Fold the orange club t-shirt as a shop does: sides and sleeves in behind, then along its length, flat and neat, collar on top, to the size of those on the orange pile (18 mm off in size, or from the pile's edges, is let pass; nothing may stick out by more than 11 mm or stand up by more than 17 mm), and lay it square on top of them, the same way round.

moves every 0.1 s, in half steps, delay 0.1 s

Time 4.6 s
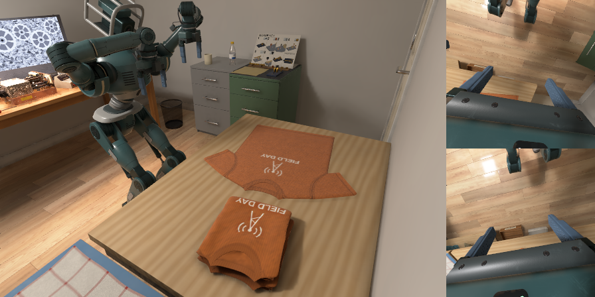C530 R426591525501600500552499585110e362547485 L462572578500600499552501585110e460531652

hold
B503500500
B509499500
B519497500
B529496500
B538495500
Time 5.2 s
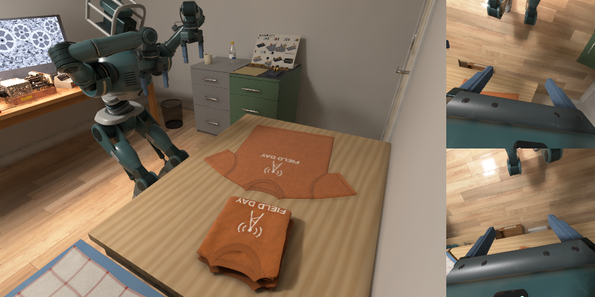C530 R431591521501600500552499585110e368547481 L467572573500600499552501585110e466531648

B545494500
B552492500
B558491500
B562491500
B566491500
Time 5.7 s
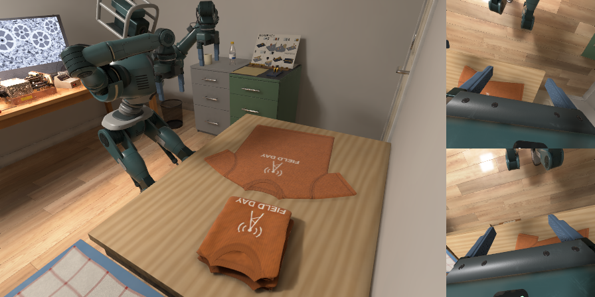C530 R453591502501600500552499585110e390547462 L490572555500600499552501585110e488531629

B568491500
B569490500
B568490500
B566491500
B563491500
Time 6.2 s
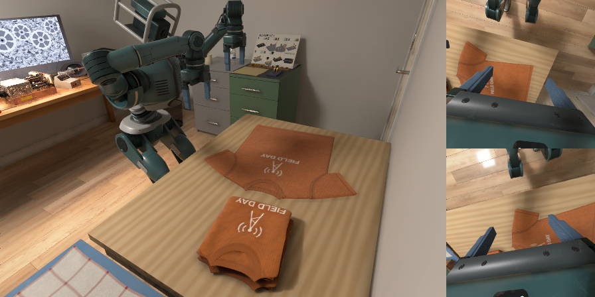C530 R482591478501600500552499585110e418547438 L518572531500600499552501585110e516531605

B559492500
B553493500
B546494500
B539494500
B530495500
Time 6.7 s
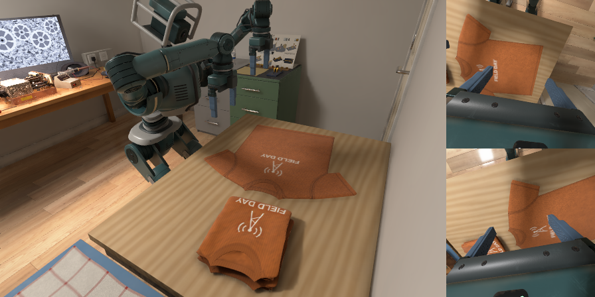C530 R503591461501600500552499585110e439547421 L540572513499600499552501585110e538531588

B521497500
B511499500
hold
hold
hold
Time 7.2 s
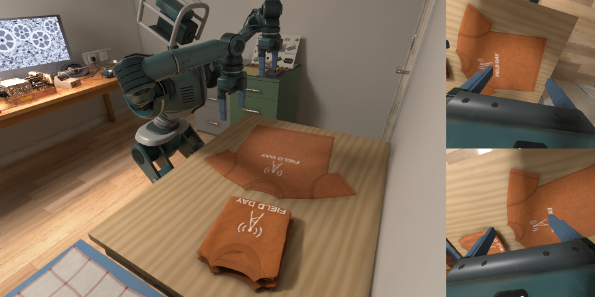C530 R508591457501600500552499585110e444547417 L544572510500600499552501585110e542531584

hold
hold
R501500498500504500500 L501502503500496500500
R501500496500508500500 L502506505500492500500
R501500496500508500500 L502508505500490500500
R499500496500510500496 L502508505500488500496
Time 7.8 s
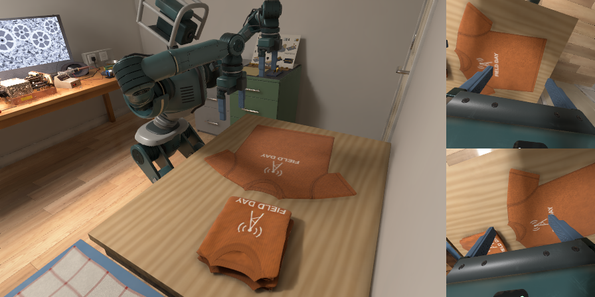C530 R508591456501600500555499583110e444547417 L544573510500600499549501587110e542531585

R499500496500510500500 L504508506500486500500
R502500494500512500496 L504508508500486500497
R502500494500514500500 L504510508500486500500
R500500494500516500497 L505512508500484500497
R501500492500516500500 L505514510500480500500
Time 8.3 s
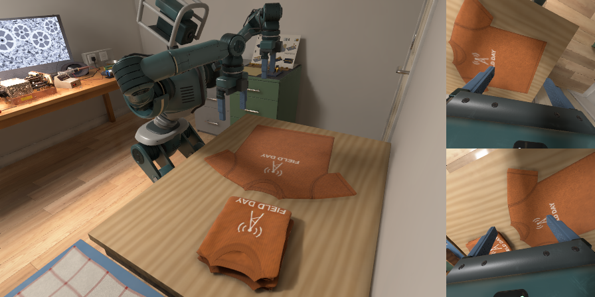C530 R508592455501600500564499577101e443547417 L545575512500600499538501593101e543532587

R503500491500518500497 L507514511500478500497
R503500491500522500500 L506516513500476500500
R502500490500524500496 L508518513500472500496e496498516
R502500488500524500500 L508520513500470500500e495498515
R502500488500526500496 L507520515500470500496e498500516
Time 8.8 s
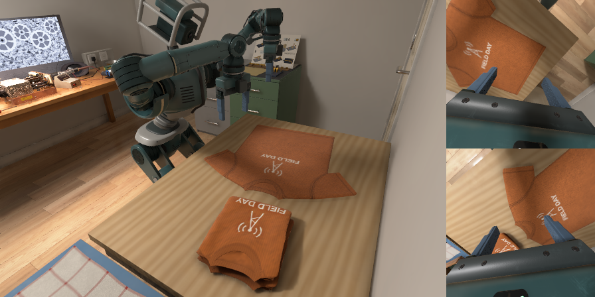C530 R509592452501600500578499563094e442547417 L547580515500600499515501599094e542532591

R502502488500528500500 L509522516500468500500e500502517
R503502486500530500495 L510524519500466500495
R504500484500530500500 L508524518500464500500
R503500486500530500496 L508524518500464500495
R503500486500532500500e494492504 L510524519500462500500
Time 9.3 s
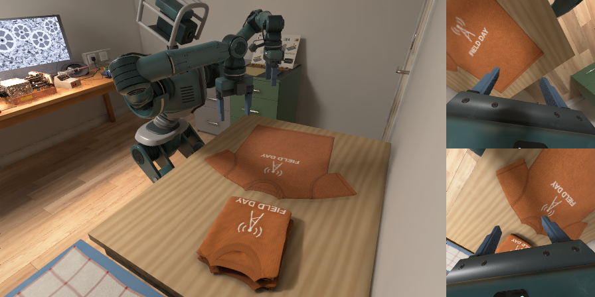C530 R510592449501600500592499540081e441546417 L549586520500600499484501599081e542533596

R503500486500532500495 L510524519500462500496
R503500486499532502500 L510526520500464500500e496500516
R502502484499532502496 L510524519500464500496
R503500486498530499500 L510524519500464500500
R503500486498530499496 L509524516500464500496
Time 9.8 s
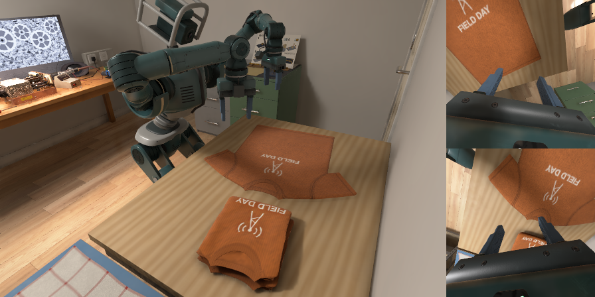C530 R510592445500600500599500511072e440545417 L552592525500600499451500587072e542534601

R503500486500528500500 L509522516500466500500e505514515
R503500486500526500497 L509520516500470500496e510520514
R502500488500526500500 L507520515500472500500e508518513
R502500490500524500497 L505518515500472500500e507516511
R502502490500522500500 L506518513501474498500e507514511
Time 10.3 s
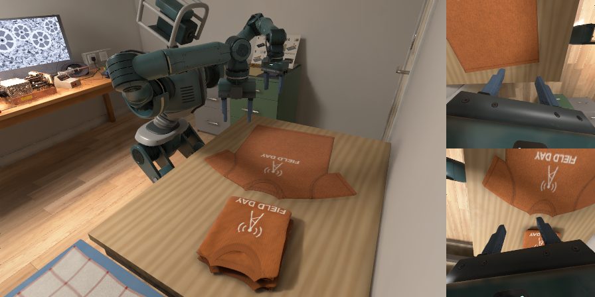C530 R511592441500600500599500485062e440545417 L554598529500600499428500569064e543538605

R503500492500520500500 L507516511500478500496
R503500492500518500500 L505514508500480500500
R503500492500514500496 L505512508500482500500e504512508
R500502494500512500500 L505510508502484501500e507516509
R501500496500512500500 L505510508502486501496e508516507
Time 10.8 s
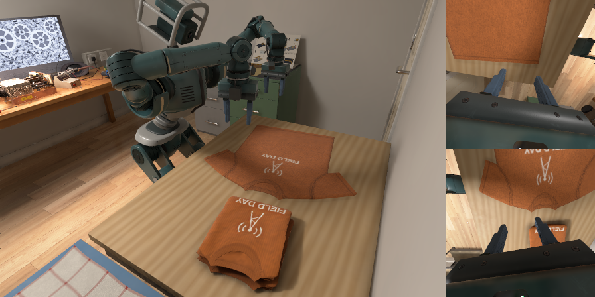C530 R512592439500600500595500469058e440544417 L555602532500600499415500553060e545542607

R501500496500512500500 L504508508500486500500
R502500494500510500497 L502508507500488500500
R499500496500510500500 L502506505500490500500
R499500496500508500500 L503506503500492500500
R501500498 L501504503500494500500
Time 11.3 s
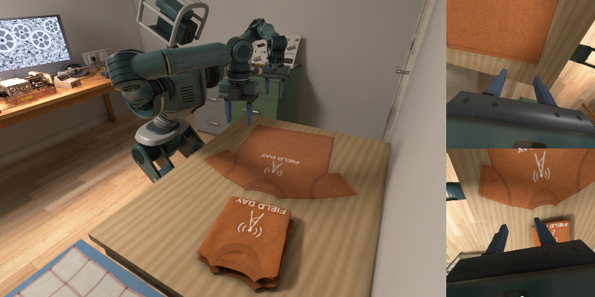C530 R512592438500600500591500459055e439544417 L556604534500600500410500543056e545543608

hold
hold
hold
R500510500 L500508500
R500522500 L500516500
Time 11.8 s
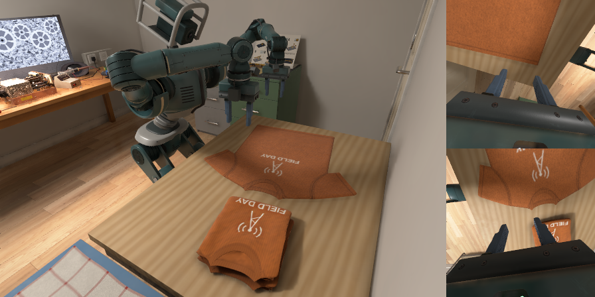C530 R512593438500600500591500459055e440544417 L556606534500600500409500542056e545543608

R501530498 L500522500
R501536498e499506496 L500528500e511518500
R500546500 L500536500e515526501
R500556500 L500542500e515526501
R499566497 L500548500
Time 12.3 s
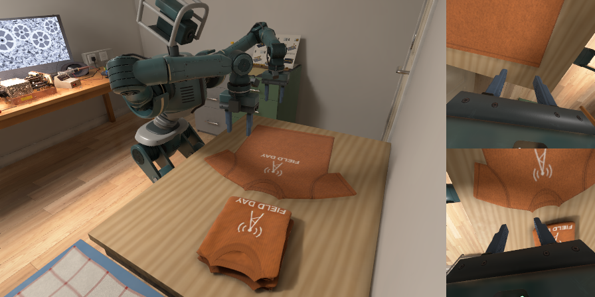C530 R512604438500600500591500459055e440548416 L556614534499600500409500542056e548548608

R499574497500502500500 L500554500
R500580500 L500560500e517534495
R500582500 L500562500e518540496
R501580498 L500560500
R501576498 L501558498
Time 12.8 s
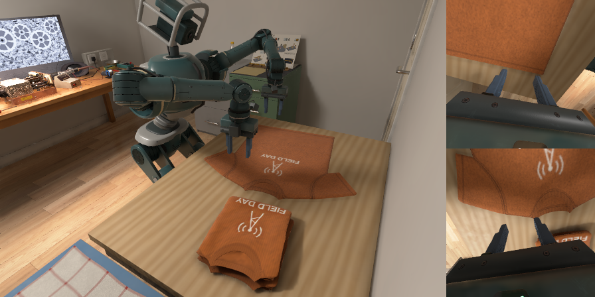C530 R512625437500600500591500458055e442556413 L556629534499600500409499541056e552556607

R501568498 L500552500
R500560500e513518498 L500546500
R500550500 L500536500e509526499
R500540500 L500530500e509528499
R501530498 L500524500
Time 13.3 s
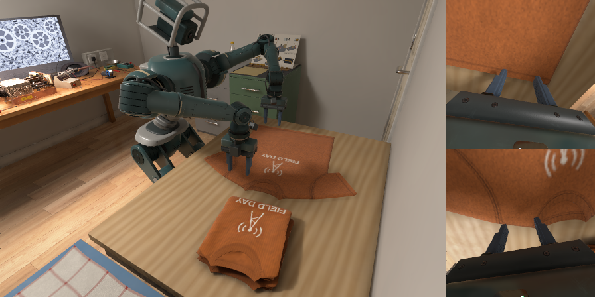C530 R512640437500600501591500458055e445561412 L556641534499600500409499542056e555563606

R501524498 L500518500
R500514500 L500510500
hold
hold
hold
R500504500 L500504500
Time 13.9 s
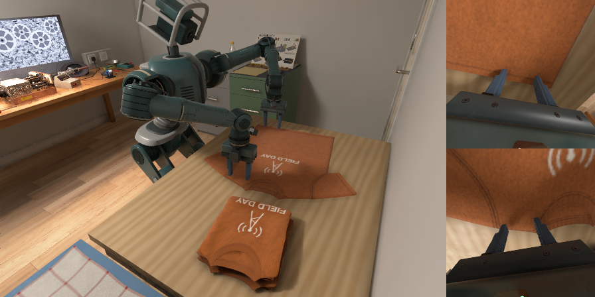C530 R512644437500600501591500458055e446562412 L556644534499600500409500541056e555564605

R502508501 L500508500
R502512501 L502512501
R502512501 L502512501
R501510503 L502512501
R501510503 L500510500
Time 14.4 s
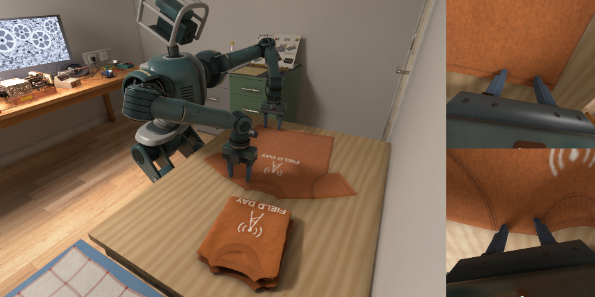C530 R512646438500600501591500458055e447564412 L557647534499600500409499542056e556565605

L500506500500500500497
hold
hold
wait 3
R500504500499500502493 L500504500500500500495
R500504500499500502490 L500504500500500500490
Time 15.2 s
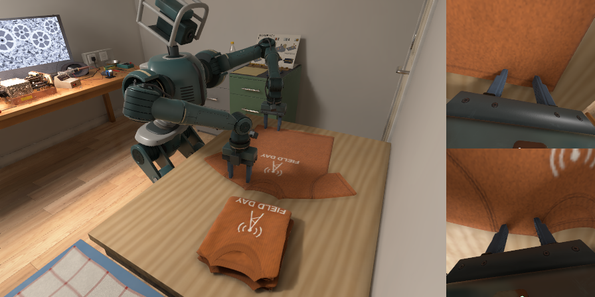C530 R512647438500600500591500458054e447564412 L557647534500600500409500541052e556565605

R500504500500500500490
R499504502500500500497
hold
hold
R498504499501498503493 L500504500500500500493
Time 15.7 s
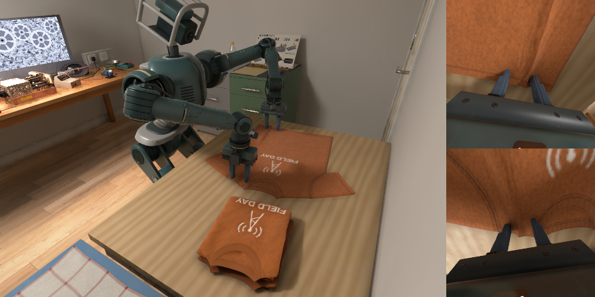C530 R513647438501600500591499458042e447564412 L557647534500600500409500541043e556565605

hold
hold
R500504500500500500500
R500504500500500500494 L500504500500500500493
hold
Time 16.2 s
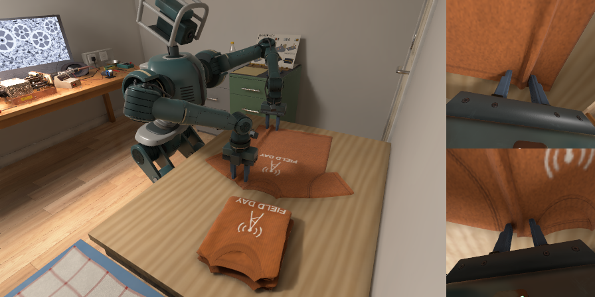C530 R513647438501600500591500458030e447564412 L557647534500600500409500541030e556565605

R497504501
hold
hold
R498504499499500502494 L502504501500500500494
hold
hold
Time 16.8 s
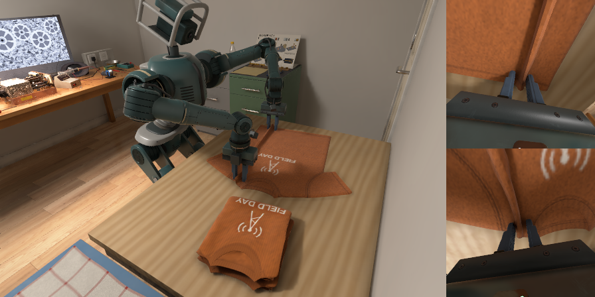C530 R513647438500600500591500458024e448564412 L557647534500600500409500541024e556565605

hold
R500504500502500501494 L499504502500500500494
hold
hold
hold
R498504499499500502493 L500504500502500501493
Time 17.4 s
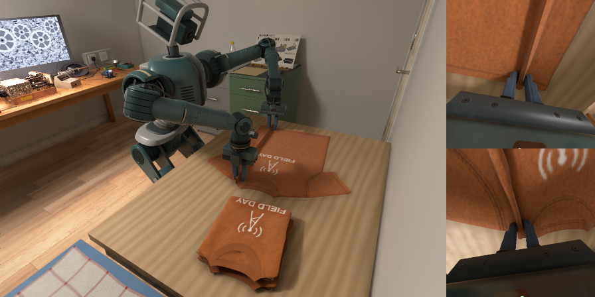C530 R513647438500600500591500458018e447564412 L557647534500600499409501541018e556565605

hold
hold
hold
R497504501500500500496 L500504500500500500497
L500504500500500500504
hold
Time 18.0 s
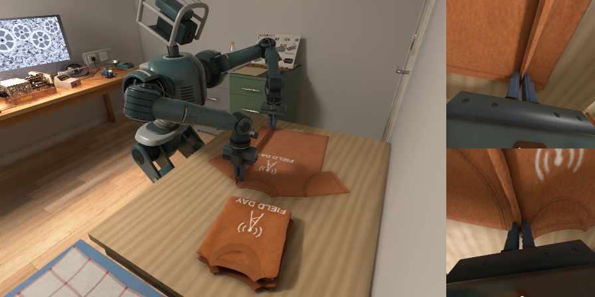C530 R513647438501600500591500458006e447564412 L557647534500600500409500541007e556565604

R500504500 L502504501500500500490
R500504500499500502495
hold
hold
hold
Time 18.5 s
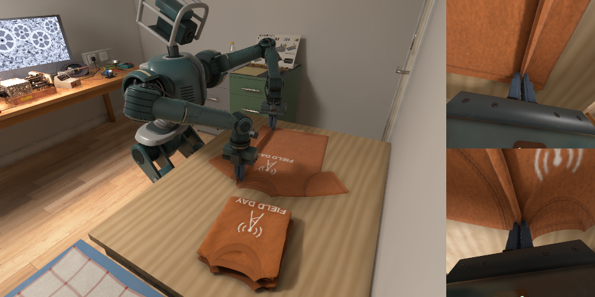C530 R513647438500600500591500458004e448564412 L557647534500600500409500542004e556565604

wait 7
R498496499 L500498500
R497488501 L499490502
R497482501501500498500 L499484502498502499500
R497478501 L499480502
R497476501 L499478502
R499476504498500499500 L499476502
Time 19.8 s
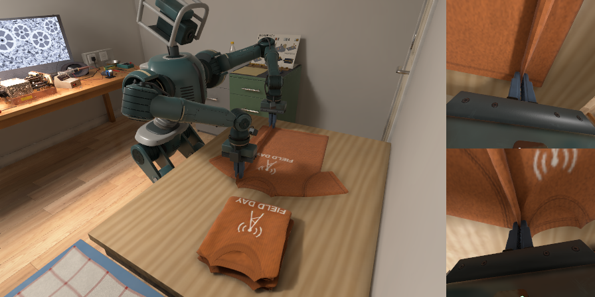C530 R512642438501600500591499458004e445562411 L557643534501600499409501542004e555564606

R497474503 L499474502501500498500
R497470503499500497500 L497472501
R497466503 L497468503499500497500
R494462504 L497466503
R494460506499500497500 L496462505
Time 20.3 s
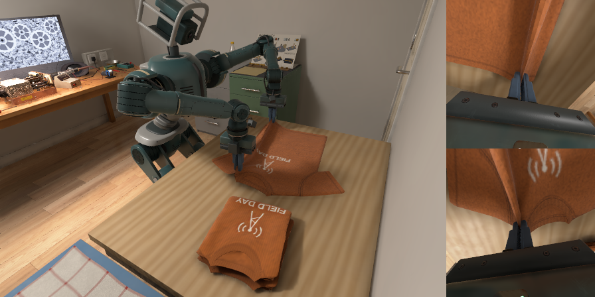C530 R511635439502600499591498458004e443559412 L556635535502600499409503542004e553561609

R494458506e483476505 L496458505501500498500e490480511
R492452505499500497500 L496456505499500497500e489482513
R490450509499500497500 L494454506499502497500e488482515
R490446509497502497500 L493450508499502497500
R488444510498502495500 L493446508498502495500
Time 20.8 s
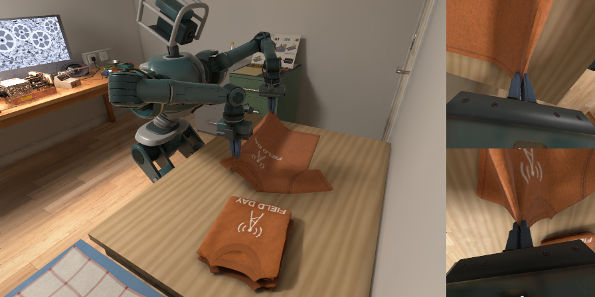C530 R509622441505600498590495457004e438553413 L555623536504600498410505543004e550557613

R485442512496502494500 L493442508496502492500
R484440515496502492500 L492440510496502492500
R482436519496502492500 L489440513498502493500
R479436518496504492500 L488438515498502495500
R478436520496504492500e471474511 L488436517496502492500e479484522
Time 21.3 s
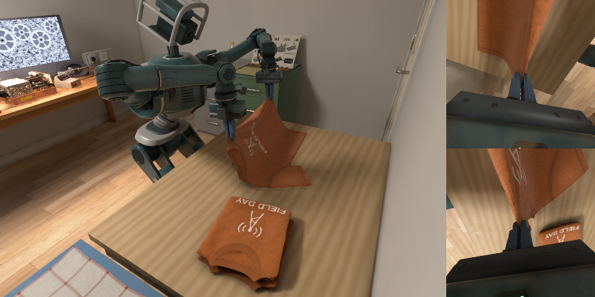C530 R505606445511599494589487456004e430548414 L552607539511599495411512544004e546554618

R475436523496502494500e472472513 L485436518496504492500e477484522
R472434524496502494500e472476513 L483436517496504492500e480486520
R472436524496502492500e473480511 L483438517496502492500e481488518
R472440524496502492500e474480512 L482438519496502492500
R472444524495502492500 L482440519496502492500
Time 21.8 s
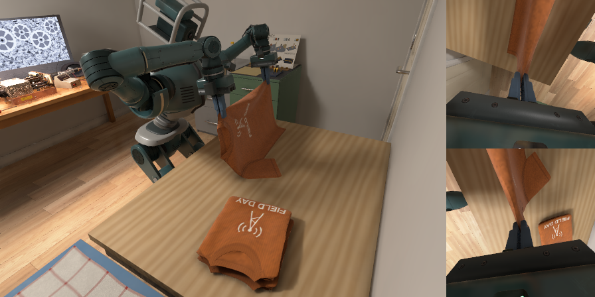C530 R498588451518598491586480454004e423541417 L548590544518598491413520546004e540550623

R474446525495504492500 L482444519496504492500
R472446524495504492500 L481448518496504492500
R472450524496502492500 L481450518495502492500
R473454522496502492500 L481452518495502492500
R473456522496502494500 L481454518496502492500
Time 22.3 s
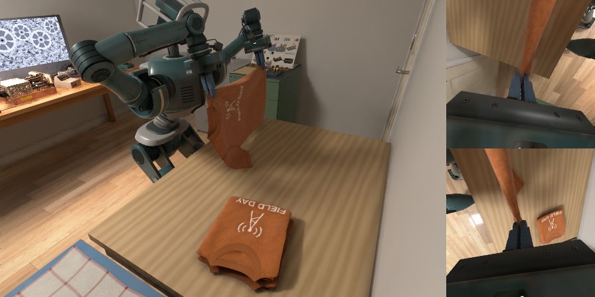C530 R490574457525596486583471453004e417537420 L543575549524596486416528547004e536549627

R473460522496502494500e479482518 L481458518496502492500
R474464520496502494500 L481462518496502492500
R475466521496502494500e488492509 L481464517496502494500
R479468518498502495500e499498502 L482468515498502495500
R479472516498502495500e497496503 L484472515498502495500
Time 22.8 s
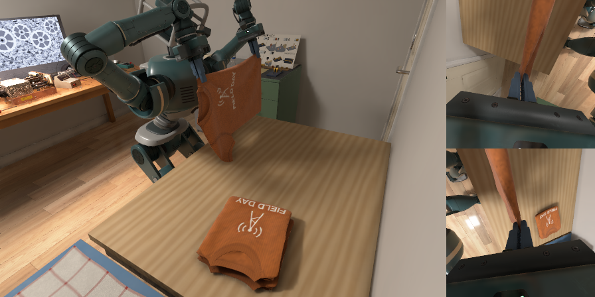C530 R483564463530594482581465453004e413534423 L537564554530594482419535547004e533547629

R479476516498502495500 L484474514498502495500e499500504
R482478515498502495500 L485476512498502495500
R485482512497502497500 L488480510497502497500
R485482512e501496503 L488482510497500497500
R485484512497500497500e506500500 L490484509497500497500
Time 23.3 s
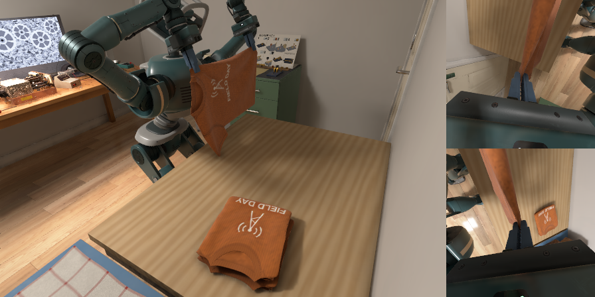C530 R478558466534592479578461452004e412532425 L533558557533592479422539548004e532547630

R486486510e504500499 L491484507499502496500
R488488509499502497500e499496502 L491486507e503500497
R491488507499502497500 L491488507499500497500e506502496
R494492506 L496492505e505502498
hold
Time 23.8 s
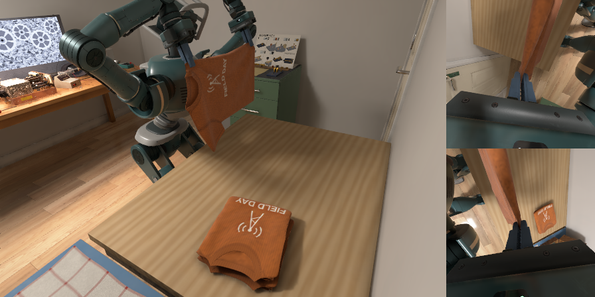C530 R475554469536591478577458452004e412532426 L531554559536591478423542548004e532547630

L500500500
hold
hold
hold
hold
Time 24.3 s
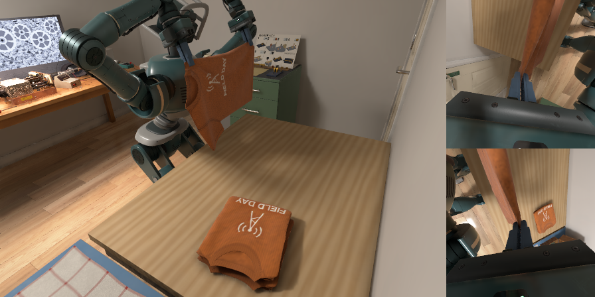C530 R474554469536591478577458452004e412531426 L531554559536591478423542548004e532547630

hold
hold
hold
hold
hold
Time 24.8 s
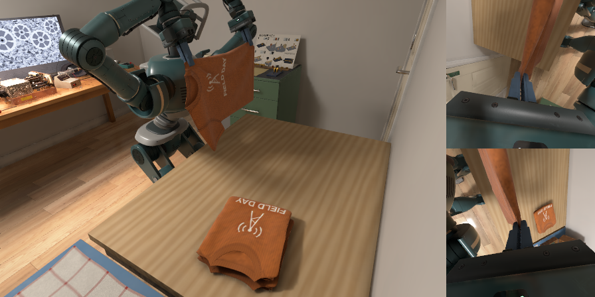C530 R475554469536591478577458452004e412531426 L531554559536591478423542548004e532547630

hold
hold
R508500495 L506500494
R515502488 L514500490
R519504488501500503500 L519502488501500503500
R519502488 L519504488
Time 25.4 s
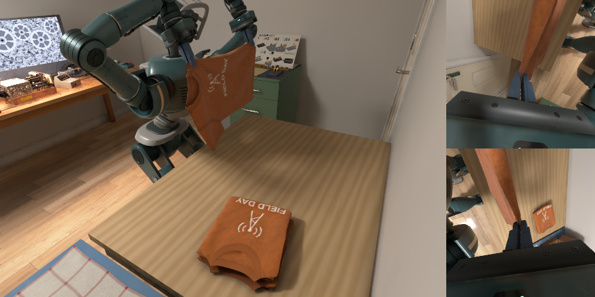C530 R477555467535591478577459452004e413532425 L533554558535591478422541548004e533546629

R520504486501500503500 L522504487502500501500
R520506486 L522504487502502501500
R524506485501500503500 L523506485501502503500
R525506484503500503500 L524508485501500503500
R528510482 L528510482501500503500
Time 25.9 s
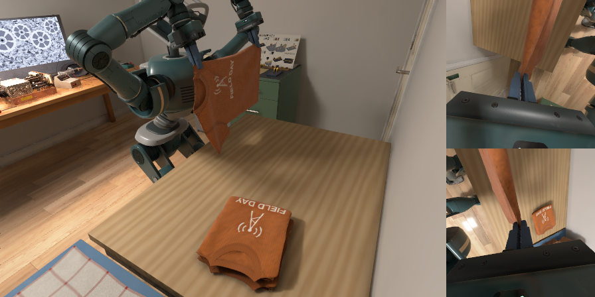C530 R483556464532593480579462451004e417533424 L539556554533592479422539549004e536547626

R528512480501500503500 L528512480503500503500
R530516481503500503500 L530516481503500503500
R533520480503500503500e515506495 L531520479503500503500e508500490
R533528478503500503500e515506495 L533526478503500503500e508502490
R534532476502500505500 L536532477502500505500
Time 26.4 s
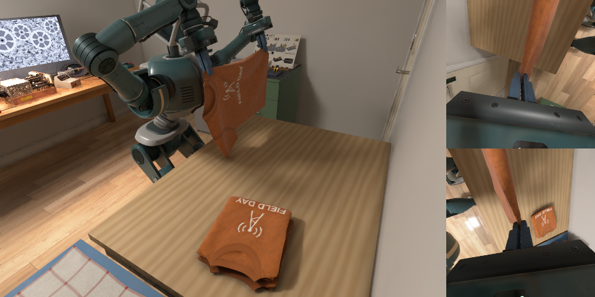C530 R492561458529594482580466450004e422535422 L548561548529594482420534550004e538547623

R539538476502500505500 L539538476502500505500
R541542474502500505500 L539542474502500505500
R541544474502500505500 L539544474502500505500
R542546473504502506500 L542546473502500505500
R544548471505500504500 L544548471504500506500
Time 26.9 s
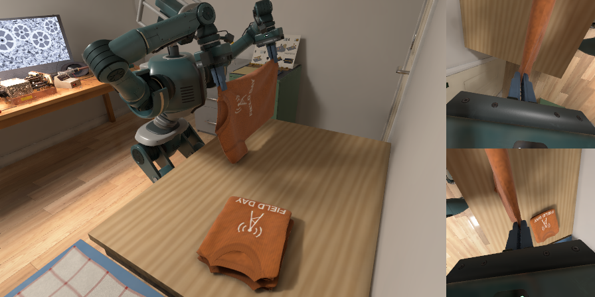C530 R503572452524596485581472449004e429539419 L559573542524596485418528550004e543550619

R545550470504500506500 L545550470504500506500
R545552470504500506500e530516494 L545552470502500505500e515506476
R547556470504500506500e531516496 L547554470502500505500
R547556470504500506500 L547554470504502506500
R547558470504500506500 L547556470504502506500
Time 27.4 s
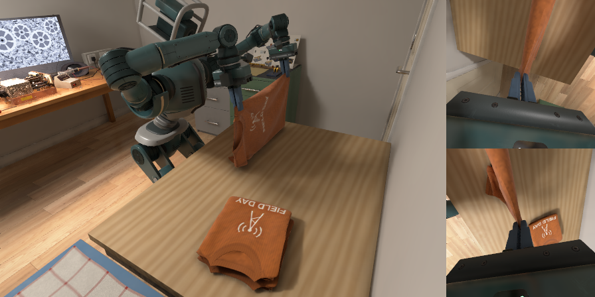C530 R515587444518598489583479448004e438544417 L571587534518598488417521552004e549553612

R545558470504500506500 L547558470504500506500
R544558471502500505500 L544558471504500506500
R544558471502500505500 L544558471504500506500
R544558471504500506500 L544558471502500505500
R542556473504500506500 L544556471502500505500
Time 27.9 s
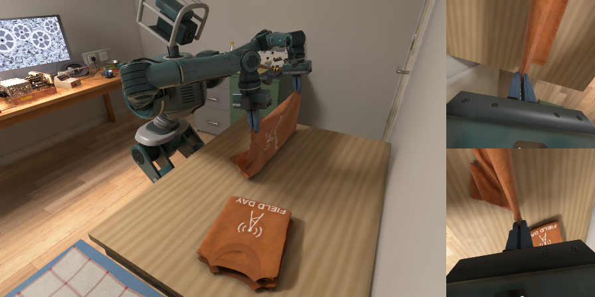C530 R528603436512599493584486448004e449551417 L584603526512599492416515552004e554557602

R542556473504500506500 L542554473504500506500e516512457
R539554474502500505500 L539552474504500506500e514512454
R539552476502500505500 L537552475502500505500e514518456
R536550477502500505500 L536550477502500505500e511520457
R533548478503500503500 L535548479503500503500
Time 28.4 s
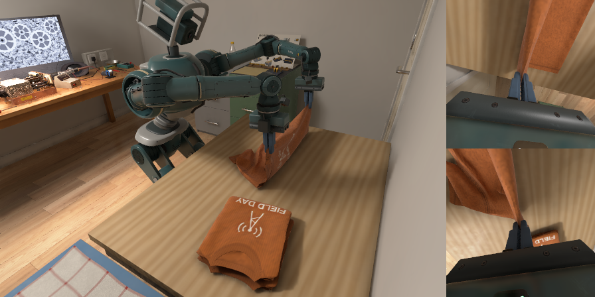C530 R538617429507600495585492448004e460559419 L594617519507600495415508553004e558562590

R530546481503500503500 L531544479503500503500
R528542482503500503500 L528542480503500503500
R527540484503500503500 L528538482501500503500
R525536484 L525536484501500503500
R523534485501500503500 L523532485501500503500
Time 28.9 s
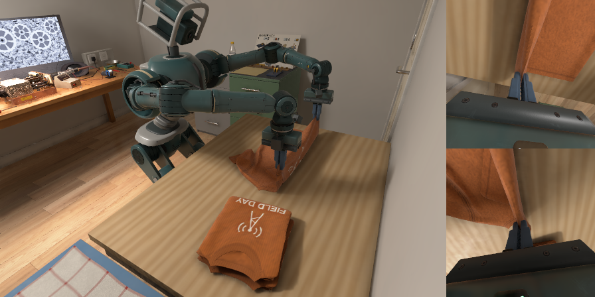C530 R546629424504600498585496447004e469567422 L602629514504600498415504553004e560568579

R520532486501500503500 L520530486501500503500
R519528490501500503500 L519528488501500503500
R516524491501500503500 L517526489
R514524490 L514524490502500501500
R514522490 L513522492502500501500
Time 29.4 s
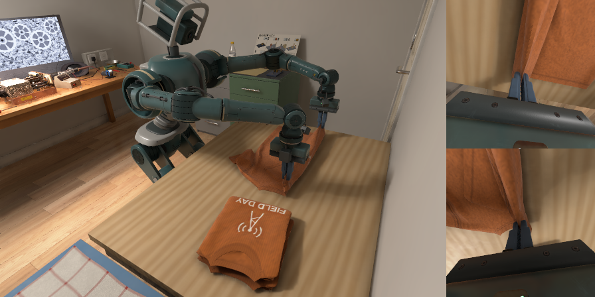C530 R551636421501600499585498447004e475572426 L607636511502600499415502553004e561573571

R513520494502500501500 L512520491501500503500
R511518493501500503500 L512518491
R511518493 L511518493501500503500
R509516493 L510516495
R506510496502500501500 L506508496
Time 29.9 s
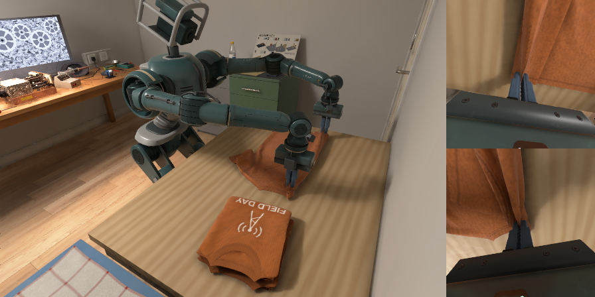C530 R554641419500600500585499448004e480577430 L610641509500600500415500553004e560577565

hold
hold
hold
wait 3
B503500500
B511500500
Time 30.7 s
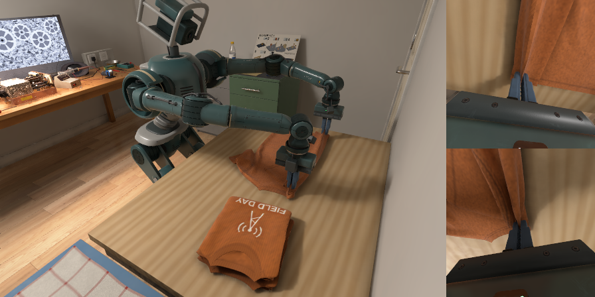C530 R555642419500600500585500448004e481577430 L611641509500600500415500553004e560577564

L500502500 B521500500
B522500500
B513500500
hold
hold
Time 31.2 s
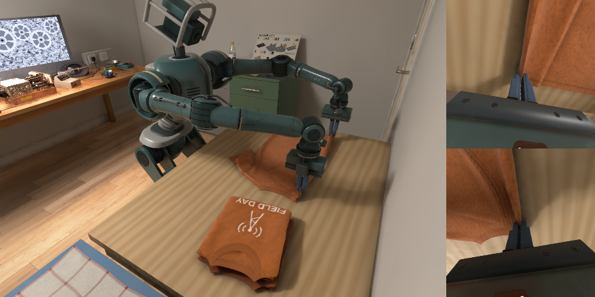C530 R561642415500600501585500448004e487577426 L617642505500600500415500553004e567577560

hold
hold
hold
hold
R503502499 L503502499
R505504498 L505504498
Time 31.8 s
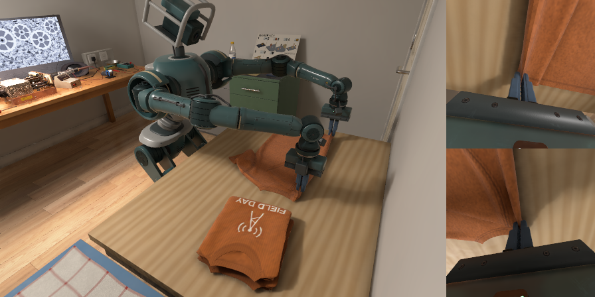C530 R561642415500600500585500447004e487578427 L617642505500600500415500553004e566577560

R507506498 L506506496
R506506496 L506506496
R506506496 L506506496
R505506498 L506506496
R504504499
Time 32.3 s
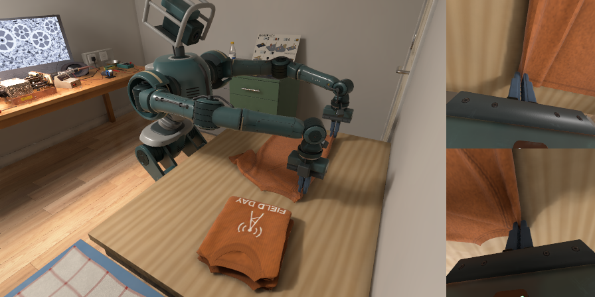C530 R563643414500600500585500448004e489579429 L619643504500600500415500553004e566579557

hold
hold
hold
R498498499500500500521 L500498500500500500521
R500496500500500500540 L500496500500500500540
R501494498500500500540 L500494500500500500540
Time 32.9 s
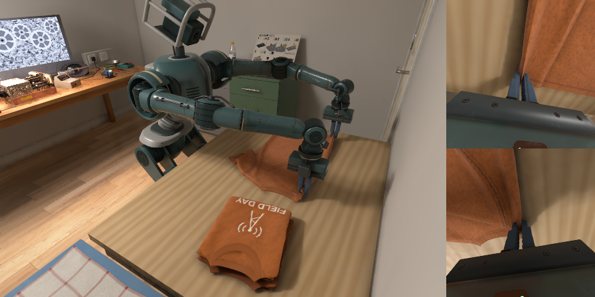C530 R563643414500600500585500448016e490579429 L619643504500600500415500553015e566579557

R500490500500500500534 L500490500500500500535
R500484500 L500484500
R500480500 L499480502
R499476502 L499478502
R497474503 L499474502
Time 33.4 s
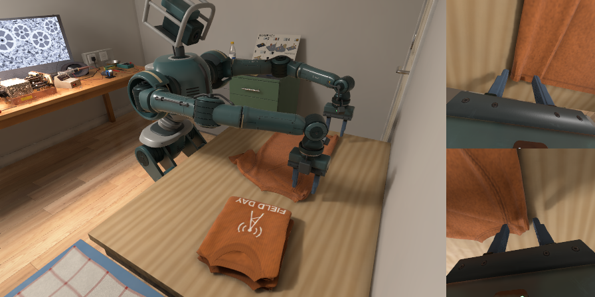C530 R563639414500600500585500448050e489577429 L619639504500600500415500553050e566577557

R495470502 L495470502
R495466502 L494466504
R492460505 L492462505
R488458509 L487458506
R483454513 L481454510
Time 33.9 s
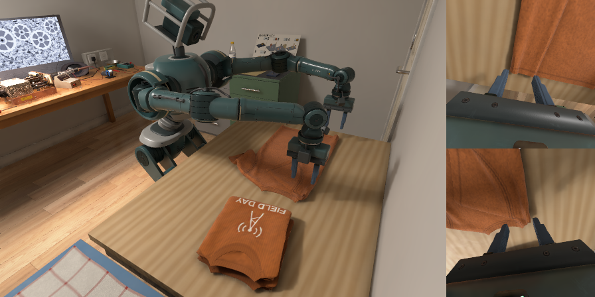C530 R561629415500600500585500447050e486571427 L617629505500600500415500553050e566571561

R479452518 L476454515
R472450524 L465452519
R466450535 L456450520
R459452543 L447452523
R454456549 L439456527
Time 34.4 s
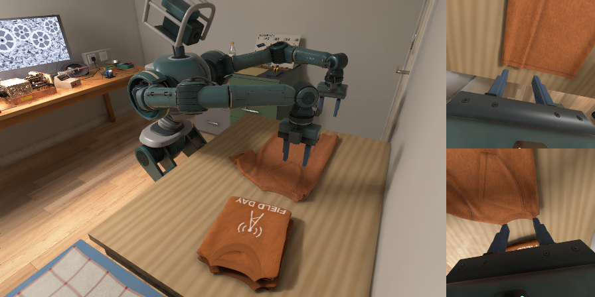C530 R553616423500600500585500447050e477562421 L607616510501600499415501553050e566563574

R453462553 L437464528
R453468553 L435470527
R456476552499500502500e467472490 L437476526e490480545
R459482549 L442482524
R464490540 L449490522
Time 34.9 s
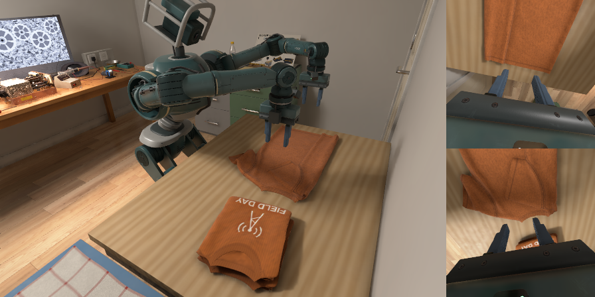C530 R540608437500600500585500447050e467555417 L590608517501600499415501553050e563558588

R471494534 L457494519502500501500
R475496529 L466496513
R480496525500500500500 L471496511
R488498515 L485498507
L495500502
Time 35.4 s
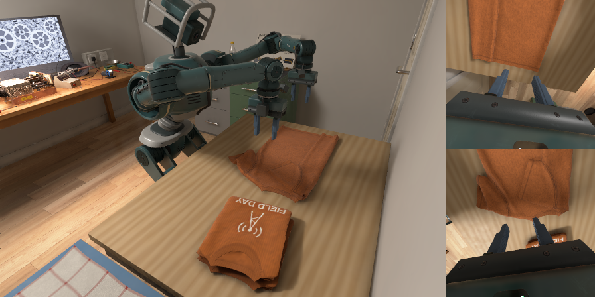C530 R534607444500600500585500447050e464553416 L581607520501600500415501553050e562557593

hold
L500500500
hold
R495502507 L499504504
R488504515 L495510509
R482506521 L491514512
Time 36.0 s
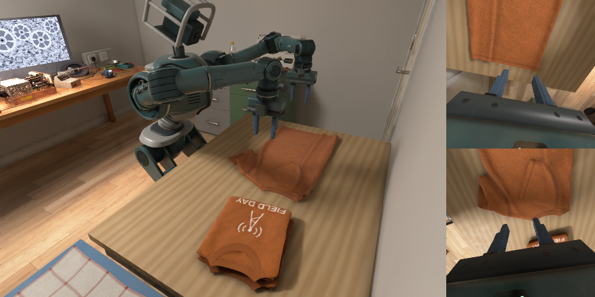C530 R533607445500600500585500447050e463553415 L581608521500600500415500553050e562558594

R479508524500500500497 L491516512500500500497
R475512527 L491520514
R472514530500500500495 L488524517
R470518536e488494498 L486528521
R466524541 L486532522500500500497
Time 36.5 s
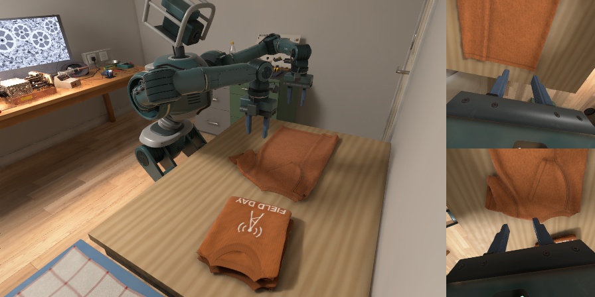C530 R526610452500600500585500447045e461553414 L578613525500600500415500553047e562561599

R464532542 L486538522e495510526
R464536542500500500496 L486542522
R464540540 L484544520
R467544537 L487546519499500502496
R471546532 L490546516
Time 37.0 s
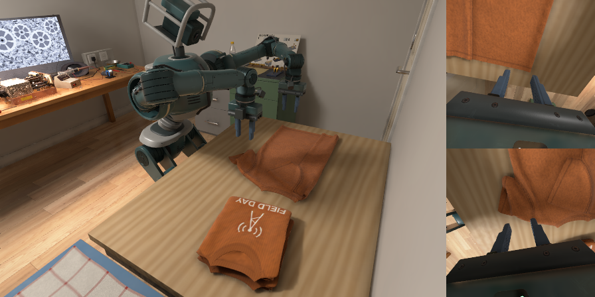C530 R516620463500600500585500447041e460554413 L574624530500600500415500553040e561565605

R477546528500500500497 L491546514
R481544523 L492544510
R485542518 L495540507
R489542513 L496536505
R490540509 L496532505
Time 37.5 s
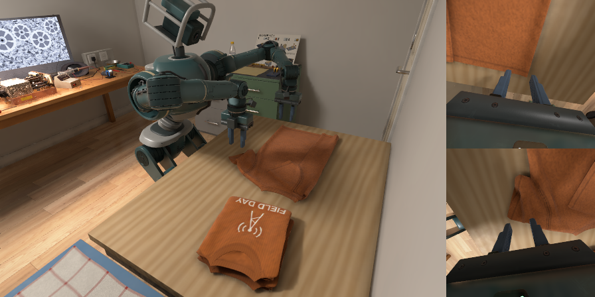C530 R511632469500600500585500447038e464559413 L572635533500600500415500553040e561570607

R494534506e510508502 L497526503
R496528505 L497522501
R497524503 L499518502
R497520503 L499516502
R497512501 L500508500
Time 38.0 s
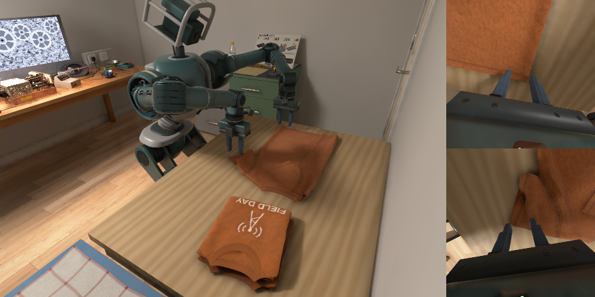C530 R509640471500600500585500447038e466561414 L571642534500600500415500553040e561572607

hold
R500500500
hold
L500500500
R500502500 L500502500
R500506500 L500504500
R500510500 L502508501
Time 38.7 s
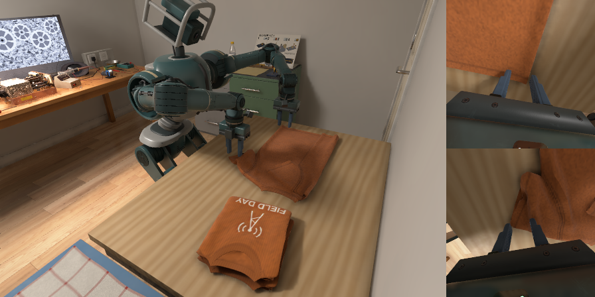C530 R509641471500600500585500447038e466562414 L571643534500600500415500553040e561572607

R500512500 L504510499
R500516500 L504512499
R498518499 L502512501
R498518499 L502512501
R500514500 L502510501
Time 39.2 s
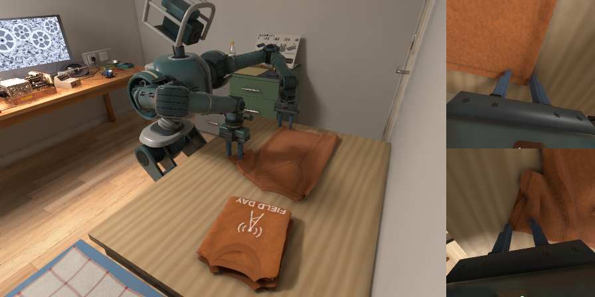C530 R509645471500600500585500447038e467564413 L572646534500600500415500553040e562573607

R500510500 L502508501
R500508500 L502506501
hold
hold
R500504500500500500494 L500504500500500500494
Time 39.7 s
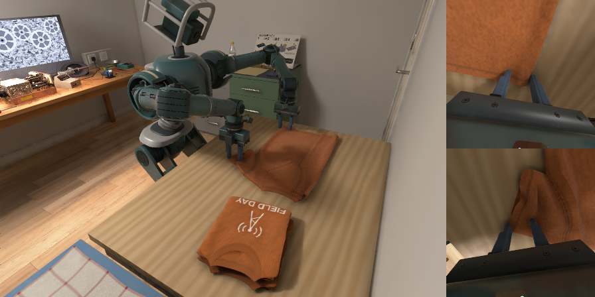C530 R509647471500600500585500447038e468565413 L572647534500600500415500553040e562574607

hold
hold
hold
R500504500500500500494 L499504502502500501494
hold
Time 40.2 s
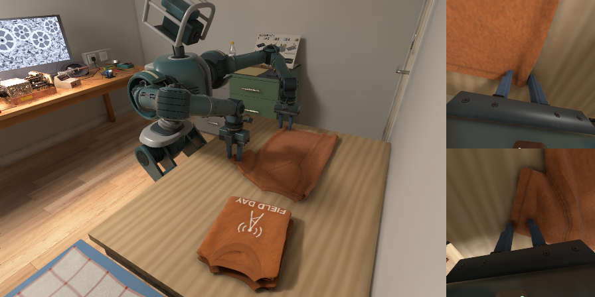C530 R509647471500600500585500447027e468565413 L573647534501600500415501553028e562574607

hold
hold
R501504498500500500494 L499504502501500503494
hold
hold
hold
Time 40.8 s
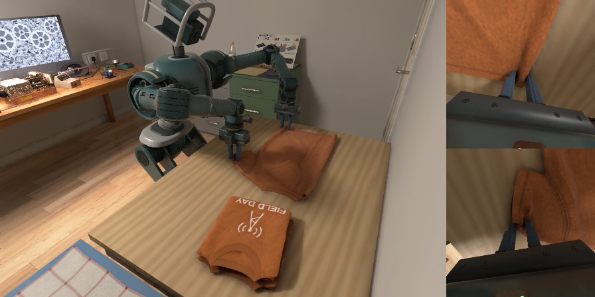C530 R509647471500600501585500447021e468565413 L573647534500600500415500553022e562574606

R498504499499500502495 L499504502500500500494
hold
R500504500
R500504500500500500494 L497504501502500501494
hold
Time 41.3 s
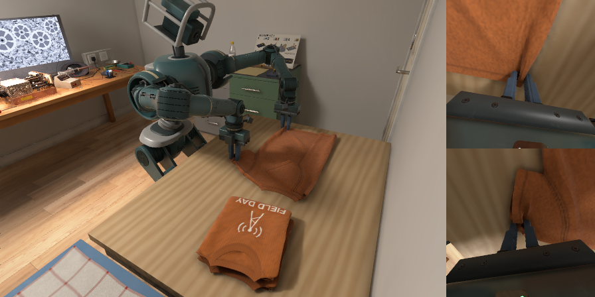C530 R509647471500600500585500447011e468565413 L573647534501600499415501553011e562574607

hold
R500504500500500500497 L500504500501500503497
R500504500500500500497 L500504500501500503497
hold
R500504500500500500495 L499504502500500500495
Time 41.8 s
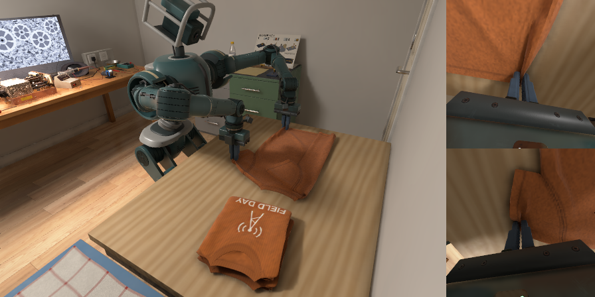C530 R509647471500600500585500447006e468565413 L573647534500600500415500553007e562574606

hold
hold
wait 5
R498500499 L499500502
R496494501 L497496503
R494488504 L494490504
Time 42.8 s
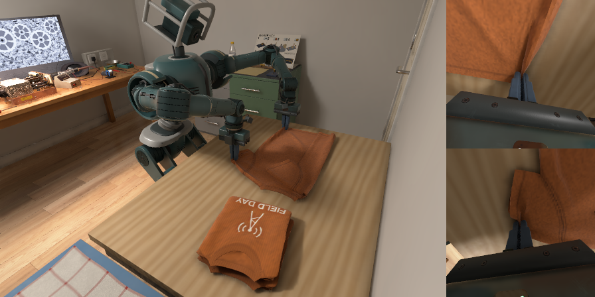C530 R508647471500600500585500447003e467565413 L572647534500600500415500553004e562574607

R492484505 L492486504e497488503
R489484507 L492486505
R487484508498500499500 L488486509
R483482511497500497500 L485488512
R480482514497500497500 L481490512
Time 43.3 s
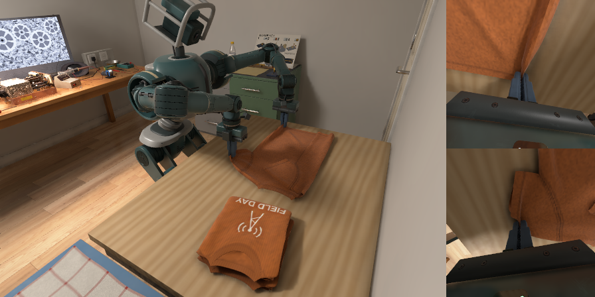C530 R506642473501600499585499447003e466562413 L570643536500600500415500553004e560572609

R477486515498500495500e498480506 L478492513
R475488516498498495500 L477492515
R475490516497498497500 L476494515
R477492515497500497500 L476496513
R478496513497500497500 L481498512
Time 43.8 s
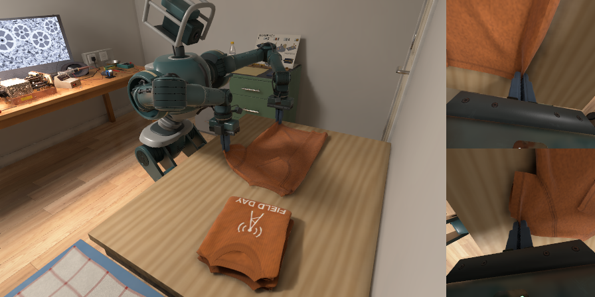C530 R499639477505600497585494448003e466558415 L564641539500600500415500553004e558572614

R481498512499500497500 L483498511
R486500510499500497500 L486500510
R488500509 L491500507
L494500504
hold
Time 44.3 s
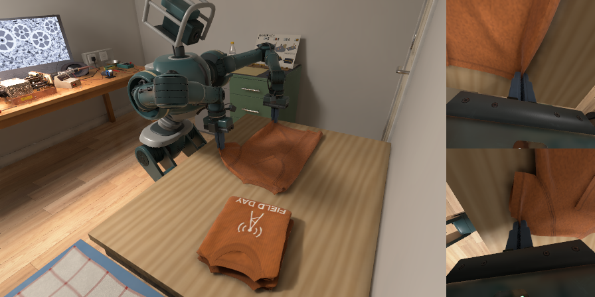C530 R495638480507600496585492448003e467557416 L560641542500600500415500553004e557572616

hold
hold
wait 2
R503492499 L501500498
R505486498 L503498499
R506482496 L503496499
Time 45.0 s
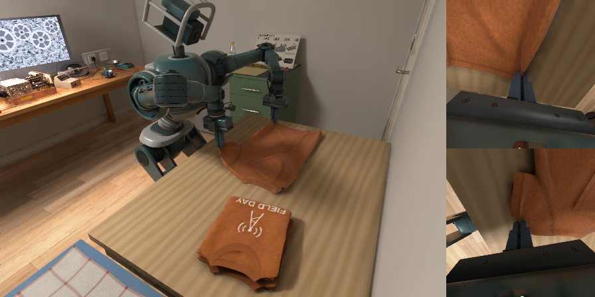C530 R495637479507600496585492448003e466556415 L560641542500600500415500553004e557572616

R506482496 L503496497501500503500
R508482495501500503500 L503496497
R509480493 L505496498
R511476493 L505494498
R513476492 L505494498502500501500
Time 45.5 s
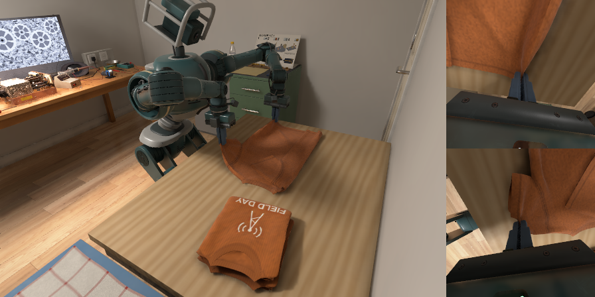C530 R498631478506600496585493448003e463554415 L561639541499600500415499553004e557572615

R514476490501500503500 L508496496
R517474489 L508496495501500503500
R520472486501500503500 L508494495501500503500
R523474483501500503500 L508494495501500503500
R528474482503500503500e491492501 L509494493502500505500
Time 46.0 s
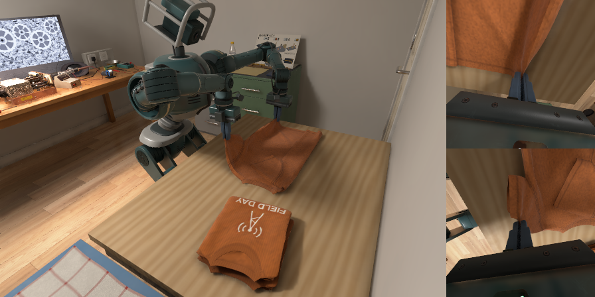C530 R503624474504600497585495447003e461553414 L563638540497600502415497553004e558571613

R533474480502500505500 L511496493504500508500
R539474476504500506500 L511496493505500508500
R542476473504500506500 L512496491505500508500
R545478470504500506500 L514496490505500508500
R548480468504498506500 L515496493507500509500e509490476
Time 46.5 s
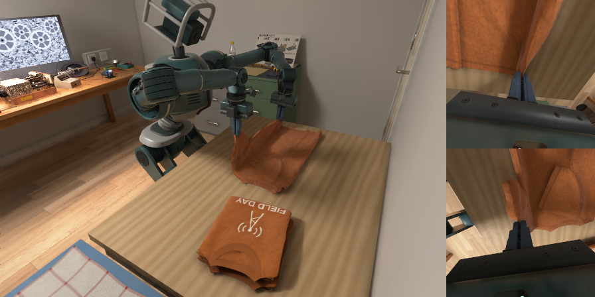C530 R514618468499600501585501447003e461553414 L567637538490599506416488552004e561570608

R549488469504498508500 L513498492507500509500e510490474
R549496469504500508500 L512498490505500508500
R549506469504500508500 L514502490505500510500
R548514466506500506500 L513504492507500511500
R548520468506500506500 L513506492507500509500
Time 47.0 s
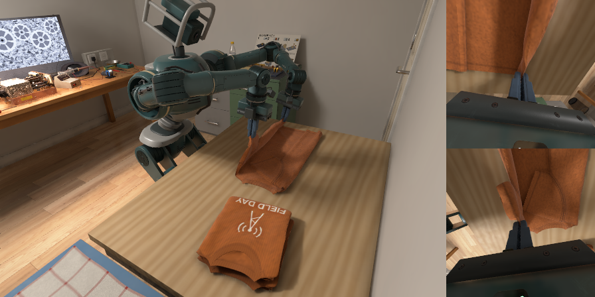C530 R527617459492600505585510448003e468557416 L570637535480597511417477551004e563569601

R547522470504500506500 L512508491505500508500
R544524473504500508500 L511508493505500508500
R539526476504500506500 L510508495505500508500
R534530476502500505500 L508508495505500508500
R531532479502500505500 L506508496504500506500
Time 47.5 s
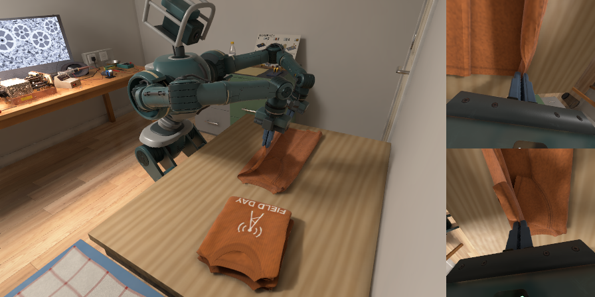C530 R539624452486599509584517448003e476563420 L573639534473595517419468550004e565571595

R528534482502500505500 L506506496502500505500
R525534484503500503500 L505506498502500505500
R522534487503500503500 L503506497502500505500
R519532490503500503500 L503508499503500503500
R514526490503500503500 L503506499503500503500
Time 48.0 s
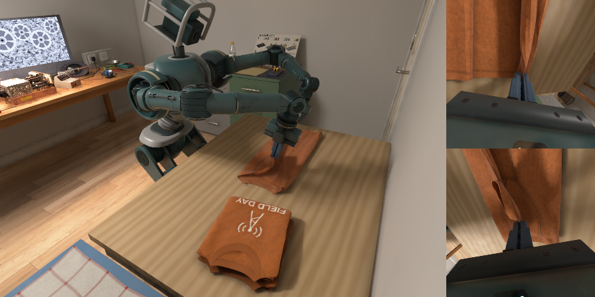C530 R545633448482598511583522449003e483570423 L574641533469593519421464549004e566572591

R512524491503500503500 L503506499503500503500
R510522495501500503500 L503504499
R508520496501500503500 L503504499501500503500
R508516496 L503504499501500503500
R506516496501500503500 L501504498501500503500
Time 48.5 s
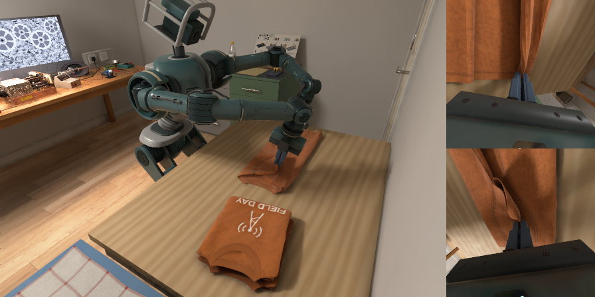C530 R548639447480597513583524449003e486574426 L575642533467592520422461548004e567573589

R506516496501500503500 L500504500501500503500
R503514497 L500504500
L500502500502500501500
R501502498
hold
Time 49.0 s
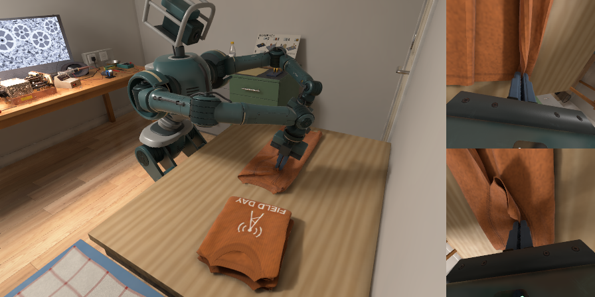C530 R549641446479597513582525449003e487576427 L575643533466591521422460548004e567573588

hold
hold
R503500499498500499510 L505500498497500497510
R505500498497500497514 L508500495494500494513
R508498496498500495500 L508498495495500492500
R508498495498500495512e497488501 L508498495495500490509
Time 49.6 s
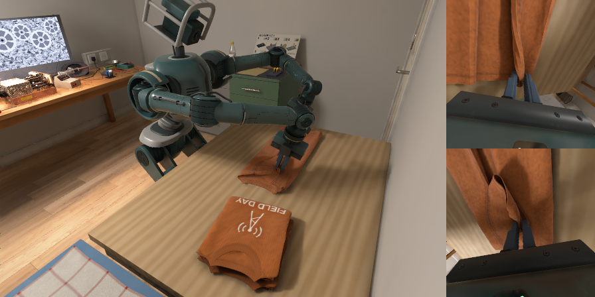C530 R549641446480597512583523449017e487575427 L576643532469593519421463549017e567573590

R508500495496500494500e497486501 L506500494493500489500
R508498496496500494508e496492499 L506500496493500491508
R506498496498500495500 L508498496493500491500
R506498496498500495508 L508498495495500492509
R508500496496500494500 L508498495495500490500e498490506
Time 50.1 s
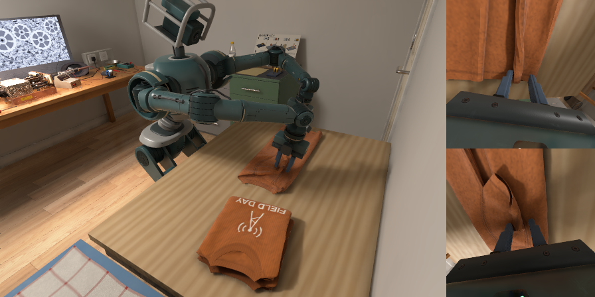C530 R551641444485598510584518448038e486573426 L578642531477596514418474551037e566572592

R506500494496500494500 L508500496495500492500e498490506
R503500497 L505500498496500494500
hold
hold
hold
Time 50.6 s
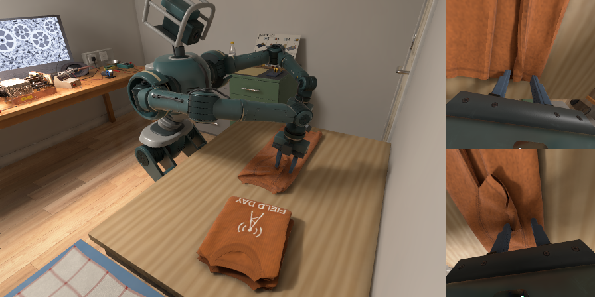C530 R553641444488599507584514448042e486573426 L580642530483598511417480551042e566571593

R497500503495500492500 L496500499495500492500
R492498505489500483500 L496498501489500483500
R489498507488500481500 L496496501487500478500
R493500508488500481500 L496498499487500478500
R496500505488500481500 L499500497488500481500
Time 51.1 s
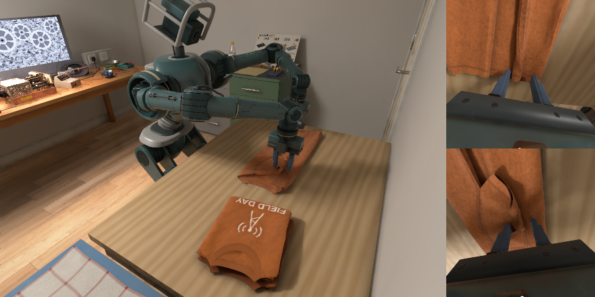C530 R551641445501600499585499448042e481569422 L579642530497600502415496553042e564570600

R499500504488500481500 L503498497487500483500
R499500502487502483500 L504500495489500483500
R501502503489502483500 L504502495491500484500
R503500499489500483500 L503504497490500486500
R503500499490500486500 L503502497490500486500
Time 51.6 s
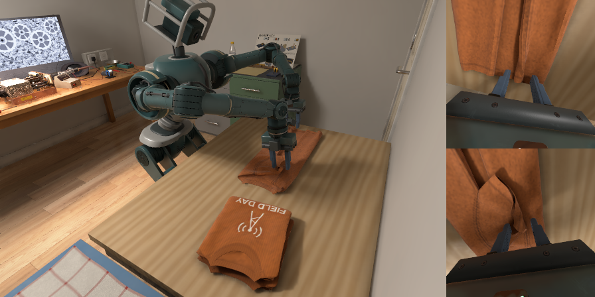C530 R551641446518598489583479448042e476565419 L580642529512599492416515552042e562571605

R504502499493500489500 L503500497493500489500
R505502498495500492500 L503500497496500494500
R509500493 L506500494497500497500
R512498491499500497500 L509500493499500497500
R514500490 L512500491499500497500
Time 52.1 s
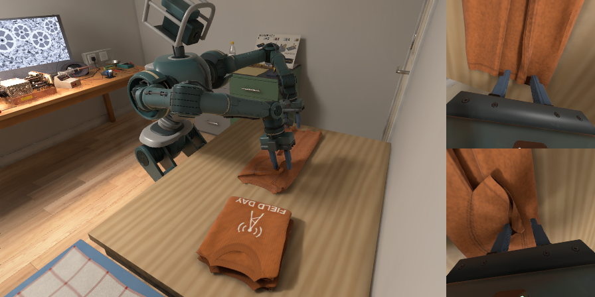C530 R553641445524596485581471449042e476565419 L581642527519598488417522551042e561571607

R517500489499500497500 L513500492
R519500490 L513500492499500497500
R519500490 L513500492
R517500489498500499500 L513500492
R514498490 L513500492498500499500
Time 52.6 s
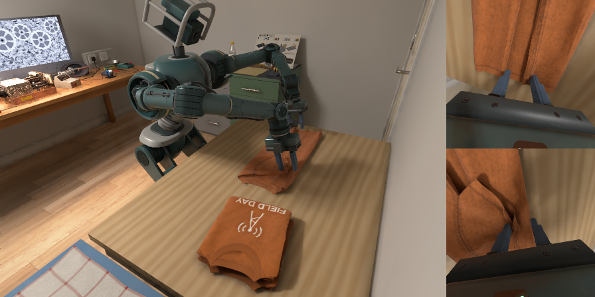C530 R557641442526595484581470450042e478566420 L585642525520597488417524551042e562572605

R514498490 L512500491
R514498490 L512500491
R513500492 L511498493
R513498492 L511498493
R512498491 L511498493e502492488
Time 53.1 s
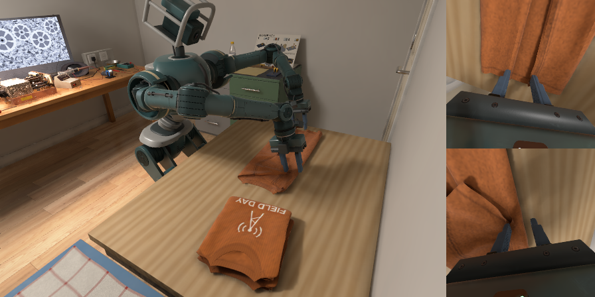C530 R561640440526595483581469450042e480567421 L588642523521597487417524551042e563572603

R512498491 L512498491
R511496493 L511496493
R508494495502500501500 L511494493
R508490496 L511490493502500501500
R508484496503498503500 L511484493503500503500
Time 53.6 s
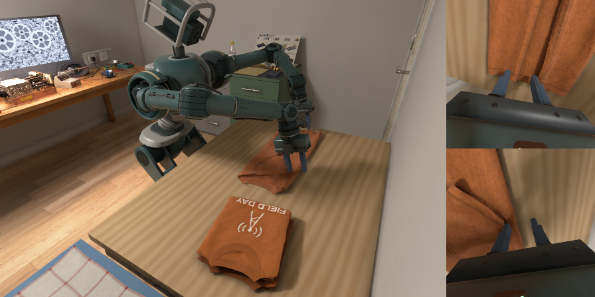C530 R564639438526595484581470449042e481568422 L591640521520597487417524551042e564570600

R508478496 L509478493
R504474495502500505500 L508474495501500503500
R503470499 L508470496
R502466501503500503500 L505470498501500503500
R499464504504500506500 L501470498503500503500
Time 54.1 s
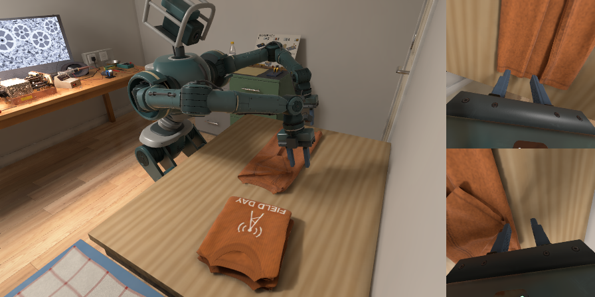C530 R565631437522597487582475449042e482566423 L593632520517598489417520552042e564568598

R494462506504500508500 L498468499503500503500
R491458514504500506500 L497466501503500503500
R489452517504500506500 L497464503503500503500
R486448521504500508500 L497462503502500505500
R485446524504500508500 L496462505
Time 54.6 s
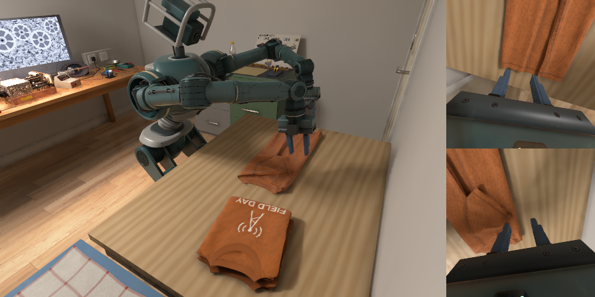C530 R563620441516598490584481448042e481561425 L592624520514599491416517552042e563565597

R481440529504500506500e494464511 L494458504501500503500
R479442529504500506500 L492460505503500503500
R488462517 L492474504
hold
R500500500
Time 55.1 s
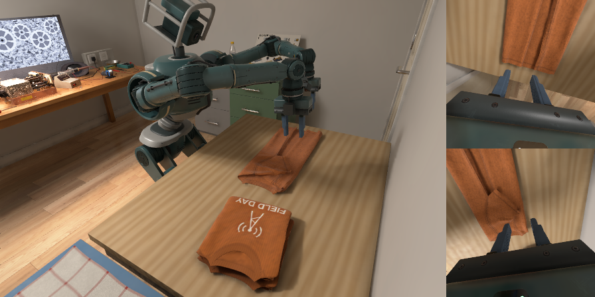C530 R559609446512599492584486448042e480554427 L591616521512599493416514552042e562562598

hold
hold
L501500498 B500501500
L498500495 B500502500
L496500492 B500504500
L493500489e501494492 B500506500
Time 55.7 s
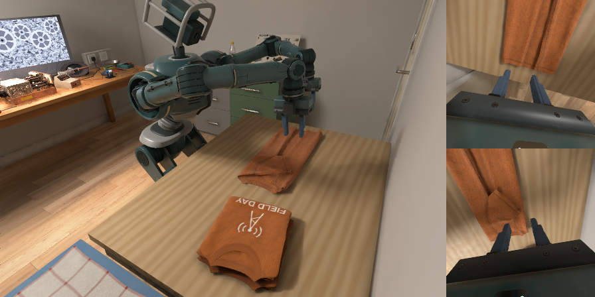C530 R559609447512599492584486448042e481554428 L591616521512599493416514552042e563562597

L492500487e500490489 B500508500
L490500486 B500509500
L489500483 B500510500
L488500481 B500511500
L487500478 B500513500
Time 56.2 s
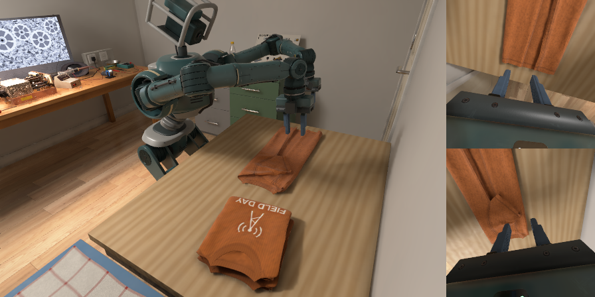C530 R562609450512599492584486448042e483555432 L591616521512599493416514552042e566560598

L485500477 B500514501
L484500475 B500515501
L482500472 B500515500
L482500472 B500516500
L482500472 B500517500
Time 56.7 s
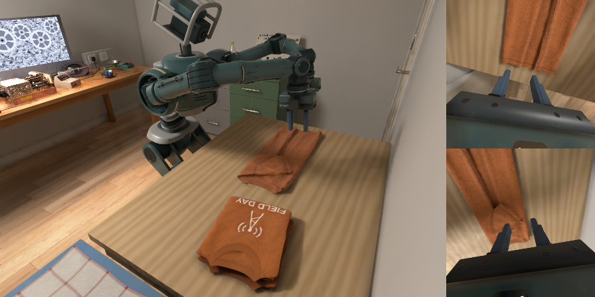C530 R566609457512599492584486448042e488554439 L591616521512599493416514552042e571559599

L482500472 B500517500
L482502472 B500516500
L480500472 B500516500
L482500472 B500516500
L484500475 B500516500
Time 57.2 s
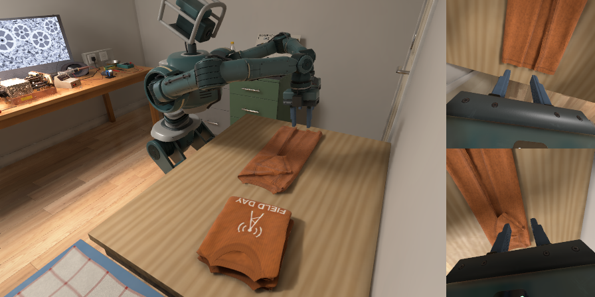C530 R570609465512599492584486448042e492554446 L590616521512599493416514552042e576558600

L484500475 B500515501
L485500476 B500514501
L487500478e497490478 B500513500
L489500479 B500512500
L488498481 B500510500
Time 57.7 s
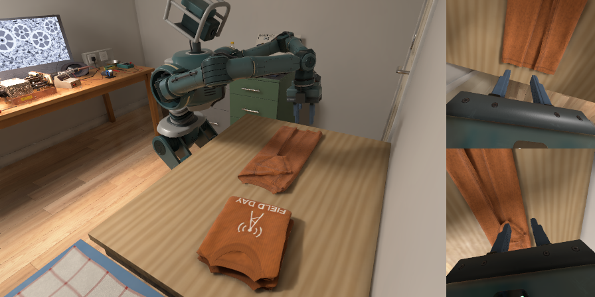C530 R575609472512599492584486448042e497554453 L591616521512599493416514552042e580557600

L488500485 B500509500
L492500487 B500508500
L495500490 B500506500
L496500492 B500504500
L496500494 B500503500
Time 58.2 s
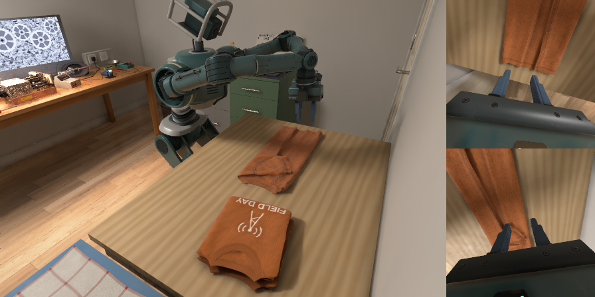C530 R577609475512599492584486448042e499554456 L591616521512599493416514552042e581557600

hold
hold
hold
R497502508500496500500 L503500499500496500500
R496502516499492502500 L505500498500492500500
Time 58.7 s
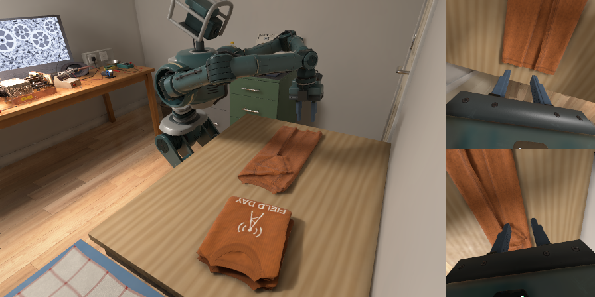C530 R577609476512599493585486449042e499554456 L591616521512599493415514551042e582557600

R495504519497490501500 L505500498499488502500
R493504521498488499500 L507500498499488502500
R492504523498486499500 L508502496499488502500
R493504525497486501500 L508502496499486502500
R494506530497484503500 L508500495499484502500
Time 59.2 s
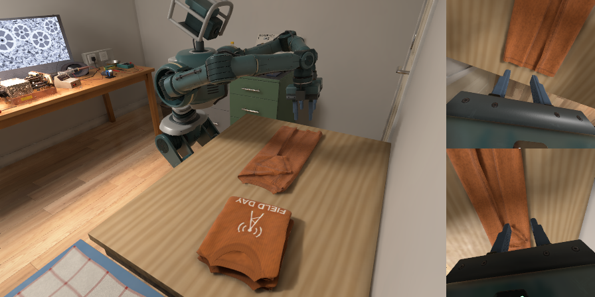C530 R575609481513599492589485458042e499554456 L592617520511599493410513542042e582557599

R489510536497480503500 L511498493499480502500
R487516542495476502500 L510496491501478503500
R489516541491474501500 L510496491503476503500
R489512541490474503500 L511500493503474503500
R489510541492472504500 L513506494501472504500
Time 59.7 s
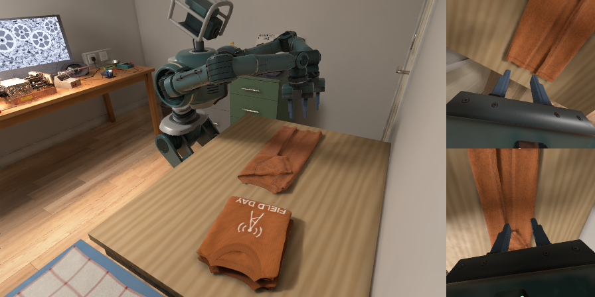C530 R573612490513599493596486475042e500554458 L595617519511599495404512525042e581557596

R488512545493470502500 L515508495501470504500
R487514547495470502500 L513508494501468503500
R489514549495468502500 L513508494501466503500
R489516547495466502500 L513508492499466504500
R491518548495464502500 L513512492499464504500
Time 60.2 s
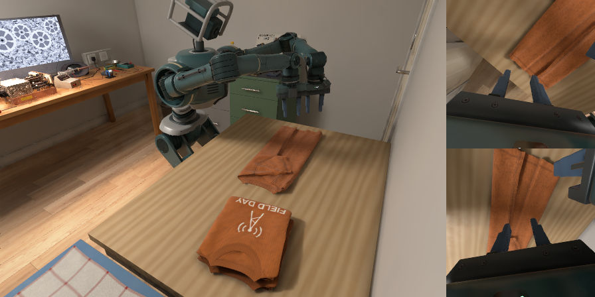C530 R569615503513599491599487504042e503554461 L599619517508600498400508496042e581559592

R493518549495462502500 L511512493499462504500
R493520549494460504500 L511512493499462504500
R494520545494460504500 L511514493499460504500
R498520542495462502500e518504521 L510516495501460504500
R500522540495462502500e518506521 L508516495501462504497
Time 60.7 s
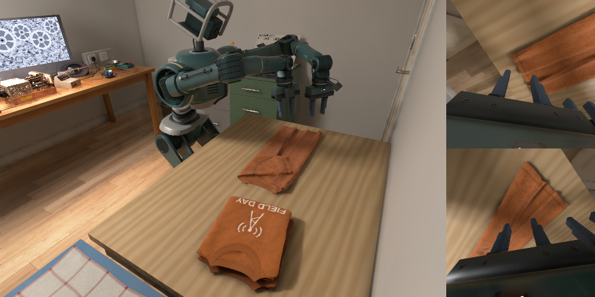C530 R567620515514599491591491540042e508556467 L602622516504600500408504461042e581561588

R502522537495462502500e518508521 L506514496499462504497
R506522532497462503500 L503516497499462504500
R507520528497464503500 L503516497499464504500e498500493
R508520526495468502500 L503516497499466502500
R509520522495476502500 L503514499499476502500
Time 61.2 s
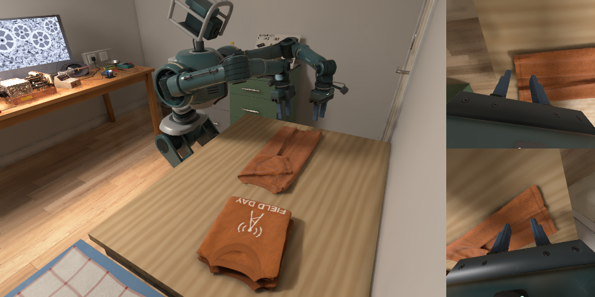C530 R568626524515599491572495569042e513559472 L603627515500600500427500432039e581562586

R510520519497484501500 L500516500500484500500
R509518516499488502500 L501518498500488500500
R507518515499490502500 L501518498500490500500
R508518513500490500500 L501518498500490500500
R506518513498490499500 L501516498500490500500
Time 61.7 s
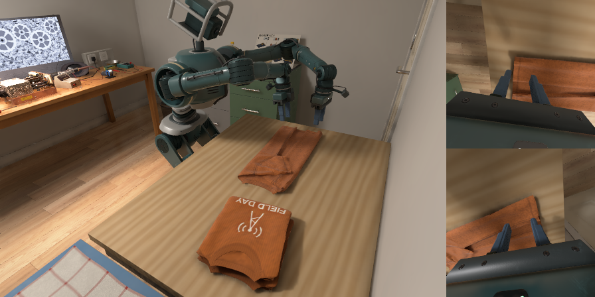C530 R570631529514599491562498578042e516562476 L604631514500600500438500422039e581564585

R505514508498492499500 L499514497500492500500
R505512508499494502500 L500514500500494500500
R505512508499494502500 L500514500500494500500
R504512508500494500500 L500512500500494500500
R502510505500494500500 L498510499500494500500
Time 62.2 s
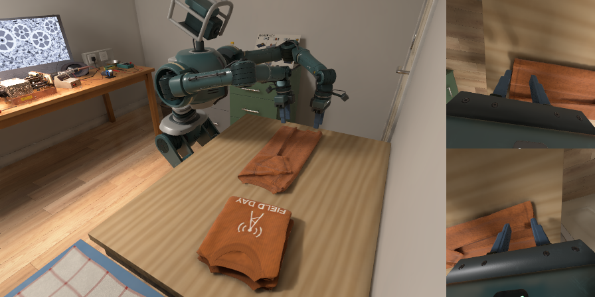C530 R571635532515599491556499583042e518565479 L604635514500600500444500417039e581566585

R502508505 L499510497500496500500
R505508504498496499500 L501510498500496500500
R503508503498496499500 L500508500500496500500
hold
L500502500
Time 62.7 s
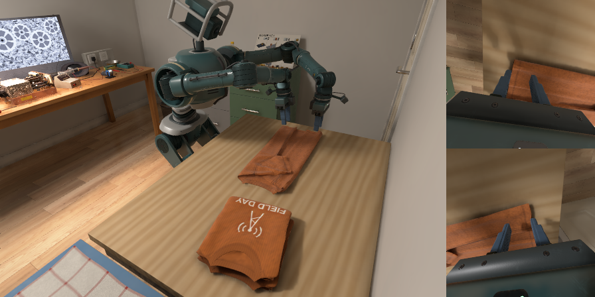C530 R572637533515598491553500585042e519566480 L603638514500600500447500415039e582567584

hold
hold
R500504500 L500502500
R500506500 L500506500
R499510502 L501510498
R499514502 L501514498
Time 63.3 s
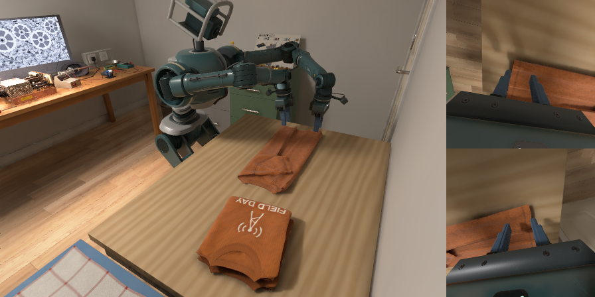C530 R572639533515598491553500585042e519566480 L603639514500600500447500415039e582567584

R497518501 L499518497
R498518499 L499520497
R498520499 L501520496
R500520500 L501520496
R499518502 L501520498
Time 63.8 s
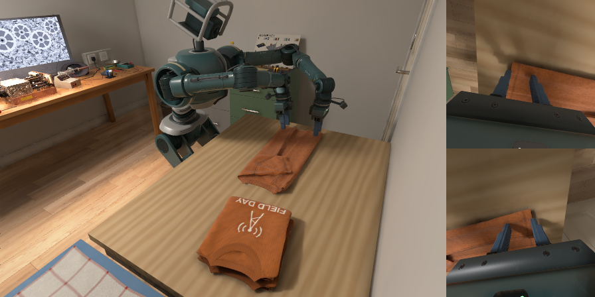C530 R572644533515598491553500585042e520569480 L604644513500600500447500415039e582570582

R497514501 L501516498
R498510499 L501512498
R500508500 L500508500
L500506500
hold
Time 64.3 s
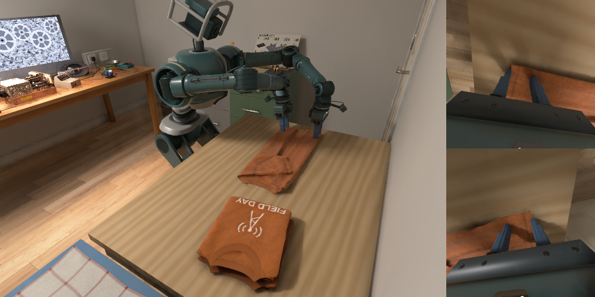C530 R571646533515598491553500585041e520570480 L604646512500600500447500415039e582572582

hold
R500504500500500500493 L500504500500500500494
hold
hold
hold
R499504497499500502494 L499504502500500500494
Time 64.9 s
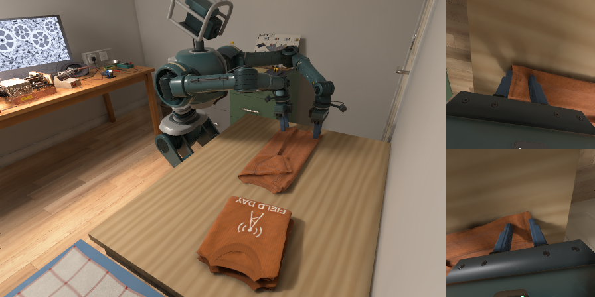C530 R572646534516598491553499585035e520570480 L603646512500600500447500415034e582572582

hold
hold
hold
R500504500500500500494 L502506501502500501494
hold
hold
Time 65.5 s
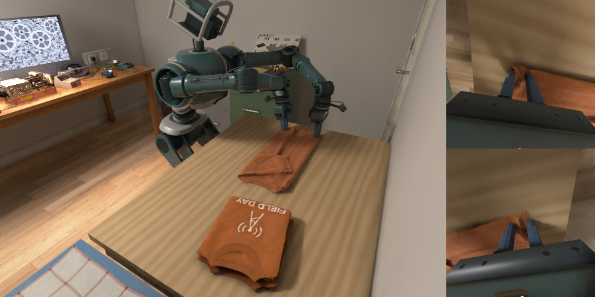C530 R571646533515598491553499585023e520570480 L604646512500600500447500415023e582572582

hold
R501504498499500502494 L500504500500500500494
hold
hold
R500504500500500500493 L499506502500500500494
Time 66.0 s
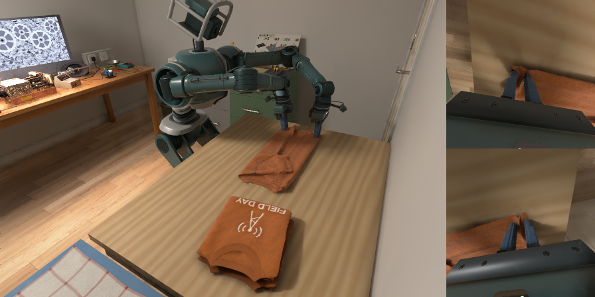C530 R572646533515598491553500585018e520570480 L604646512500600500447500415017e582572582

hold
hold
R500504500500500500496 L500504500502500501496
hold
L500506500
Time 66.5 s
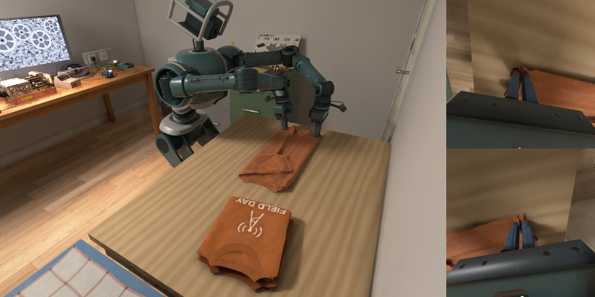C530 R572646533515598491553500585007e520570480 L603646512500600500447500415007e582572582

hold
L499506502500500500495
hold
hold
L500506500
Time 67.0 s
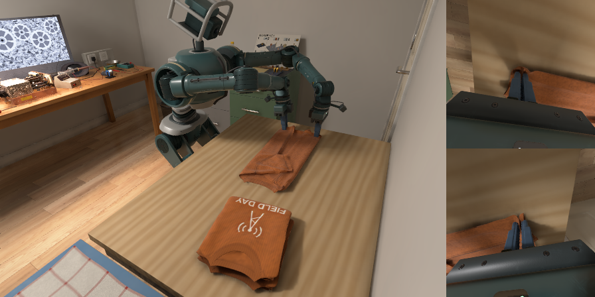C530 R572646533515598491553500585007e520570480 L603646512500600500447500415003e582572582

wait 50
R499498497 L500500500
R499492497 L500492500
R499484497 L499486497
R499480497500500500495 L497480497
R497476497 L497476497
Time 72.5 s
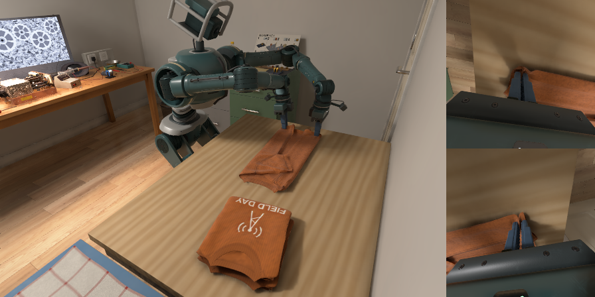C530 R571643533515598491553500585006e519569480 L603644512500600500447500415003e581570582

R496474494 L498472495
R496468492 L496468492
R493464491 L493464489
R490462486 L490460486
R490458481 L488458481
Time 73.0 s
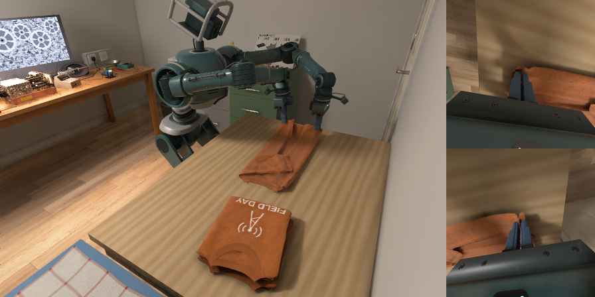C530 R570634530515598491553500585004e517564476 L602635510500600500447500415003e580566581

R487456478 L487458478
R484456475 L485456476
R482458472 L484458473
R483462470 L483460470
R482464472 L481464470
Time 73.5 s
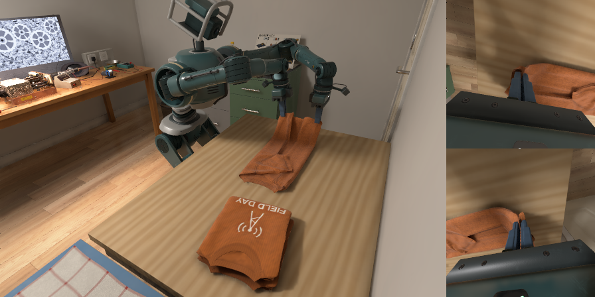C530 R566623523515598491553499585004e511558470 L598623503500600500447500415003e577562575

R482466472 L480466472
R482470472 L482470472
R484474473 L484474473
R485478476e478484484 L485478476
R486482480 L489482479
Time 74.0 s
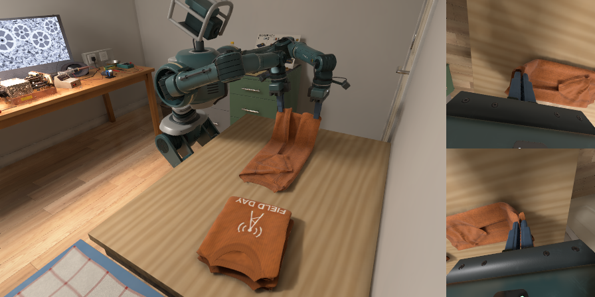C530 R561615516515598491553500585004e505554463 L593615495500600500447500415003e572559568

R487486483 L491486484
R491488484 L490488486
R492490487 L492490487
R493492491 L493492489
R496496494 L496496494
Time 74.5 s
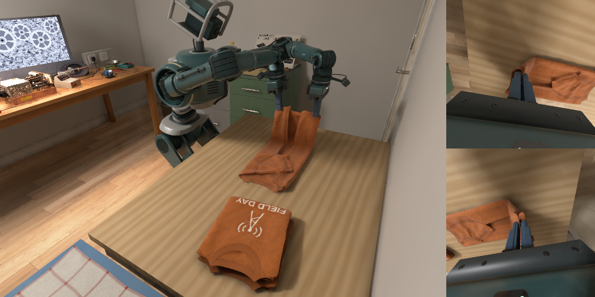C530 R559612512515598491553500585004e501552460 L591612491500600500447500415003e569559563

hold
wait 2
B500498500
B500494500
B500488500
B500483500
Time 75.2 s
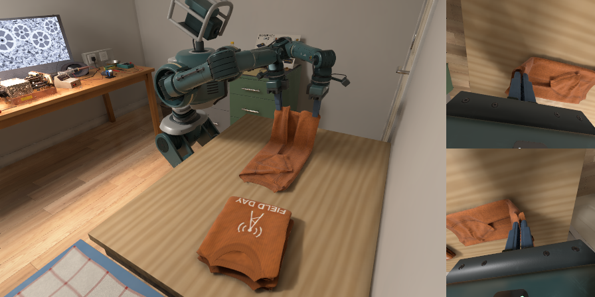C530 R558612511515598491553500585004e500552458 L590612490500600500447500415003e568559561

B500479500
B500476500
B500473500
B500469500
B500467500
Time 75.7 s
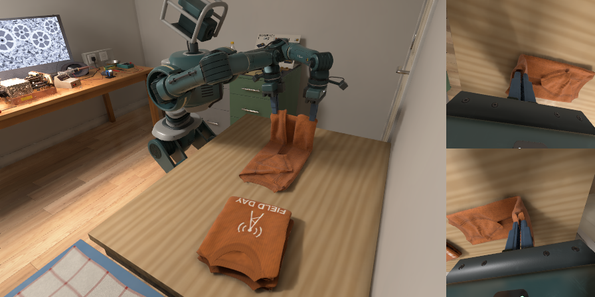C530 R551612500515598491553500585004e493552446 L583612479500600500447500415003e561559550

B500465500
B500463500
B500462500
B500462500
B500463500
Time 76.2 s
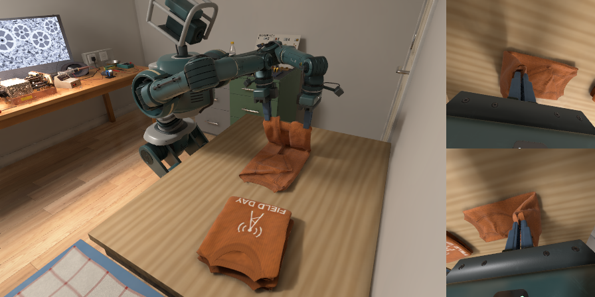C530 R541612483515598491553500585004e482552429 L573612462500600500447500415003e550559533

B500464500
B500465500
B500467500
B500470500
B500474500
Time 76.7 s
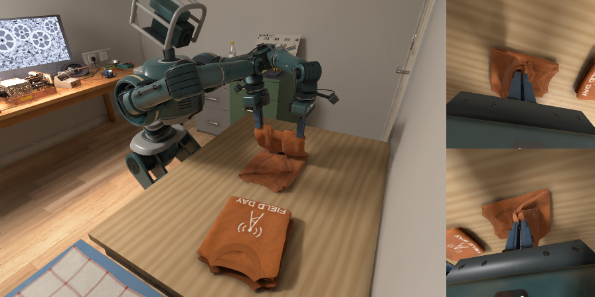C530 R531612467515598491553500585004e473552414 L563612446500600500447500415003e541559517

B500477500
B500481500
B500485500
B500490500
B500495500
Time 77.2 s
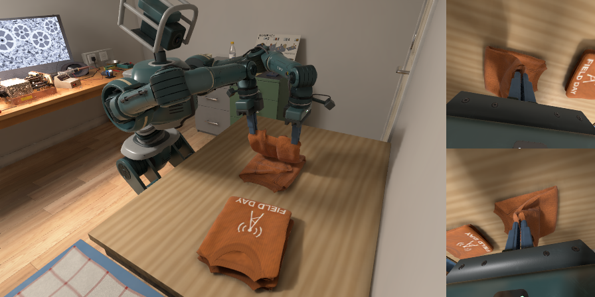C530 R525612458515598491553500585004e468552406 L557612437500600500447500415003e536559509

hold
hold
hold
R499504497 L499504497
R496510494 L496510494
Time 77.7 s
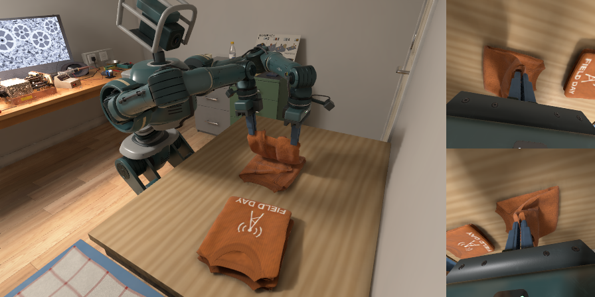C530 R525612458515598491553500585004e468552406 L557612437500600500447500415003e536559509

R495516492 L495516492
R495520492 L495520490
R493526489 L494526487
R492532487 L493530485
R489536483 L491536484
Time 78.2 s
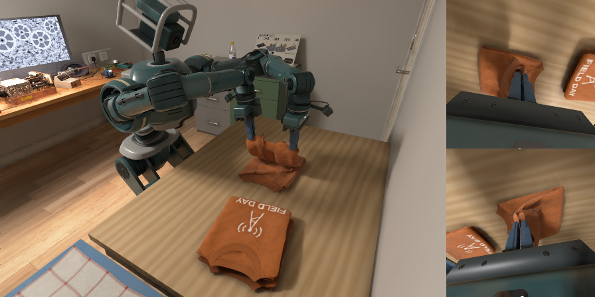C530 R523618455515598491553500585004e466555403 L555618434500600500447500415003e535562506

R489540483 L489540483
R490542486 L490542486
R492542487 L492542487
R491540488 L494540487
R493536489 L493536489
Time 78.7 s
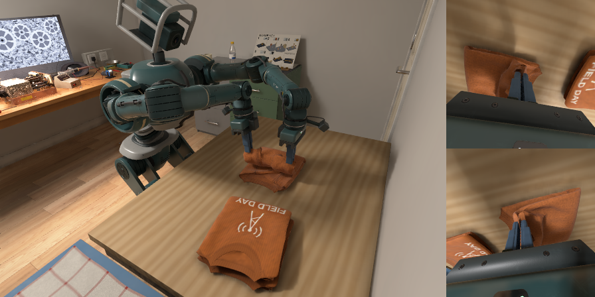C530 R521628451515598491553500585004e465561399 L553628430500600500447500415003e533568502

R495530492 L495528492
R496524494 L496524494
R496518494 L498518495
R497514497 L498514495
R501508498 L499508497
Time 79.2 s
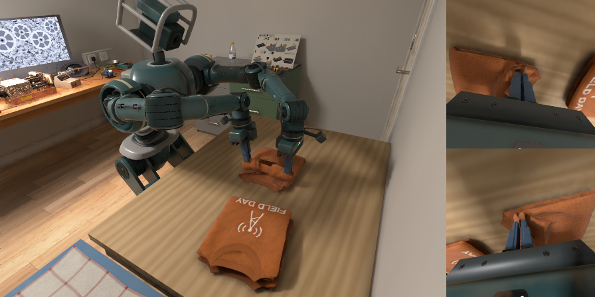C530 R520635449515598491553500585004e465564397 L552635428500600500447500415003e532572500

hold
hold
hold
R502494505 L502494505
R505488510 L505488510
R506482513 L508484513
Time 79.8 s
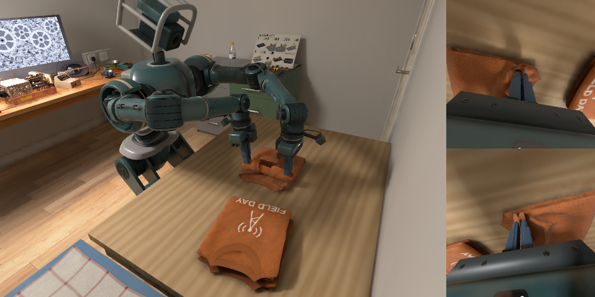C530 R520635449515598491553500585004e465563398 L552635429500600500447500415003e533571501

R507480515 L510482514
R510476519 L510476519
R513472522e515480523 L513470522
R518466528 L516468527
R520464533 L520464533
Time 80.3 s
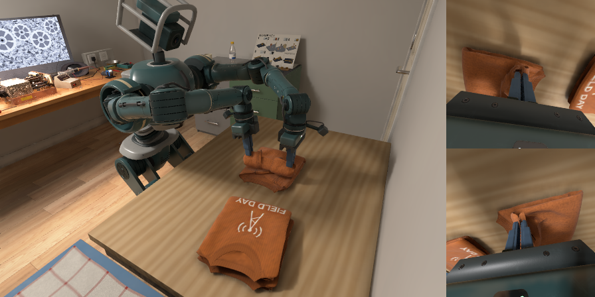C530 R523629454515598491553500585004e469559403 L555629434500600500447500415003e537566507

R523462536 L523460536
R524458539 L524458539
R526458541 L526458541
R527460542 L527460542
R526466539 L526466541
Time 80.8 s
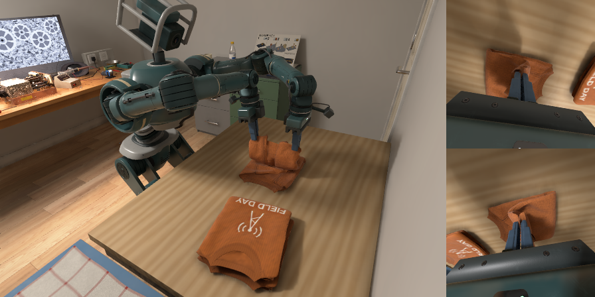C530 R529618465515598491553500585004e475555412 L561618444500600500447500415003e541560517

R524472539 L524474539
R523480536 L523480536
R522486533 L521484531
R518490528 L518490528
R513492522 L515494523
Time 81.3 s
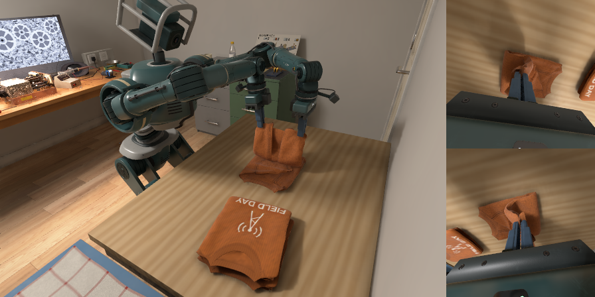C530 R535612475515598491553500585004e480553422 L567612453500600500447500415003e544557526

R513494517 L512496519
R510496514 L508496513
R502500505 L502500505
R496504494 L498504495
R492508487 L492508487
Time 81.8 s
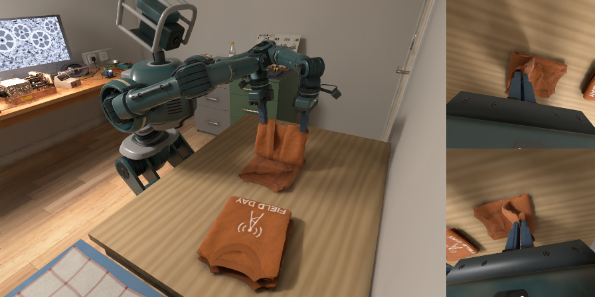C530 R537611478515598491553500585004e481554424 L570611457500600500447500415003e545557528

R491510484 L491510484
R490512481 L489512483
R486516480 L487514478
R483518477 L484518475
R482522472 L482522472
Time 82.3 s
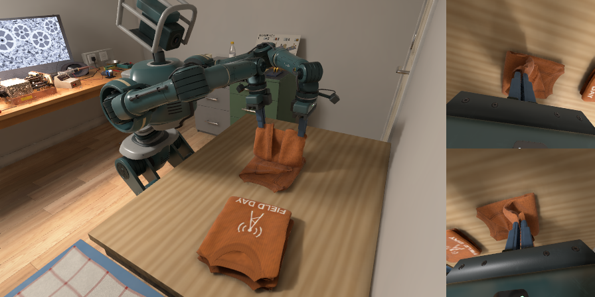C530 R534614473515598491553500585004e478555419 L567614452500600500447500415003e543559523

R481524470 L481526470
R481528470 L481528470
R481530470e482504472 L481530470
R479534469499500502500 L481532470
R481534470 L481534470
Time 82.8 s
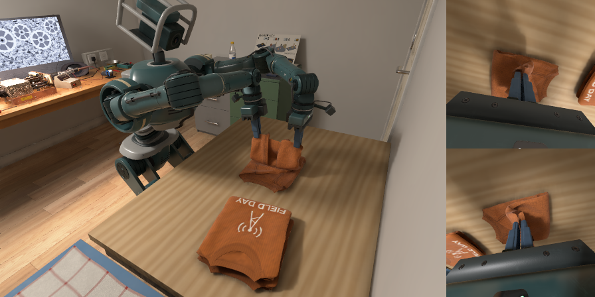C530 R530621465515598491553500585004e474557411 L562622444500600500447500415003e541563516

R482536472 L482534472
R485534476 L485536476
R486532480 L489532479
R489528483 L489530483
R492526487 L492526487
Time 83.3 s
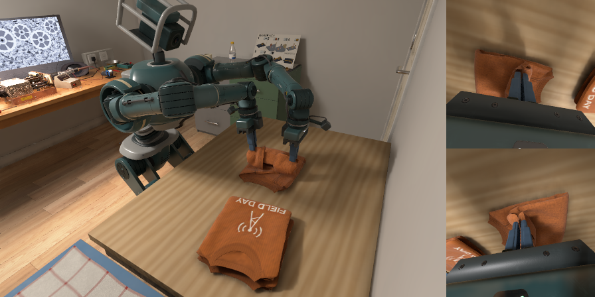C530 R525631458514599491553500585004e471561405 L557631437500600500447500415003e539568509

R493522491 L493522489
R494518494 L495518492
R496516492 L496514494
R498514495 L497512497
L499508497
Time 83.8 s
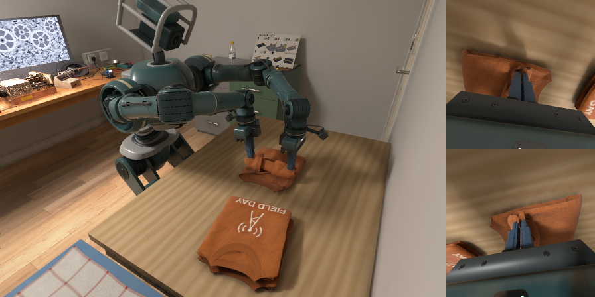C530 R524636456514599491553500585004e471563403 L556636435500600500447500415003e538571507

hold
hold
hold
hold
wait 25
R501492503 L503492503e499488502
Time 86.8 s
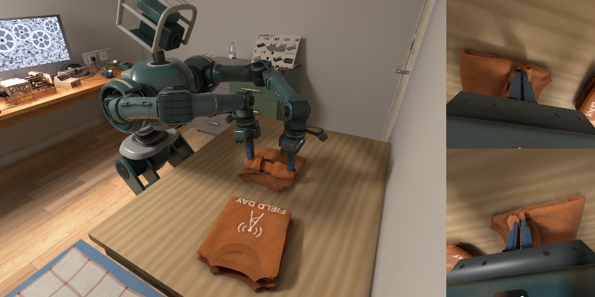C530 R524636456514599491553500585004e471563403 L556637435500600500447500415003e538571507

R504484506501500498500 L504484506
R505480508503500499500 L505478508501498498500
R505478510 L507478511
R509474512503500499500 L508474513503500499500
R510472514 L510472514
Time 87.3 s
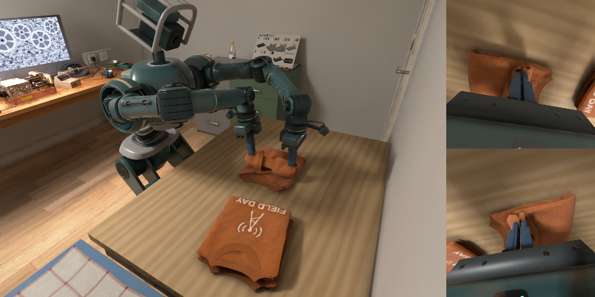C530 R525631458515599492553498585004e471561404 L557631437501600501447501415003e538567509

R511468517503500499500 L511468517503500499500
R513464522 L511466521503500499500
R516462525503500497500 L516460525503500497500
R518460528503500497500 L519460530505500498500
R522458533505500498500 L522458533505500498500
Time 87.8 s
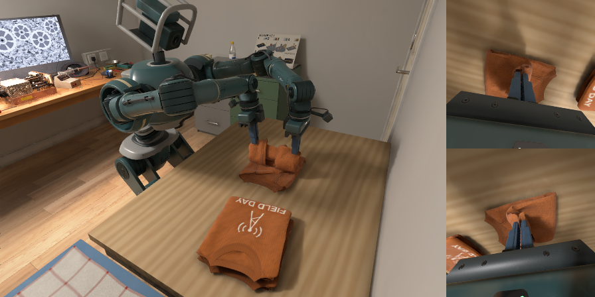C530 R529621464517598495553495585004e473558408 L561621443503600504447505415003e540562514

R526458539506500496500 L524456539506500496500
R528456546508500495500 L528454546508500496500
R530454551508500495500 L532454552508500495500
R535456555508500495500 L535458555508500495500
R537462558508500495500 L537464558510500495500
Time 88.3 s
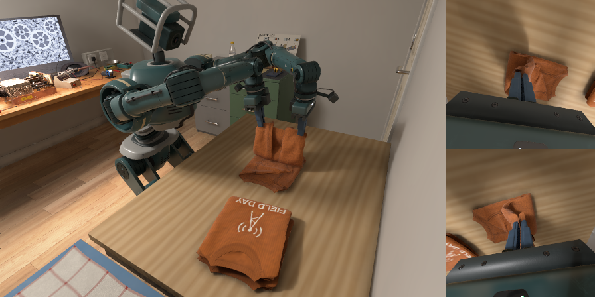C530 R537609477521598501553488584004e478555418 L569610456507599510448512416003e541555522

R538474559509500493500 L538476560510500495500
R538488559509500493500e522498546 L538486560509500493500
R538498560511500493500 L536498560511500493500
R537504558512500491500 L535504557511500493500
R534510553512500491500 L534508553511500493500
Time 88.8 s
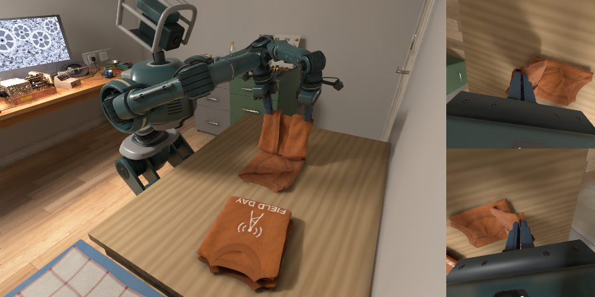C530 R547606493526596510552477583004e484555430 L578607472512597519448523417003e544552532

R531512549511500493500 L531510549511500493500
R527512544508500495500 L527514542510500495500
R523514536508500495500 L523514536508500495500
R520516528506500494500 L519516530506500496500e503498514
R516518525506500496500 L516516525506500496500
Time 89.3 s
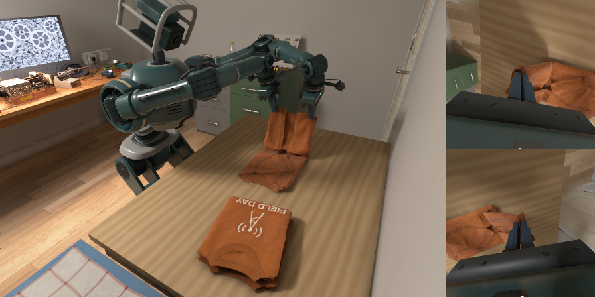C530 R553610504531593517550468580004e487560437 L585610483517595527450532420003e545553537

R514516520505500498500 L512516519
R511516517503500497500 L511518517503500497500
R510516514503500497500 L511516517503500497500
R508514513503500497500 L508514513503500497500
R505508508 L504508506
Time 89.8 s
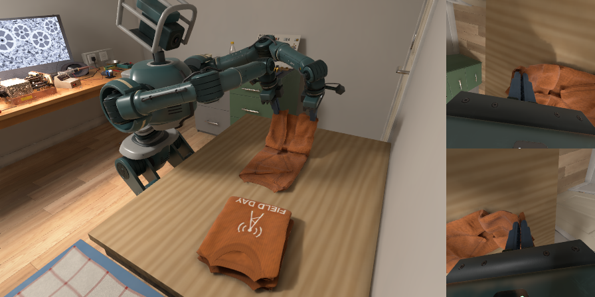C530 R556614509533592521549464579004e489563440 L588614488519593530450536421003e546554540

hold
hold
hold
hold
hold
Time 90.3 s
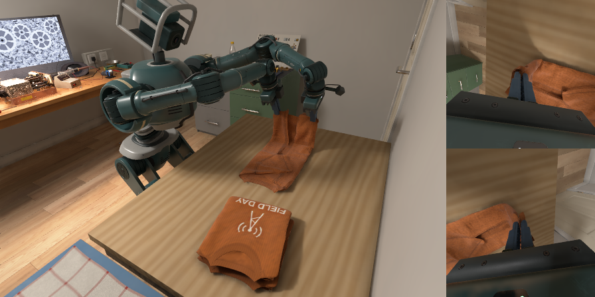C530 R556614509534592521549464579004e489563440 L588615488519593530451536421003e546554540

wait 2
R496496494 L498496495
R493494489499500502500 L493494489499500502500
R492492487 L490492486
R492492487497500503500 L492492487497500501500
R490490486 L491490484497500501500
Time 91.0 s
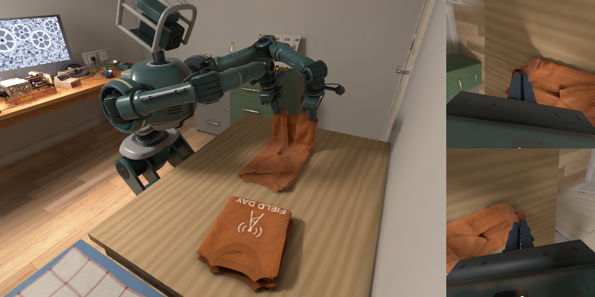C530 R555613507533592520550465579004e488562438 L587613486518594530450535421003e546554538

R489490483497500503500 L489490483497500503500
R486490480495500502500 L486490480497500503500
R485490477495500502500 L485490477495500502500
R484492475495500502500 L484492475495500502500
R480494472494500504500 L482494472495500502500
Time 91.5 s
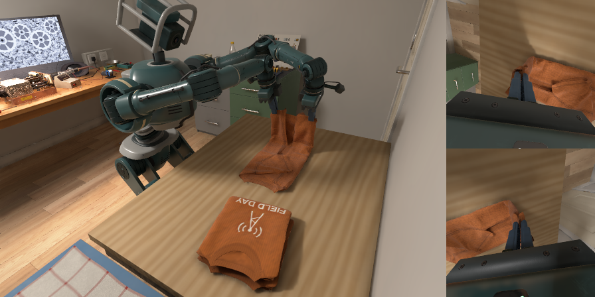C530 R552610501531594516550470581004e486559434 L583611480516595526449530419003e545553535

R478498467494500504500 L480498467494500504500
R477500464494500506500 L478498462492500505500
R474500459491500507500 L474500459492500505500
R473500456489500507500 L473502458489500507500
R472502454489500507500 L472504454489500507500
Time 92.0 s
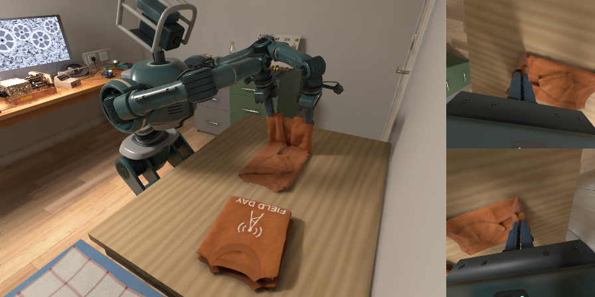C530 R546610492526596509552478583004e483557427 L578610471512597519448523417003e544554530

R470504453489500507500 L472504454489500507500
R470506453491500507500 L471506451489500507500
R470510455491500507500 L472510454490500505500
R471518456491500507500 L472520454492500505500
R473526456492500505500e484496475 L473526456492500505500
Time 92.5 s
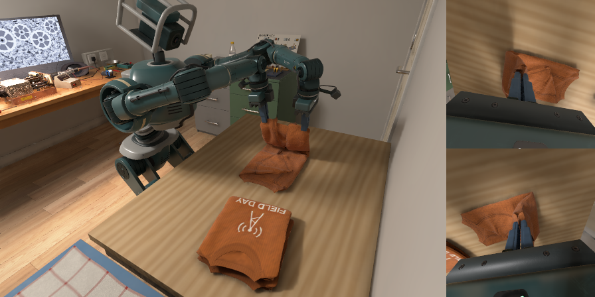C530 R538612479521598501552488584004e479556419 L570612458506599510447512416003e543557523

R475532457492500505500 L474530459492500505500
R476532461492500505500 L476534461492500505500
R477532464494500504500 L478534462492500504500
R478532467494500504500 L480532467495500502500
R481532470495500502500 L481530470495500502500
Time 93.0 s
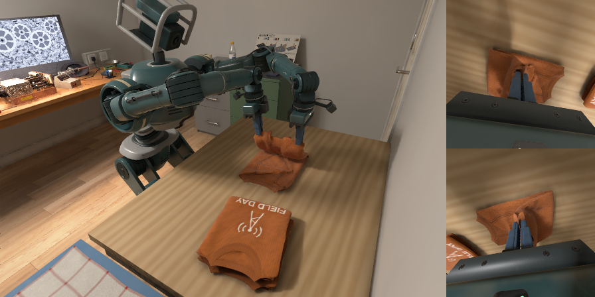C530 R532620468517598494553496585004e475557412 L564621447502600503447503415003e542562517

R482530472 L482530472
R485528476497500501500 L485528476497500501500
R487526478497500503500 L487526478497500501500e492508482
R489526483 L489524483
R490522486 L490522486
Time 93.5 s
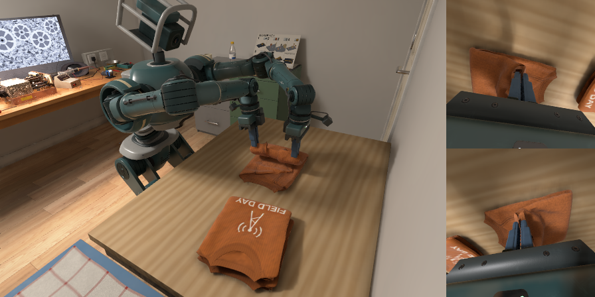C530 R528628462515599491553500585004e473560408 L559628441500600500447501415003e540566512

R491520488 L491520488
R493520491 L493518489
R495516492 L495518492
R496514492 L496516492
R496514494 L498514493
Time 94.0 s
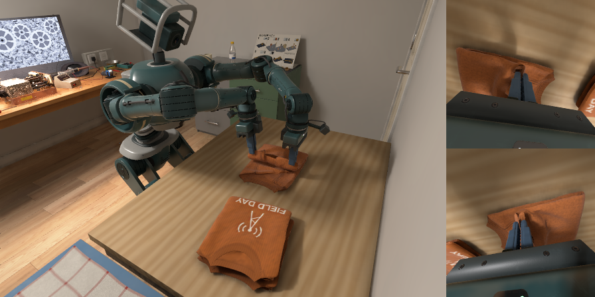C530 R526633459515599491553500585004e472562405 L558634438500600500447500415003e539569510

R496514494 L498512495
L497508497
hold
hold
R500500500
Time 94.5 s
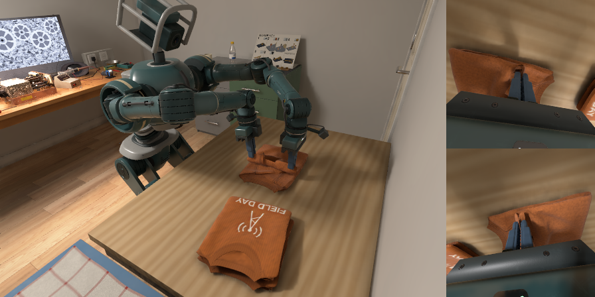C530 R525635458515599491553500585004e472563405 L557636437500600500447500415003e539570509

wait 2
R498500499 L499500497
R497502497 L498500495
R496502494 L495502492
R496502492 L493502489
R495502490 L491504488
R493504489 L492504487
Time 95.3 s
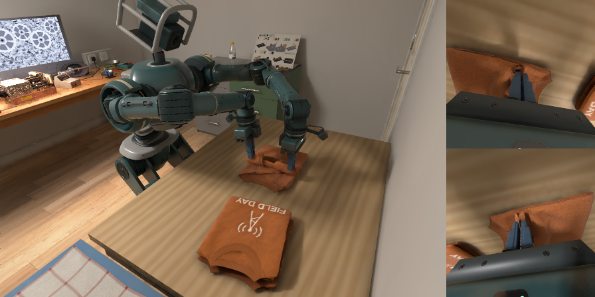C530 R524636456515599491553500585004e471563403 L556636434500600500447500415003e537570507

R491504488 L491504484
R493504491 L490502486
R495502492 L491502488
R496502492 L495502490
R496502494 L496502492
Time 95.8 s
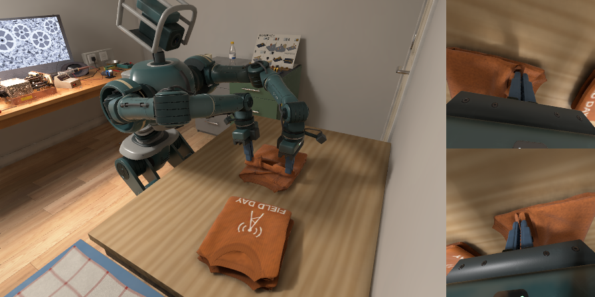C530 R523637454515599491553500585004e469564401 L554637431500600500447500415003e535572503

R497502497 L496502494
hold
hold
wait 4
R497502497 L499502497
R496502494 L498502495
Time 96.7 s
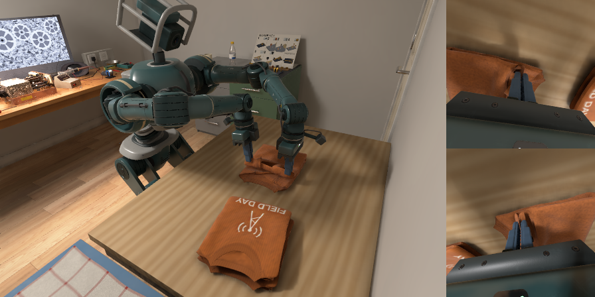C530 R522637453515599491553500585004e468564401 L553637430500600500447500415003e534572502

R496504492 L496504492
R496504492 L496504494
R496504494 L496504494
R496504494498500499510 L496504494500500500510
R495502492498500499505 L496502492500500500506
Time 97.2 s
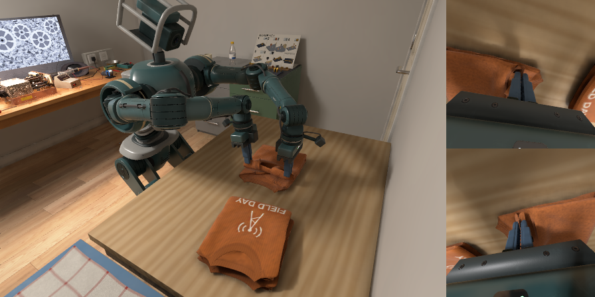C530 R521638451515598491553500585009e467564399 L552638429500600500447500415009e533573501

R495500492500500500508 L496500492500500500508
R495500492 L495500492
R494500494500500500515 L495500492500500500516
R496500494 L495500492
R496500492500500500509 L495500492500500500509
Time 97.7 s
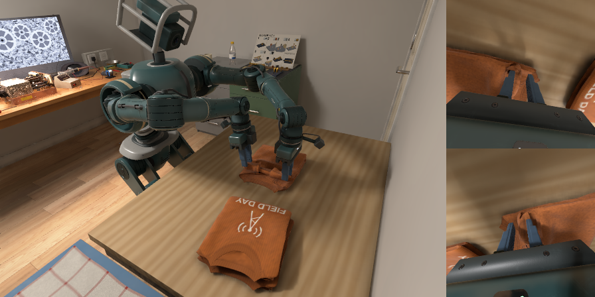C530 R520638449515598491553500585025e465564398 L551638426500600500447500415025e531574498

R495500492 L495500492
R495500492500500500509e491490495 L495500492500500500509
R496500492e494492498 L494500494
R496500492 L496500494
hold
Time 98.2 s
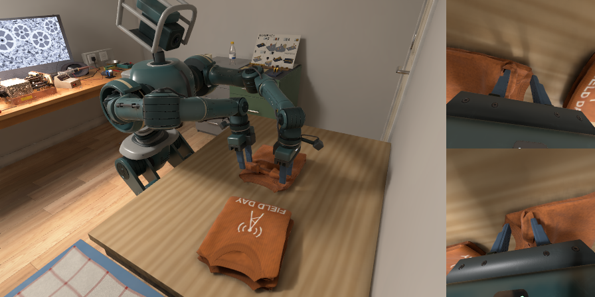C530 R518638447515598491553500585042e463563396 L549638424500600500447500415043e529575496

hold
hold
hold
R498500499
hold
R500500500
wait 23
R502494501499500502500 L500496500497500501500
R503488503497500503500 L499490502495500502500
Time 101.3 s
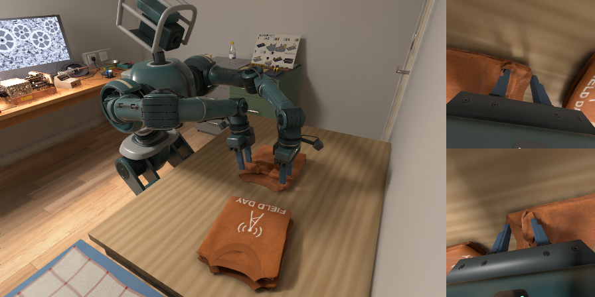C530 R518638447515598491553500585042e463563396 L549638424500600500447500415043e529574496

R504484506494500504500 L501482504494500504500
R504484506492500504500 L502482507494500504500
R506486506492500505500 L502486507492500505500
R510492508491500507500 L503492510489500507500
R513496511488500509500 L505498515488500509500
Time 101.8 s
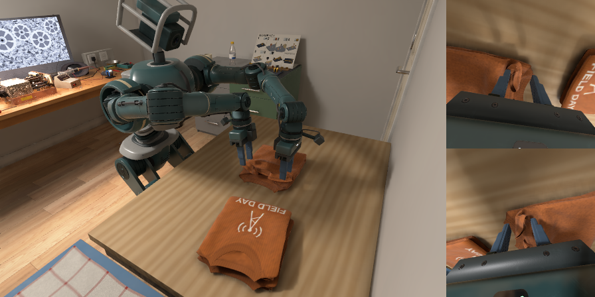C530 R520634448511598485552508585042e468560402 L550634426496600494447493415043e535571503

R513498511487500508500 L505500517488500510500
R515500512487500508500 L506500519486500510500
R514500514487500508500 L507500522487500508500
R514500514487500508500 L507500522488500509500
R512500513489500507500 L506500519488500509500
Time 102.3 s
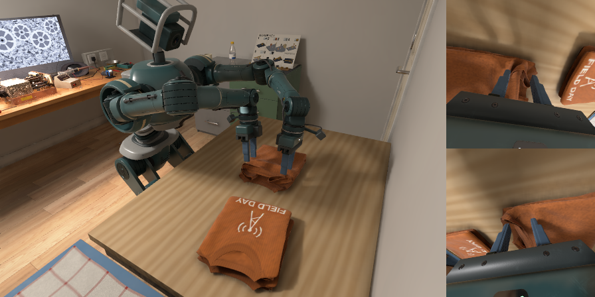C530 R523634452503596473551522583042e476559412 L551634431489598481449478417043e543572515

R511500510492500505500 L505500517492500505500
R507500509494500506500 L505500517494500504500
R506498506494500504500 L504498512494500504500
R507500505495500502500 L503500510495500502500
R505500504 L502500505497500501500
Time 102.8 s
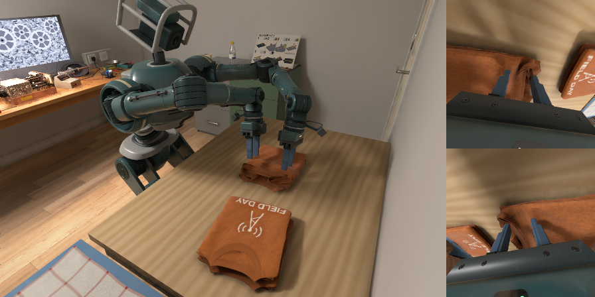C530 R526634454499594466550530581042e480560418 L552634435484595474450470419043e546572523

hold
hold
hold
R496500492496500499508 L495500496497500501508
R495500483494498498516 L488500491497500503516
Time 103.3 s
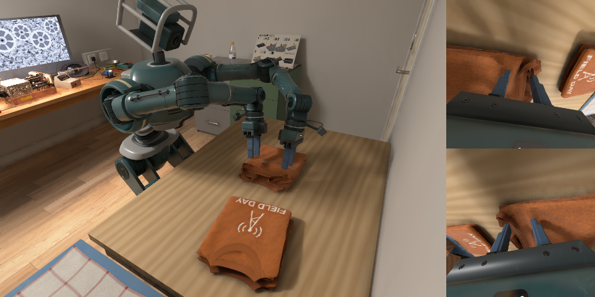C530 R526634454499593464550532581045e480560419 L552634435484595473450468419049e547573523

R496500482492498497500 L486500491497500503500
R496500482492498497513 L489502490497500503509
R496500482492498497500 L490502492497500503500
R495500483492498497508 L490502492495500502509
R497500486493496495500 L490502492
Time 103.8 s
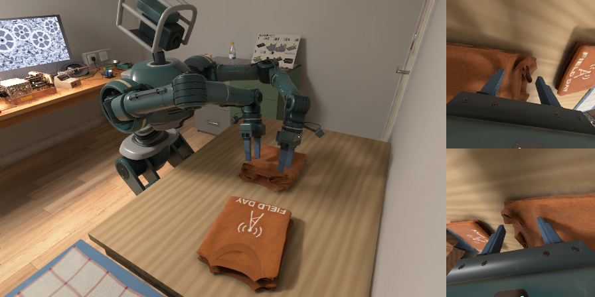C530 R525634449502591458549536579075e479558417 L549634432481593470451464421075e547574523

R498500487492496497500 L492504493497500501500
R497504486 L492506493
R498506489498500499500 L494508494
R497510490 L494510494
R497512490 L494512494
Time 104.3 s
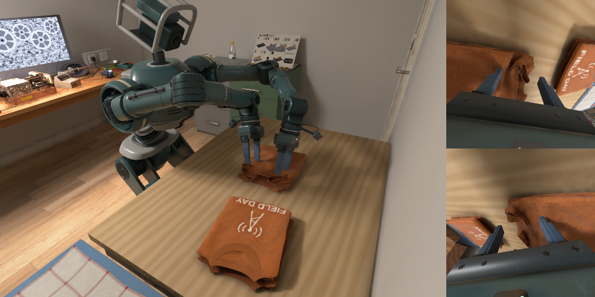C530 R524635446505589455549537579075e478558416 L547636430481593469451463421076e546575521

R497510490 L496510494
R495508490 L496508494
R493506491 L494508494
R493506489 L493506491
R494504487 L491504488
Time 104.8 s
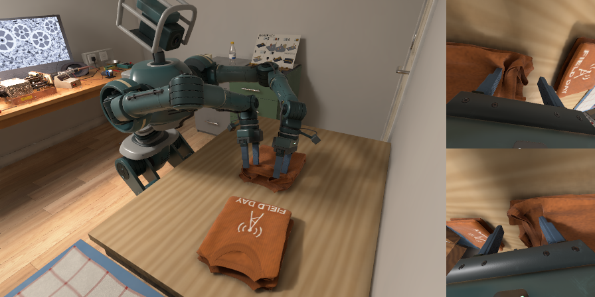C530 R523637443505589455549537579075e477559414 L546638429481593469451463421076e546576520

R492502487 L492502487
R490502488 L492502487
R490502488 L490502486
R492502487 L490502486
R493502485 L491500484
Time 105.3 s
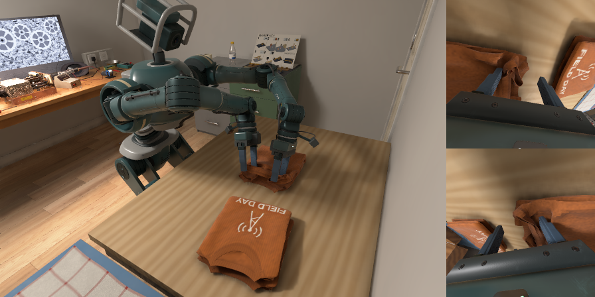C530 R520638439504589455549537579075e475558410 L543639425481593469451463421076e544577516

R491500484 L491500484
R489500483 L489500483
R488502485 L491502484
R488502485 L489502483
R489500483 L489500483
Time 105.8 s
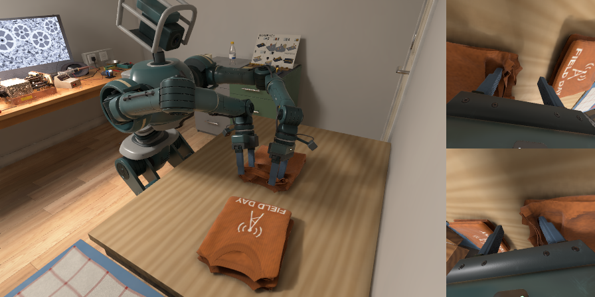C530 R518638435505589455549537579075e472558407 L541639420481593469451463421076e541577511

R489500483 L489500483
R491500484 L488502485
R491500484e488492491 L490500486
R489496483 L491496484
R489492483 L489492483
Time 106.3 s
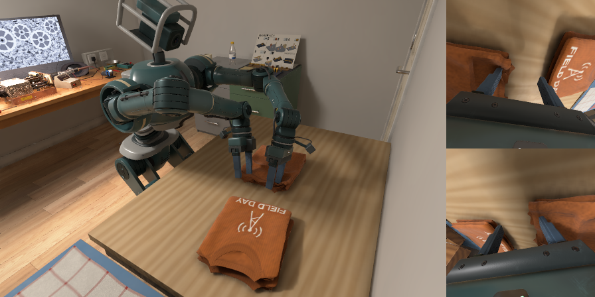C530 R515638431504589455549537579075e468557404 L538639416481593469451463421076e539578507

R490488486 L490486486
R493484489 L493482489
R495480496 L498478495
R497476501503500499500 L498474499
R496470505 L499468502503500499500
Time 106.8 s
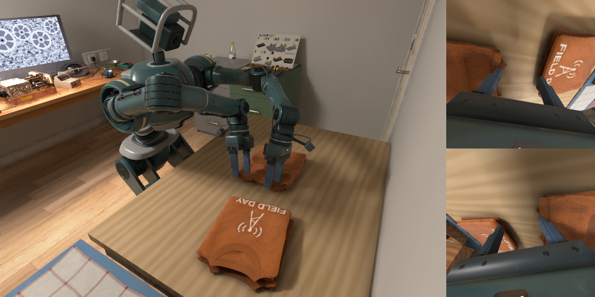C530 R513633428505590456549537579075e464554401 L536634414480593469451463421076e537576505

R495464507503500499500 L501464504503500497500
R496460511503500499500 L502458507
R495460513503500499500 L501456509503500499500
R497472508 L502472507
R499490502
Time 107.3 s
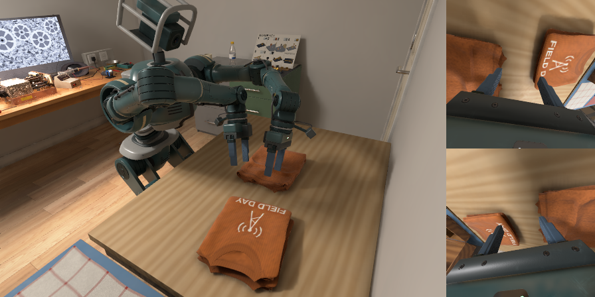C530 R512624431506590457549534580075e461549401 L537624415482594471451466420076e537570506

hold
hold
R499500502501504498500 L504498506501502498500
R497500501503506497500 L507498511499504497500
R497500501503506497500 L510498514499506497500
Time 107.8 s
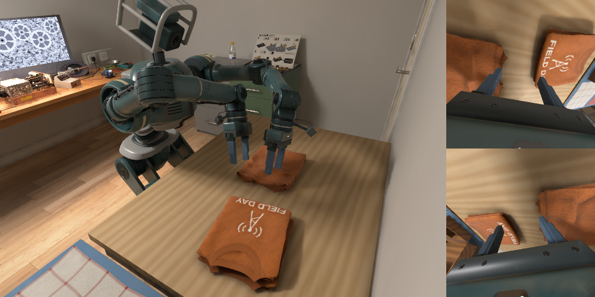C530 R512624431506591458551533579075e461550401 L537624417482594471449466421076e538570507

R497500501503506497500 L509498516499506497497
R499500504504506495500 L509498516501506498500
R499498504504506495497 L510498519501506498500
R497498501504508495500 L510498519499508497500
R497500503504510495500 L513498522499508496500
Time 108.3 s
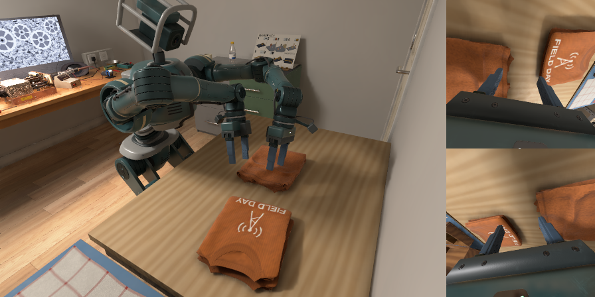C530 R512624432507592461557528577072e460550400 L540623421483594471444467424073e540569512

R497500503506510496500 L513498524499508496500
R497500503506510496500 L514498526499510496497
R497500503506512494500 L514498526499510496500e512492526
R496500505507512492497 L515498529499512496500e511490527
R496498505507514492500 L516498533499512496500
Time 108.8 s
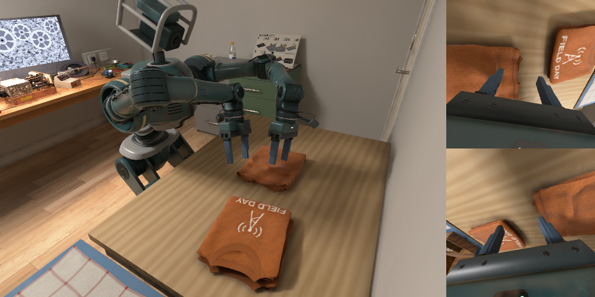C530 R511624433508594466567521572069e458550398 L544623428485595472436469430070e544567518

R497498503507514492500 L515498535499512496500
R497500503507516492500 L517498536498514493500
R497500503508516490497 L516500538498516493496
R499500504510518491500e489496494 L515500540498516493500
R499500502510520491500 L514500539498518493500
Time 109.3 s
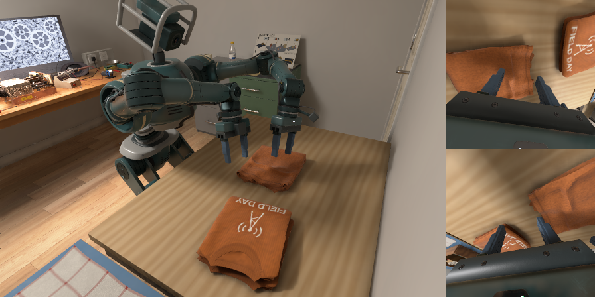C530 R510623433511595472578510562066e455550396 L548622438487595473425472440066e547566528

R501502504512522491500 L513500541499522491500
R501502504513526492497 L512500543502526490497
R501502504515530493500 L509500546502530488500
R501502504517530493500 L506502549501532485500
R502504507519532494500 L502504554501534485500
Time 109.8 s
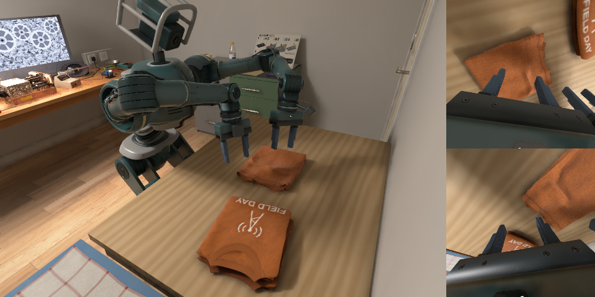C530 R510624435512598482591497541063e452552393 L550622450491597476410481461063e550565539

R504504508519534494497 L500504558501536485497
R505504510519534494500 L497504556501536485500
R505506510519532494500 L495506556501534485500
R505508510517532495500 L492506552501534485500
R507506509517532495497 L491506550501534485497
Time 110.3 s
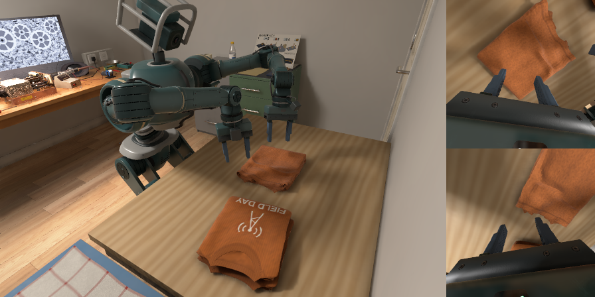C530 R511625437512599495599488510060e450556390 L549624465497598478400495492060e551565552

R507506509517532493500 L488506545501534485500
R507506511517530493500e488506491 L488508540500534487500
R507506511517528495500e491504495 L488508534500532487500
R507506509517528495500 L488506528502530488500e496494522
R506508506514526497500 L489506519501526492500
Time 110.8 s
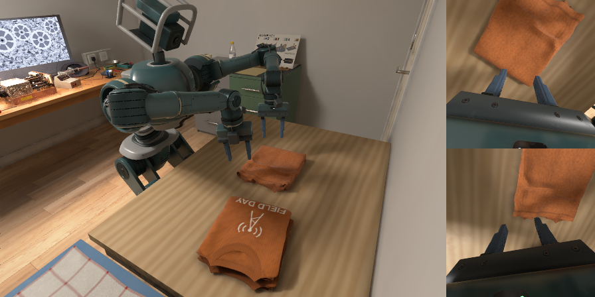C530 R513627440517598507597485479057e447558388 L546625475503598479403508523057e550565562

R506508506510522497500 L488508515500522494500
R507510509504518499500 L489512513499516497500
R505510508504514499500 L490512509501514498500
R506512506502512501500 L492512510500512500500
R507512505502512501500 L493512508500512500500
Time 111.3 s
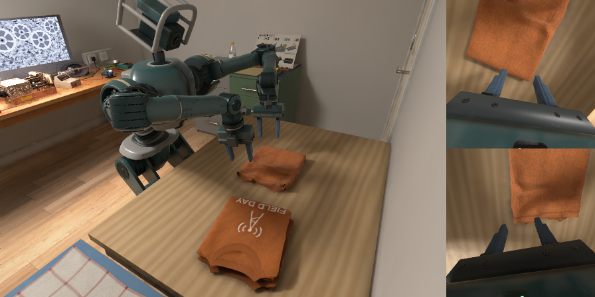C530 R515629442519598510592486463057e449559388 L543628479503598478408511538057e550566565

R508510507502512501500 L493514508500510500500
R506510506503510499500 L492514505500510500500
R504510506503508499500 L494512504500510500500
R505510504502508501500 L496512505500508500500
R505510504502508501500 L496512505500506500500
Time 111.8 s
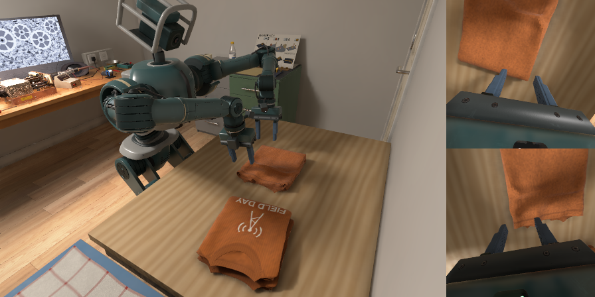C530 R516632443520598510588487454057e451560389 L541632480501597478412512546057e550568567

R505508504502508501500 L497510503500506500500
R505508504502506501500 L495508502500506500500
R505508504502506501500 L495508502500506500500
R503506503500506500500 L497508503500506500500
R503506503500504500500 L497508501500506500500
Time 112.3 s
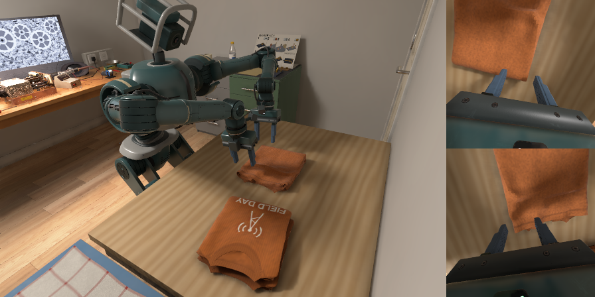C530 R517634444520598510585488449057e453561389 L540634481500597478415512551057e550570567

hold
R500502500500502500500 L500502500
hold
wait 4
R501500498
hold
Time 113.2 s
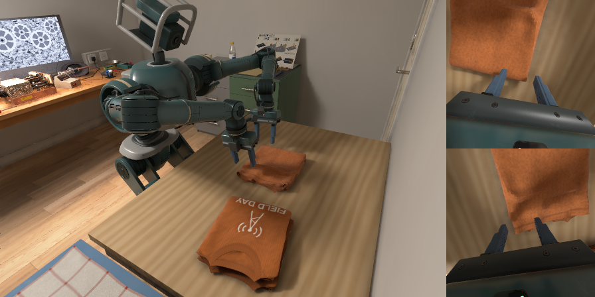C530 R517635445520598510584488447057e453561390 L540635481500597478416512552057e550570567

hold
hold
R500502500 L500502500
R500504500 L500506500
R500508500 L499508497
R500510500502500501500 L499510497
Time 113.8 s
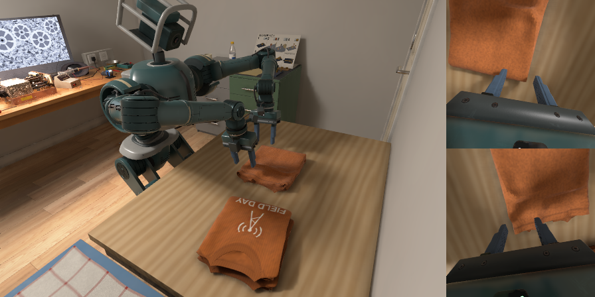C530 R518636445520597510584488447057e453562390 L540636481500597478416512552057e550571567

R500514500 L501514498
R500516500 L501516498
R499518502 L499518497501500503500
R500520500501500503500 L499520497501500503503
R500522500 L499520496
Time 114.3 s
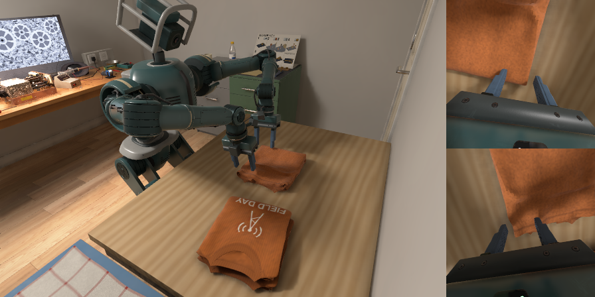C530 R518640445519598511584489447057e454564389 L540640480498598478415510552057e551573566

R500520500502500501503 L499520496502500501500
R500518500 L499518497
R501518498499500502500 L501516498e501500492
R500514500 L501514498
R500512500 L501512498499500502500
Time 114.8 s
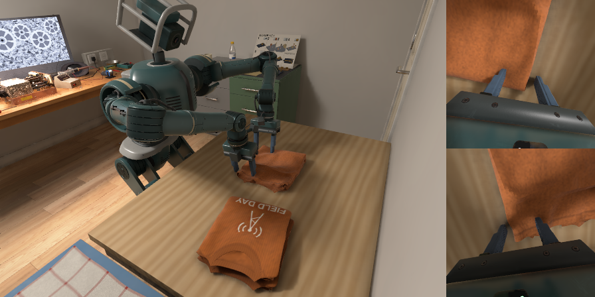C530 R518645445518598511585491447060e456567390 L540645479498598479415510552060e551574564

R500508500502500501500 L499510497
R500506500 L500508500
R500504500
hold
hold
R503504499500500500495e503494503 L501504498502500501496
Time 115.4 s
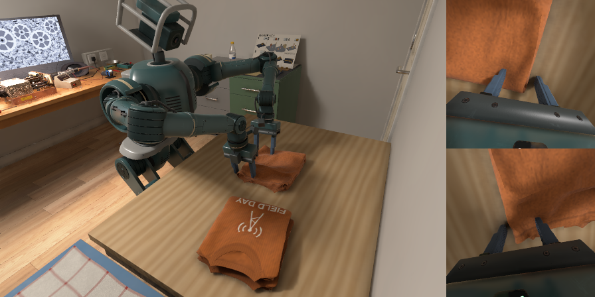C530 R518646445518598512584491447060e456568389 L540646479498598478415510552060e551575563

R503504497498500499490 L503504497500500500491
R506504496 L503506497500500500500
R503504497500500500495 L503506499500500500494
R503504497501500498500 L505504498
R503504497499500497494 L505506498500500500495
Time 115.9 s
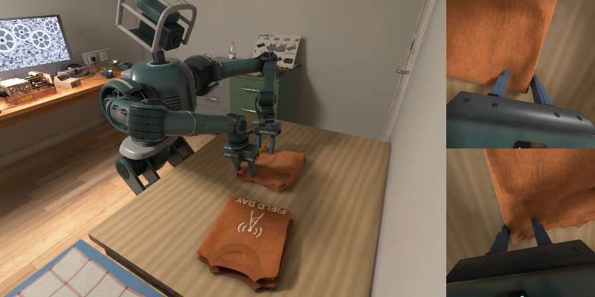C530 R519646444520597511584489447045e456567390 L541646478499598478415511552045e551574563

R505504498 L505506498501500498500
R505504498498500499495 L503506497501500498494
R506504496 L505504498499500497500
R503504497499500497495 L505506498499500497495
R503504497499500497500 L505504498499500497500
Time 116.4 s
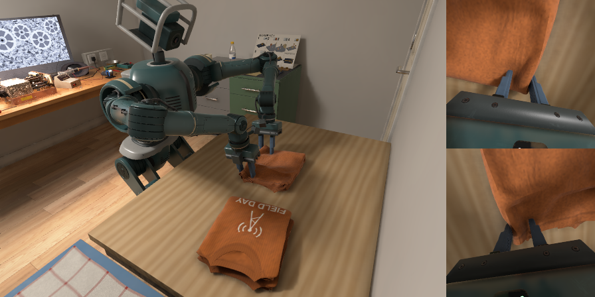C530 R520646443522597509584486447030e456567390 L542646477502597476416514552030e551574563

R503504497499500497495 L503506497499500497495
R506504496497500497500 L505506498497500497500
R503504497495500496494 L505506498497500497494
R505504498496500494500 L505506498498500495500
R505504498496500494493 L503506499498500495493
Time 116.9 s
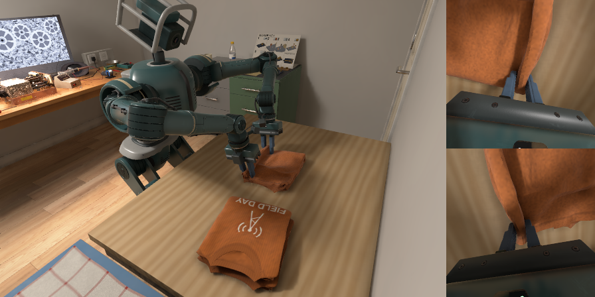C530 R521646442526596506583481448020e456566390 L544646477506596474416519551020e551575563

R504504495495500492500 L505504498495500492500
R504506495495500492500 L507506498495500492500
R504504495496500494500 L505506498496500494500
L503506499499500497500
hold
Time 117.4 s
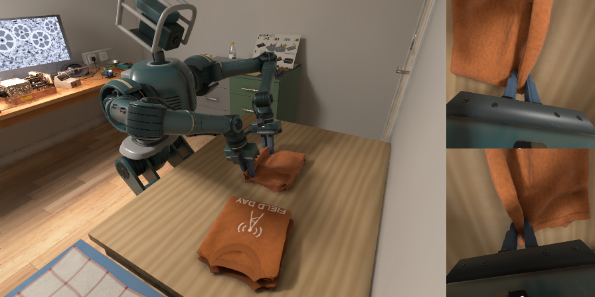C530 R522646442532595503582474449014e456566390 L544645476512595470418526551015e551575564

R501504498500500500493 L502506501502500501492
hold
hold
hold
R498508499499500502495 L502506501500500500494
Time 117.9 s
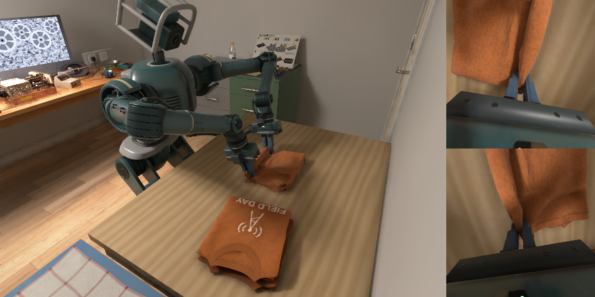C530 R523645442533594503582474449009e455566390 L545645476512595470418526551011e551575564

L502506501500500500494
L499508502502500501495
L499508502502500501495
L501508503502500501495
hold
L502508501501498503500
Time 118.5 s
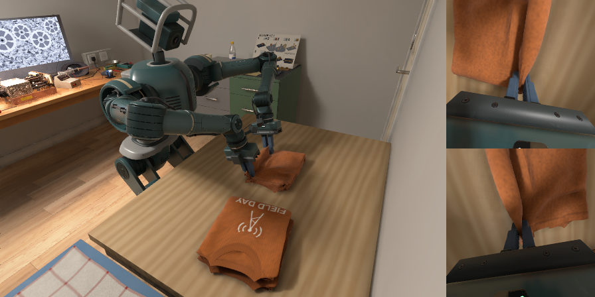C530 R523645442533594503582473449008e456566390 L545645476512595470418527551010e551575564

hold
hold
L499508502
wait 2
R498502499 L501502503
R498498499 L502498501
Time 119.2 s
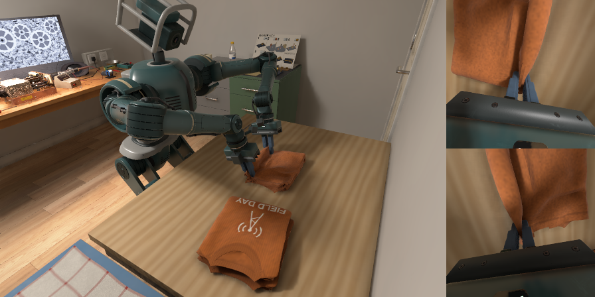C530 R523645442533594503582473449008e455566390 L545645476512595470418526551010e551575564

R500492500501500503500 L502492501
R501486498501500503500 L502486501502500501500
R501478498501500503500 L503480499501500503500
R503472499501500503500 L503474497501500503500
R505466498 L505468498502500501500
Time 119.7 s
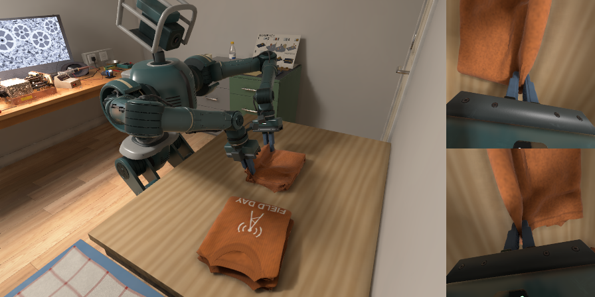C530 R523641441531595504582476449008e454564390 L545641476510595471417524551010e551573565

R506464496501500503500 L505464498502500501500
R506464496501500503500 L505464498501500503500e496478499
R505464498501500503500 L506464496501500503500
R505466498501500503500e496480505 L506466496501500503500
R506470496 L506470496
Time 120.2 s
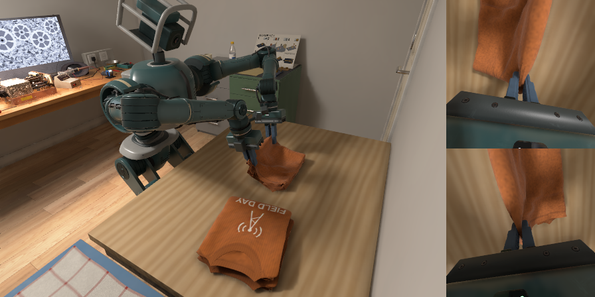C530 R525630440528596505583478448008e453559390 L547630475508596472417522551010e550568564

R505478498 L505476498502500501500
R503480497502500501500 L503482497502500501500
R503486497 L503486497
R503488497 L503490499
L503494499
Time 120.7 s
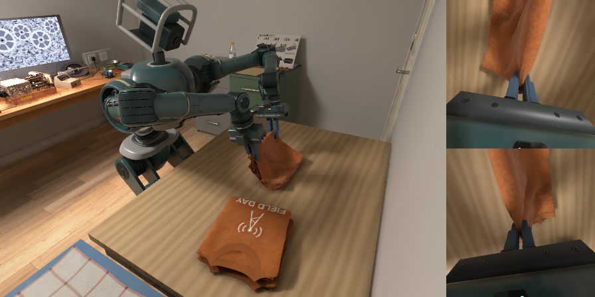C530 R526626440528596506583479448008e452558391 L548626474508596473417521551010e550566564

hold
L500500500
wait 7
R500494500 L502494501
R503488499 L502488501
R503482497 L503484499
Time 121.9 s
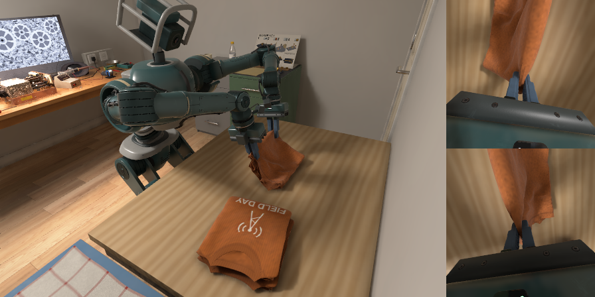C530 R526625440528596506583479448008e452557391 L548625474508596473417521551010e550566564

R503482497 L503482497
R503478497 L503478497
R503474499 L503474499
R501470498499498502500 L501468498
R501466496 L501466496
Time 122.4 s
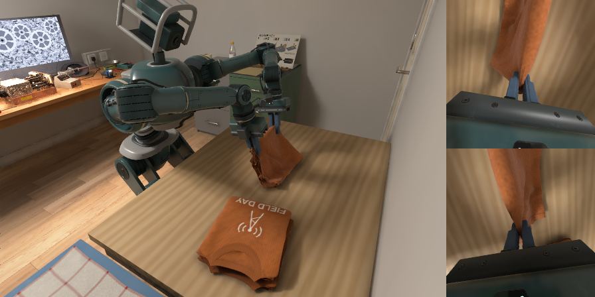C530 R527619439528596506583479448008e451555391 L549619474508596473417521551010e549563564

R503462497 L501462496
R501458496 L501458498500498500500
R497456497500498500500 L497454497
R496452494500496500500 L493452495500496500500e492472493
R491450488500494500500 L486450493500494500500
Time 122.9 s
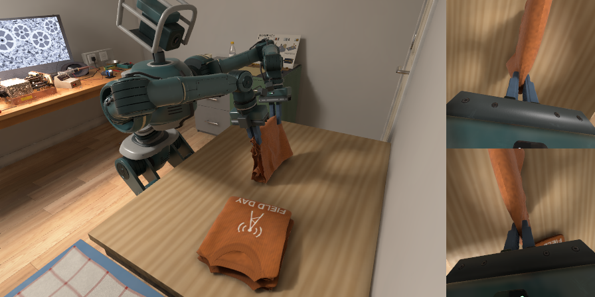C530 R527608438527596506584479450008e449551392 L549608473508596473416521550010e548558562

R485450484502494501500e476482496 L479450488500494500500
R482454481502494501500 L474456484500494500500
R480462478500494500500 L474464484500494500500
R483472477500494500500 L475472480500494500500
R484478475500494500500 L476480479500494500500
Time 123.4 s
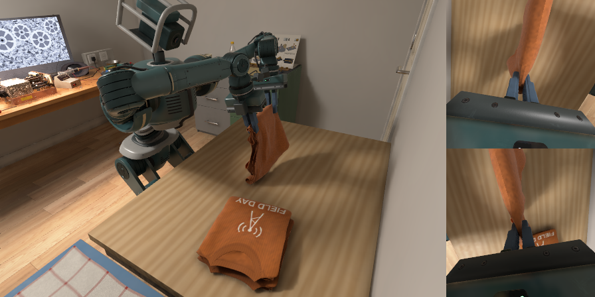C530 R523596433527596508586479454008e443548390 L543596469509596473414521546010e546551557

R484484473500494500500 L477484477500494500500
R482488472500494500500 L477488477500494500500
R484492473500494500500 L478492477500494500500
R485494476 L482494481
R489496479499496502500 L485494482500496500500
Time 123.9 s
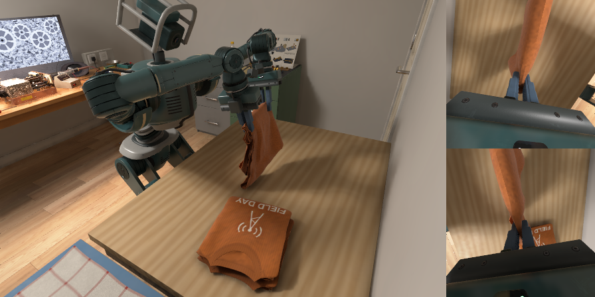C530 R519593426527596509589479459008e437550387 L536593463511596474411521541010e545548550

R489496483 L486496484
R491498484500498500500 L488498485500498500500
R492500487 L490500488498498499500
R495500492500498500500 L494500494
L498500499500498500500
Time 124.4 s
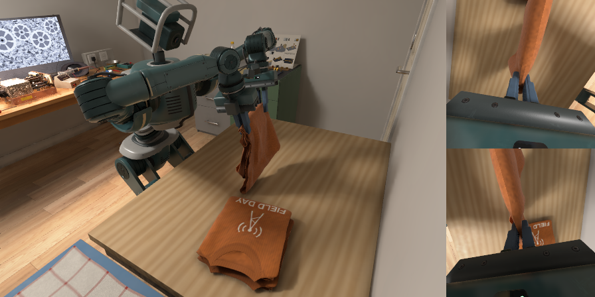C530 R516592421526596509589479460008e434551385 L533592459511596474410521539010e544547546

hold
hold
hold
B500497500
B500493500
B500489500
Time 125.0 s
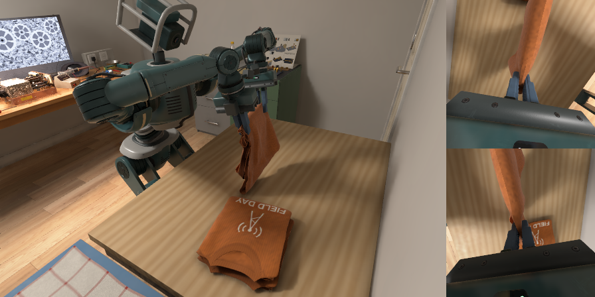C530 R516592421526596509590480461008e433551384 L533592458511596474410521539010e543547545

B500485500
B500480500
B500476500
B500472501
B500470501
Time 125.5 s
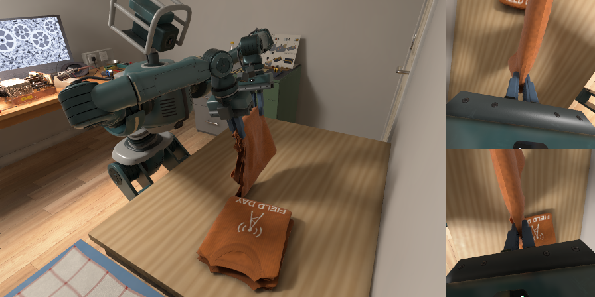C530 R510592412526596510590480461008e427551375 L527592450511596474410521539010e537547535

B500467500
B500465500
B500464501
B500463501
B500462500
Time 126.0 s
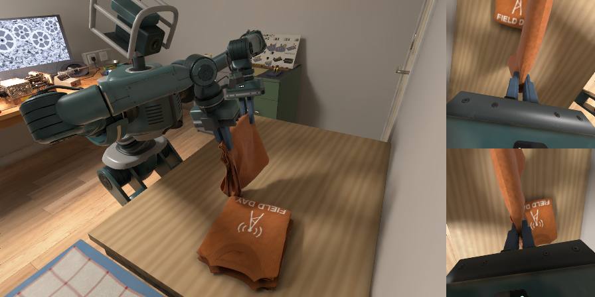C530 R501592397526596510590480461008e418551359 L518592434511596474410521538010e527547520

B500462500
B500463500
B500464501
B500466501
B500469500
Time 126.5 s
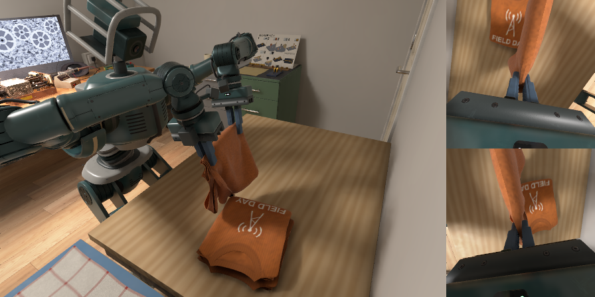C530 R490592378526596510590480461008e408551342 L507592416511596475410521538010e517547503

B500472500
B500475500
B500478500
B500482500
B500486501
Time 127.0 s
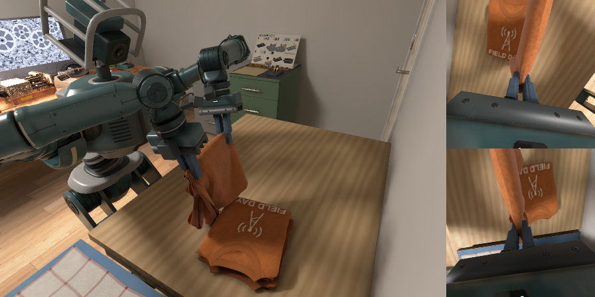C530 R483592368526596510590480461008e401551331 L500592405511596475410521538010e510547492

B500491501
hold
hold
hold
hold
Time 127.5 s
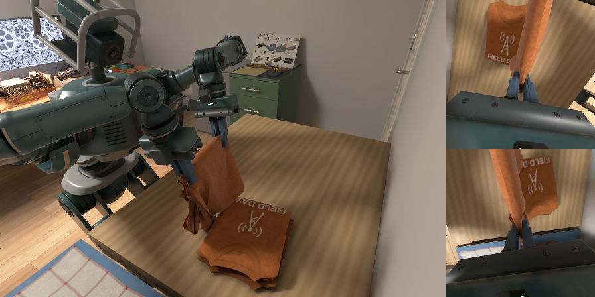C530 R482592365526596510590480461008e400551329 L499592403511596474410521538010e509547490

hold
hold
hold
R491500501 L491500501
R482500502 L482500502
R475500504 L475500504
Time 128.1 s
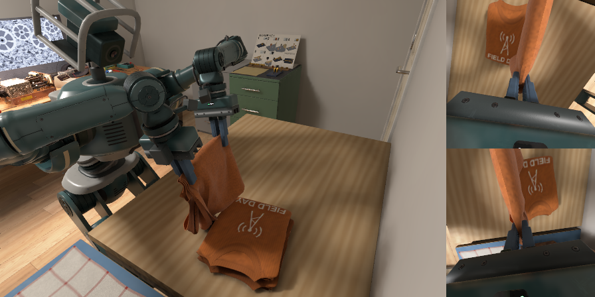C530 R481592365526596510590480461008e398552328 L498592403511596474410521538010e509546490

R471502504501500503500 L471502504501500503500
R464506506 L464506506
R457508506501500503500 L459510507501500503500
R454512509 L457512508501500503500
R458516510501500504500 L458514510501500503500
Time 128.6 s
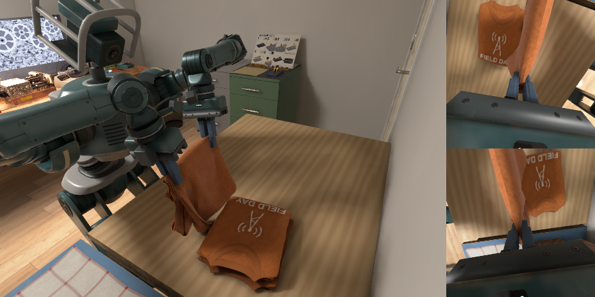C530 R471593367525596510590481461008e391554326 L488594404510596475410519539009e508545489

R464522510 L464520512501500504500
R468526512502500505500 L470526513502500505500
R473532509 L475532510
R480536508501498503500 L480536508501500503500
R485534507501498503500e491508497 L487534508501500503500
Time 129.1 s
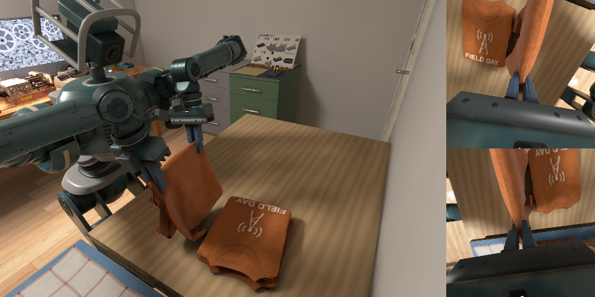C530 R462601369522597511590484460008e386557324 L479601407507597476409516539009e509547487

R490530505501500503500e494504498 L492530505501500503500
R492524504 L494524504
R497520503 L495520502
R503514499 L503512499
R508506495 L508506496
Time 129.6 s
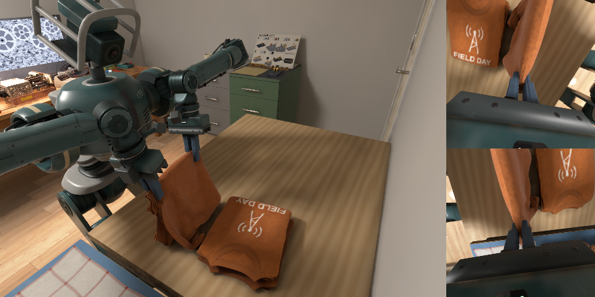C530 R460608371521597512591485460008e385559323 L477608408506597477409515539009e510549487

R513504494 L512506496
R515506495 L515506495
R518506492 L520506492
R521506489 L523504489e500502500
R526504488 L526504488e500502500
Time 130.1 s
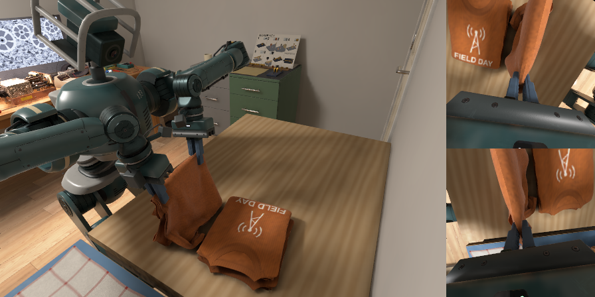C530 R464609369521597512591486460008e389559324 L481609406505597477409514539009e511551487

R530502487 L528502487
R533502484 L535502485
R536502483 L538500484
R538500482 L538500482
R540498483 L540500483500500500500
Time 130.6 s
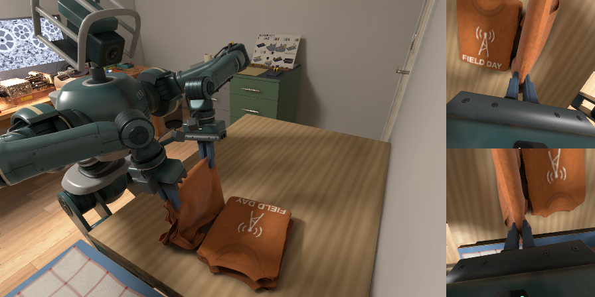C530 R473610365521597512591486461008e395559324 L490610402505597477409514539009e511553486

R540500483e529494508 L540500483
R538502482 L538502482
R534504483500500500500 L534504483
R531508486 L531506486
R526508488 L526506488
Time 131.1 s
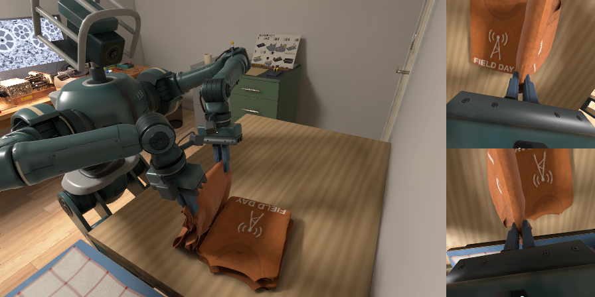C530 R484611360520597512591486460008e402559326 L501611398505597477409514539009e512556484

R523508489 L523508489
R519506490 L519508490
R515506493 L517506493
R512504496 L513504494
R510504495 L510504495
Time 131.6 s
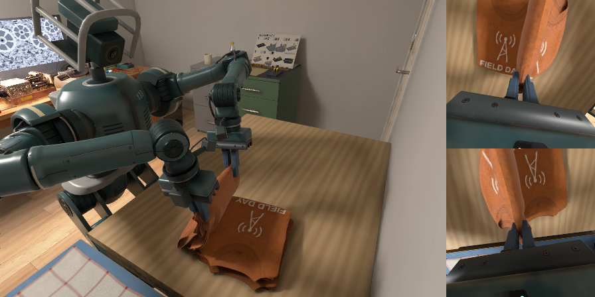C530 R489612358521597512591486460008e406560327 L506612396505597477409514539009e513558483

L505502498
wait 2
R500500500
hold
R502500501 L502500501
hold
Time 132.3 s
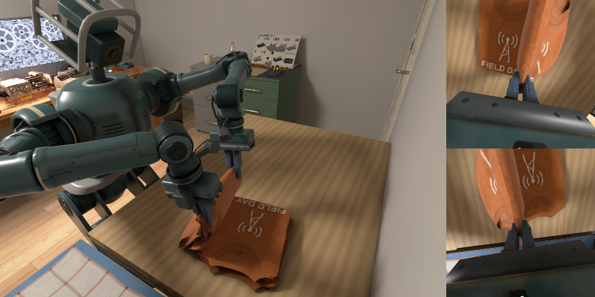C530 R490613358521597512591486460008e407561328 L507613395505597477409514539009e513558483

hold
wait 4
R504502499 L504500499
R507502498 L507500498
R510502497 L510502497
R512502496 L510502495
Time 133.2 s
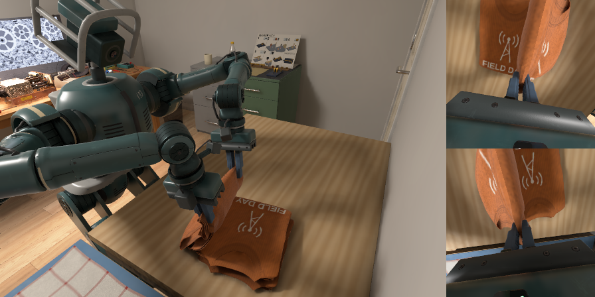C530 R491613357521597512591486460008e408561328 L508613395505597477409514539009e513558482

R515504495 L515504495
R515506495 L517506493
R517508493 L519506494
R520510492 L520508492
R523510489 L522510491
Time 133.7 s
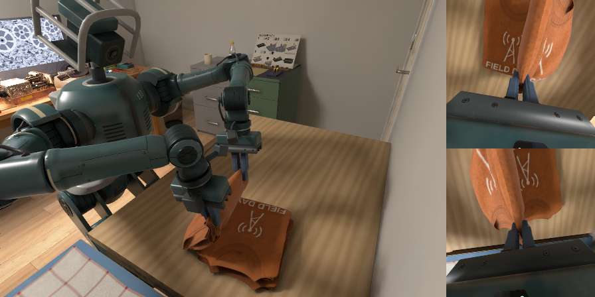C530 R495615356521597512591486460008e412562329 L513614394505597477409514539009e513560481

R525512490 L525512490e499502491
R525514490 L526514488
R525518490 L526516488
R526520488 L525520490
R523522489 L525522490
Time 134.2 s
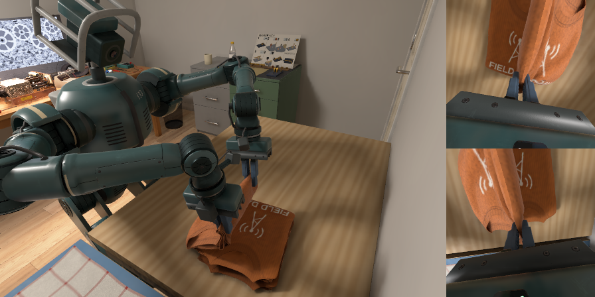C530 R502619353521597512591486460008e418565331 L519618391505597477409514539009e513562478

R520522490 L523522489
R520522490 L520520490
R518520492 L518520492
R515518493 L515518493
R513516492 L513516494
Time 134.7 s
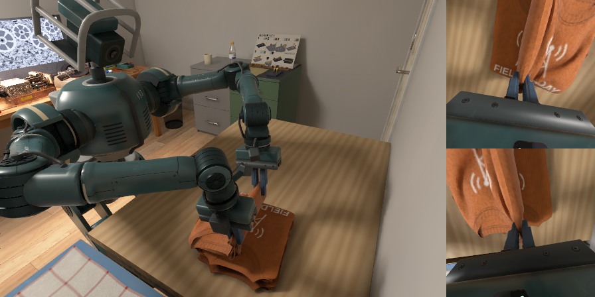C530 R508624351521597512591486460008e422568333 L525624388506597477409514539009e513566475

R510516495 L510514495
R510512497 L510512495
R508510496 L508510496
R506508496 L505508498
R505508498 L505508498
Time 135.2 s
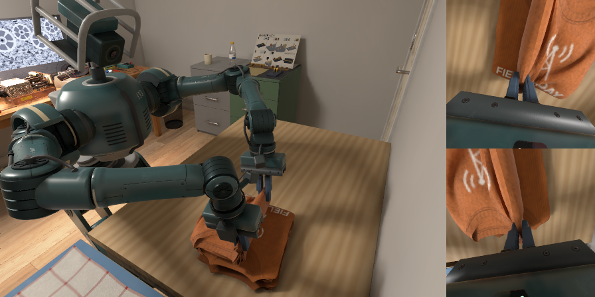C530 R510628350521597512591485460008e424570334 L527628387506597477409514539009e513568474

hold
L502502501499500502500
L500500500
hold
hold
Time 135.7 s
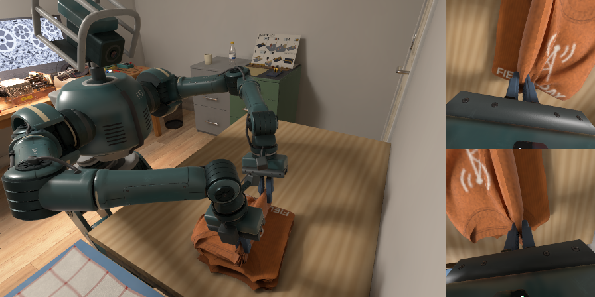C530 R511629350521597512591485460008e425570334 L528629387505597477409514539010e514569474

hold
R501500498 L501498498
R501498496502500501500 L503498497
R504498495 L506498494
R505498493 L507498492500502500500
R507498492 L507498492
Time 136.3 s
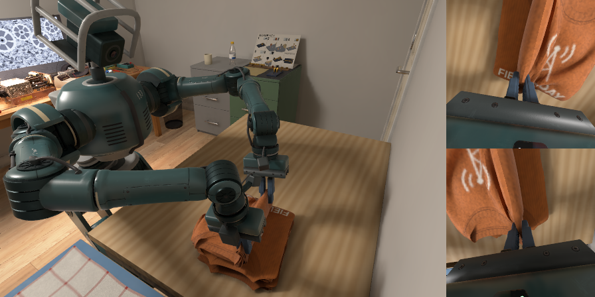C530 R511628349520597512591486460008e425571335 L529628386505597477409514540010e513569472

R507498492500502500500 L510496491
R510498491 L512498490500502500500
R510500489500504500500 L513500488
R510502491 L513500488500502500500
R510502491 L515502488
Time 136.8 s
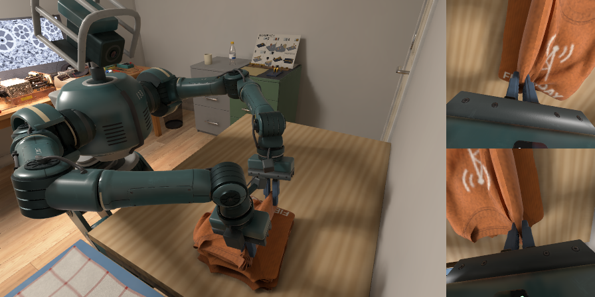C530 R514628346521597512590486458008e427571336 L532628383504597477410514542010e512570469

R510502491498502499500 L512504490500502500500
R509506493 L512506491
R506506494 L511504493501502498500
R506506496 L508504495
R505504498500502500500 L506504496
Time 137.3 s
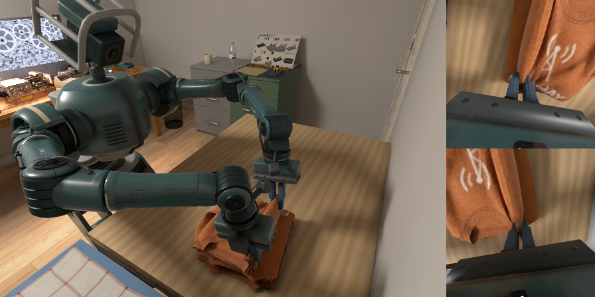C530 R516629344521597511589486457008e429572338 L535629381504597477411514543010e511572465

R503502497 L505504498
hold
hold
R500500500
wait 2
R502500501502498501500 L500500500
R503500499 L498500499
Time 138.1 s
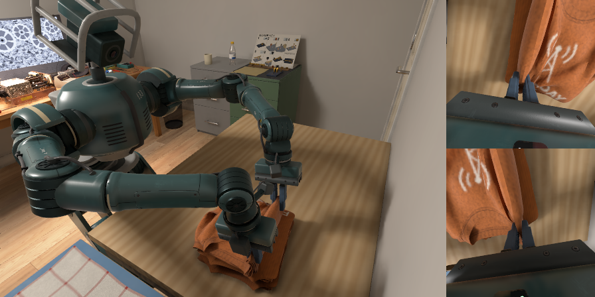C530 R517630344521597511589486456008e430573338 L536629381504597477411514543010e511572465

R501502498500496500500 L497502501499496502500
R501502498500494500500 L496502501500494500500
R503500497500492500500 L495502502500492500500
R503500497500492500500 L493500502500492500500
R503502497500492500500 L493500502500492500500
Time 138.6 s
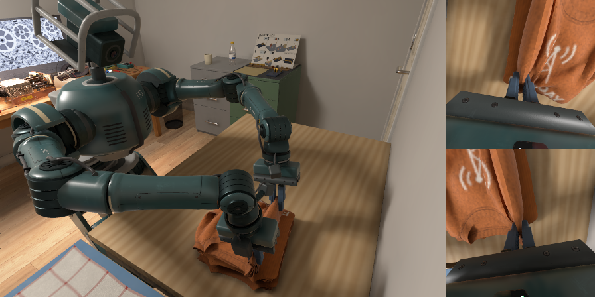C530 R517630343521597512591486461008e431573339 L534630381505597477409514539009e511572466

R503502497500492500500 L494502500500492500500
R503502497500492500500 L494502500500492500500
R503502497499494502500 L494502500500494500500
R501500498500496500500 L496500501500496500500
R501500498500496500500 L497500501
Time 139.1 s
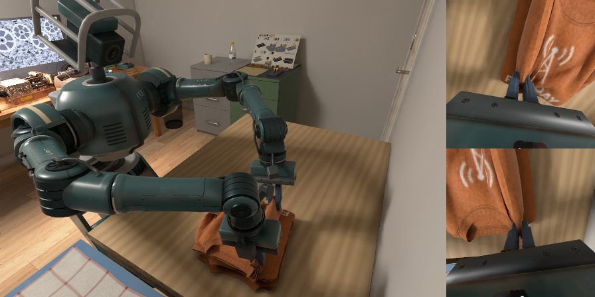C530 R518630343519597514593486466008e432574340 L533630381507597478407514533009e511571466

L497500501499498502500
hold
L500502500
hold
hold
hold
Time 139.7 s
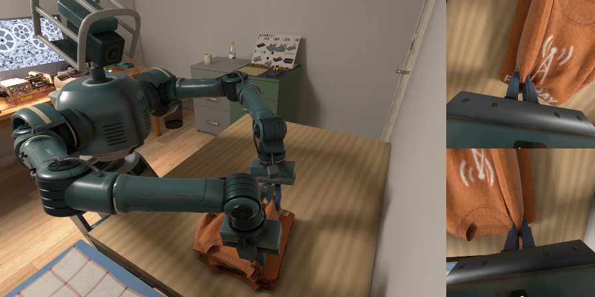C530 R518630342519597514593486467008e433574340 L533630381506597477406514533009e511571466

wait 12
R504498499499500497510 L505498498499500497510
R508496496497502497512 L508498495499502496511
R508496495498502495500 L510496495498502495500
R508496495499502496510 L510496495498502495510
R508496496499502496500 L512496496
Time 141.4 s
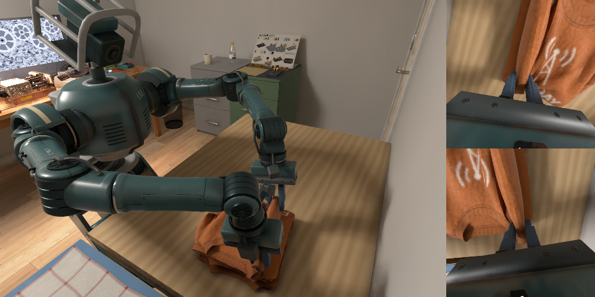C530 R520629341522597512593483466028e432574340 L535629380509597476407517533029e511571466

R510496497498500495512 L511496493499502496511
R510496495498500495500 L511496493498502495500
R508496495499502496512 L511496493498502495511
R508498496499502497500 L512496496498500495500
R508498496497502497511 L510496495498500495511
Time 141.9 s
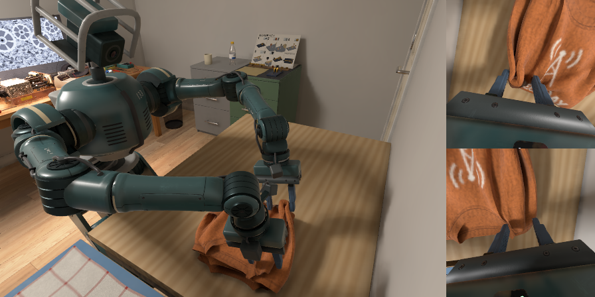C530 R522628340526596511591479465055e433574340 L538628378514596474409522534054e511570465

R510496497498502495500 L510496495
R508494495 L510496495499502497500
R506494496499502496500 L508494496499502496500
R502492501 L505492498499504496500
R497486501497504497500e489484494 L501486498499504497500
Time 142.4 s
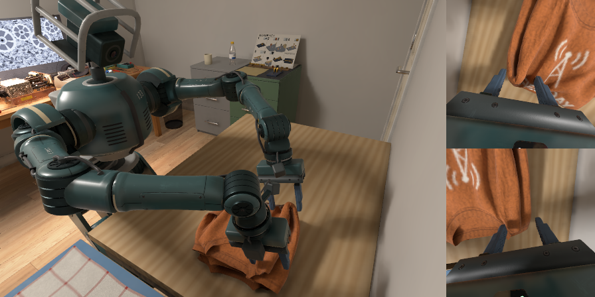C530 R524627340530595509590475464060e432573340 L540627378516595474410525536060e510570464

R495482502498506495500e483478489 L501482498497504497500
R490476503498506495500 L500478500498506495500
R488474504499506497500 L497474501498506495500
R485472507499504497500 L494474504499504497500
R482474508499504497500 L491474507499504497500
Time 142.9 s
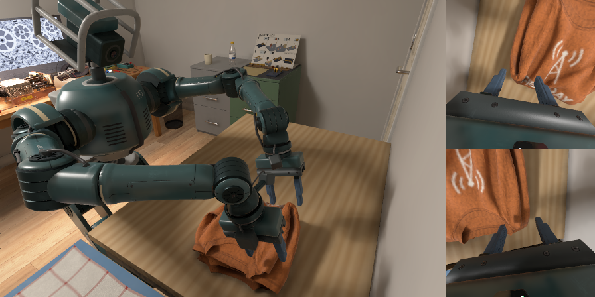C530 R521621341534594506587471460060e427568337 L539621378518594471413529539060e511567467

R482478508499504497500 L487476506499504497500
R484482509499504497500 L487480508499504497500
R487486506 L489486507
R490490505500502500500 L492490505500502500500
L495496502500502500500
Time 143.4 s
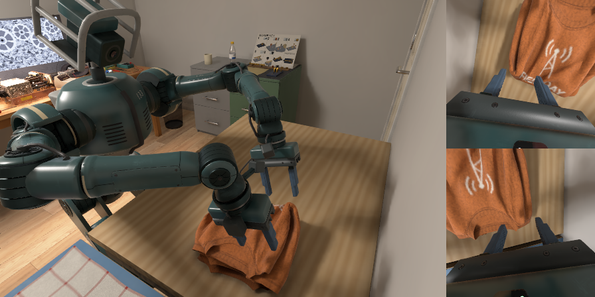C530 R517616343536593504585469458060e422564334 L536616379519593470414531542060e511564470

hold
L500500500
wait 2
R502498501500502500500 L494500504501502498500
R504498499501506498500 L489498507501504496497
R506496500501508498500 L488496509502506494500
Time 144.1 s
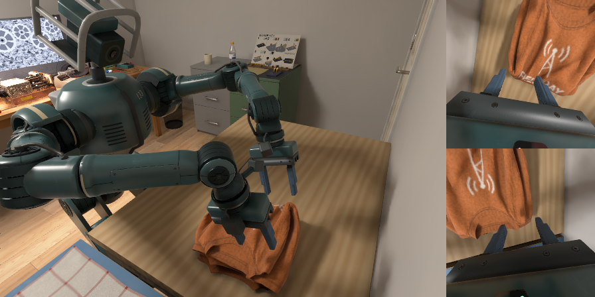C530 R517616343536593504585469457060e423564334 L535616380519593469415532543059e512563471

R506498500501508498503 L486498510502506494500
R507498498500508500500 L485498512503506492500
R507498498502508501500 L483496511501508492500
R507496498503510499500 L483496511501508492500e500484513
R509496499501512498500 L483498513503508492496e499484515
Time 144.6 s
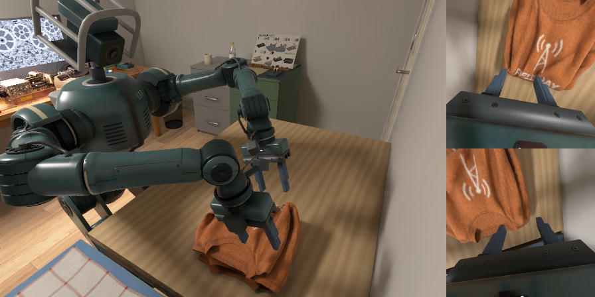C530 R519615343536593502581469450063e424564335 L531615383523592469421536549057e512560475

R511496500501512498500 L478496513503510491500e499484515
R511496500503514499503 L477496517503512491500
R511496500503516499500 L477496517504512489500
R513496500503516499500 L474498518503512486495
R515498501503518497500 L472498520503514486500
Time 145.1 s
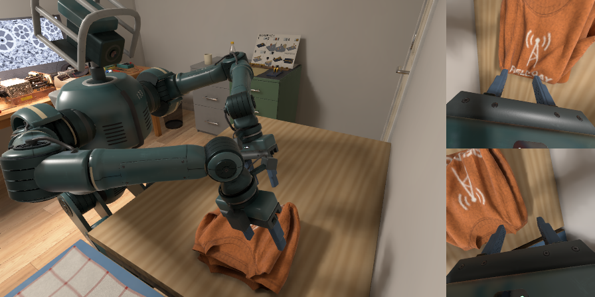C530 R522614343538593499573469439066e426563338 L525614387529591470430542557049e512556479

R515498501503520497504 L472498520505516487497
R516498502503522497500 L470498519505518485500
R518498502503524497500 L469500521506518483496
R518500502506526496500 L467500520509522482500
R519500505508528496505 L464502517511524481496
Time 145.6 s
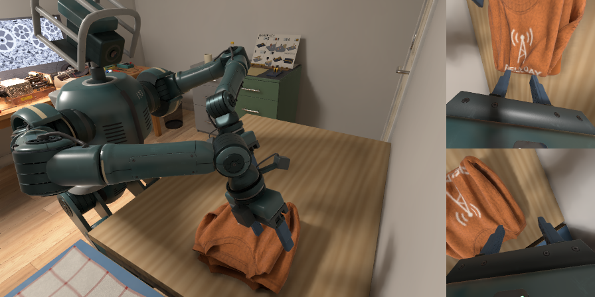C530 R526613343540592495559470425070e430562340 L517613392538587468447548569041e511553482

R519502507508530496500 L460502511511526481500
R520502509508530495500 L457504506512528479496
R522502510508530495500 L456508503514528479500
R522504510508532495504 L453508500514528479496e482478474
R524504511508532495500 L454510498514530479500
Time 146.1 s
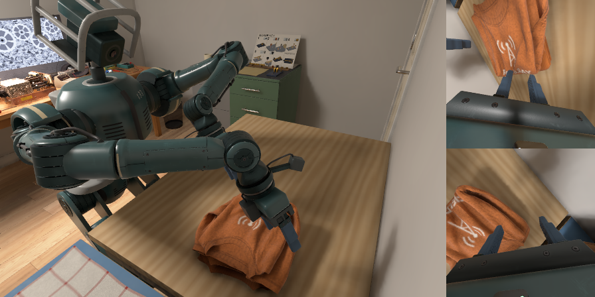C530 R532614345541591491534475409079e434563345 L506614394546583467476547585029e508548478

R524502511508532495503 L453510494514530479497
R522504510508532495500 L456512493512528479500
R519506511508532495500 L456514493512528479496
R517506511506530494500 L460512492511528481500
R518504509506528494503 L463512491511526481497
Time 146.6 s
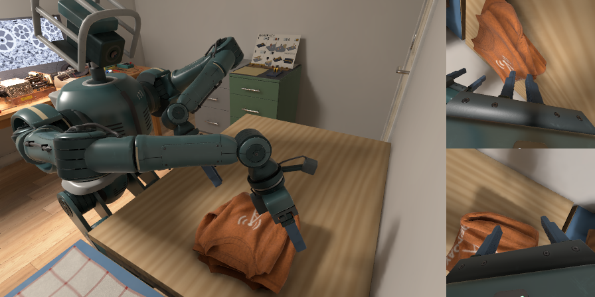C530 R538615348542589486504482402082e440564351 L493618392552577464509538592022e503545469

R518506509508526496500 L469514491511524481500
R515506505508524496500 L473514492512520483500
R512508507506522494500 L477516494511516487500
R513508505506520494500 L477518494509514486495
R513510505506518496500 L479518494509514488500
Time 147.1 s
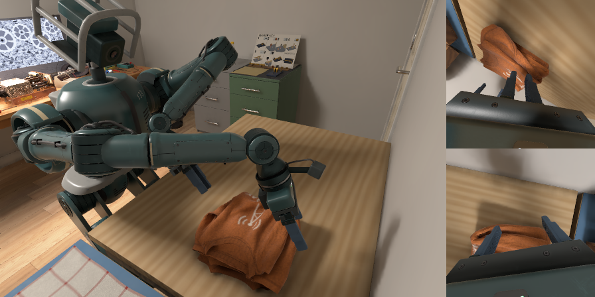C530 R542617350543589482481489402085e443565355 L486621390556573461531525592015e497544459

R511510504506516496503 L482518496509512488500
R509508505504514495500 L485520495506510489500
R508508503503512497500 L486520493505510491497
R508510503503512497500 L489518496505510491500
R506510502503512497500 L491516497505508491500
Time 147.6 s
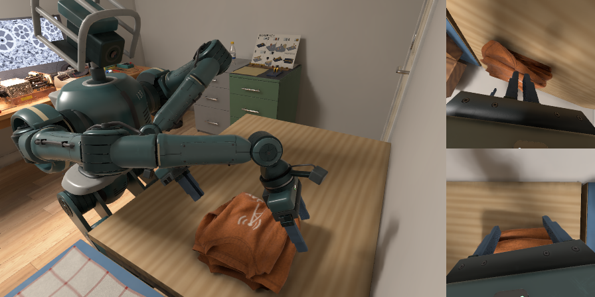C530 R544619351543588480468495406088e446567358 L481627388559570459543515589011e493545452

R506508502503510497500 L491514495505508493500
R506506502503508497500 L491512495506506494500
R506506502503508499500 L492512497504506495500
R504506501503508499500 L492512497504506495503
R504506501503506499500 L494512498504506495500
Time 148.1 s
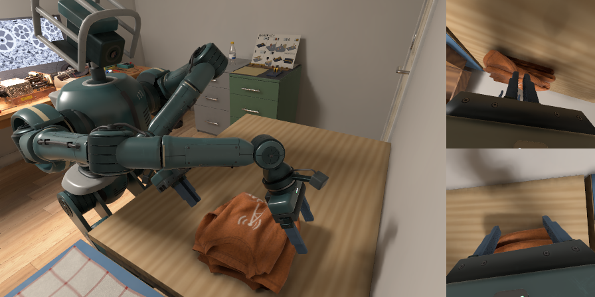C530 R546621352543588479459498409088e447569360 L479630387561568459550508586011e491547448

R504504501501506498500 L495510496504504495495
R502502501501504498500
L498502499
R500500500
hold
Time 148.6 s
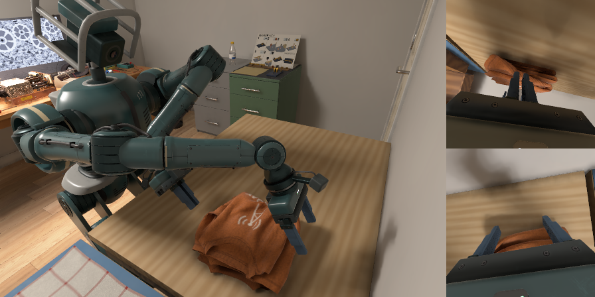C530 R546622352544587479456500410088e447569360 L478632387562567459552505585007e489548446

hold
hold
R498502499 L500500500501504498500
R497502501 L502500501503506497503
R497500501 L502500501504506495500
R497500501 L500500500504506495500
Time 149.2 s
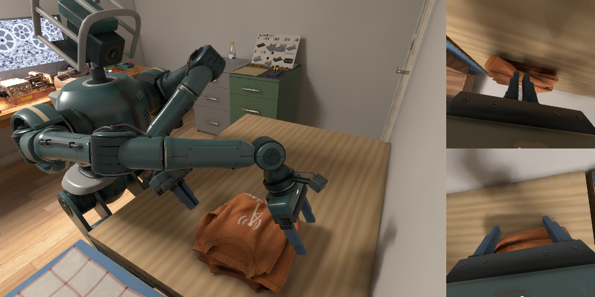C530 R546622353544587479456500410088e447569360 L478632387562567458554503584010e489547446

R497500501 L500500500505508493500
R497502503 L500500500505510493500
R495502502 L500500500506510494500
R496502501501500503500 L500500500506510494504
R496500501 L502500501507510492500
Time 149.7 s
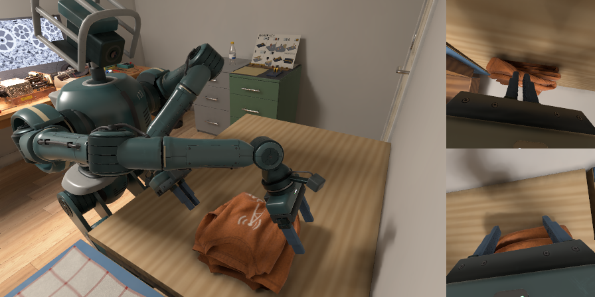C530 R545623353544587479456500410088e446568359 L478632387562565456561496579010e488546446

R496502505 L502500501507512492504
R495502502 L501500498508514490500
R495502502 L501502498509514488500
R495502502 L500502500510516489500
R494502504 L499500502510518489505
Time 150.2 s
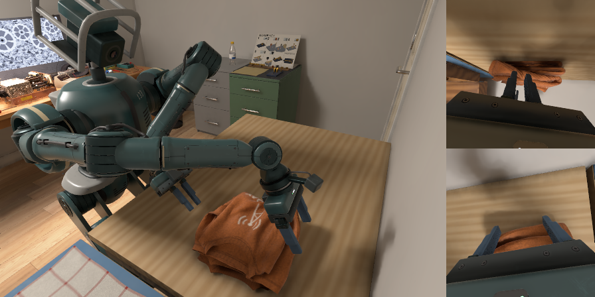C530 R544623354543588479456500410088e446568357 L478632387562563453569484570017e486544445

R494504506501500503500e498490499 L500500500511518487500e498498499
R492504504 L500502500512518485503
R492504504 L502502501512520485500e506504502
R492506505 L500502500512522485503e515510505
R494504506501500503500 L502502501514522484500
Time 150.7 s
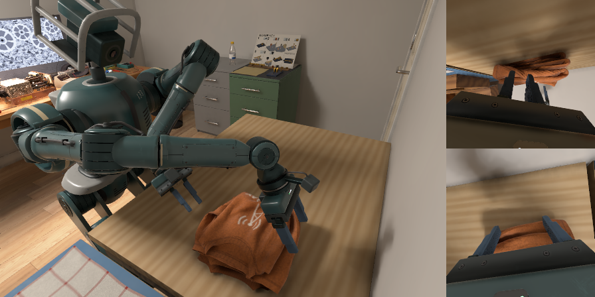C530 R542624355542589480456500410088e445566356 L478632387561560449578468554028e487545446

R492504504 L502502501515524482504
R492504504 L500502500515524482500
R492504504 L500502500515524482503e503498503
R492506505 L500502500515524482500
R492506504501500503500 L501502503514524484504e508502507
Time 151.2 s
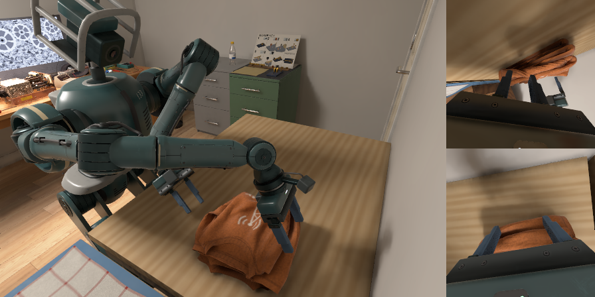C530 R540625356541589480456500410088e444565355 L478633387558558443580449531035e486543446

R492506504 L499502502515526482500
R494506504 L502504501515526482503
R494506504 L500502500515524482500e504498506
R493504502501500503500 L499502502514522484503e517508511
R495506502 L501504503514522486500
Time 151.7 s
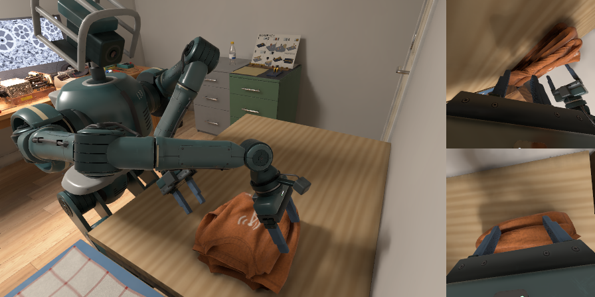C530 R538627357540590481456500410088e443565354 L478634387554557438575434504045e487543448

R495506502 L502504501512522485500
R492506504 L500502500512520485500
R495506502 L503502499510516489503e504498506
R497506503501500503500 L508502496507510492500
R497506503 L515502495505508493500
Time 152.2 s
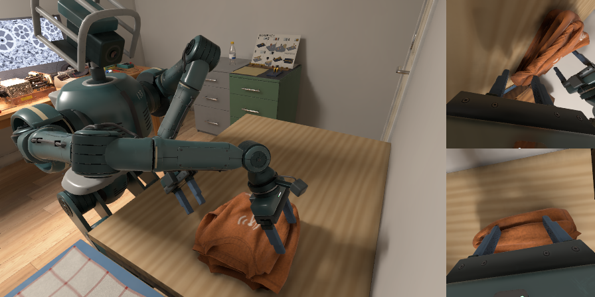C530 R536628358539590481456500410088e443565354 L479634387550558435565426484048e487541449

R495506502 L515502493502506494500
R495504502 L518502492502506494500
R497504501 L519502490502506494500
R497504501 L520502490503504497500
R497504501 L519502490503504497500e514506509
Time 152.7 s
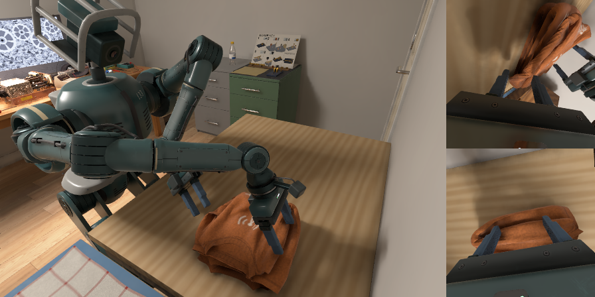C530 R535630358538591482456500410088e442565353 L484635385549557434560423478048e488541450

R497504501501500503500 L516502491501504496503e520514509
L515502493501504498500
R497502501 L515502493501502498500
R497502501 L513500492501502496500e507504505
L511502493503504497500e512508507
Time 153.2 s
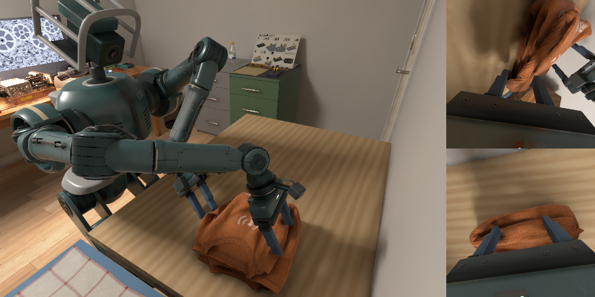C530 R535631359537591482456500410088e442566353 L488636383548556433557422475051e491543452

R500502500 L510502495
R499504502 L510502497501502498500
L505500498
hold
hold
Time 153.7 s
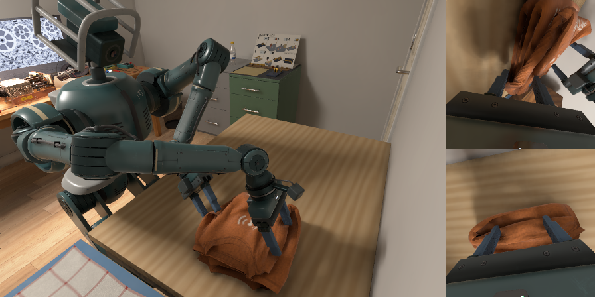C530 R535631359537591482456500410088e442566353 L490636382548557433555421473051e493544453

hold
L501500496500500500492
L501500492500500500485
L501500492
L500500494500500500488
L500500494
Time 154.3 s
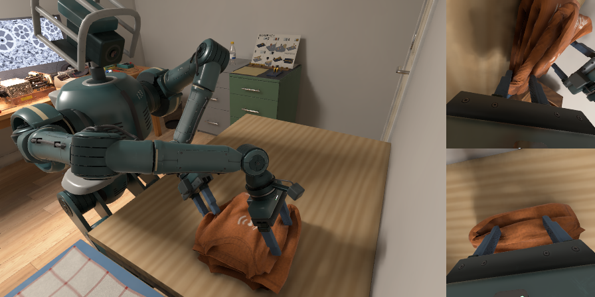C530 R535631359537591482456500410088e442566353 L491636380548556433555421473032e492544452

R498502499 L500502494500500500492
L501500496
L501500498
hold
L500500500500500500493
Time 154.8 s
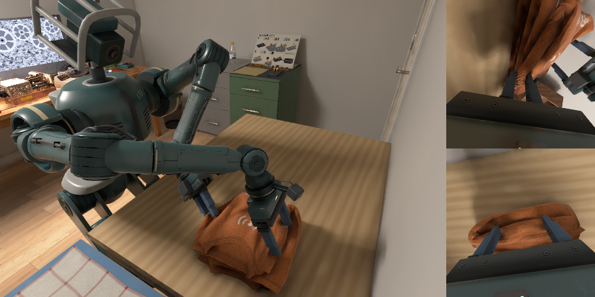C530 R534631359537591482456500410088e442566353 L491636379548556433555421473020e492544452

hold
R500502500
hold
L500500500500500500495
hold
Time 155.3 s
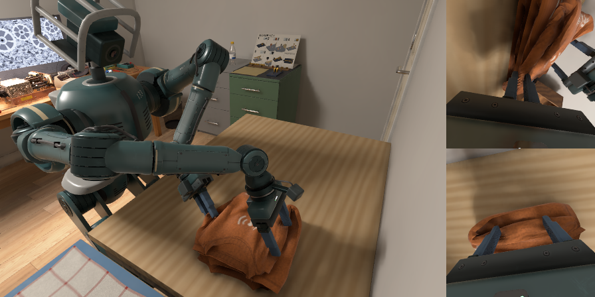C530 R534632359537591482456500410088e442566353 L491636379548556433555421473007e492544452

hold
R500502500
L501500498500500500495
hold
L500502500
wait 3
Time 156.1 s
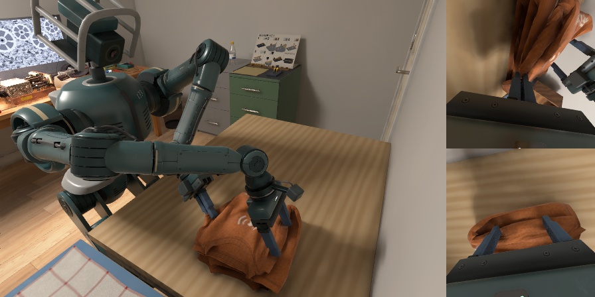C530 R534632359537591482456500410088e442566353 L491636379548556433555421473004e492544452

hold
hold
R502502501
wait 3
L497502501
hold
L495502502
L492502504
L490500505
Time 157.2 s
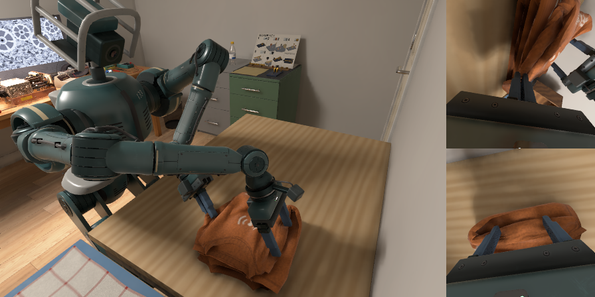C530 R535632359537591482456500410088e442566353 L490636379548556433555421473004e492544451

L490500505
L490500505
L490500505
L490500505
L492500504
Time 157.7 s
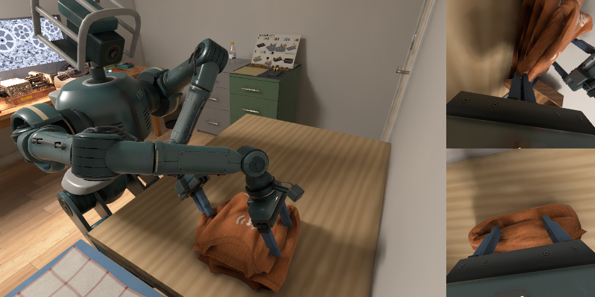C530 R535632359537591482456500410088e442566353 L488636381548556433555421473004e491544451

L495500502
hold
hold
hold
R498496499
R498494499500498500500
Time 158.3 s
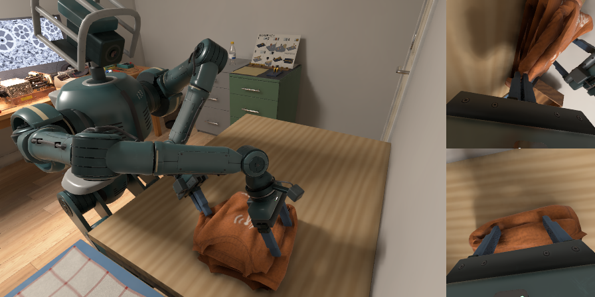C530 R535632359537591482456500410088e442566353 L487636381548556433555421473004e491544451

R500492500499496502500
R500492500499496502500
R500492500500496500500
R500492500500494500497
R500492500499494502500 L497500501
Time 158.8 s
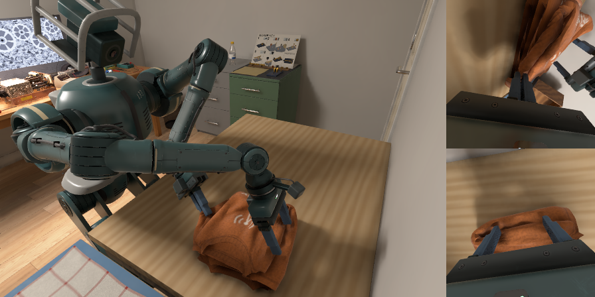C530 R534630359537591483459499409088e442565353 L487636381548556433555421473004e491544451

R498490499499496502500
R499488502499494502500 L497500501
R499488502501494503497 L497498501
R499490502501492503500 L497500503
R498490499499492502500 L497500503
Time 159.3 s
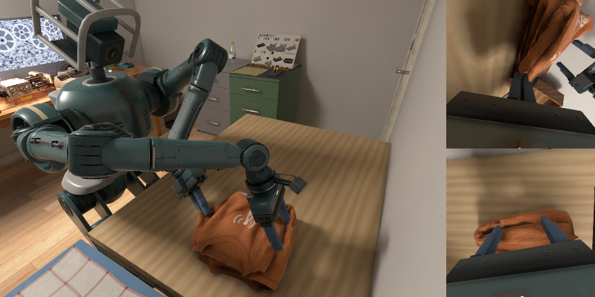C530 R534627359536592485464499407082e442565352 L486635381548556433555421473004e491544451

R498490499499492502500 L496500505
R497490501499490502494 L496500505
R497492501499484504500 L496500505
R497494503500476506494 L494500504
R496494505500470506500 L494500504
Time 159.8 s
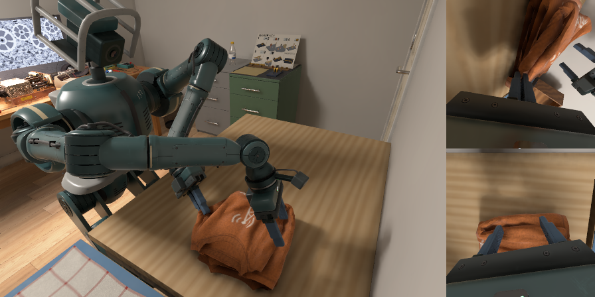C530 R534625359534593489478497402070e441564352 L485635383548556433555421473004e491543451

R496494505500468506495 L494500504
R494494504500468506500
R492494504499468508493 L496500505
R492494505499466508500 L496500505
R494496506499464508495 L497500503
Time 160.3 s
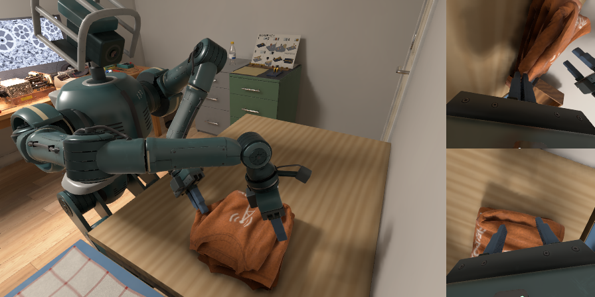C530 R532623360530595498509495401058e441566351 L484635384548556433555421473004e491543451

R494496506500464506500 L497500501
R492498505499464508493 L497500501
R492498504499464508500 L497500503
R496498505500464506500
R497498503501466504500
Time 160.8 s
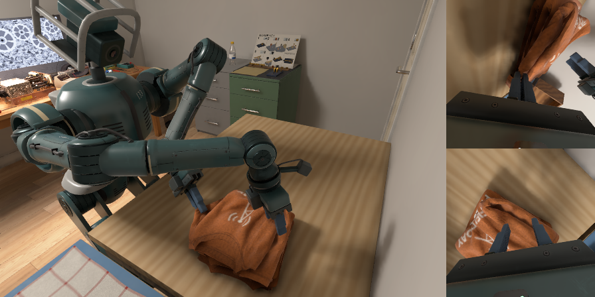C530 R530622361523597505539496408046e442568352 L483635384548556433555421473004e490543450

R497500503501470503496
R497502501502472501500
R497504501504472501500
R499504502504474501500
R499504502503476499500
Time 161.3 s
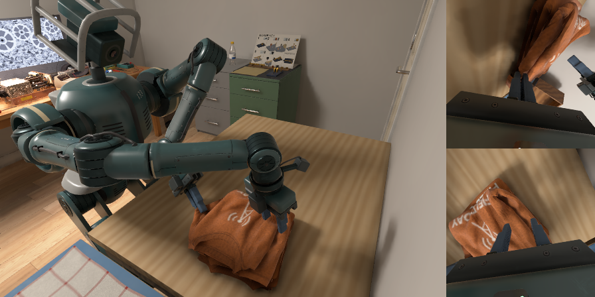C530 R529623362519597513562498422042e444571354 L483635384548556433555421473004e490543450

R497504501503478499500
R498506499502478501497
R499506502502480501500
R499506502503482499500
R497506501503482499500
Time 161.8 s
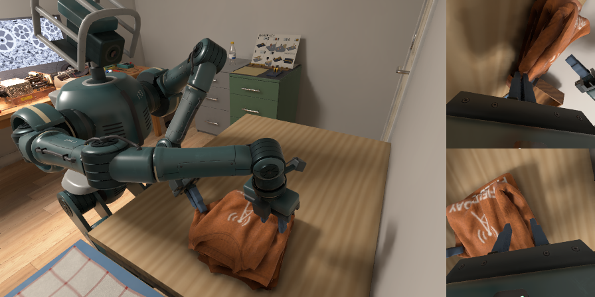C530 R529624362516597519578499437039e445573355 L483635384548556433555421473004e490543450

R497506501500484500500
R497504501500486500500
R500504500502488501497
R500504500502488501500
R500506500500490500500
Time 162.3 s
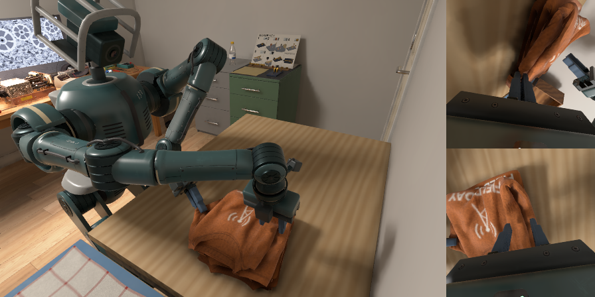C530 R529625362513597521585500447036e447574357 L483635384548556433555421473004e490543450

R498504499501490498500
R498504499501492498500
R500504500502492501500
R500504500502492501500
hold
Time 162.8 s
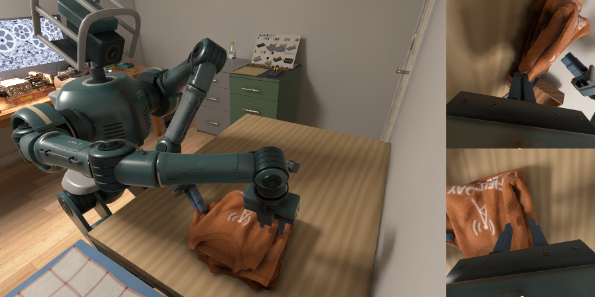C530 R529626362512597523589500455036e448576359 L483635384548556433555421473004e490543450

hold
hold
hold
R499502502
R501504504
R502506505
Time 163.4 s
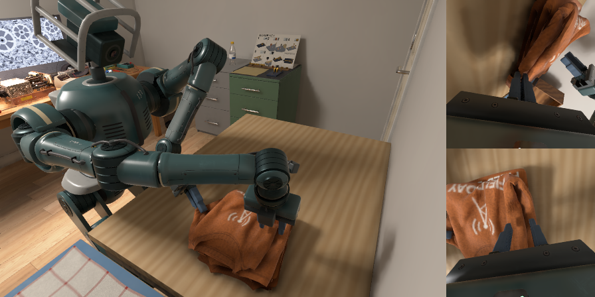C530 R529627363512596524590500456036e447576358 L483635384548556433555421473004e490543450

R502508507500500500497
R502510507
R500512506500500500496
R501514504
R499516502
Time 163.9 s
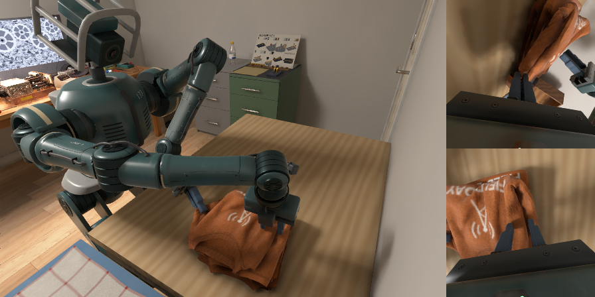C530 R529629364512596524590500456032e447577358 L483635384548556433555421473004e490543450

R497514501
R497512501
R500508500
R500506500
R500504500
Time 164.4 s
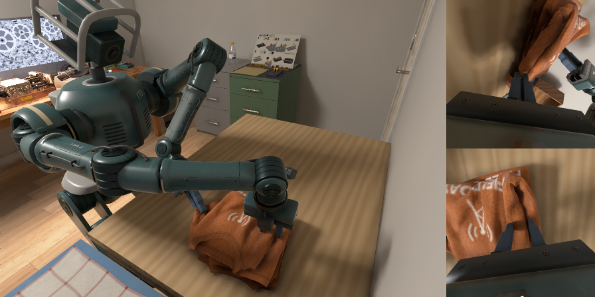C530 R529633365512596524590500456031e447578357 L483635384548556433555421473004e490543450

R500502500
R500500500500500500496
hold
R500500500
hold
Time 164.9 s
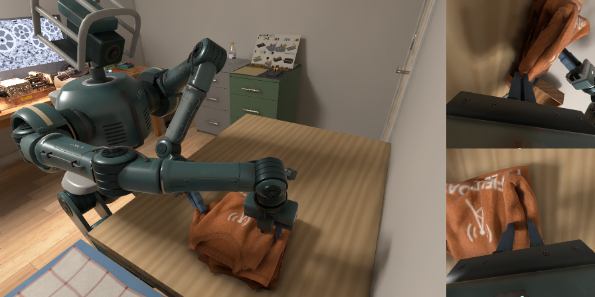C530 R528633365511596524590500456028e447579357 L483635384548556433555421473004e490543450

R502500501498500499496
hold
R500500500500500500500
hold
hold
R500500500500500500496
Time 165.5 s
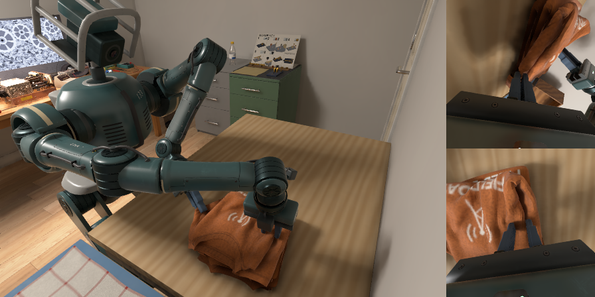C530 R529633365512597523590500456024e447578357 L483635384548556433555421473004e490543450

hold
hold
hold
R500500500500500500496
hold
hold
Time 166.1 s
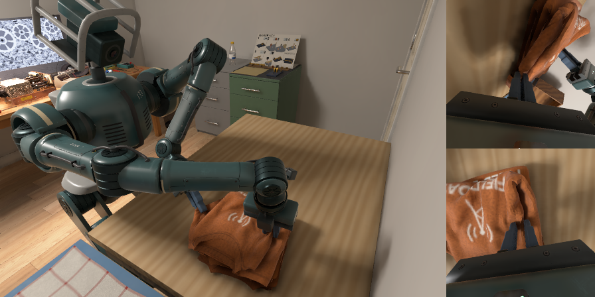C530 R529633365512597523590500456016e447578357 L483635384548556433555421473004e490543450

hold
R500502500500500500496
hold
hold
hold
R500500500500500500497
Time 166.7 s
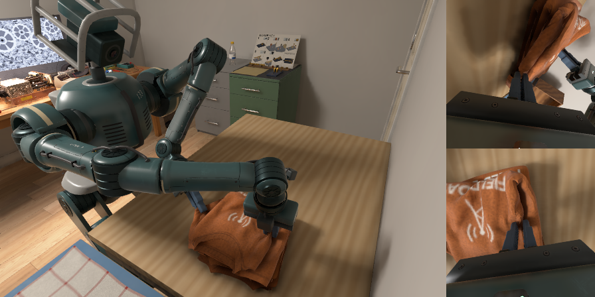C530 R529633365512597523590500456012e447579357 L483635384548556433555421473004e490543450

hold
R500500500500500500497
hold
hold
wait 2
R500502500500500500490
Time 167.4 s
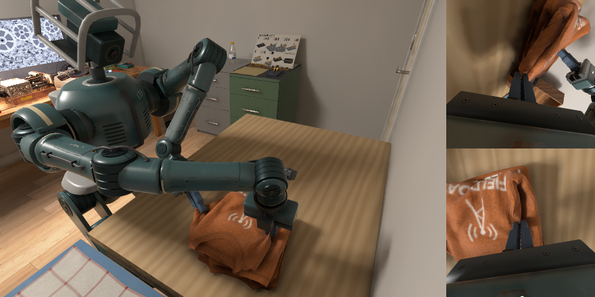C530 R528633365511597523590500456004e447579357 L483635384548556433555421473004e490543450

hold
hold
R502500501
hold
hold
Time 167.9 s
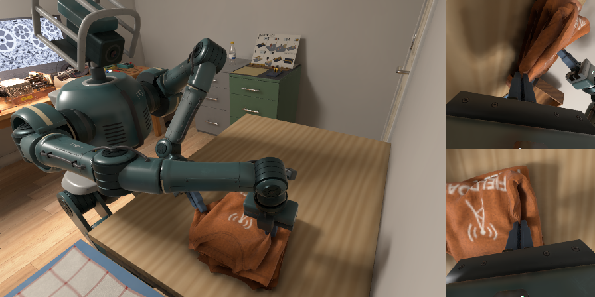C530 R529633365511597523590500456004e447579358 L483635384548556433555421473004e490543450

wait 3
R500498500
hold
R500494500
R500494500
R503492499
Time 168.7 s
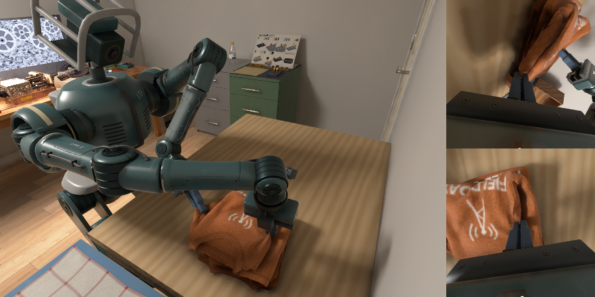C530 R529632365511597523590500456004e447578358 L483635384548556433555421473004e490543450

R503492499
R503490499
R503492497
R505494498
R507496498
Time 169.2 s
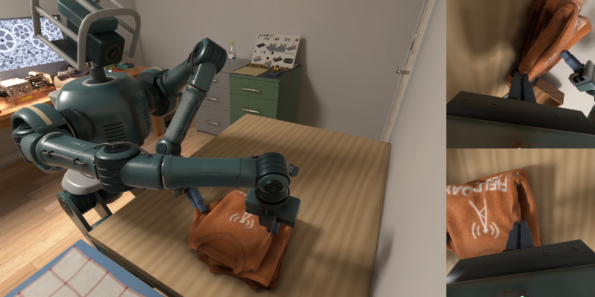C530 R530630364511597523590500456004e448577360 L483635384548556433555421473004e490543450

R510498497499500497500
R508498495
R508500496
R507500498
R505500498
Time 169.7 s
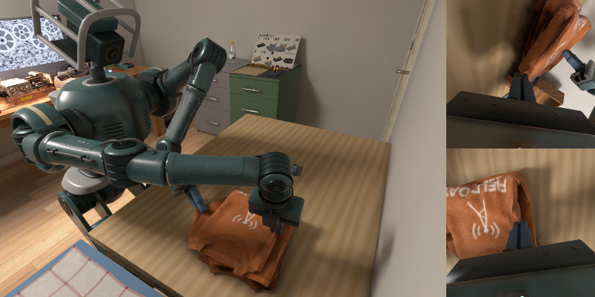C530 R532629363513597523590499456004e451578365 L483635384548556433555421473004e490543450

R503498497
R503500499
hold
hold
hold
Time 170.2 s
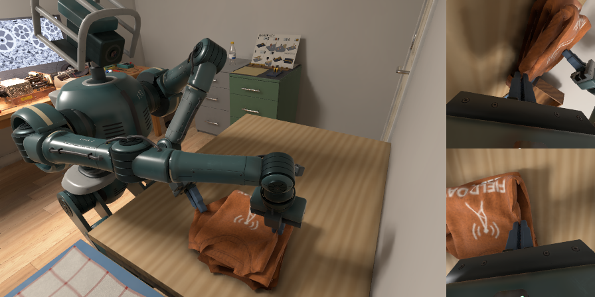C530 R532629363513597523590499456004e452578368 L483635384548556433555421473004e490543450

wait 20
R501500498499502497500
R503500499
hold
R504502499499500497500
R503504499
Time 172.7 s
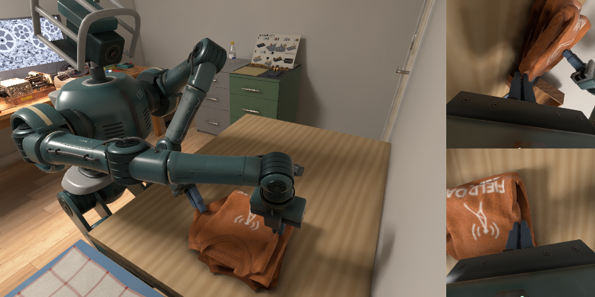C530 R533629363514597522589497455004e451578365 L483635384548556433555421473004e490543450

R503506497499502496500
R503508499499502497500
R501510498497502497500
R501508498
R501506498499500497510
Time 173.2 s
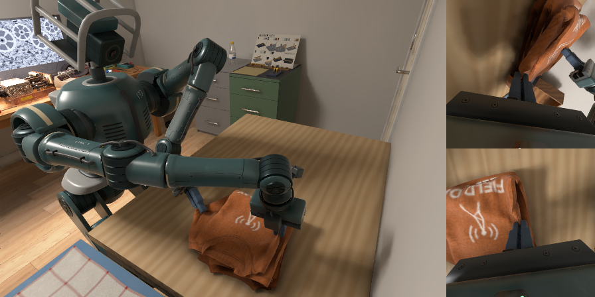C530 R533631362517596520589494454004e449578361 L483635384548556433555421473004e490543450

R502504501501500498504
R500500500499500497500
R501498498499502497503
R501498498499502497511
R500500500499500497500
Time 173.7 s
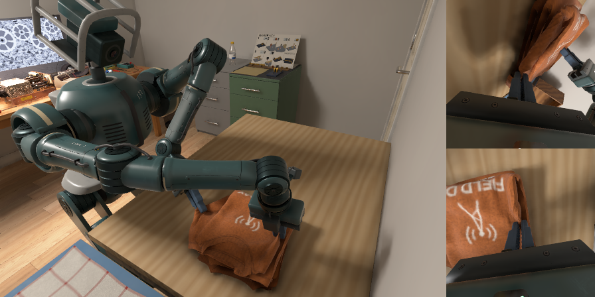C530 R534632362520596519588491454017e448578359 L483635384548556433555421473004e490543450

R500498500497500497505
hold
R500498500499502497500
R503500499499500497500
R503500497499500497503
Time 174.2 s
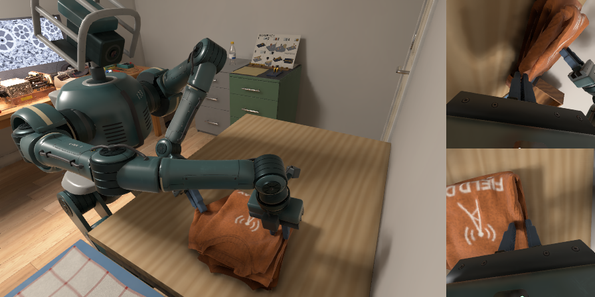C530 R534631362522596518588488453022e446577356 L483635384548556433555421473004e490543450

R505500498499500497500
R505498498499502497500
R506498496499502497500
R506498496498502495506
R508498496
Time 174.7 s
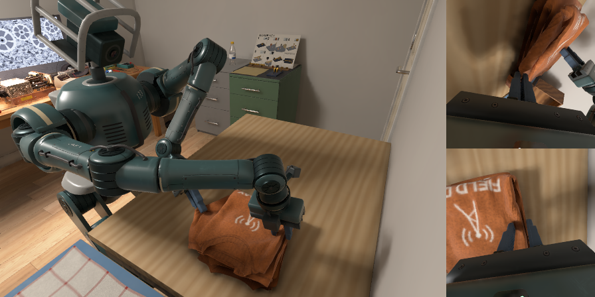C530 R535631361525595516587486453029e446577356 L483635384548556433555421473004e490543450

R508498495498502495500
R513498494498502495500
R513498492496502494504
R515498493496500494500
R516500491496502492500
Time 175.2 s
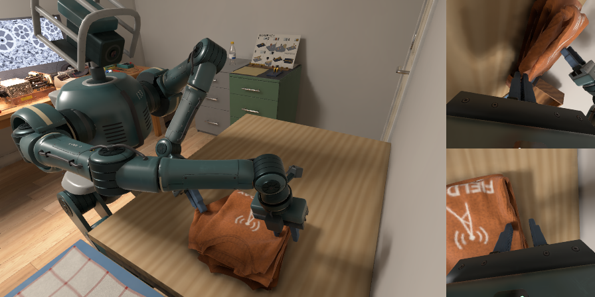C530 R538631360530595513585480452035e447577357 L483635384548556433555421473004e490543450

R516500491498502493500
R515498493498502495500
R515494493496502494500
R513492492496502492500
R512488491496502492500
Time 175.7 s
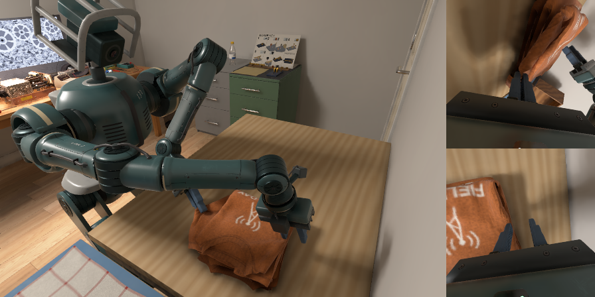C530 R542630358535593510583474451035e448578358 L483635384548556433555421473004e490543450

R508486495498502495500
R503484499
R500482500
R497480501
R495482502
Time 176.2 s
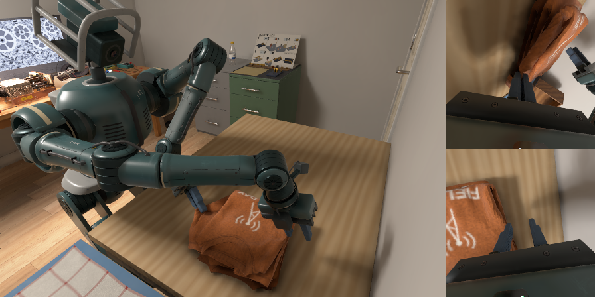C530 R544626357538592509582470451035e447575358 L483635384548556433555421473004e490543450

R495484502
R495484502
R497484503
R496488501
R497494501
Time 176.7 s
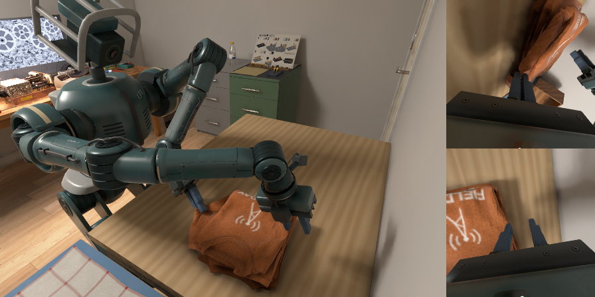C530 R542621357538592509582470451035e446573356 L483635384548556433555421473004e490543450

hold
hold
hold
R493498495503500499500
R486496493504502499500
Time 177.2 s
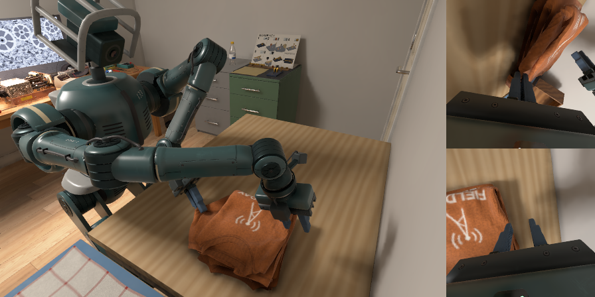C530 R542621357539592509582471450035e445573355 L483635384548556433555421473004e490543450

R481492489505502498500
R481494489507502498500
R478494486509502499500
R475494487509502499500
R471492485511502500500
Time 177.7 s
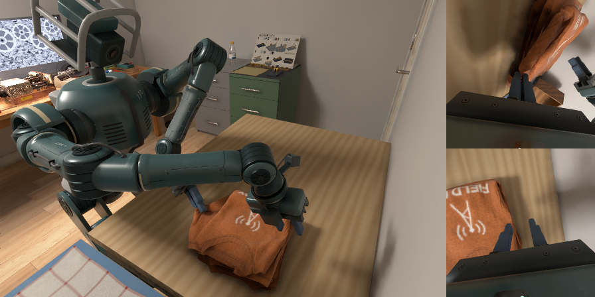C530 R536619354540590515580473447035e439572347 L483635384548556433555421473004e490543450

R468492484511504498500e464492464
R462494482513504498500
R457492482515504499500
R453494483516504497500
R449494482518504498500
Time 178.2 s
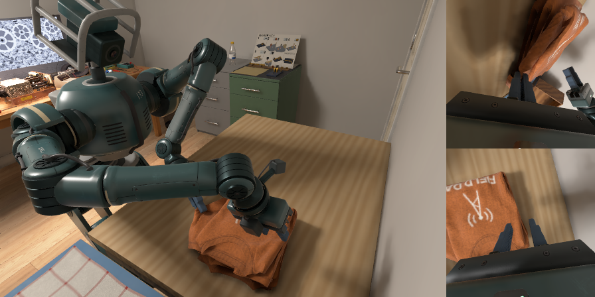C530 R526617349542587524578479441035e427572336 L483635384548556433555421473004e490543450

R445494482520506497500
R442496483520506497500
R439498486522506497500
R438498488522506497500
R434500489520506499500
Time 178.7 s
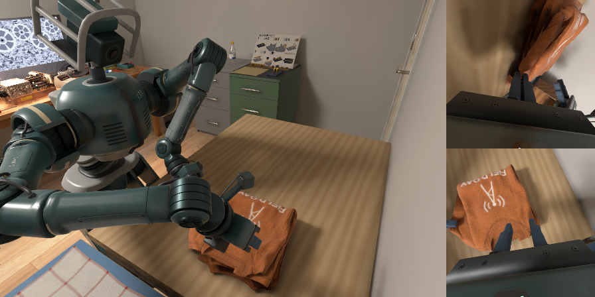C530 R510616345546580538574489433035e409576325 L483635384548556433555421473004e490543450

R429502491518504502500
R425508494518502504500
R425510494516502504500
R428514499515504501500
R433516503515504501500
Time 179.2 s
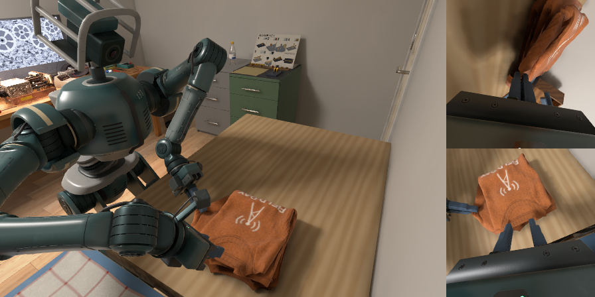C530 R490618343547574548571501430035e389580320 L483635384548556433555421473004e490543450

R442518509514502503500
R450518514514502503500
R458518517512504502500
R466518517510504502500
R472522518508502503500
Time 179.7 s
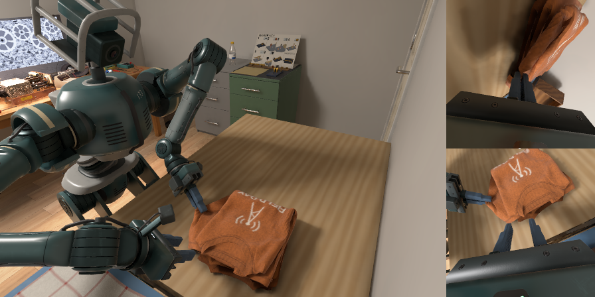C530 R477623346547569555569510428035e376583320 L483635384548556433555421473004e490543450

R477524515508502503500e476502502
R480524514506502502500e480498501
R483522511504504499500
R486520510504502499500
R487520508504502501500
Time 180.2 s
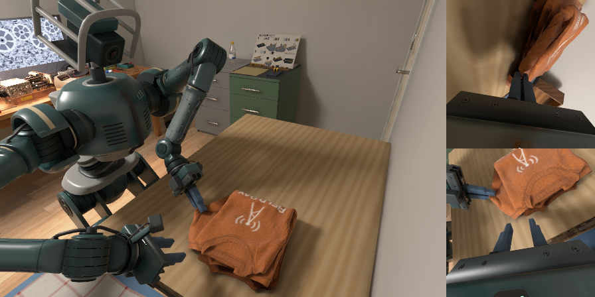C530 R472629349548567557567515427035e371584320 L483635384548556433555421473004e490543451

R488518509504502501500
R491516507
R494508504502500501500
hold
hold
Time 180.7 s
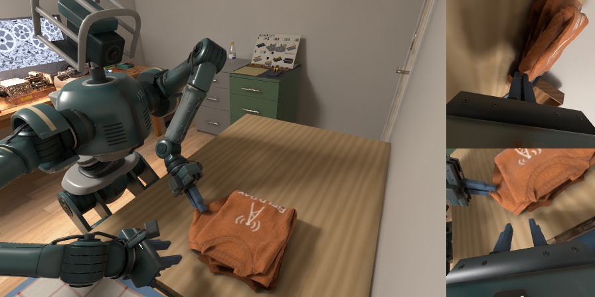C530 R470632351548566558566517427035e369585321 L483635384548556433555421473004e490543451

hold
R498502499
R497504501501498498503
R496506505501496496500
R498508506500496494500
R497508508500494494500
R497510509500494494500
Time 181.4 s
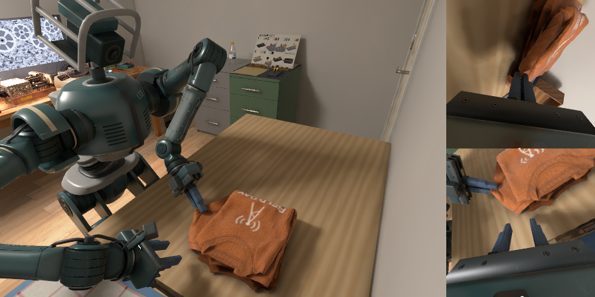C530 R469633352548564560568515428038e368586321 L483635384548556433555421473004e490543451

R500514513501492492500
R501516515501492492503
R505516517501490492500
R507514517502490490503
R507516515501492492500
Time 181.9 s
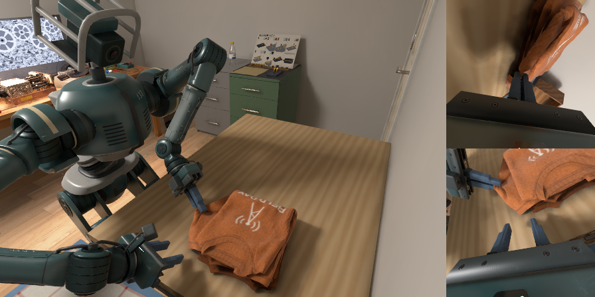C530 R470637355548560564575510434042e369589321 L483635384548556433555421473004e490543451

R510514514500494494500
R510512514499496496500
R510510514499498497500
R509508512498498499500
R507506509498498499500
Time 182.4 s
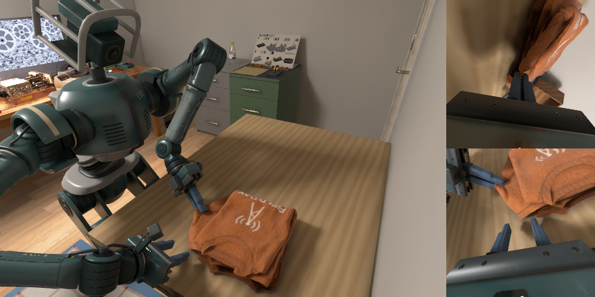C530 R472641359548558566578507438042e373591321 L483635384548556433555421473004e490543451

R503504503
hold
R500500500
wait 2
R501502503
R503502503
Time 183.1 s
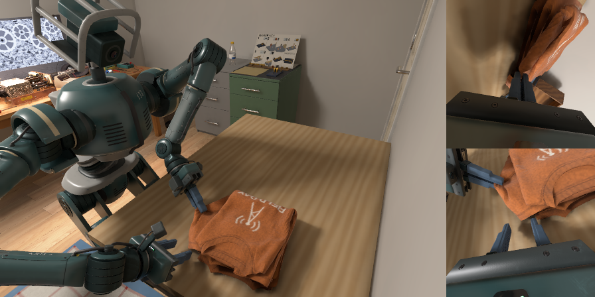C530 R473641360548558566578506438042e373591321 L483635384548556433555421473004e490543451

R502504505
R502504505
R504504508
R505504508
R505506510
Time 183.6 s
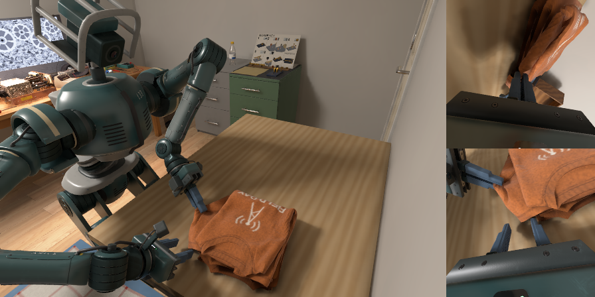C530 R474642362548558566578506438042e375591320 L483635384548556433555421473004e490543451

R504504512
R506504513
R507502515
R508502518502502501500
R508500520
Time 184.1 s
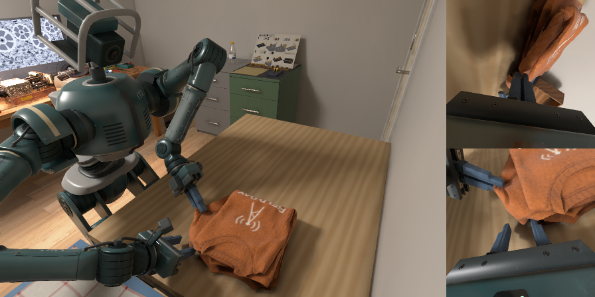C530 R475643366548558566578507438042e376592320 L483635384548556433555421473004e490543451

R506500519502504505500
R503498516507508511500
R497492514512514515500
R493486514515518518497
R489484513514518520500
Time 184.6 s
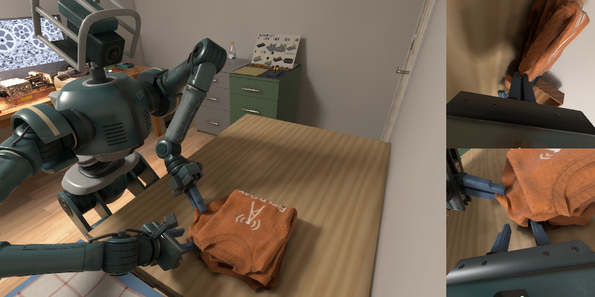C530 R475642370548558566570520431039e377591320 L483635384548556433555421473004e490543451

R490484511514518520500
R490486509516518521500
R493486508516518521497e496482499
R494488506514518520500
R495490507513516517500
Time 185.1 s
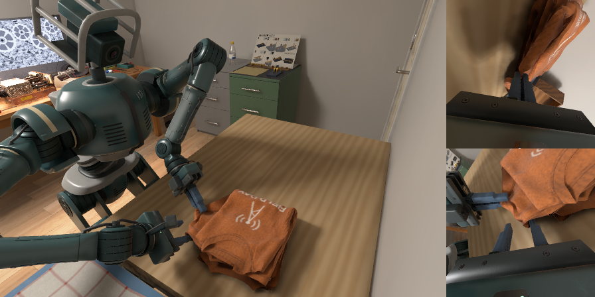C530 R473638373548558566552541425036e375587320 L483635384548556433555421473004e490543451

R496492505512514515500
R496492505510512514500
R497494503509510512500
R497496503507508509497
R497496501505506508500
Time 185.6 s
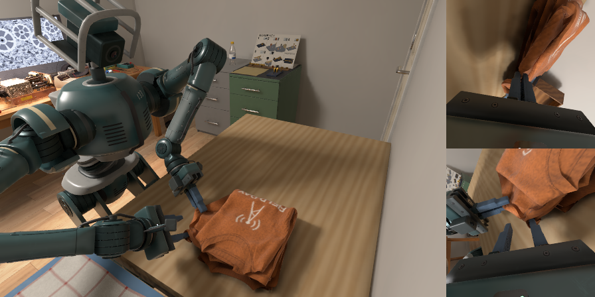C530 R472636374548558566538554425035e374586320 L483635384548556433555421473004e490543451

R497496501506506506500
hold
hold
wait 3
R497500501
R496500501
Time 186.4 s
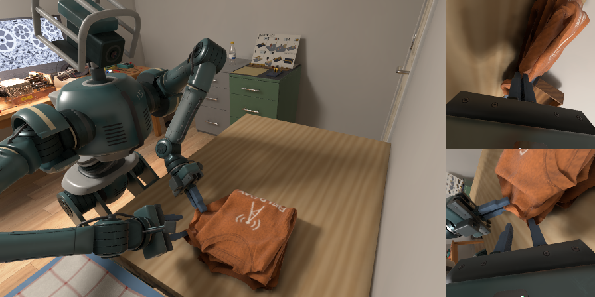C530 R471636374548558566534557425033e374586320 L483635384548556433555421473004e490543451

R492500499498498499500
R492500499
R491498501499498497500
R489498500497498497503
R488498498497498497500
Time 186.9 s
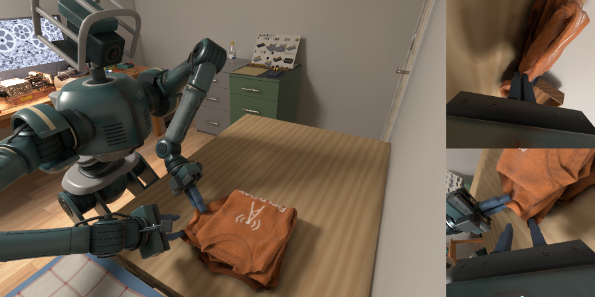C530 R469635374548558566536555425036e371585320 L483635384548556433555421473004e490543451

R489500496497498497500
R489500494497496497500
R489498490495494496500
R489496483488488493500
R489496479480484491503
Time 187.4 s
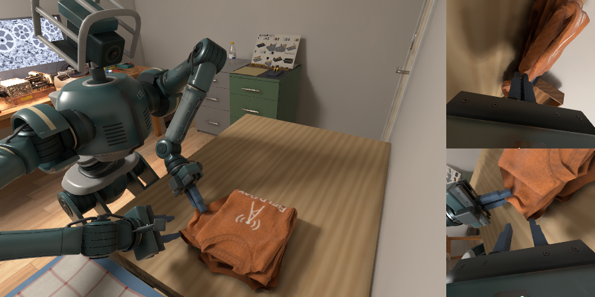C530 R466635372547560565543549424036e368585321 L483635384548556433555421473004e490543451

R487494476476482489500
R488494474476480489500
R492494476476480489500
R495496479476480489500
R498498487478480490500
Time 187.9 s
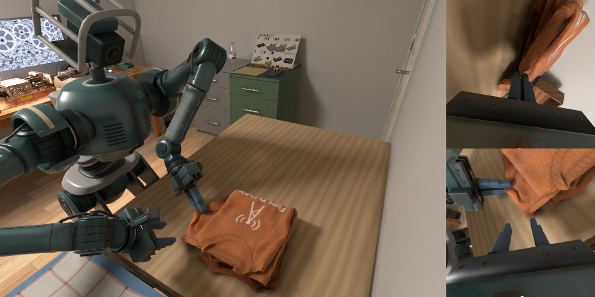C530 R463633365543569559561527425039e366584321 L483635384548556433555421473004e490543451

R503500492477478492500
R504502495479480493500
R505502498481482493500
R504502499483482494500
R504502501485484495500
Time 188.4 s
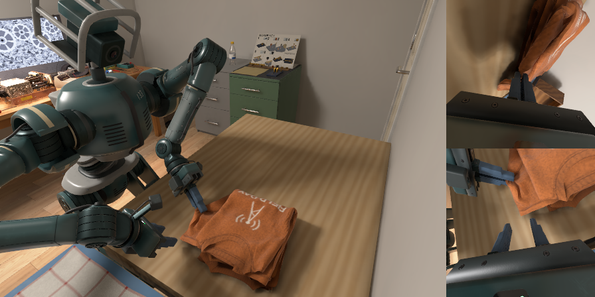C530 R464634364538576553575508434039e370583320 L483635384548556433555421473004e490543451

R506502500489488496500
R506500502491488497500
R506500502491490497500
R505500504491492497500
R505500504492492497500
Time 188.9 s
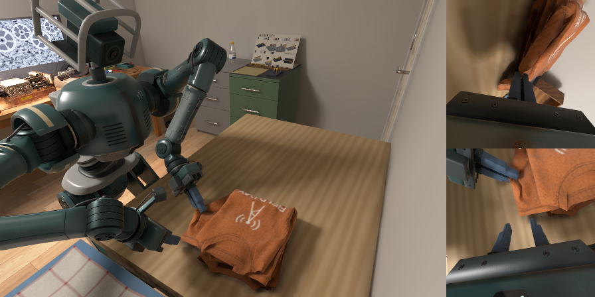C530 R466634365535580549581499442039e373582320 L483635384548556433555421473004e490543451

R504502501494494498500
hold
hold
hold
R502500505500498500500
R504502508e508494501
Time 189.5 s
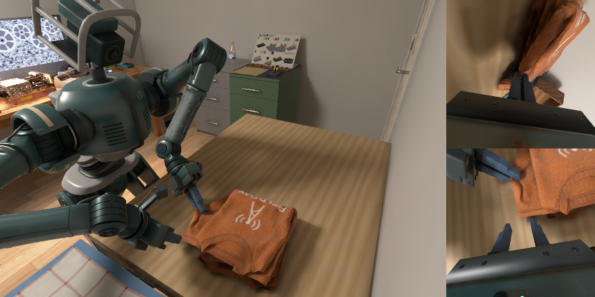C530 R466634365535581548583497445039e375582320 L483635384548556433555421473004e490543451

R505504510502496501500e509492499
R506504513503494499497e513500498
R509508516502494501500
R508512518502492501500
R508516518504490501500
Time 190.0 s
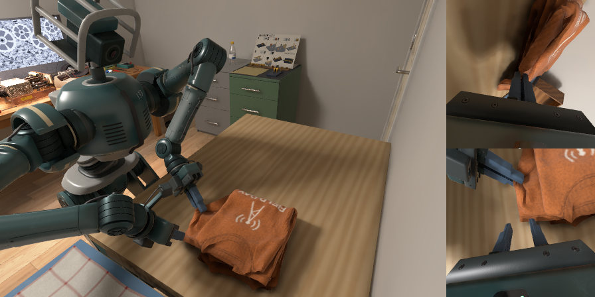C530 R468636369532580551586498449036e379582320 L483635384548556433555421473004e490543450

R508516518504490501500
R508518518502492501500
R507520515502492501497
R505522510
R504522508
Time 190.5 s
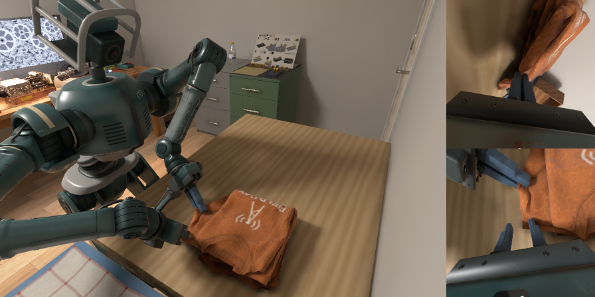C530 R470641373527579555590500456033e385584320 L483635384548556433555421473004e490543450

R502520505
R503516503
R501514503
R501512503500500500496
R502506501
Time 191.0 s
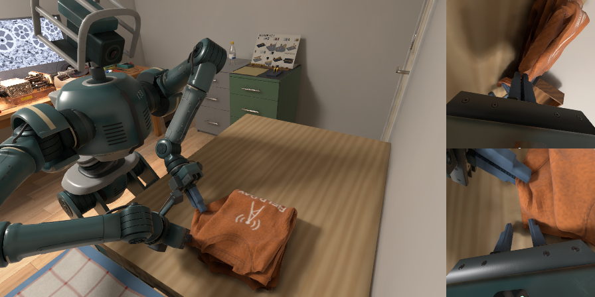C530 R471645374527579555590500456032e386586320 L483635384548556433555421473004e490543450

R503504499500500500493
R503504499
R503504499501500503496
R503504497
R503504497500500500496
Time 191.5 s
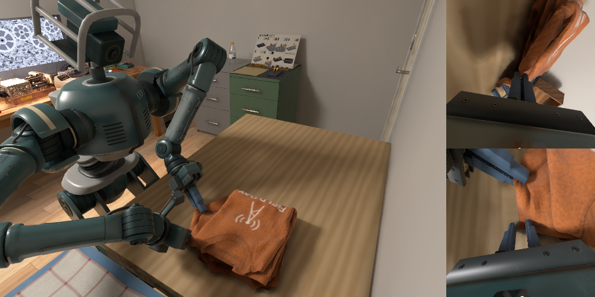C530 R472645374527579555590500456021e387586320 L483635384548556433555421473004e490543450

hold
R503504499499500502496
R505504498
R505504498500500500496
R503504497500500500500
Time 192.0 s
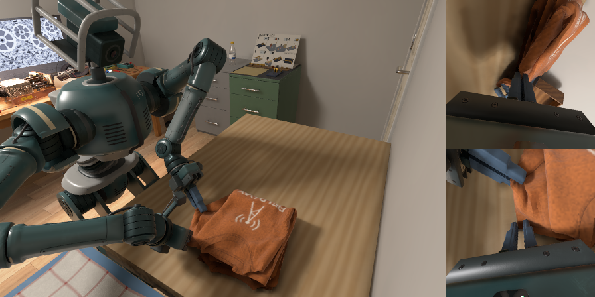C530 R473645373528579555590499456008e387586320 L483635384548556433555421473004e490543450

R503504499499500502497
hold
R503504499
R503504497
R505504498
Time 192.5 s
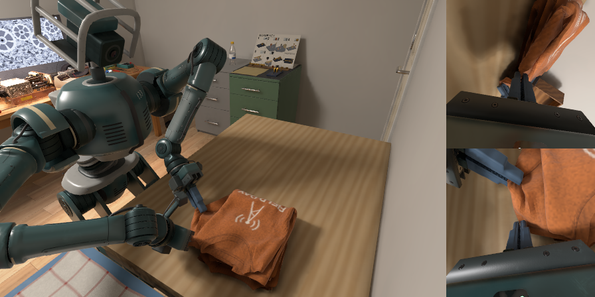C530 R474645373527579555590500456002e388586320 L483635384548556433555421473004e490543450

hold
hold
R500504500500500500500
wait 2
R499502497502500501500
R499500497503500499500
R497498497503502497500
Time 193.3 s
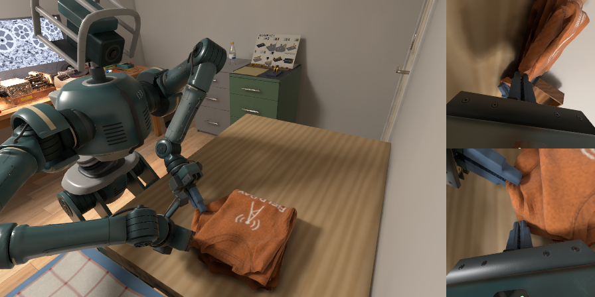C530 R474645373528578556590500456002e388587320 L483635384548556433555421473004e490543450

R497494497505502498500
R495490496508502496500
R495488496508502495500
R493488495509504493500
R493486495509504493500
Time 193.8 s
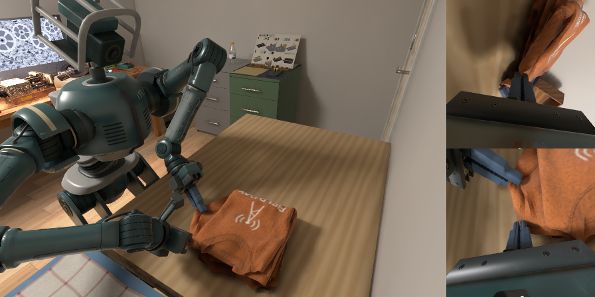C530 R473643371533573560589499453002e383588320 L483635384548556433555421473004e490543450

R491488495511504493500
R491488495511504493500
R492490493511504493500
R494490494508502495500
R496494494508502496500
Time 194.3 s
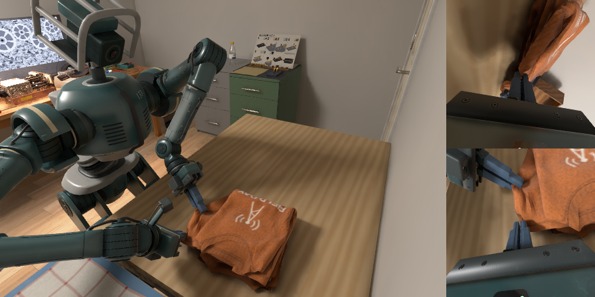C530 R471640370538565565587499450002e377589320 L483635384548556433555421473004e490543450

R495496496506502496500
R495496496505502498500
hold
R498498499503500499500
hold
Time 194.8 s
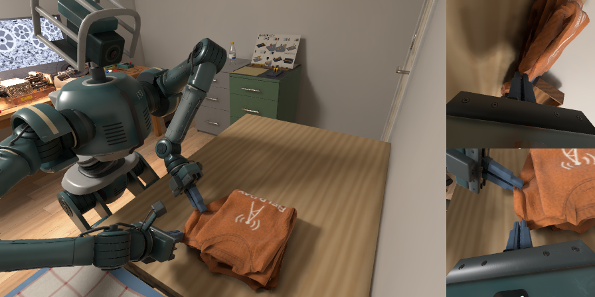C530 R470639369541562567586499449002e374590320 L483635384548556433555421473004e490543450

R500500500
hold
L500500500500500500510
L500500500500500500504
L499500502500500500506
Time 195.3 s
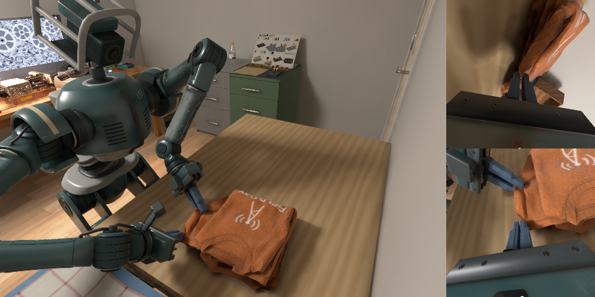C530 R470639369541561568586499449002e374590320 L483635384548556433555421473007e490543450

hold
hold
hold
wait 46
L500500500500500500506
hold
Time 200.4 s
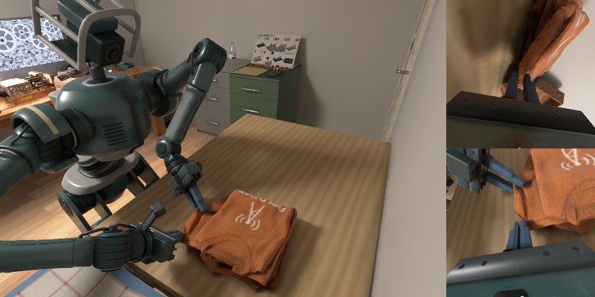C530 R470639369541561568586499449002e374590320 L483635385548556433555421473018e490543450

L497500501500500500506
hold
L497500501
L493498508499500502500
L488496515
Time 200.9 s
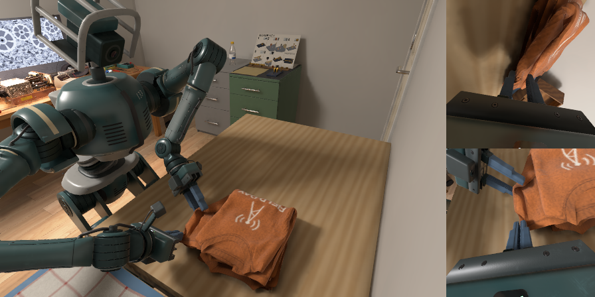C530 R470639369541561568586499449002e374590320 L482635385548557433556421473024e490543451

L485496518501498504500
L483496517501498504503
L483494517501498504500
L486492514501498504500
L490490509502498507500
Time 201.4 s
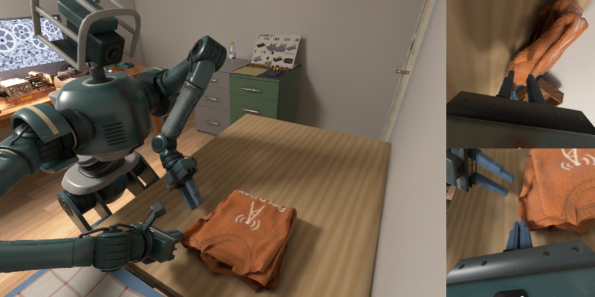C530 R470639369541561568586499449002e374590320 L478634390547559434559424474027e490541452

L495490502501496509500
L500486500502496511500
L501482498502494513503
L499476496503494516500
L499474496503494516504
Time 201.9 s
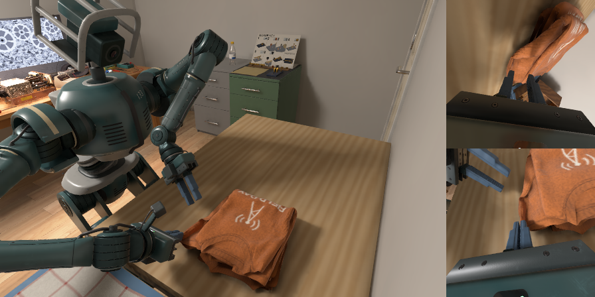C530 R470639369541561568586499449002e374590320 L477629390542565437568431475030e491537458

L502472494502494518500
L503476492504492518500
L502480490503492520500
L502486488503492520500
L505490485503490520500
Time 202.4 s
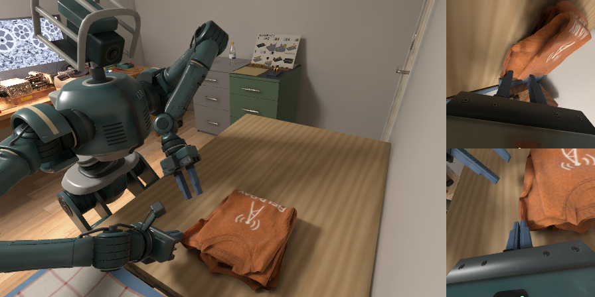C530 R470639369541561568586499449002e374590320 L478623388534573441581445479032e492533465

L509492480503490520503
L511496476501490520500
L512498472502490518500
L513498471502490518500
L514498473502490518500
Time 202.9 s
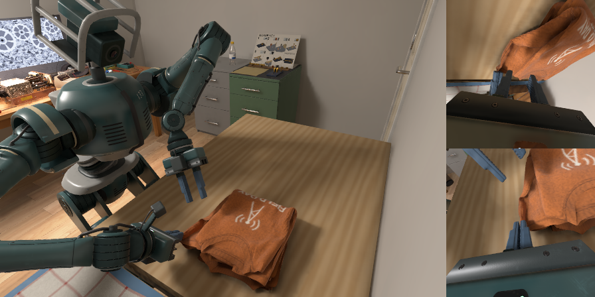C530 R470639369541561568586499449002e374590320 L481622381526580446591461486035e494534466

L513500475502490518500
L511500476503492516500
L508502477503492514500e503512491
L509506480502492513500e503512491
L508510484502494511500
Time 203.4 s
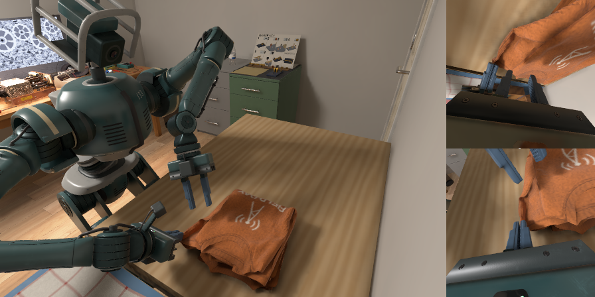C530 R470639369541561568586499449002e374590320 L484622375518584449597475493035e496538464

L509512486503494510500
L507512488501494509500
L506512489502496507500
L506512489502496507500
L503510491502496507500
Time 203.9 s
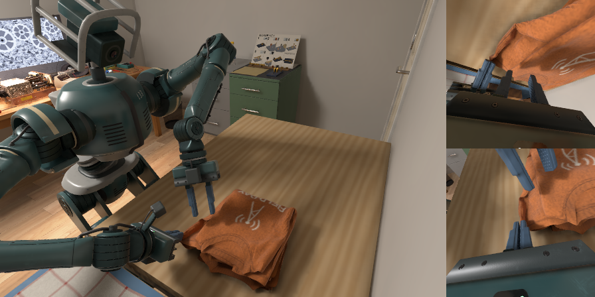C530 R470639369541561568586499449002e374590320 L486626371514586452599483498035e498543462

L503510492501496504500
L505508493501496504500
hold
L501502498
hold
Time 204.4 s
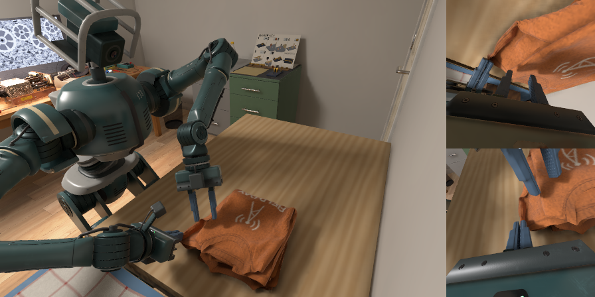C530 R470639369541561568586499449002e374590320 L487627370512587452599486500035e499545461

hold
L500502500
L502504501
L502508501
L502510501
L500512500
L500514500
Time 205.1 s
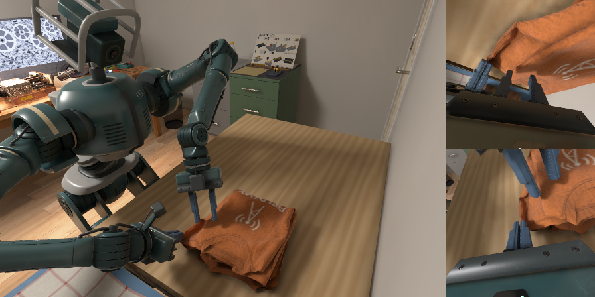C530 R470639369541561568586499449002e374590320 L487629370512587453599486500035e499546460

L500516500
L500516500
L502514501
L502512501
L502508501
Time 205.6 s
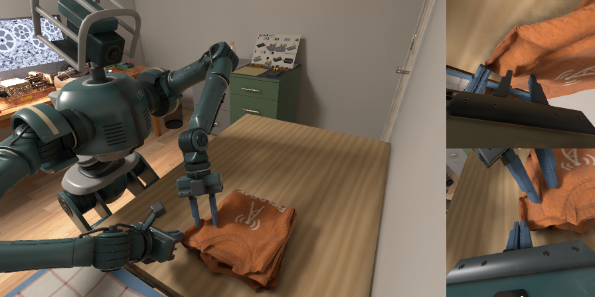C530 R470639369541561568586499449002e374590320 L487633370512587453599486500035e500548459

L500506500
hold
hold
L501500498500500500497
hold
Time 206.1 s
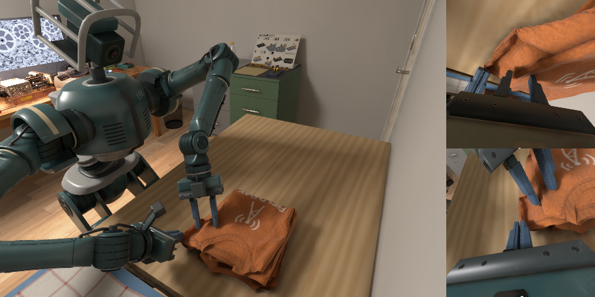C530 R470639369541561568586499449002e374590320 L487634370512587453599486500034e500548459

L502500501
L502500501500500500495
hold
hold
L500500500
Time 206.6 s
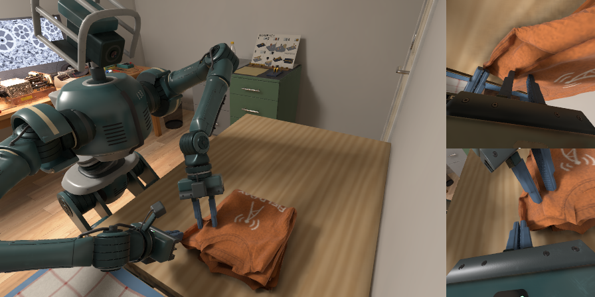C530 R470639369541561568586499449002e374590320 L488634370512587453599486500027e500548459

L500500500500500500495
L502500501
hold
hold
L500500500500500500496
hold
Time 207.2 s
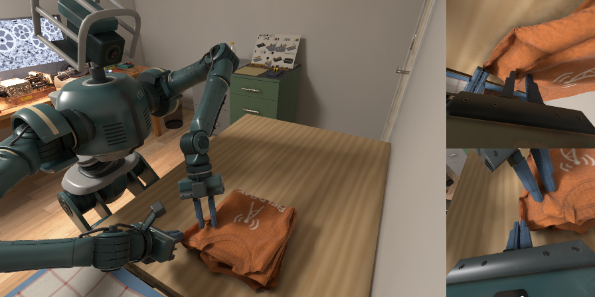C530 R470639369541561568586499449002e374590320 L488634370512587453599486500018e500548459

L503500499
hold
hold
hold
L500500500500500500495
hold
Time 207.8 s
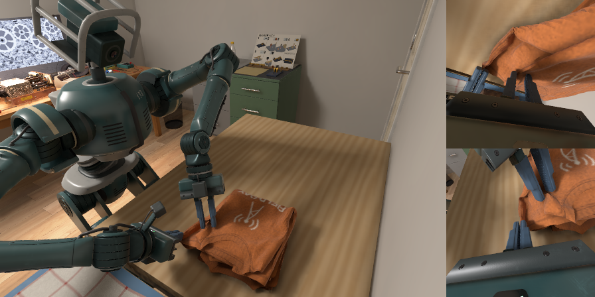C530 R470639369541561568586499449002e374590320 L488634370512587453599486500018e500548459

hold
hold
L502500501500500500497
L502500501500500500497
L502500501500500500497
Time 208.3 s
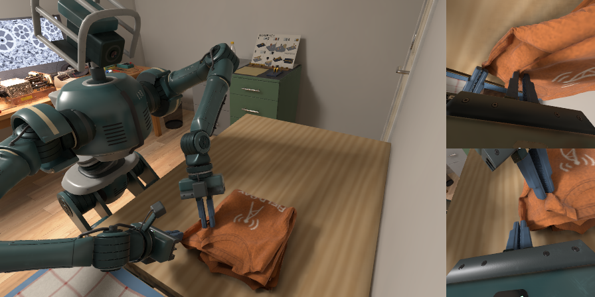C530 R470639369541561568586499449002e374590320 L489634370512587452599486500010e500548459

hold
L500500500500500500505
hold
hold
L501500498500500500497
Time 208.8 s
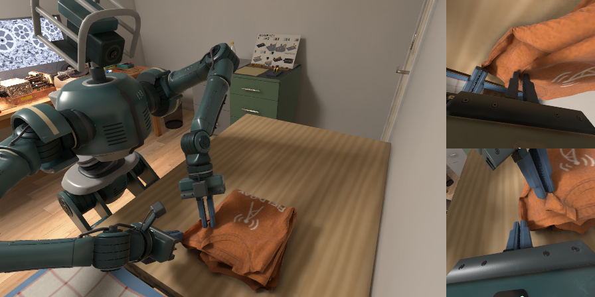C530 R470639369541561568586499449002e374590320 L489634370512587452599486500010e500548459

hold
hold
L498502499500500500505
hold
hold
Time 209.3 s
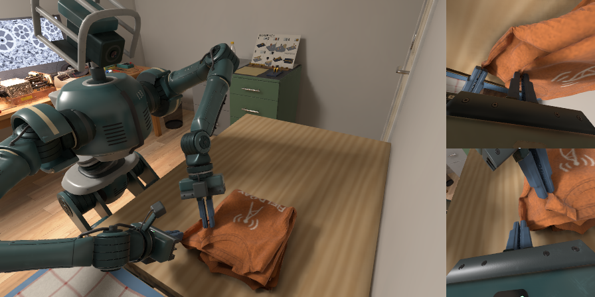C530 R470639369541561568586499449002e374590320 L488634370512587452599486500009e500548459

L502500501
hold
hold
L500500500
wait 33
L500500500500500500497
hold
L502500501
L502500501500500500503
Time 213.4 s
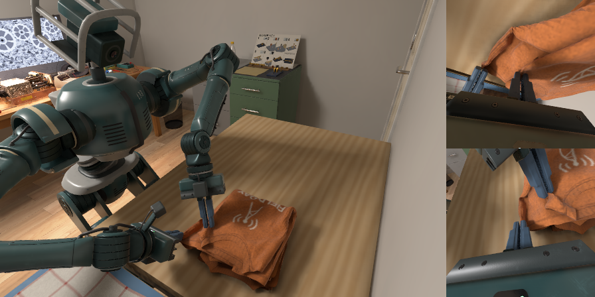C530 R470639369541561568586499449002e374590320 L489634370512587452599486500004e500548459

L500500500500500500495
L500500500
hold
hold
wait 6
L503498499
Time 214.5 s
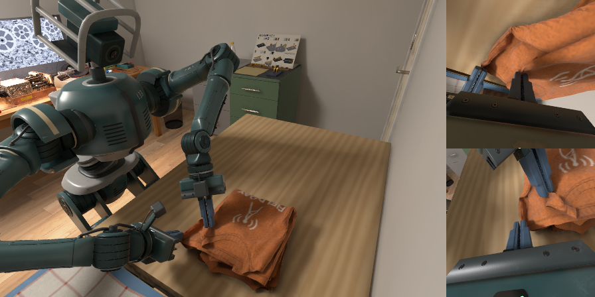C530 R470639369541561568586499449002e374590320 L489634370512587452599486500003e500548459

L503496499
L502494501
L502490501
L504488501
L504486499
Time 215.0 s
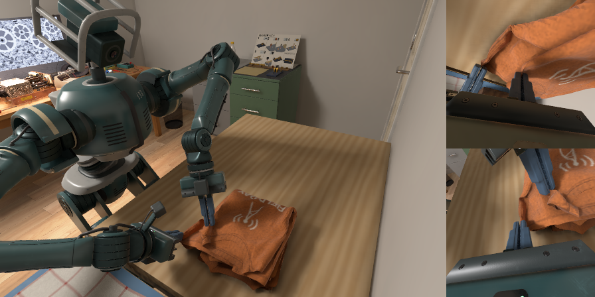C530 R470639369541561568586499449002e374590320 L490632370512587452599486500003e500548460

L504484499
L504484499
L504486499
L504488499
L502492501
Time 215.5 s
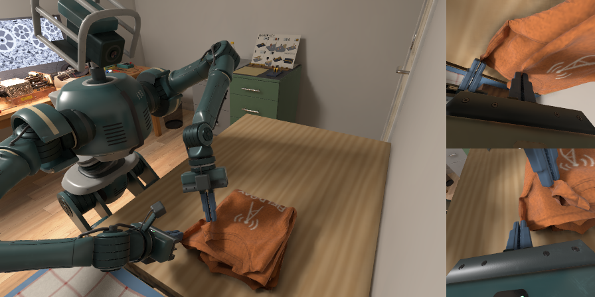C530 R470639369541561568586499449002e374590320 L491628370512587452599486500003e501547462

L502496501
L500498500
hold
hold
L502498501
R500498500500502500500 L502494501
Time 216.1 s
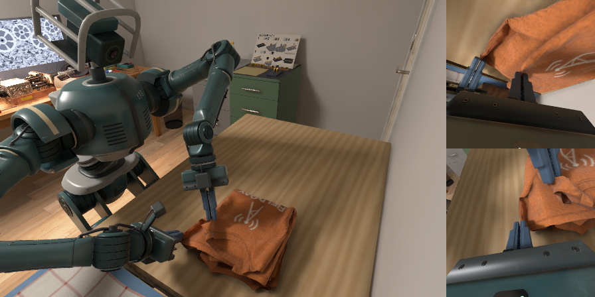C530 R470639369541561568586499449002e374590320 L491627370512587452599486500003e501547462

R501496498502502501500 L504490501e499492504
R501494498502502501500 L504488501e499492504
R501494498502502501500 L506488500e500496506
R501492498504504501500 L506486500e503498510
R501490496503504503500 L508482501e503496510
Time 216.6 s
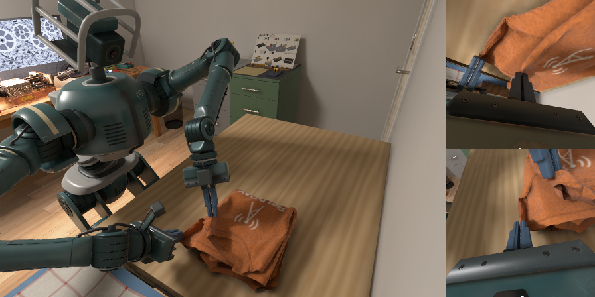C530 R470637369542560568585501447002e373589320 L492624370512587452599486500003e501545464

R501490496503504503500 L510478502e502494511
R501490496504506501500 L512480502499500502500e504496512
R501488496506506502500 L512480502499498504500
R501488498506506502500 L514482503500496506500
R501490496504504501500 L514482503500496506500
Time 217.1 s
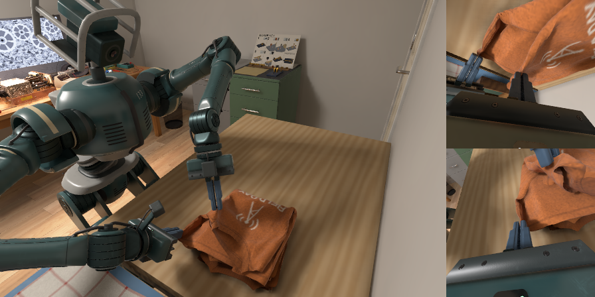C530 R470634368544558568582505443002e372589320 L496619371511587452599488502003e502545467

R501490496504504501500 L510486502498498506500
R501492498504504501500 L510486502498498506500
R501494498503504503500 L510490502498496506500
R501494498 L508492501
R501496498502502501500 L506494502499498502500
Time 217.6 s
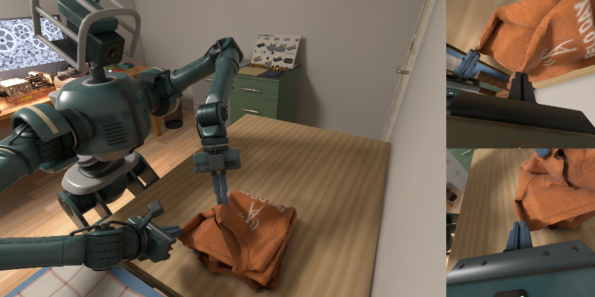C530 R471632367545557568580508441002e372588320 L498615372508587451600493504003e504545470

R500496500 L504494501
L502498501501500503500
L502500501
hold
hold
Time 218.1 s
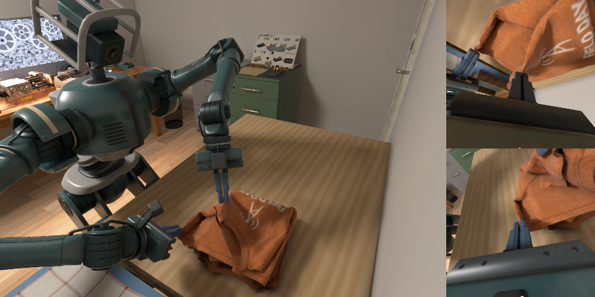C530 R471632367545557568580508440002e371588320 L499615372507587451600494505003e504546471

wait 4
R503496499501502503500
R503492497502504505500
R504490495504504506500
R504488495506506506500
R506486494506506506500
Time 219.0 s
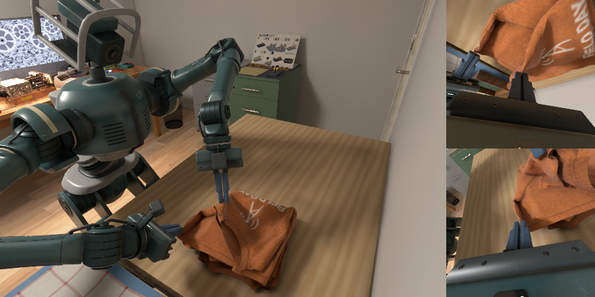C530 R471630366545557569577513438002e372587320 L499615372507587451600494505003e504546471

R508486495505508508500
R509484493507508511500
R510484491507510511500e507488498
R512484490509510512500e511484498
R514486490510512514500e513490498
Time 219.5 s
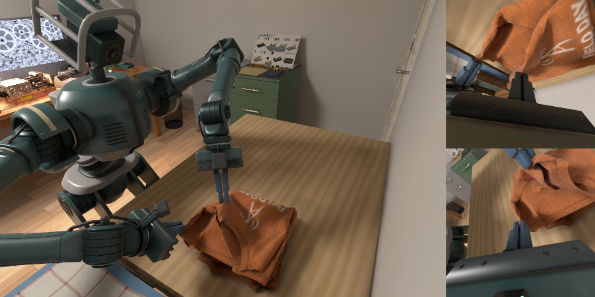C530 R474625364545557569570524433002e374585320 L499615372507587451600494505003e504546471

R519484490511514517500
R522484487511514517500
R525486484513514517500
R528488482512516519500
R530490483512518519500
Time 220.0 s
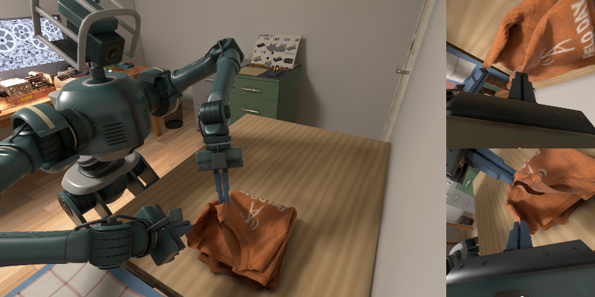C530 R480622360545557569555543428002e380583320 L499615372507587451600494505003e504546471

R530494483514518520500
R528500482514518520500
R527504484514518520500
R527506484514516520500
R526508486512516519500
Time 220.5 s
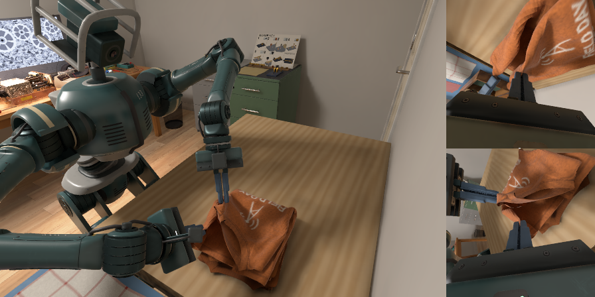C530 R488622356545557569534560428002e388583320 L499615372507587451600494505003e504546471

R526510488512516519500
R524510487513516517500
R522512487512514515500
R519512488510512514500
R518512492508512513500
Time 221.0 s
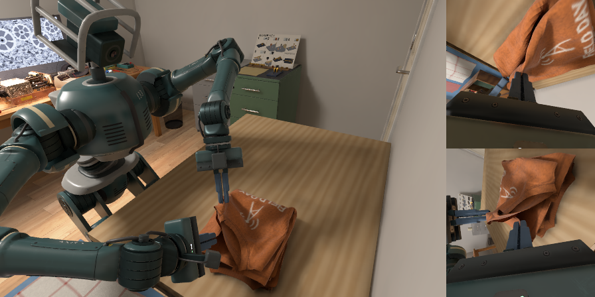C530 R494625353545557569514572432002e394584321 L499615372507587451600494505003e504546471

R515512493507510511500
R513512492507508511500
R512512491507508509500
R510510495505508508500
R508508495504506506500
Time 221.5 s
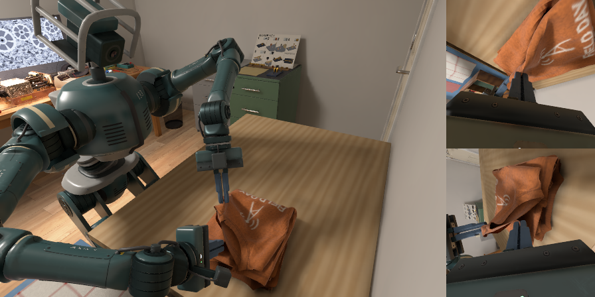C530 R498628351545557569501577436002e399584322 L499615372507587451600494505003e504546471

R508508495504504506500
R508508496502504505500
hold
hold
hold
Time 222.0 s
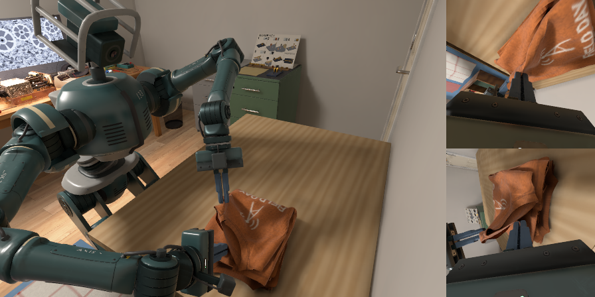C530 R499629350545557568497578437002e400585322 L499615372507587451600494505003e504546471

hold
R500500500502500501500
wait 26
R501502498
R503502499
R505502498501502503500
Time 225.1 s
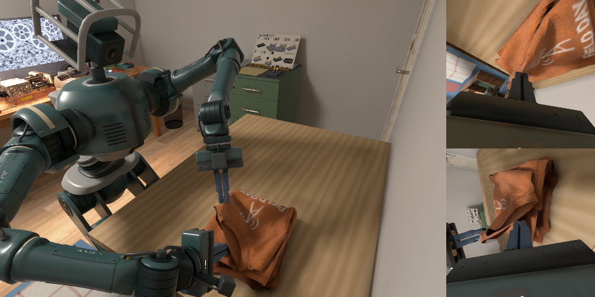C530 R499629350545557569496578438002e401585322 L499615372507587451600494505003e504546471

R508504496
R508506496501502503500
R508506495501502503500
R510506495503504503500e509496503
R510506495503504503500
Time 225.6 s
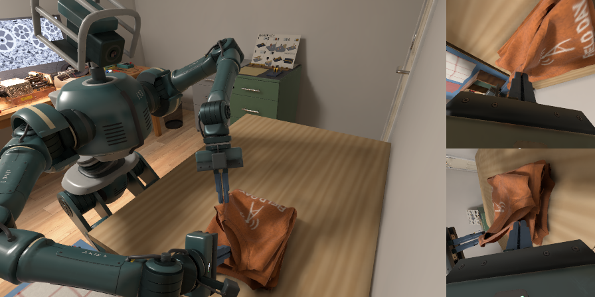C530 R501630349545557569493579439002e403585323 L499615372507587451600494505003e504546471

R508504495501502503500
R506504496501502503500
R505504498
hold
R503500499
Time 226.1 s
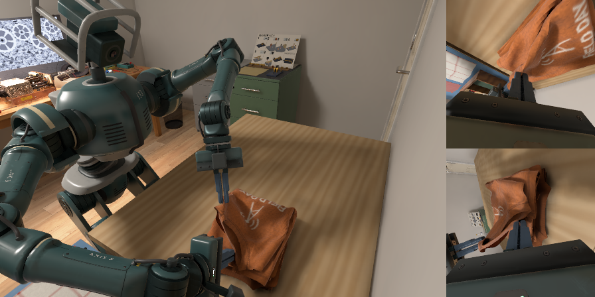C530 R503632348545557569490580440002e405586324 L499615372507587451600494505003e504546471

hold
hold
hold
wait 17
R500500500500500500505
hold
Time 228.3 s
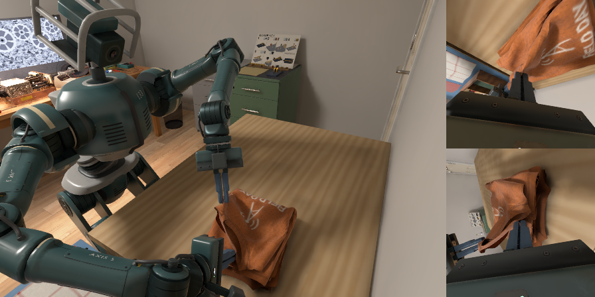C530 R503632348545557569490580440004e406586324 L499615372507587451600494505003e504546471

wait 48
R500500500500500500505
hold
R500498500500500500504
hold
R498498499500500500503
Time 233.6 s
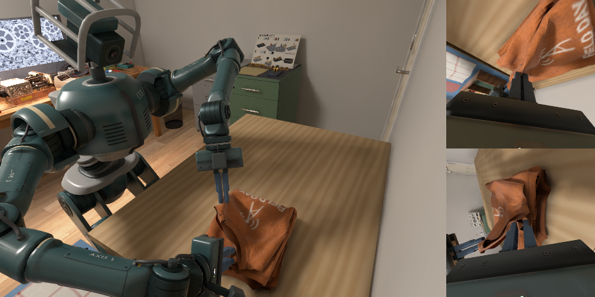C530 R503631348545557569490580440012e406585324 L499615372507587451600494505003e504546471

hold
R501498498
hold
hold
R496498494
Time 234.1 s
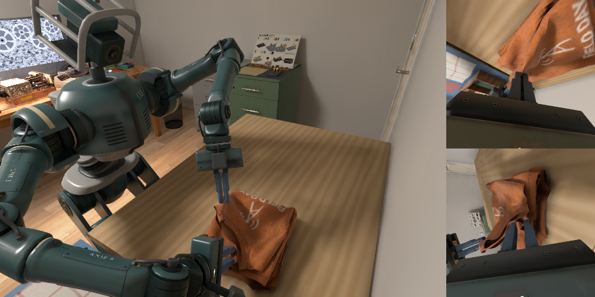C530 R503631347545557568490580440015e405585324 L499615372507587451600494505003e504546471

R491496484499498497504
R487494476496496494500
R487494476496494494506
R489492479495492492500
R489492483495492492507
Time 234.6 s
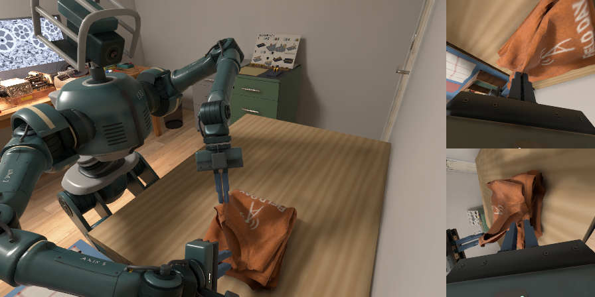C530 R501630343545557569495578438020e404585323 L499615372507587451600494505003e504546471

R488492485493492489500
R488492485492490487500
R486492484490488486500
R485492484488486485504
R484490486487486483500
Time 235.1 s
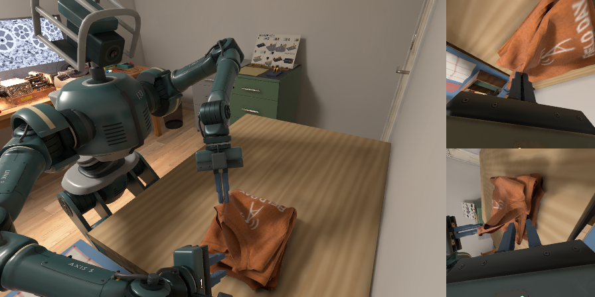C530 R497627338545557569513572432026e401585322 L499615372507587451600494505003e504546471

R483490489488484481500
R484492492486482480500
R485494495486482480504
R485494495487482478500
R485494495487482478500
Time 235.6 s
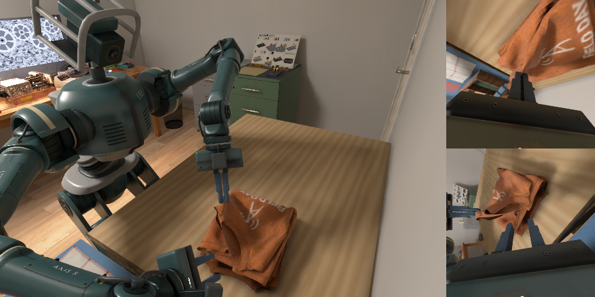C530 R493625336545557569534560428030e397586321 L499615372507587451600494505003e504546471

R487494495487484478500
R486494497489484479500
R488494498490484480500
R490496498490486480500
R490498498492488482500
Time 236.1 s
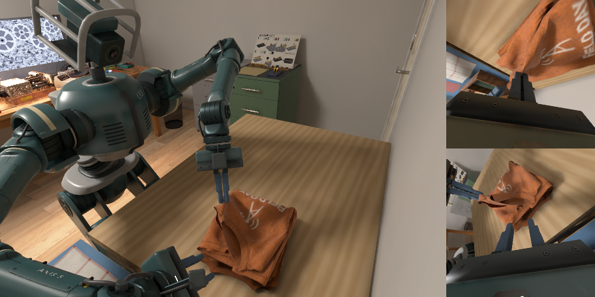C530 R490624335546555570556543429030e393587321 L499615372507587451600494505003e504546471

R489498500493488485500
R493498502493488485500
R495498502494490487500
R496498501495492490500
R496498501496494492500
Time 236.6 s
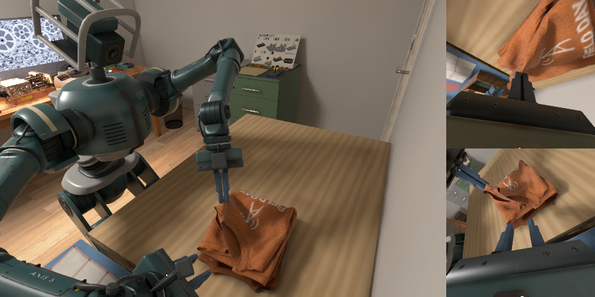C530 R488623335546553571568530433030e391588321 L499615372507587451600494505003e504546471

R495500502496496492500
R495500502496496492500e494494498
R497500501498496495500
hold
hold
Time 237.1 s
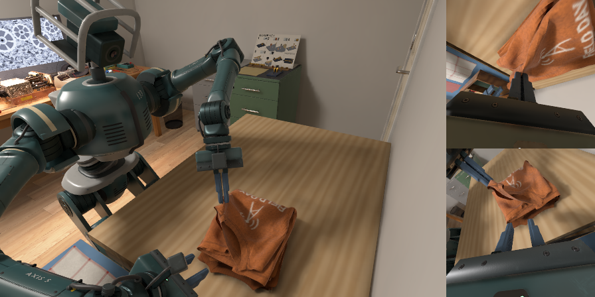C530 R487623335547553571572523435030e390588320 L499615372507587451600494505003e504546471

hold
R505498498497498501500
R510498495495498502500
R514496497493498502500
R515498495491496501500
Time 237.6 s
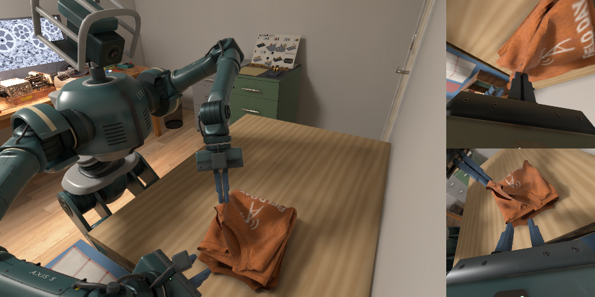C530 R488623335545555570573522435030e392587321 L499615372507587451600494505003e504546471

R518498496489494502500
R521498495489494502500
R525496496486494503500
R527496495484494503500
R531496496482492504500
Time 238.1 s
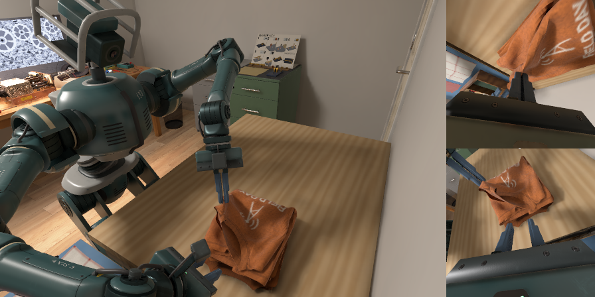C530 R495622333540564565576516437030e401584322 L499615372507587451600494505003e504546471

R535498498480492503500
R538500501477492504500
R538500501477490504500
R538500505475488504500
R538502507475490506500
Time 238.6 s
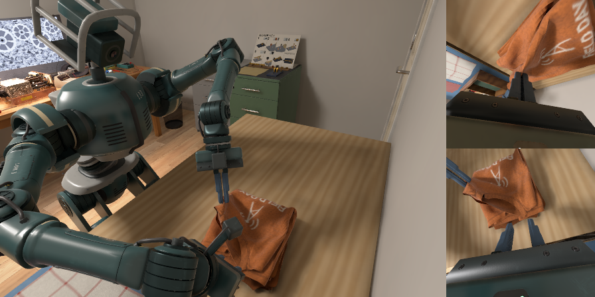C530 R504621334532578554581506442030e415579328 L499615372507587451600494505003e504546471

R535504510476490508500
R536504513478490509500
R534506517480490510500
R532506518481490510500
R527508518482492508500
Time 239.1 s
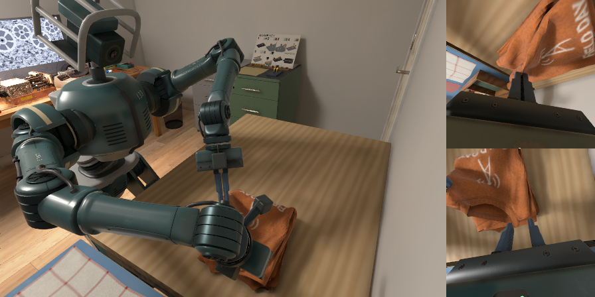C530 R514623338521590539586502450030e430575338 L499615372507587451600494505003e504546471

R525508520483492507500
R521508518485494505500
R519508518490494505500
R516510514490496505500
R512514513492498504500
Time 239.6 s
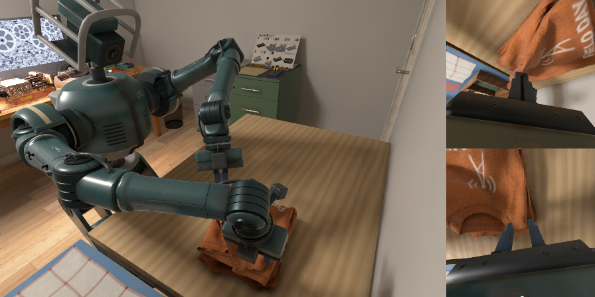C530 R519625343514595529589500455030e439574346 L499615372507587451600494505003e504546471

R510516512493498502500
R509516512495498502500
R505510508
hold
hold
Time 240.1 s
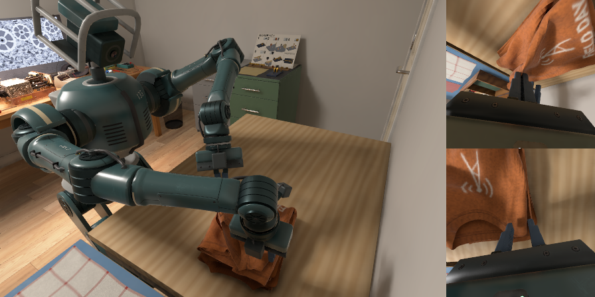C530 R521628345512596525590500456030e441575349 L499615372507587451600494505003e504546471

hold
R502504501
R502506501
R502510501
R502512501
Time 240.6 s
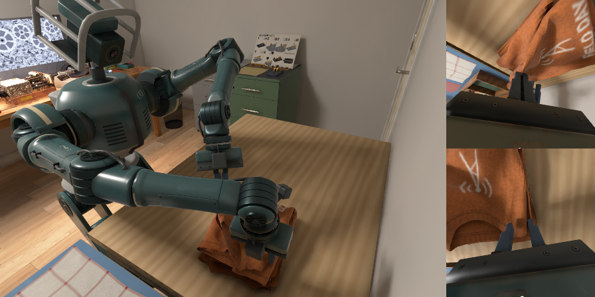C530 R521629345512596525590500456030e441576349 L499615372507587451600494505003e504546471

R502514501
R504514501498500499500
R504514501
R502514501
R500512500
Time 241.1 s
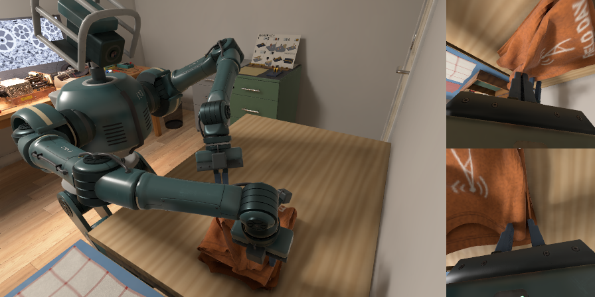C530 R522633345513596525590500456030e442578350 L499615372507587451600494505003e504546471

R500508500500500500495
L501502498
R502500501500500500492
R502500501 L501504498
R500500500500500500497 L501504498
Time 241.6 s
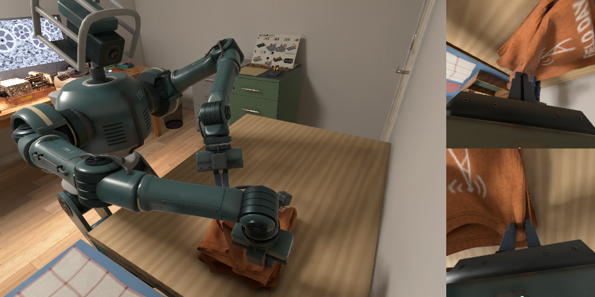C530 R522634345512596525590500456020e442579350 L499615372507587451600494504003e504546470

L501504498
R501500498500500500495 L501504498
L501504498
R500502500500500500497 L501504498
L501504498
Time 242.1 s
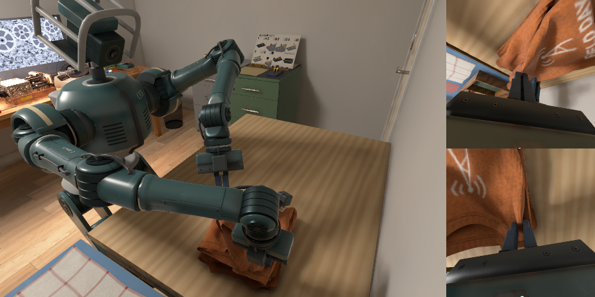C530 R522634345512596525590500456009e442579350 L499616371507587451600494505003e504547470

R500500500500500500497 L501504498
L501504498
L501502498
hold
hold
hold
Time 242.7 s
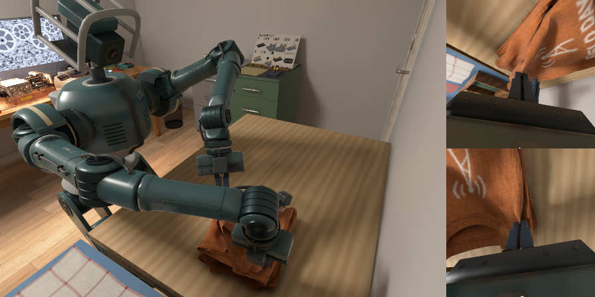C530 R522634345512596525590500456005e442579350 L500617371507587451600494505003e504548469

hold
L500502500
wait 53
R500500500
R503496499 L501502498
R503494499
R503492499499500497500 L501504498
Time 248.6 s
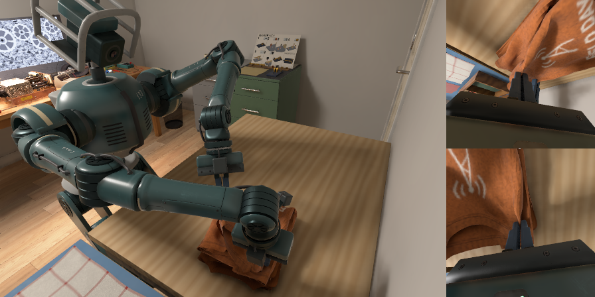C530 R522633345512596525590500456004e443578351 L500617370507587451600494505003e505548469

R503494499 L499506497
R505494498499502497500 L499506497
R507498498499502497500 L501506498
R508498496497502497500 L501506498
R508500496 L499506497
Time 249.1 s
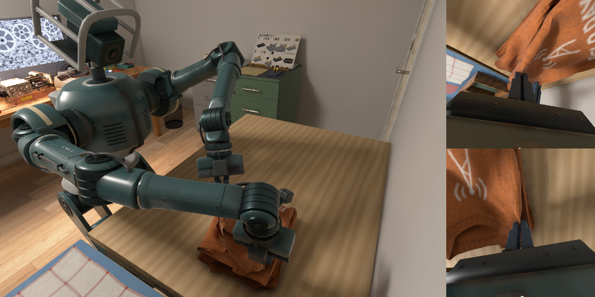C530 R523632345515596524589497455004e442578350 L500619370507587451600494505003e505549468

R507500498499500497500 L499504497
R505500498 L501502498
L501502498
R502500501
hold
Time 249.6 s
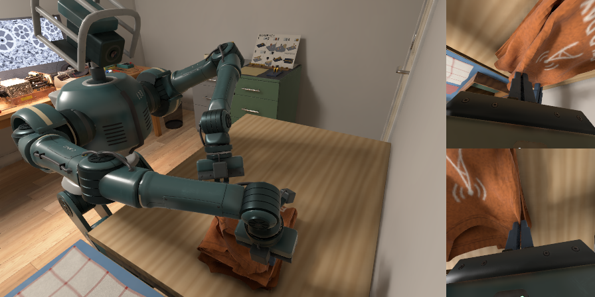C530 R525632344516596523589496455004e443578351 L500620369507587451600494504003e505549467

hold
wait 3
L498502499
L496502501499500497500
L496504501
L496506501501502498500
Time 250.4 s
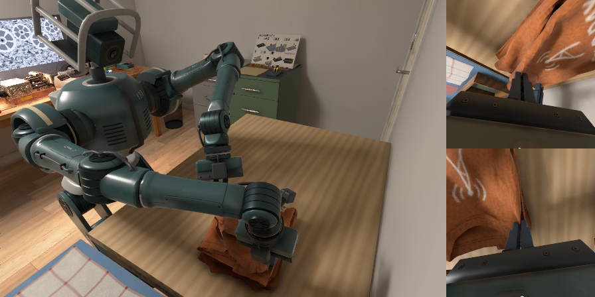C530 R525632344516596523589496455004e443578352 L499620369508587451600493505003e504548467

L492510499501502496500
L490512498502502494500
L490512498502504494500
L489512500502504494500
L489514500502504494500e490492488
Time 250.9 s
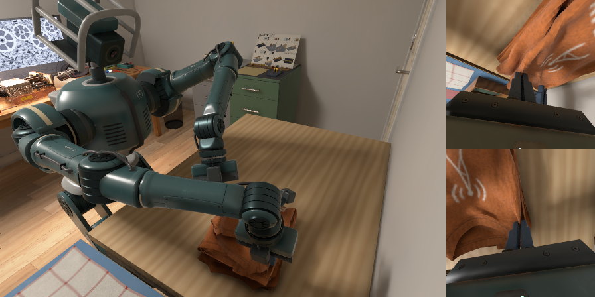C530 R525632344516596523589496455004e443578352 L496623369511587452599489501003e503548465

L488516498502504494500
L488518498
L490518498
L492516499
L492514499
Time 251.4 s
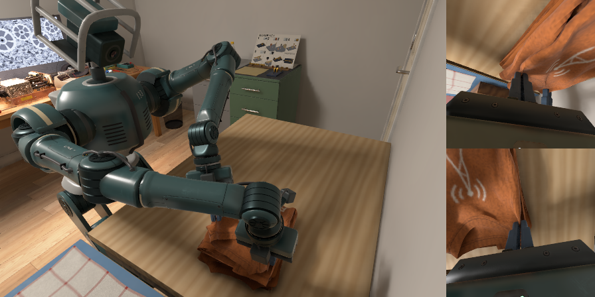C530 R525632344516596523589496455004e443578352 L494628369512587453599486500003e501548462

L494512500
L496512499
L496510499
L496506499
hold
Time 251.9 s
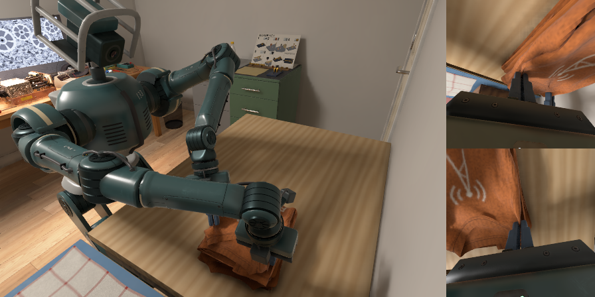C530 R525632344516596523589496455004e443578352 L492630368512587453599486500003e501548460

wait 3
L499500497
L497500497
L495502496
L496502494
L496500494
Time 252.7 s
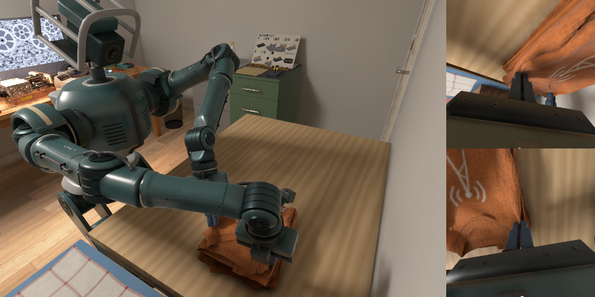C530 R525632344516596523589496455004e443578352 L491631368512587453599486500003e500549459

hold
L497500497
hold
hold
hold
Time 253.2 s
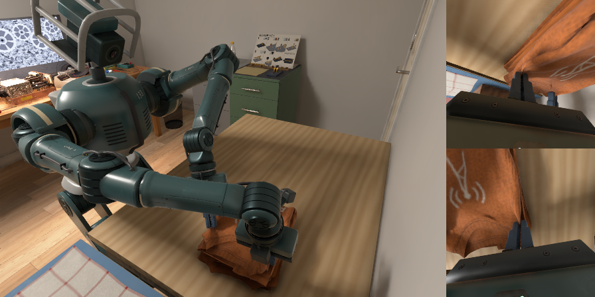C530 R525632344516596523589496455004e443578352 L491630367512587453599486500003e500549458

hold
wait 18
R500500500499500497503 L500500500498500499510
R501502498499502496507 L500498500498500499508
R501502498499502497500 L500498500500500500500
R500502500499500497505 L500498500500500500505
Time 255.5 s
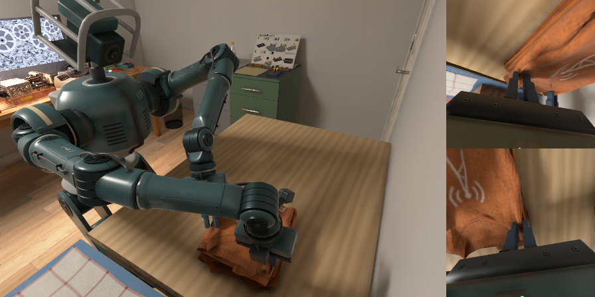C530 R525632344518596522589494454011e442578349 L491630367512587452599486500011e500549459

R502502501497500497500
R500502500497502497506 L500498500500500500510
R500502500499502497500 L500498500
R501500498499502497500 L498498499
R503500499499500496500 L496498501
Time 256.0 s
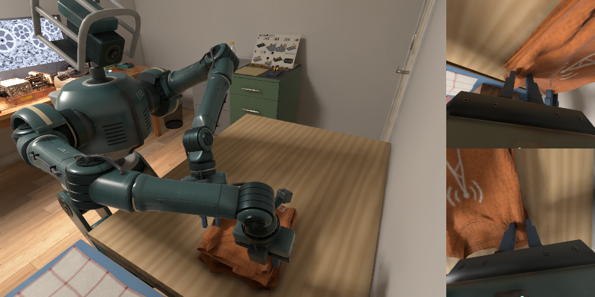C530 R525633344521596520588490453022e439577347 L491630367512587452599486500023e500548459

R505498498499500496504 L494500500500500500503
R506498496497502497500 L494500500
R508498495497502497504 L492500499500500500504
R511496493498502495500 L490500498
R511496493498502493500 L488500498
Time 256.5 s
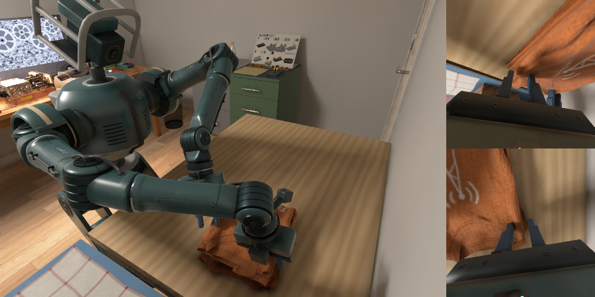C530 R527632343525595518587486452030e439577347 L489630367512587452599486500030e499548458

R511498493496502492500 L485500499
R513498492496502494504 L483500500500500500503
R515498493496502494500 L482502502
R515500493496502494500 L482502502
R513500492498502495500 L482502504e489490494
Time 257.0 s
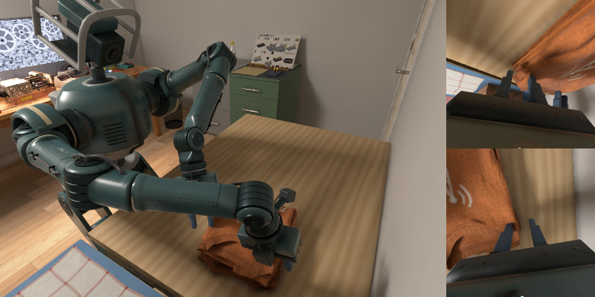C530 R531631341531594514585479452034e439577347 L484630367512587452599486500033e497547457

R516498491498502493500 L482500504e489488496
R517492493496502492500 L483494507
R515488493496502492500 L482488508
R511482498496502494500 L484484509
R508480501498502495500 L488484509
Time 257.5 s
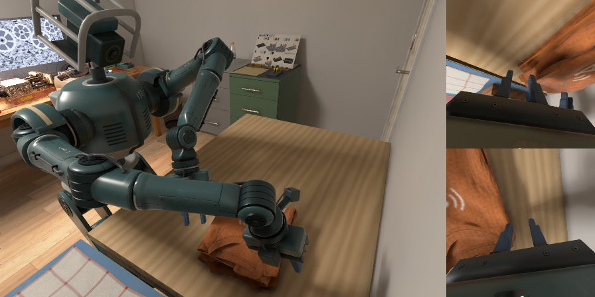C530 R534629339537592511583473451034e440577348 L479628368512587452599486500033e495543457

R504478506 L494484511
R503478510499500497500 L496484511
R502476513 L498484512
R500478513 L500486511
R500482511 L501488509
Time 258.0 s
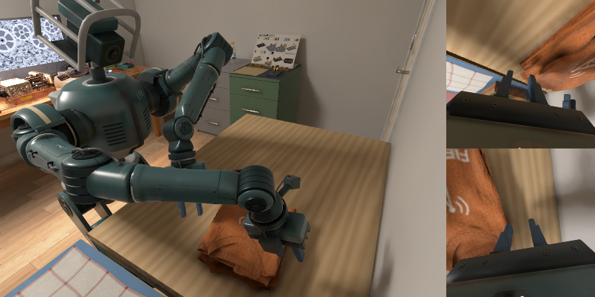C530 R535623342539592510582471451034e439573347 L478624371512587452599486500033e495540460

R501486509 L502492507
R500490506 L502494505
R499496504498502499500 L501498503
R500500500
R501500498500500500500
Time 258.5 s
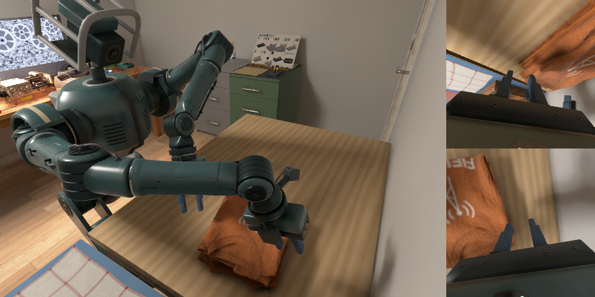C530 R535621343539591509581470450034e439571347 L479622372512587452599486500033e496540461

hold
hold
R501500504 L499500502498498499500
R502500507501500498500 L501500504496496499500
R501498509 L502500505496494501500
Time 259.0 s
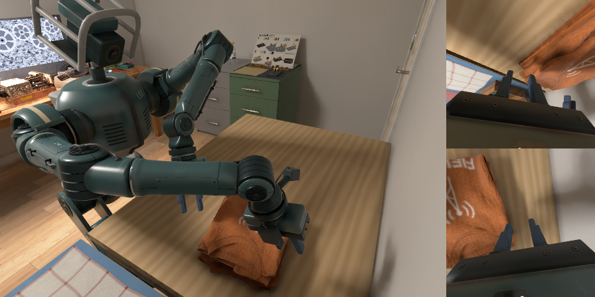C530 R535621344539591510582470450034e439572347 L479622373513586451599486501033e495539462

R501498509 L504502506494494500500
R503498510502500501500e502492505 L506502506492492497500
R503498514 L504502508492492497497
R503496514501500498500 L505502510492490499500
R505498517501500498497 L507502511490488498500e492488505
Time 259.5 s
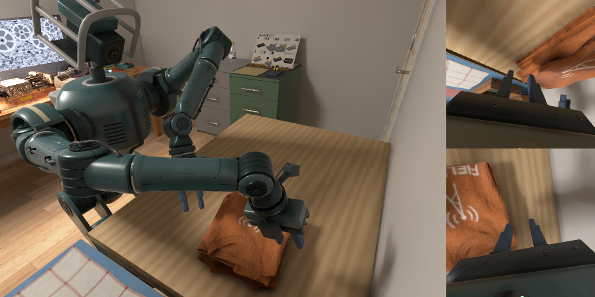C530 R536620347540591511581470450034e439570347 L480623375518583447598485510030e494537463

R504498518503500499500 L507500511488486498500
R504496523 L505502515486486497497
R504496523503500499500 L509502516485484499500
R506496525503500499497 L509502516484484498500
R506494525 L508502518482482496500
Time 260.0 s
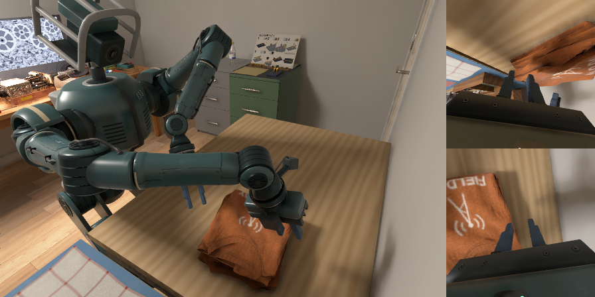C530 R537619353541590513581471449028e439570348 L482623379527575440596485525027e496537465

R507494528503500499500 L508502520482482498495
R506496530 L510502520482480498500
R506496530503500499497 L510502519482480498500
R505494527503500499500 L508502518482480498500
R505494527503500499500 L510502520482482498496
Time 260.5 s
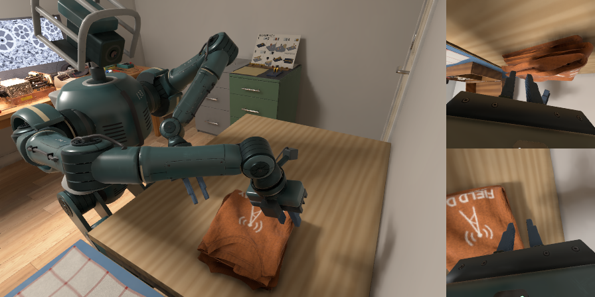C530 R538618361542590515581471449025e440569349 L484624384541564434589489544022e500543466

R505496527503500499500 L510502520484482496500
R506496525503500499497 L510502519484482496500
R506496524503500499500 L507502517486484497500
R504496523503500499500 L507502517486486497497
R503498520 L507502515488486498500
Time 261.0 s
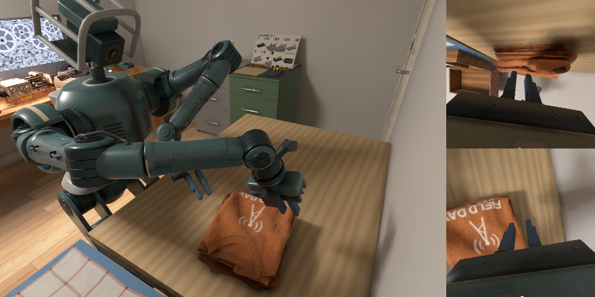C530 R540617368543589517580471448022e441568351 L486624389552553433581494559015e502548464

R505498517503500499500 L506502513488488498500
R505498515 L505502510490490498500
R503498514501500498497 L505500510492490499500
R502498511501500498497 L505500510494492500500
R501498509 L504500508494494498497
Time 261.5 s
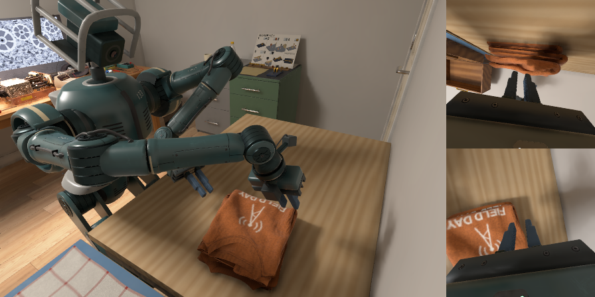C530 R540616372544588518580471448019e442568352 L487625392559546434575498566015e503552462

R501498509 L504500506494494498500
R501498509 L502500505496494499500
L501502504498496499500
hold
L500500500
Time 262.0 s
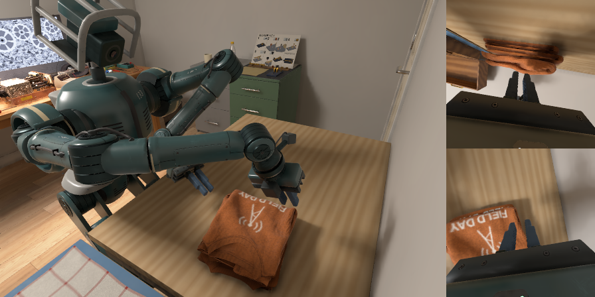C530 R541616373544588518580471448019e442567352 L488625393562544435572500569012e503553460

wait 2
L500500500503502499500
L500500500506504496503
L500500500506504494500
L500500500508504495500
L502500501509504493500
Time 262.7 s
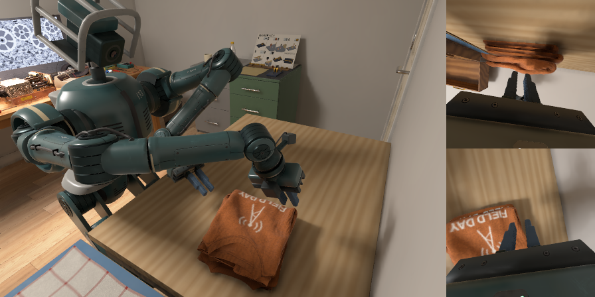C530 R541616373544588518580471448019e442567352 L488625393562544436574495567015e502551460

L502498501509506493500
L500498500512506491500
L500500500512506490503
L500500500515508488500
L502500501515508488505
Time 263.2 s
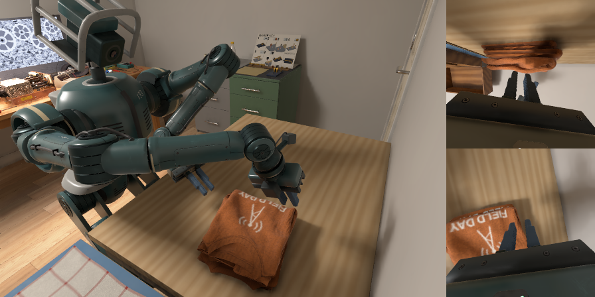C530 R541616373544588518580471448019e442567352 L488625394562546437576482562018e500548459

L502498501517510487500
L502500501520510486500
L503500499521510484500
L503500499521512482505e474474490
L504498499524512481500
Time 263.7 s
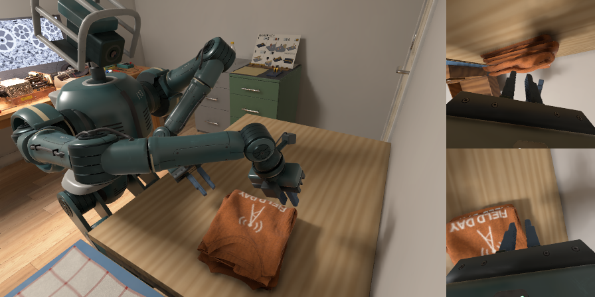C530 R541616373544588518580471448019e442567352 L489625393563549439578462550024e495542458

L504500501524512481500
L504500499526514482500
L504500499526514480505
L506500500526514480500
L506500500526514480503
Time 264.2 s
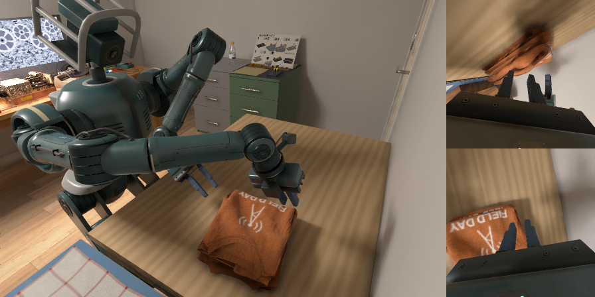C530 R541616373544588518580471448019e442567352 L490624393564551443574438528030e488536455

L507500498526514480500
L507500498526514480500
L507498498526514480500
L506500500524514481505e488492493
L506500500524512481500e505504498
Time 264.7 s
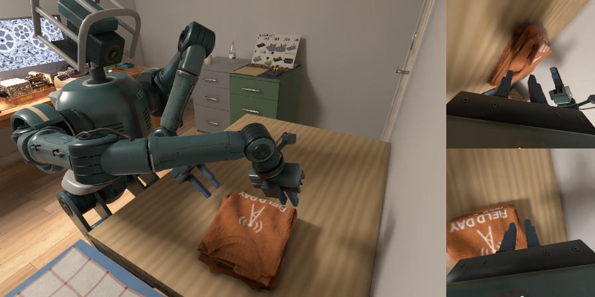C530 R541616373544588518580471448019e442567352 L492624393566553447562422501037e482532453

L509500499523512483500e511510500
L507500498521510484500e503504499
L507500498518510485500e501504498
L505500498512508490500
L507500498508504495503
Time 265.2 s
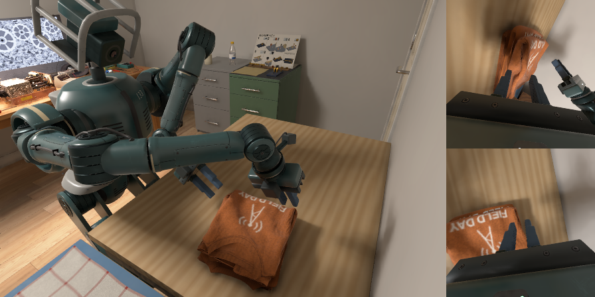C530 R541616373544588518580471448019e442567352 L494624393569553450549415478038e483533453

L507502498
L507504498501500498500
L507504498
L507502498
L505502498
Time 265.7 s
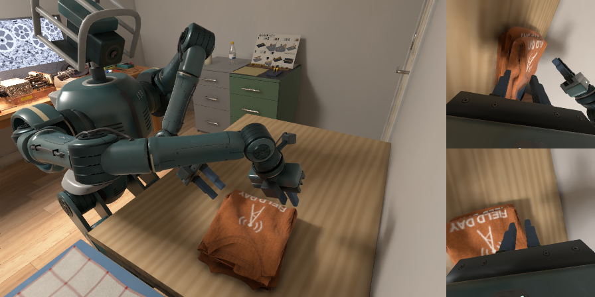C530 R541616373544588518580471448019e442567352 L495625392569552451547415477041e483533453

L505504498
L505504498
L505502498
hold
hold
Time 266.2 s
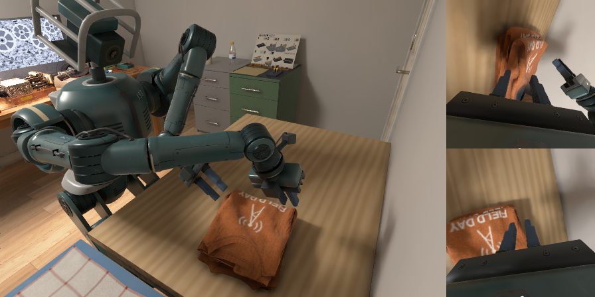C530 R541616373544588518580471448019e442567352 L497626392569552450547415477041e483534452

hold
L502502501
L504502499
L507500498
L507500498
L507500498
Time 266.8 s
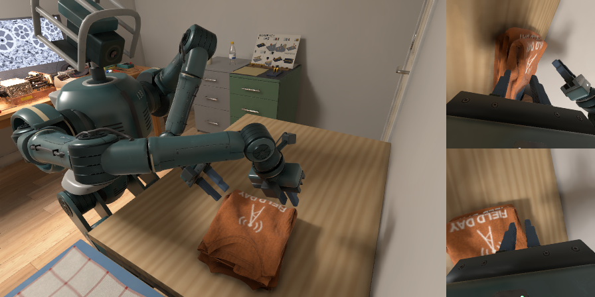C530 R541616373544588518580471448019e442567352 L498626392570552451547415477041e484534453

L510502497
L512502496
L512502496
L515504495
L515506495
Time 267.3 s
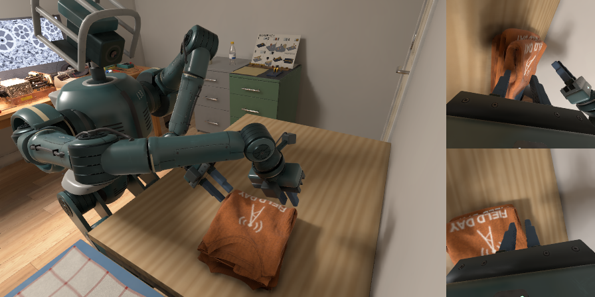C530 R541616373544588518580471448019e442567352 L501627391570552451547415477041e485535453

L515506495
L515506495
L515504495e519510507
L514504497e524514511
L514502497e523514513
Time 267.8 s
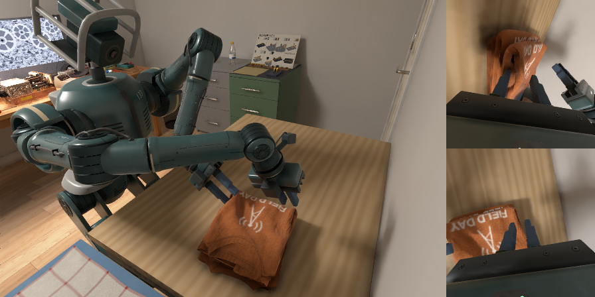C530 R541616373544588518580471448019e442567352 L505628389569552450547415477041e489537454

L511502498e519512511
L510500497e512508507
L508500496
hold
L504502499
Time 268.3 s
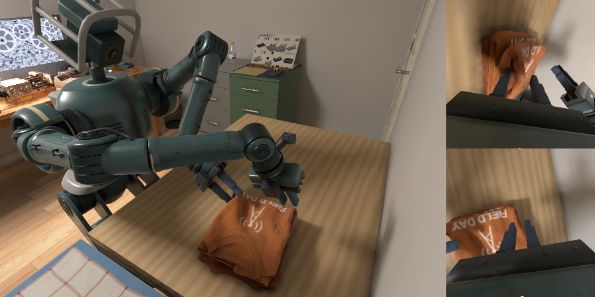C530 R541616373544588518580471448019e442567352 L508628389570552451547415477041e492539456

hold
hold
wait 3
R499500497 L495494502
R499500496 L490488505
R498498493 L487488508
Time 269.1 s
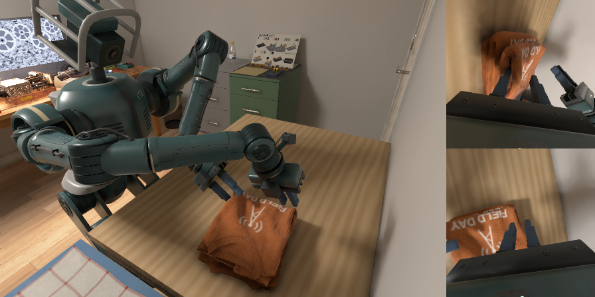C530 R541616373544588518580471448019e442567352 L507627389570552451547415477041e491538456

R498500493 L482488508500500500496
R496500492 L478488509
R495500490 L473490509
R496498488 L478490509499500502500
R496498488 L485490505500498506496
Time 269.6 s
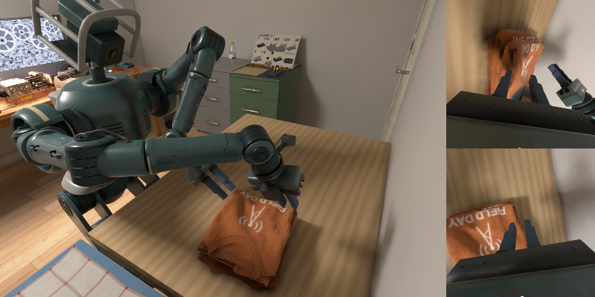C530 R540616370544588518580471448019e441568351 L501624392569553450548415477037e489536457

R495498485 L495490502498496510500
R495498483498500499500 L497490501497496514500
R493498483 L497488501498496518500
R493498483 L497488501498494518494
R493498478 L500488500497494520500
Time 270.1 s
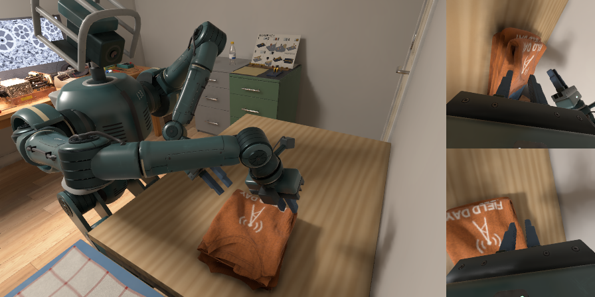C530 R538615366544588517580470448019e439567348 L500621392564560452560422481027e491533463

R493498478 L499492502497494520497
R493498478498500499500 L499494502496492522500
R491498478 L498498499496492522500
R492498476 L498500499497490520500
R493498478498502499500 L500502500498488518496
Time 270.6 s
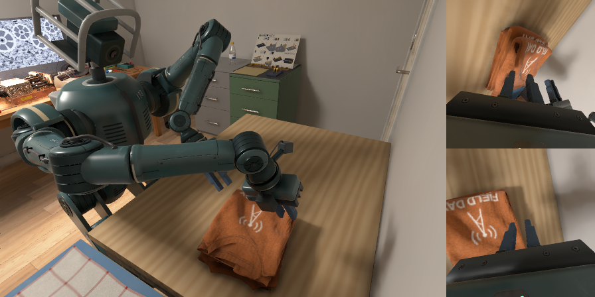C530 R536614360544588516580469448019e437567346 L500620392554570454575435488024e495533470

R493498478 L503502499498486518500
R491498478 L505502498498486518500
R493498478 L504502495496488518500
R494498481 L504502495496488516497
R493498483498500499500 L506502496497488514500
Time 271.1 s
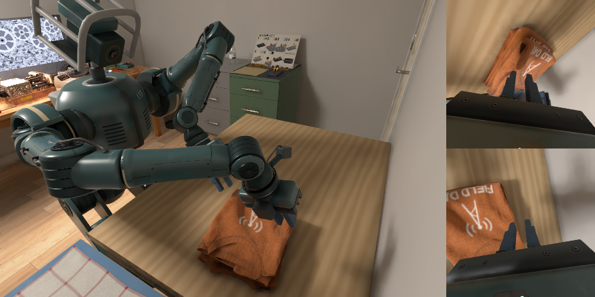C530 R535614354545588515579469448019e435568343 L501620391548577458585448500017e497535472

R493498483 L506502496498490512500
R495498485 L504502495498492512500
R496498488 L505502493498492510500
R496500488 L504502495498492510500
R496500488 L504502495499494508497
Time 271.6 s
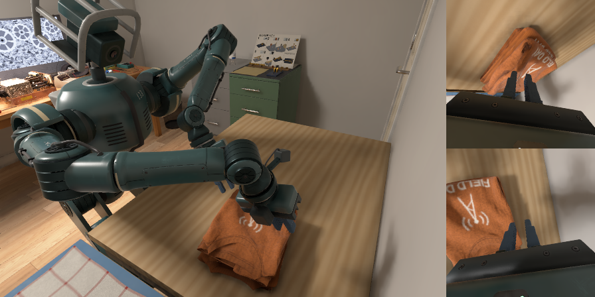C530 R533614350545588515579468448019e433568342 L502621390542582461590458509016e499537473

R496500492e498492499 L503500497497494508500
R498498493 L503500497498496506500
R498498493498500499500 L503500497499496504500
R498500495 L503502497501496504500
hold
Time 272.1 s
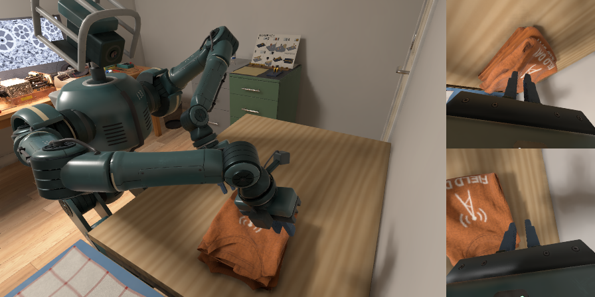C530 R533613348545588514579468448019e432566341 L503621389540583461592462513014e500538473

hold
R500500500
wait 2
L500502500
L501506498
L503510499498500499500
L503512497
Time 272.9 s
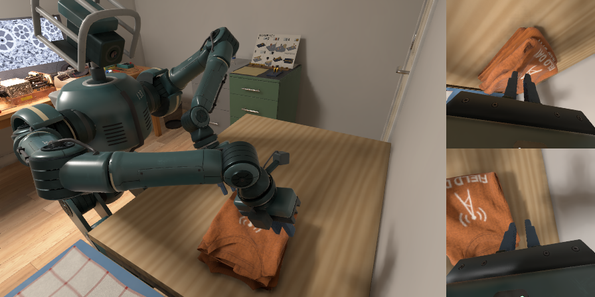C530 R532613348545588514579467448019e432566341 L503622389540583461592462513014e501539473

L503514497
L501518496500498500500
L503520497
L503522499498498499500
L503522499
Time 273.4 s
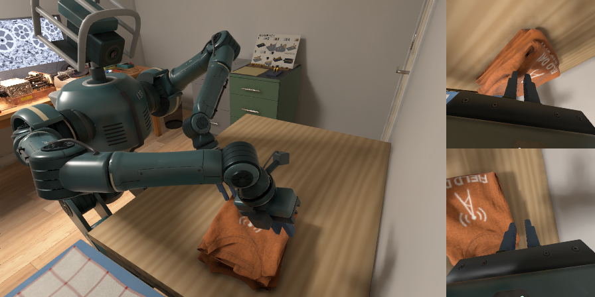C530 R532613348545588514579467448019e432566341 L504627388541583461591462515014e502542471

L501520498
L503516499
L500512500
L500510500
L500508500501500503505e499500496
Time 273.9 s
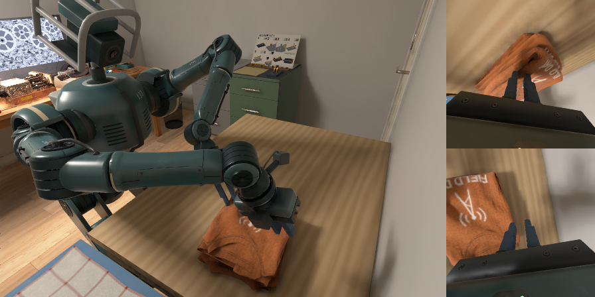C530 R532613348545588514579467448019e432566341 L504631388541583461591462515014e502544469

L504506499505500510500e501500503
L506502500507500515508
L508502501508500518500
L506502500509500516505
L506500500506500513500
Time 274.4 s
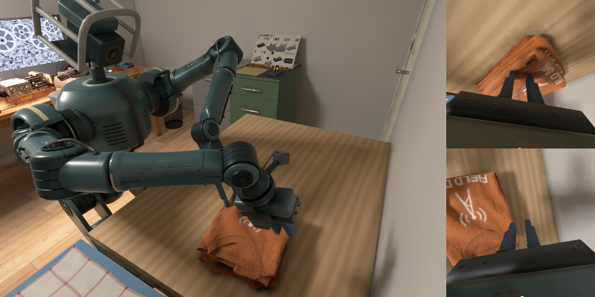C530 R532613348545588514579467448019e432566341 L506632388530589466595473513029e504546471

L504500501505500510506
L506502502505500508500
L506502500505500508505
L506502500504500508500
L506500500502500505505
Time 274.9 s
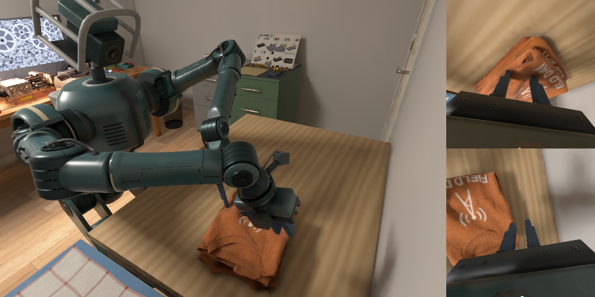C530 R532613348545588514579467448019e432566341 L507632388522593470597481512040e506548472

L506500500502500505500
L506500500502500505505
L506502500502500505500
L506500500503500503505
L504500501503500503500
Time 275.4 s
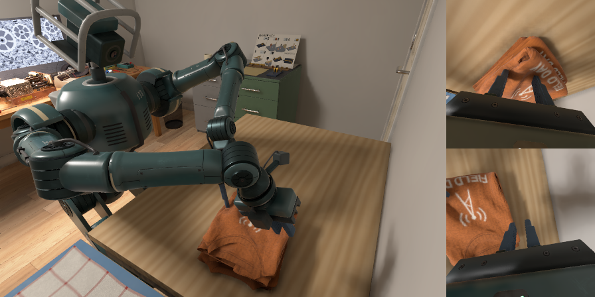C530 R532613348545588514579467448019e432566341 L509632388518594472598485511055e507550473

L504500499501500503506
L506502500501500503500
L506502500501500503505
L506502500501500503500
L506500500501500503505
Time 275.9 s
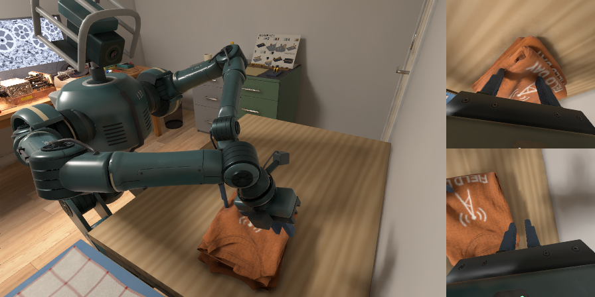C530 R532613348545588514579467448019e432566341 L510632389515595473599487511066e508552473

L506500500501500503500
L506500502501500503505
L506502502
L506500500501500503500
L504500499
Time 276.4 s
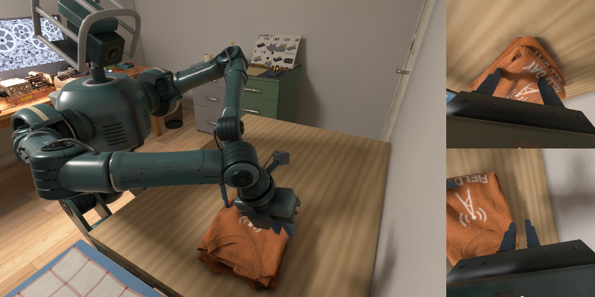C530 R532613348545588514579467448019e432566341 L512632389513596474599489511076e509553473

hold
hold
L500494500
L500490500500500500497
L500486500500500500496
L500484500
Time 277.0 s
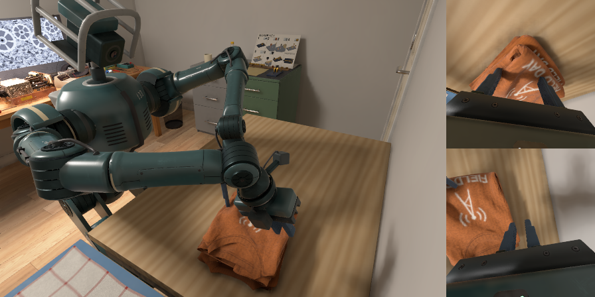C530 R532613348545588514579467448019e432566341 L512631389513596474599490511072e509553474

L500482500
L500482500
L500482500
L500482500e493484502
L500480500e493484502
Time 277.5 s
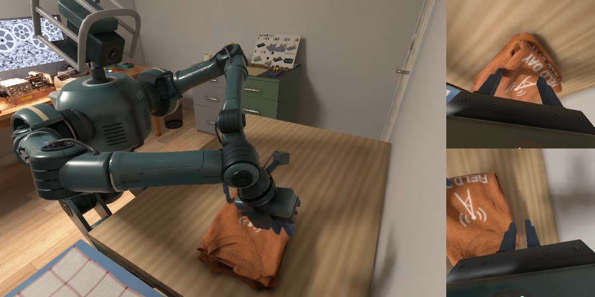C530 R532613348545588514579467448019e432566341 L512626389513596474599490511072e508550475

L500480500e497490503
L500486500496496499500
L499488497492492497495
L492490499489488494500
L485490499484482492495
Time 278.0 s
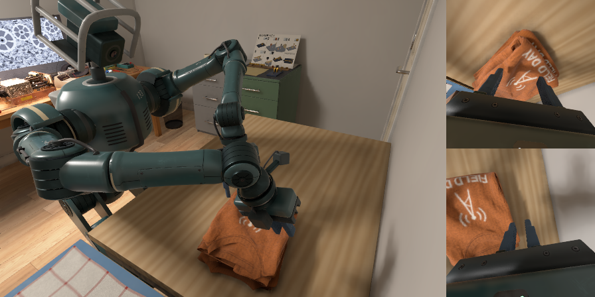C530 R532613348545588514579467448019e432566341 L512622389515595471598489515067e507547476

L476492502481480493500
L469490504479478493496
L463492503480478491500
L456492503477478492495
L456494505477476492500
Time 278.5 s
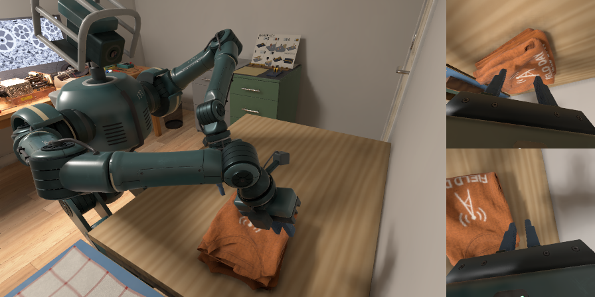C530 R532613348545588514579467448019e432566341 L504619389529587460592485536054e501538477

L459494507477476492496
L464494504477478492500
L471496504477480492500e482488479
L478498503479484493500
L482500502479488493497
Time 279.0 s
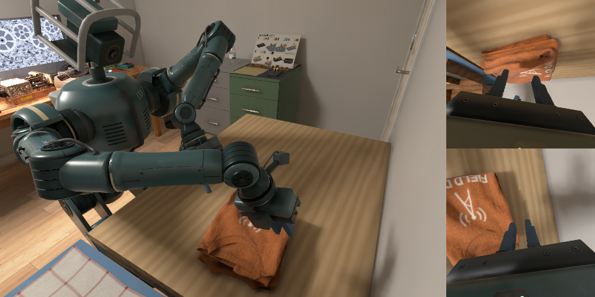C530 R532613348545588514579467448019e432566341 L493618390546573449581488557049e496534473

L482504502479490493500
L485506501479490493500
L487508502481492493500
L489508502484494492497
L491510501486494493500
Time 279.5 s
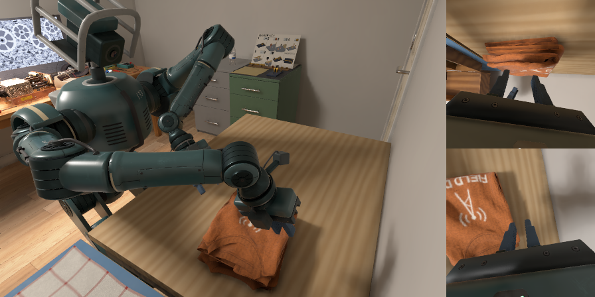C530 R532613348545588514579467448019e432566341 L490619391554561442576493564043e497538466

L491510501485492495500
L493510502487494495500
L496508501489496494500
L496508501491496495500
L496508501491496497497
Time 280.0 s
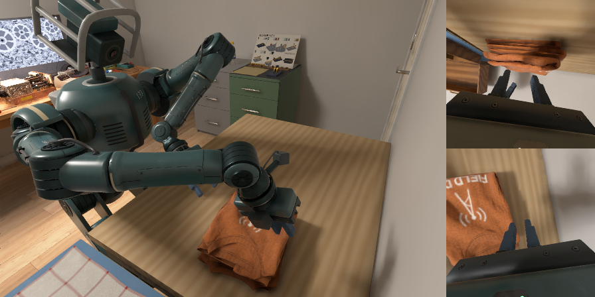C530 R532613348545588514579467448019e432566341 L488622391561550439572497569043e496542459

L497506501492496497500
L497506501492496497500
L497506501492498497500
L498506499494498498500
hold
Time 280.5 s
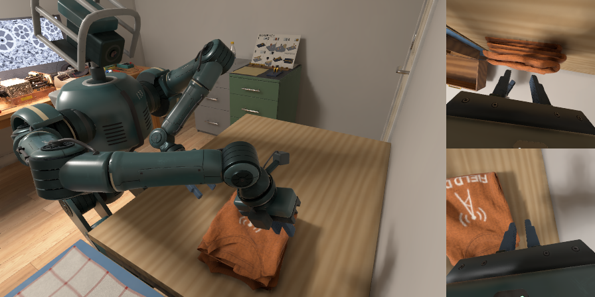C530 R532613348545588514579467448019e432566341 L487624391564545437570500571040e496546455

L500500500
hold
hold
R500500500501504503500 L503498499
R499500502503508503500 L504498495
R501500504505508504500 L504496495
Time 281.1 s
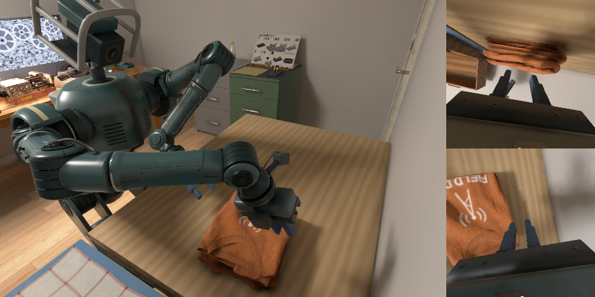C530 R532613348545588514578469446019e433566342 L487624391564544437570500572040e496546455

R501502504505510504500 L504496495502498501500
R501502504505510504500 L506496494
R499500504505512504500 L506496494501500503500
R499500504507514505500 L506496494501500503500
R500500506507514505500 L507496492503498503503
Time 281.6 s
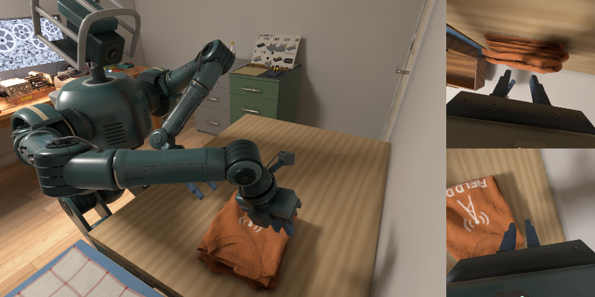C530 R532614349543589513574474437019e433566343 L489623389564546438569500572040e496545457

R502502507507516505500 L507496492
R500502506509518505500 L507496492503500503500
R500502506510520508500 L510494491
R500502506510520508497 L510494489503498503500
R499502508510522508500 L513496488503498503500
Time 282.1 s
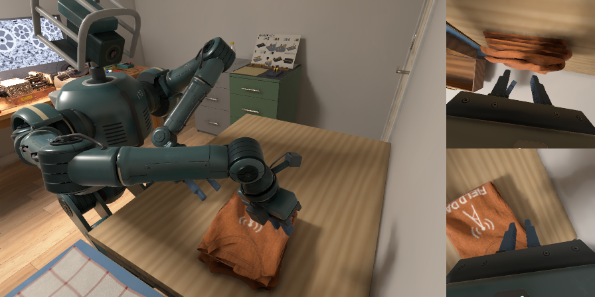C530 R532614351540591514563484424019e435566345 L491621387563549440569500573043e497544459

R498504510512524509500 L511496487503498503503
R500504511512526509500 L513494488503498503500
R498506510514528509500 L514494486503498503500
R498506510513530511500 L516496485505498504500
R500508511513532511500 L516498485504498506500
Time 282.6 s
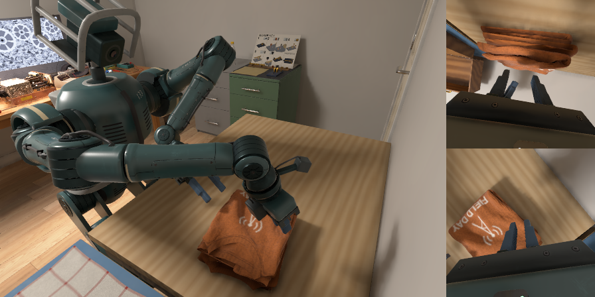C530 R532615353536592515544498410016e437565347 L495620383563553443567500574046e497543460

R500510513515532512500 L519498483504498506500
R500510513516532510497 L519500483505498504500e497496501
R500510513516532510500 L519502483503498503503e496498499
R500510513515532512500 L521502482503498503500
R500510511517532512500 L524502481503498503500
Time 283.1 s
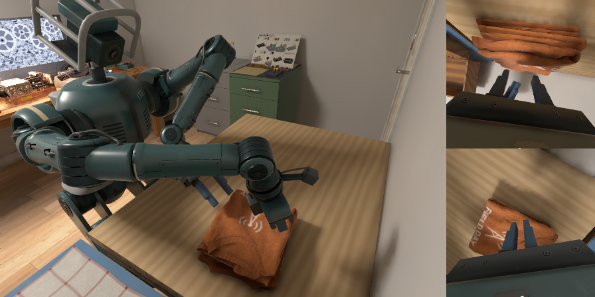C530 R532618357531593518515514402013e440567350 L500620379562557446566500575049e497543460

R498512512515532512500 L526504480503498503500
R498512512515532512500 L527506478503498503500
R500510511515532512500 L525506479503498503500
R500510511514530509500 L525508479503496503500
R498512510512528509500 L524510481
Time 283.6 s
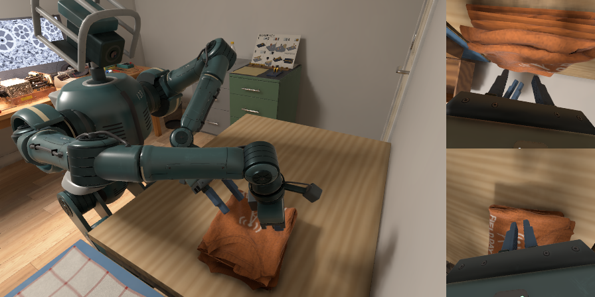C530 R532620360527594523483528406013e442569351 L507621374561561449564500577049e498546458

R499514508510520508500 L521508484501498503500
R501514509508512507500 L518508485502498505500
R498516510506508506500 L515510488
R499516508504506506500 L512508491501498503500
R500518506502506505500 L510508495502498501500
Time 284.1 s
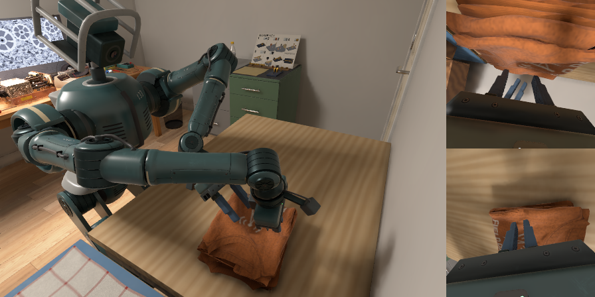C530 R531624362524593527467534412013e443571353 L512624370560563452562500578049e499549457

R500518506502506505500 L508508496
R499518504 L508510496
R499516504501504503500 L506510496
R501514503501504503500 L503510497
R501512504503502503500 L503508497
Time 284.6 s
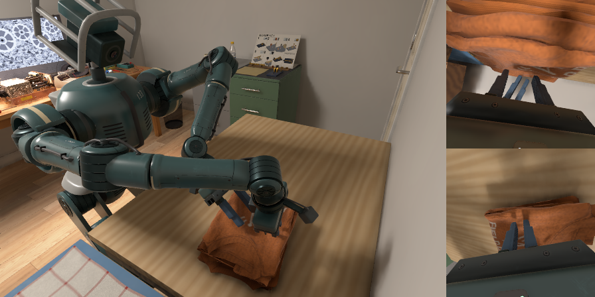C530 R531629363522594527462534414013e444573354 L514626368561564453562500579049e499551456

R499512504503502503500 L503508499
R499512504501502503500 L503510499
R499510502501502503500 L503510499
R501508503501502503500 L503508499
L500506500
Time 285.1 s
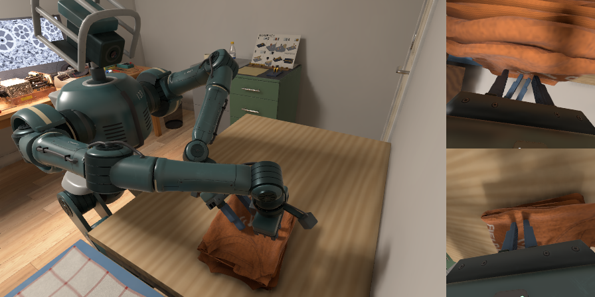C530 R531632364520594529459534415013e445575355 L515629368561564453562500579049e499552455

R499502502500502500497 L500506500
L500506500
L500506500
hold
hold
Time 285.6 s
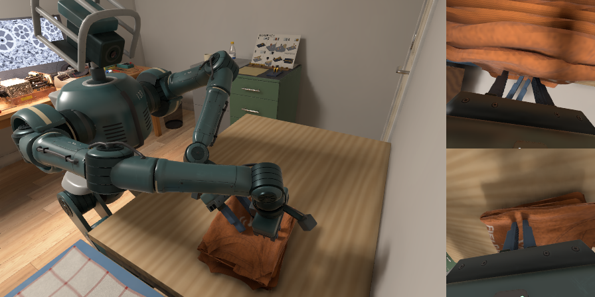C530 R531632364520594528458534416010e445575355 L515630368561564453562500579049e499553454

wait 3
R500502500 L502502501
hold
R500504500
R500504500
R500504500
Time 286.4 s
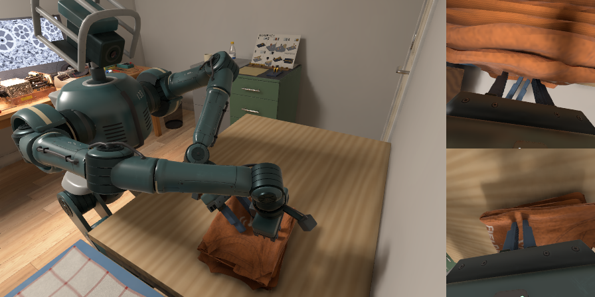C530 R531633364520594528458534416010e445576355 L515630368561564453562500579049e500553455

L498500499
L496500501
L493502502
L492500504
L492500504
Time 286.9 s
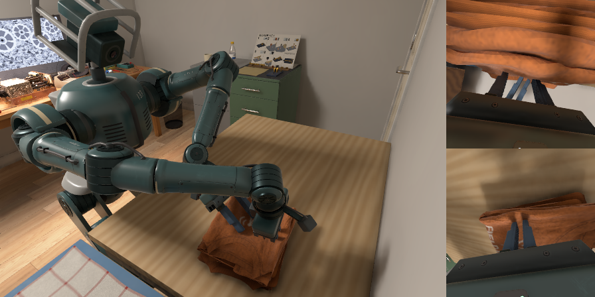C530 R531633364520594528458534416010e445576355 L514631369560564453562500579049e499553454

L492500504
L490500503
L488500504
L488500504
L485500505
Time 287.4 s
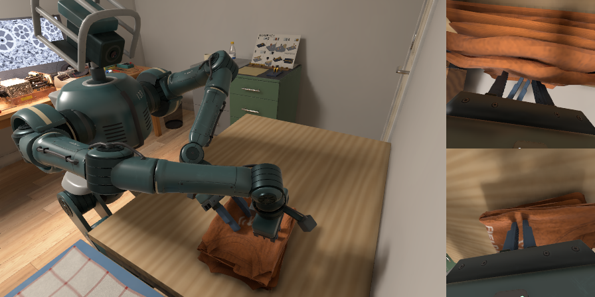C530 R531633364520594528458534416010e445576355 L511631370561564453562500579049e499553454

L485500505
L483502507
L480502508
L480500508
L480500510
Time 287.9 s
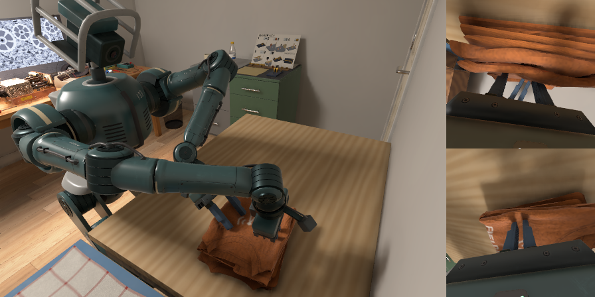C530 R531633364520594528458534416010e445576355 L506631371561564453562500579049e498552454

L478500509
L473502509e490490492
L473502509
L473502509
L473500509
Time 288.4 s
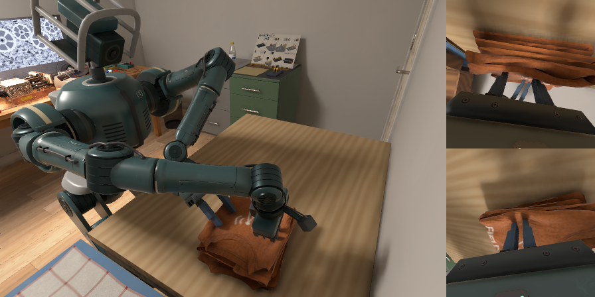C530 R531633364520594528458534416010e445575355 L499631374561564453562500579049e496550452

L473500511
L473500511
L476500513498502499500
L477496515497502497500
L477494515497502497500
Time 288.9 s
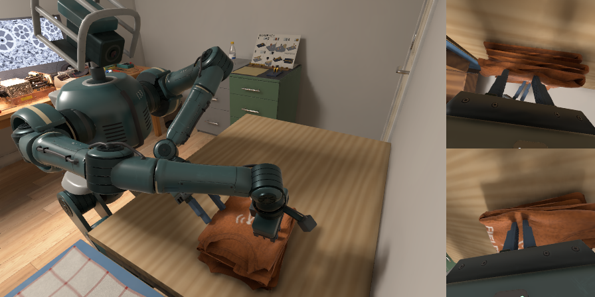C530 R531633364520594528458534416010e445576355 L491630378561562451563500578049e495549451

L478492513496504494500
L483490513496504494500
L485490512496504494500
L487490512494504494500
L489492513494504494500
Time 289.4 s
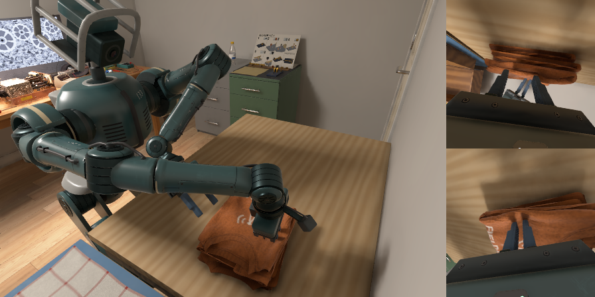C530 R531633364520594528458534416010e445576355 L487628381562557446565500576049e493547451

L493492514494504494500
L495494515494504494500
L498494516494502494500
L499494515494502494500
L500494513494504494500
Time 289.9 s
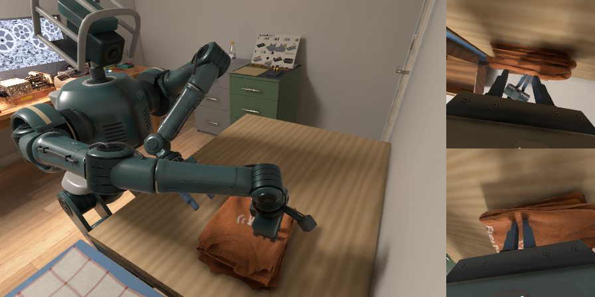C530 R531633364520594528458534416010e445576355 L486626385564550441568500574049e493546451

L500494513496502494500
L500496513497502497500
L500496511497502497500
L502496511497502497500
L501496509497502497500
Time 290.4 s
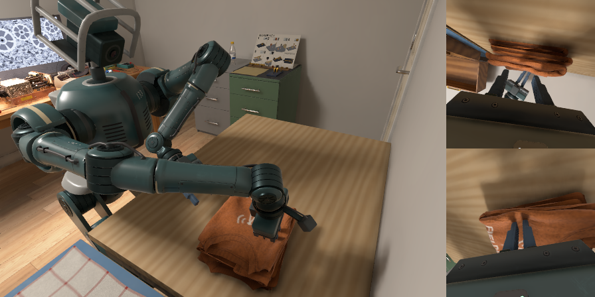C530 R531633364520594528458534416010e445576355 L486625388564546438569500572049e493545452

L500498506497502497500
L501500504
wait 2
L500500500
R500502500500500500503
R500498500
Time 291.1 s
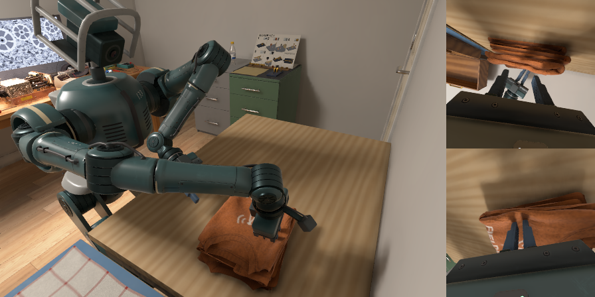C530 R531633364520594528458534416010e445575355 L486624389564544437570500571049e493545452

R500492500500500500503
R500486500
R500482500
R500478500
R500474500500500500505
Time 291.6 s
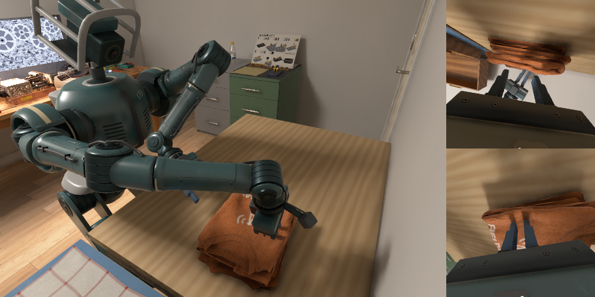C530 R531630364520594528458534416015e445574355 L486624389564544437570500571049e493545452

R501468498
R500464500500500500515
R497458501494498504500
R493454502491498507522
R487450506488500509500
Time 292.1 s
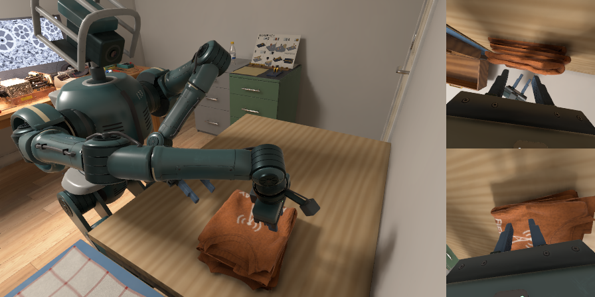C530 R531620364518595526459531415039e446568358 L486624389564544437570500571049e493545452

R480448508486500510522
R474444512486500510500
R469444516488500510521
R464444517488500510500
R463446519488498510517e480450508
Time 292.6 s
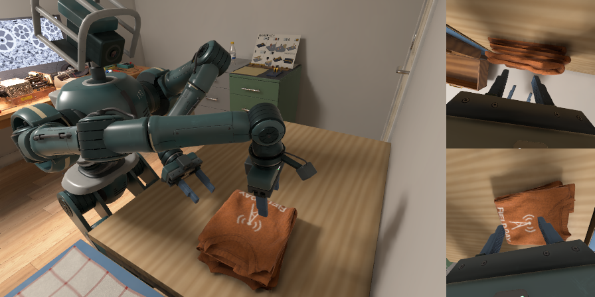C530 R524606367510598514456517412079e443557359 L486624389564544437570500571049e493545452

R463450521488498509500
R463454521491500507511
R466458517492500505500
R470464517492500505506
R475470516494500506500
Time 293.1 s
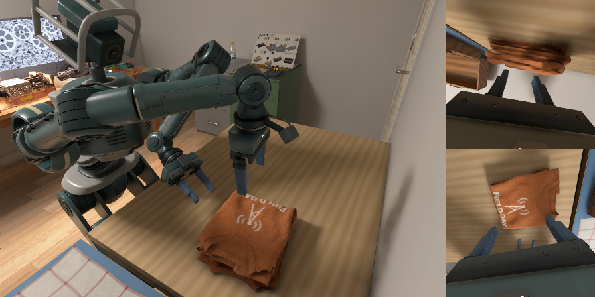C530 R515593372504600504456505410104e438546360 L486624389564544437570500571049e493545452

R478474513496500505504
R481478510497498503500
R484482509497500503500
R490490505
hold
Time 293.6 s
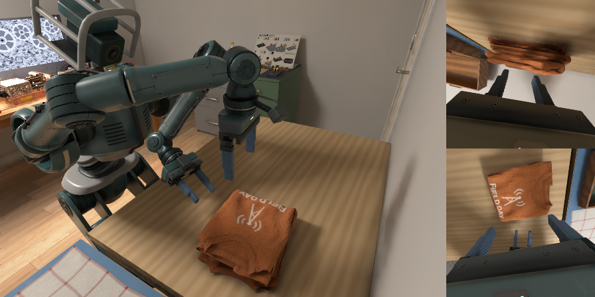C530 R509587375500600500456500410110e436542360 L486624389564544437570500571049e493545452

R500500500
hold
hold
hold
R507506498501500498497 L504498499502498501500
R516512497501500496492 L510496502501498503497
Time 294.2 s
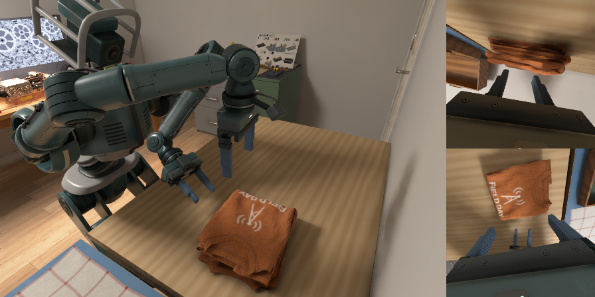C530 R510587375500600500456501410106e436542360 L486624389565544438570500572049e493545453

R520516497503500497500 L515494501501498503500
R522516497503500497494 L515494501503498503496
R525518496503500497500 L515494499503498503500
R527520497504500495491 L517494500503498503496
R531524496506500494500 L521494501503498503500
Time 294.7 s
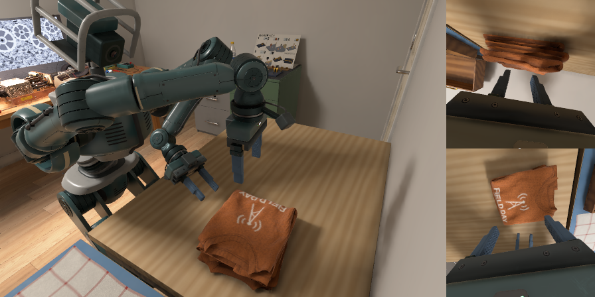C530 R516592374504600504456505410087e440547362 L490623389564547440568500573039e495543457

R534528495506500494489 L523492500505498504495
R538532495507500492500 L527494501504496506500
R543536494507502492485 L528494499504496506495
R543538494507502492500 L530494498506496506500
R542540496508500490482 L533494497508494507493
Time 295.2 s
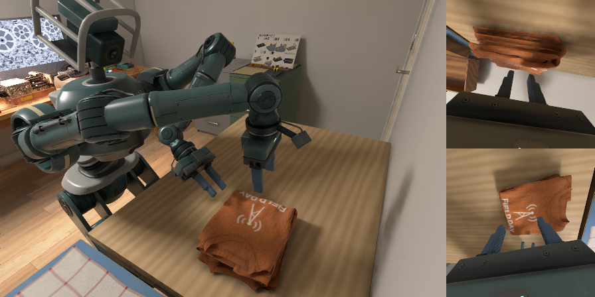C530 R526601373510599511456514411063e446555365 L497621389564553444566500575029e498541463

R542542496509500488500 L535498498508494507500
R541544498509502488480 L534500495505496508500e503494516
R539546499510502489500 L537502492504496506500
R532546501510500489480 L538504490505498504500
R525544503510500489500 L538508488505498504500
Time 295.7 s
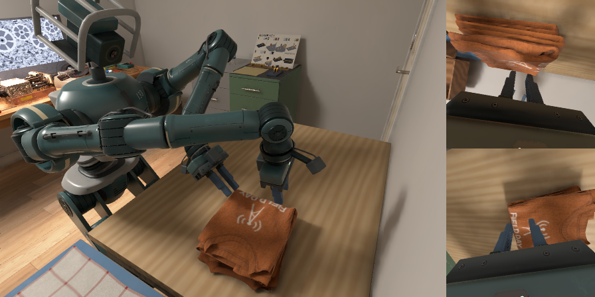C530 R536613373520596519457526413025e451566368 L507621387562560450563500578022e499540467

R519542505509502488492 L538510488502498505500
R515540505507502492500 L536514490502498505500
R511538506506500496500 L531514490503500503497
R508536507 L524514492503500503497
R506534506503500499497 L519514494
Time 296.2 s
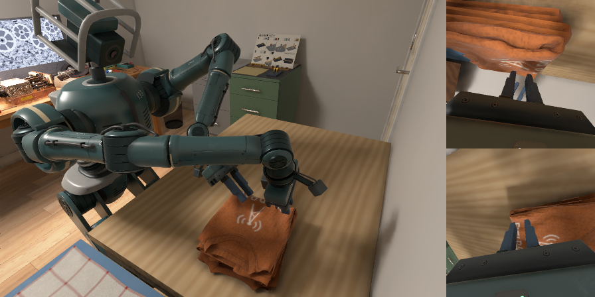C530 R540623375526593525459534416017e451572366 L516624385561564452562500578019e502543468

R505530504504500499500 L514514497
R505526504 L511512498e512518502
R503522503 L507512498
R501518503502500501500 L505512498
R502516501 L505510498
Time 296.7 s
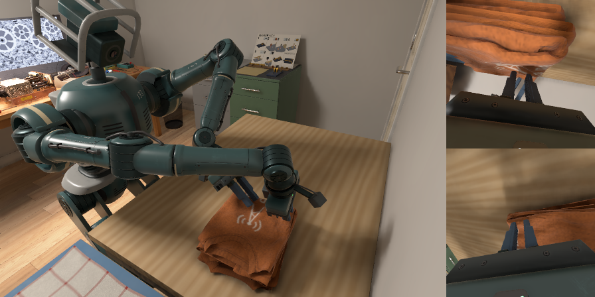C530 R541630376526593528459536416014e452577367 L519628384560564452562500578019e504547468

R501514503503500499497 L503510499
R501512503 L502510501
R500512500 L502508501
L502506501
L500506500
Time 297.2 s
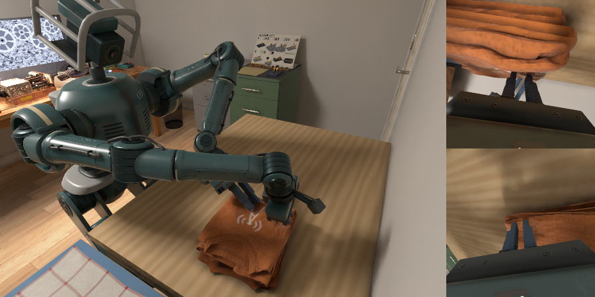C530 R541633376526592529459538417011e452579367 L520630384560564452562500578019e504549467

L496504501
L492502504
L490500505
L487500506
L483500507
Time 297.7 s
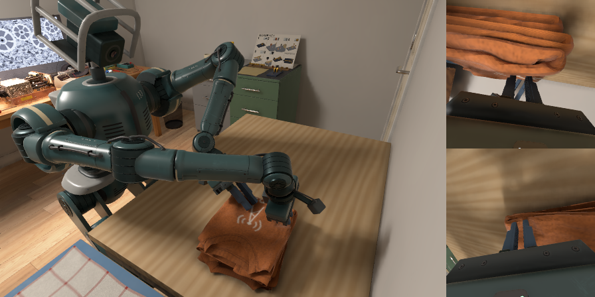C530 R541633376526592529459538417011e452579367 L517631385560564452562500578019e504549467

L480500508
L478500509
L475502510
L475502510
L475502510
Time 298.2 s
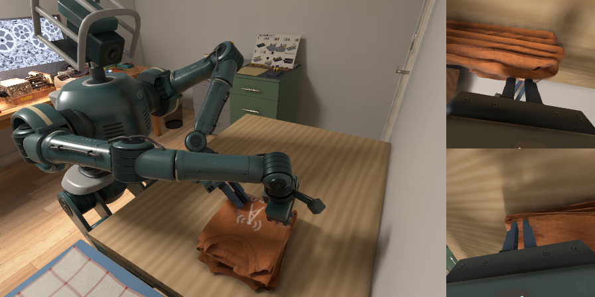C530 R541633376526592529459538417011e452579367 L511631387560564452562500578019e504548466

L478502509
L478504507
L483506507
L485508505
L490506503
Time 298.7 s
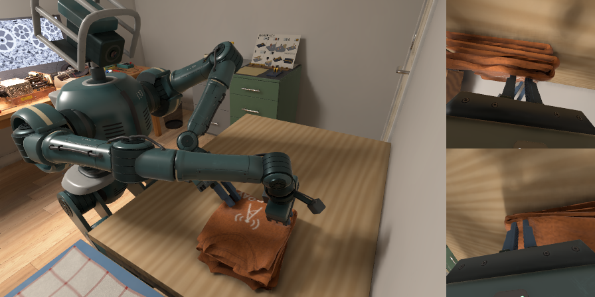C530 R541633376526592529459538417011e452579367 L506632389560564452562500578019e503548465

L493506502
L495504502
hold
hold
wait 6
R502502501
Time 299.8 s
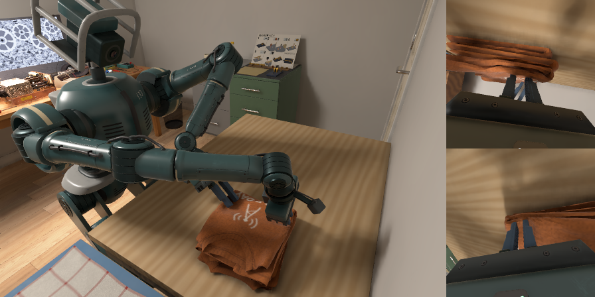C530 R541633376526592529459538417011e452579367 L505632390561564452562500578019e503549464

R501502503 L499502502
R502502505 L501502504
R502500505 L502502505
R504502506 L502502505
hold
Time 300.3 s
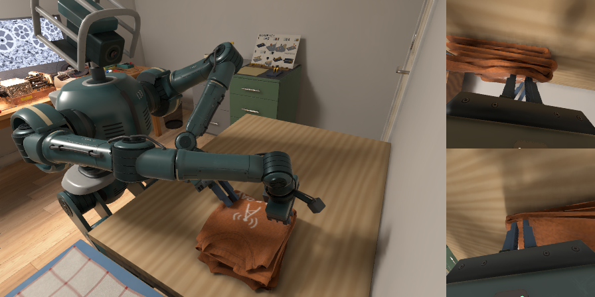C530 R542633377526592529459537417012e453579368 L505633390560564452562500578019e503549465

R501502503
L501500503
hold
hold
hold
hold
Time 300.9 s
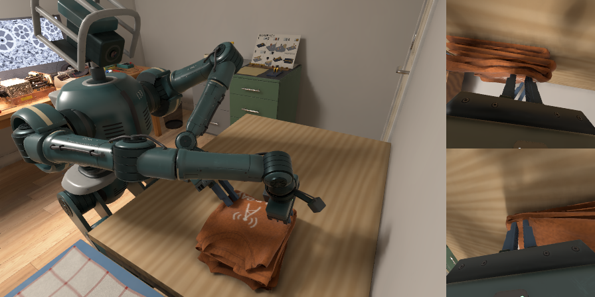C530 R542633377526592529459538417012e453579368 L505632391560564452562500578019e503549465

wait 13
L501502498
R499502497 L499502497
R499502496 L497502497
R499500496 L498500495
R499502497 L497502497
L496502501
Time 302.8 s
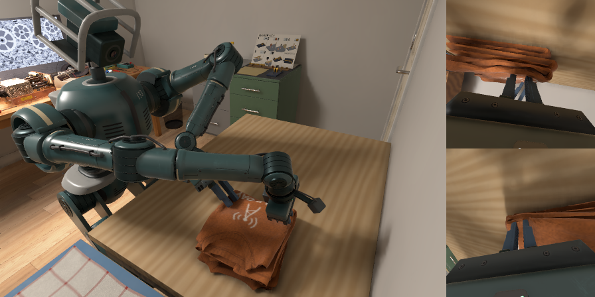C530 R541633377526592529459538417011e452579368 L505632390561564452562500579019e503549465

L495500502
L493500502
L492500504
L492500504
L492498505
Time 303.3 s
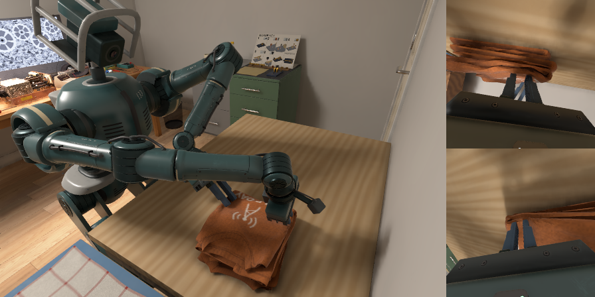C530 R541633376526592529459538417011e452579368 L503632391560564452562500578019e503548464

L490498505
L487498506
L487496506
L485494507
L485492507500500500509
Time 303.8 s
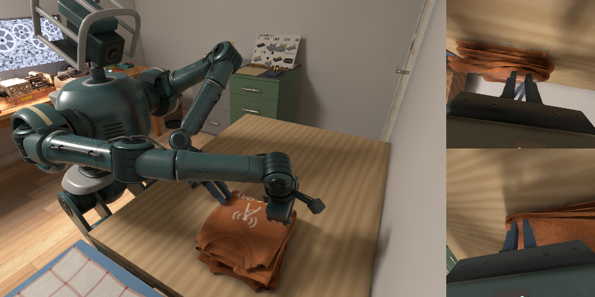C530 R541633376526592529459538417011e452579368 L500631392560564452562500578019e502547464

L483490505496502494500
R500500500 L480488501491506490514e488492487
R500498500 L478486496490506488500e487494483
R501496498 L475486493490506488505e489500479
R500494500 L473488492491506490500e489502479
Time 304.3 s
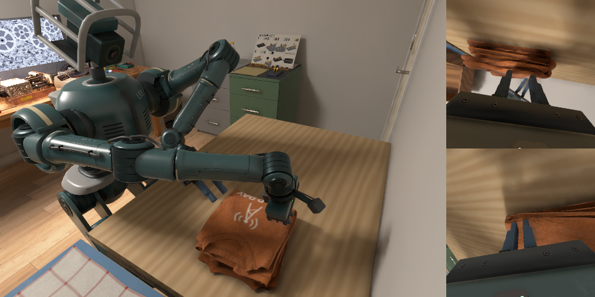C530 R541633376526592529459538417011e452579368 L494628392563555446565500576040e500546460

R499492502 L475488493491506490505
R500490500 L476490491493506491500
R500488500 L478492490494504494500
R499484502 L482492491496504494500
R497478501 L485494495496504494505
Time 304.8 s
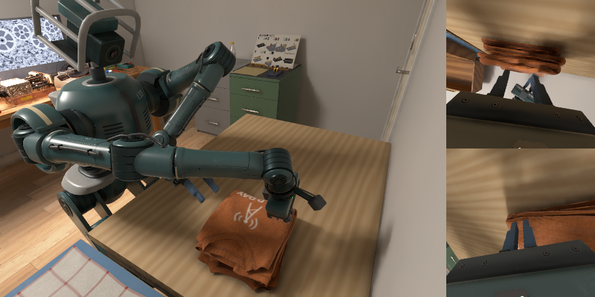C530 R541630376526592529459538417011e452577367 L488625390564547439569500573045e496547455

R496474501 L487494495495502496500
R495470502499500502516 L489496496497502497500
R491466501496498505500 L492496497
R487460502490498509528
R480456497487500512500 L500500500
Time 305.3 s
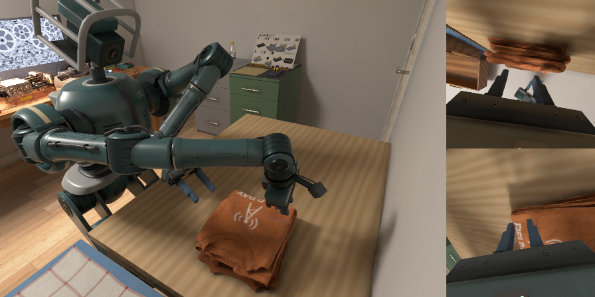C530 R539621377523594526458533415035e452572368 L486624389564544437570500571050e495547453

R472450496484500514528
R463446497484498514500
R457444495487498512525
R455442494487498512500
R453442494488500510519
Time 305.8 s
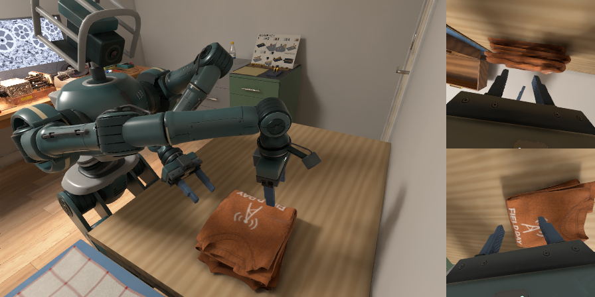C530 R530607375512599513456517412079e448560366 L486624389564544437570500571050e495547453

R455446496490500511500e476448491
R457450495490498509512e479454494
R461454496493498508500
R465458496493500508506
R469464497494500506500
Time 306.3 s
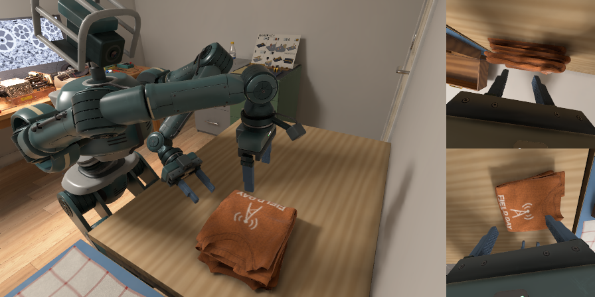C530 R518594374504600504456505410105e442549364 L486624389564544437570500571050e495547453

R473470499494500504505
R477474498496500505500
R482478498496500505500
R490486498
hold
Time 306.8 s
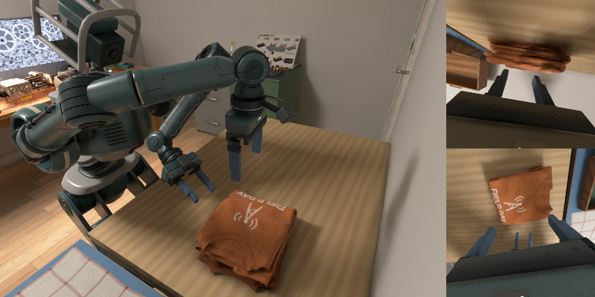C530 R513587373500600500456500410110e439544363 L486624389564544437570500571050e495547453

R500500500
hold
hold
L506496502499502502500
L512494507499506504500
L518492509501508504500
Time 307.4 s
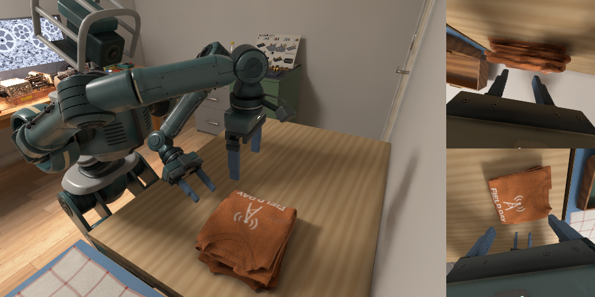C530 R513587373500600500456500410110e439544363 L487624390563544436571501570050e496546456

L520490509500508506497
L522490510500510506500
L523490513500512506500
L529488513499512508500
L534486512500514511500e533498586
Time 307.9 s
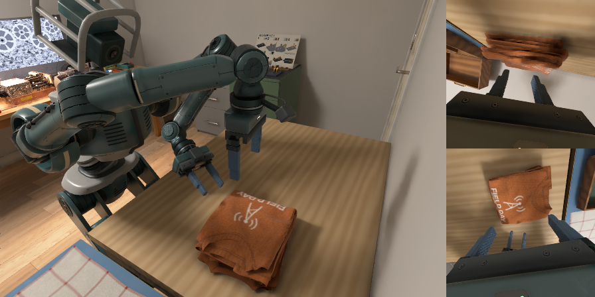C530 R513587373500600500456500410110e439544363 L493621393553548430578505563047e502543470

L538486512500518511500e540514602
L542488513500520511496e537526609
L547488511502520513500e532534612
L550490508501522515500e522536604
L552492502500524517500e513534588
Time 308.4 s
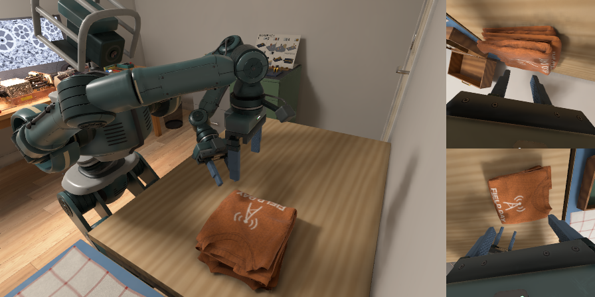C530 R513587373500600500456500410110e439544363 L507617396532554422587516546043e510549499

L554496498500526517496e505522563
L554496492500526517500e497502531
L551498489501526515500e489474496
L544500484500522513500
L540498485498518510500
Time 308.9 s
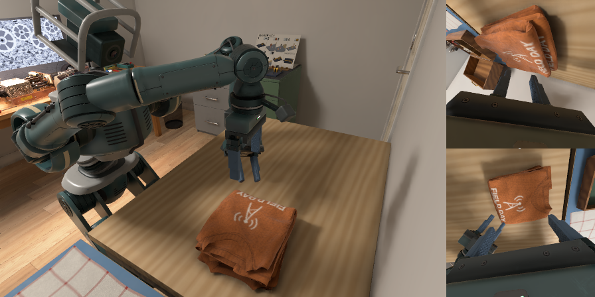C530 R513587373500600500456500410110e439544363 L520617394508556418592528528039e509547504

L537500486498516510497e490476458
L540504483498518512500e504506465
L549512482501520515500e514526461
L551512478502522513500e517534453
L549512477500520513500
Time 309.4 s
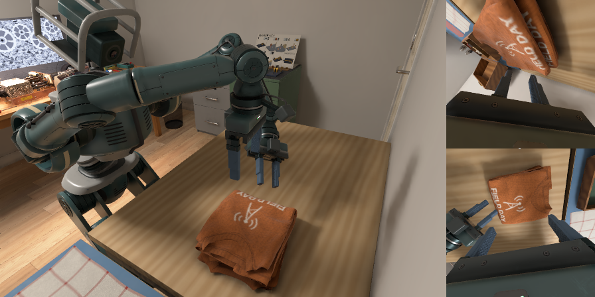C530 R513587373500600500456500410110e439544363 L532618390487556418592538511036e510548492

L545512476498518510500
L542512477498516510497
L537512479499514508500
L533510480500512506500
L528508482500510506500
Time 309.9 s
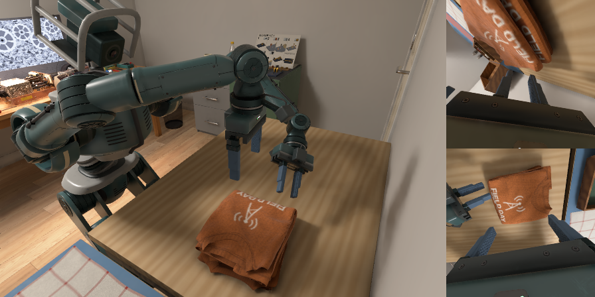C530 R513587373500600500456500410110e439544363 L543622384469553421588547497033e513560478

L525508484500508506500
L524508485501508504500
L519508488499506504500
L512504491499504502500
hold
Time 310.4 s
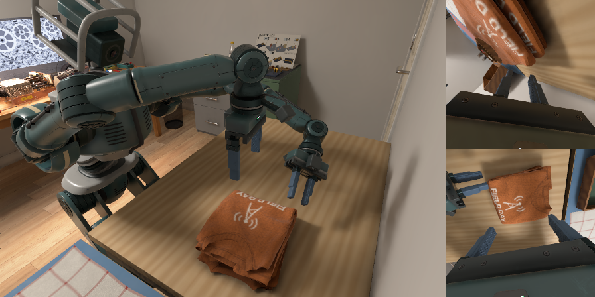C530 R513587373500600500456500410110e439544363 L548624381462552423586550491033e512572468

hold
hold
L501502498
L499506497
L498508495
L498510493
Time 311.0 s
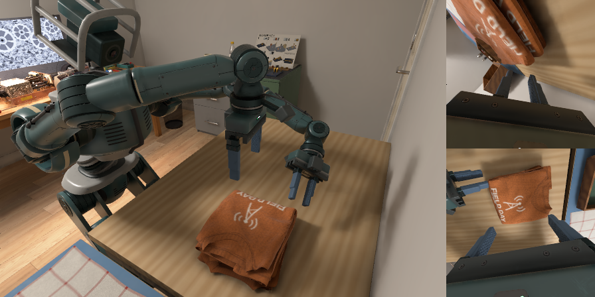C530 R513587373500600500456500410110e439544363 L547625380462552423586550491033e512573467

L498514493
L496518492
L498518493
L498518495
L497520497
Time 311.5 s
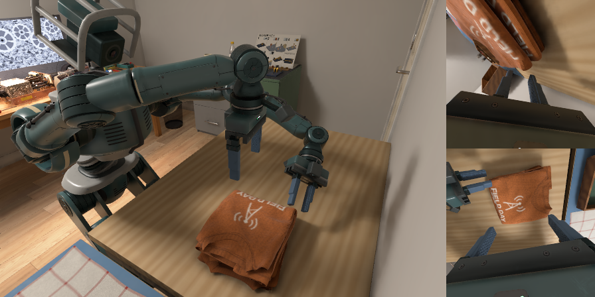C530 R513587373500600500456500410110e439544363 L547629379462552423586550492033e512577465

L497518497
L499516497
L500514500
L500510500
L500506500
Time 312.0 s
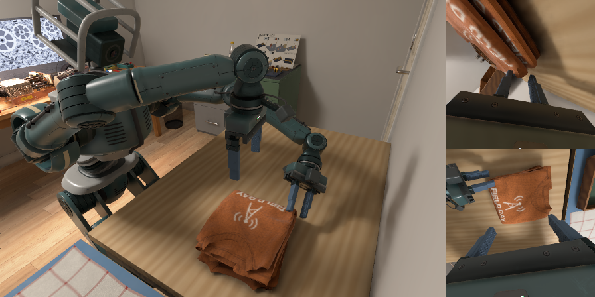C530 R513587373500600500456500410110e439544363 L546633378462552423586550491033e511580465

L498504499
hold
hold
hold
L497500501500500500495
L497500501500500500490
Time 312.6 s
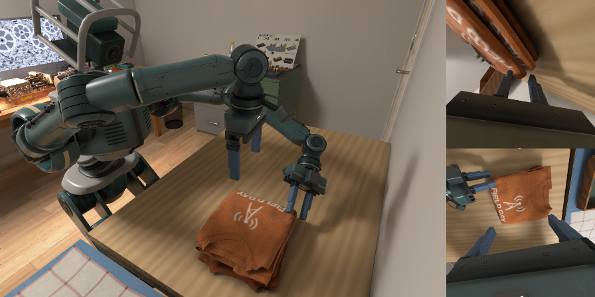C530 R513587373500600500456500410110e439544363 L546634378462552423586550492033e512580465

L497500501
L496500501500500500494
hold
L498500499500500500495
L497500501
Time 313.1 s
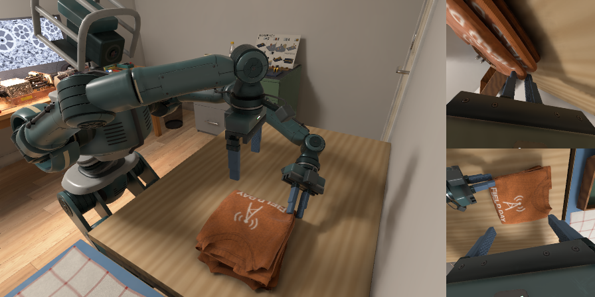C530 R513587373500600500456500410110e439544363 L545634378462552423586550491015e512579466

L496500501500500500496
L497500501
hold
L499500502
L500500500500500500497
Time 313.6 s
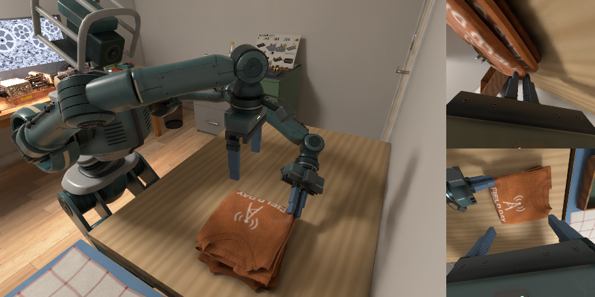C530 R513587373500600500456500410110e439544363 L545634378462552423586550491011e512578466

L500500500
L500500500
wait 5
L500500500
hold
hold
hold
L500498500
hold
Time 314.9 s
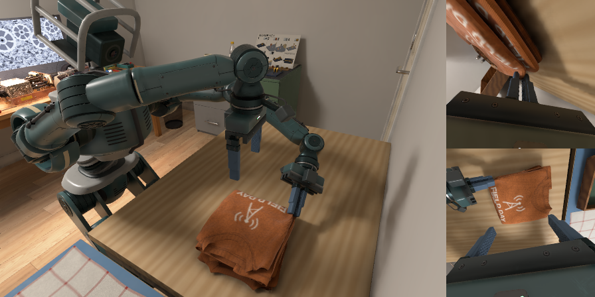C530 R513587373500600500456500410110e439544363 L545633378462552423586550491007e512577466

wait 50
L501498503
hold
L501496503
L503496503
L504496506
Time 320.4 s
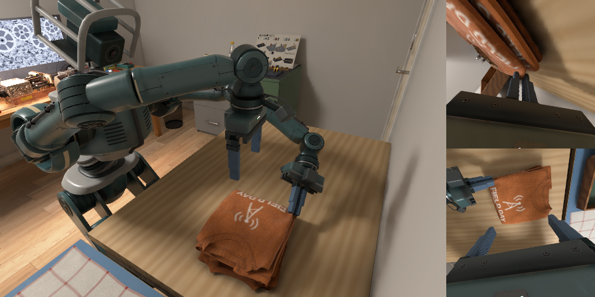C530 R513587373500600500456500410110e439544363 L545632379462552423586550491007e512576467

L504500506
L504500506
hold
L503500503
hold
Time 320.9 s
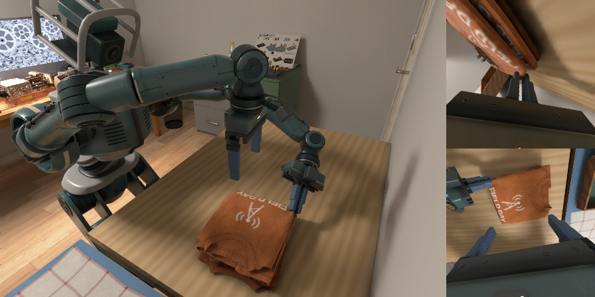C530 R513587373500600500456500410110e439544363 L546632380462552423586550491007e512576468

hold
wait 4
L501500503
hold
L505498504
L505500504
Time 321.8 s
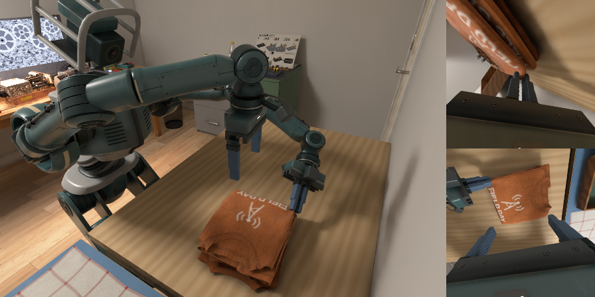C530 R513587373500600500456500410110e439544363 L546632381462552423586550491007e513577468

L505502504
L503504503
hold
L502502501
L503502499
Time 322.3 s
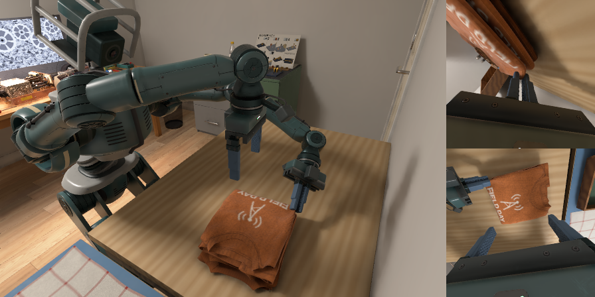C530 R513587373500600500456500410110e439544363 L547633381462552423586550491007e513577468

hold
hold
hold
L500500500500500500505
L502502501
L504502499500500500510
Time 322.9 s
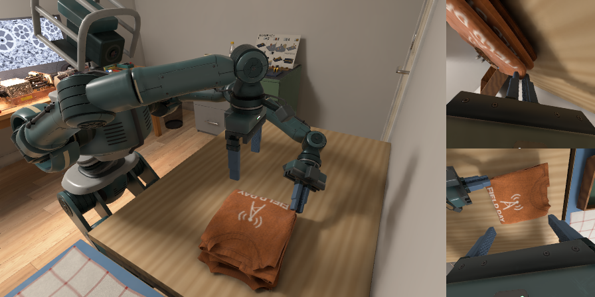C530 R513587373500600500456500410110e439544363 L547633381462552423586550491012e513578467

L505502498
L507500498500500500506
L509498499
L509496499500500500504
L507494498
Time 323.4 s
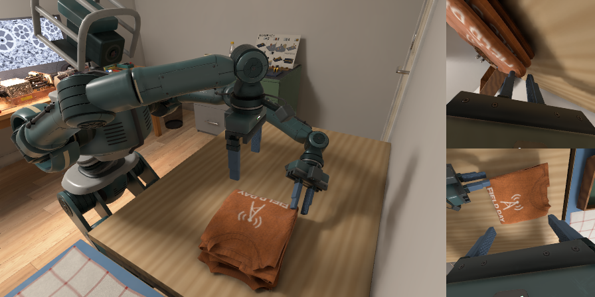C530 R513587373500600500456500410110e439544363 L549633381462552423586550491028e512581465

L506490500
L504488499
L504488499500500500503
L504484501
L504480506500500500506
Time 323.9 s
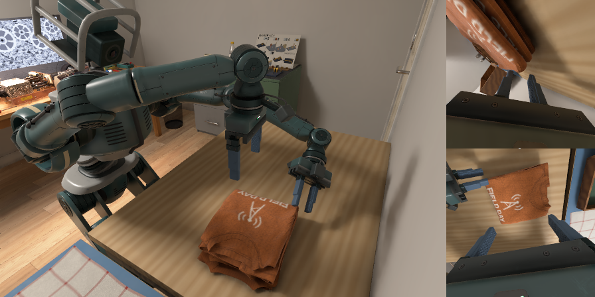C530 R513587373500600500456500410110e439544363 L550630381462552423586550491031e511581464

L505478508
L504478512500500500506
L502478518
L504480523500500500504
L504484525
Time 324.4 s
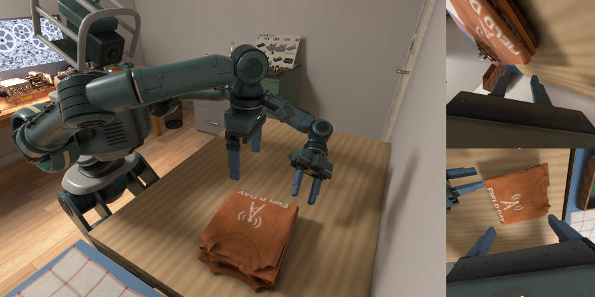C530 R513587373500600500456500410110e439544363 L552624385462552423586550491047e513575469

L500490523500500500503
L500492519
L502496513
L502498507
hold
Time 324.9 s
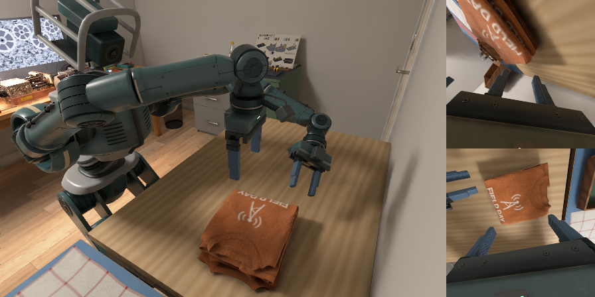C530 R513587373500600500456500410110e439544363 L552622389462552423586550491050e514571473

hold
hold
L498496506499500502503
L496492511497500501507
L498484516497498501500
L498482518497498501508
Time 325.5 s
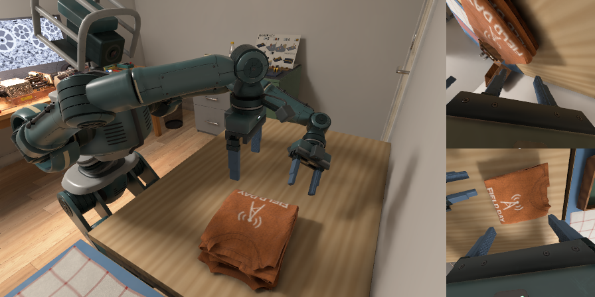C530 R513587373500600500456500410110e439544363 L551621391462550422586550491057e514568476

L494478521495498502500
L492474527495498502509
L494468534495496502500
L493464538492496504511
L489460541492496504500
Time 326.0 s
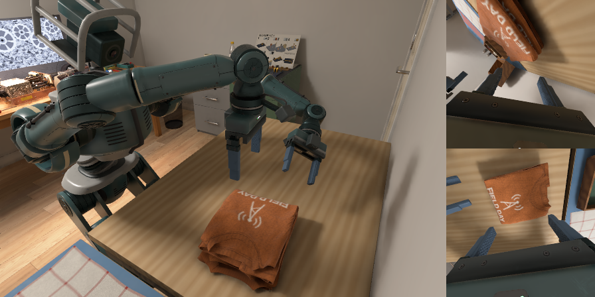C530 R513587373500600500456500410110e439544363 L550612399464545418585552491083e514561488

L491460542492498504512
L491460542492498504500
L491464537492496504509
L492466533492496504500
L494470530494498504504
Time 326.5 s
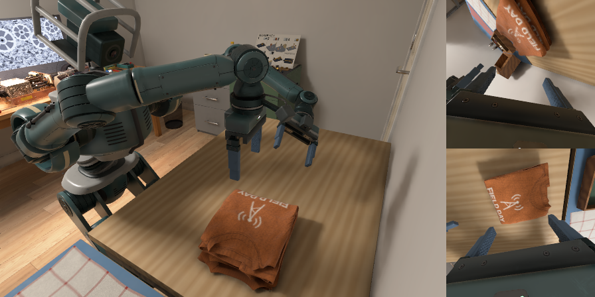C530 R513587373500600500456500410110e439544363 L547603409465539415584554491103e512554502

L495476526495500502500
L494480521496500501503
L496486516497498501500
L498488512
L498494506499500502500
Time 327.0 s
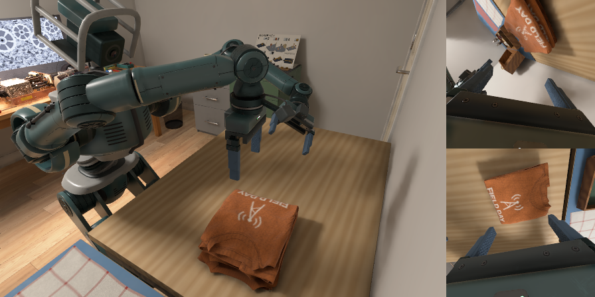C530 R513587373500600500456500410110e439544363 L546597415466535413583555490110e510552509

hold
hold
hold
hold
hold
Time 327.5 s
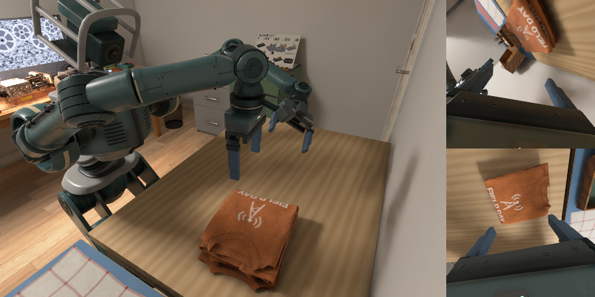C530 R513587373500600500456500410110e439544363 L546597415466534413583555489110e510552509

hold
hold
hold
hold
hold
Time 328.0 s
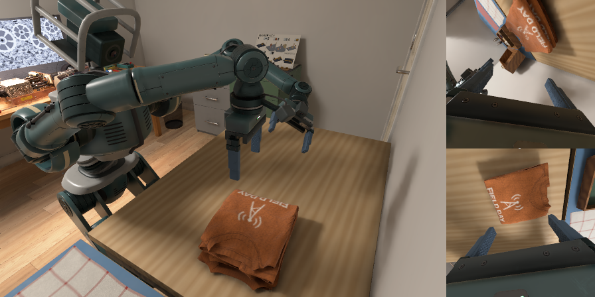C530 R513587373500600500456500410110e439544363 L546597415466534413583555489110e511552509

done
